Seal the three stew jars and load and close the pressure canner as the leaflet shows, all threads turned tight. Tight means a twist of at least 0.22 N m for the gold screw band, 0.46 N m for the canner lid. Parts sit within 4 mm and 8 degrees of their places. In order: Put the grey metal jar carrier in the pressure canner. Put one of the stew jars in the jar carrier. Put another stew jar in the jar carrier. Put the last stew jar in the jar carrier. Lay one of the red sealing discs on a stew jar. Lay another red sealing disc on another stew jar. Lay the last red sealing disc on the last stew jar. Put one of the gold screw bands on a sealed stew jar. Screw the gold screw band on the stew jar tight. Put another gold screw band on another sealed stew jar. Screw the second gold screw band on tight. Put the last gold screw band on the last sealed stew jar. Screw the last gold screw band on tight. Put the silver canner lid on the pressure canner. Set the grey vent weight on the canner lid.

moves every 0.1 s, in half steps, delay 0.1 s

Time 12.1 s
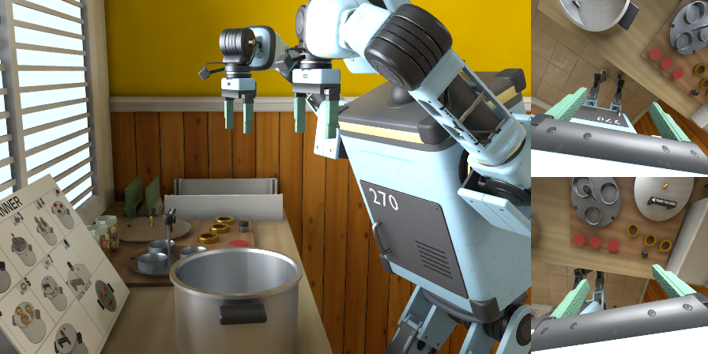C512 R477537586499600500456500590110e519497650 L520533519500600500456500590110e547492447

hold
B500502505
B501507516
B503514532
B503521547
B504526558
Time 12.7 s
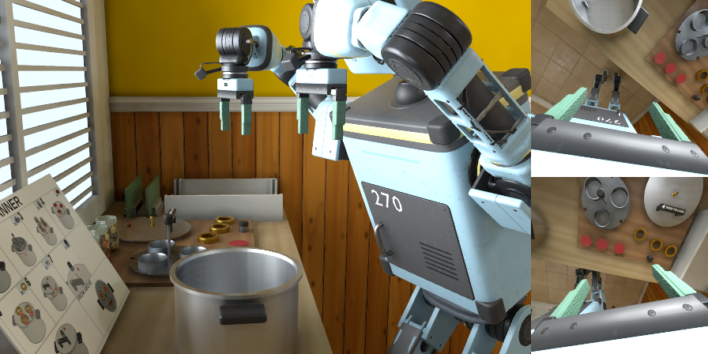C512 R475538571500600499448500585110e511497637 L524533507500600499448500585110e557492438

B504529564
B504530568
B503529567
B503527563
B503524554
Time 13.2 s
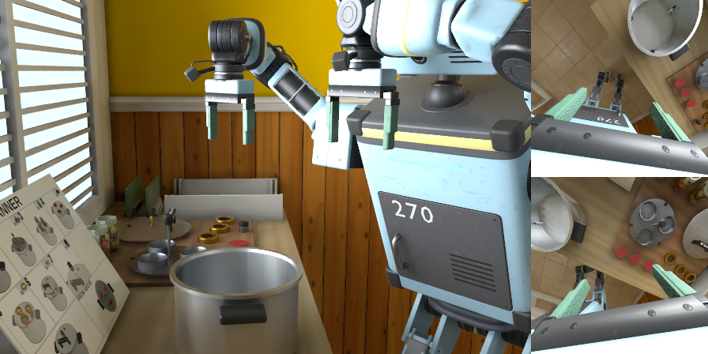C512 R477537525500600500428500569110e495497599 L540533476500600500428500569110e590492417

B503519541
B502512527
B501504512
hold
hold
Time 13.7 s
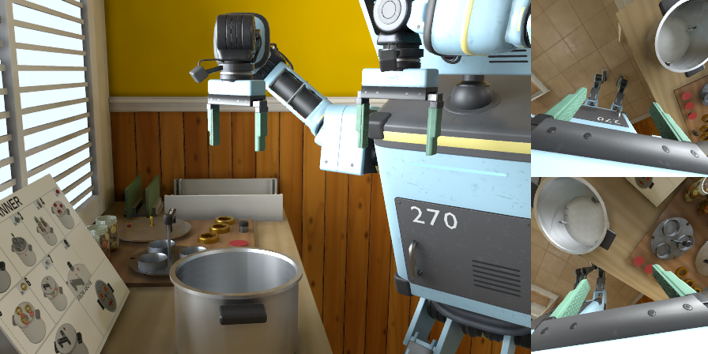C512 R481537509500600500422500563110e492497584 L548533466500600500422500563110e603492412

hold
hold
R503528499500506500495 L518500485
R500560500500514500487 L537500472
R500584500500520500500 L551500460
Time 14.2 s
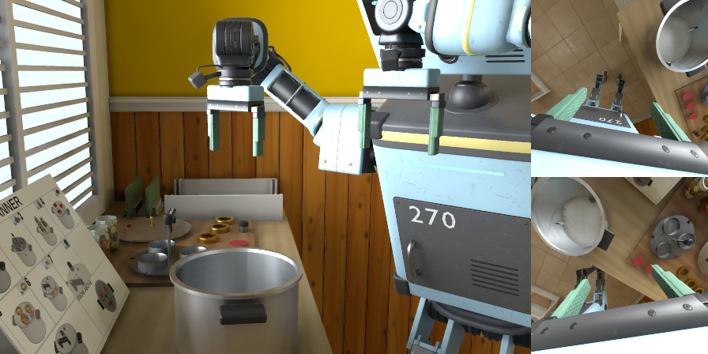C512 R480544509500600500425500567097e490499585 L552533463500600500422500563110e606493409

R500598500500526500492 L560500453
R500606500500526500500e481536506 L552502458
R496604505500526500493e483536507 L537502470501500498500e524526466
R478590527500528500500e486554523 L520500485e505524479
R458570545500526500492e499558540
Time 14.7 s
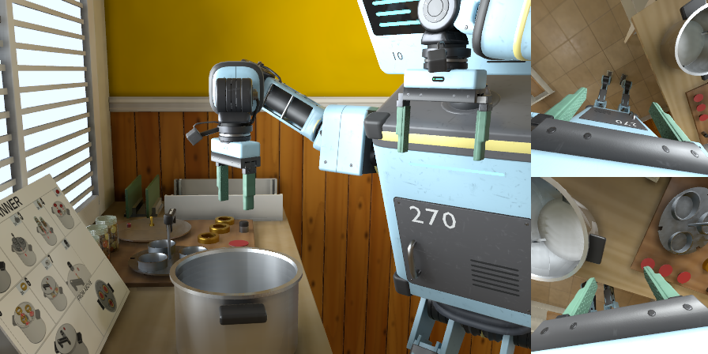C512 R478571512500600500445500583082e485511589 L564533454500600500422500563110e616498399

R445540558500524500500e521528543
R438510566500524500492 L500500500
R432496570499524502500
R427492575501526503492
R424494576502526501500
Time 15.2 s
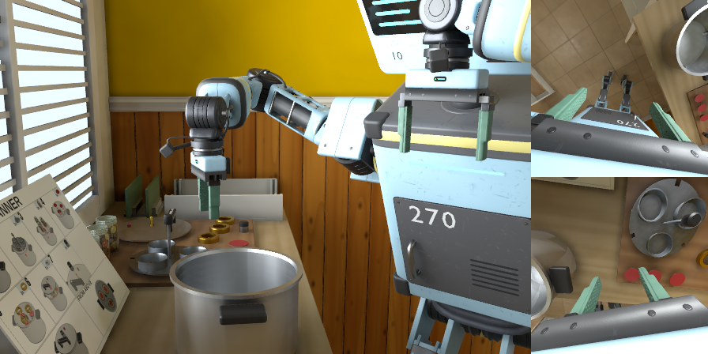C512 R460576530500600499466501594058e494511599 L564533454500600500422500563110e616498399

R423494578502526501492
R423494578502526501500
R427494575502526501496
R442502561502522501500
R461514542500516500500
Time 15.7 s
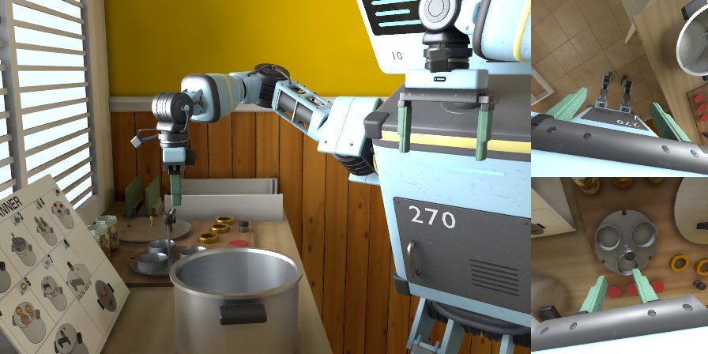C512 R440575550500600500490500599046e497510601 L563533454500600500422500563110e615498399

R478516520500510500500
R492506506
hold
R500498500501500503500
R500500500
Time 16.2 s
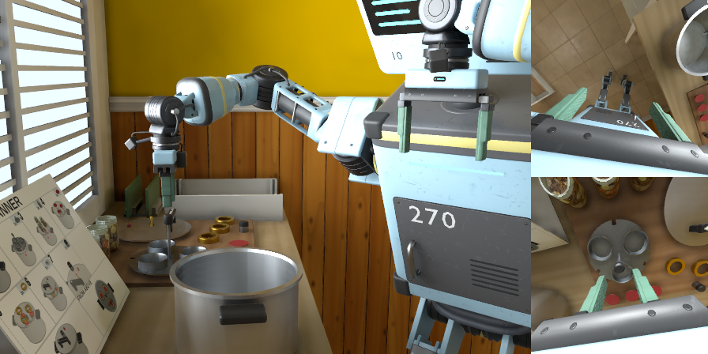C512 R438577552500600500494500600046e496510601 L563533454500600500422500563110e615498399

hold
hold
R498518499498500499492
R496536501
R496544501
R498544499
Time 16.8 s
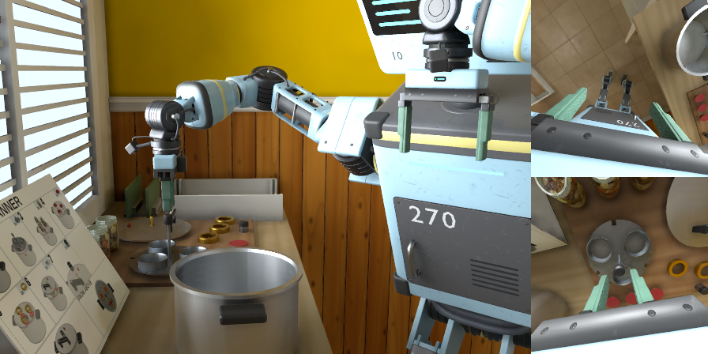C512 R437582552500600499494501600038e495512600 L563533454500600500422500563110e615498399

R500540500
R502532501
R502520501
hold
hold
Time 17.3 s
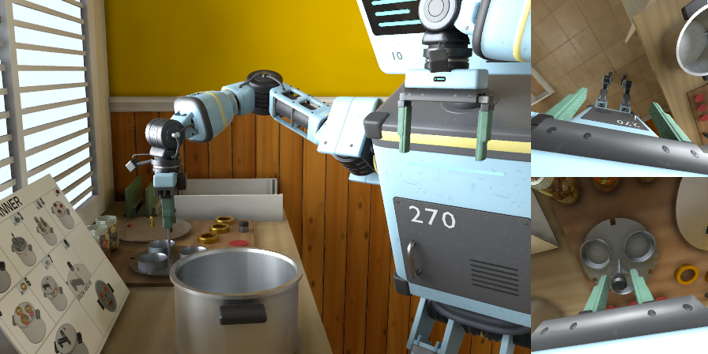C512 R437591552500600499494501600038e494514600 L563533454500600500422500563110e615498399

R500500500500500500462
hold
hold
hold
hold
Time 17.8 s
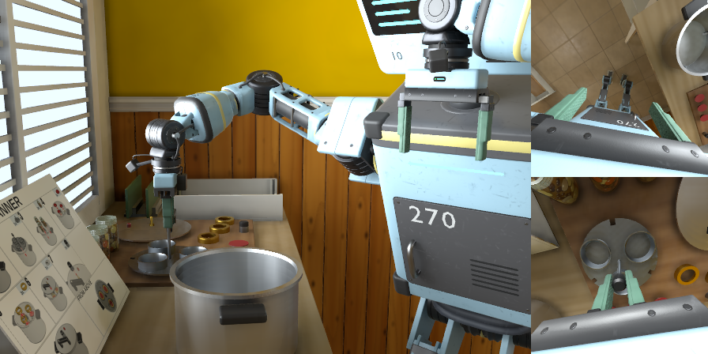C512 R437591552500600499494501600021e494514600 L563533454500600500422500563110e615498399

hold
R501474496
R504446489
R515428469499498502500
R529424446
R534428431500496500500
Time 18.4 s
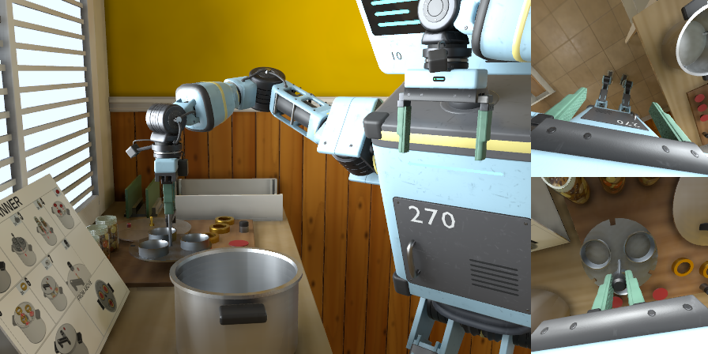C512 R441577546500600500494500600021e495511599 L563533454500600500422500563110e615498399

R535436425500494500500
R539440422
R538440424497496501500
R537444428497496501500e480482466 L502500501
R533448433498496499500e485468461
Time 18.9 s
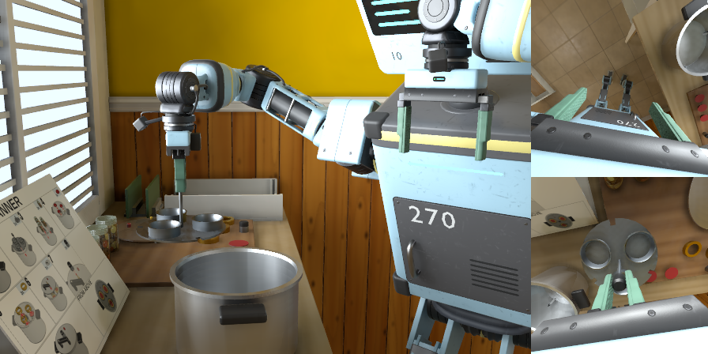C512 R451561525500600500489500599021e489509593 L563533454500600500422500563110e615498399

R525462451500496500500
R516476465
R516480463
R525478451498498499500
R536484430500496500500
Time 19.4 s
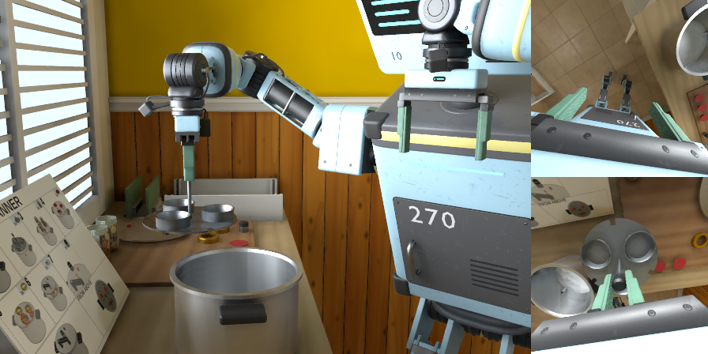C512 R458553513500600499487501599021e488501584 L563533454500600500422500563110e615498399

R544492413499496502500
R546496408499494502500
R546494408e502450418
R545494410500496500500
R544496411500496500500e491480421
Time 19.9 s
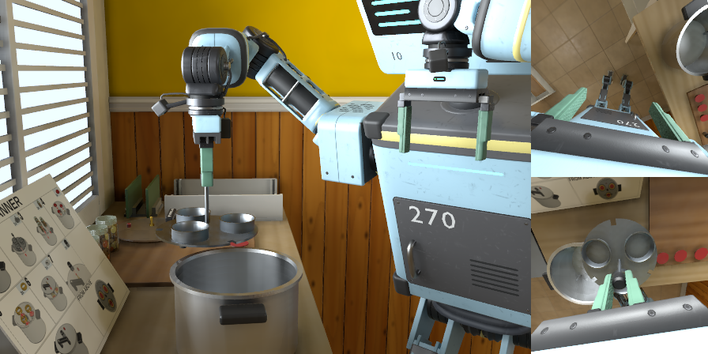C512 R470552488499600501483499598007e488487562 L563533454500600500422500563110e615498399

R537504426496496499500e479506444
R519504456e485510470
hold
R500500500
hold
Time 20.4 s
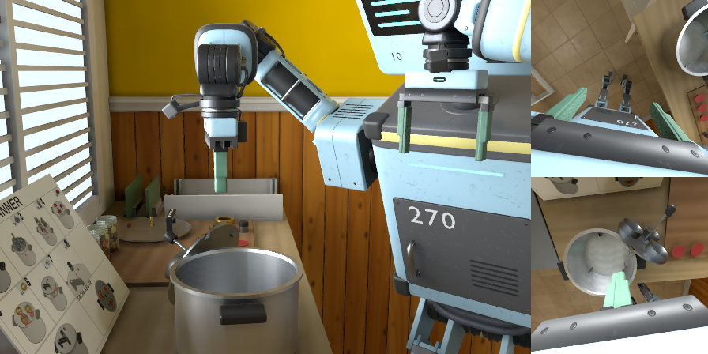C512 R476552477499600499481501598000e485488554 L564533454500600500422500563110e615498399

hold
R484504516494502492510
R470508532489504482500
R460512544485506476500
R455512546484506473514
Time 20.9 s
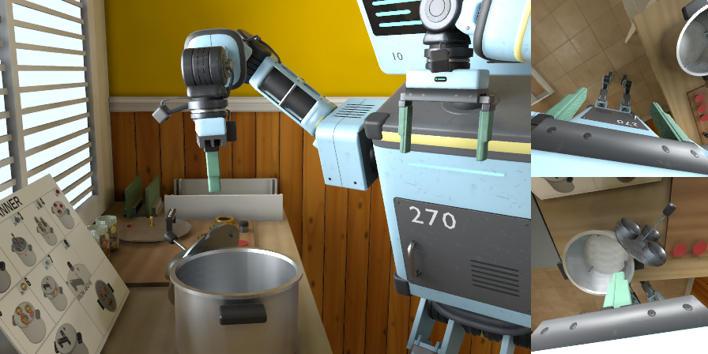C512 R470554483511599492484510598000e481496563 L564533454500600500422500563110e615498399

R455512546484506473500
R456512544485506474505
R457510547485506474500
R456510549484504472504
R454510548486504472500
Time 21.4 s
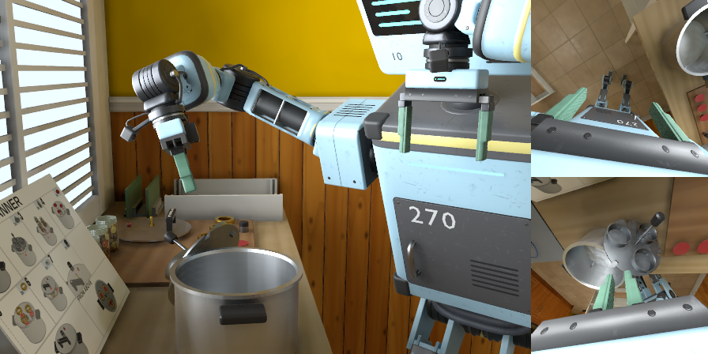C512 R458556496535590476494528596023e476514576 L564533454500600500422500563110e615498399

R454510548486506472505
R455512546486506472500
R456516544486504472505
R458522543488504473500
R461532540488504473505
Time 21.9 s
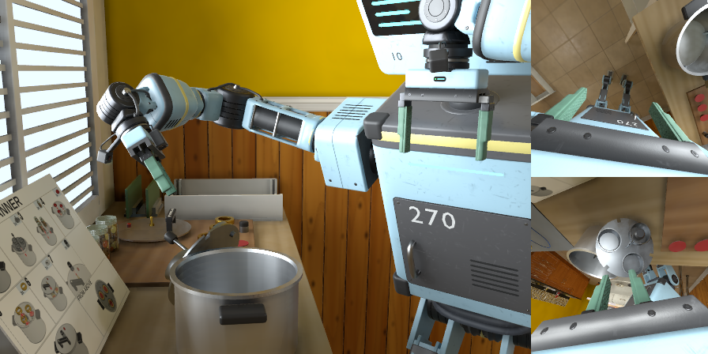C512 R445561509557573463508540591033e474523578 L564533454500600500422500563110e615498399

R468542533486504472500
R475552525486504472505
R482560517489504471500
R488562511489504471503
R492556506489504475500
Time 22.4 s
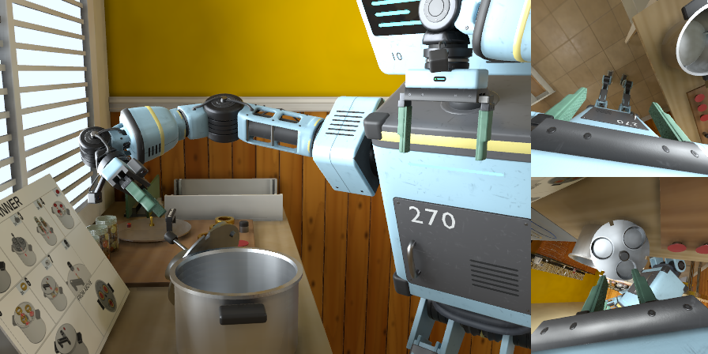C512 R438575515573550452524547585046e469530569 L564533454500600500422500563110e615498399

R497546503492502480500
R499526502495500490500
hold
hold
hold
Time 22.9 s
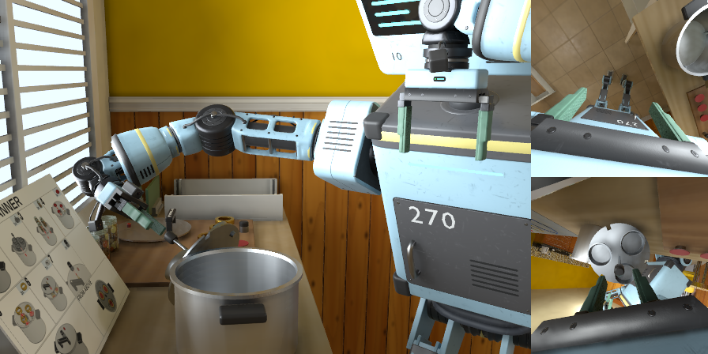C512 R438581516576541450529548583046e466535563 L564533454500600500422500563110e615498399

R516506491500500500497
R532512479500502500496
R537512477
R534514480500500500500
R530514480
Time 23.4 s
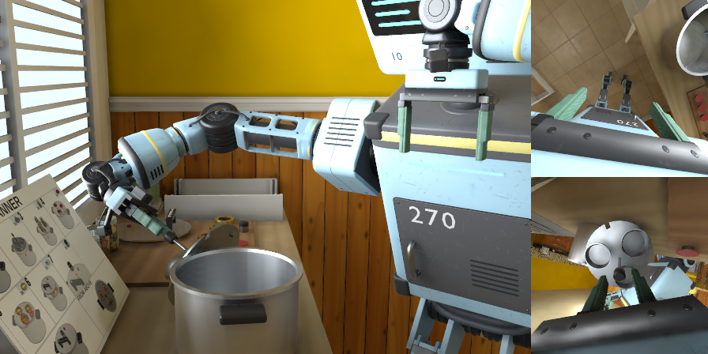C512 R445584511576541450529548583042e468534570 L564533454500600500422500563110e615498399

R525514481
R516508489
hold
hold
R500500500500500500460
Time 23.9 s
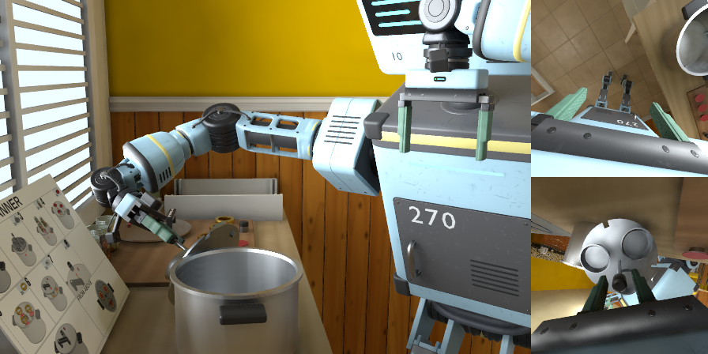C512 R449586509576541450529548583042e469535572 L564533454500600500422500563110e615498399

R500500500500500500460
R500500500500500500462
hold
hold
hold
R494482504503500505500
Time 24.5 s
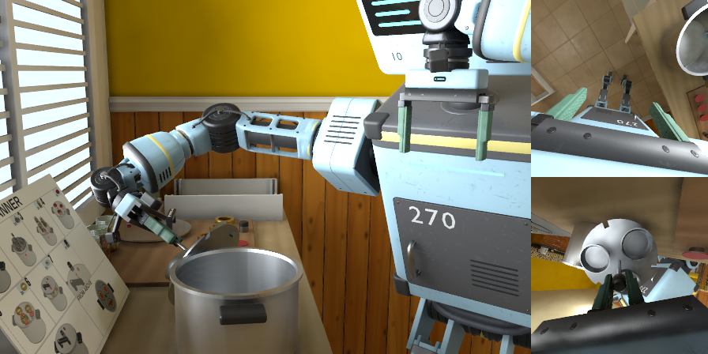C512 R449586509576541450529548583021e469535572 L564533454500600500422500563110e615498399

R489462509507500511500
R490448505508500513500
R495446503508500513500
R503450497511500518500
R513456492512498521500
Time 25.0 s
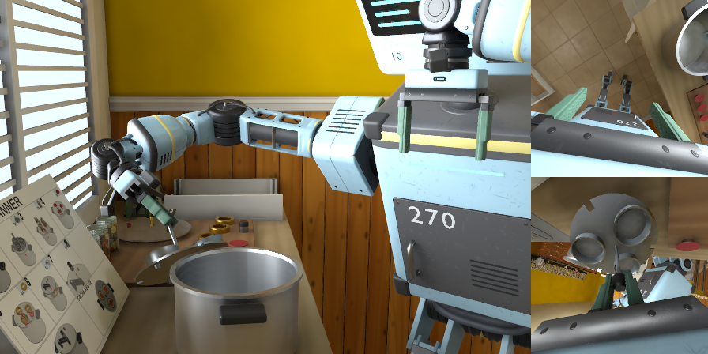C512 R447574510568557455522543588020e472531578 L563533454500600500422500563110e615498399

R516458491512498521500
R514460490512500521500
R514460490511500523500
R514460490512498521500
R514458490512498521500
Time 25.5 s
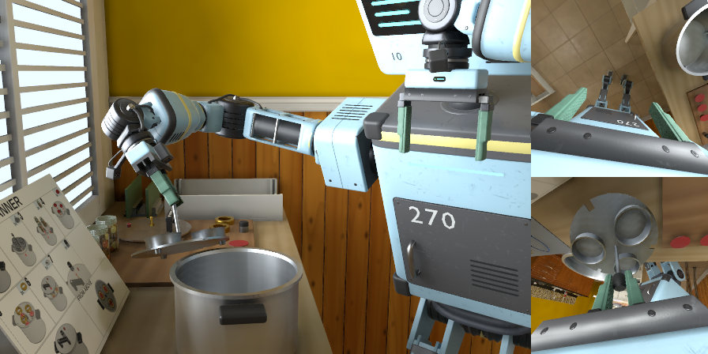C512 R451564507553577465512534593021e475528582 L563533454500600500422500563110e615498399

R514458490512498521500
R516458491512498521500
R513460492512498521500
R511462491512498521500
R511466493511500518500
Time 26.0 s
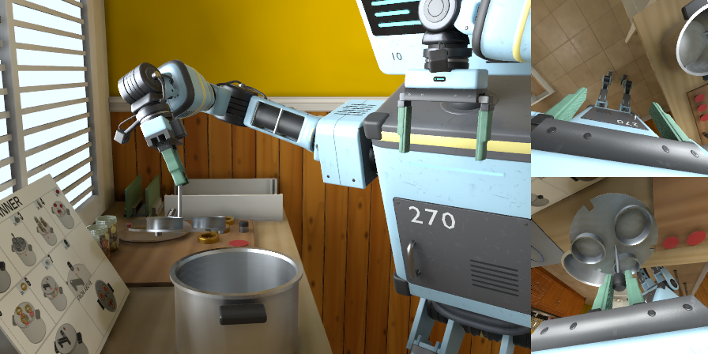C512 R455553505536590477504523597021e477519581 L563533454500600500422500563110e615498399

R508478496505500510500
hold
hold
hold
R514498477504502499500
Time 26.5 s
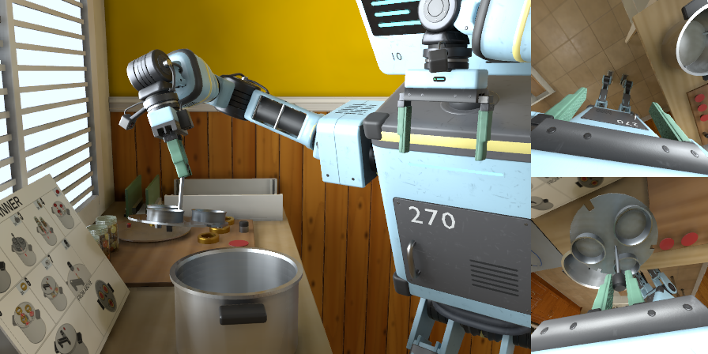C512 R456551504532592479503521598021e477517580 L563533454500600500422500563110e615498399

R529498451509504497500
R543500428512506496500
R549502415515506494500
R553502412517506493500
R551500416515508494500
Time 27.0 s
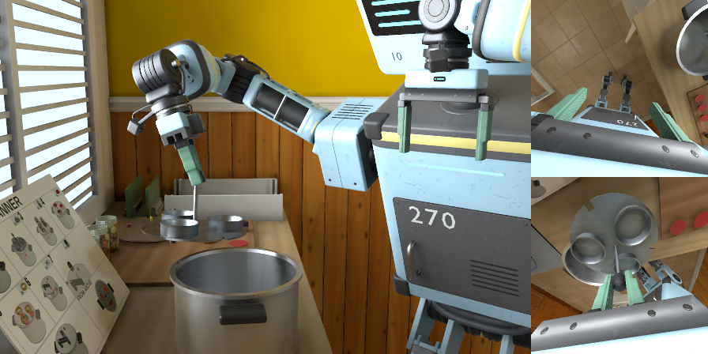C512 R468552485536593490509508599021e477502562 L563533454500600500422500563110e615498399

R542500430512506496500
R532500449509504497500
R515498473
R504498493500502500500
hold
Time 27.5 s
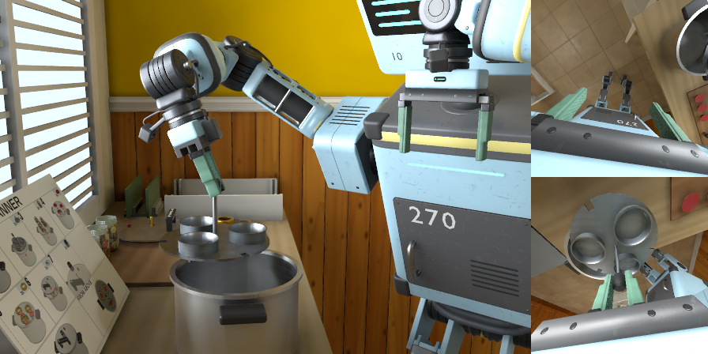C512 R475552473538592495513501599021e478496550 L563533454500600500422500563110e615498399

hold
R514496484
R528496465
R537496458
R537498458503498499500e499498464
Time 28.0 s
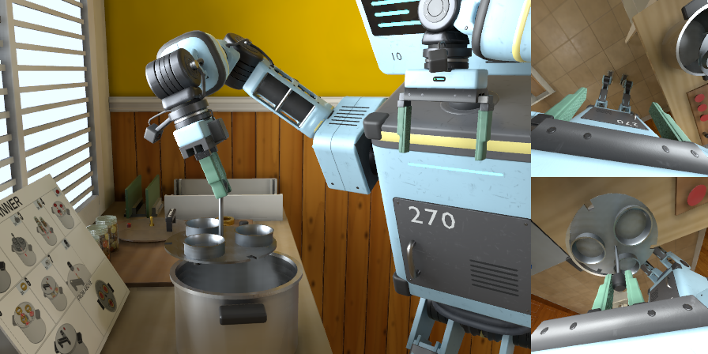C512 R480552467538592494513501599021e479494545 L564533454500600500422500563110e615498399

R530510466e491512472
R520524477500500500500e489516482
R509534491e492512491
R503538497
R500548500
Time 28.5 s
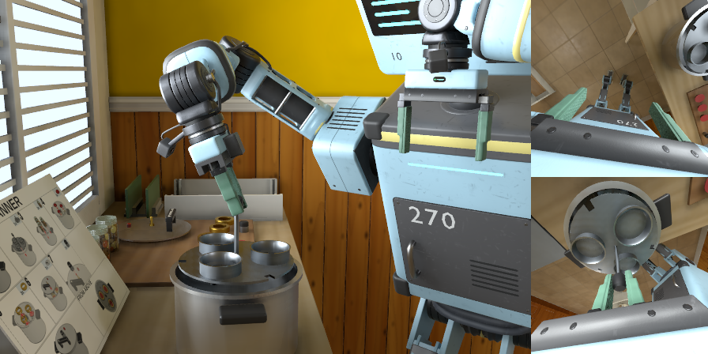C512 R485559462538592495512500599021e477498540 L563533454500600500422500563110e615498399

R499562502
R497570501
R497570501
R499560502
R501546503
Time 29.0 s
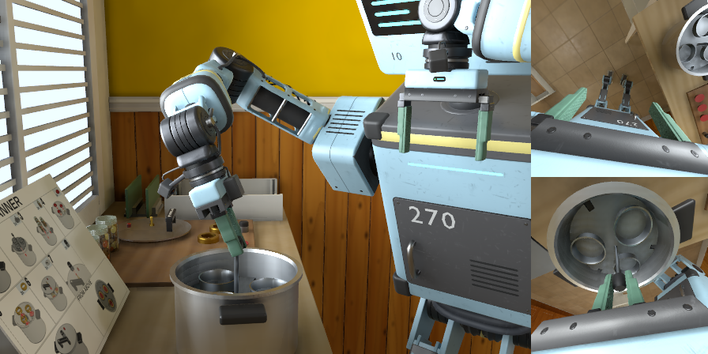C512 R485578462538592495512500599021e473504538 L563533454500600500422500563110e615498399

R500540500
R500538500
R500534500
R499530502
R499524502
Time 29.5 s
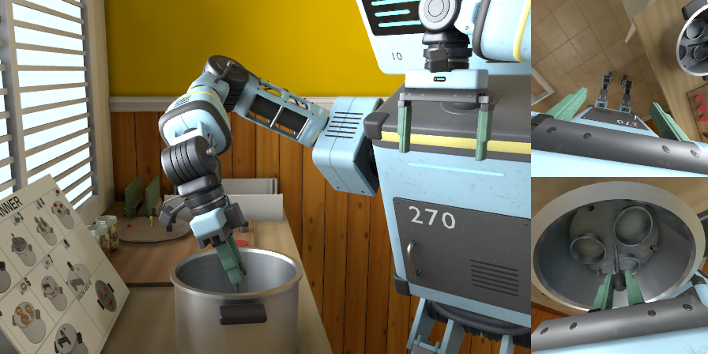C512 R485589462538592495513500599021e471508535 L563533454500600500422500563110e615498399

R500520500
R500512500
hold
hold
R500502500500500500519
hold
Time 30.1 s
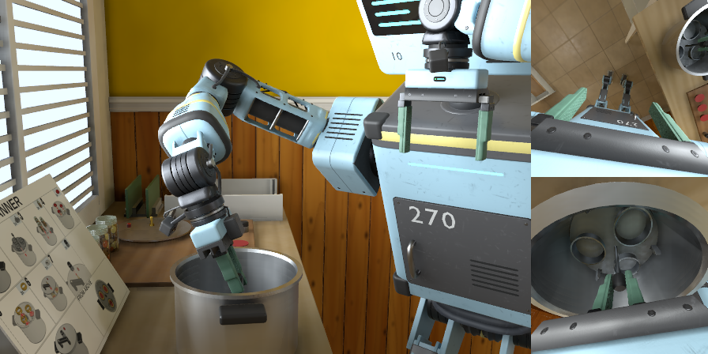C512 R485592462538592495512500599021e471509535 L564533454500600500422500563110e615498399

hold
hold
hold
hold
R500474500501500503500
R497446503503500505500
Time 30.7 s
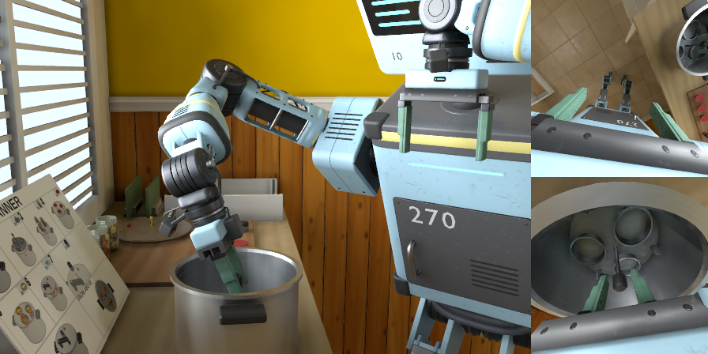C512 R485592462538592495512500599040e471508535 L564533454500600500422500563110e615498399

R485428518502502507500
R471430537504506508505
R453456558504512508500
R439486575506516508504
R439498583508516507500
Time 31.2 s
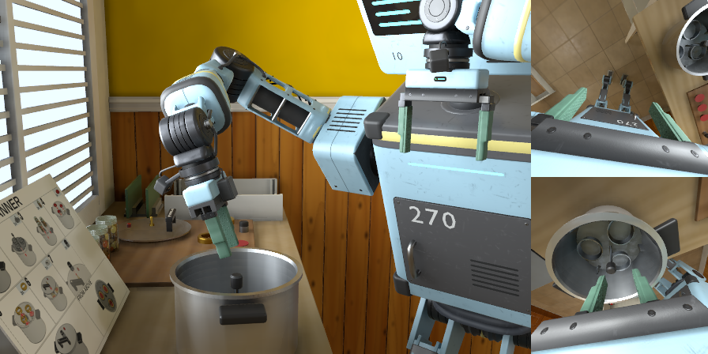C512 R477576472531595495519498598049e474503549 L564533454500600500422500563110e615498399

R444500580508516507500
R458502564506512506500
R472502547504508506503
R477500539503508505500
R474500540503508505504
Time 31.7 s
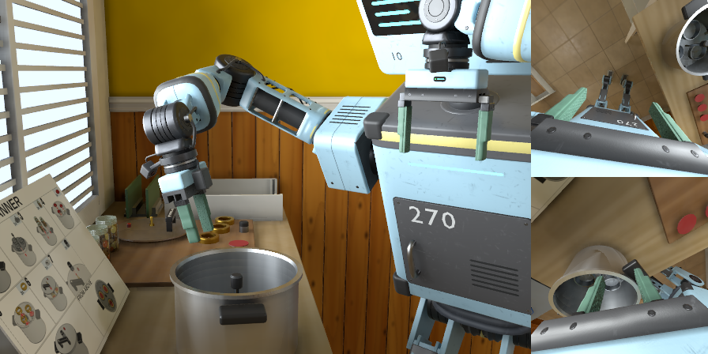C512 R464576490525597497531495595052e475507564 L564533454500600500422500563110e615498399

R464502558504510506500
R449504576506514506504
R442506586506518508500
R440508585506518508504
R435508580506518508500
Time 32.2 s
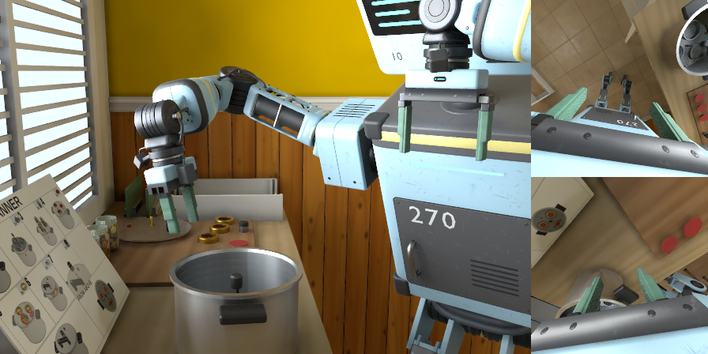C512 R451577508519598497544494590064e477516579 L564533454500600500422500563110e615498399

R431508574505518510500
R433506562504514508500
R442506548504512506503
R456504532504510506500
R463502521503506505503
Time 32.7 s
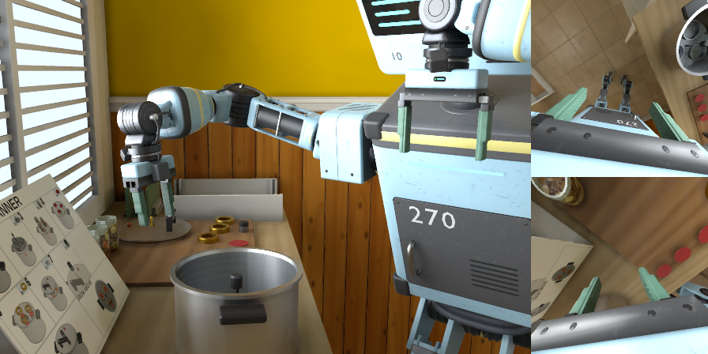C512 R434579525512599498557495582067e478522584 L564533454500600500422500563110e615498399

R448502523503508505500
R427506528502514507504
R410508525501516509500
R398506516503518509504
R396504509503518509500
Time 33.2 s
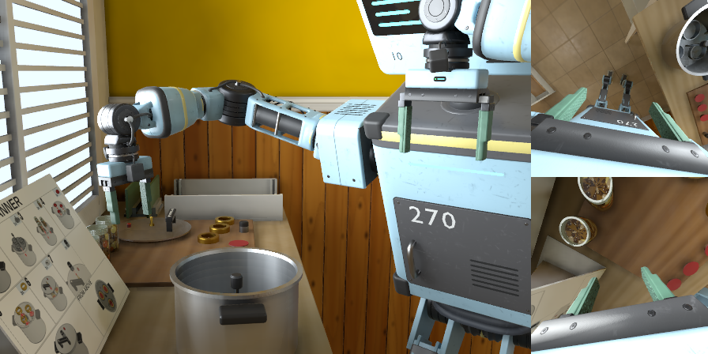C512 R416580531506600499566497575078e474518574 L564533454500600500422500563110e615498399

R401506505503518509500
R423516502501514509500
R450524498499510508500
R477516501
R493504502499502502503
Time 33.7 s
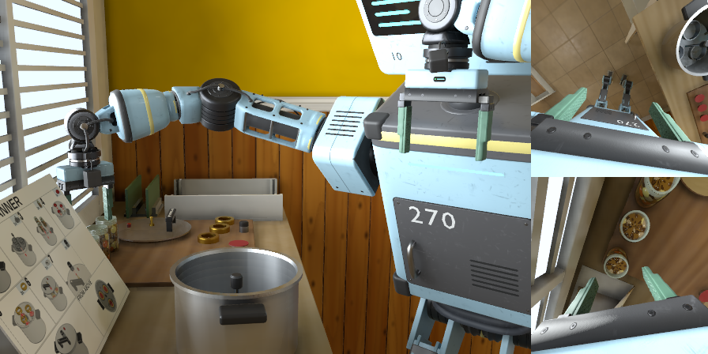C512 R395584532500600500575500566078e468521558 L563533454500600500422500563110e615498399

hold
R499500497
hold
hold
hold
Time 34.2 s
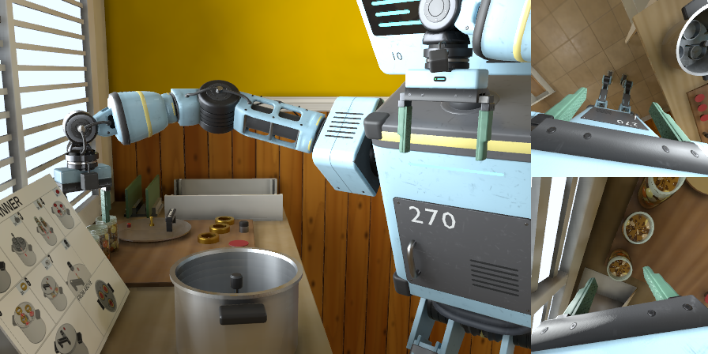C512 R395585532499600499576501565081e468521557 L564533454500600500422500563110e615498399

R502520501500500500491
R502542501
R500550500
R500548500
R500546500
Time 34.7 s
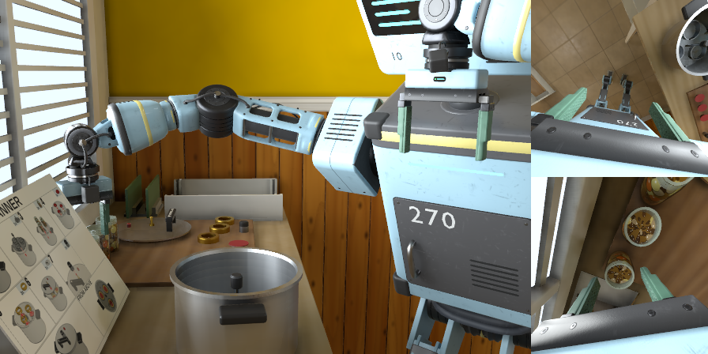C512 R395594532499600500576501565072e467524557 L563533454500600500422500563110e615498399

R500540500
R500522500
hold
hold
R500500500502500501460
R500500500500500500460
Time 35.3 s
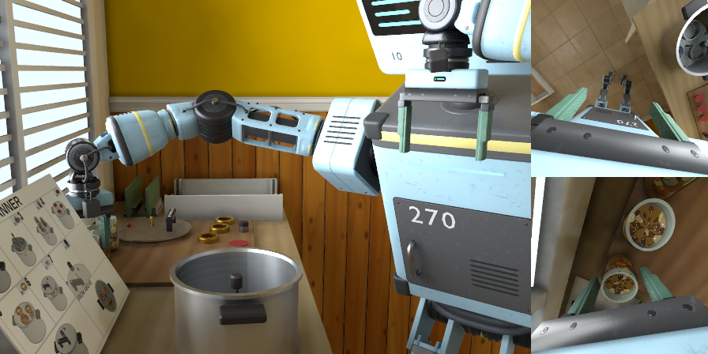C512 R395600532499600500576501565071e466526557 L564533454500600500422500563110e615498399

R500500500500500500460
R500500500500500500490
R500500500500500500490
R500500500500500500490
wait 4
R504472501
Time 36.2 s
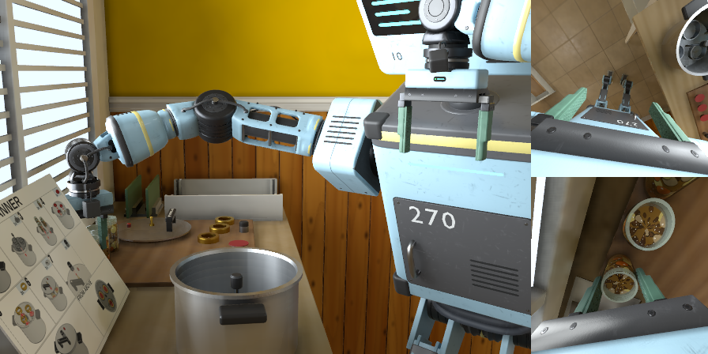C512 R395600532499600500576501565057e466526557 L564533454500600500422500563110e615498399

R510444501
R532432498499494502500e521466551
R555434499500488500500e528472573
R567446501498486499500
R573464501501484498500
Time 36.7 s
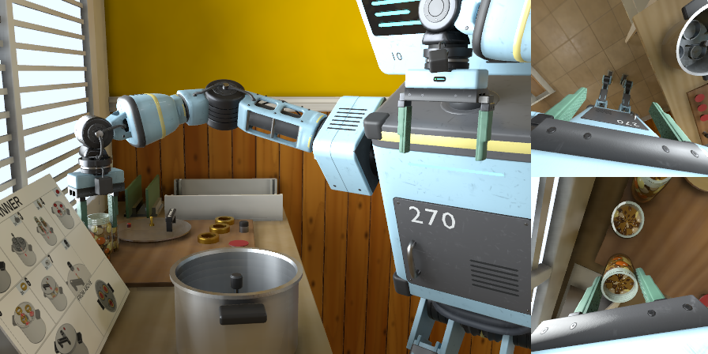C512 R405584532498600499571502571057e472520572 L564533454500600500422500563110e615498399

R578476499501484498500
R575480496501484498500
R571480490501484498500
R567480489501486498500
R575476479500482500500
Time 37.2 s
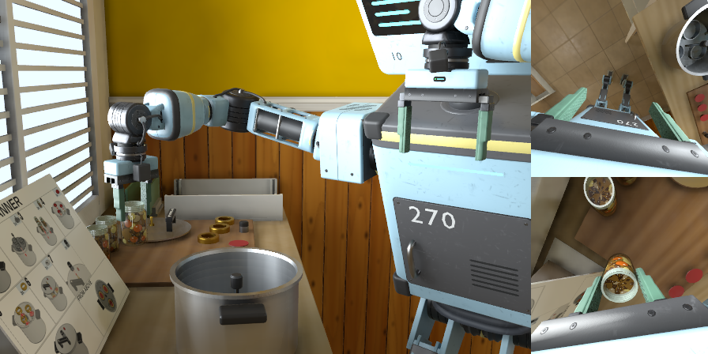C512 R425578531499600500560501580057e478527588 L564533454500600500422500563110e615498399

R587472466500478500500e514506522
R594468453501478498500
R590466446501478498500
R582468439499476497500
R578468431499476497500
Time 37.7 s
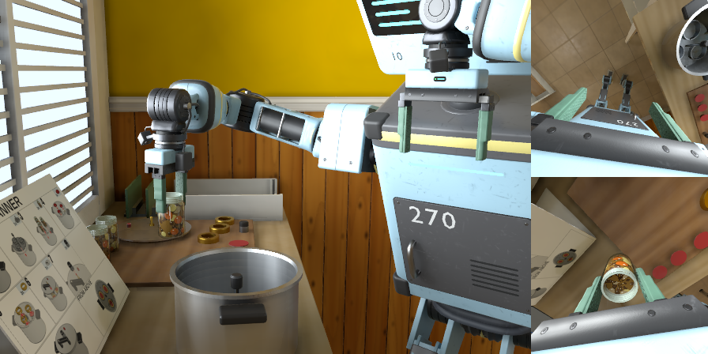C512 R449570518498600500541501591057e480523589 L564533454500600500422500563110e615498399

R573468425500476500500
R573466419500476500500
R572472418501478498500
R567480419501478498500
R555488430499480497500
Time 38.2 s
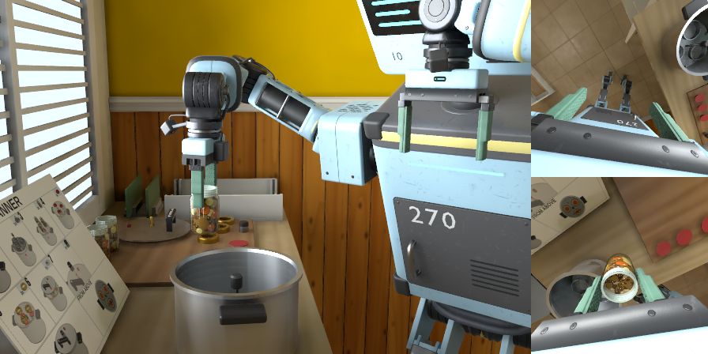C512 R469563497498600500520500598057e481502573 L564533454500600500422500563110e615498399

R541494448498486499500
R532496460498490499500
R533498458499488497500
R544498445501484498500
R560498427500480500500
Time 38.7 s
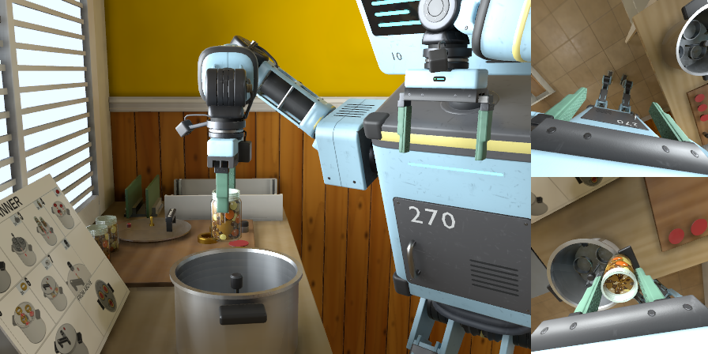C512 R480562484499600500507500600057e482493559 L563533454500600500422500563110e615498399

R571498420500478500500e501478414
R575500422500478500500e489500414
R561506436500480500500e484516429
R542514455498484499500e484522448
R522514478498492499500e488518473
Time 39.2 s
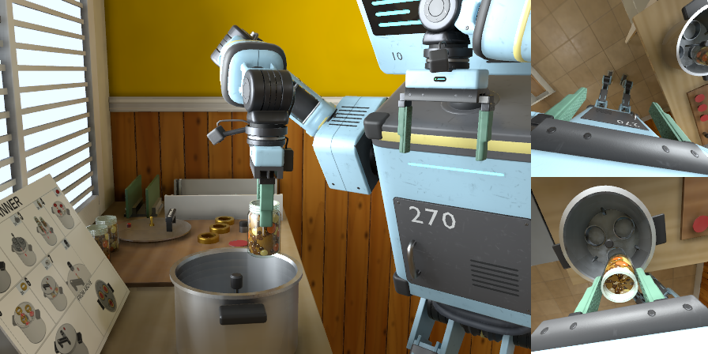C512 R497564465498600500488500599057e480493539 L564533454500600500422500563110e615498399

R509504492
hold
hold
R498520499501500498500
R496546501e480530491
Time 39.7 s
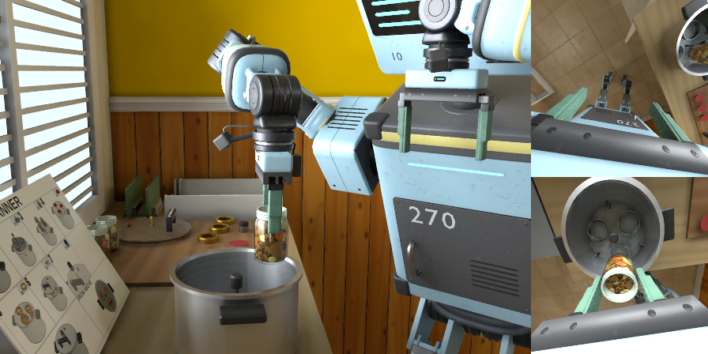C512 R498566464499600499487500599057e479494537 L564533454500600500422500563110e615498399

R497566501501500498500e471546486
R500574500e477542482
R500578500e484532480
R502574501e488526479
R502556501e486532485
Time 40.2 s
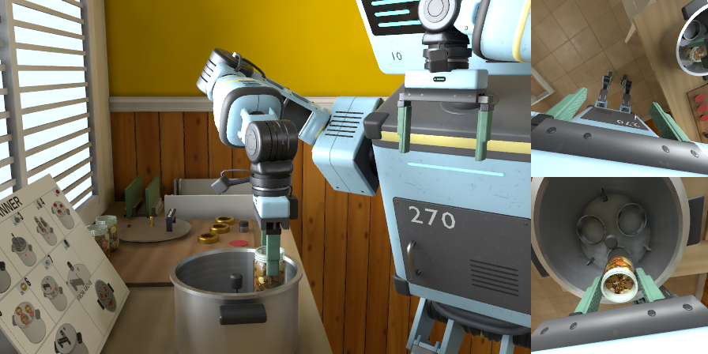C512 R498587464499600500487500599057e473505532 L564533454500600500422500563110e615498399

R500540500e484536492
R500530500e489526494
R500528500
R500528500
R500524500
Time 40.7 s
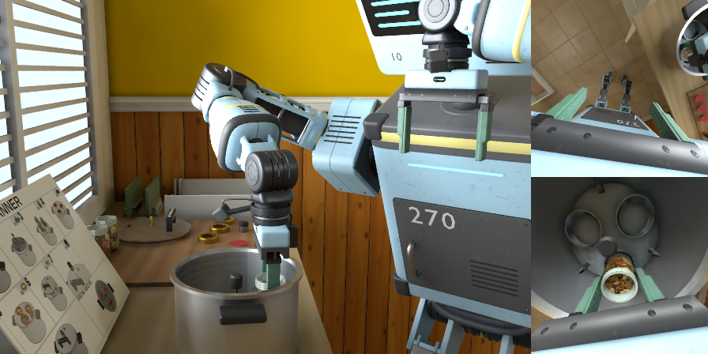C512 R498597464499600500487500599057e471511530 L564533454500600500422500563110e615498399

R502514501
hold
R499502502
hold
R500498500
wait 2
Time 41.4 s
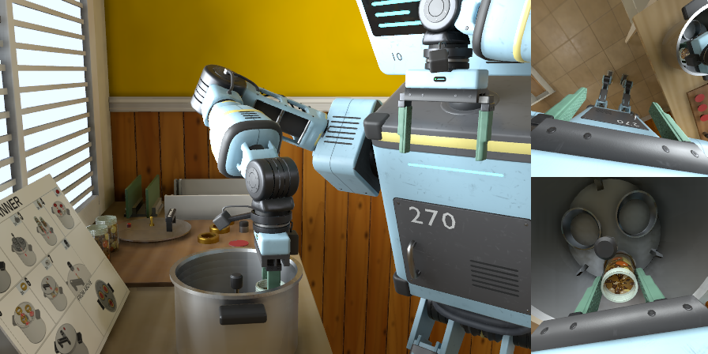C512 R498599464499600500487500599057e470512529 L563533454500600500422500563110e615498399

hold
R500500500500500500513
hold
hold
hold
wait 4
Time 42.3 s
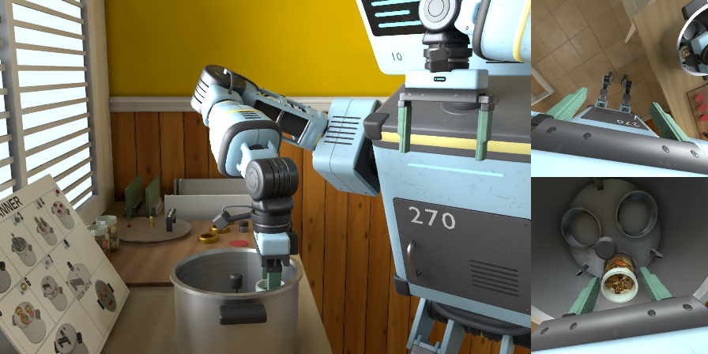C512 R498599464499600500487500599070e470512529 L564533454500600500422500563110e615498399

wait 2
R500474500
R499444502
R494418504
R485408512
R461430533500508500500
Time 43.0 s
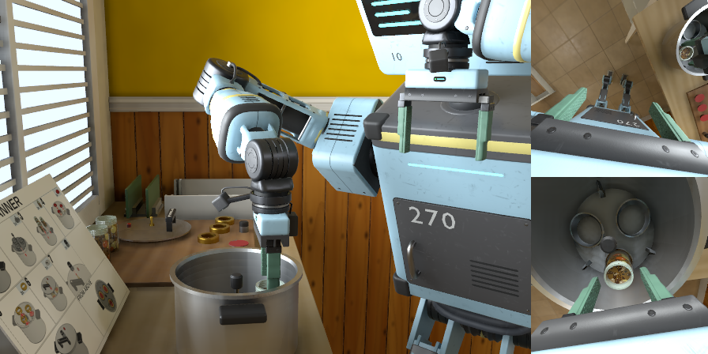C512 R497585465499600499487501599070e472505536 L564533454500600500422500563110e615498399

R435462554500518500500e491516583
R421486566500522500500e489534589
R417498571500524500503e494540589
R417502571502524501500
R417500571502524501500
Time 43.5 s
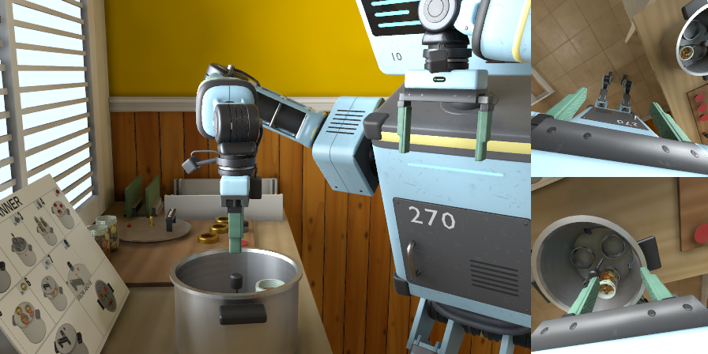C512 R478577481500600499504501600073e471514560 L563533454500600500422500563110e615498399

R418502570502524501500
R418502570502524501500
R417504571502524501500
R417504571499524502503
R415506571501524503500
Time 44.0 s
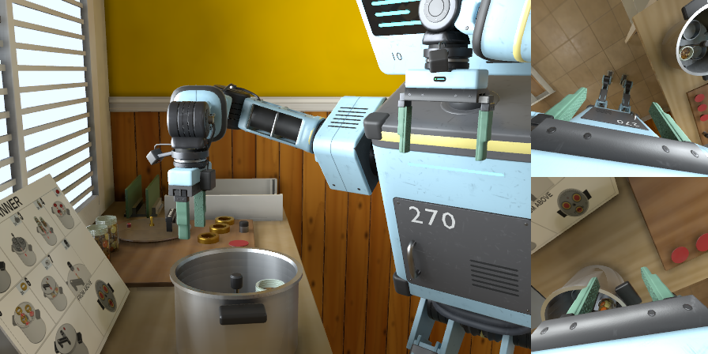C512 R455577500500600499527501596073e473526577 L564533454500600500422500563110e615498399

R415506571502524501500
R416508569502524501500
R416508569501524503500
R415508571501524503500
R417506571502524501500e500518506
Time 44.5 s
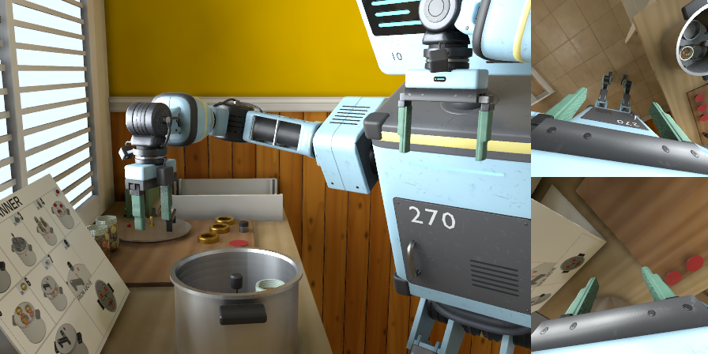C512 R432579519500600499548501588076e475533584 L564533454500600500422500563110e615498399

R415508573502524501500e500510500
R415508571501524503503
R416504569501524503500
R415506571501524503500
R418506570501524503500
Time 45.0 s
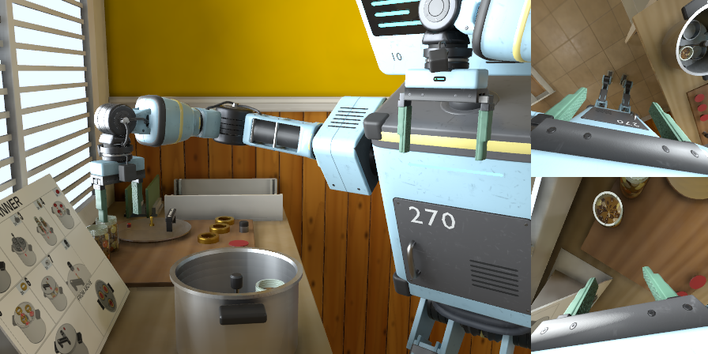C512 R409581539500600499567501575079e473532580 L564533454500600500422500563110e615498399

R422508564501522503500
R437514551501518503500
R458520532501514503500
R478516516501508503500
hold
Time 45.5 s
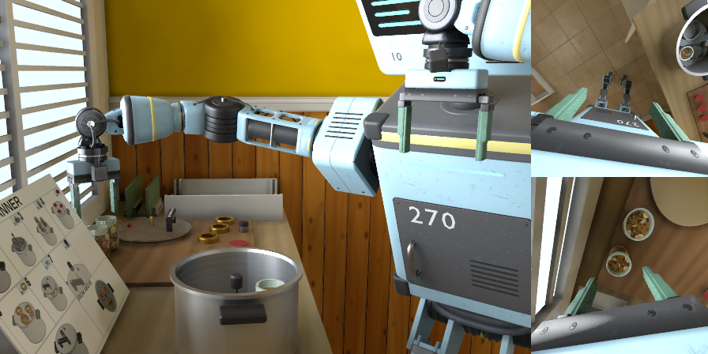C512 R393585552500600499578501562079e469529569 L563533454500600500422500563110e615498399

hold
R498500499
hold
R498502499502500501493
R502516501502502501500
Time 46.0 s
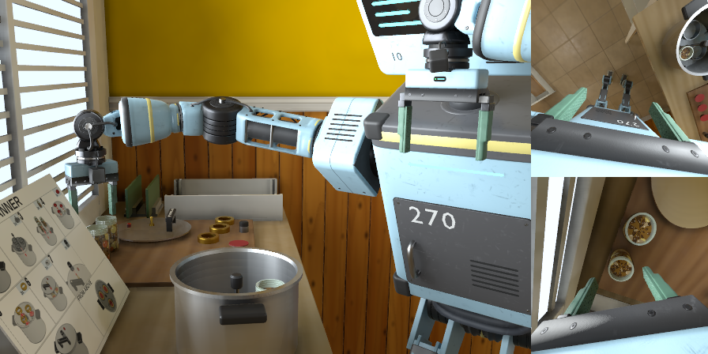C512 R393585552499600499579501562079e469529568 L564533454500600500422500563110e615498399

R504536501501502498500
R503546503
R501548503
R501544503
R500538500
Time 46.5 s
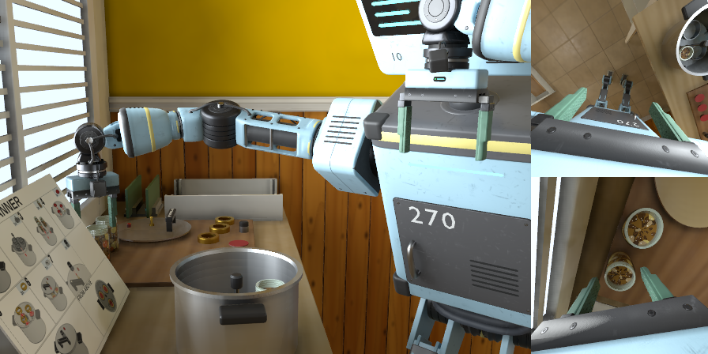C512 R393596553500600500579500561072e468533569 L563533454500600500422500563110e615498399

R500524500
hold
hold
R500500500500500500460
R500500500500500500460
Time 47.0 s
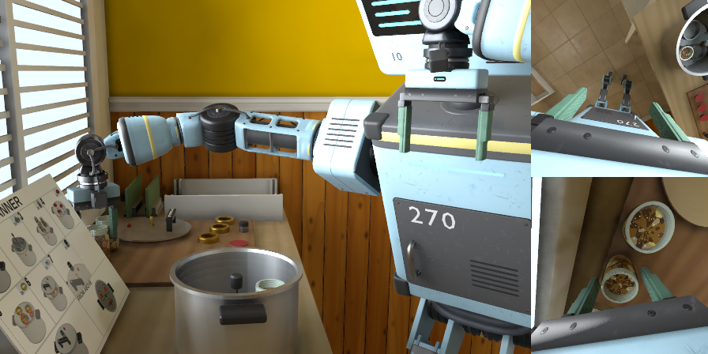C512 R393600553500600500579500561071e468534569 L564533454500600500422500563110e615498399

R500500500500500500460
R500500500500500500460
R500500500500500500490
R500500500500500500490
R500500500500500500490
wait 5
R501474498
R504446493500502500500
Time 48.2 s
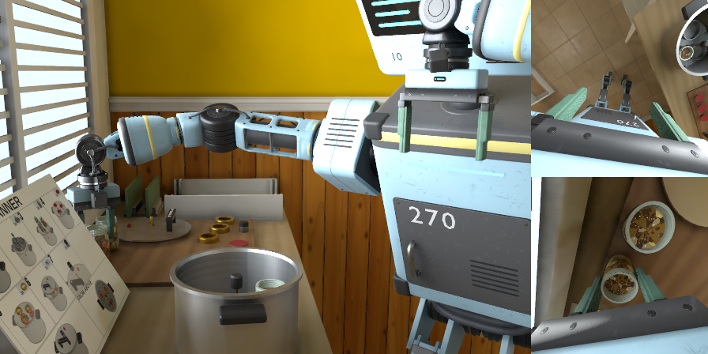C512 R393600553500600500579500561057e468533569 L564533454500600500422500563110e615498399

R519430475500506500500
R536426455500510500500e515484532
R548440438500516500500
R558460429500520500500
R562470422500522500500
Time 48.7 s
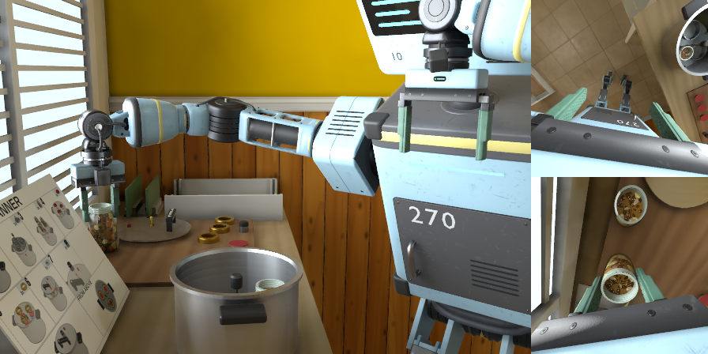C512 R402583542499600500585501553057e472530577 L564533454500600500422500563110e615498399

R563472420498522499500
R562472422498522499500
R562472422498522499500
R563472420499522497500
R563474420501524498500
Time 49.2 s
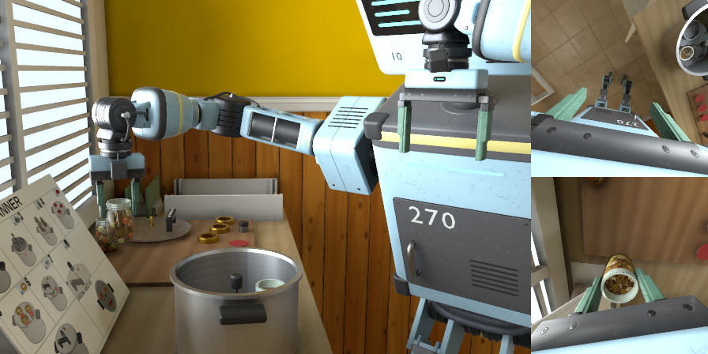C512 R419575521499600500594501533057e472525576 L563533454500600500422500563110e615498399

R562474422500522500500e494476473
R562472422498522499500
R562472422498522499500
R562472422500522500500
R562474422500522500500
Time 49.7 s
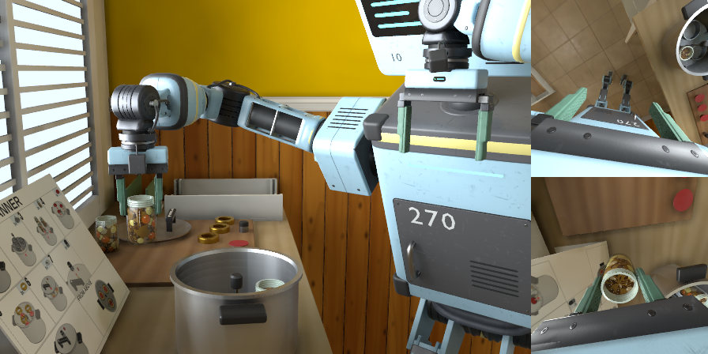C512 R437568499499600499599501512057e472516567 L563533454500600500422500563110e615498399

R562474422498522499500
R563478420500524500500e500464443
R562484422500524500500
R565490420499522497500
R563494420498522499500
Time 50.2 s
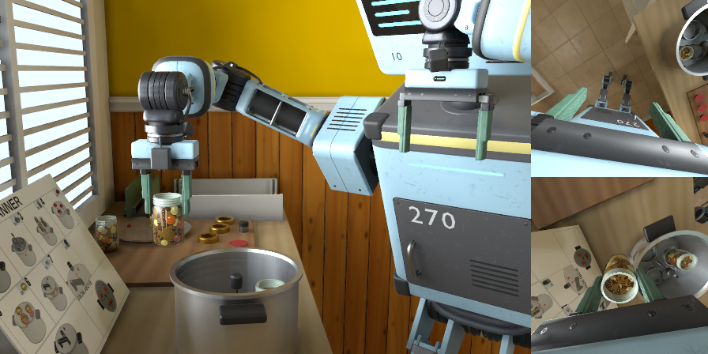C512 R455563477500600500600500490057e473506551 L563533454500600500422500563110e615498399

R563496420500522500500
R562498422500522500500
R562498422500522500500e514484427
R559500425500520500500e506502430
R544510443500516500500e496518448
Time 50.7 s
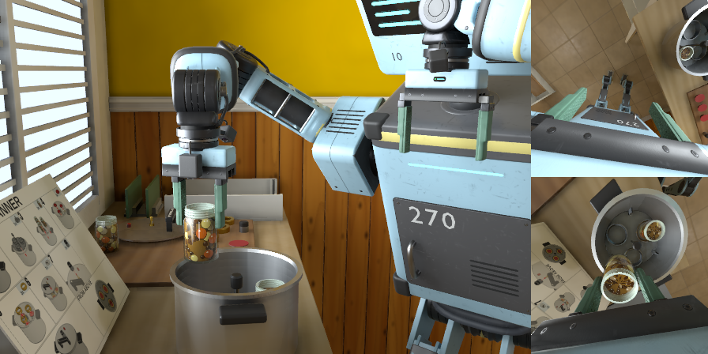C512 R473563455500600500595500469057e476500530 L564533454500600500422500563110e615498399

R527514465498512499500e494520468
R511512485498508499500e496514488
hold
hold
hold
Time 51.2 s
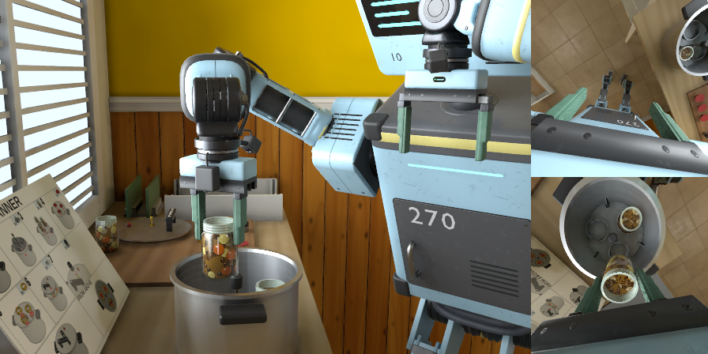C512 R478565448501600499592499462057e475503526 L563533454500600500422500563110e615498399

R501520503
R501544504502500501500
R501564504e485530493
R499574502e477550494
R499578502e479550495
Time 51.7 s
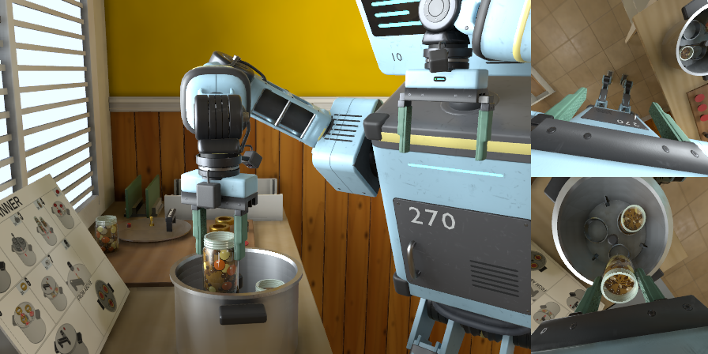C512 R478576449500600500592500462057e472510525 L564533454500600500422500563110e615498399

R499572502
R502556501
R502540501
R500530500
R500528500
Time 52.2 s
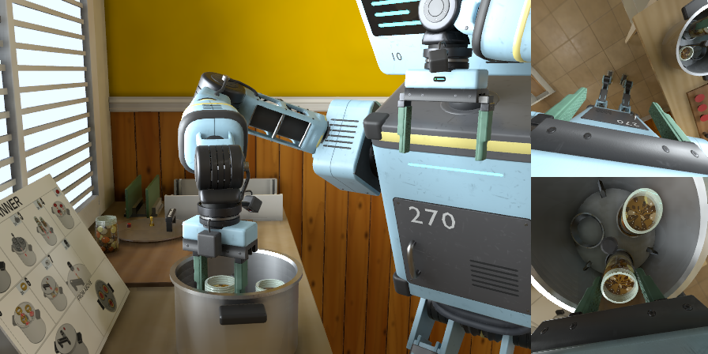C512 R478593449500600500592500462057e470516523 L564533454500600500422500563110e615498399

R500528500
R500524500
R500512500
hold
hold
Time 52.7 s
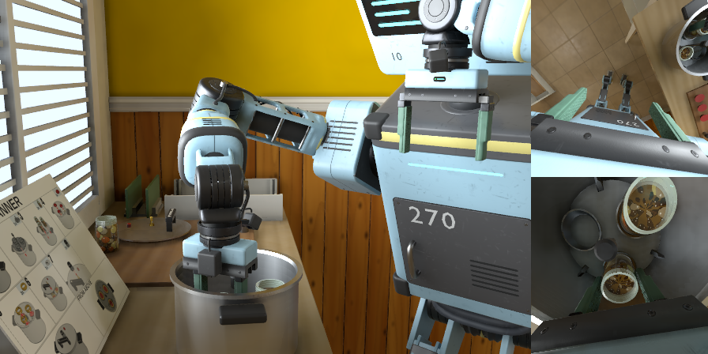C512 R478599449500600500592500462057e470518521 L564533454500600500422500563110e615498399

R500502500503498499513
hold
R502502501500500500500
hold
hold
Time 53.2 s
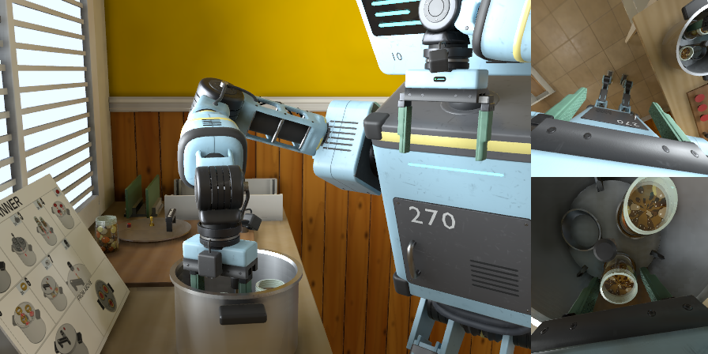C512 R478599449501600500593500462070e470518521 L564533454500600500422500563110e615498399

hold
R498470499
R498440499e504478512
R497414503e506470521
R491406514e507466530
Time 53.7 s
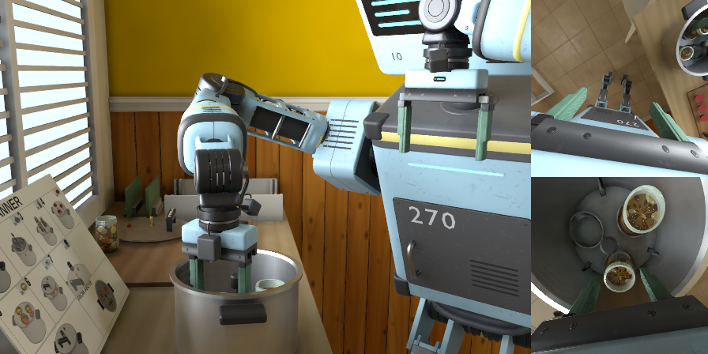C512 R478588449501600500593500462070e471514524 L564533454500600500422500563110e615498399

R472428541500496500500e499478552
R453462571500492500500e489500577
R442484586500490500500e488512587
R440496592502490501503e491520590
R440500592502490501500e494528589
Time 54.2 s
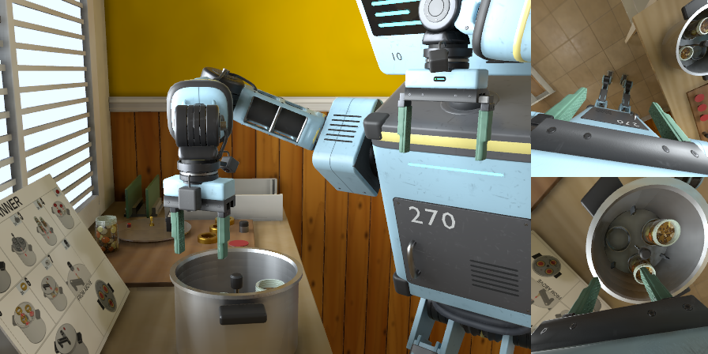C512 R465577468500600500595500469073e469514545 L563533454500600500422500563110e615498399

R440500590500488500500
R440500590500488500500
R440502590502490501500
R440502590502490501500
R439502589500490500500
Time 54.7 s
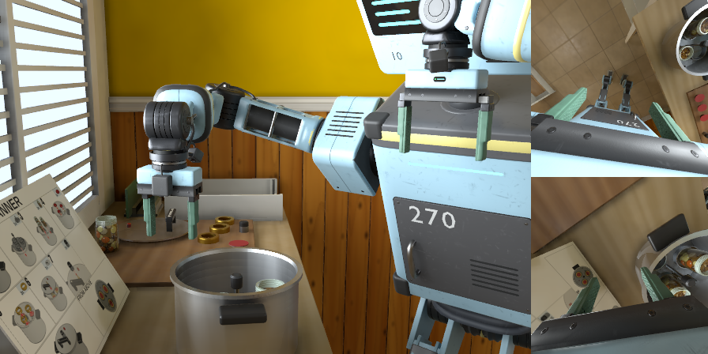C512 R448577493500600500598500479073e470523567 L564533454500600500422500563110e615498399

R439504589500490500500e512548559
R440506590500488500503e514546553
R440508592502488501500
R439504589501490503500
R438506591502490501500
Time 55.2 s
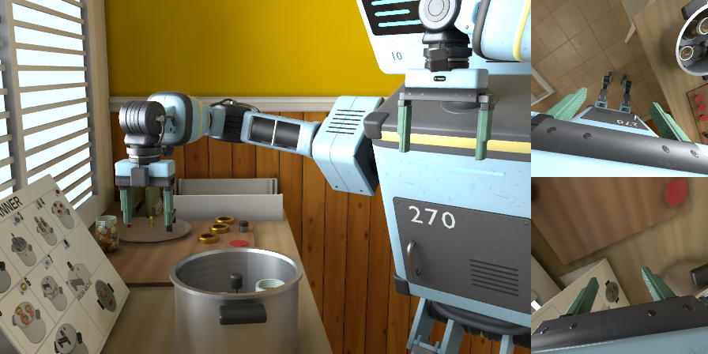C512 R431578518500600499599500490076e474534582 L564533454500600500422500563110e615498399

R438506591500490500500
R439506589500490500500
R439506589502488501500
R438504591501488503500
R438504591501490503503
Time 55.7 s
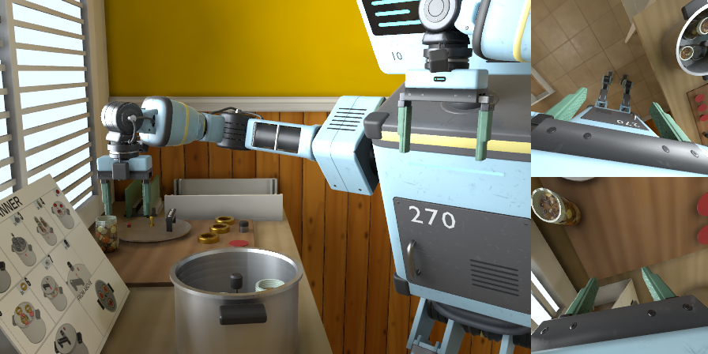C512 R413580543500600499600500500076e476539587 L564533454500600500422500563110e615498399

R438504591502490501500
R439504587499490502500
R444504580499490502500
R448502573502490501500
R454506561501492503500e477482456
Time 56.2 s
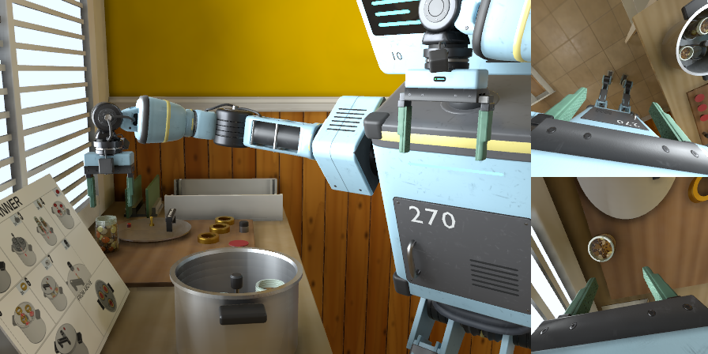C512 R398582567501600499600499510079e473534581 L564533454500600500422500563110e615498399

R464518545501494503500e482498458
R476520528501496503500
R489508509
hold
hold
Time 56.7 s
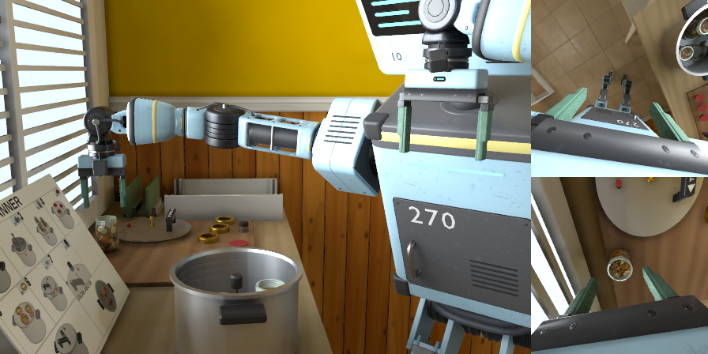C512 R393585573499600499599501513079e470534574 L564533454500600500422500563110e615498399

hold
R501522498502498501493
R501542498
R502548501
R500546500
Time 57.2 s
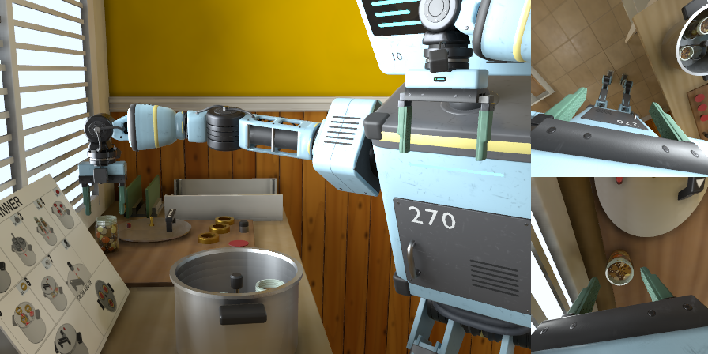C512 R393592573499600500599501514072e471536576 L564533454500600500422500563110e615498399

R500544500
R500538500
R499522502
R500506500
R500500500
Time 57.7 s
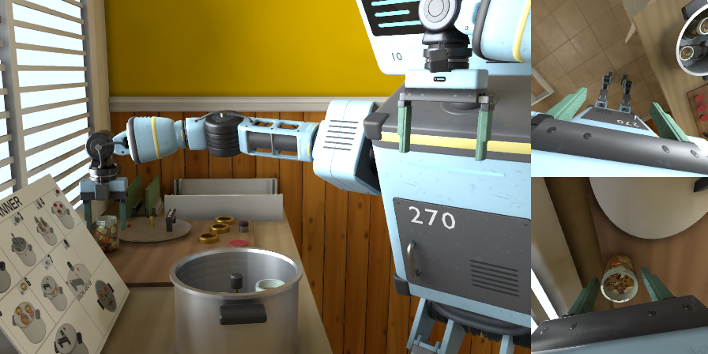C512 R393600573499600500599501514072e470538576 L564533454500600500422500563110e615498399

R500500500500500500460
R500500500500500500460
R500500500500500500460
R500500500500500500460
R500500500500500500490
R500500500500500500490
R500500500500500500490
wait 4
R504474495
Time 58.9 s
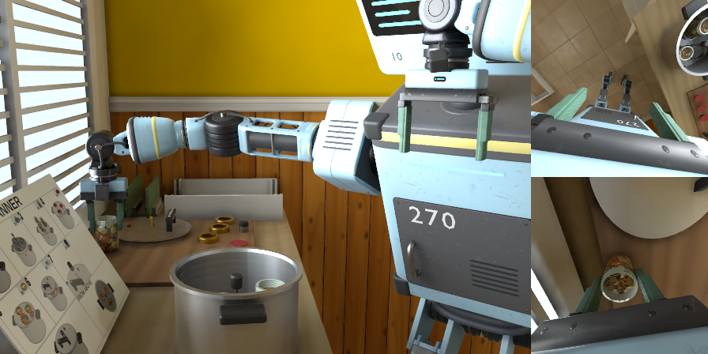C512 R393600573499600500599501514057e470538576 L564533454500600500422500563110e615498399

R510450489
R526446467498496499500
R543452447499492497500
R552458433500490500500
R559466425500488500500
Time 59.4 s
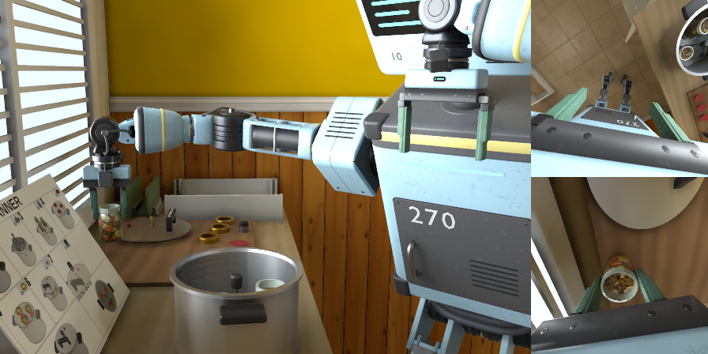C512 R400588565499600500598501518057e475539585 L564533454500600500422500563110e615498399

R563470420500488500500
R565470420499488497500
R565470420499488497500
R565470420501488498500
R565470420500488500500
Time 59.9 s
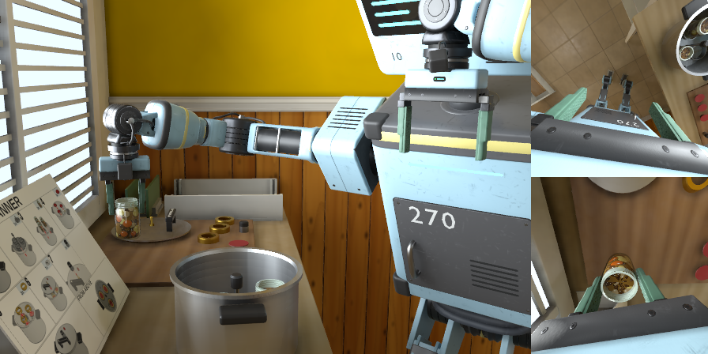C512 R417580543499600500596501529057e478542589 L563533454500600500422500563110e615498399

R565470420498488499500
R565470418499488497500
R563470420499488497500
R563470420499488497500e484470473
R565470420500488500500
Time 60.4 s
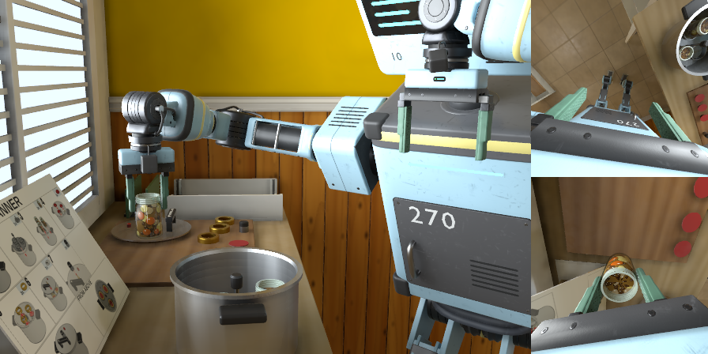C512 R435572522499600500592501539057e475535584 L563533454500600500422500563110e615498399

R565472420500488500500
R565468418498486499500
R565472418499488497500
R565476418501488498500
R565480418501488498500e489454439
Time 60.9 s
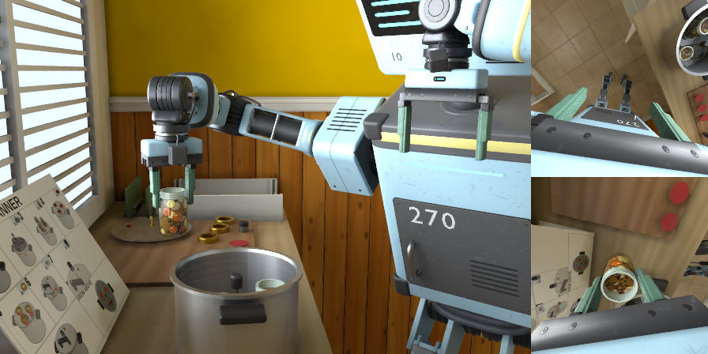C512 R453564500499600500587501550057e472522572 L564533454500600500422500563110e615498399

R565486418500488500500e490460435
R566492417498488499500
R566494417499488497500
R554504434501490498500
R536516455500492500500
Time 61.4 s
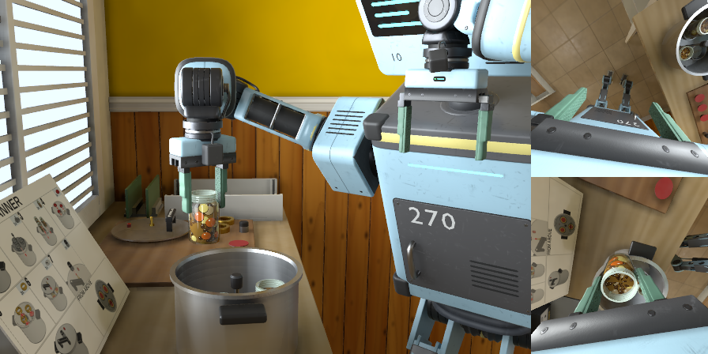C512 R471562478499600500581500559057e470511554 L564533454500600500422500563110e615498399

R518516477
hold
hold
hold
R503520499
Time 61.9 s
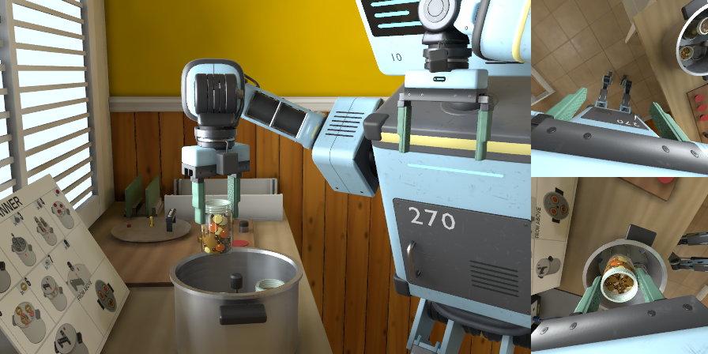C512 R474564474499600500579501561057e470511551 L563533454500600500422500563110e615498399

R504546499
R502566501e489528496
R500574500499500502500e487534496
R502578501
R503574499
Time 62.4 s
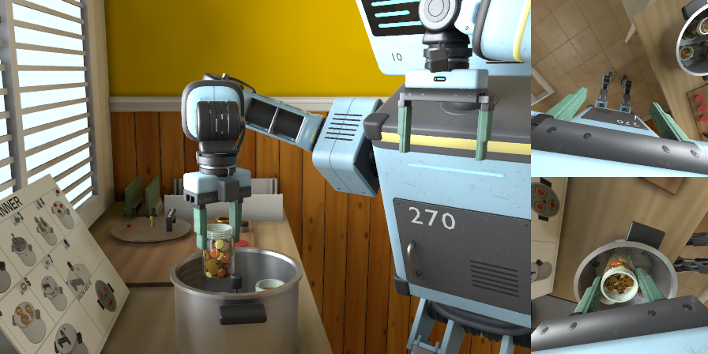C512 R475580474498600500579501561057e468517550 L563533454500600500422500563110e615498399

R501558498
R500540500
R500532500
R500528500
R502528501
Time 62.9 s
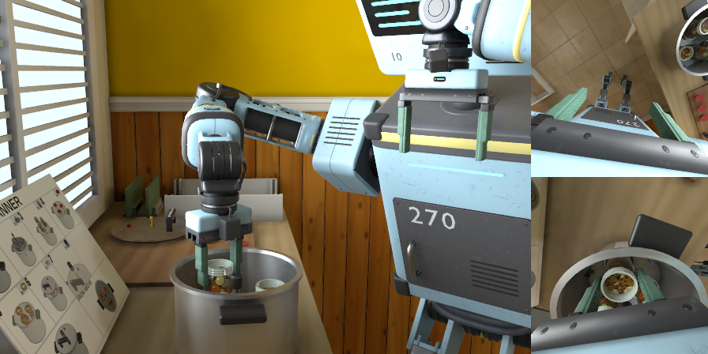C512 R475594473498600500579501561057e466521548 L564533454500600500422500563110e615498399

R502524501
R500514500
hold
hold
hold
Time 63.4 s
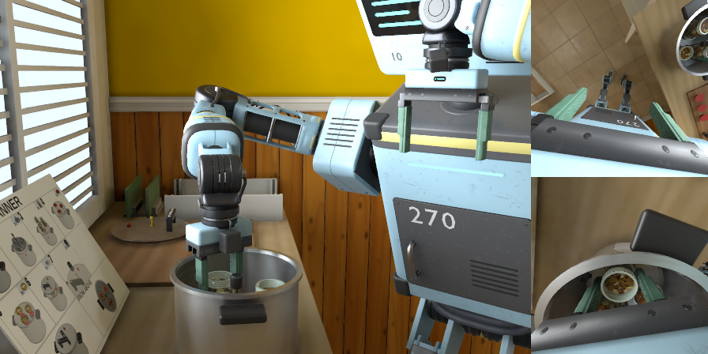C512 R475599473499600500579501561057e466522547 L563533454500600500422500563110e615498399

R500498500
hold
hold
hold
R500500500500500500513
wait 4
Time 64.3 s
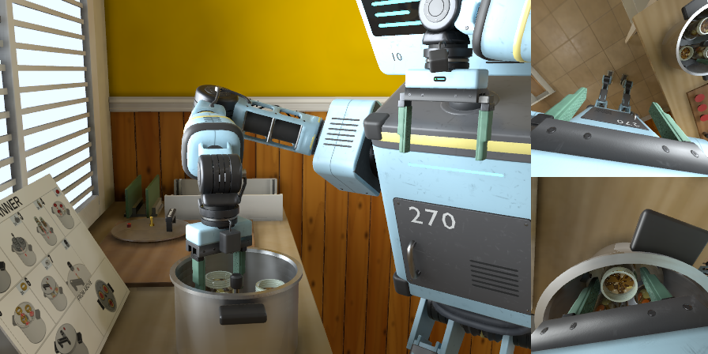C512 R475599473499600500579501561070e466522547 L564533454500600500422500563110e615498399

hold
R500474500
R500444500
R501418504
R501408517500498500500
R504432550501492498500e509498560
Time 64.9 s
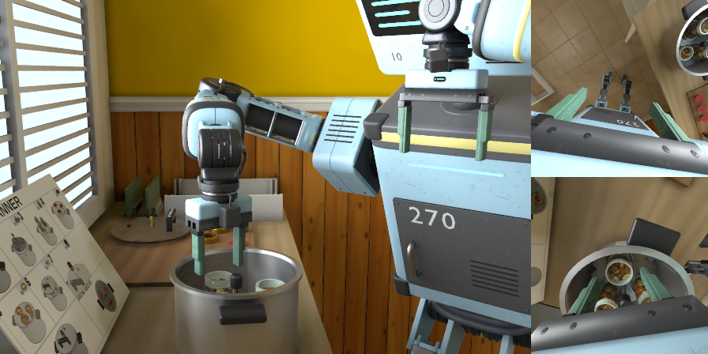C512 R475582475498600499579502562070e468516551 L564533454500600500422500563110e615498399

R508462585501486498500e509528585
R508484602500484500500
R509498606500484500500
R507506606503484499500
R507510599503484499500
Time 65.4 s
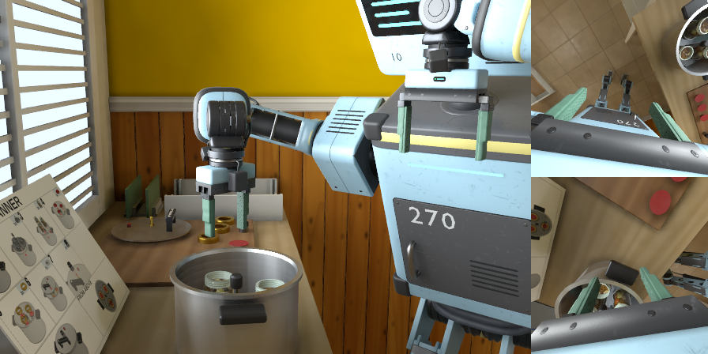C512 R477577501499600499569501572070e473530579 L564533454500600500422500563110e615498399

R508512578502486501500
R506516557502490501503
R504518546503492499500
R504524546501492498500
R504542558500488500500
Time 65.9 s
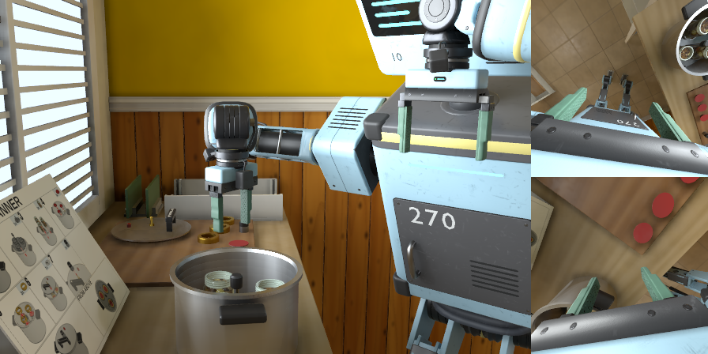C512 R478582518499600499561501579073e481548593 L564533454500600500422500563110e615498399

R506560571500484500500e564586553
R508570577500484500500e582566563
R508572572502484501500e585540560
R506564552502486501500e567512546
R503550530500490500500e544492532
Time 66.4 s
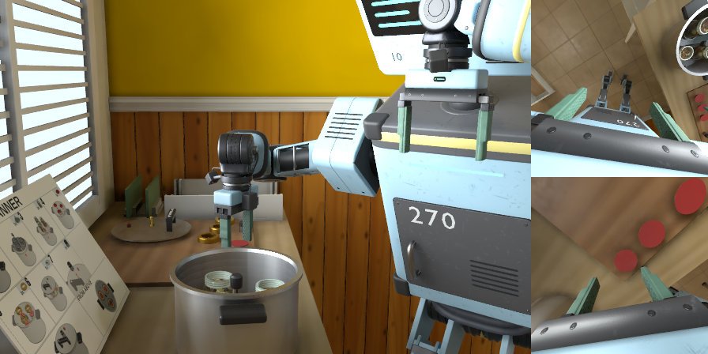C512 R479600537499600499549501587073e501563609 L564532454500600500422500563110e615498399

R500528513
hold
R500500500502500501500
hold
R500502500500500500493
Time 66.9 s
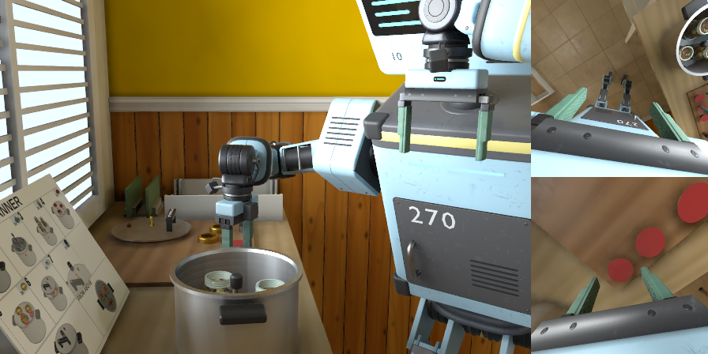C512 R479603538499600500547500588073e503562611 L564533454500600500422500563110e615498399

R500516500
R502530501
R504534501
R501530503
R500516500
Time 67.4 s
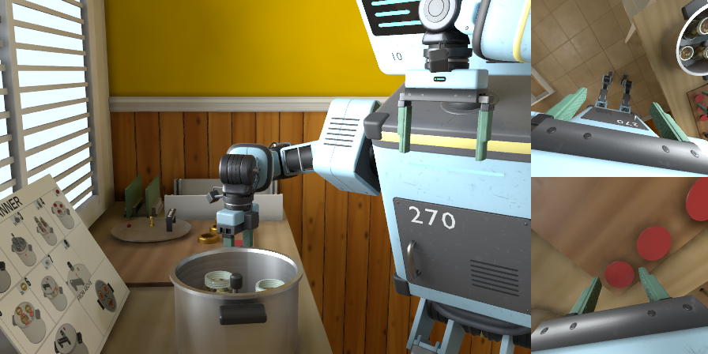C512 R479610539500600500547501588066e505563612 L564533454500600500422500563110e615498399

R500504500
R500500500
R500500500500500500460
R500500500500500500460
R500500500500500500460
R500500500500500500460
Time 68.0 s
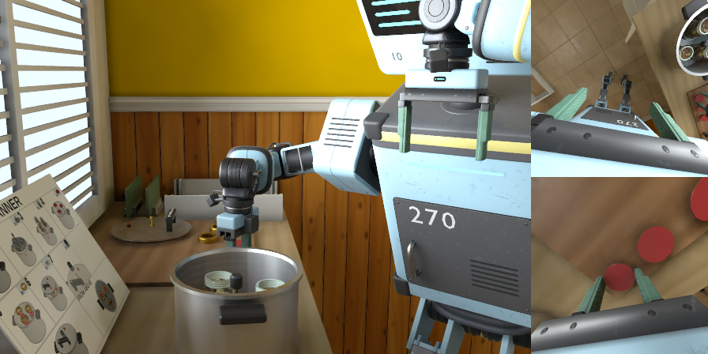C512 R479611539500600500547501588050e505563612 L564533454500600500422500563110e615498399

R500500500500500500490
R500500500500500500490
R500500500500500500490
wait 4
R501472496
R502444488500498500500
R508428465500492500500
R513422443500484500500
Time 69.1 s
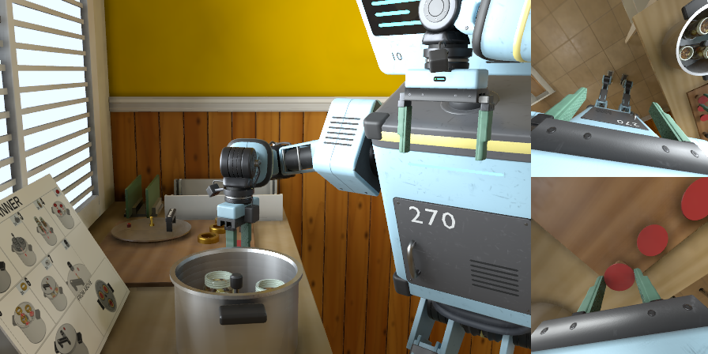C512 R480601535499600499545501589050e499561609 L564533454500600500422500563110e615498399

R517422430502478501500
R519430424500478500500
R519434418501478498500
R519440418501478498500
R518454422498480499500
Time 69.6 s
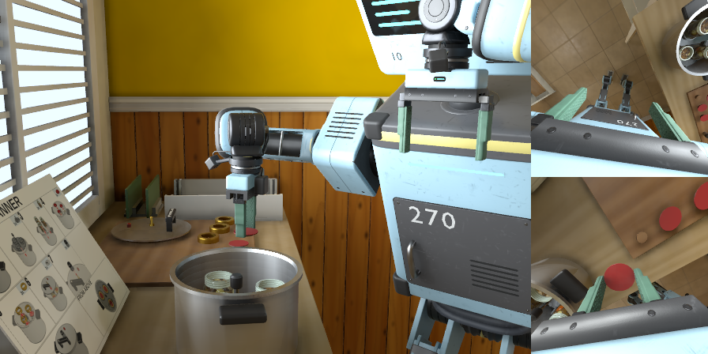C512 R486581514499600501525500597050e477541589 L564533454500600500422500563110e615498399

R517470430498484499500
R511482447500488500500e473460447
R509492461500492500500
R511498447498488499500
R517498423498484499500
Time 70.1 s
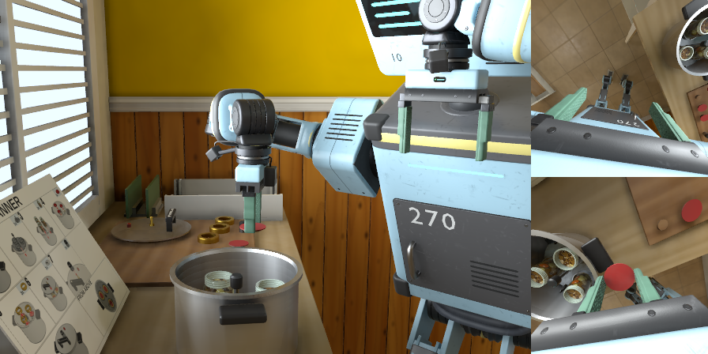C512 R490576498499600500512500599050e470528572 L563533454500600500422500563110e615498399

R523500406500480500500
R524502396500478500500
R524502396500478500500e492468386
R523502400498478499500
R517514425498482499500
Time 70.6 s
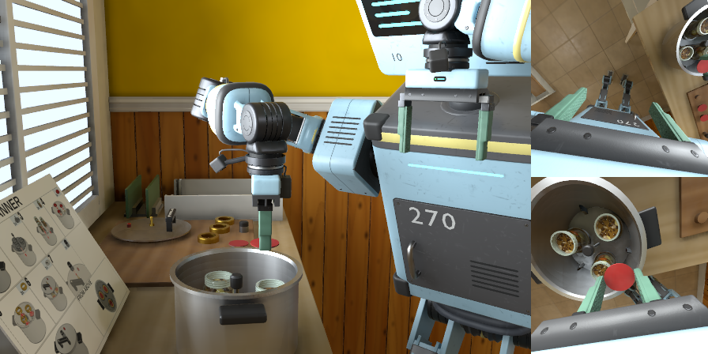C512 R497576470499600501492499600050e468516541 L564533454500600500422500563110e615498399

R509524454497488501500
R504518480497494501500
hold
hold
hold
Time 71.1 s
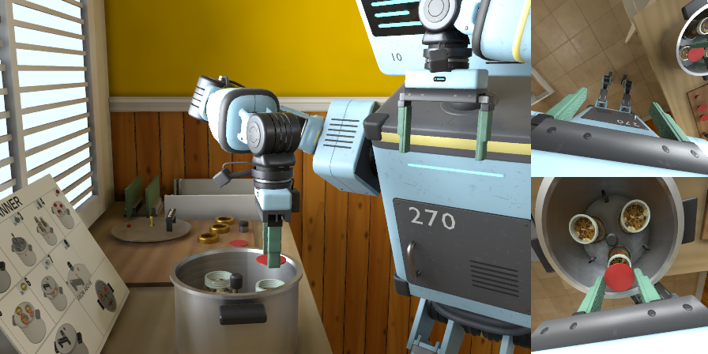C512 R498580464499600499486500599050e468516535 L564533454500600500422500563110e615498399

R498518499
R500534500
R500536500
R499530502
R500528500e495518496
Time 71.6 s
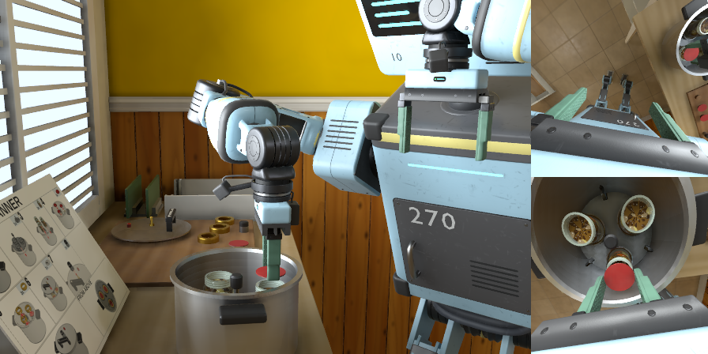C512 R498587464499600500487500599050e467519534 L564533454500600500422500563110e615498399

R500526500
R500514500
R500504500
hold
hold
R500500500500500500514
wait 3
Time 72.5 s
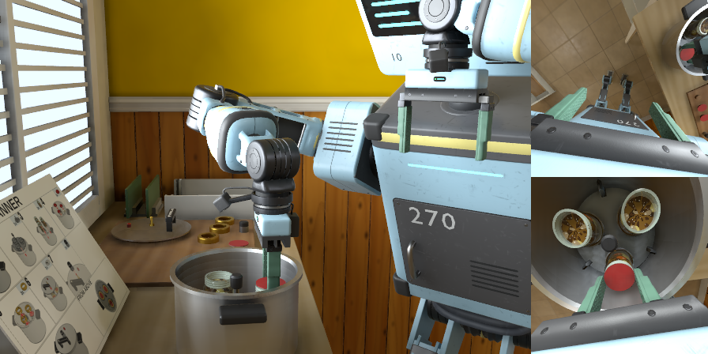C512 R498591464499600499487500599050e467521533 L564533454500600500422500563110e615498399

hold
hold
hold
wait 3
R500474500
R498448506
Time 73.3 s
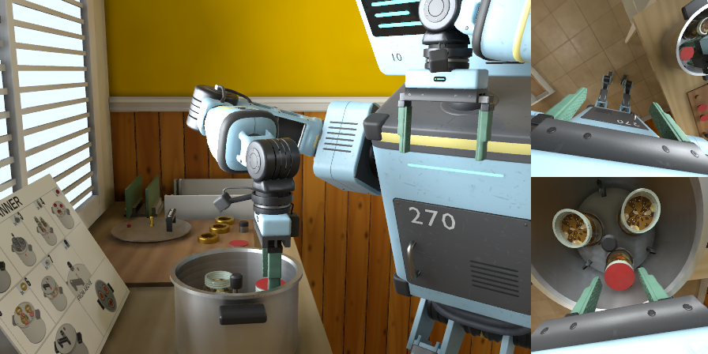C512 R498588464499600499486500599064e467520534 L563533454500600500422500563110e615498399

R494436530
R489442558
R483464583e500510589
R480488597500500500503e501530604
R479500601e508540610
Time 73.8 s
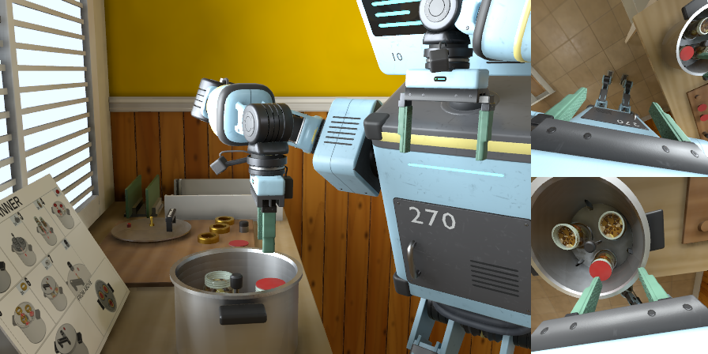C512 R495577481499600499486501599067e467520554 L564533454500600500422500563110e615498399

R479502601e516546609
R479500601e524558605
R480502599503500499500
R481508589
R484516573
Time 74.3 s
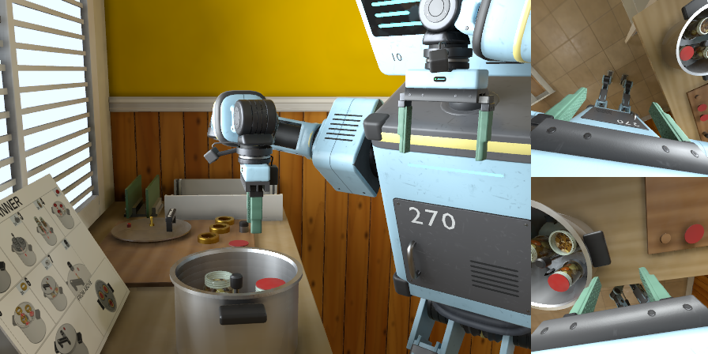C512 R489577508499600499487501599067e474536583 L564533454500600500422500563110e615498399

R489516551
R492514535502500501503
R489520545
R487530565
R483538581
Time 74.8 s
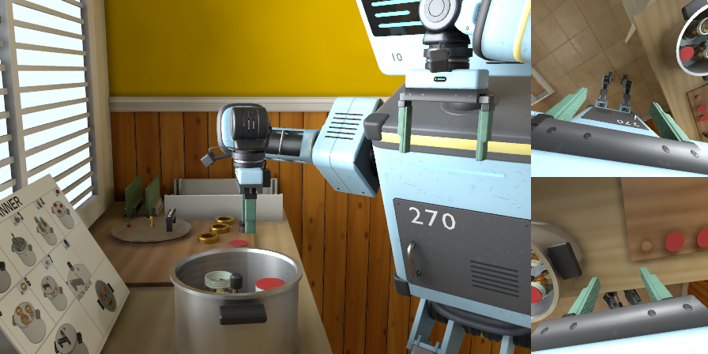C512 R485583523499600499486500599070e484550597 L564533454500600500422500563110e615498399

R483542589e588566570
R482544591500500500500e601540570
R482544591500500500503e605514565
R480544590502500501500e599510552
R480542584e589516538
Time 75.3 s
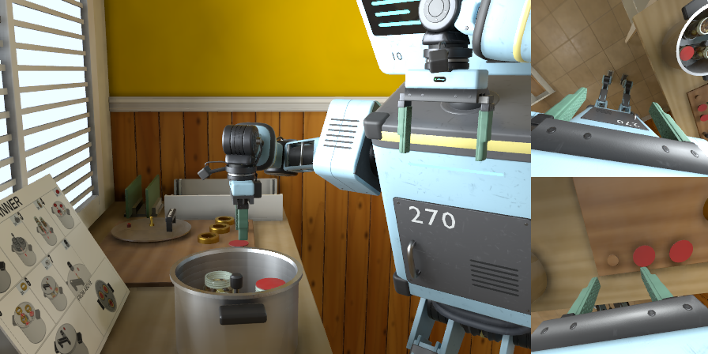C512 R480595548500600499486501599073e511561616 L564533454500600500422500563110e615498399

R485540563e568512525
R494538538e542508512
R497522516
hold
hold
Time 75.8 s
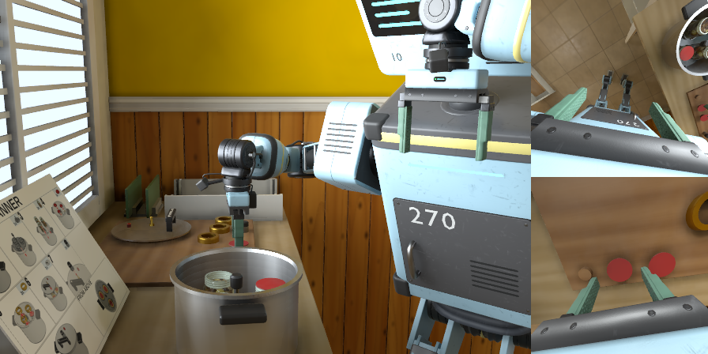C512 R478603557499600500486500599073e522563619 L564533454500600500422500563110e615498399

hold
R500520500500500500493
R500538500
R500540500
R500532500
R500518500
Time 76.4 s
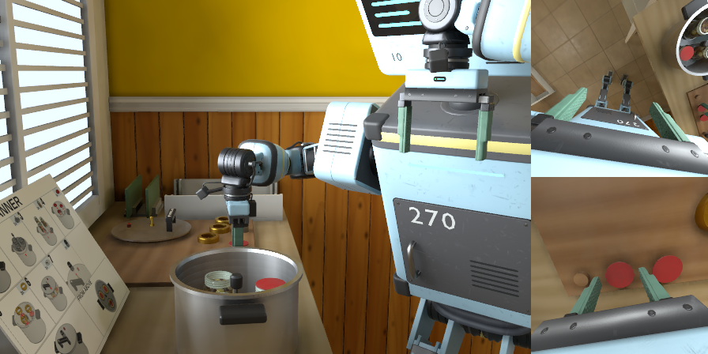C512 R478610557499600500486500599066e523564620 L564533454500600500422500563110e615498399

hold
hold
R500500500500500500460
R500500500500500500460
R500500500500500500460
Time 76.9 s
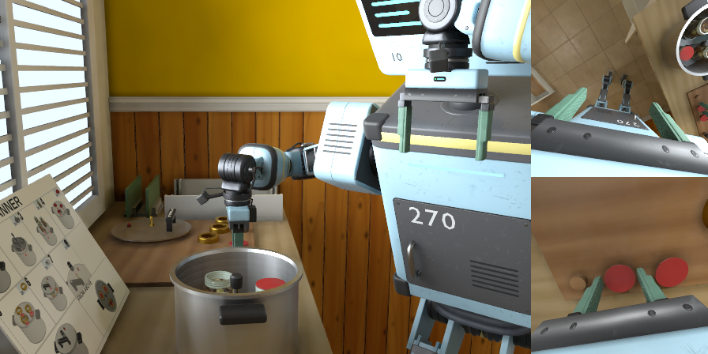C512 R478611557499600500486500599051e523564620 L564533454500600500422500563110e615498399

R500500500500500500490
R500500500500500500490
R500500500500500500490
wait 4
R499476496500494500500
R500450487500486500500
R501438460500480500500
R499438434500478500500
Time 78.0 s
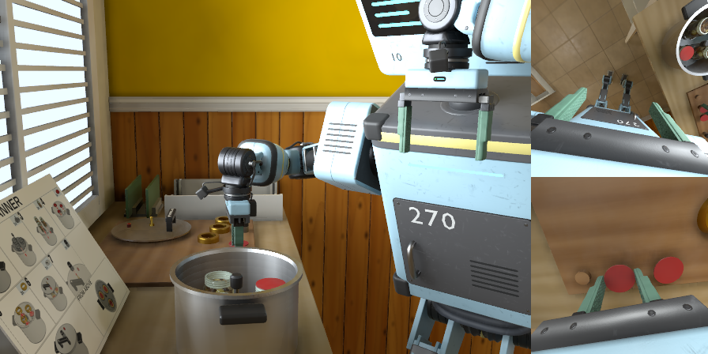C512 R478604555499600499480500598050e518563618 L564533454500600500422500563110e615498399

R498444419500476500500
R498450411499474497500
R499452409501474498500
R499454409500476500500
R499456409498476499500
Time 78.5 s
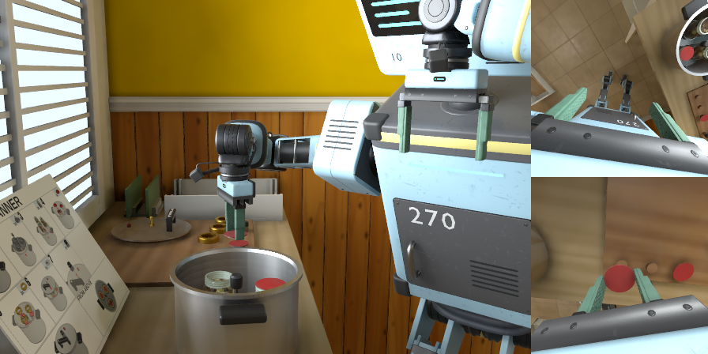C512 R478589532499600500457500590050e490552603 L564533454500600500422500563110e615498399

R499456409498476499500
R499458409499476502500
R498464411499476502500
R499474428498480499500
R501482448498486499500
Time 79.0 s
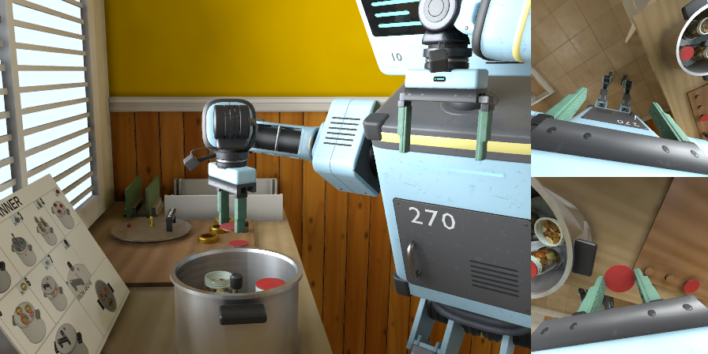C512 R478578507499600500438500578050e473536582 L564533454500600500422500563110e615498399

R499490458500490500500
R500496456500490500500
R498498436500484500500e477480437
R498498413500478500500
R499502401498476499500
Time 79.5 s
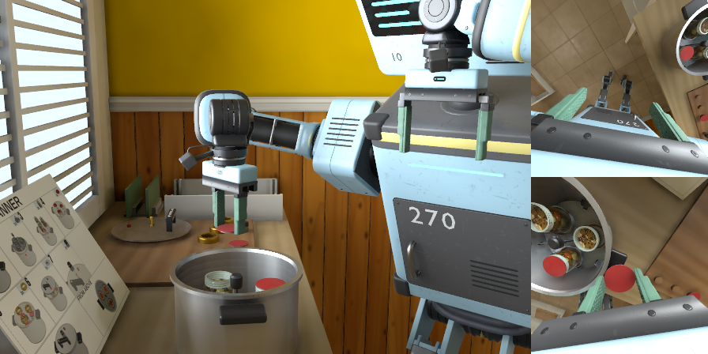C512 R478576491500600500427500569050e467529564 L564532454500600500422500563110e615498399

R498500400497476501500
R498500400499476502500
R498500398499476502500e495486401
R498500398497476501500e500496405
R499502403497476501500
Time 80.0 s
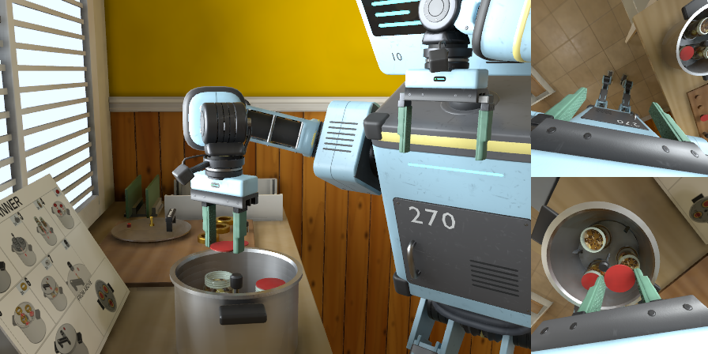C512 R478576463500600500414500550050e466524537 L564533454500600500422500563110e615498399

R499514428499480502500
R499522460499486502500
R497516484498492499500
R499506497
hold
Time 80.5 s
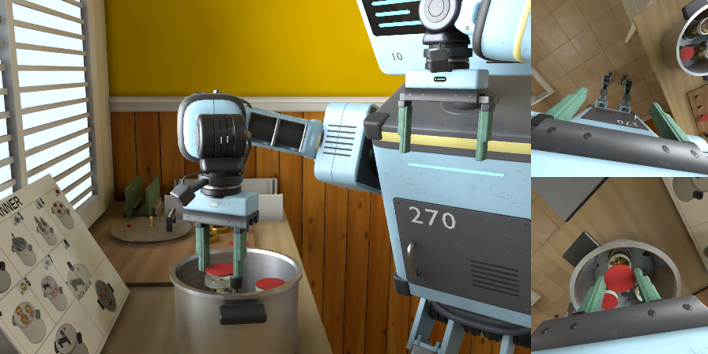C512 R478579449500600499407500538050e467524526 L564533454500600500422500563110e615498399

hold
R500518500501500503500
R500538500
R500540500
R500532500
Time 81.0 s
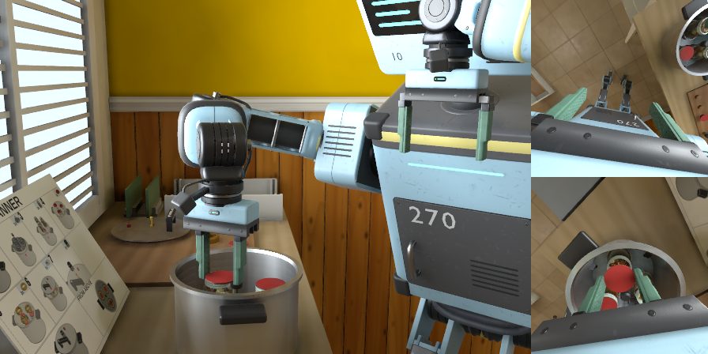C512 R478585449498600499407499538050e467526526 L564533454500600500422500563110e615498399

R500528500
R500524500e497514503
R500514500e497512501
hold
hold
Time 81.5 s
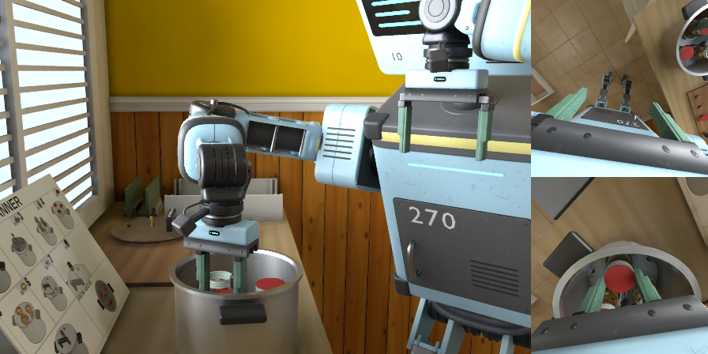C512 R478591449498600499407499538050e466529526 L564533454500600500422500563110e615498399

R500500500500500500514
hold
hold
hold
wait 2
R500472500
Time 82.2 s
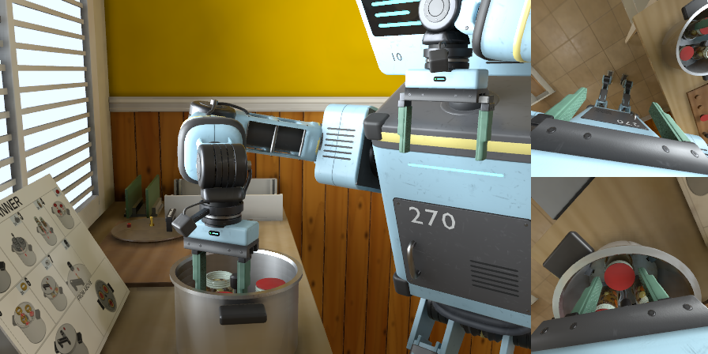C512 R478591449498600499407499538064e466529526 L564533454500600500422500563110e615498399

R500444506500502500500
R501436534500508500500
R501446566500516500500e495484566
R499468590500524500500e493498590
R499490605501530498503e496510600
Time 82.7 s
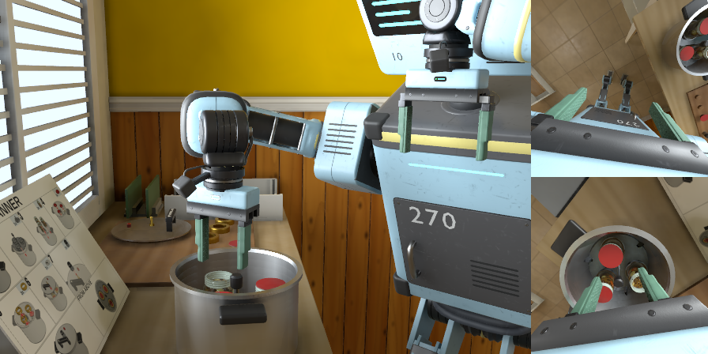C512 R478577462498600499412499548064e466524539 L564533454500600500422500563110e615498399

R500500608501532498500e501518610
R502500608500532500500e509524606
R502500608500532500500
R501500610501532498500
R499504609501532498500
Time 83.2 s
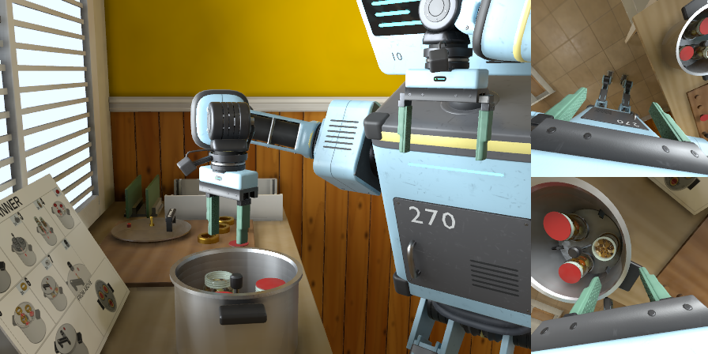C512 R478577492498600498431500572067e469531569 L564533454500600500422500563110e615498399

R500508608501532498500
R501516606503532499500
R501522606503532499503
R501528606501532498500
R499532603500530500500e581564586
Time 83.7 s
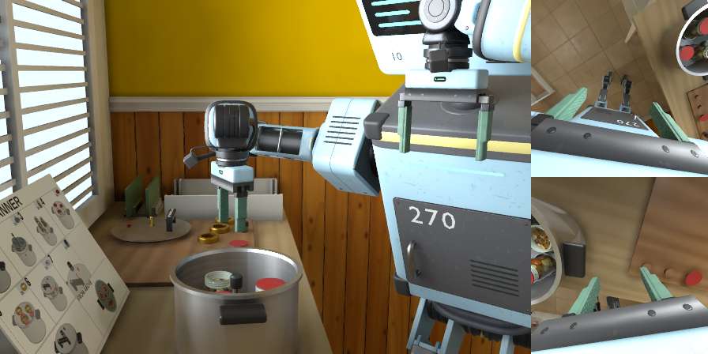C512 R477582522499600498456501590070e484547597 L564533454500600500422500563110e615498399

R499534603502532501500
R502534602503532499500e597548570
R502534602501532498500e608526568
R500534601500530500503e611514558
R500532601502530501500
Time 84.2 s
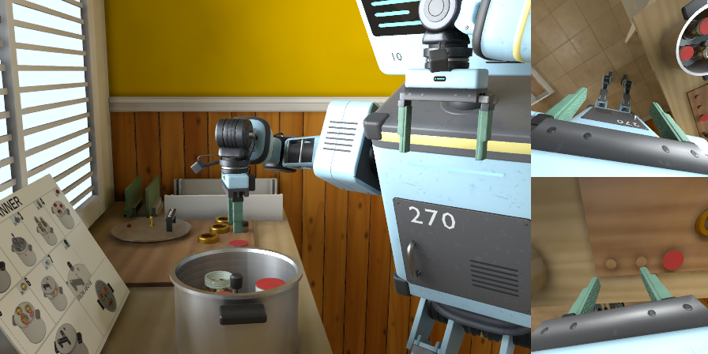C512 R477591550499600498485502599070e512558617 L564533454500600500422500563110e615498399

R501532604502532501500
R500532601500532500500
R500534595501530498500
R501536572501524498500
R500534544502518501500
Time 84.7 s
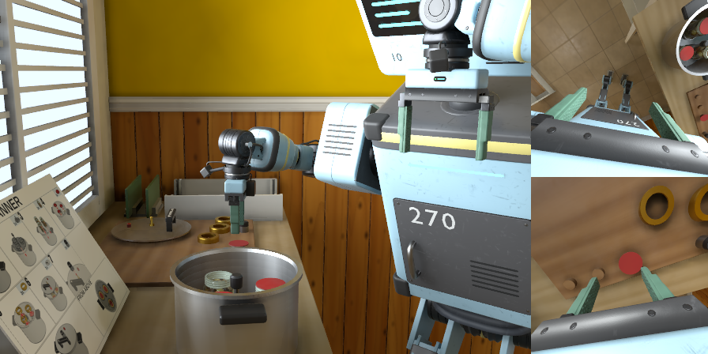C512 R477601576500600498513502599073e537564622 L564533454500600500422500563110e615498399

R500522519502510501500
hold
hold
hold
hold
R500514500499500502493
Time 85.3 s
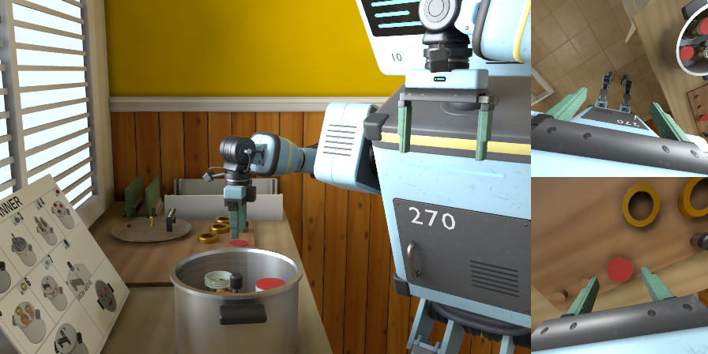C512 R477604578500600499518501598073e539565622 L564533454500600500422500563110e615498399

R499530502
R499534502
R500530500
R500518500
hold
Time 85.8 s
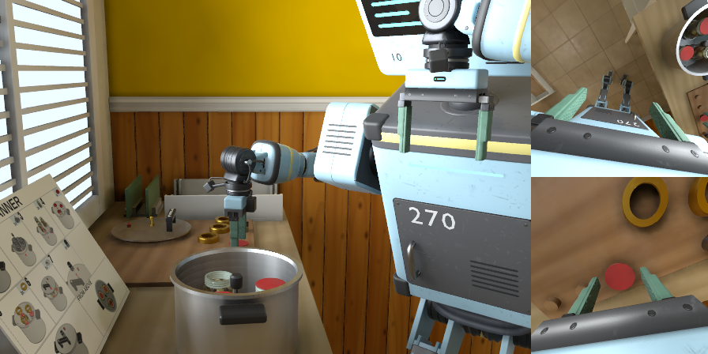C512 R477611579499600499518501598066e541567622 L564533454500600500422500563110e615498399

hold
R500498500500500500460
R500500500500500500460
R500500500500500500460
R500500500500500500490
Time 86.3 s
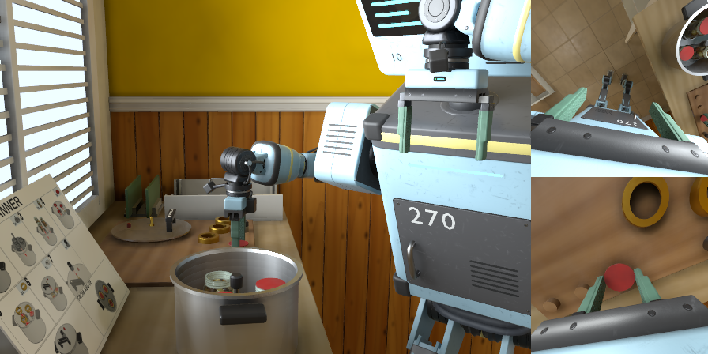C512 R477611579499600499518501598050e541567622 L564533454500600500422500563110e615498399

R500500500500500500490
R500500500500500500490
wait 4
R500474494
R499448483500502500500
R499442453501508498500
R496448423501516498500e425468498
R496458406500518500500e411450494
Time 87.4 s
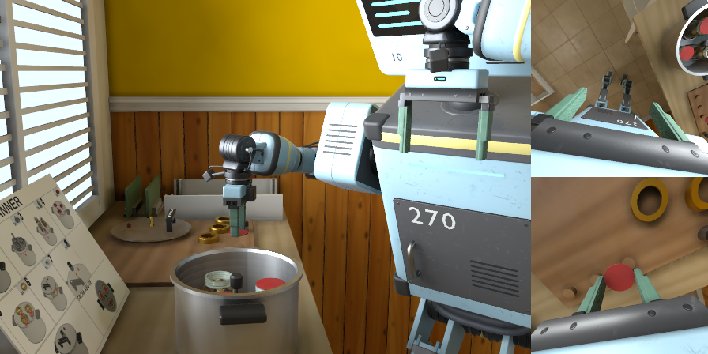C512 R477599569499600499524501597050e530562622 L564533454500600500422500563110e615498399

R498464400500520500500
R496466398500522500500
R496468398498520499500
R496468398498520499500
R496468398500520500500
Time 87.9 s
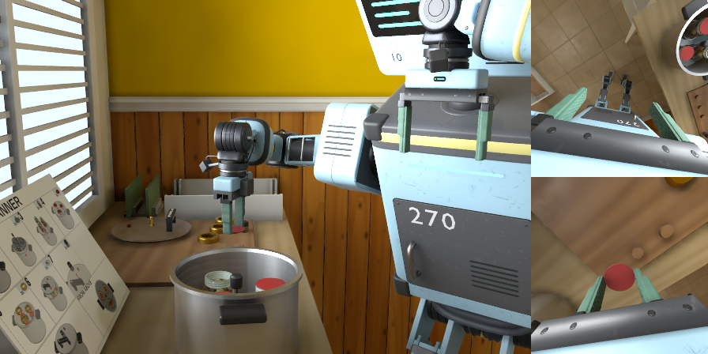C512 R476590540499600500542501591050e501553611 L564533454500600500422500563110e615498399

R496468398500522500500
R496466399498522499500
R495466401497520501500
R497468402499520502500
R499472409500518500500
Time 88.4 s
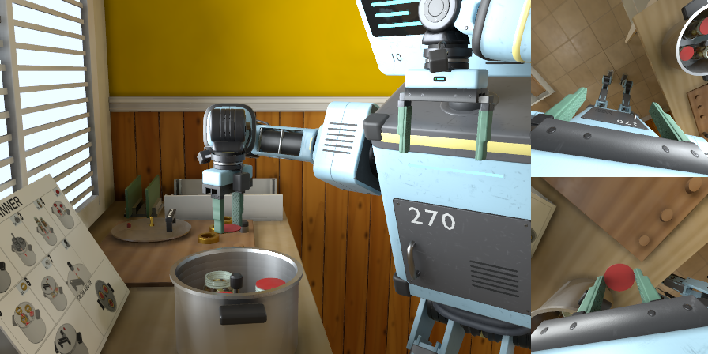C512 R476580512499600500559501581050e477541588 L564533454500600500422500563110e615498399

R498476423498516499500
R497484446498512499500
R498492461498508499500
R499498447499510502500
R496500423499514502500
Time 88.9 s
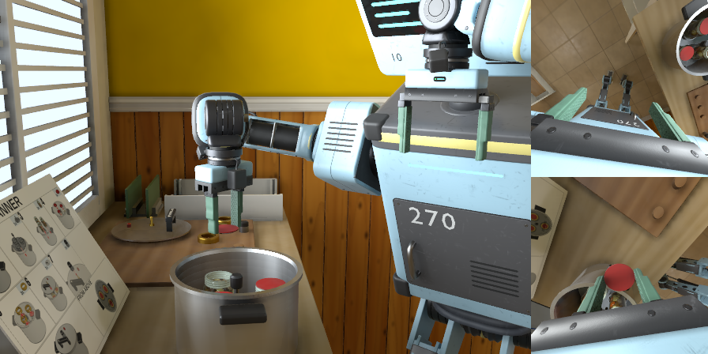C512 R475577496499600500568501573050e469534572 L564533454500600500422500563110e615498399

R496500406500518500500
R496502404500518500500e479484406
R498514425499516502500e486496428
R498524455497512501500
R498518480
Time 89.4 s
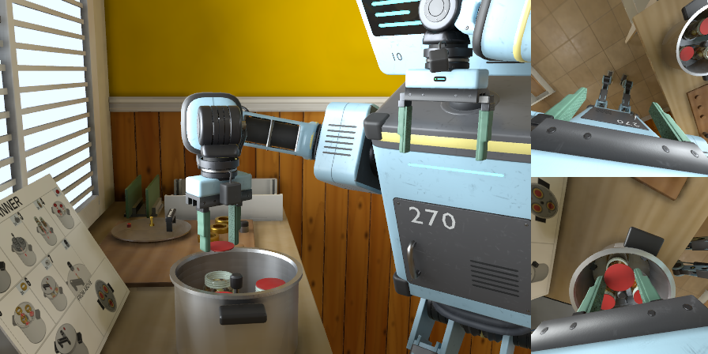C512 R475579474499600500579501562050e465529551 L564533454500600500422500563110e615498399

hold
R500500500500500500500
hold
R500504500
R500518500
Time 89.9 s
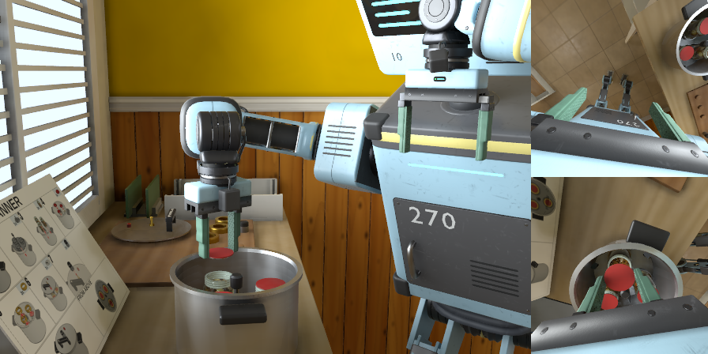C512 R475580474499600500579501561050e465530550 L564533454500600500422500563110e615498399

R499532502
R499534502e499502502
R500530500e499498502
R500526500
R502526501
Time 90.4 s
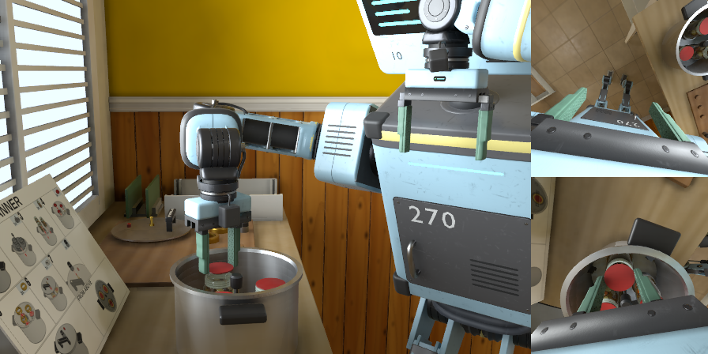C512 R475589474499600500579501561050e465531550 L564533454500600500422500563110e615498399

R500514500
R500504500
hold
hold
R500500500500500500514
hold
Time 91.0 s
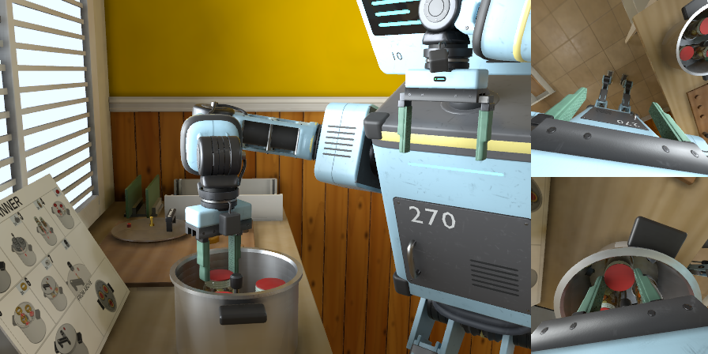C512 R475591474499600500579501561057e464531550 L564533454500600500422500563110e615498399

hold
hold
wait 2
R500474500
R498446506
R494436530500498500500
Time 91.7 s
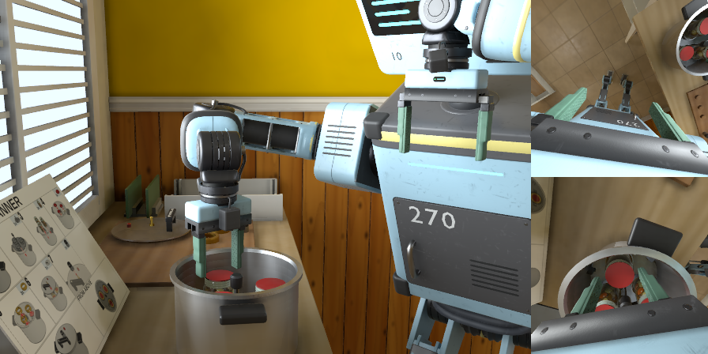C512 R475585474499600499579501561064e465529551 L563533454500600500422500563110e615498399

R491442558500496500503
R489464585500494500500
R486488599500492500500
R485502602500492500500
R485506602503492499500
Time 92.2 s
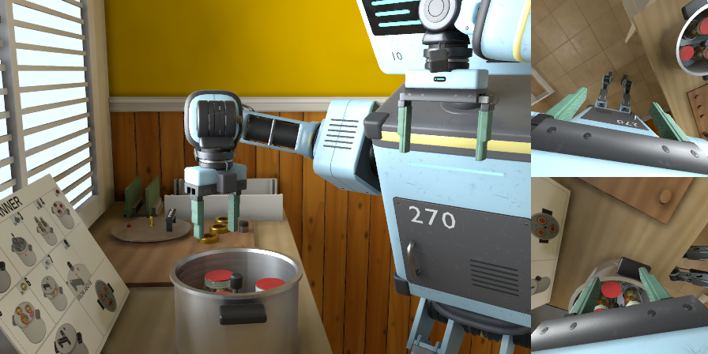C512 R471577497498600499575502566067e470533574 L564533454500600500422500563110e615498399

R485510601503490499500
R485516601500490500503
R485522602500492500500
R485524601502492501505
R486526599503492499500e564546566
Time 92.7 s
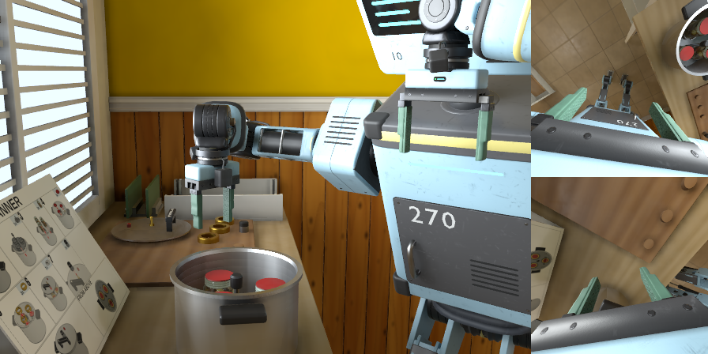C512 R466582525499600499569502572072e485548598 L564533454500600500422500563110e615498399

R484526598503492499500e568538561
R483528600502492501500
R485526601500492500503e579526554
R483526600500492500500e577516547
R483528600502490501500e570516536
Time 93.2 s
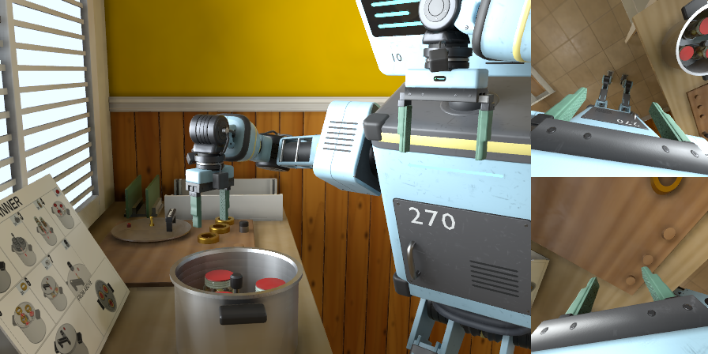C512 R462589553499600499563502577075e505557614 L564532454500600500422500563110e615498399

R487528597502490501500e564518528
R486526599500492500503
R485526601500492500500
R484526598502492501500
R485526596502492501500
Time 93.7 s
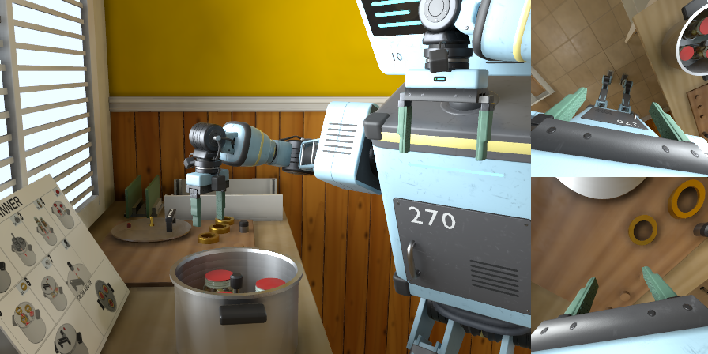C512 R457597580499600499557501582078e522561620 L564533454500600500422500563110e615498399

R486528592500492500500
R490530568500492500500
R493532540502494501503
R496520520
R499506504
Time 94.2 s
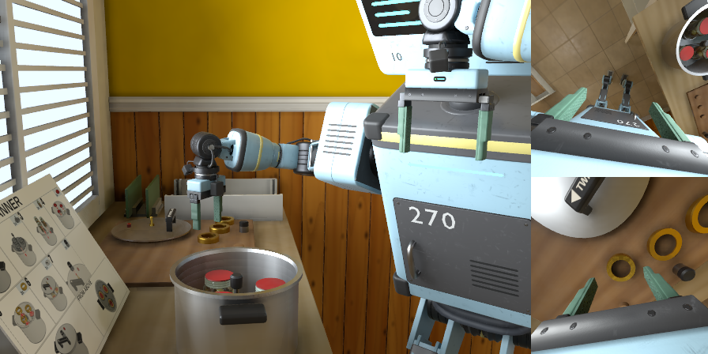C512 R455604597499600499552501586081e527562621 L564533454500600500422500563110e615498399

hold
hold
hold
hold
R500518500500500500492
R502538501
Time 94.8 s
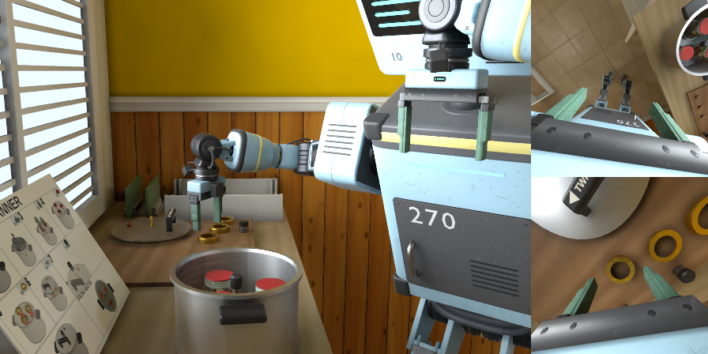C512 R455606596499600500552501586074e528562621 L564533454500600500422500563110e615498399

R502542501
R502536501
R502522501
hold
R500500500
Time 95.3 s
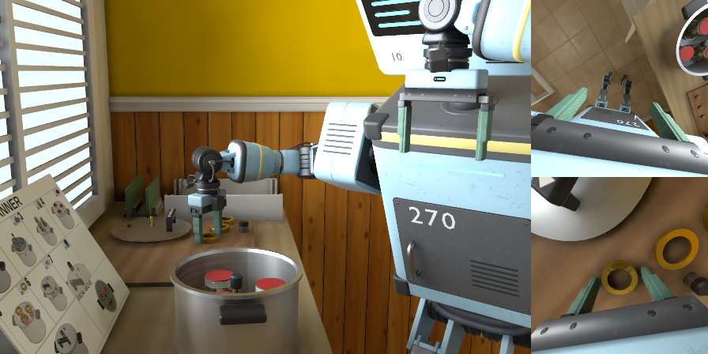C512 R455613597499600500552501586073e529564621 L564533454500600500422500563110e615498399

R500500500498500499460
R500500500498500499460
R500500500500500500460
R500500500500500500490
R500500500500500500490
R500500500500500500490
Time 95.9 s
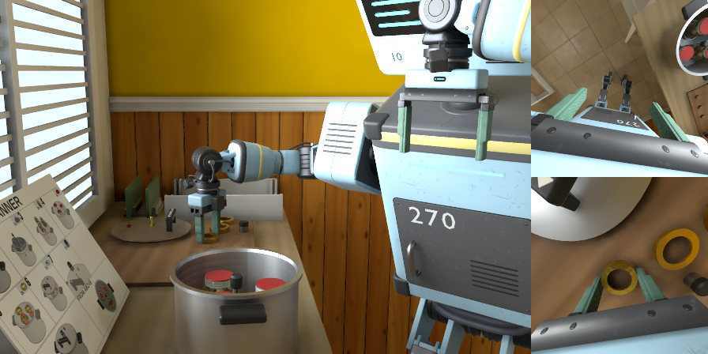C512 R455613597500600499552501585058e529564621 L564533454500600500422500563110e615498399

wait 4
R500474494500492500500
R503448484500484500500
R515444456500478500500
R524452428500474500500
R528460410500472500500
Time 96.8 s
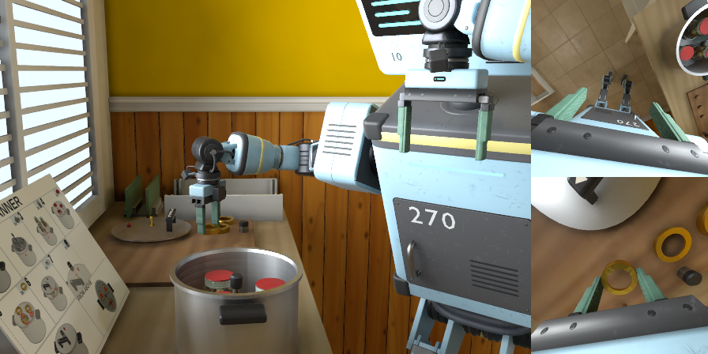C512 R457604590499600499540501592058e527562621 L564533454500600500422500563110e615498399

R529468406500472500500
R530472405500470500500
R530472405500470500500
R529472402498472499500
R529472402499472497500
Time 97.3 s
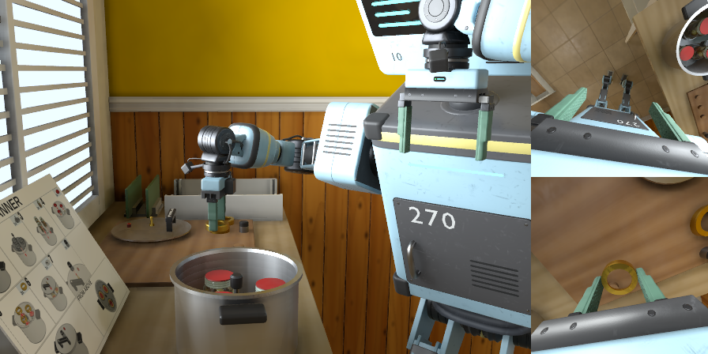C512 R466595564499600500513501599058e516559618 L564533454500600500422500563110e615498399

R530472405501470498500
R530472405500470500500
R530472403498472499500
R530472405498472499500
R530472405500470500500
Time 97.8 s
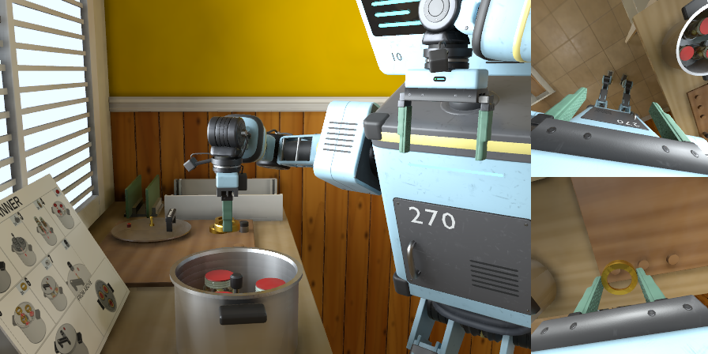C512 R475587537499600500485500599058e494552607 L564533454500600500422500563110e615498399

R530472405500470500500
R530472405498472499500
R530472405498472499500
R528474404500472500500
R529478402500472500500e444450397
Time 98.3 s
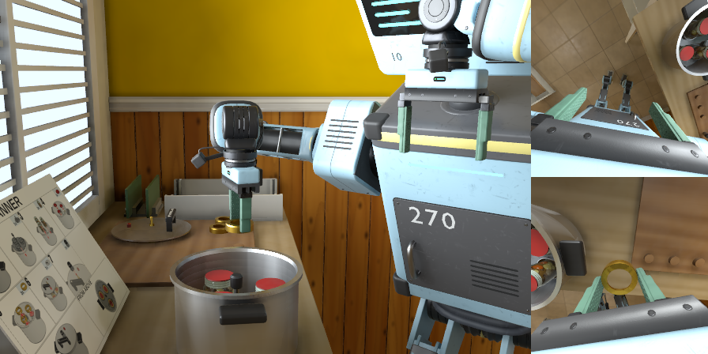C512 R483579511499600500458500591058e474538583 L564533454500600500422500563110e615498399

R531486401499470497500
R530492403499470497500
R529496402498472499500
R529498400499472502500e481474386
R529500400499472502500
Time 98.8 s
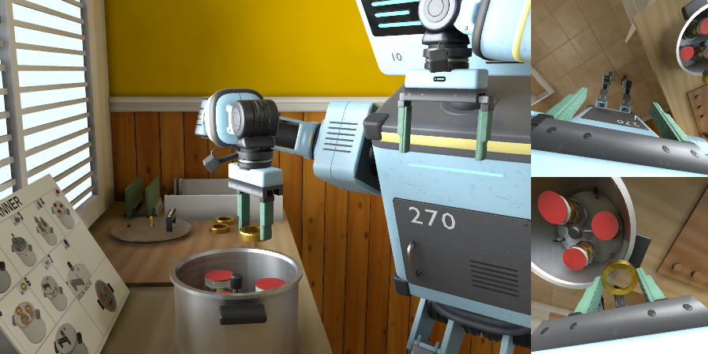C512 R492576483500600500435500576058e465527552 L564533454500600500422500563110e615498399

R529504406498472499500
R521514431498478499500
R511524461500484500500
R504518482
R499506496498498499500
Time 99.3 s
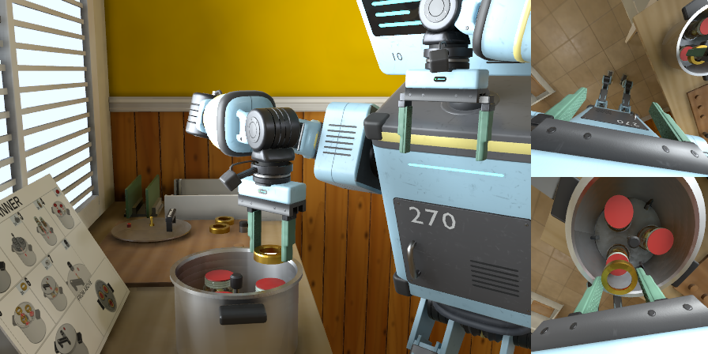C512 R498579465500600500421499561058e466525534 L564533454500600500422500563110e615498399

hold
hold
R499522502
R499542502
R499542502501500498500
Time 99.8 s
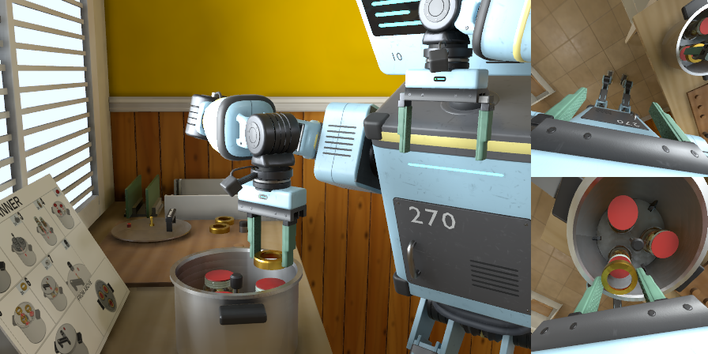C512 R498583464500600500420500561058e465527534 L564533454500600500422500563110e615498399

R500532500e498502499
R500526500
R500522500500506500500
R500516500500542500500
R500506500500582500500
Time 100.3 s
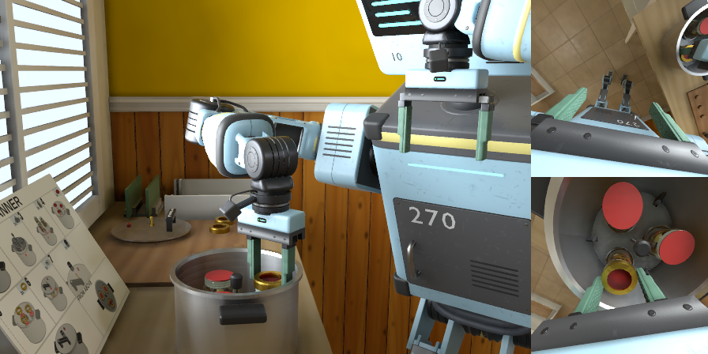C512 R498591464501600500424501565058e465528534 L564533454500600500422500563110e615498399

R499504502502600501500e501496498
R499504502502604501500
R499504502502602501500e500496500
R499504502502602501500
R499504502502604501500e501496498
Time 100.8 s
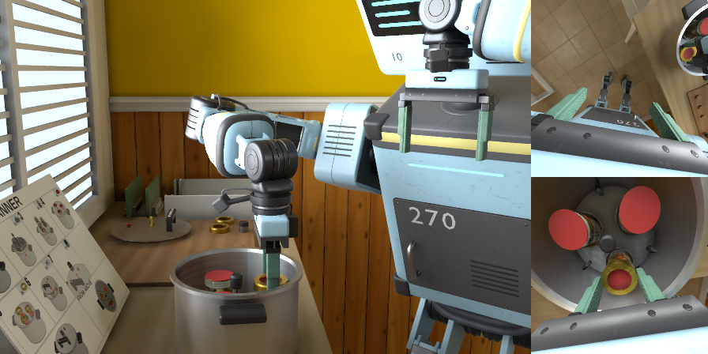C512 R498591464500600499508501600058e465526534 L564533454500600500422500563110e615498399

R499506502502596501500
R499504502503560499500
R499504502503522499500
hold
hold
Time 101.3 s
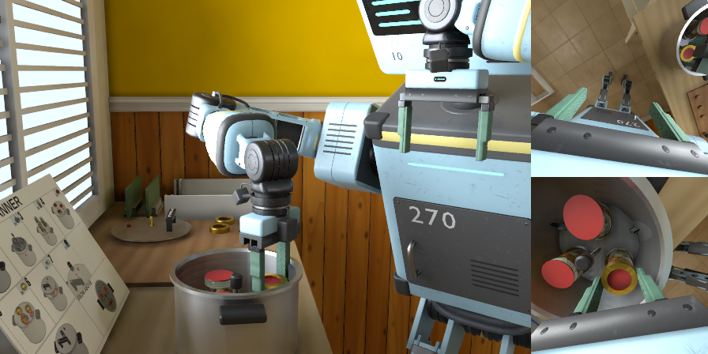C512 R498591464500600499560501580058e466525534 L564533454500600500422500563110e615498399

R500500500500500500500
hold
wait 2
R500500500500500500510
R500500500500500500507
hold
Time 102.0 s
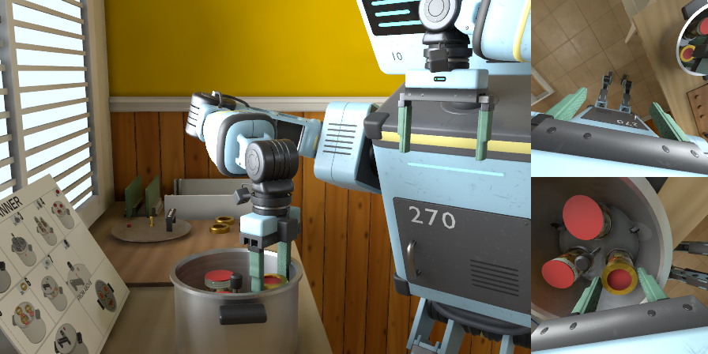C512 R498591464500600499560501580065e466525534 L563533454500600500422500563110e615498399

hold
hold
R501488503503500499500
R501474503503496499500
R500476500500464500500
R500492500500422500500e497508501
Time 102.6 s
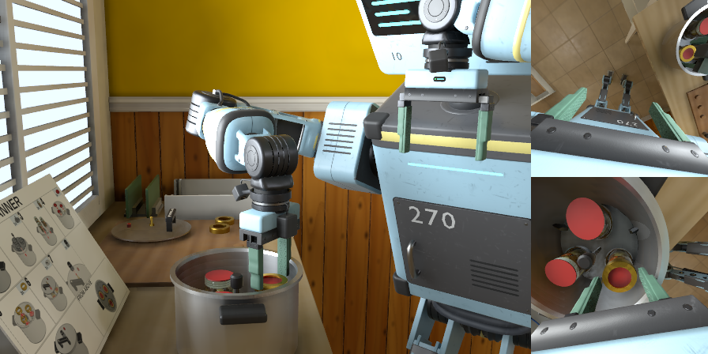C512 R498588464500600500556500583065e466523534 L564533454500600500422500563110e615498399

R500500500500400500500
R498502499500396500475
R500500500500396500500e497508501
R500500500500396500500
R500500500501394498500e497508503
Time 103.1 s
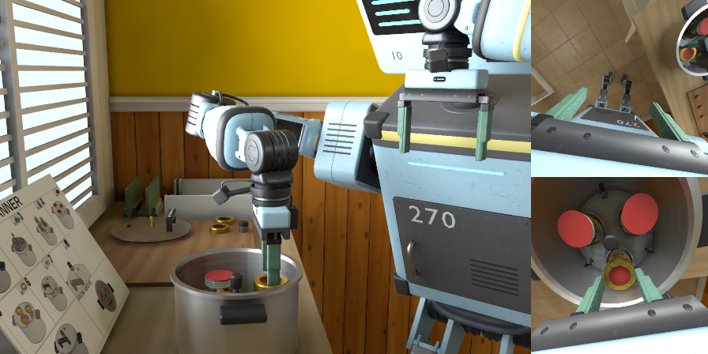C512 R498587464500600500466500594041e466525534 L564533454500600500422500563110e615498399

R500500500501398498500
R500508500500432500500
R500514500e496510499
R502514501500532500500e498510499
R500510500500578500500e500502500
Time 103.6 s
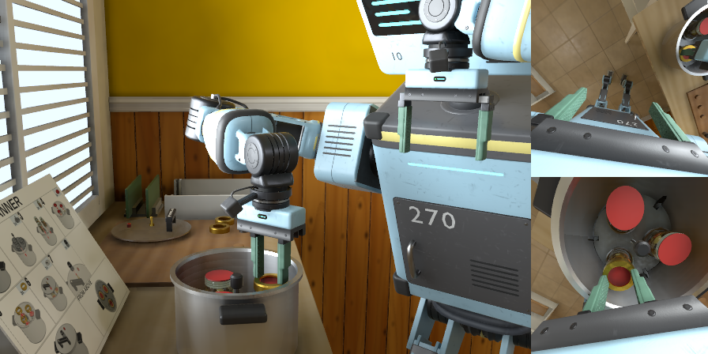C512 R498588464500600500420500561040e465527534 L564533454500600500422500563110e615498399

R500510500500600500500e500498500
R500510500501606498500e498500499
R500510500501606498500e503498499
R500510500500604500500e501498498
R500510500502606501500e500498500
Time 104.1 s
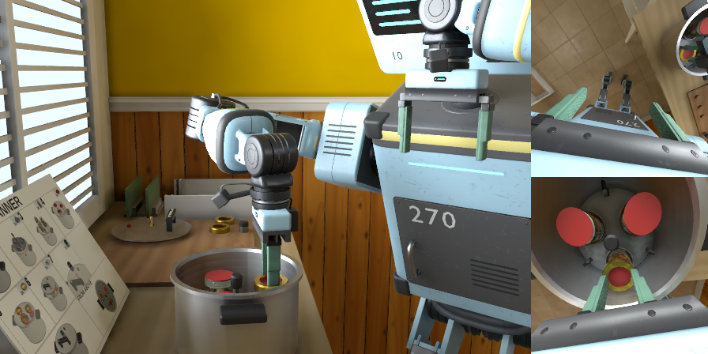C512 R498589464500600499502501600040e465525534 L564533454500600500422500563110e615498399

R500510500500606500500e503492499
R500510500500606500500e500496500
R500510500501604498500e500500500
R500510500501606498500e503492499
R499510502502606501500e501496498
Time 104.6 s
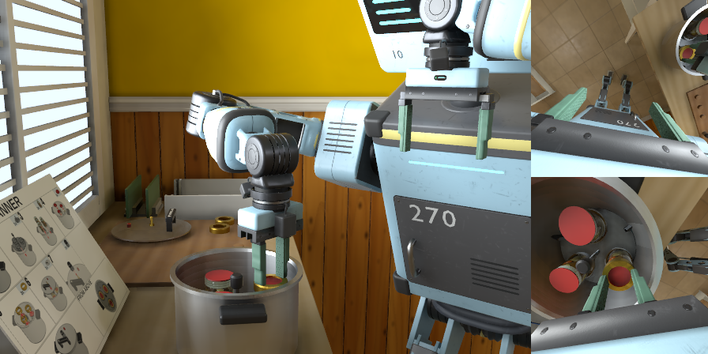C512 R498589464500600499585500553040e466523534 L564533454500600500422500563110e615498399

R499510502502604501500e500498500
R499510502501606498500e503494499
R499510502501606498500e503494499
R499510502502606501500e501496496
R499510502502606501500
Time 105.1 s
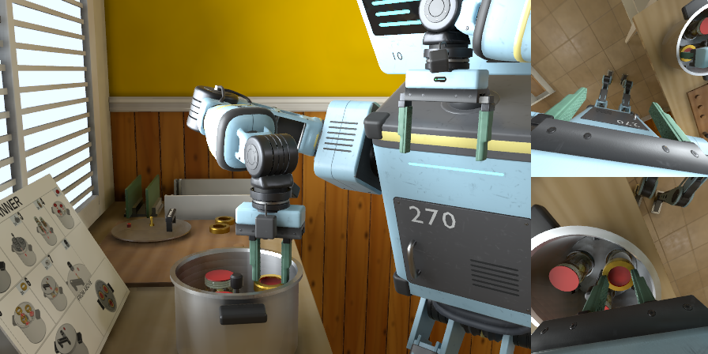C512 R498589464500600499591500459040e467521534 L564533454500600500422500563110e615498399

R499510502501606498500
R499510502501604498500e503496497
R501510503502604501500e501498496
R501510503502606501500e501496496
R499508502501604498500
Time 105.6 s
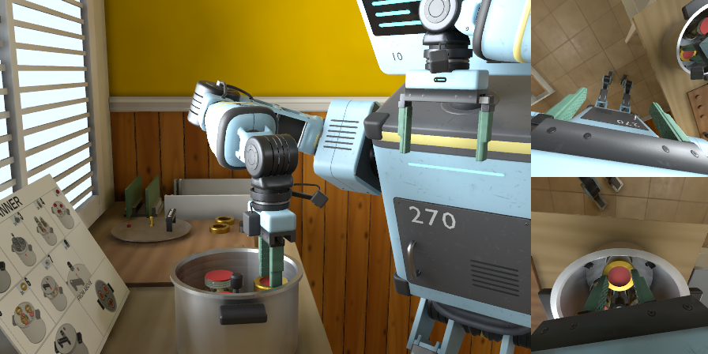C512 R498589464500600499515500401040e467518534 L564533454500600500422500563110e615498399

R500502500501570498500
R500494500
R499492502500470500500
R499494502500420500500e497510503
R500498500500398500500
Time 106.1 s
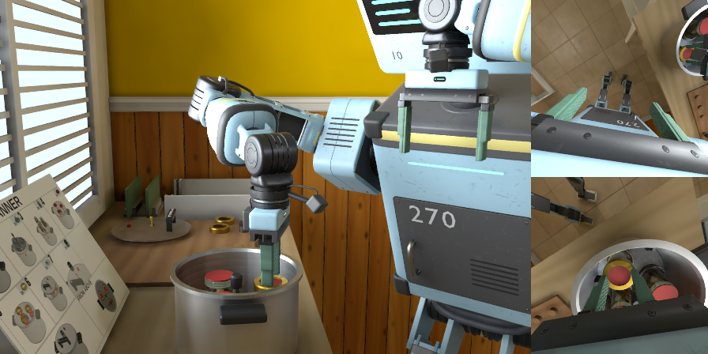C512 R498588465500600500494500400040e468517534 L564533454500600500422500563110e615498399

R501500498500394500500e496512501
R501500498500394500500
R500502500500394500500e496514501
R500500500498394499500
R500500500499394497500
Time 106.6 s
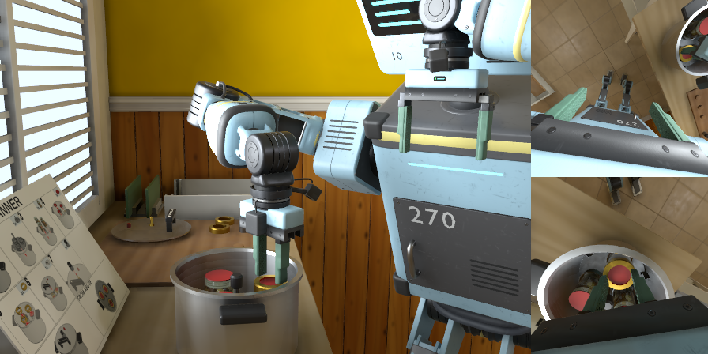C512 R498588464500600500582500442040e467521534 L564533454500600500422500563110e615498399

R500502500500394500500e496514501
R500502500500392500500
R500500500500394500500
R500500500500396500500e497508503
R500508500500430500500
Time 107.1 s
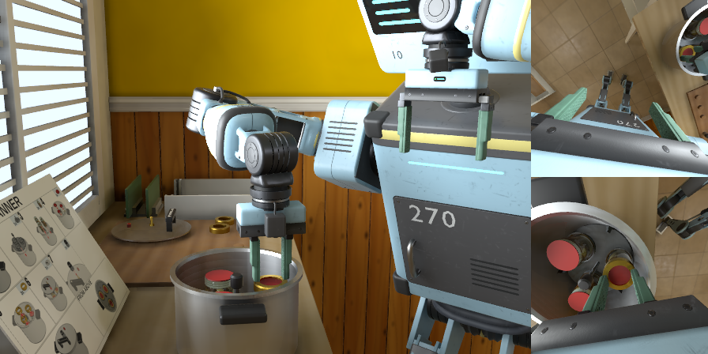C512 R498588464500600500592500539040e466523534 L563533454500600500422500563110e615498399

R499520502500472500500
R500516500
hold
hold
hold
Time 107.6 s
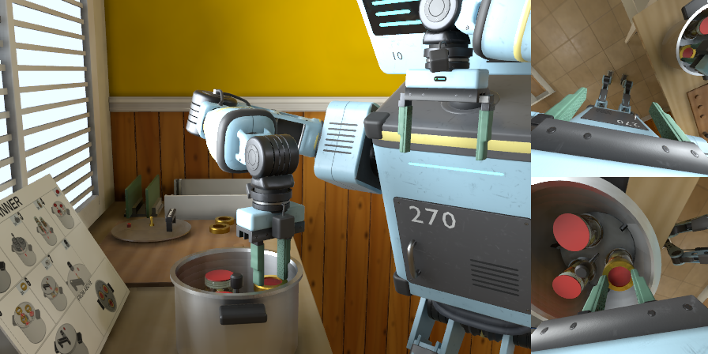C512 R498589464500600499581500559040e466524534 L564533454500600500422500563110e615498399

R499514502501504498500
R500518500501528498500
R502524501502560501500
R502530501502576501500
R500534500501580498500
R500536500501580498500
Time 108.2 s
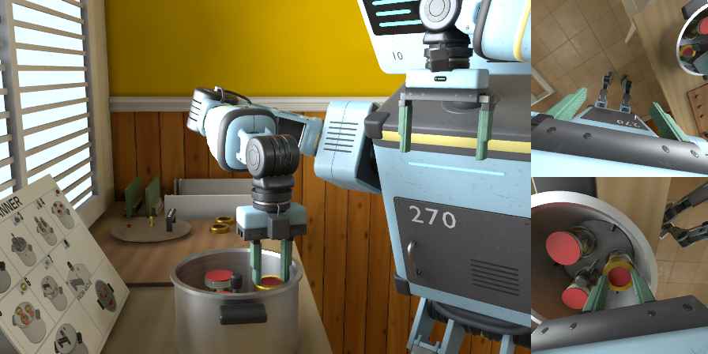C512 R498589464500600499598500518040e466521534 L564533454500600500422500563110e615498399

R502538501503580499500
R500540500503580499500
R500540500501580498500
R501540498501582498500
R501538498503580499500
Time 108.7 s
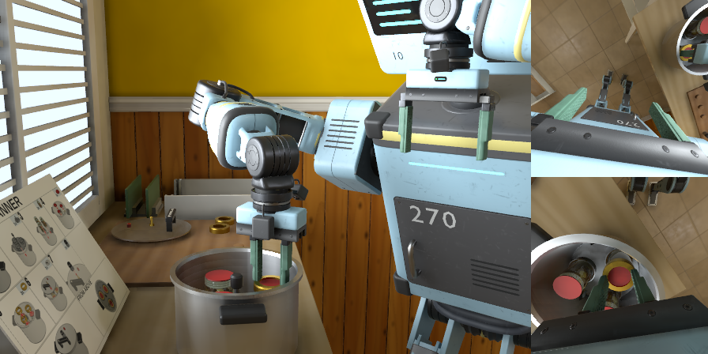C512 R498589464499600499585500447040e468518533 L564533454500600500422500563110e615498399

R503538499503580499500
R503538499501582498500
R501538498501580498500
R501538498501580496500
R503538499501580498500
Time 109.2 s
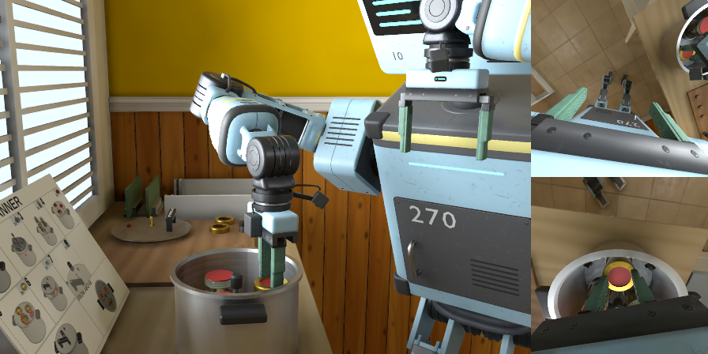C512 R498589464499600500526500403040e469514532 L564533454500600500422500563110e615498399

R503540497501580498500
R503538497501578498500
R503538497501572498500
R503538497499562497500
R501540498499554497500
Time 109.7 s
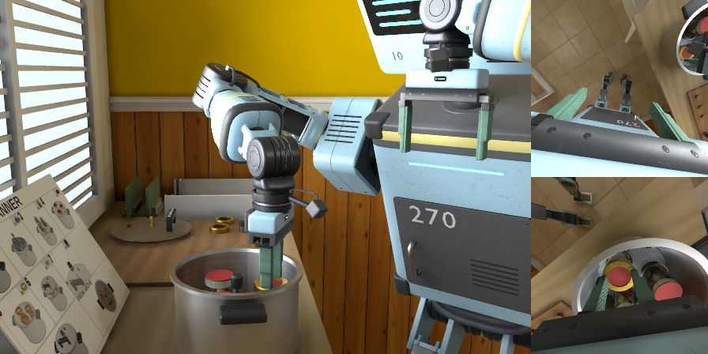C512 R498589464499600500458500409040e471510531 L564533454500600500422500563110e615498399

R501540496499542497500
R501540496499526497500
hold
hold
R501518498
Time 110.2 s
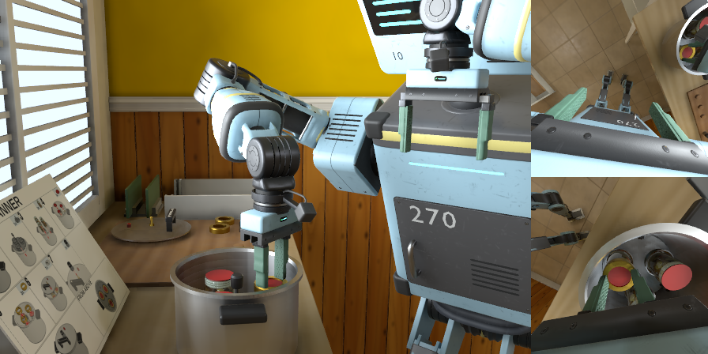C512 R498589464499600500438499422040e472509531 L564532454500600500422500563110e615498399

R501494498e497504508
R501458496
R501428498
R502432501
R500452500
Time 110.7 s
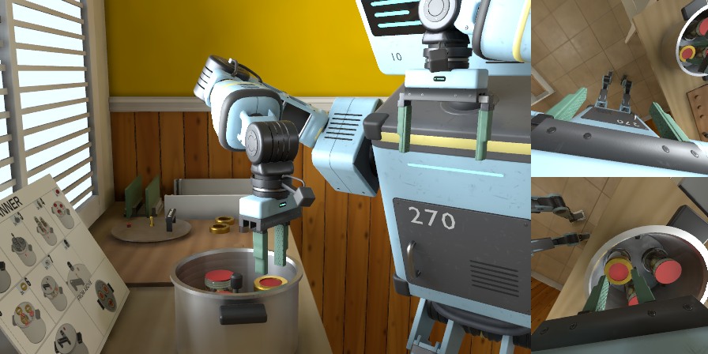C512 R499578464500600499437499422040e473504535 L564532454500600500422500563110e615498399

R498476499
hold
hold
hold
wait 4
R500502500 Le495508496
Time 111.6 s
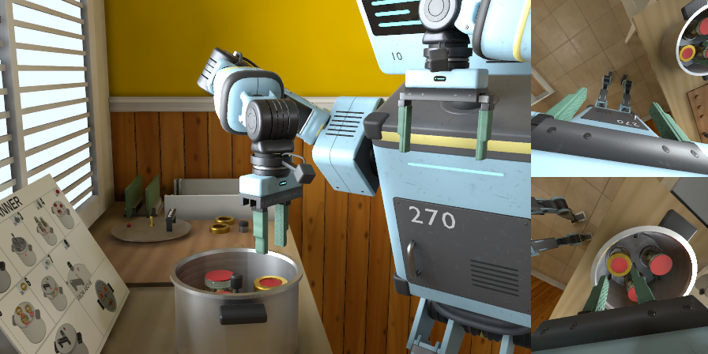C512 R498574464500600499437500423040e474503535 L564532454500600500422500563110e615498399

Le484522492
Le473534491
hold
Le490512499
R500500500
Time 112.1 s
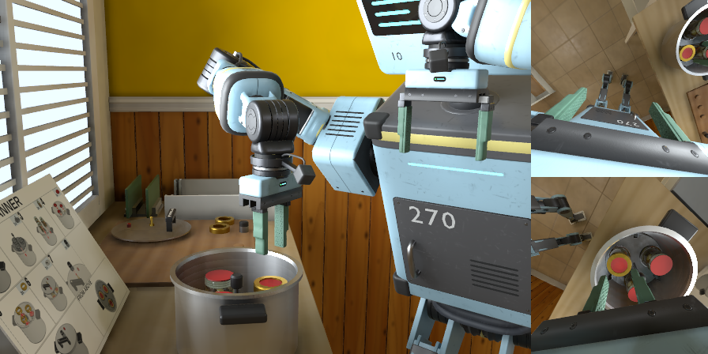C512 R498575464500600499437500423040e474503535 L563532454500600500422500562110e611503398

hold
hold
hold
B502503496
B506509486
B511517474
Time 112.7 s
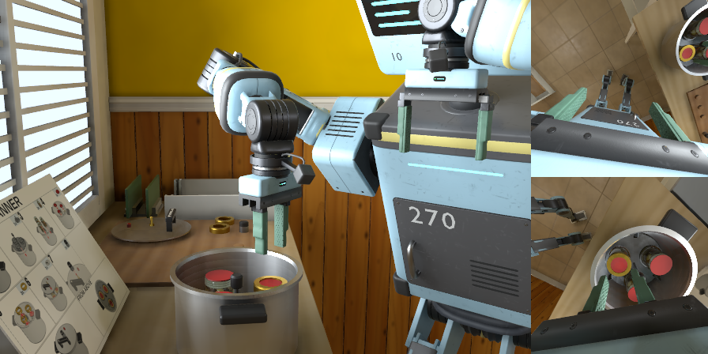C512 R498575464500600499436499423040e475503536 L563532454500600500422500563110e610504396

B516524465
B518527461
B517527462
B515523466
B511515476
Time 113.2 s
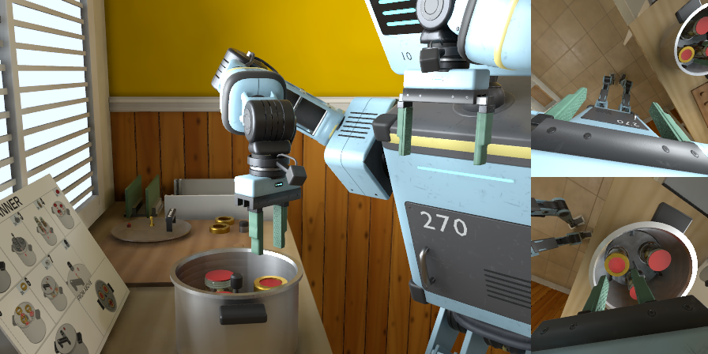C512 R497575463500600499426500433040e483503538 L560533444500600500432500573110e598504380

B505507489
hold
hold
hold
hold
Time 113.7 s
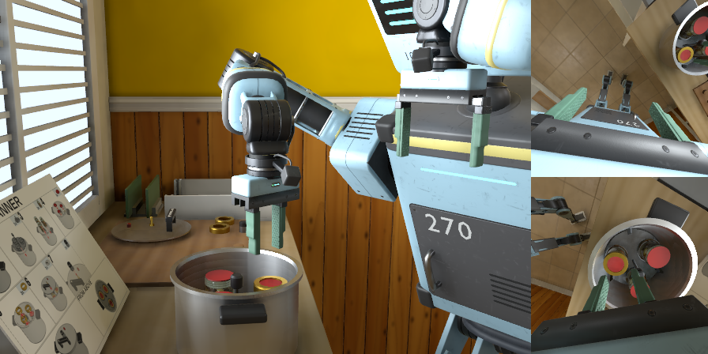C512 R496575464500600499424500435040e485503538 L559532442500600500434500575110e596504379

hold
hold
hold
R497510522500494500500
R491518546500486500504
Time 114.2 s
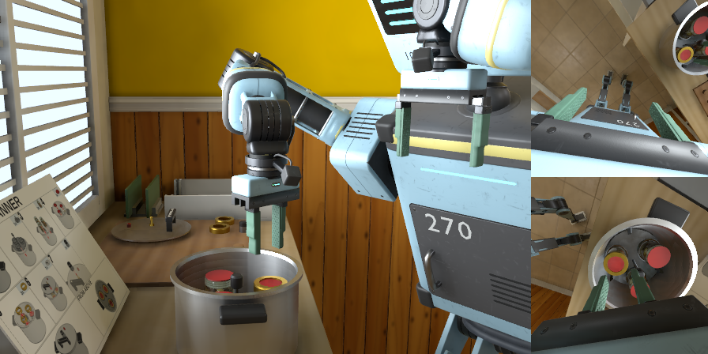C512 R496575464500600499425500434040e484504540 L559533442500600500434500575110e596504379

R484512573500480500500
R479504594500476500507
R478500602500474500500e513554614
R478500604500474500503e520568612
R478502602502474501500e528572606
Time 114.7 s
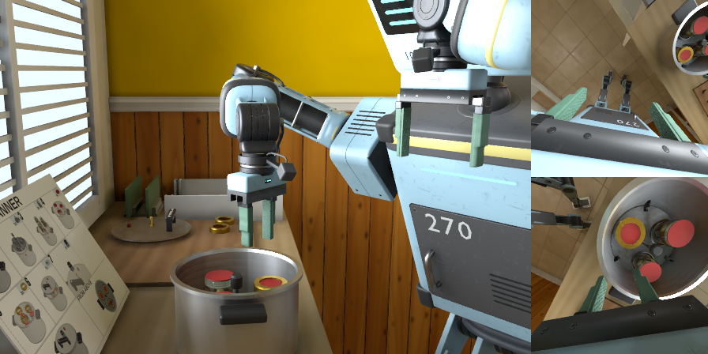C512 R491577487500600499440499420050e487516567 L559533442500600500434500575110e596504378

R478504604502474501503e536584601
R478506602502474501500e542598594
R478510602502474501503
R477514602502474501500
R477518602502474501503
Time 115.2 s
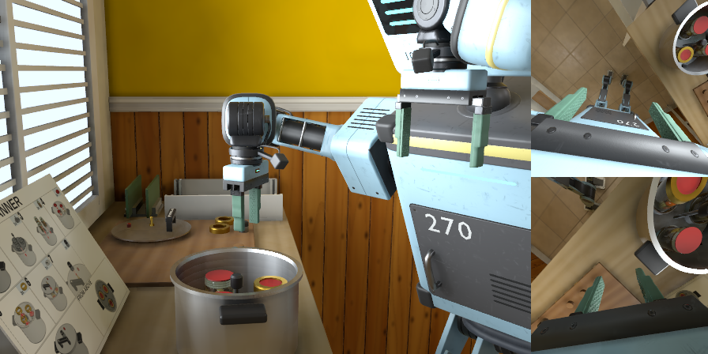C512 R484579515500600498462498408056e499545592 L559533442500600500434500575110e596504378

R478520602502474501500e566598543
R478520604502474501503e570572538
R476518604502474501500e570546536
R476518604502474501503e569526534
R476518604504474501500e569512534
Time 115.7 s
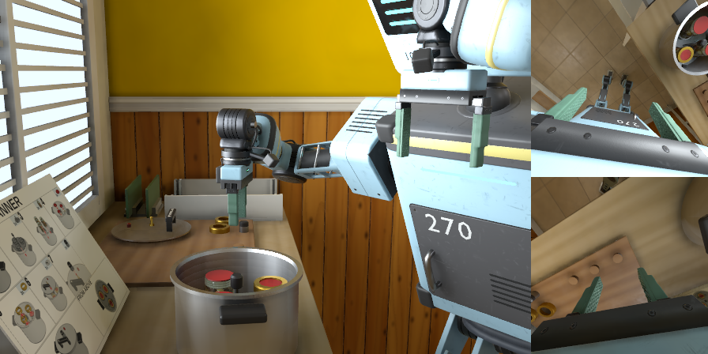C512 R478584543500600498486498401065e519563603 L559533442500600500434500575110e596504379

R478520604504474501503e567494533
R476518604502474501500e563480532
R476518604502476501503e556470527
R476516604502476501500e549464523
R476516604499474502500e542470518
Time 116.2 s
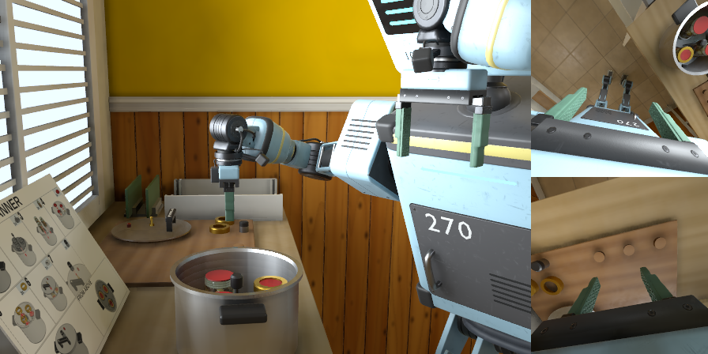C512 R471590572500600499511499401071e535558611 L559532442500600500434500575110e596503378

R476518604499474502500
R478518602502474501505
R477516602501474503500
R477520602502474501503
R477520600502474501500
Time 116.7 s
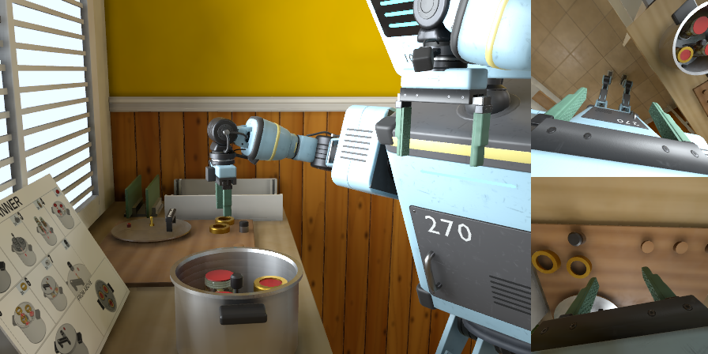C512 R465595600500600499535499406079e539556613 L559532442500600500434500575110e596504379

R477520594502476501500
R482524572502480501500
R488528542499484502500
R494518519
R498506506502498501500
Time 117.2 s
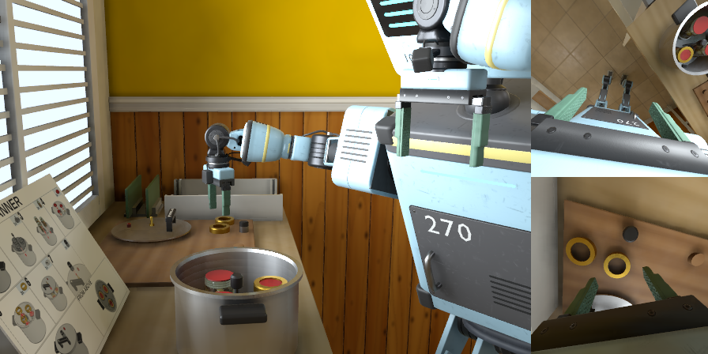C512 R461601619500600498552499415079e537556612 L559533442500600500434500575110e596504379

hold
hold
hold
hold
R498498499
hold
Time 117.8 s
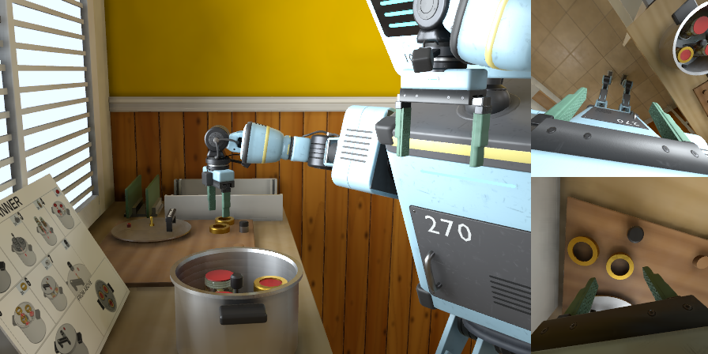C512 R460601620499600499552500415079e537556612 L559533442500600500434500575110e595504379

hold
hold
R502516501500500500497
R503532499500500500494
R503540499
R503542499
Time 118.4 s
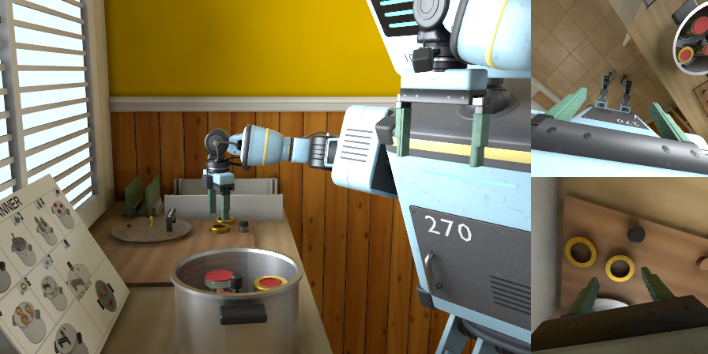C512 R460606619499600500552500415073e538557612 L559533442500600500434500575110e595504379

R503538499
R500530500
R500516500
hold
hold
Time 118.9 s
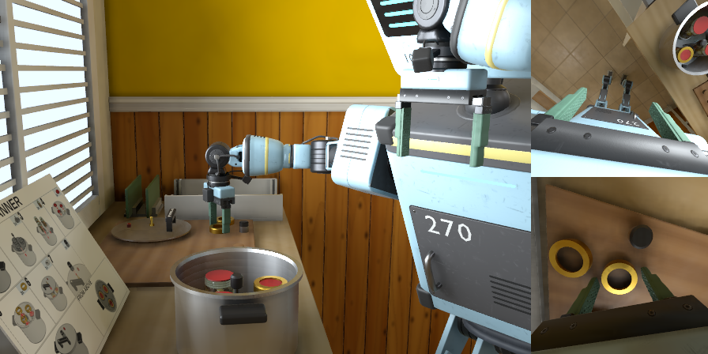C512 R461613619499600500552500415073e538559612 L559533442500600500434500575110e595504379

R500500500500500500460
R500500500500500500460
R500500500500500500460
R500500500500500500490
R500500500500500500490
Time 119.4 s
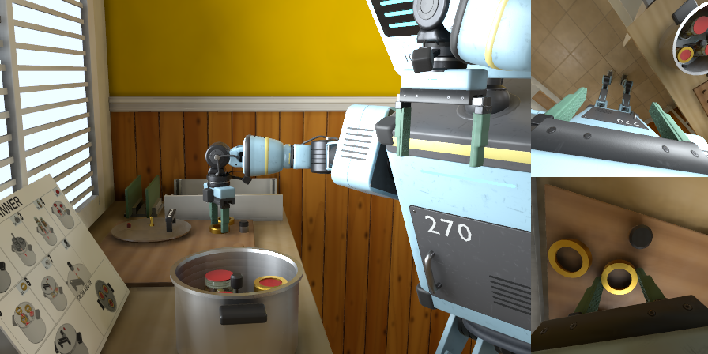C512 R461613619499600500552500415058e538559612 L559533442500600500434500575110e595504379

R500500500500500500490
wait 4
R501472496500494500500
R502444488500486500500
R503434459500480500500
R505438428498478499500
R508454408501476498500
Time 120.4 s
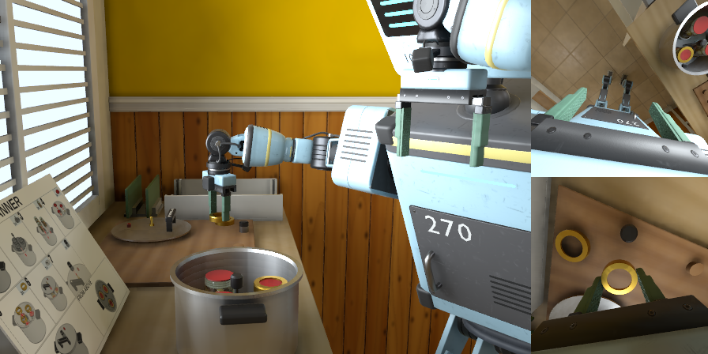C512 R462600610499600499564500423058e539556612 L559533442500600500434500575110e595504379

R510470396501476498500
R509478391498476499500
R508478393498476499500
R510478394498476499500
R511478392498476499500
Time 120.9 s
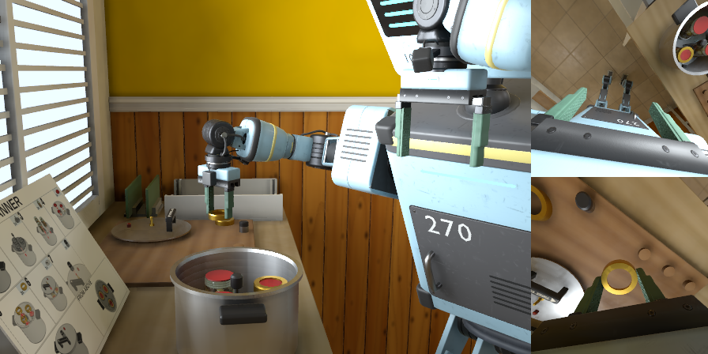C512 R465593581499600500580500440058e534555611 L559533442500600500434500575110e595504379

R509478391498476499500e456486487
R509476391498476499500e450478485
R509478391500476500500
R508478393500476500500
R508476393498476499500
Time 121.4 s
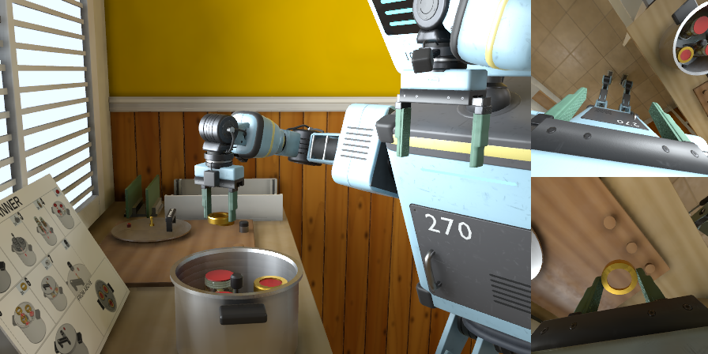C512 R468586548499600500592501462058e519551606 L559533442500600500434500575110e596504379

R510476394498476499500
R510478394500476500500
R508478393500476500500
R508478393498476499500
R508478393498476499500
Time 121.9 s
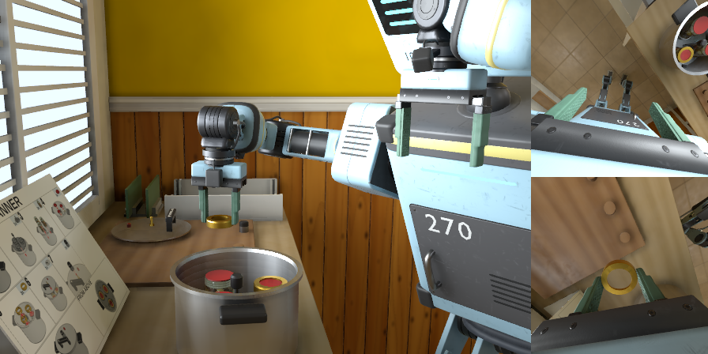C512 R471580521500600500598500482058e499542592 L559533442500600500434500575110e596504379

R510478396498476499500
R508480393500476500500
R509486391500476500500
R509492391498476499500
R509496391497476501500
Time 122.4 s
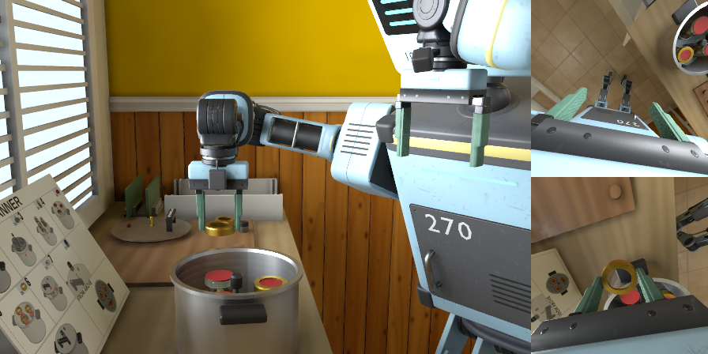C512 R474576491500600500600500505058e483531568 L559533442500600500434500575110e596504379

R509498391499476502500
R510500394500476500500e472478400
R511500392498476499500e479488400
R509500391498476499500e486490398
R507502397499476502500e492492396
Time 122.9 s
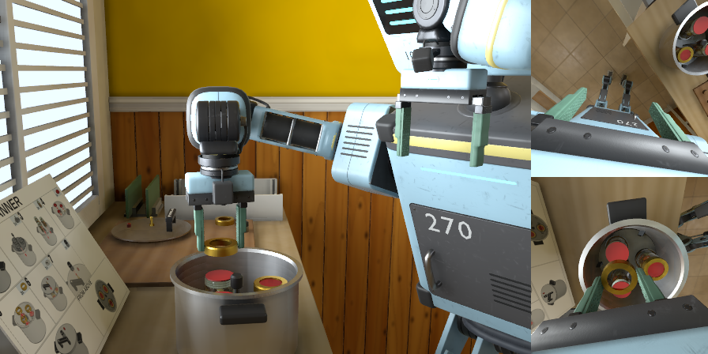C512 R477575461501600500596499528058e476525539 L559533442500600500434500575110e596504379

R506512424499480502500
R505524453497486501500
R501518479
R497506495500498500500
R497500501
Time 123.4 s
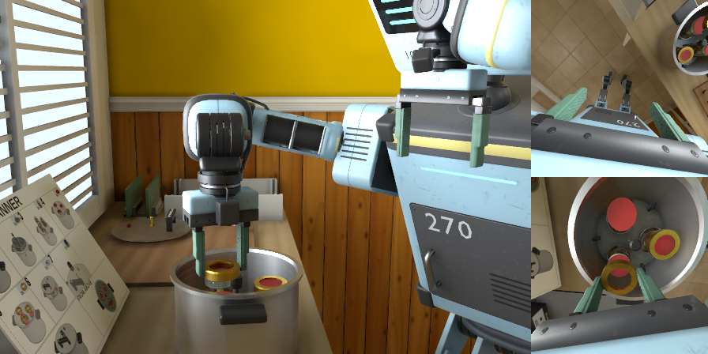C512 R478579449500600499592500539058e476526527 L559533442500600500434500575110e596503379

R499500502500500500500
R500502500
R500518500
R499534502
R499536502502500501500
R500530500
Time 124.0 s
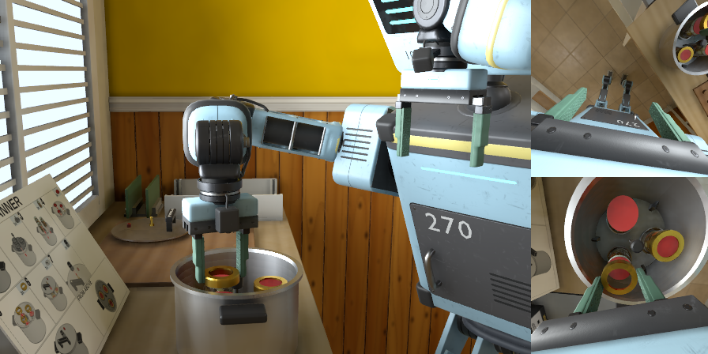C512 R478584449500600499592500539058e476527527 L559533442500600500434500575110e596503378

R502524501
R502522501
R500520500
R500518500500508500500e501496498
R500512500500544500500
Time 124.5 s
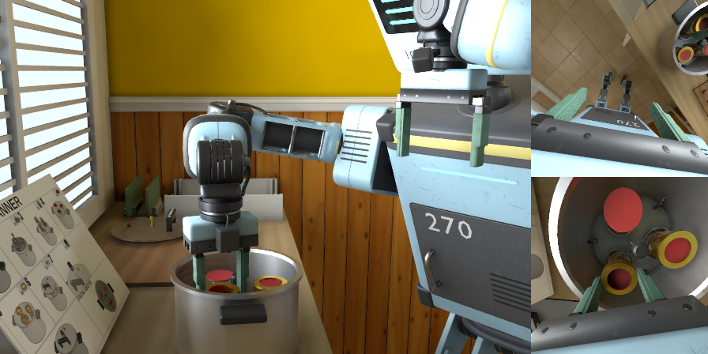C512 R478590449500600500592500538058e476529526 L559533442500600500434500575110e596504378

R499506502500582500500
R499506502499598502500e501492503
R499506502500602500500
R500506500500604500500e501496496
R500506500500604500500
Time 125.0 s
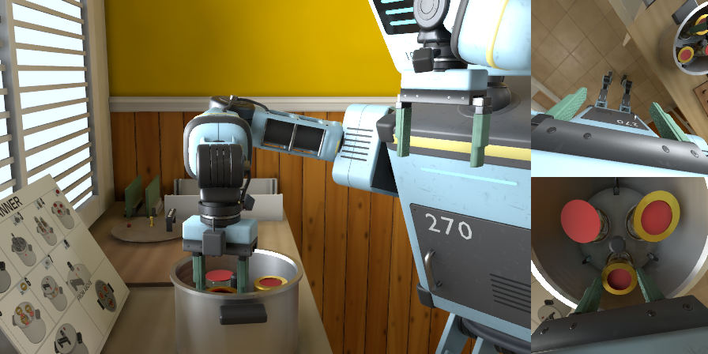C512 R478591449500600499592500460058e476526526 L559533442500600500434500575110e596504379

R502506501500604500500e501496498
R500506500502596501500
R500506500500558500500
R499506502500522500500
hold
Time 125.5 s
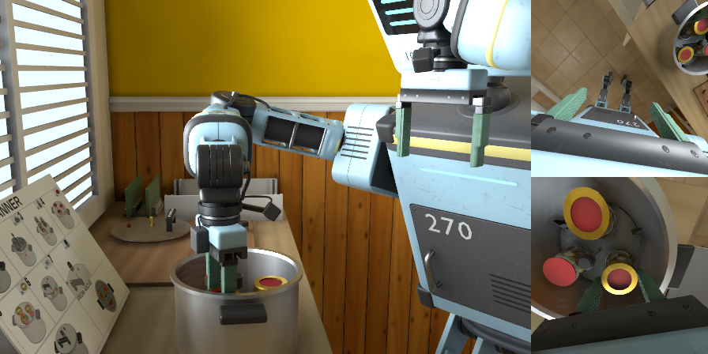C512 R478591449500600499540499408058e477524526 L559533442500600500434500575110e596504379

hold
R500500500500500500500
hold
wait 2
R500500500500500500510
R500500500500500500507
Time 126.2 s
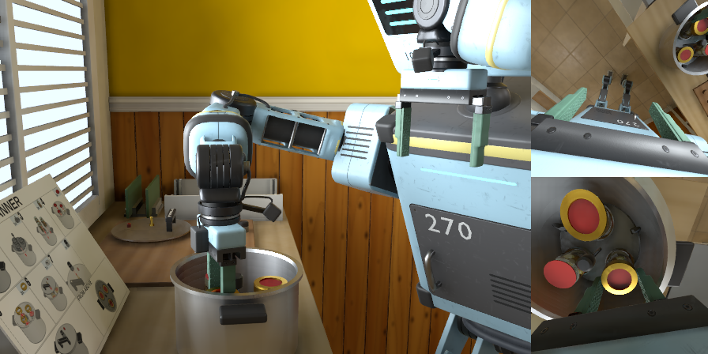C512 R478591449500600499539499408065e477524526 L559533442500600500434500575110e596504379

hold
R500488500
R500476500502496501500
R500480500502464501500
R500492500500422500500e499504504
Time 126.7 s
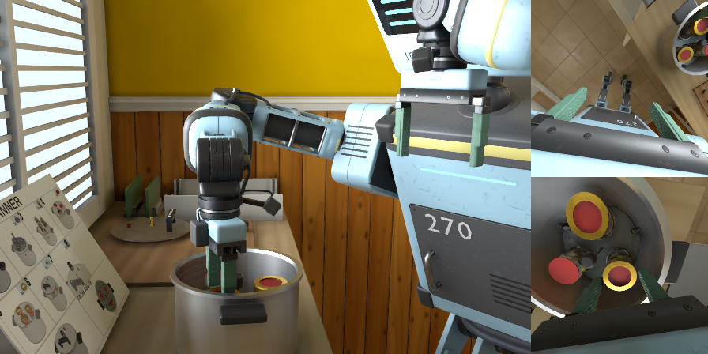C512 R478587449499600500549500413065e477522526 L559532442500600500434500575110e596504379

R499498502500400500500e497512503
R499500502500396500475
R501500498500402500500e497510503
R501500498500408500500
R500502500503412499500e496508499
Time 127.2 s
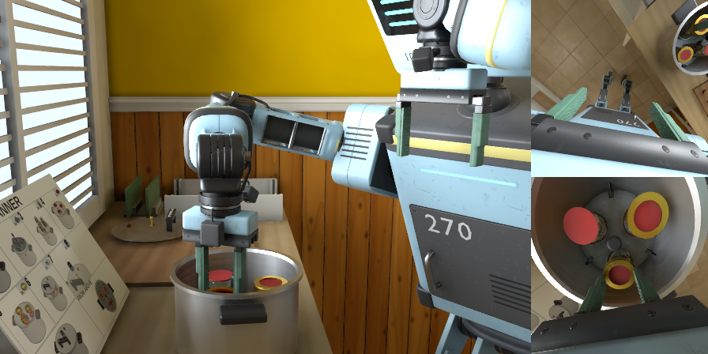C512 R478587449499600499599501488040e476525526 L559532442500600500434500575110e596504379

R500500500503414499500
R500500500500412500500e497508501
R500500500500416500500
R499508502500444500500
R500514500500480500500
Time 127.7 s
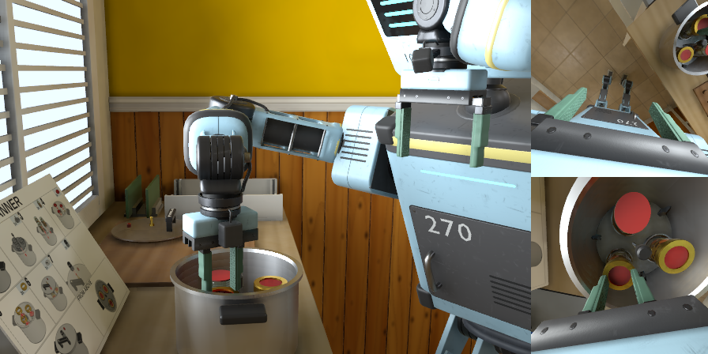C512 R478588449499600500581501558040e476526526 L559532442500600500434500575110e596504379

R500514500500530500500e499510497
R500510500500572500500e499508497
R500510500500594500500
R500510500500600500500
R500510500500598500500e501496498
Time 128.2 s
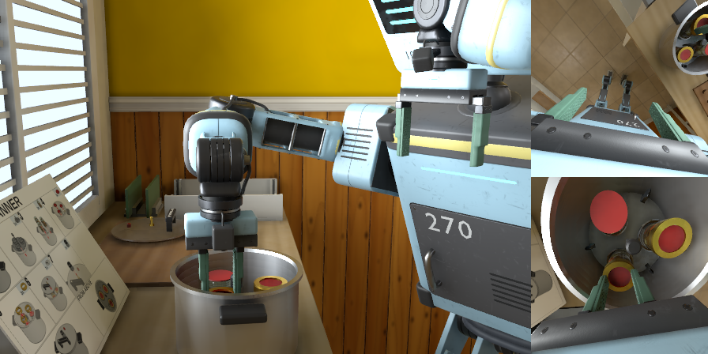C512 R478588449500600500600500500040e476526526 L559533442500600500434500575110e596504378

R500510500499598502500
R500510500499598502500e500498500
R498510499500598500500e501498498
R498510499500598500500e503494499
R498510499500598500500e502494494
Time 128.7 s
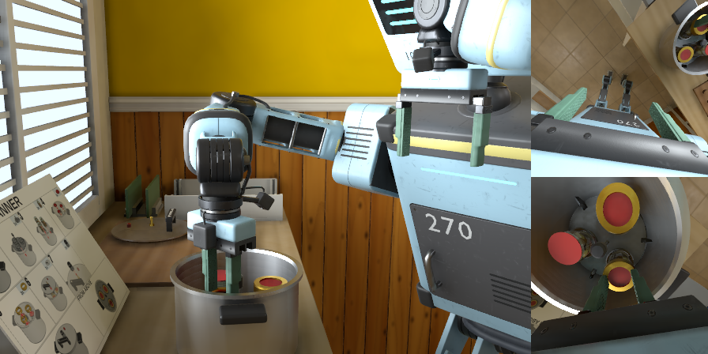C512 R478589449500600499561500421040e477524526 L559532442500600500434500575110e596504379

R499510502502598501500e501496496
R499510502502598501500e501496496
R499510502500598500500e502492501
R499510502500598500500e503492499
R499510502502600501500e502494494
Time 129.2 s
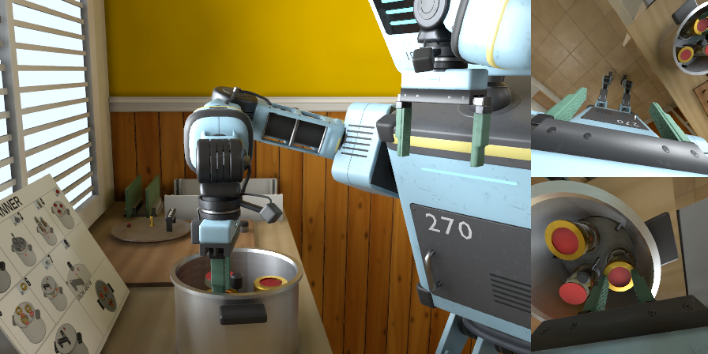C512 R478589449500600499474499403040e477521526 L559533442500600500434500575110e596504379

R499510502502600501500e501496496
R499510502500598500500
R499510502500596500500
R499502502500566500500
R499494502500524500500
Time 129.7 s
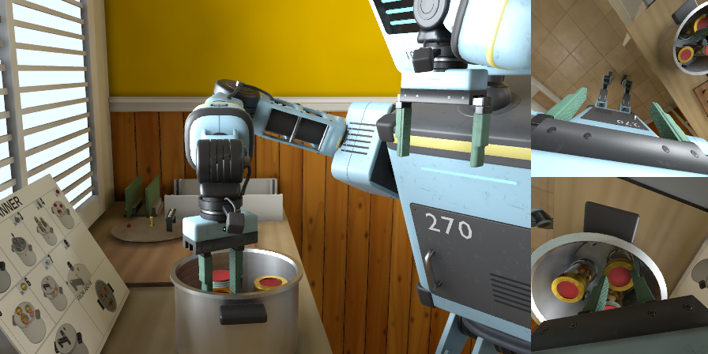C512 R478589449500600500412500453040e478518525 L559533442500600500434500575110e596504378

R498492499500470500500e499504504
R500496500500424500500e496514501
R500500500502404501500
R500498500500400500500e497510503
R500502500500398500500
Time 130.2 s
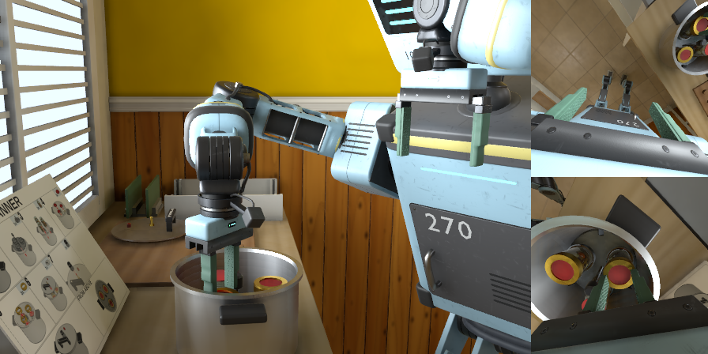C512 R478588449500600500459500409040e478520526 L559533442500600500434500575110e596504379

R500502500500398500500e497510501
R501498498500398500500
R500498500500398500500e496516501
R500498500500398500500
R499504502500398500500
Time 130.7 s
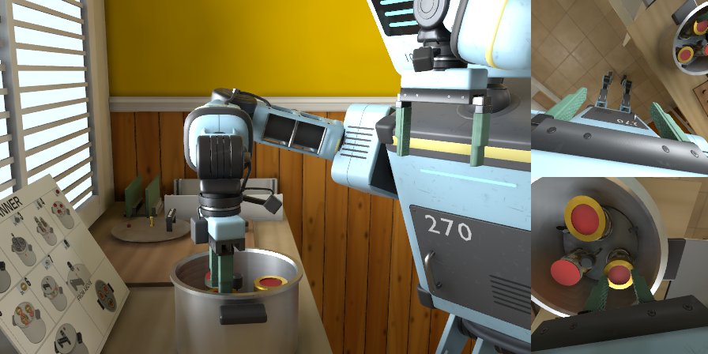C512 R478588449499600500553500415040e477523526 L559532442500600500434500575110e596504379

R500502500500398500500e497510503
R500500500502400501500
R500500500500398500500e496510499
R500500500501398498500
R500500500501398498500e497510501
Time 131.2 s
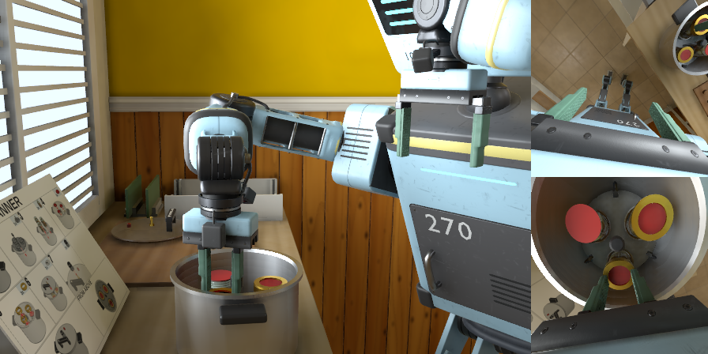C512 R478588449500600500600500496040e476526526 L559533442500600500434500575110e596504379

R501500498500398500500
R500502500500398500500e498512499 Le498502499
R500498500500398500500
R499502502500398500500e498512499
R500502500500400500500
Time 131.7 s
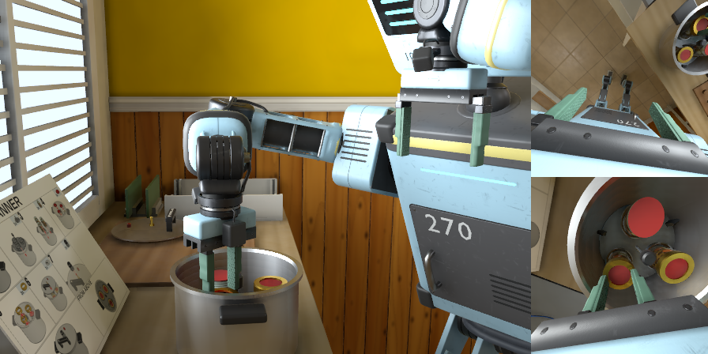C512 R478588449499600500558501581040e476528527 L559533442500600500434500575110e595504379

R500510500500434500500
R500520500500474500500
R500516500
hold
hold
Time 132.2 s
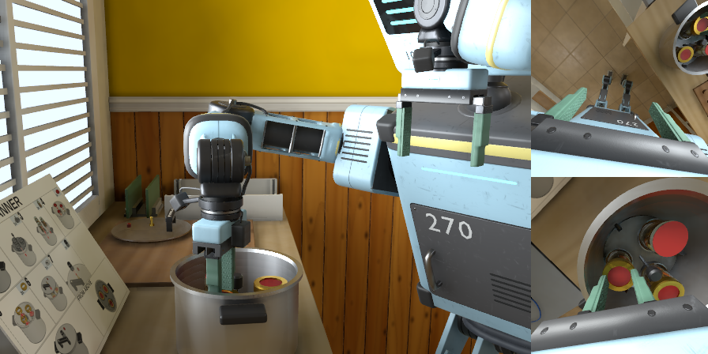C512 R478589449499600499531501595040e476529527 L559533442500600500434500575110e595504378

R500516500500514500500
R500522500500544500500
R500528500500570500500
R500534500500580500500
R498538499500582500500
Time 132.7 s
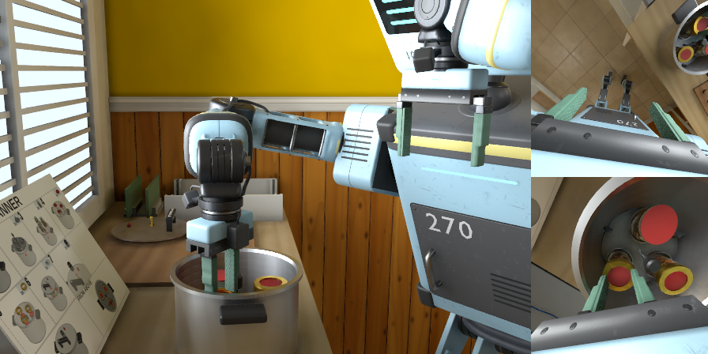C512 R478589449499600499569501572040e476527526 L559532442500600500434500575110e595504378

R498542499500580500500
R498544499500580500500
R498544499500582500500
R498544499500582500500
R498546499500580500500
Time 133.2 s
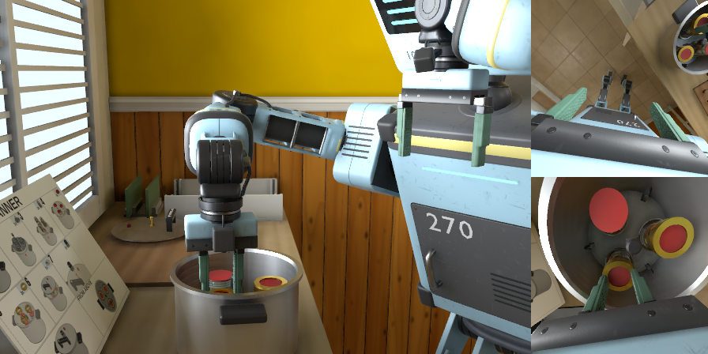C512 R478589449500600499600500505040e477523525 L559533443500600500434500575110e595504378

R498544499502580501500
R498544499502582501500
R498544499500582500500
R501544498500580500500
R501544498503580499500
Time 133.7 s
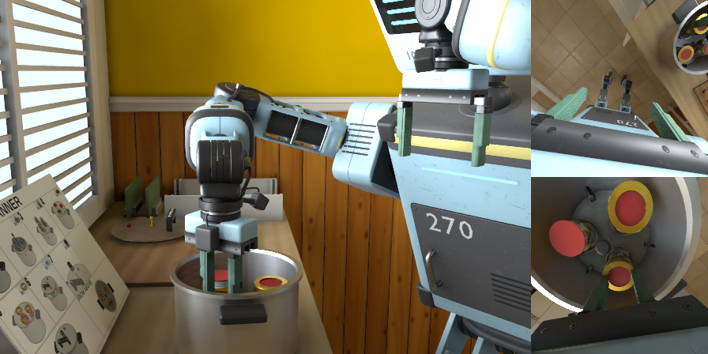C512 R478589449499600499576500435040e478519525 L559532443500600500434500575110e595504378

R501546498503580499500
R500546500500582500500
R499544502501582498500
R500546500501580498500
R500546500501580498500
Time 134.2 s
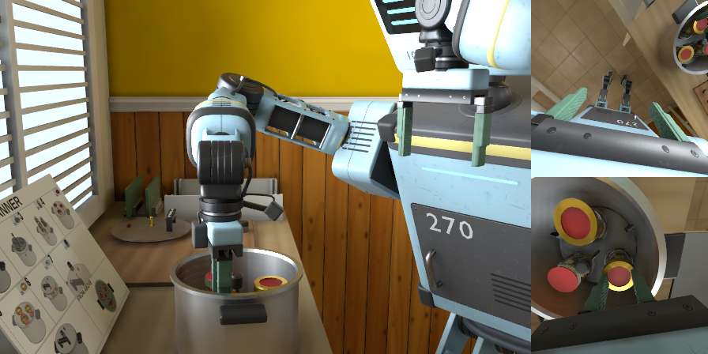C512 R478589448499600499512499401040e480515523 L559532443500600500434500575110e595504378

R500544500501582498500
R500544500501582498500
R500544500501580498500
R500544500501580498500
R498544499500576500500
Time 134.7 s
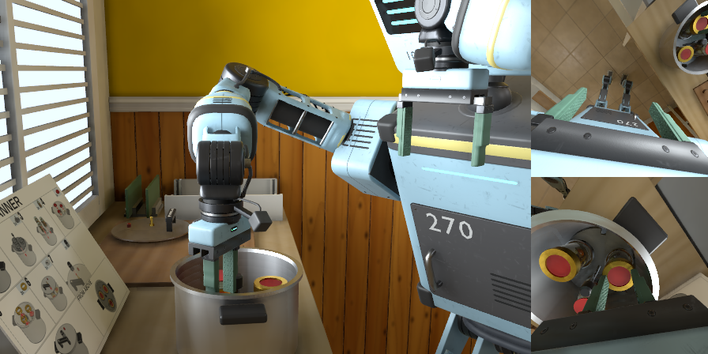C512 R478589449499600500441499419040e482510521 L559532443500600500434500575110e595504378

R498546499498568499500
R498546499498556499500
R499544497500546500500
R499544497500530500500
hold
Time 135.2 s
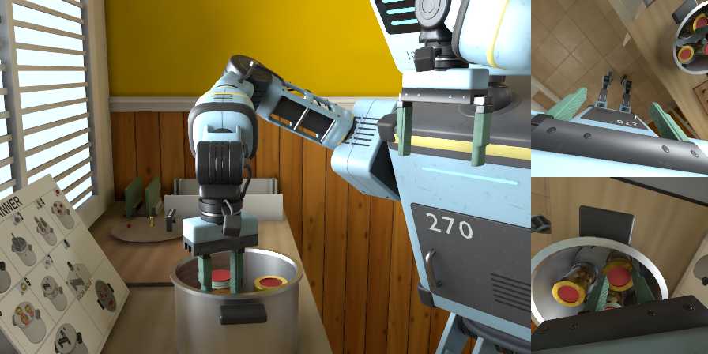C512 R478589448499600500411499454040e483508520 L559532443500600500434500575110e595504378

hold
R498516499e484534511
R499486502e485526525
R497450520498498499500e498496537
R498424544498492499504e506476559
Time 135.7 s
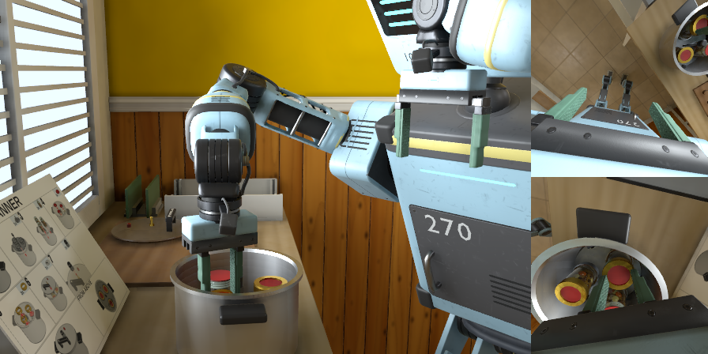C512 R477585450500600500411500454040e481510525 L558533442500600500434500575110e595504379

R500448576500480500500e504488583
R494484599500472500500e502508602
R491504609501468498500e503526611
R494502608501466498505
R495502608502466501500
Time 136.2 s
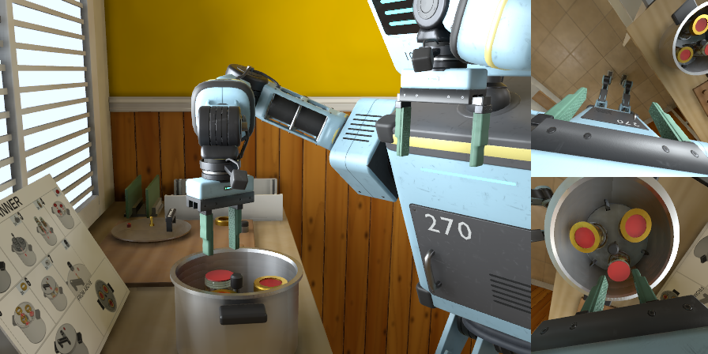C512 R476578476500600499426499432049e483513553 L558532442500600500434500575110e595504379

R495502610502468501500
R495502610501468498500
R494504608501466498505
R493506609502466501500
R493506609502468501500
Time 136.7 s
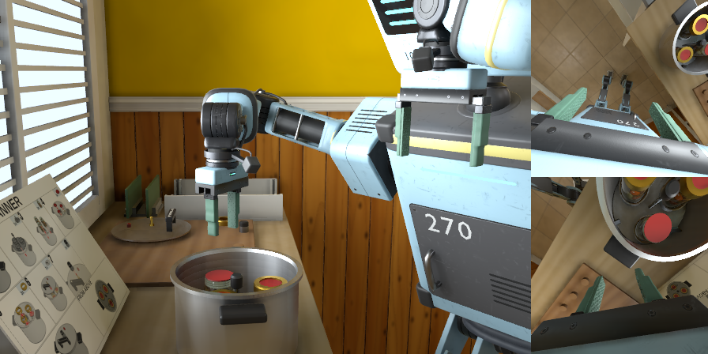C512 R474578507499600499452498412054e492530582 L559532442500600500434500575110e595504379

R495508610503468499500
R495510608503466499505
R494510608502466501500e559598545
R492510607502468501503e561578537
R494510601503470499500e560544535
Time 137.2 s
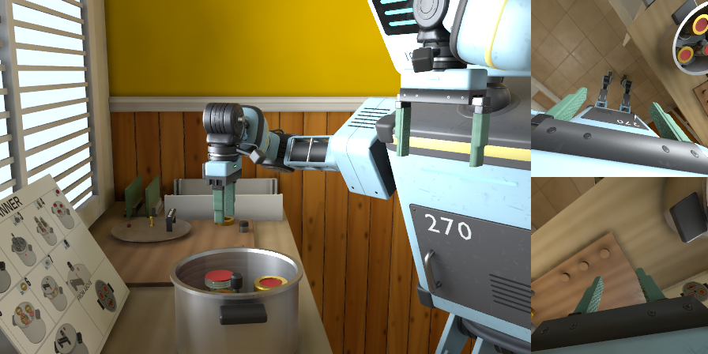C512 R472580536499600498482498402062e508558598 L559532442500600500434500575110e595504378

R494506593502474501500e560516535
R494506593502474501500e562506535
R492508599502470501500e564502534
R494510606502468501505e564498530
R493510609502468501500e566484530
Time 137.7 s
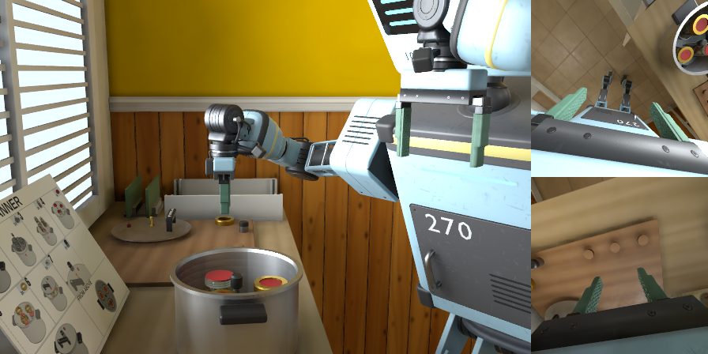C512 R470583563499600499510499400067e526560607 L559532442500600500434500575110e595504378

R493510609500466500500e561472527
R493508609502466501500e554468522
R494508608502466501505
R494508608502466501500
R494508608500466500503
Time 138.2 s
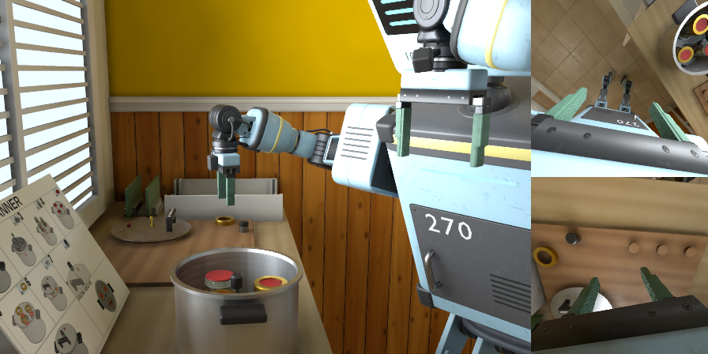C512 R468585594500600499541499409072e539555613 L559533442500600500434500575110e595504378

R493510609500466500500
R493510609502466501500
R494510608502466501500
R494510606500466500505
R492510605500468500500
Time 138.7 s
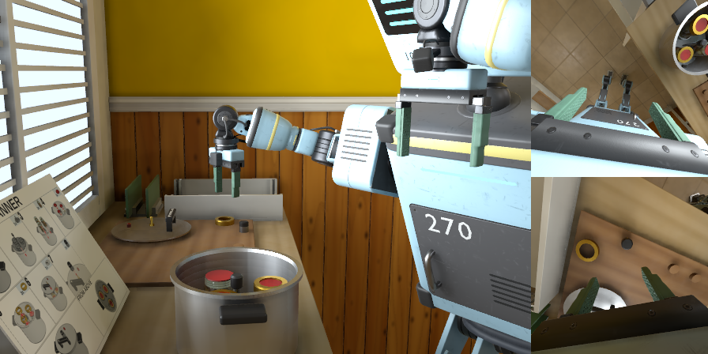C512 R466587624500600498568499426080e540553613 L559532442500600500434500575110e595504378

R492514592502470501500
R495522566502476501500
R496522537502484501500
R497512514
R497504501
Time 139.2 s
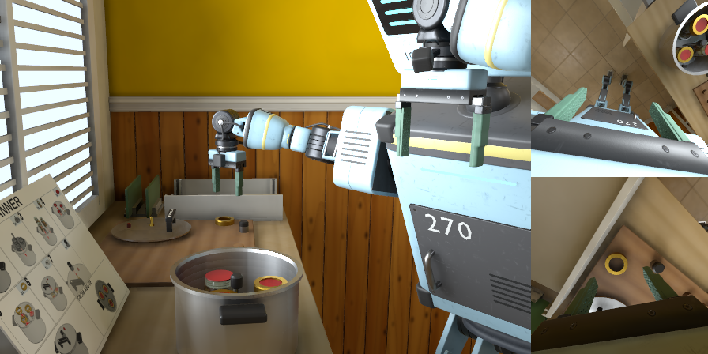C512 R465592640500600499580499440080e536551612 L559533442500600500434500575110e595504378

hold
hold
hold
R490514499499498502493
R482526498499496502500
R486536497
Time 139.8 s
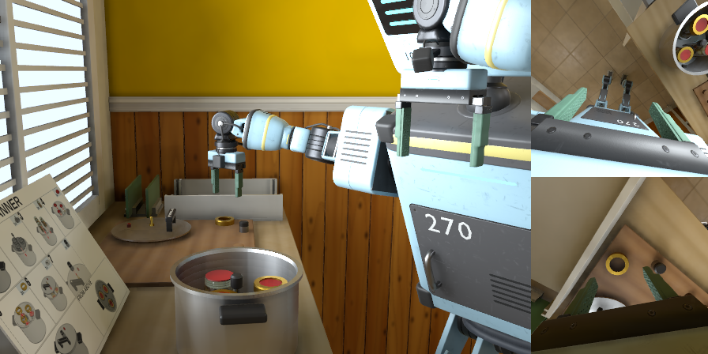C512 R464594639499600499581500441080e535551612 L559533442500600500434500575110e595504379

R496542499500498500500
R502544501
R502542501
R500542500
R498542499
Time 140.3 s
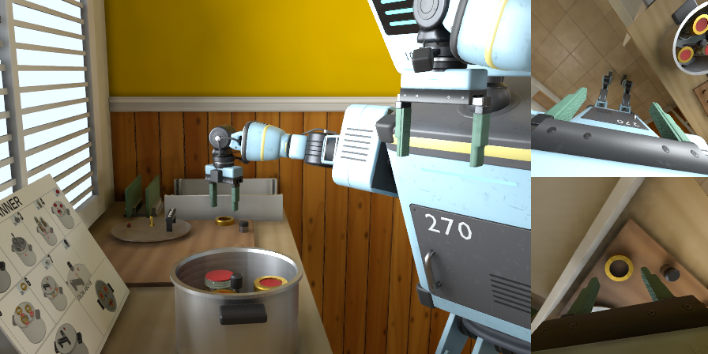C512 R463605639499600499582500442073e535555612 L559533442500600500434500575110e595504379

R500540500
R500534500
R500520500
hold
hold
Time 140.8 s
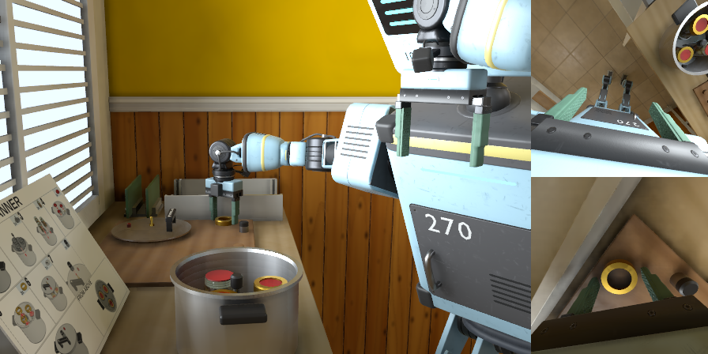C512 R463614639499600499581500442073e535557611 L559533442500600500434500575110e595504379

R500498500500500500460
R500500500500500500460
R500500500500500500460
R500500500500500500460
R500500500500500500490
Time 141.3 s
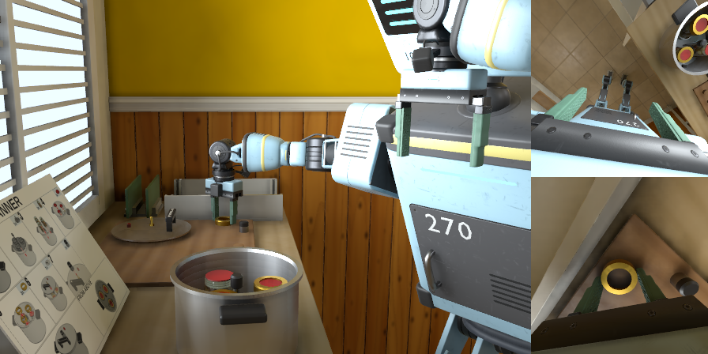C512 R462614639499600499581500442058e535557611 L559533442500600500434500575110e595504379

R500500500500500500490
R500500500500500500490
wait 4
R500474500500492500500
R500444500500482500500
R501420492502474501500
R501408479502470501500
R503422453500468500500
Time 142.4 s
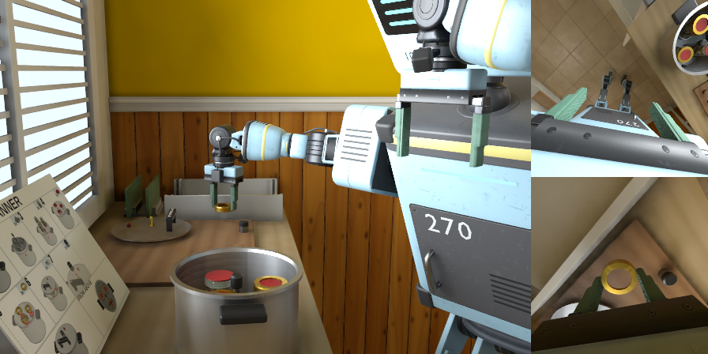C512 R463597637498600500591501458058e536552612 L559533442500600500434500575110e595504379

R506444426499466497500
R506466407501466498500
R506484399500468500500
R508490395498468499500
R508492395498468499500
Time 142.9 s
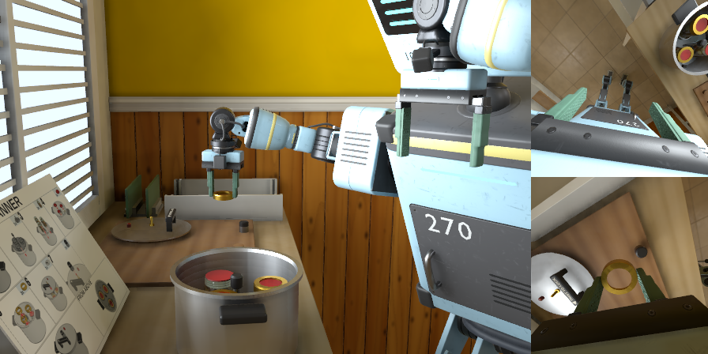C512 R465588612499600500599501488058e540551613 L559533442500600500434500575110e595504379

R506492392498466499500
R508490395499466497500
R506490392499466497500
R506492394498468499500
R508492395498468499500
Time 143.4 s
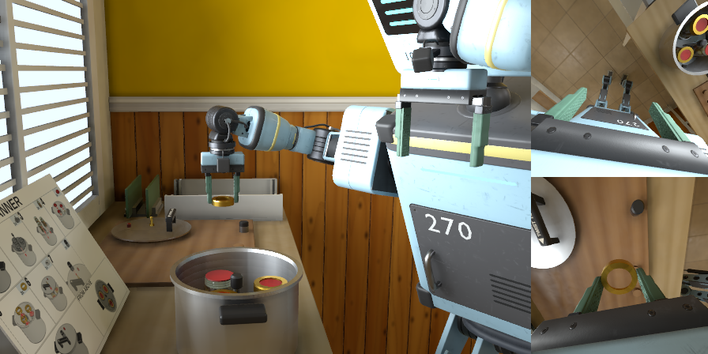C512 R467585583499600500598501520058e535552612 L559533442500600500434500575110e595504379

R508490395500466500500
R506488394500466500500
R505490396498468499500
R507490397498468499500
R508490395501466498500
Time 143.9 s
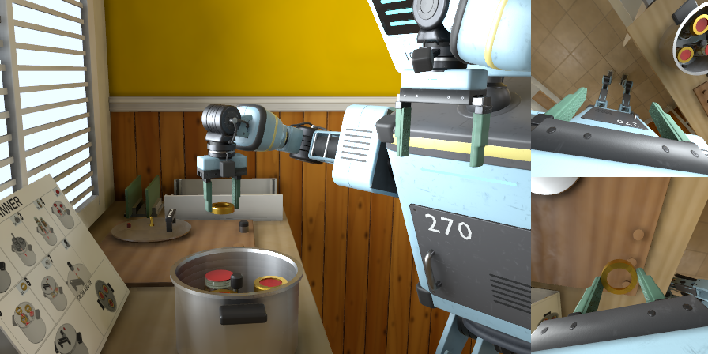C512 R469582554499600500586501550058e521549607 L559533442500600500434500575110e595504379

R505490396500466500500
R505490396498468499500
R507490397498468499500
R507490397500468500500
R507488397500466500500
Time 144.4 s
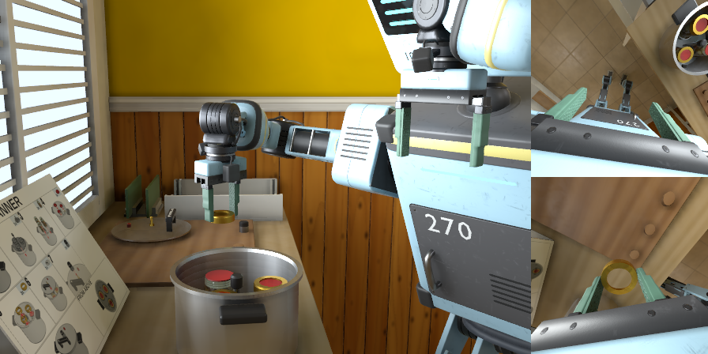C512 R471579525499600501566500575058e501543594 L559533442500600500434500575110e595504379

R507488397498466499500
R506490394498468499500
R505492396500468500500
R505494396500466500500
R507496397500466500500
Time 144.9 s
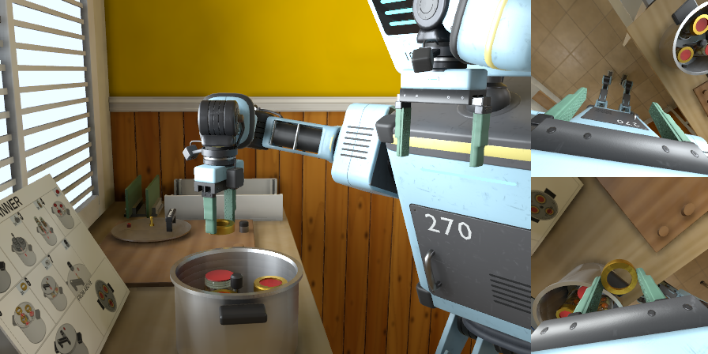C512 R473577496500600501539500592058e484534571 L559533442500600500434500575110e595504379

R507500397500468500500
R505502403498470499500
R505514428498474499500e484476434
R504524457498480499500e493482464
R499516483
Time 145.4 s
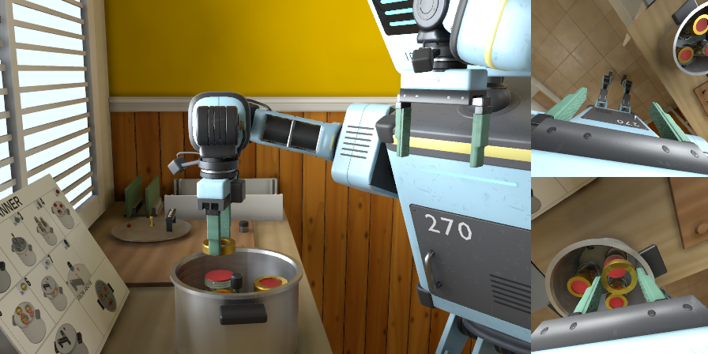C512 R475579474500600501513499599058e478527551 L559533442500600500434500575110e595504379

hold
R499502502500500500500
hold
R500502500
R500520500499500502500
R502538501
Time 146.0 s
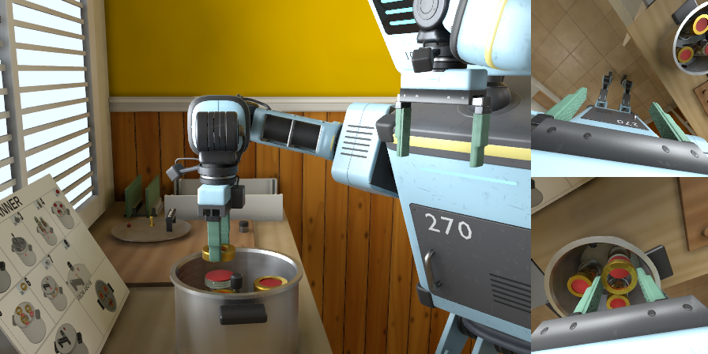C512 R475581473500600500512500599058e478528551 L559533442500600500434500575110e595504378

R501540503
R500532500498500499500
R500526500
R500522500500508500500e498500499
R500514500500544500500e499490497
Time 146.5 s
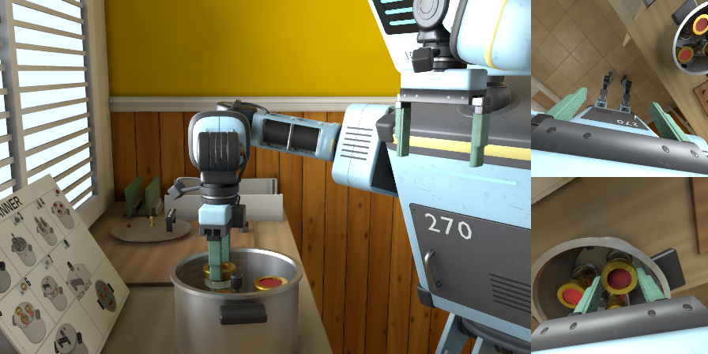C512 R475590474500600500513500599058e477530551 L559533442500600500434500575110e595504378

R500506500499582502500
R500506500500598500500
R500506500498600499500
R502506501498602499500e501498503
R502506501500604500500
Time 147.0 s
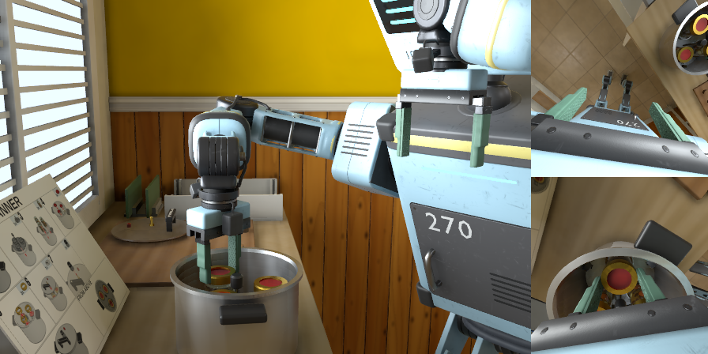C512 R475591474499600499580501559058e478527551 L559533442500600500434500575110e595504378

R502506501500604500500e499502502
R502506501500596500500
R502506501500558500500
R502506501500520500500
R502506501500504500500
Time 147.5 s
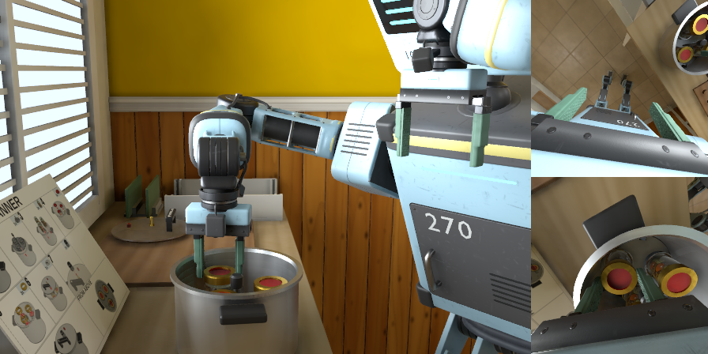C512 R475591474499600499599501488058e478526550 L559533442500600500434500575110e595504378

hold
R500500500
hold
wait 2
R500500500500500500510
R500500500500500500506
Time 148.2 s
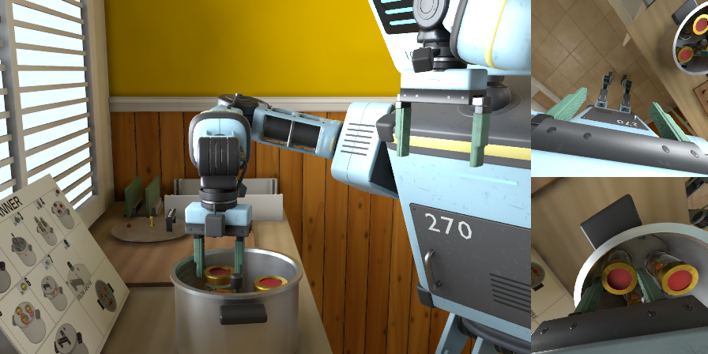C512 R475591474499600499599501488063e478526550 L559533442500600500434500575110e595504378

hold
hold
hold
R502488501
R502474501500496500500
R502478501500464500500
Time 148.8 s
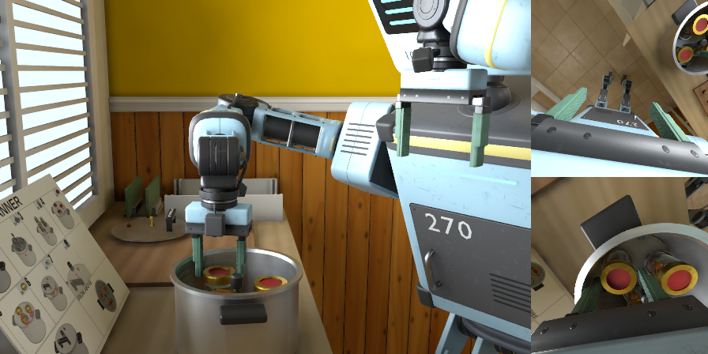C512 R475589474499600499599501488064e478525551 L559533442500600500434500575110e595504378

R500492500500422500500e499504502
R500500500501400498500e497512501
R500502500500396500475
R500500500500396500500
R500498500502396501500e498506499
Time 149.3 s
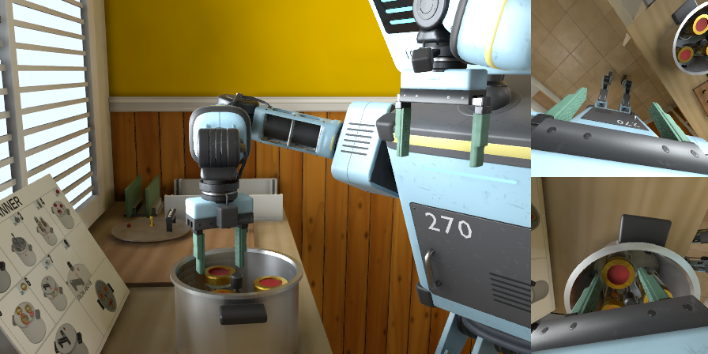C512 R475587474499600499578501563055e478526551 L559533442500600500434500575110e595504378

R500500500502396501500
R500502500500398500500
R500508500500432500500
R500516500500476500500
R500514500500530500500e498508499
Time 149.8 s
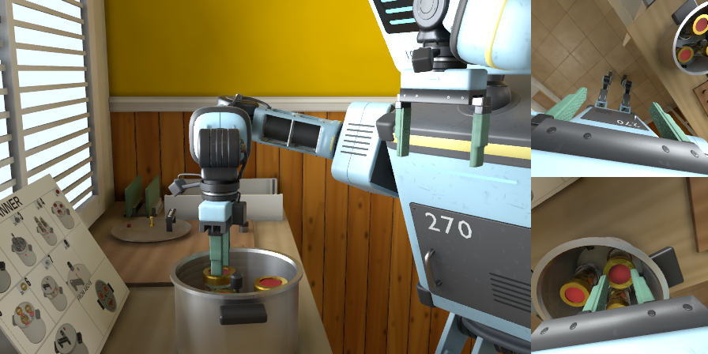C512 R475588474499600499509501600039e478527551 L559533442500600500434500575110e595504378

R500510500500576500500e499506497
R500510500501596498500e499502502
R499510502498602499500
R501510503500602500500
R501510503500602500500e500500500
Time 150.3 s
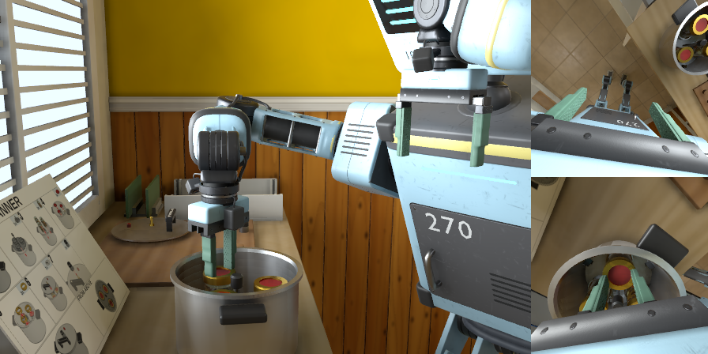C512 R475588473499600499574501567039e478526551 L559532442500600500434500575110e595504378

R502510501500602500500e499504497
R502510501500602500500e499502502
R502510501498602499500e501498498
R504510501499602497500e501498498
R504510501501604498500e500498500
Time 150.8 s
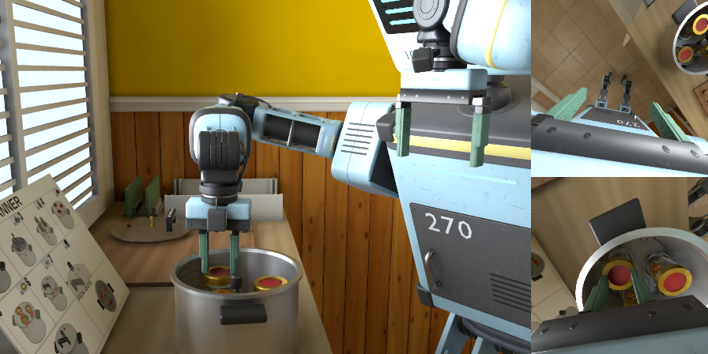C512 R475589473499600499598501478039e478526551 L559533442500600500434500575110e595504378

R504510501501602498500e500498500
R504510501501602498500e500498500
R504510501499604497500e500500500
R504510499499602497500e501496498
R504510499499602497500e501496498
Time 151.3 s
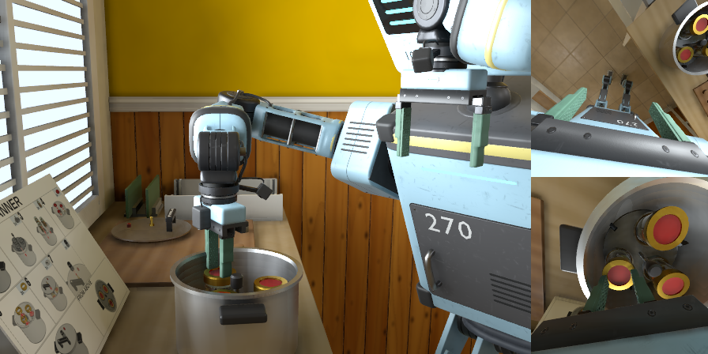C512 R475589474498600499537500407040e478524551 L559532442500600500434500575110e595504378

R504510499501602498500e499502497
R504510501501602498500
R504510501499602497500
R504510499499602497500
R504510499499602497500e500500500
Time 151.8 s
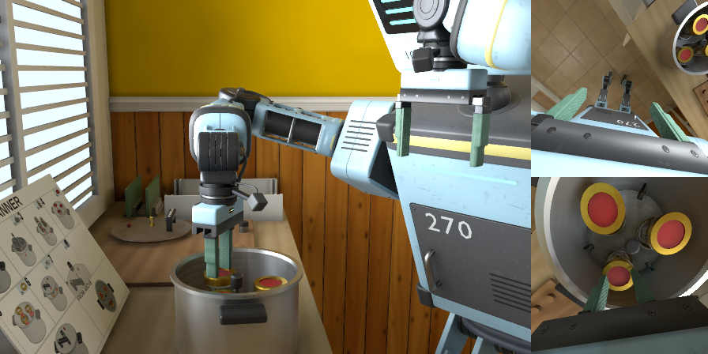C512 R475589474499600499446499416039e479522550 L559533442500600500434500575110e595504378

R504510499500600500500e499502497
R504504499501568498500
R504494499499524497500
R500492500498472499500
R500494500500428500500
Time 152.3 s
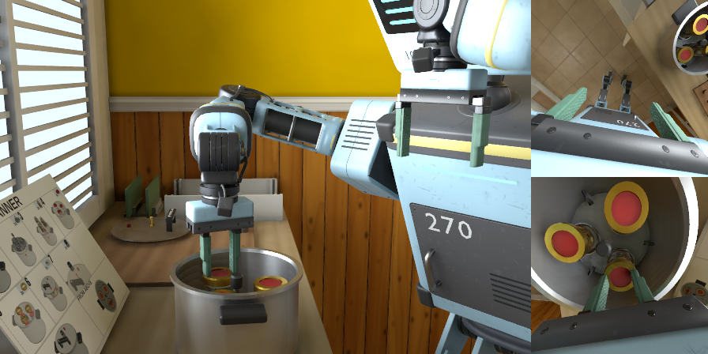C512 R475588474499600499410499456039e479521550 L559533442500600500434500575110e595504378

R500500500500408500500e498508499
R500500500500402500500
R500500500500402500500e497512501
R500500500500402500500
R500502500502402501500
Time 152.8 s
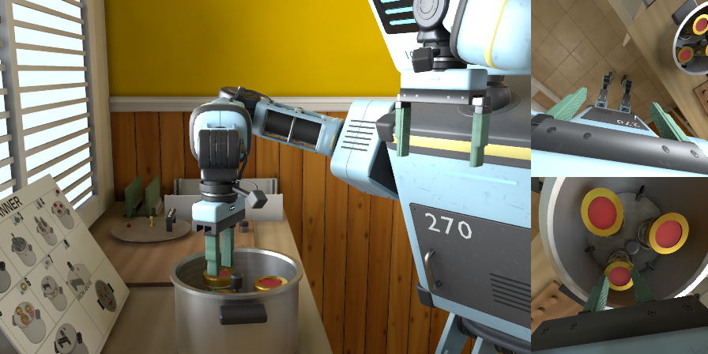C512 R475588474500600499478499402039e479523551 L559532442500600500434500575110e595504378

R500500500502402501500e498506499
R500500500500400500500
R500502500500402500500
R500500500500402500500e499504502
R500500500500402500500
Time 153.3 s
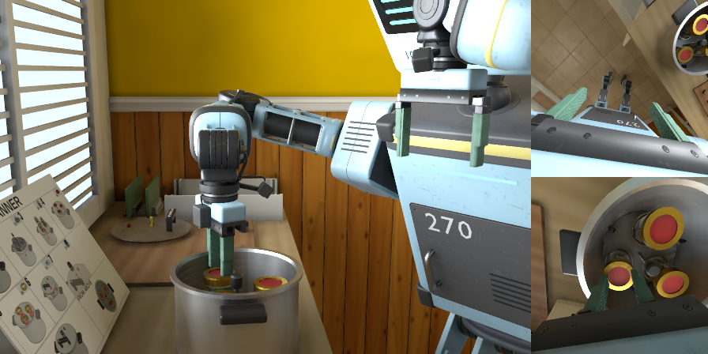C512 R475588474499600500566500425039e478524551 L559533442500600500434500575110e595504378

R500500500500402500500e498510499
R500500500500400500500
R500500500500400500500
R500500500500406500500e498508499
R500510500500436500500
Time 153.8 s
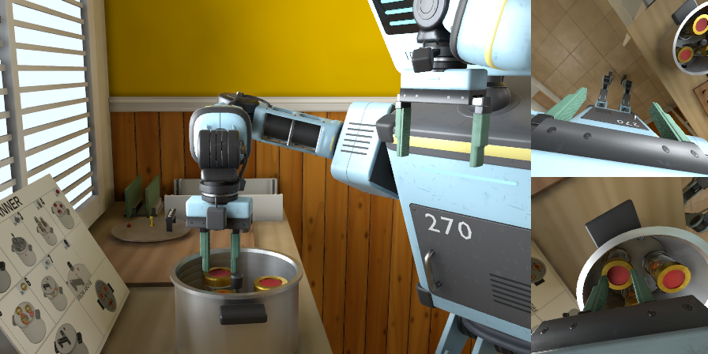C512 R475588474499600499599501510039e478526551 L559532442500600500434500575110e595504379

R498520499500476500500
R500518500
hold
hold
hold
R500518500500528500500
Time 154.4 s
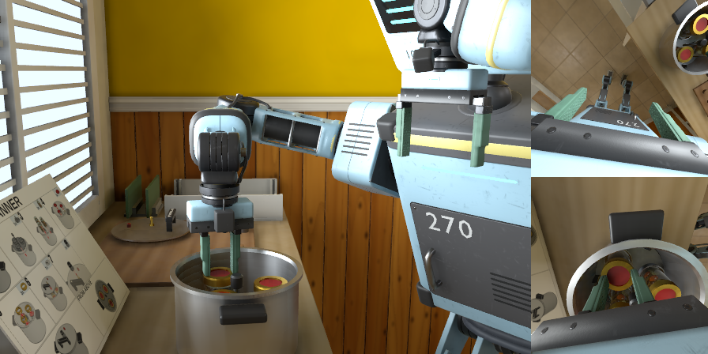C512 R475589474499600499596501530039e478527551 L559533442500600500434500575110e595504378

R500524500500560500500
R500530500500576500500
R500536500500582500500
R500538500501582498500
R501540503503580499500
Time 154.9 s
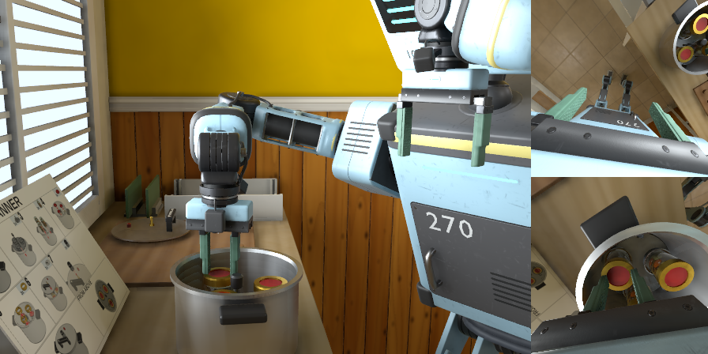C512 R475589473499600498596501471039e478525550 L559532442500600500434500575110e595504378

R502542501503582499500
R502542501501582498500
R502542501501580498500
R504542501501580498500
R504540501501582496500
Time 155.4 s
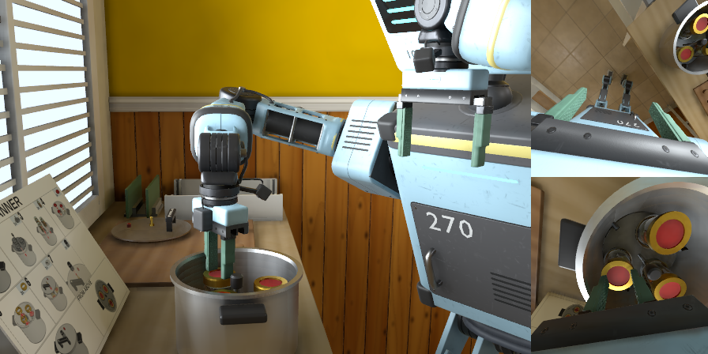C512 R475589473498600499550500413039e479522549 L559533442500600500434500575110e595504378

R504542499501582496500
R504542499499582497500
R506540500499580497500
R507540498499580496500
R507542498499580496500
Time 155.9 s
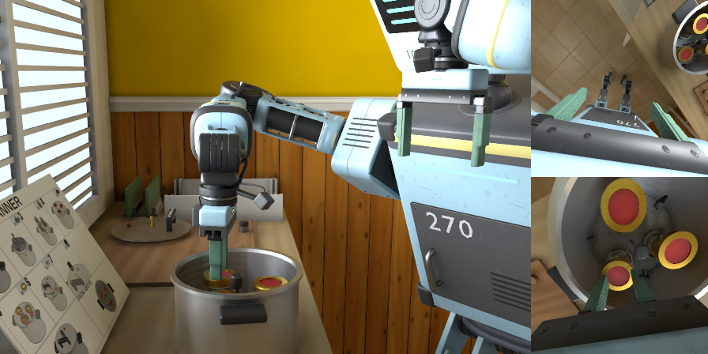C512 R474589473498600500477499403039e479519548 L559533442500600500434500575110e595504378

R508542496497582497500
R506540496497580497500
R506542496497570497500
R506542496497560497500
R506542494497552497500
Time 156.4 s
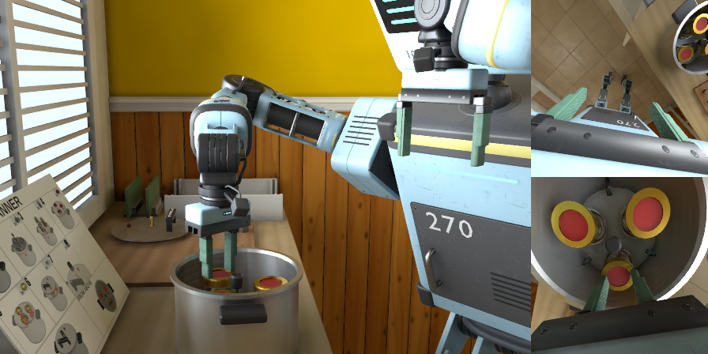C512 R474589473498600500420499440039e480516547 L559532443500600500434500575110e595504378

R506542494499540497500
R506542494499522497500
hold
R506542496
hold
R506532496497504497500
R504506495e498510506
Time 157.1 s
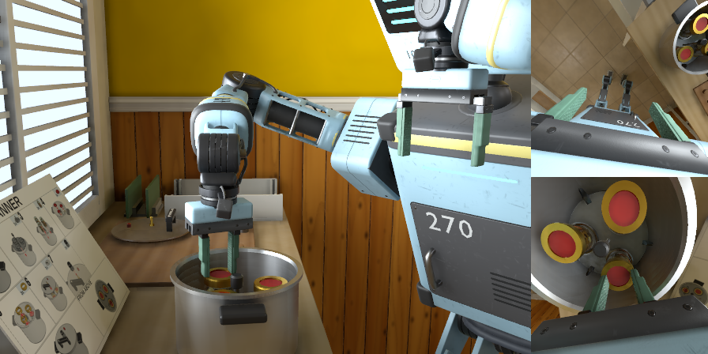C512 R475589473498600501409499458039e480515547 L559532443500600500434500575110e595504378

R502476501
R497442514496500499500
R492432531496490499500
R487458551498478499500
R482486561500468500500
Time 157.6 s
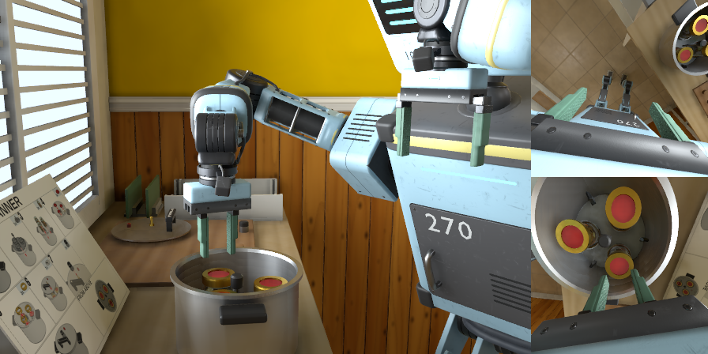C512 R474578478499600499411499454039e483514556 L559532442500600500434500575110e596504379

R479500563501464498500e511534561
R479504563501464498500e512540559
R480504565502464501500
R480504565500464500503
R478506564500464500500
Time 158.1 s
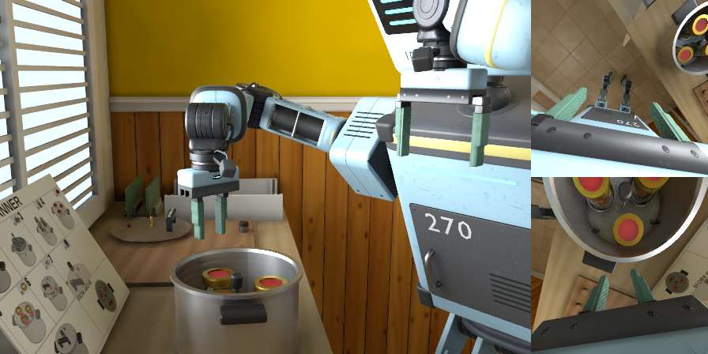C512 R468577496500600499432499427039e487524573 L559532442500600500434500575110e595504379

R478508564502464501500
R480508565502464501500
R481508563500464500500
R481508563500464500500
R480510565500466500500
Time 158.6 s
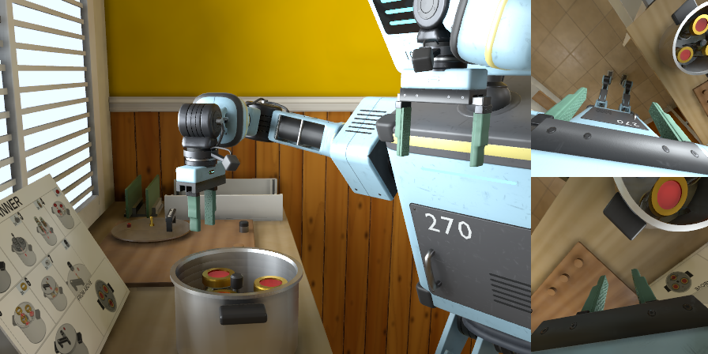C512 R462579514500600498461498408042e494535586 L559532442500600500434500575110e595504378

R478510564500464500500
R479510563502464501500
R481510563502464501500
R481510563500464500500
R480510565500464500500
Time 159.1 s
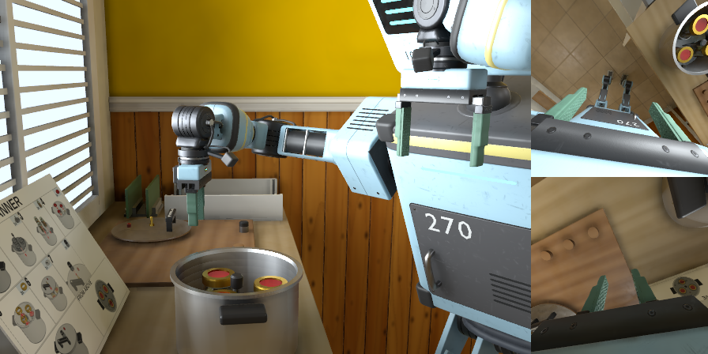C512 R456582532500600499495499400042e501547593 L559532442500600500434500575110e595504378

R478510564500464500500
R478510564500464500500e522524516
R481508563501464503500e524520516
R481510563501464503500
R478510564500464500500
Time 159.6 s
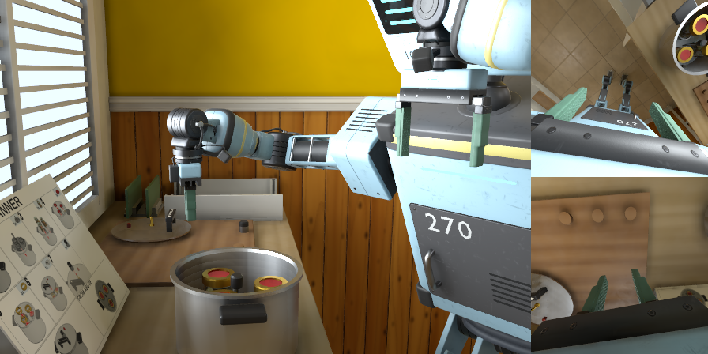C512 R450584550500600498529498404042e507555598 L559532442500600500434500575110e595504378

R478510564500464500500
R481508563500464500500
R481508563500464500500
R480508565501464503503
R480510565501464503500
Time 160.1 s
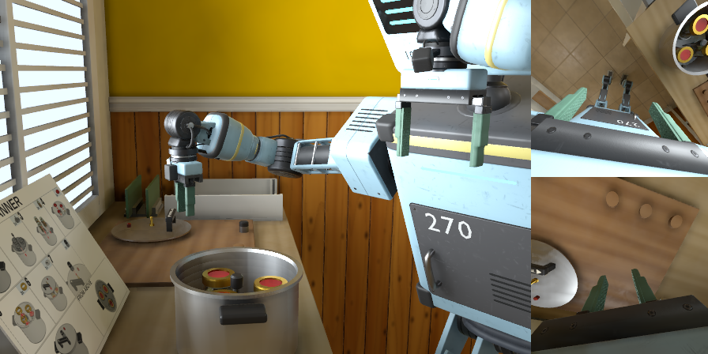C512 R444587567501600498560498420042e510558599 L559532442500600500434500575110e595504378

R478510564500464500500
R478510564500464500500
R480508565500464500500
R481508563502464501500
R479508563501464503500
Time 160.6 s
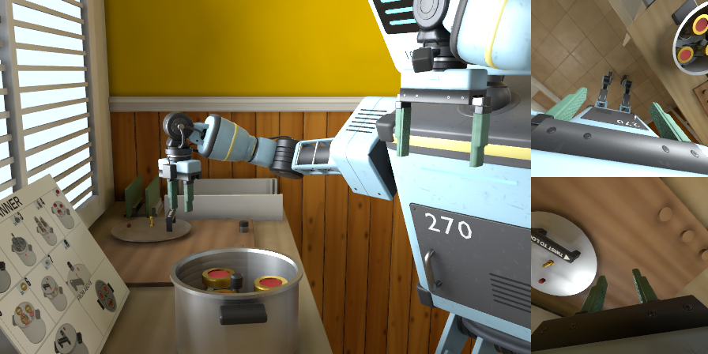C512 R439589586501600497583498444045e510557600 L559533442500600500434500575110e595504378

R480510565499464502500
R480508565500464500500
R478508564502462501500
R478508564501464503500
R480508565499464502500
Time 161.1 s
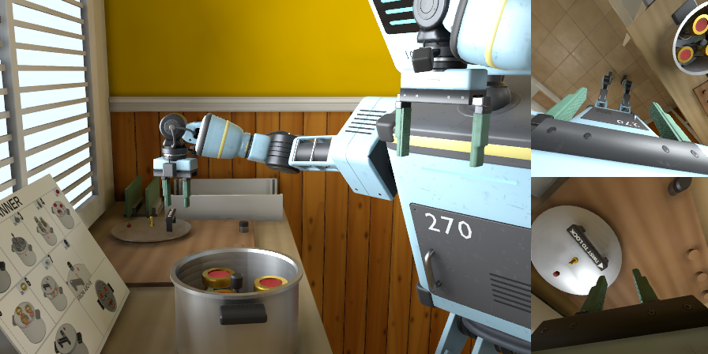C512 R433592603501600498597499477045e507553598 L559533442500600500434500575110e595504378

R480512559500464500500
R485522544500468500500
R490524528502476501500
R496514513
hold
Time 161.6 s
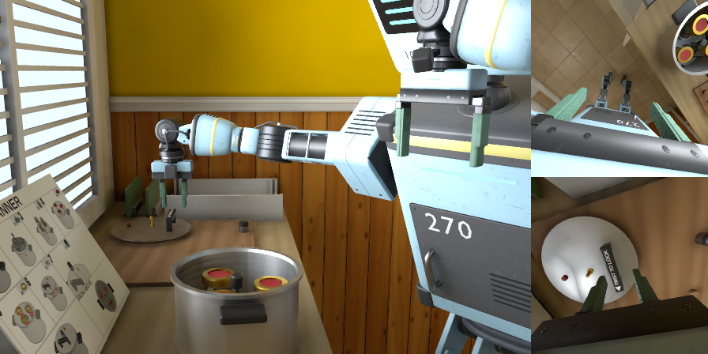C512 R429596616501600498600499504045e502547594 L559533442500600500434500575110e595504378

R500500500499500502500
hold
hold
R489514501501498503493
R481528500503496505500
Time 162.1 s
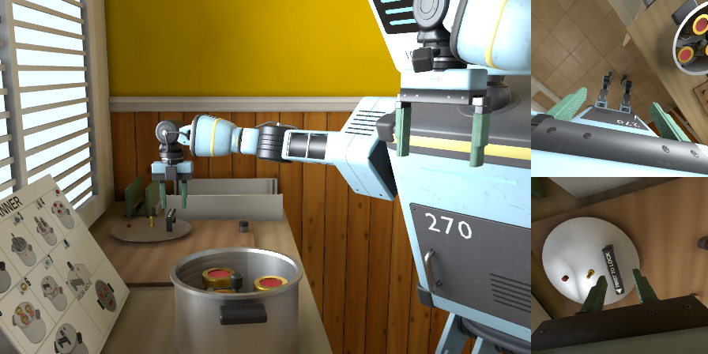C512 R428597616500600497600500504045e502547594 L559533442500600500434500575110e595504378

R487538500
R496542501
R500542500
R500536500
R500522500
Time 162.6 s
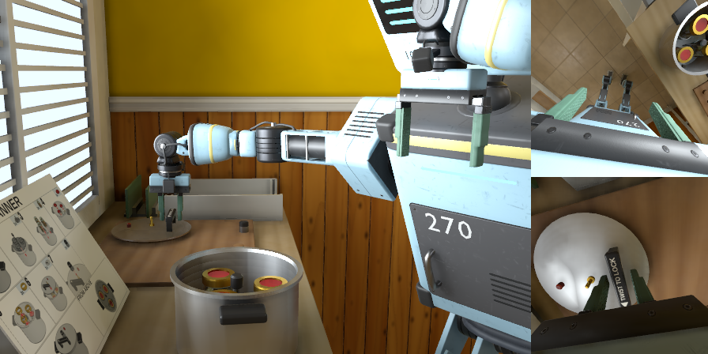C512 R426608616498600499600502506038e501547593 L559533442500600500434500575110e595504378

hold
hold
R500500500500500500461
hold
hold
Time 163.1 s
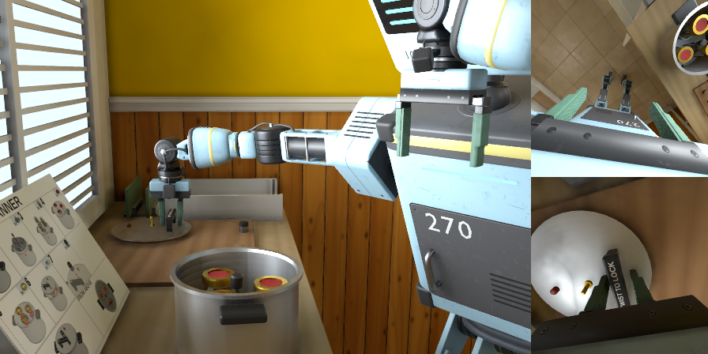C512 R426609616498600499600502506023e500547593 L559533442500600500434500575110e595504378

hold
hold
hold
R500472500
R501440498
R497410489
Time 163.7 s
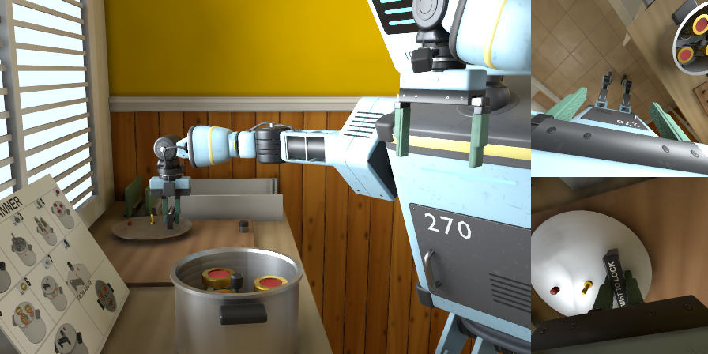C512 R427604616499600499600501506020e501547593 L558533442500600500434500575110e595504378

R503392480501496503500
R513404454501488503500
R523432430499478504500
R531454413499470504500
R537468403499466502500e530528518
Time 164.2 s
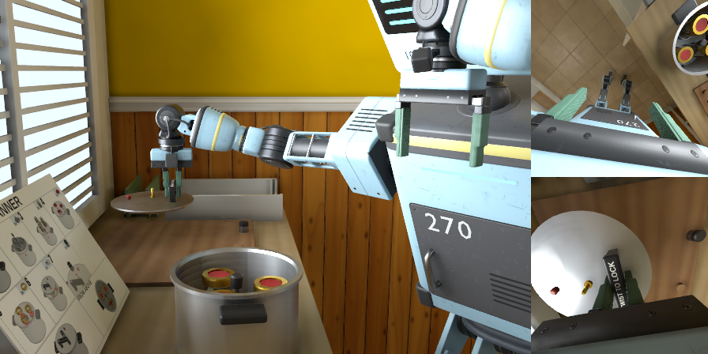C512 R432584602499600499598501521020e506552597 L559533442500600500434500575110e595504378

R539476395499466502500
R539478395499466502500
R537476396499466502500e511504506
R539478397497466501500e508490507
R539476395497464501500e501488503
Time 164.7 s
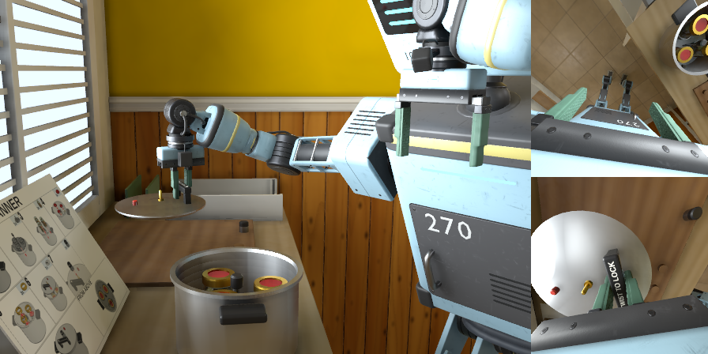C512 R443579574499600500586501551020e510554600 L559532442500600500434500575110e595504379

R539476395499464502500e491492495
R539476395497466501500
R539478395497466501500
R539478395497464503500
R539478395497464503500
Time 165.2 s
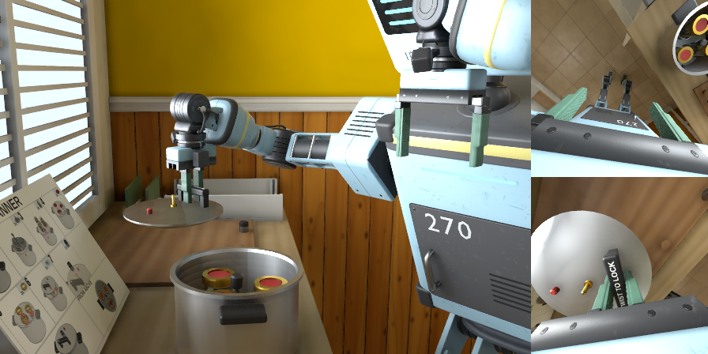C512 R454575546499600500564501577020e505550597 L559533442500600500434500575110e595504379

R541480396497466501500
R542484394497466501500
R539490395497464501500
R541494396497464501500
R541496396497466501500
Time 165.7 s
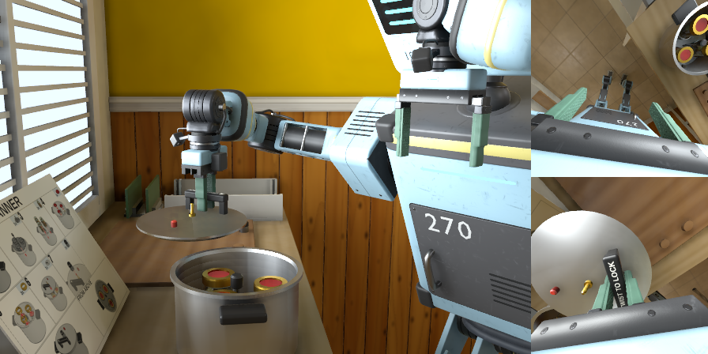C512 R465573518499600500535500594020e495537587 L559533442500600500434500575110e595504379

R541496396497466501500
R541498396497466501500
R541498396497466501500e462452424
R539498395496466501500e465456415
R539498397496466499500e472456415
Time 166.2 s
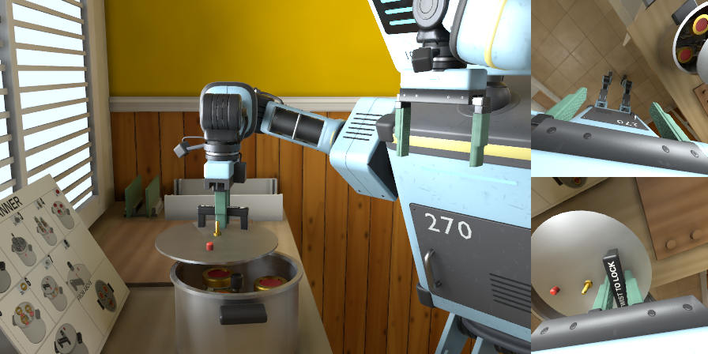C512 R477574490499600501503499600020e485522567 L559532442500600500434500575110e595504379

R533496414497472501500e479466423
R525496437497480501500e487476443
R514494465496488501500
hold
hold
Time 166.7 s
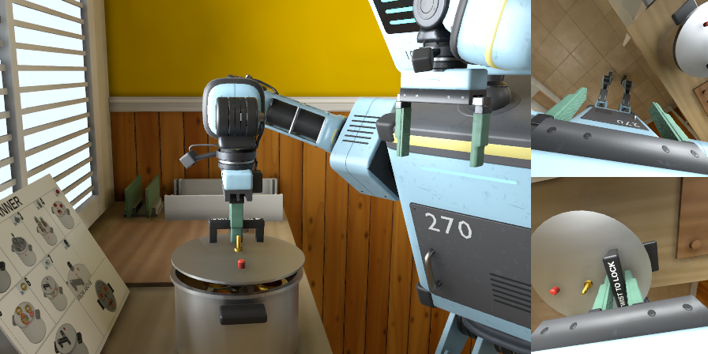C512 R482574476498600500487499599020e481516553 L559533442500600500434500575110e595504378

R501494498
R501496496496500499500
R499506496494500498500
R499520497494500498500
R498524499
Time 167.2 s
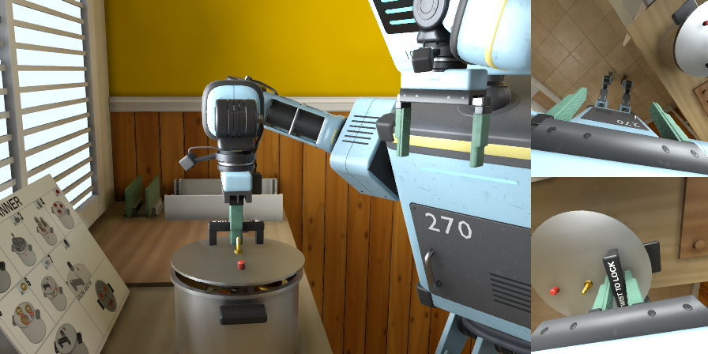C512 R482577476499600499487501599020e481517554 L559533442500600500434500575110e595504378

R498520499
R503510499
hold
R503508499
hold
R503508499497500501500
R509508499498512499500
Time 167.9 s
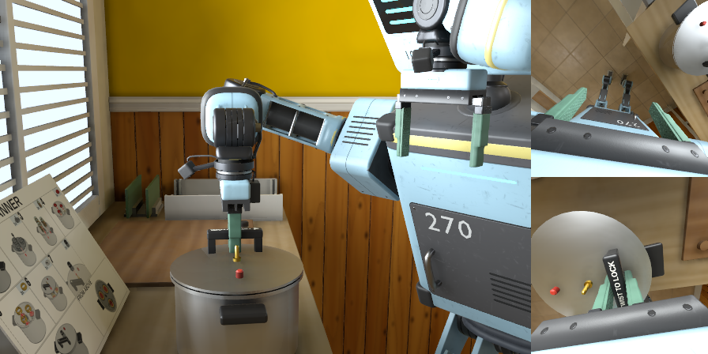C512 R482579476500600498488502599020e481518554 L559533442500600500434500575110e595504378

R515508499498526499500
R520508498498534499500
R520510496498536499500
R520510496496534499500e499504496
R519510494496534499500e497508495
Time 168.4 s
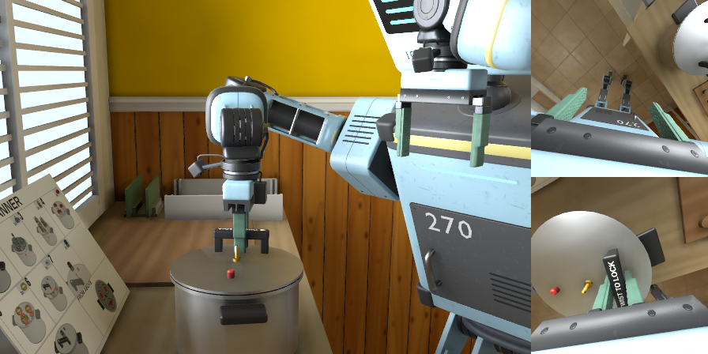C512 R486579476499600498515502599020e481517553 L559533442500600500434500575110e595504378

R519510494496534499500
R518510491496534499500
R518510491498534499500
R516510491498534499500
R516512489498534499500
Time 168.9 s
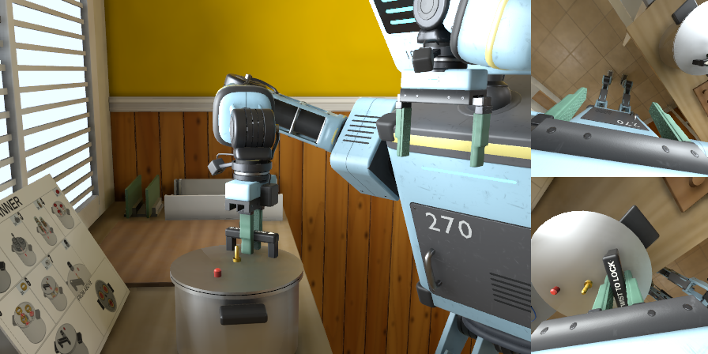C512 R490579474499600498548502588020e481515551 L559533442500600500434500575110e595504378

R515512488496536499500
R515512488496536499500
R513512487498534499500
R511512485498534499500
R511512485498534499500e497500482
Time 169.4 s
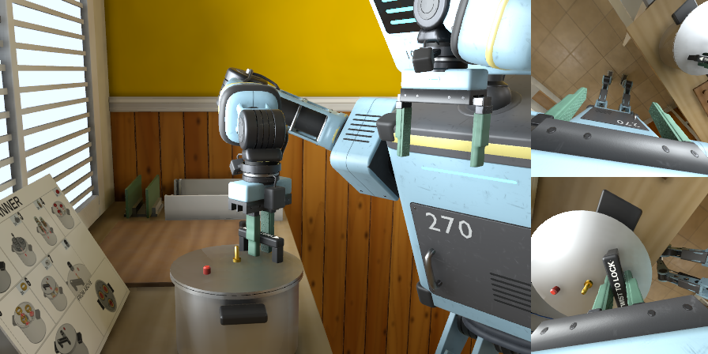C512 R494579471499600498575502567020e482512547 L559533442500600500434500575110e595504378

R509512484498534499500e497504478
R509512484498534499500
R508512484498536499500
R506512483498536499500
R506512483498536499500
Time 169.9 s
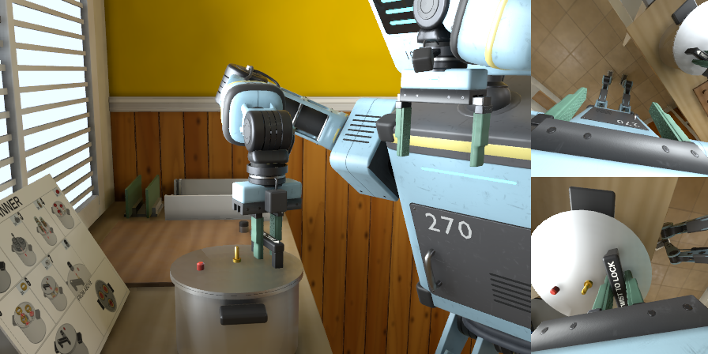C512 R497579467499600497593502538020e482510542 L559532442500600500434500575110e595504378

R504512482500536500500
R503512484500532500500
R502512488500526500500
R501512490500520500500
R501512492500516500500
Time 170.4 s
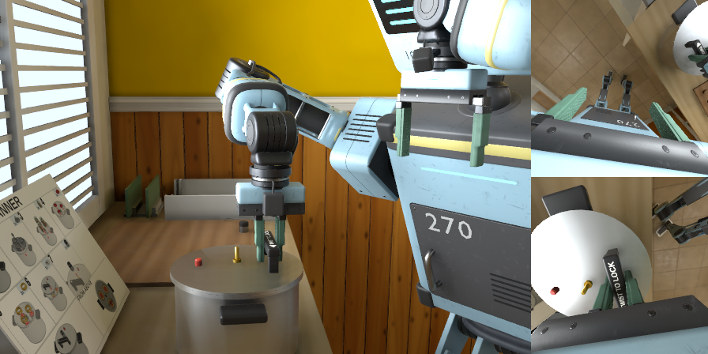C512 R497579464499600497599501512020e482507538 L559532442500600500434500575110e595504378

R501512492500514500500
hold
R499512497500506500500
hold
R498496499498500499500
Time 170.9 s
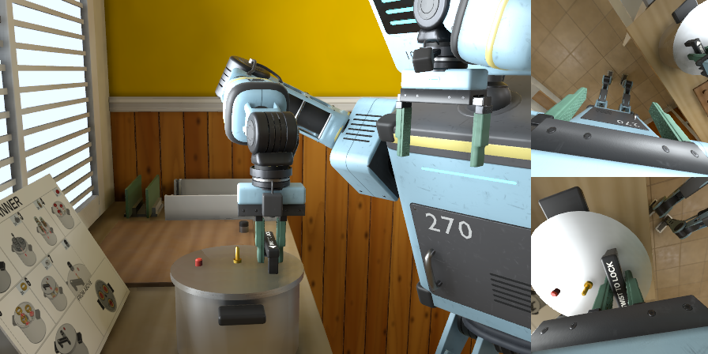C512 R498579463499600497600501507020e483507538 L559533442500600500434500575110e595504378

hold
hold
hold
R500496500498500499500
hold
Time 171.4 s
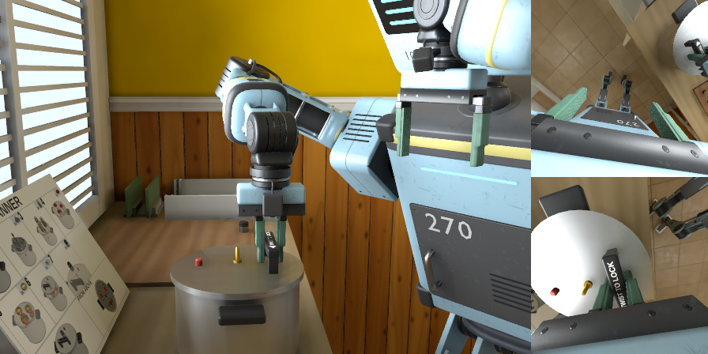C512 R498579463500600496600501510020e482507539 L559532442500600500434500575110e595504378

hold
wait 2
R500500500502504501520
hold
R500500500500502500500
hold
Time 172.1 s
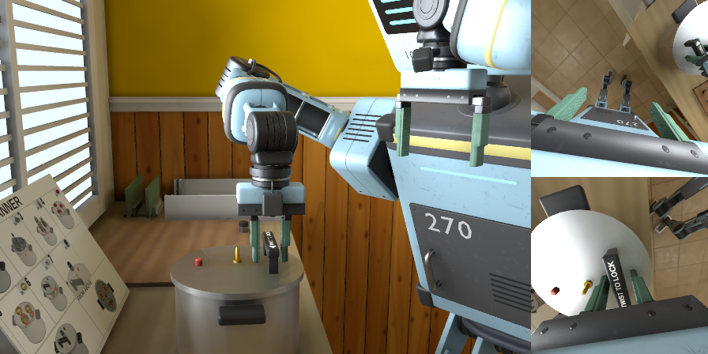C512 R498579463500600496600501509040e483507538 L559532442500600500434500575110e595504379

hold
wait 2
R502500501502502501500
R502502501504508501500
R502502501502508501500
hold
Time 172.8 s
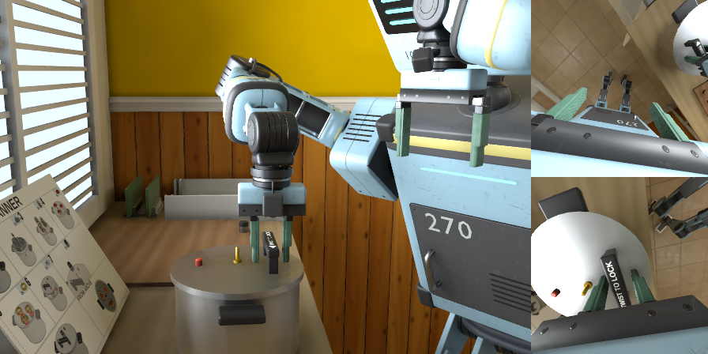C512 R498579463499600498600501505040e483506537 L559533442500600500434500575110e595504378

hold
R498482499
R497462503
R496442524
R494438551
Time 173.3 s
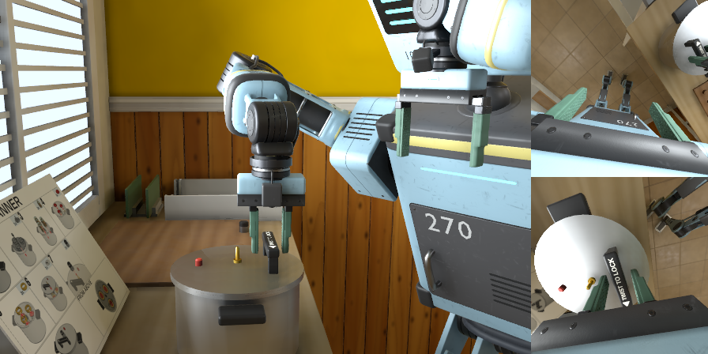C512 R497572465499600498600501505040e484504541 L559533442500600500434500575110e595504378

R491458577e510516583
R489486597503500499503
R487504603
R489510604
R489516602
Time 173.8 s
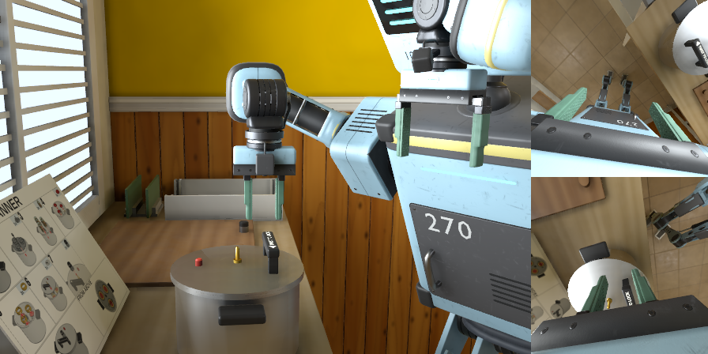C512 R494567490499600498600501505043e488514568 L559533442500600500434500575110e595504378

R489520602
R487524601
R487526601
R490526600
R489526597502500501503
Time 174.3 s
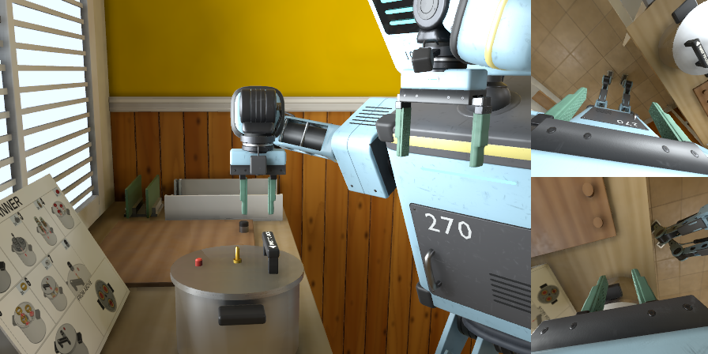C512 R491573518499600498600501505043e499544592 L559533442500600500434500575110e595504378

R489522585e557590538
R491520571e558546536
R492518567e561520539
R490520579e576516544
R487522595e587518542
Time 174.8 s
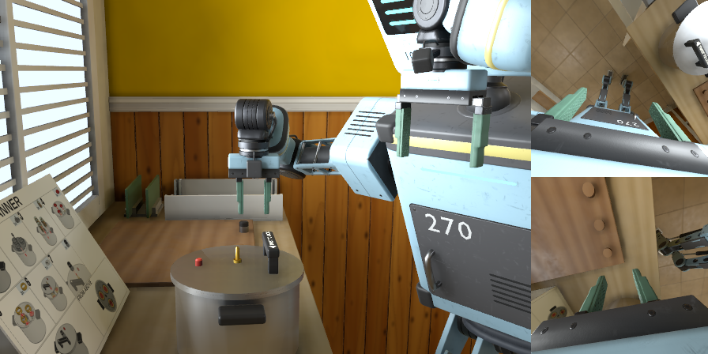C512 R488579540499600498600501505046e518559604 L559533442500600500434500575110e595504378

R489524602e591512537
R489526602503500499503e590496534
R488526599e587476531
R488524599e580468525
R489524602e570478517
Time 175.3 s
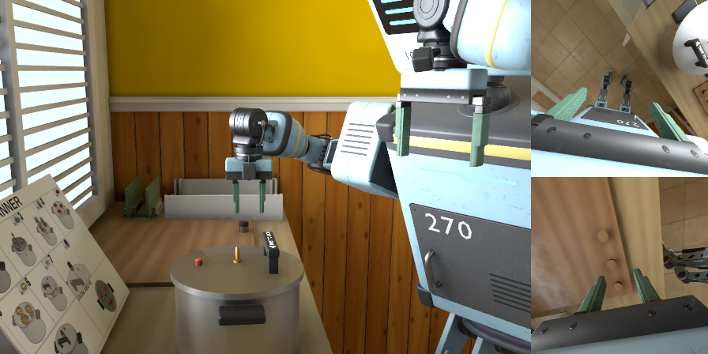C512 R484586568500600499600500505049e542557613 L559533442500600500434500575110e595504378

R488524599e554494510
R488526599
R488526599502500501503
R488526599
R488526599
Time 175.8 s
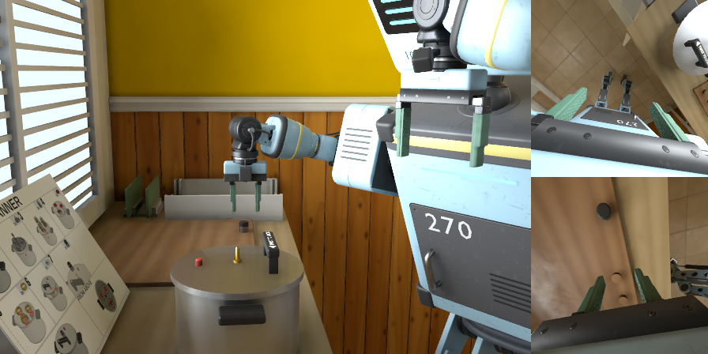C512 R481593596500600499600500505052e553557614 L559533442500600500434500575110e595504378

R487526597
R487526595
R491530571
R494532542
R496520518
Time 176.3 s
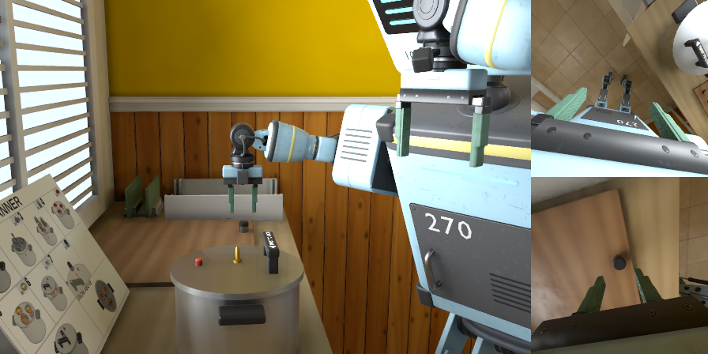C512 R478601618500600499600500505052e554557614 L559533442500600500434500575110e595504378

R498508506
hold
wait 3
R498500499
R498498499
hold
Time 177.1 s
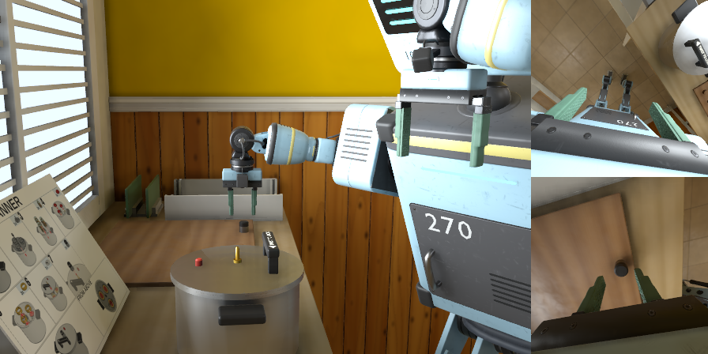C512 R477602618499600500600501505052e554557614 L559533442500600500434500575110e595504378

hold
hold
R504520499500500500492
R506540500
R506546502
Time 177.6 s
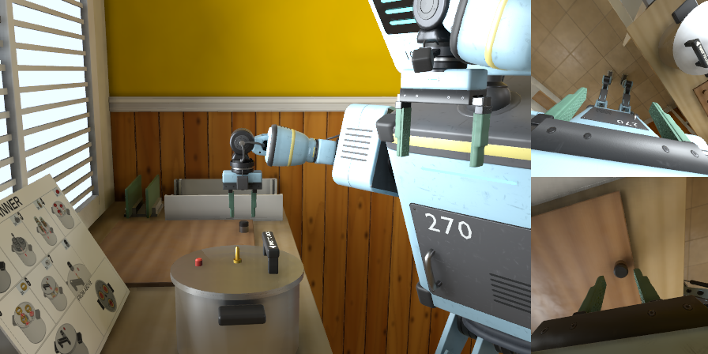C512 R478606618499600500600501505044e555559614 L559533442500600500434500575110e595504378

R502542501
R501526498
hold
hold
R500498500500500500460
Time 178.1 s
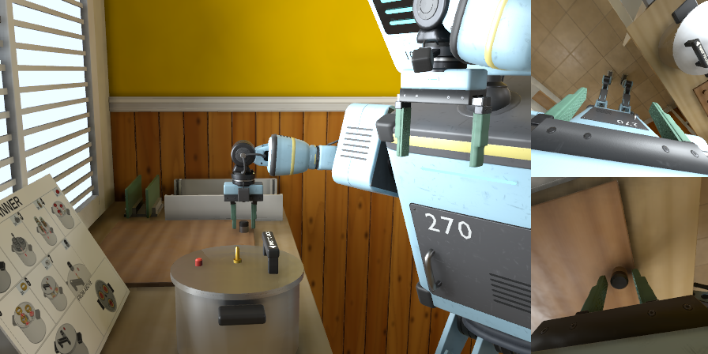C512 R478612618499600500600501505044e556560614 L559533442500600500434500575110e595504378

R500500500498500499460
R500500500498500499466
R500500500500500500500
hold
hold
R499474496
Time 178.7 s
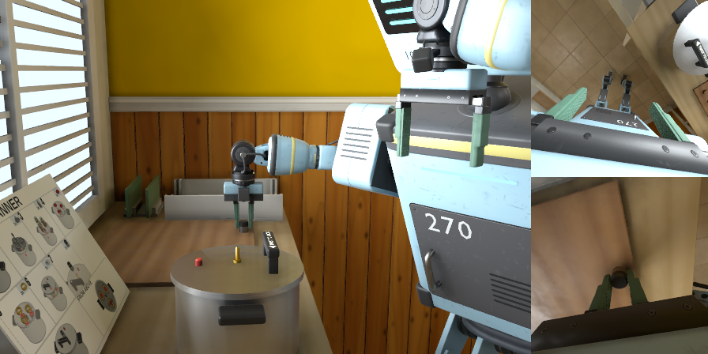C512 R478612618499600499600501505027e556560614 L559533442500600500434500575110e595504378

R499448483
R500444449
R501450420
R503460404
R503468398
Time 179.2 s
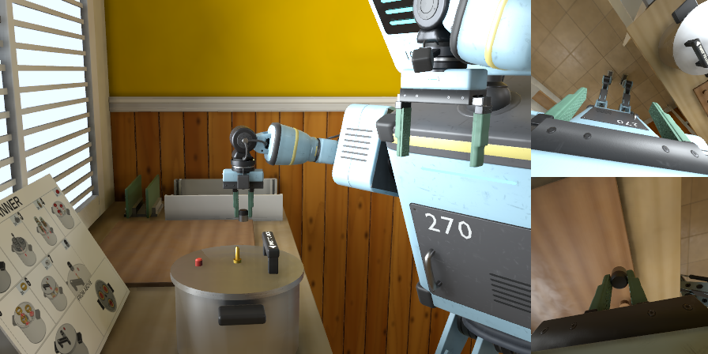C512 R479598602499600500600501505027e555557614 L559533442500600500434500575110e595504378

R501470395
R501470395
R501472397
R501472397
R501472395
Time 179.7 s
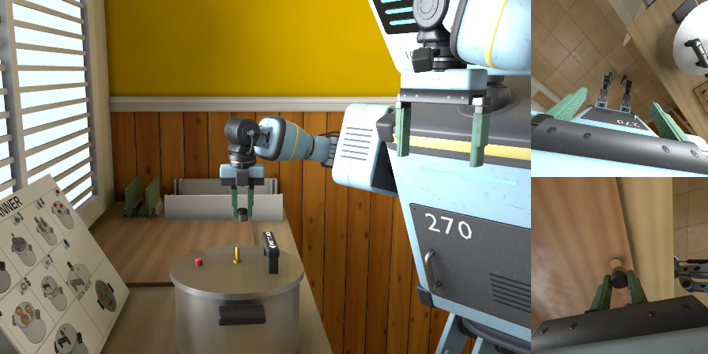C512 R480590574499600500600501505027e543556613 L559533442500600500434500575110e595504378

R503470396
R503470398
R501472397
R501472397
R501470395
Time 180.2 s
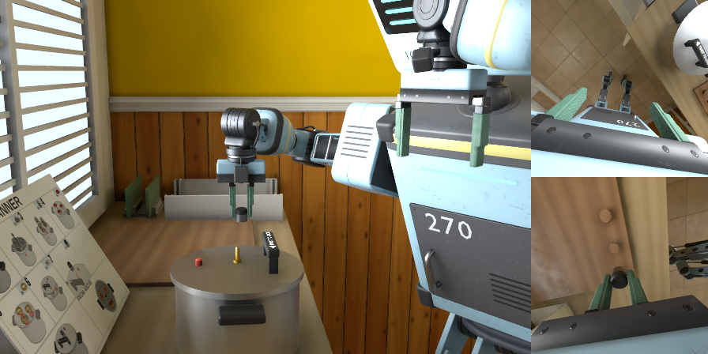C512 R481582545500600500600500505027e521551607 L559533442500600500434500575110e595504379

R503472398499500502500
R503472398
R503472398
R501470397
R501470397
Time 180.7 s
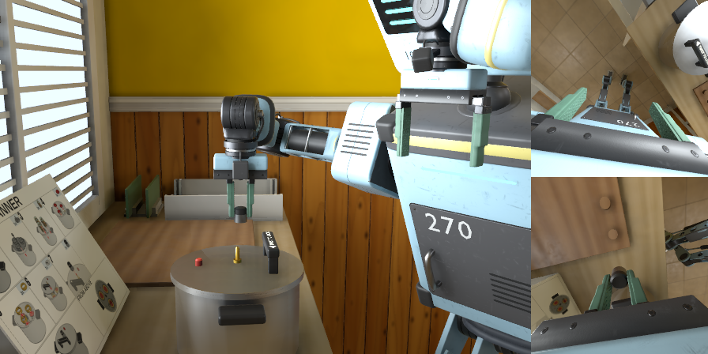C512 R482574516499600500600501505027e497540589 L559533442500600500434500575110e595504379

R503472398
R501472395
R501472397
R501472397
R502476399e467468404
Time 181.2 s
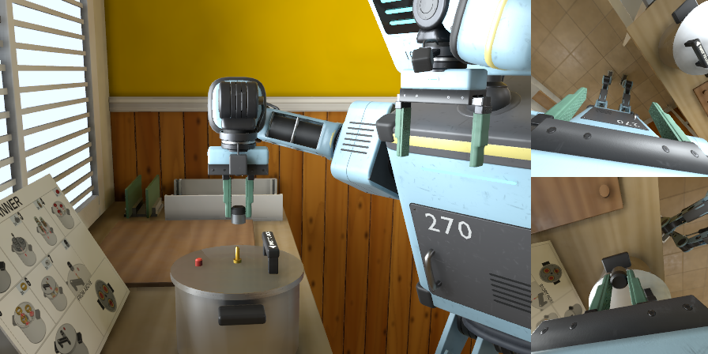C512 R483566487499600500600501505027e482527563 L559533442500600500434500575110e595504379

R503478398e472476400
R502482399
R501488416
R501492441
R501496471
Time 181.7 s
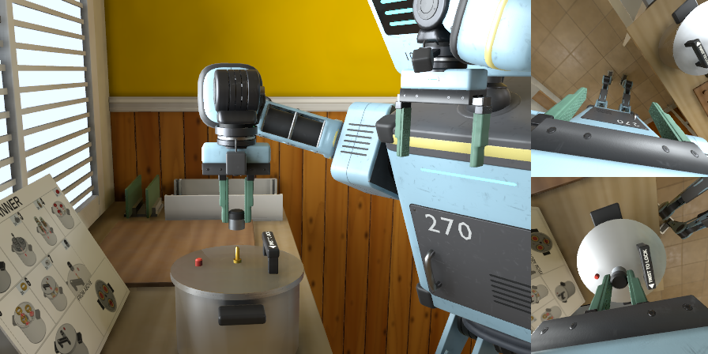C512 R484562463499600500600501505027e478521539 L559533442500600500434500575110e595504379

R501498492
hold
hold
R500520500
R503538499
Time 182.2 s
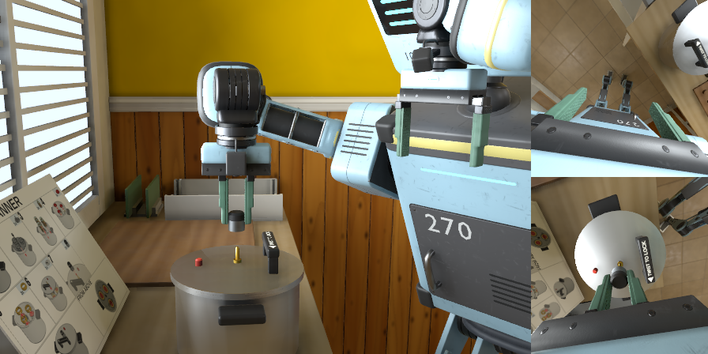C512 R484564462499600499600501505027e477521538 L559533442500600500434500575110e595504379

R503542499e494522498
R501536498
R500532500e499506497
R500526500e502494501
R500516500e503490499
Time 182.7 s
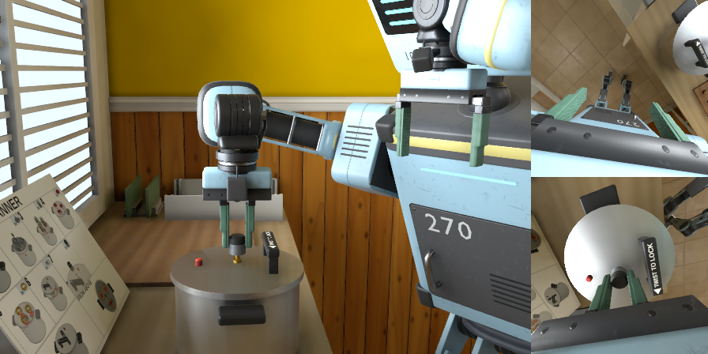C512 R484574461499600499600501505027e477523539 L559532442500600500434500575110e595504379

hold
hold
hold
R500500500
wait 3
R500500500500500500517
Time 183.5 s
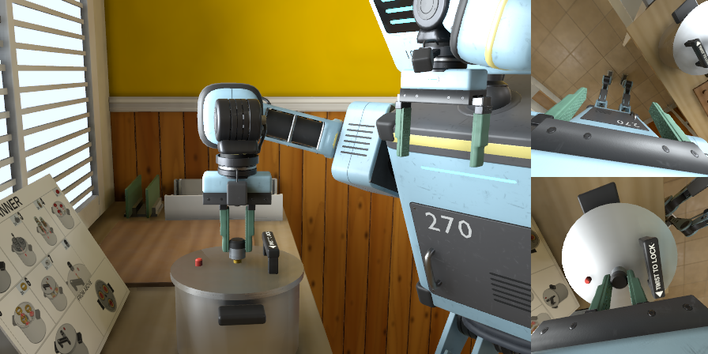C512 R484574461499600499600501505027e477523539 L559533442500600500434500575110e595504378

hold
hold
hold
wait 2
R500480500
R501456503502500501500
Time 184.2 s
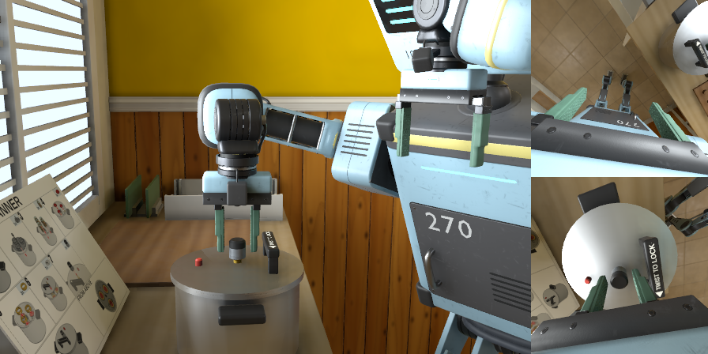C512 R484574461499600499600501505044e477522539 L559533442500600500434500575110e595504378

R510436508502500501503
R520428517500500500516e509472509
R535434533501500498500e509478522
R550448546501502498514e511482531
R558460553e513484538
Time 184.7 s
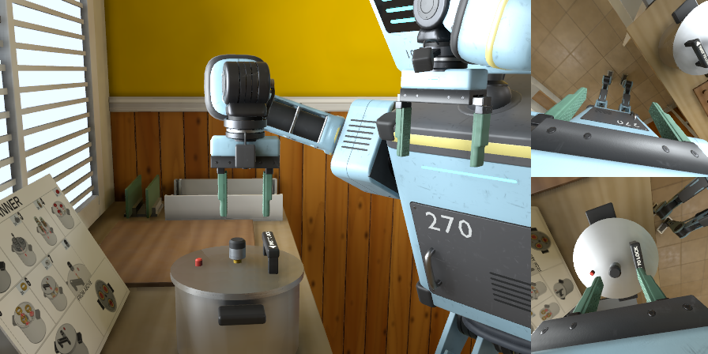C512 R490557467499600500600501505067e480515543 L559533442500600500434500575110e595504378

R558468553503500499507e512486540
R547474543e509490528
R532482530e506494519
R516492516
hold
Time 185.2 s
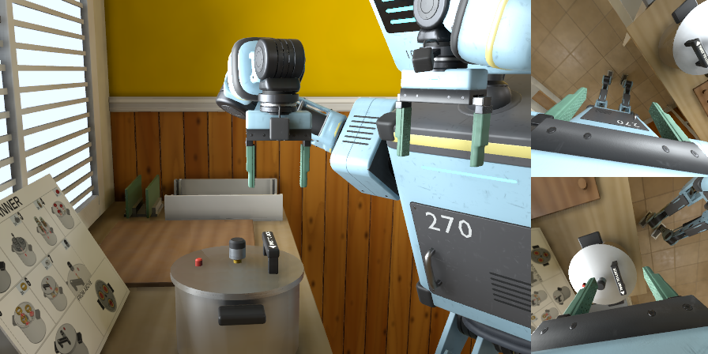C512 R502549479500600500600500505080e482513551 L559532442500600500434500575110e595504378

hold
hold
hold
hold
hold
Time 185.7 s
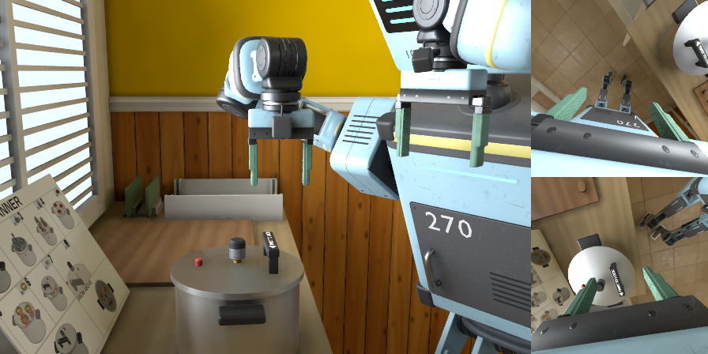C512 R502549479500600501600500505080e482513551 L559533442500600500434500575110e595504378

hold
hold
hold
hold
hold
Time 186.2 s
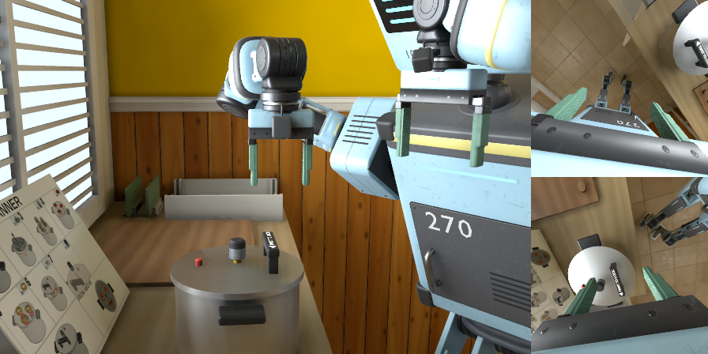C512 R502549479500600501600500505080e482513551 L559533442500600500434500575110e595504378

done
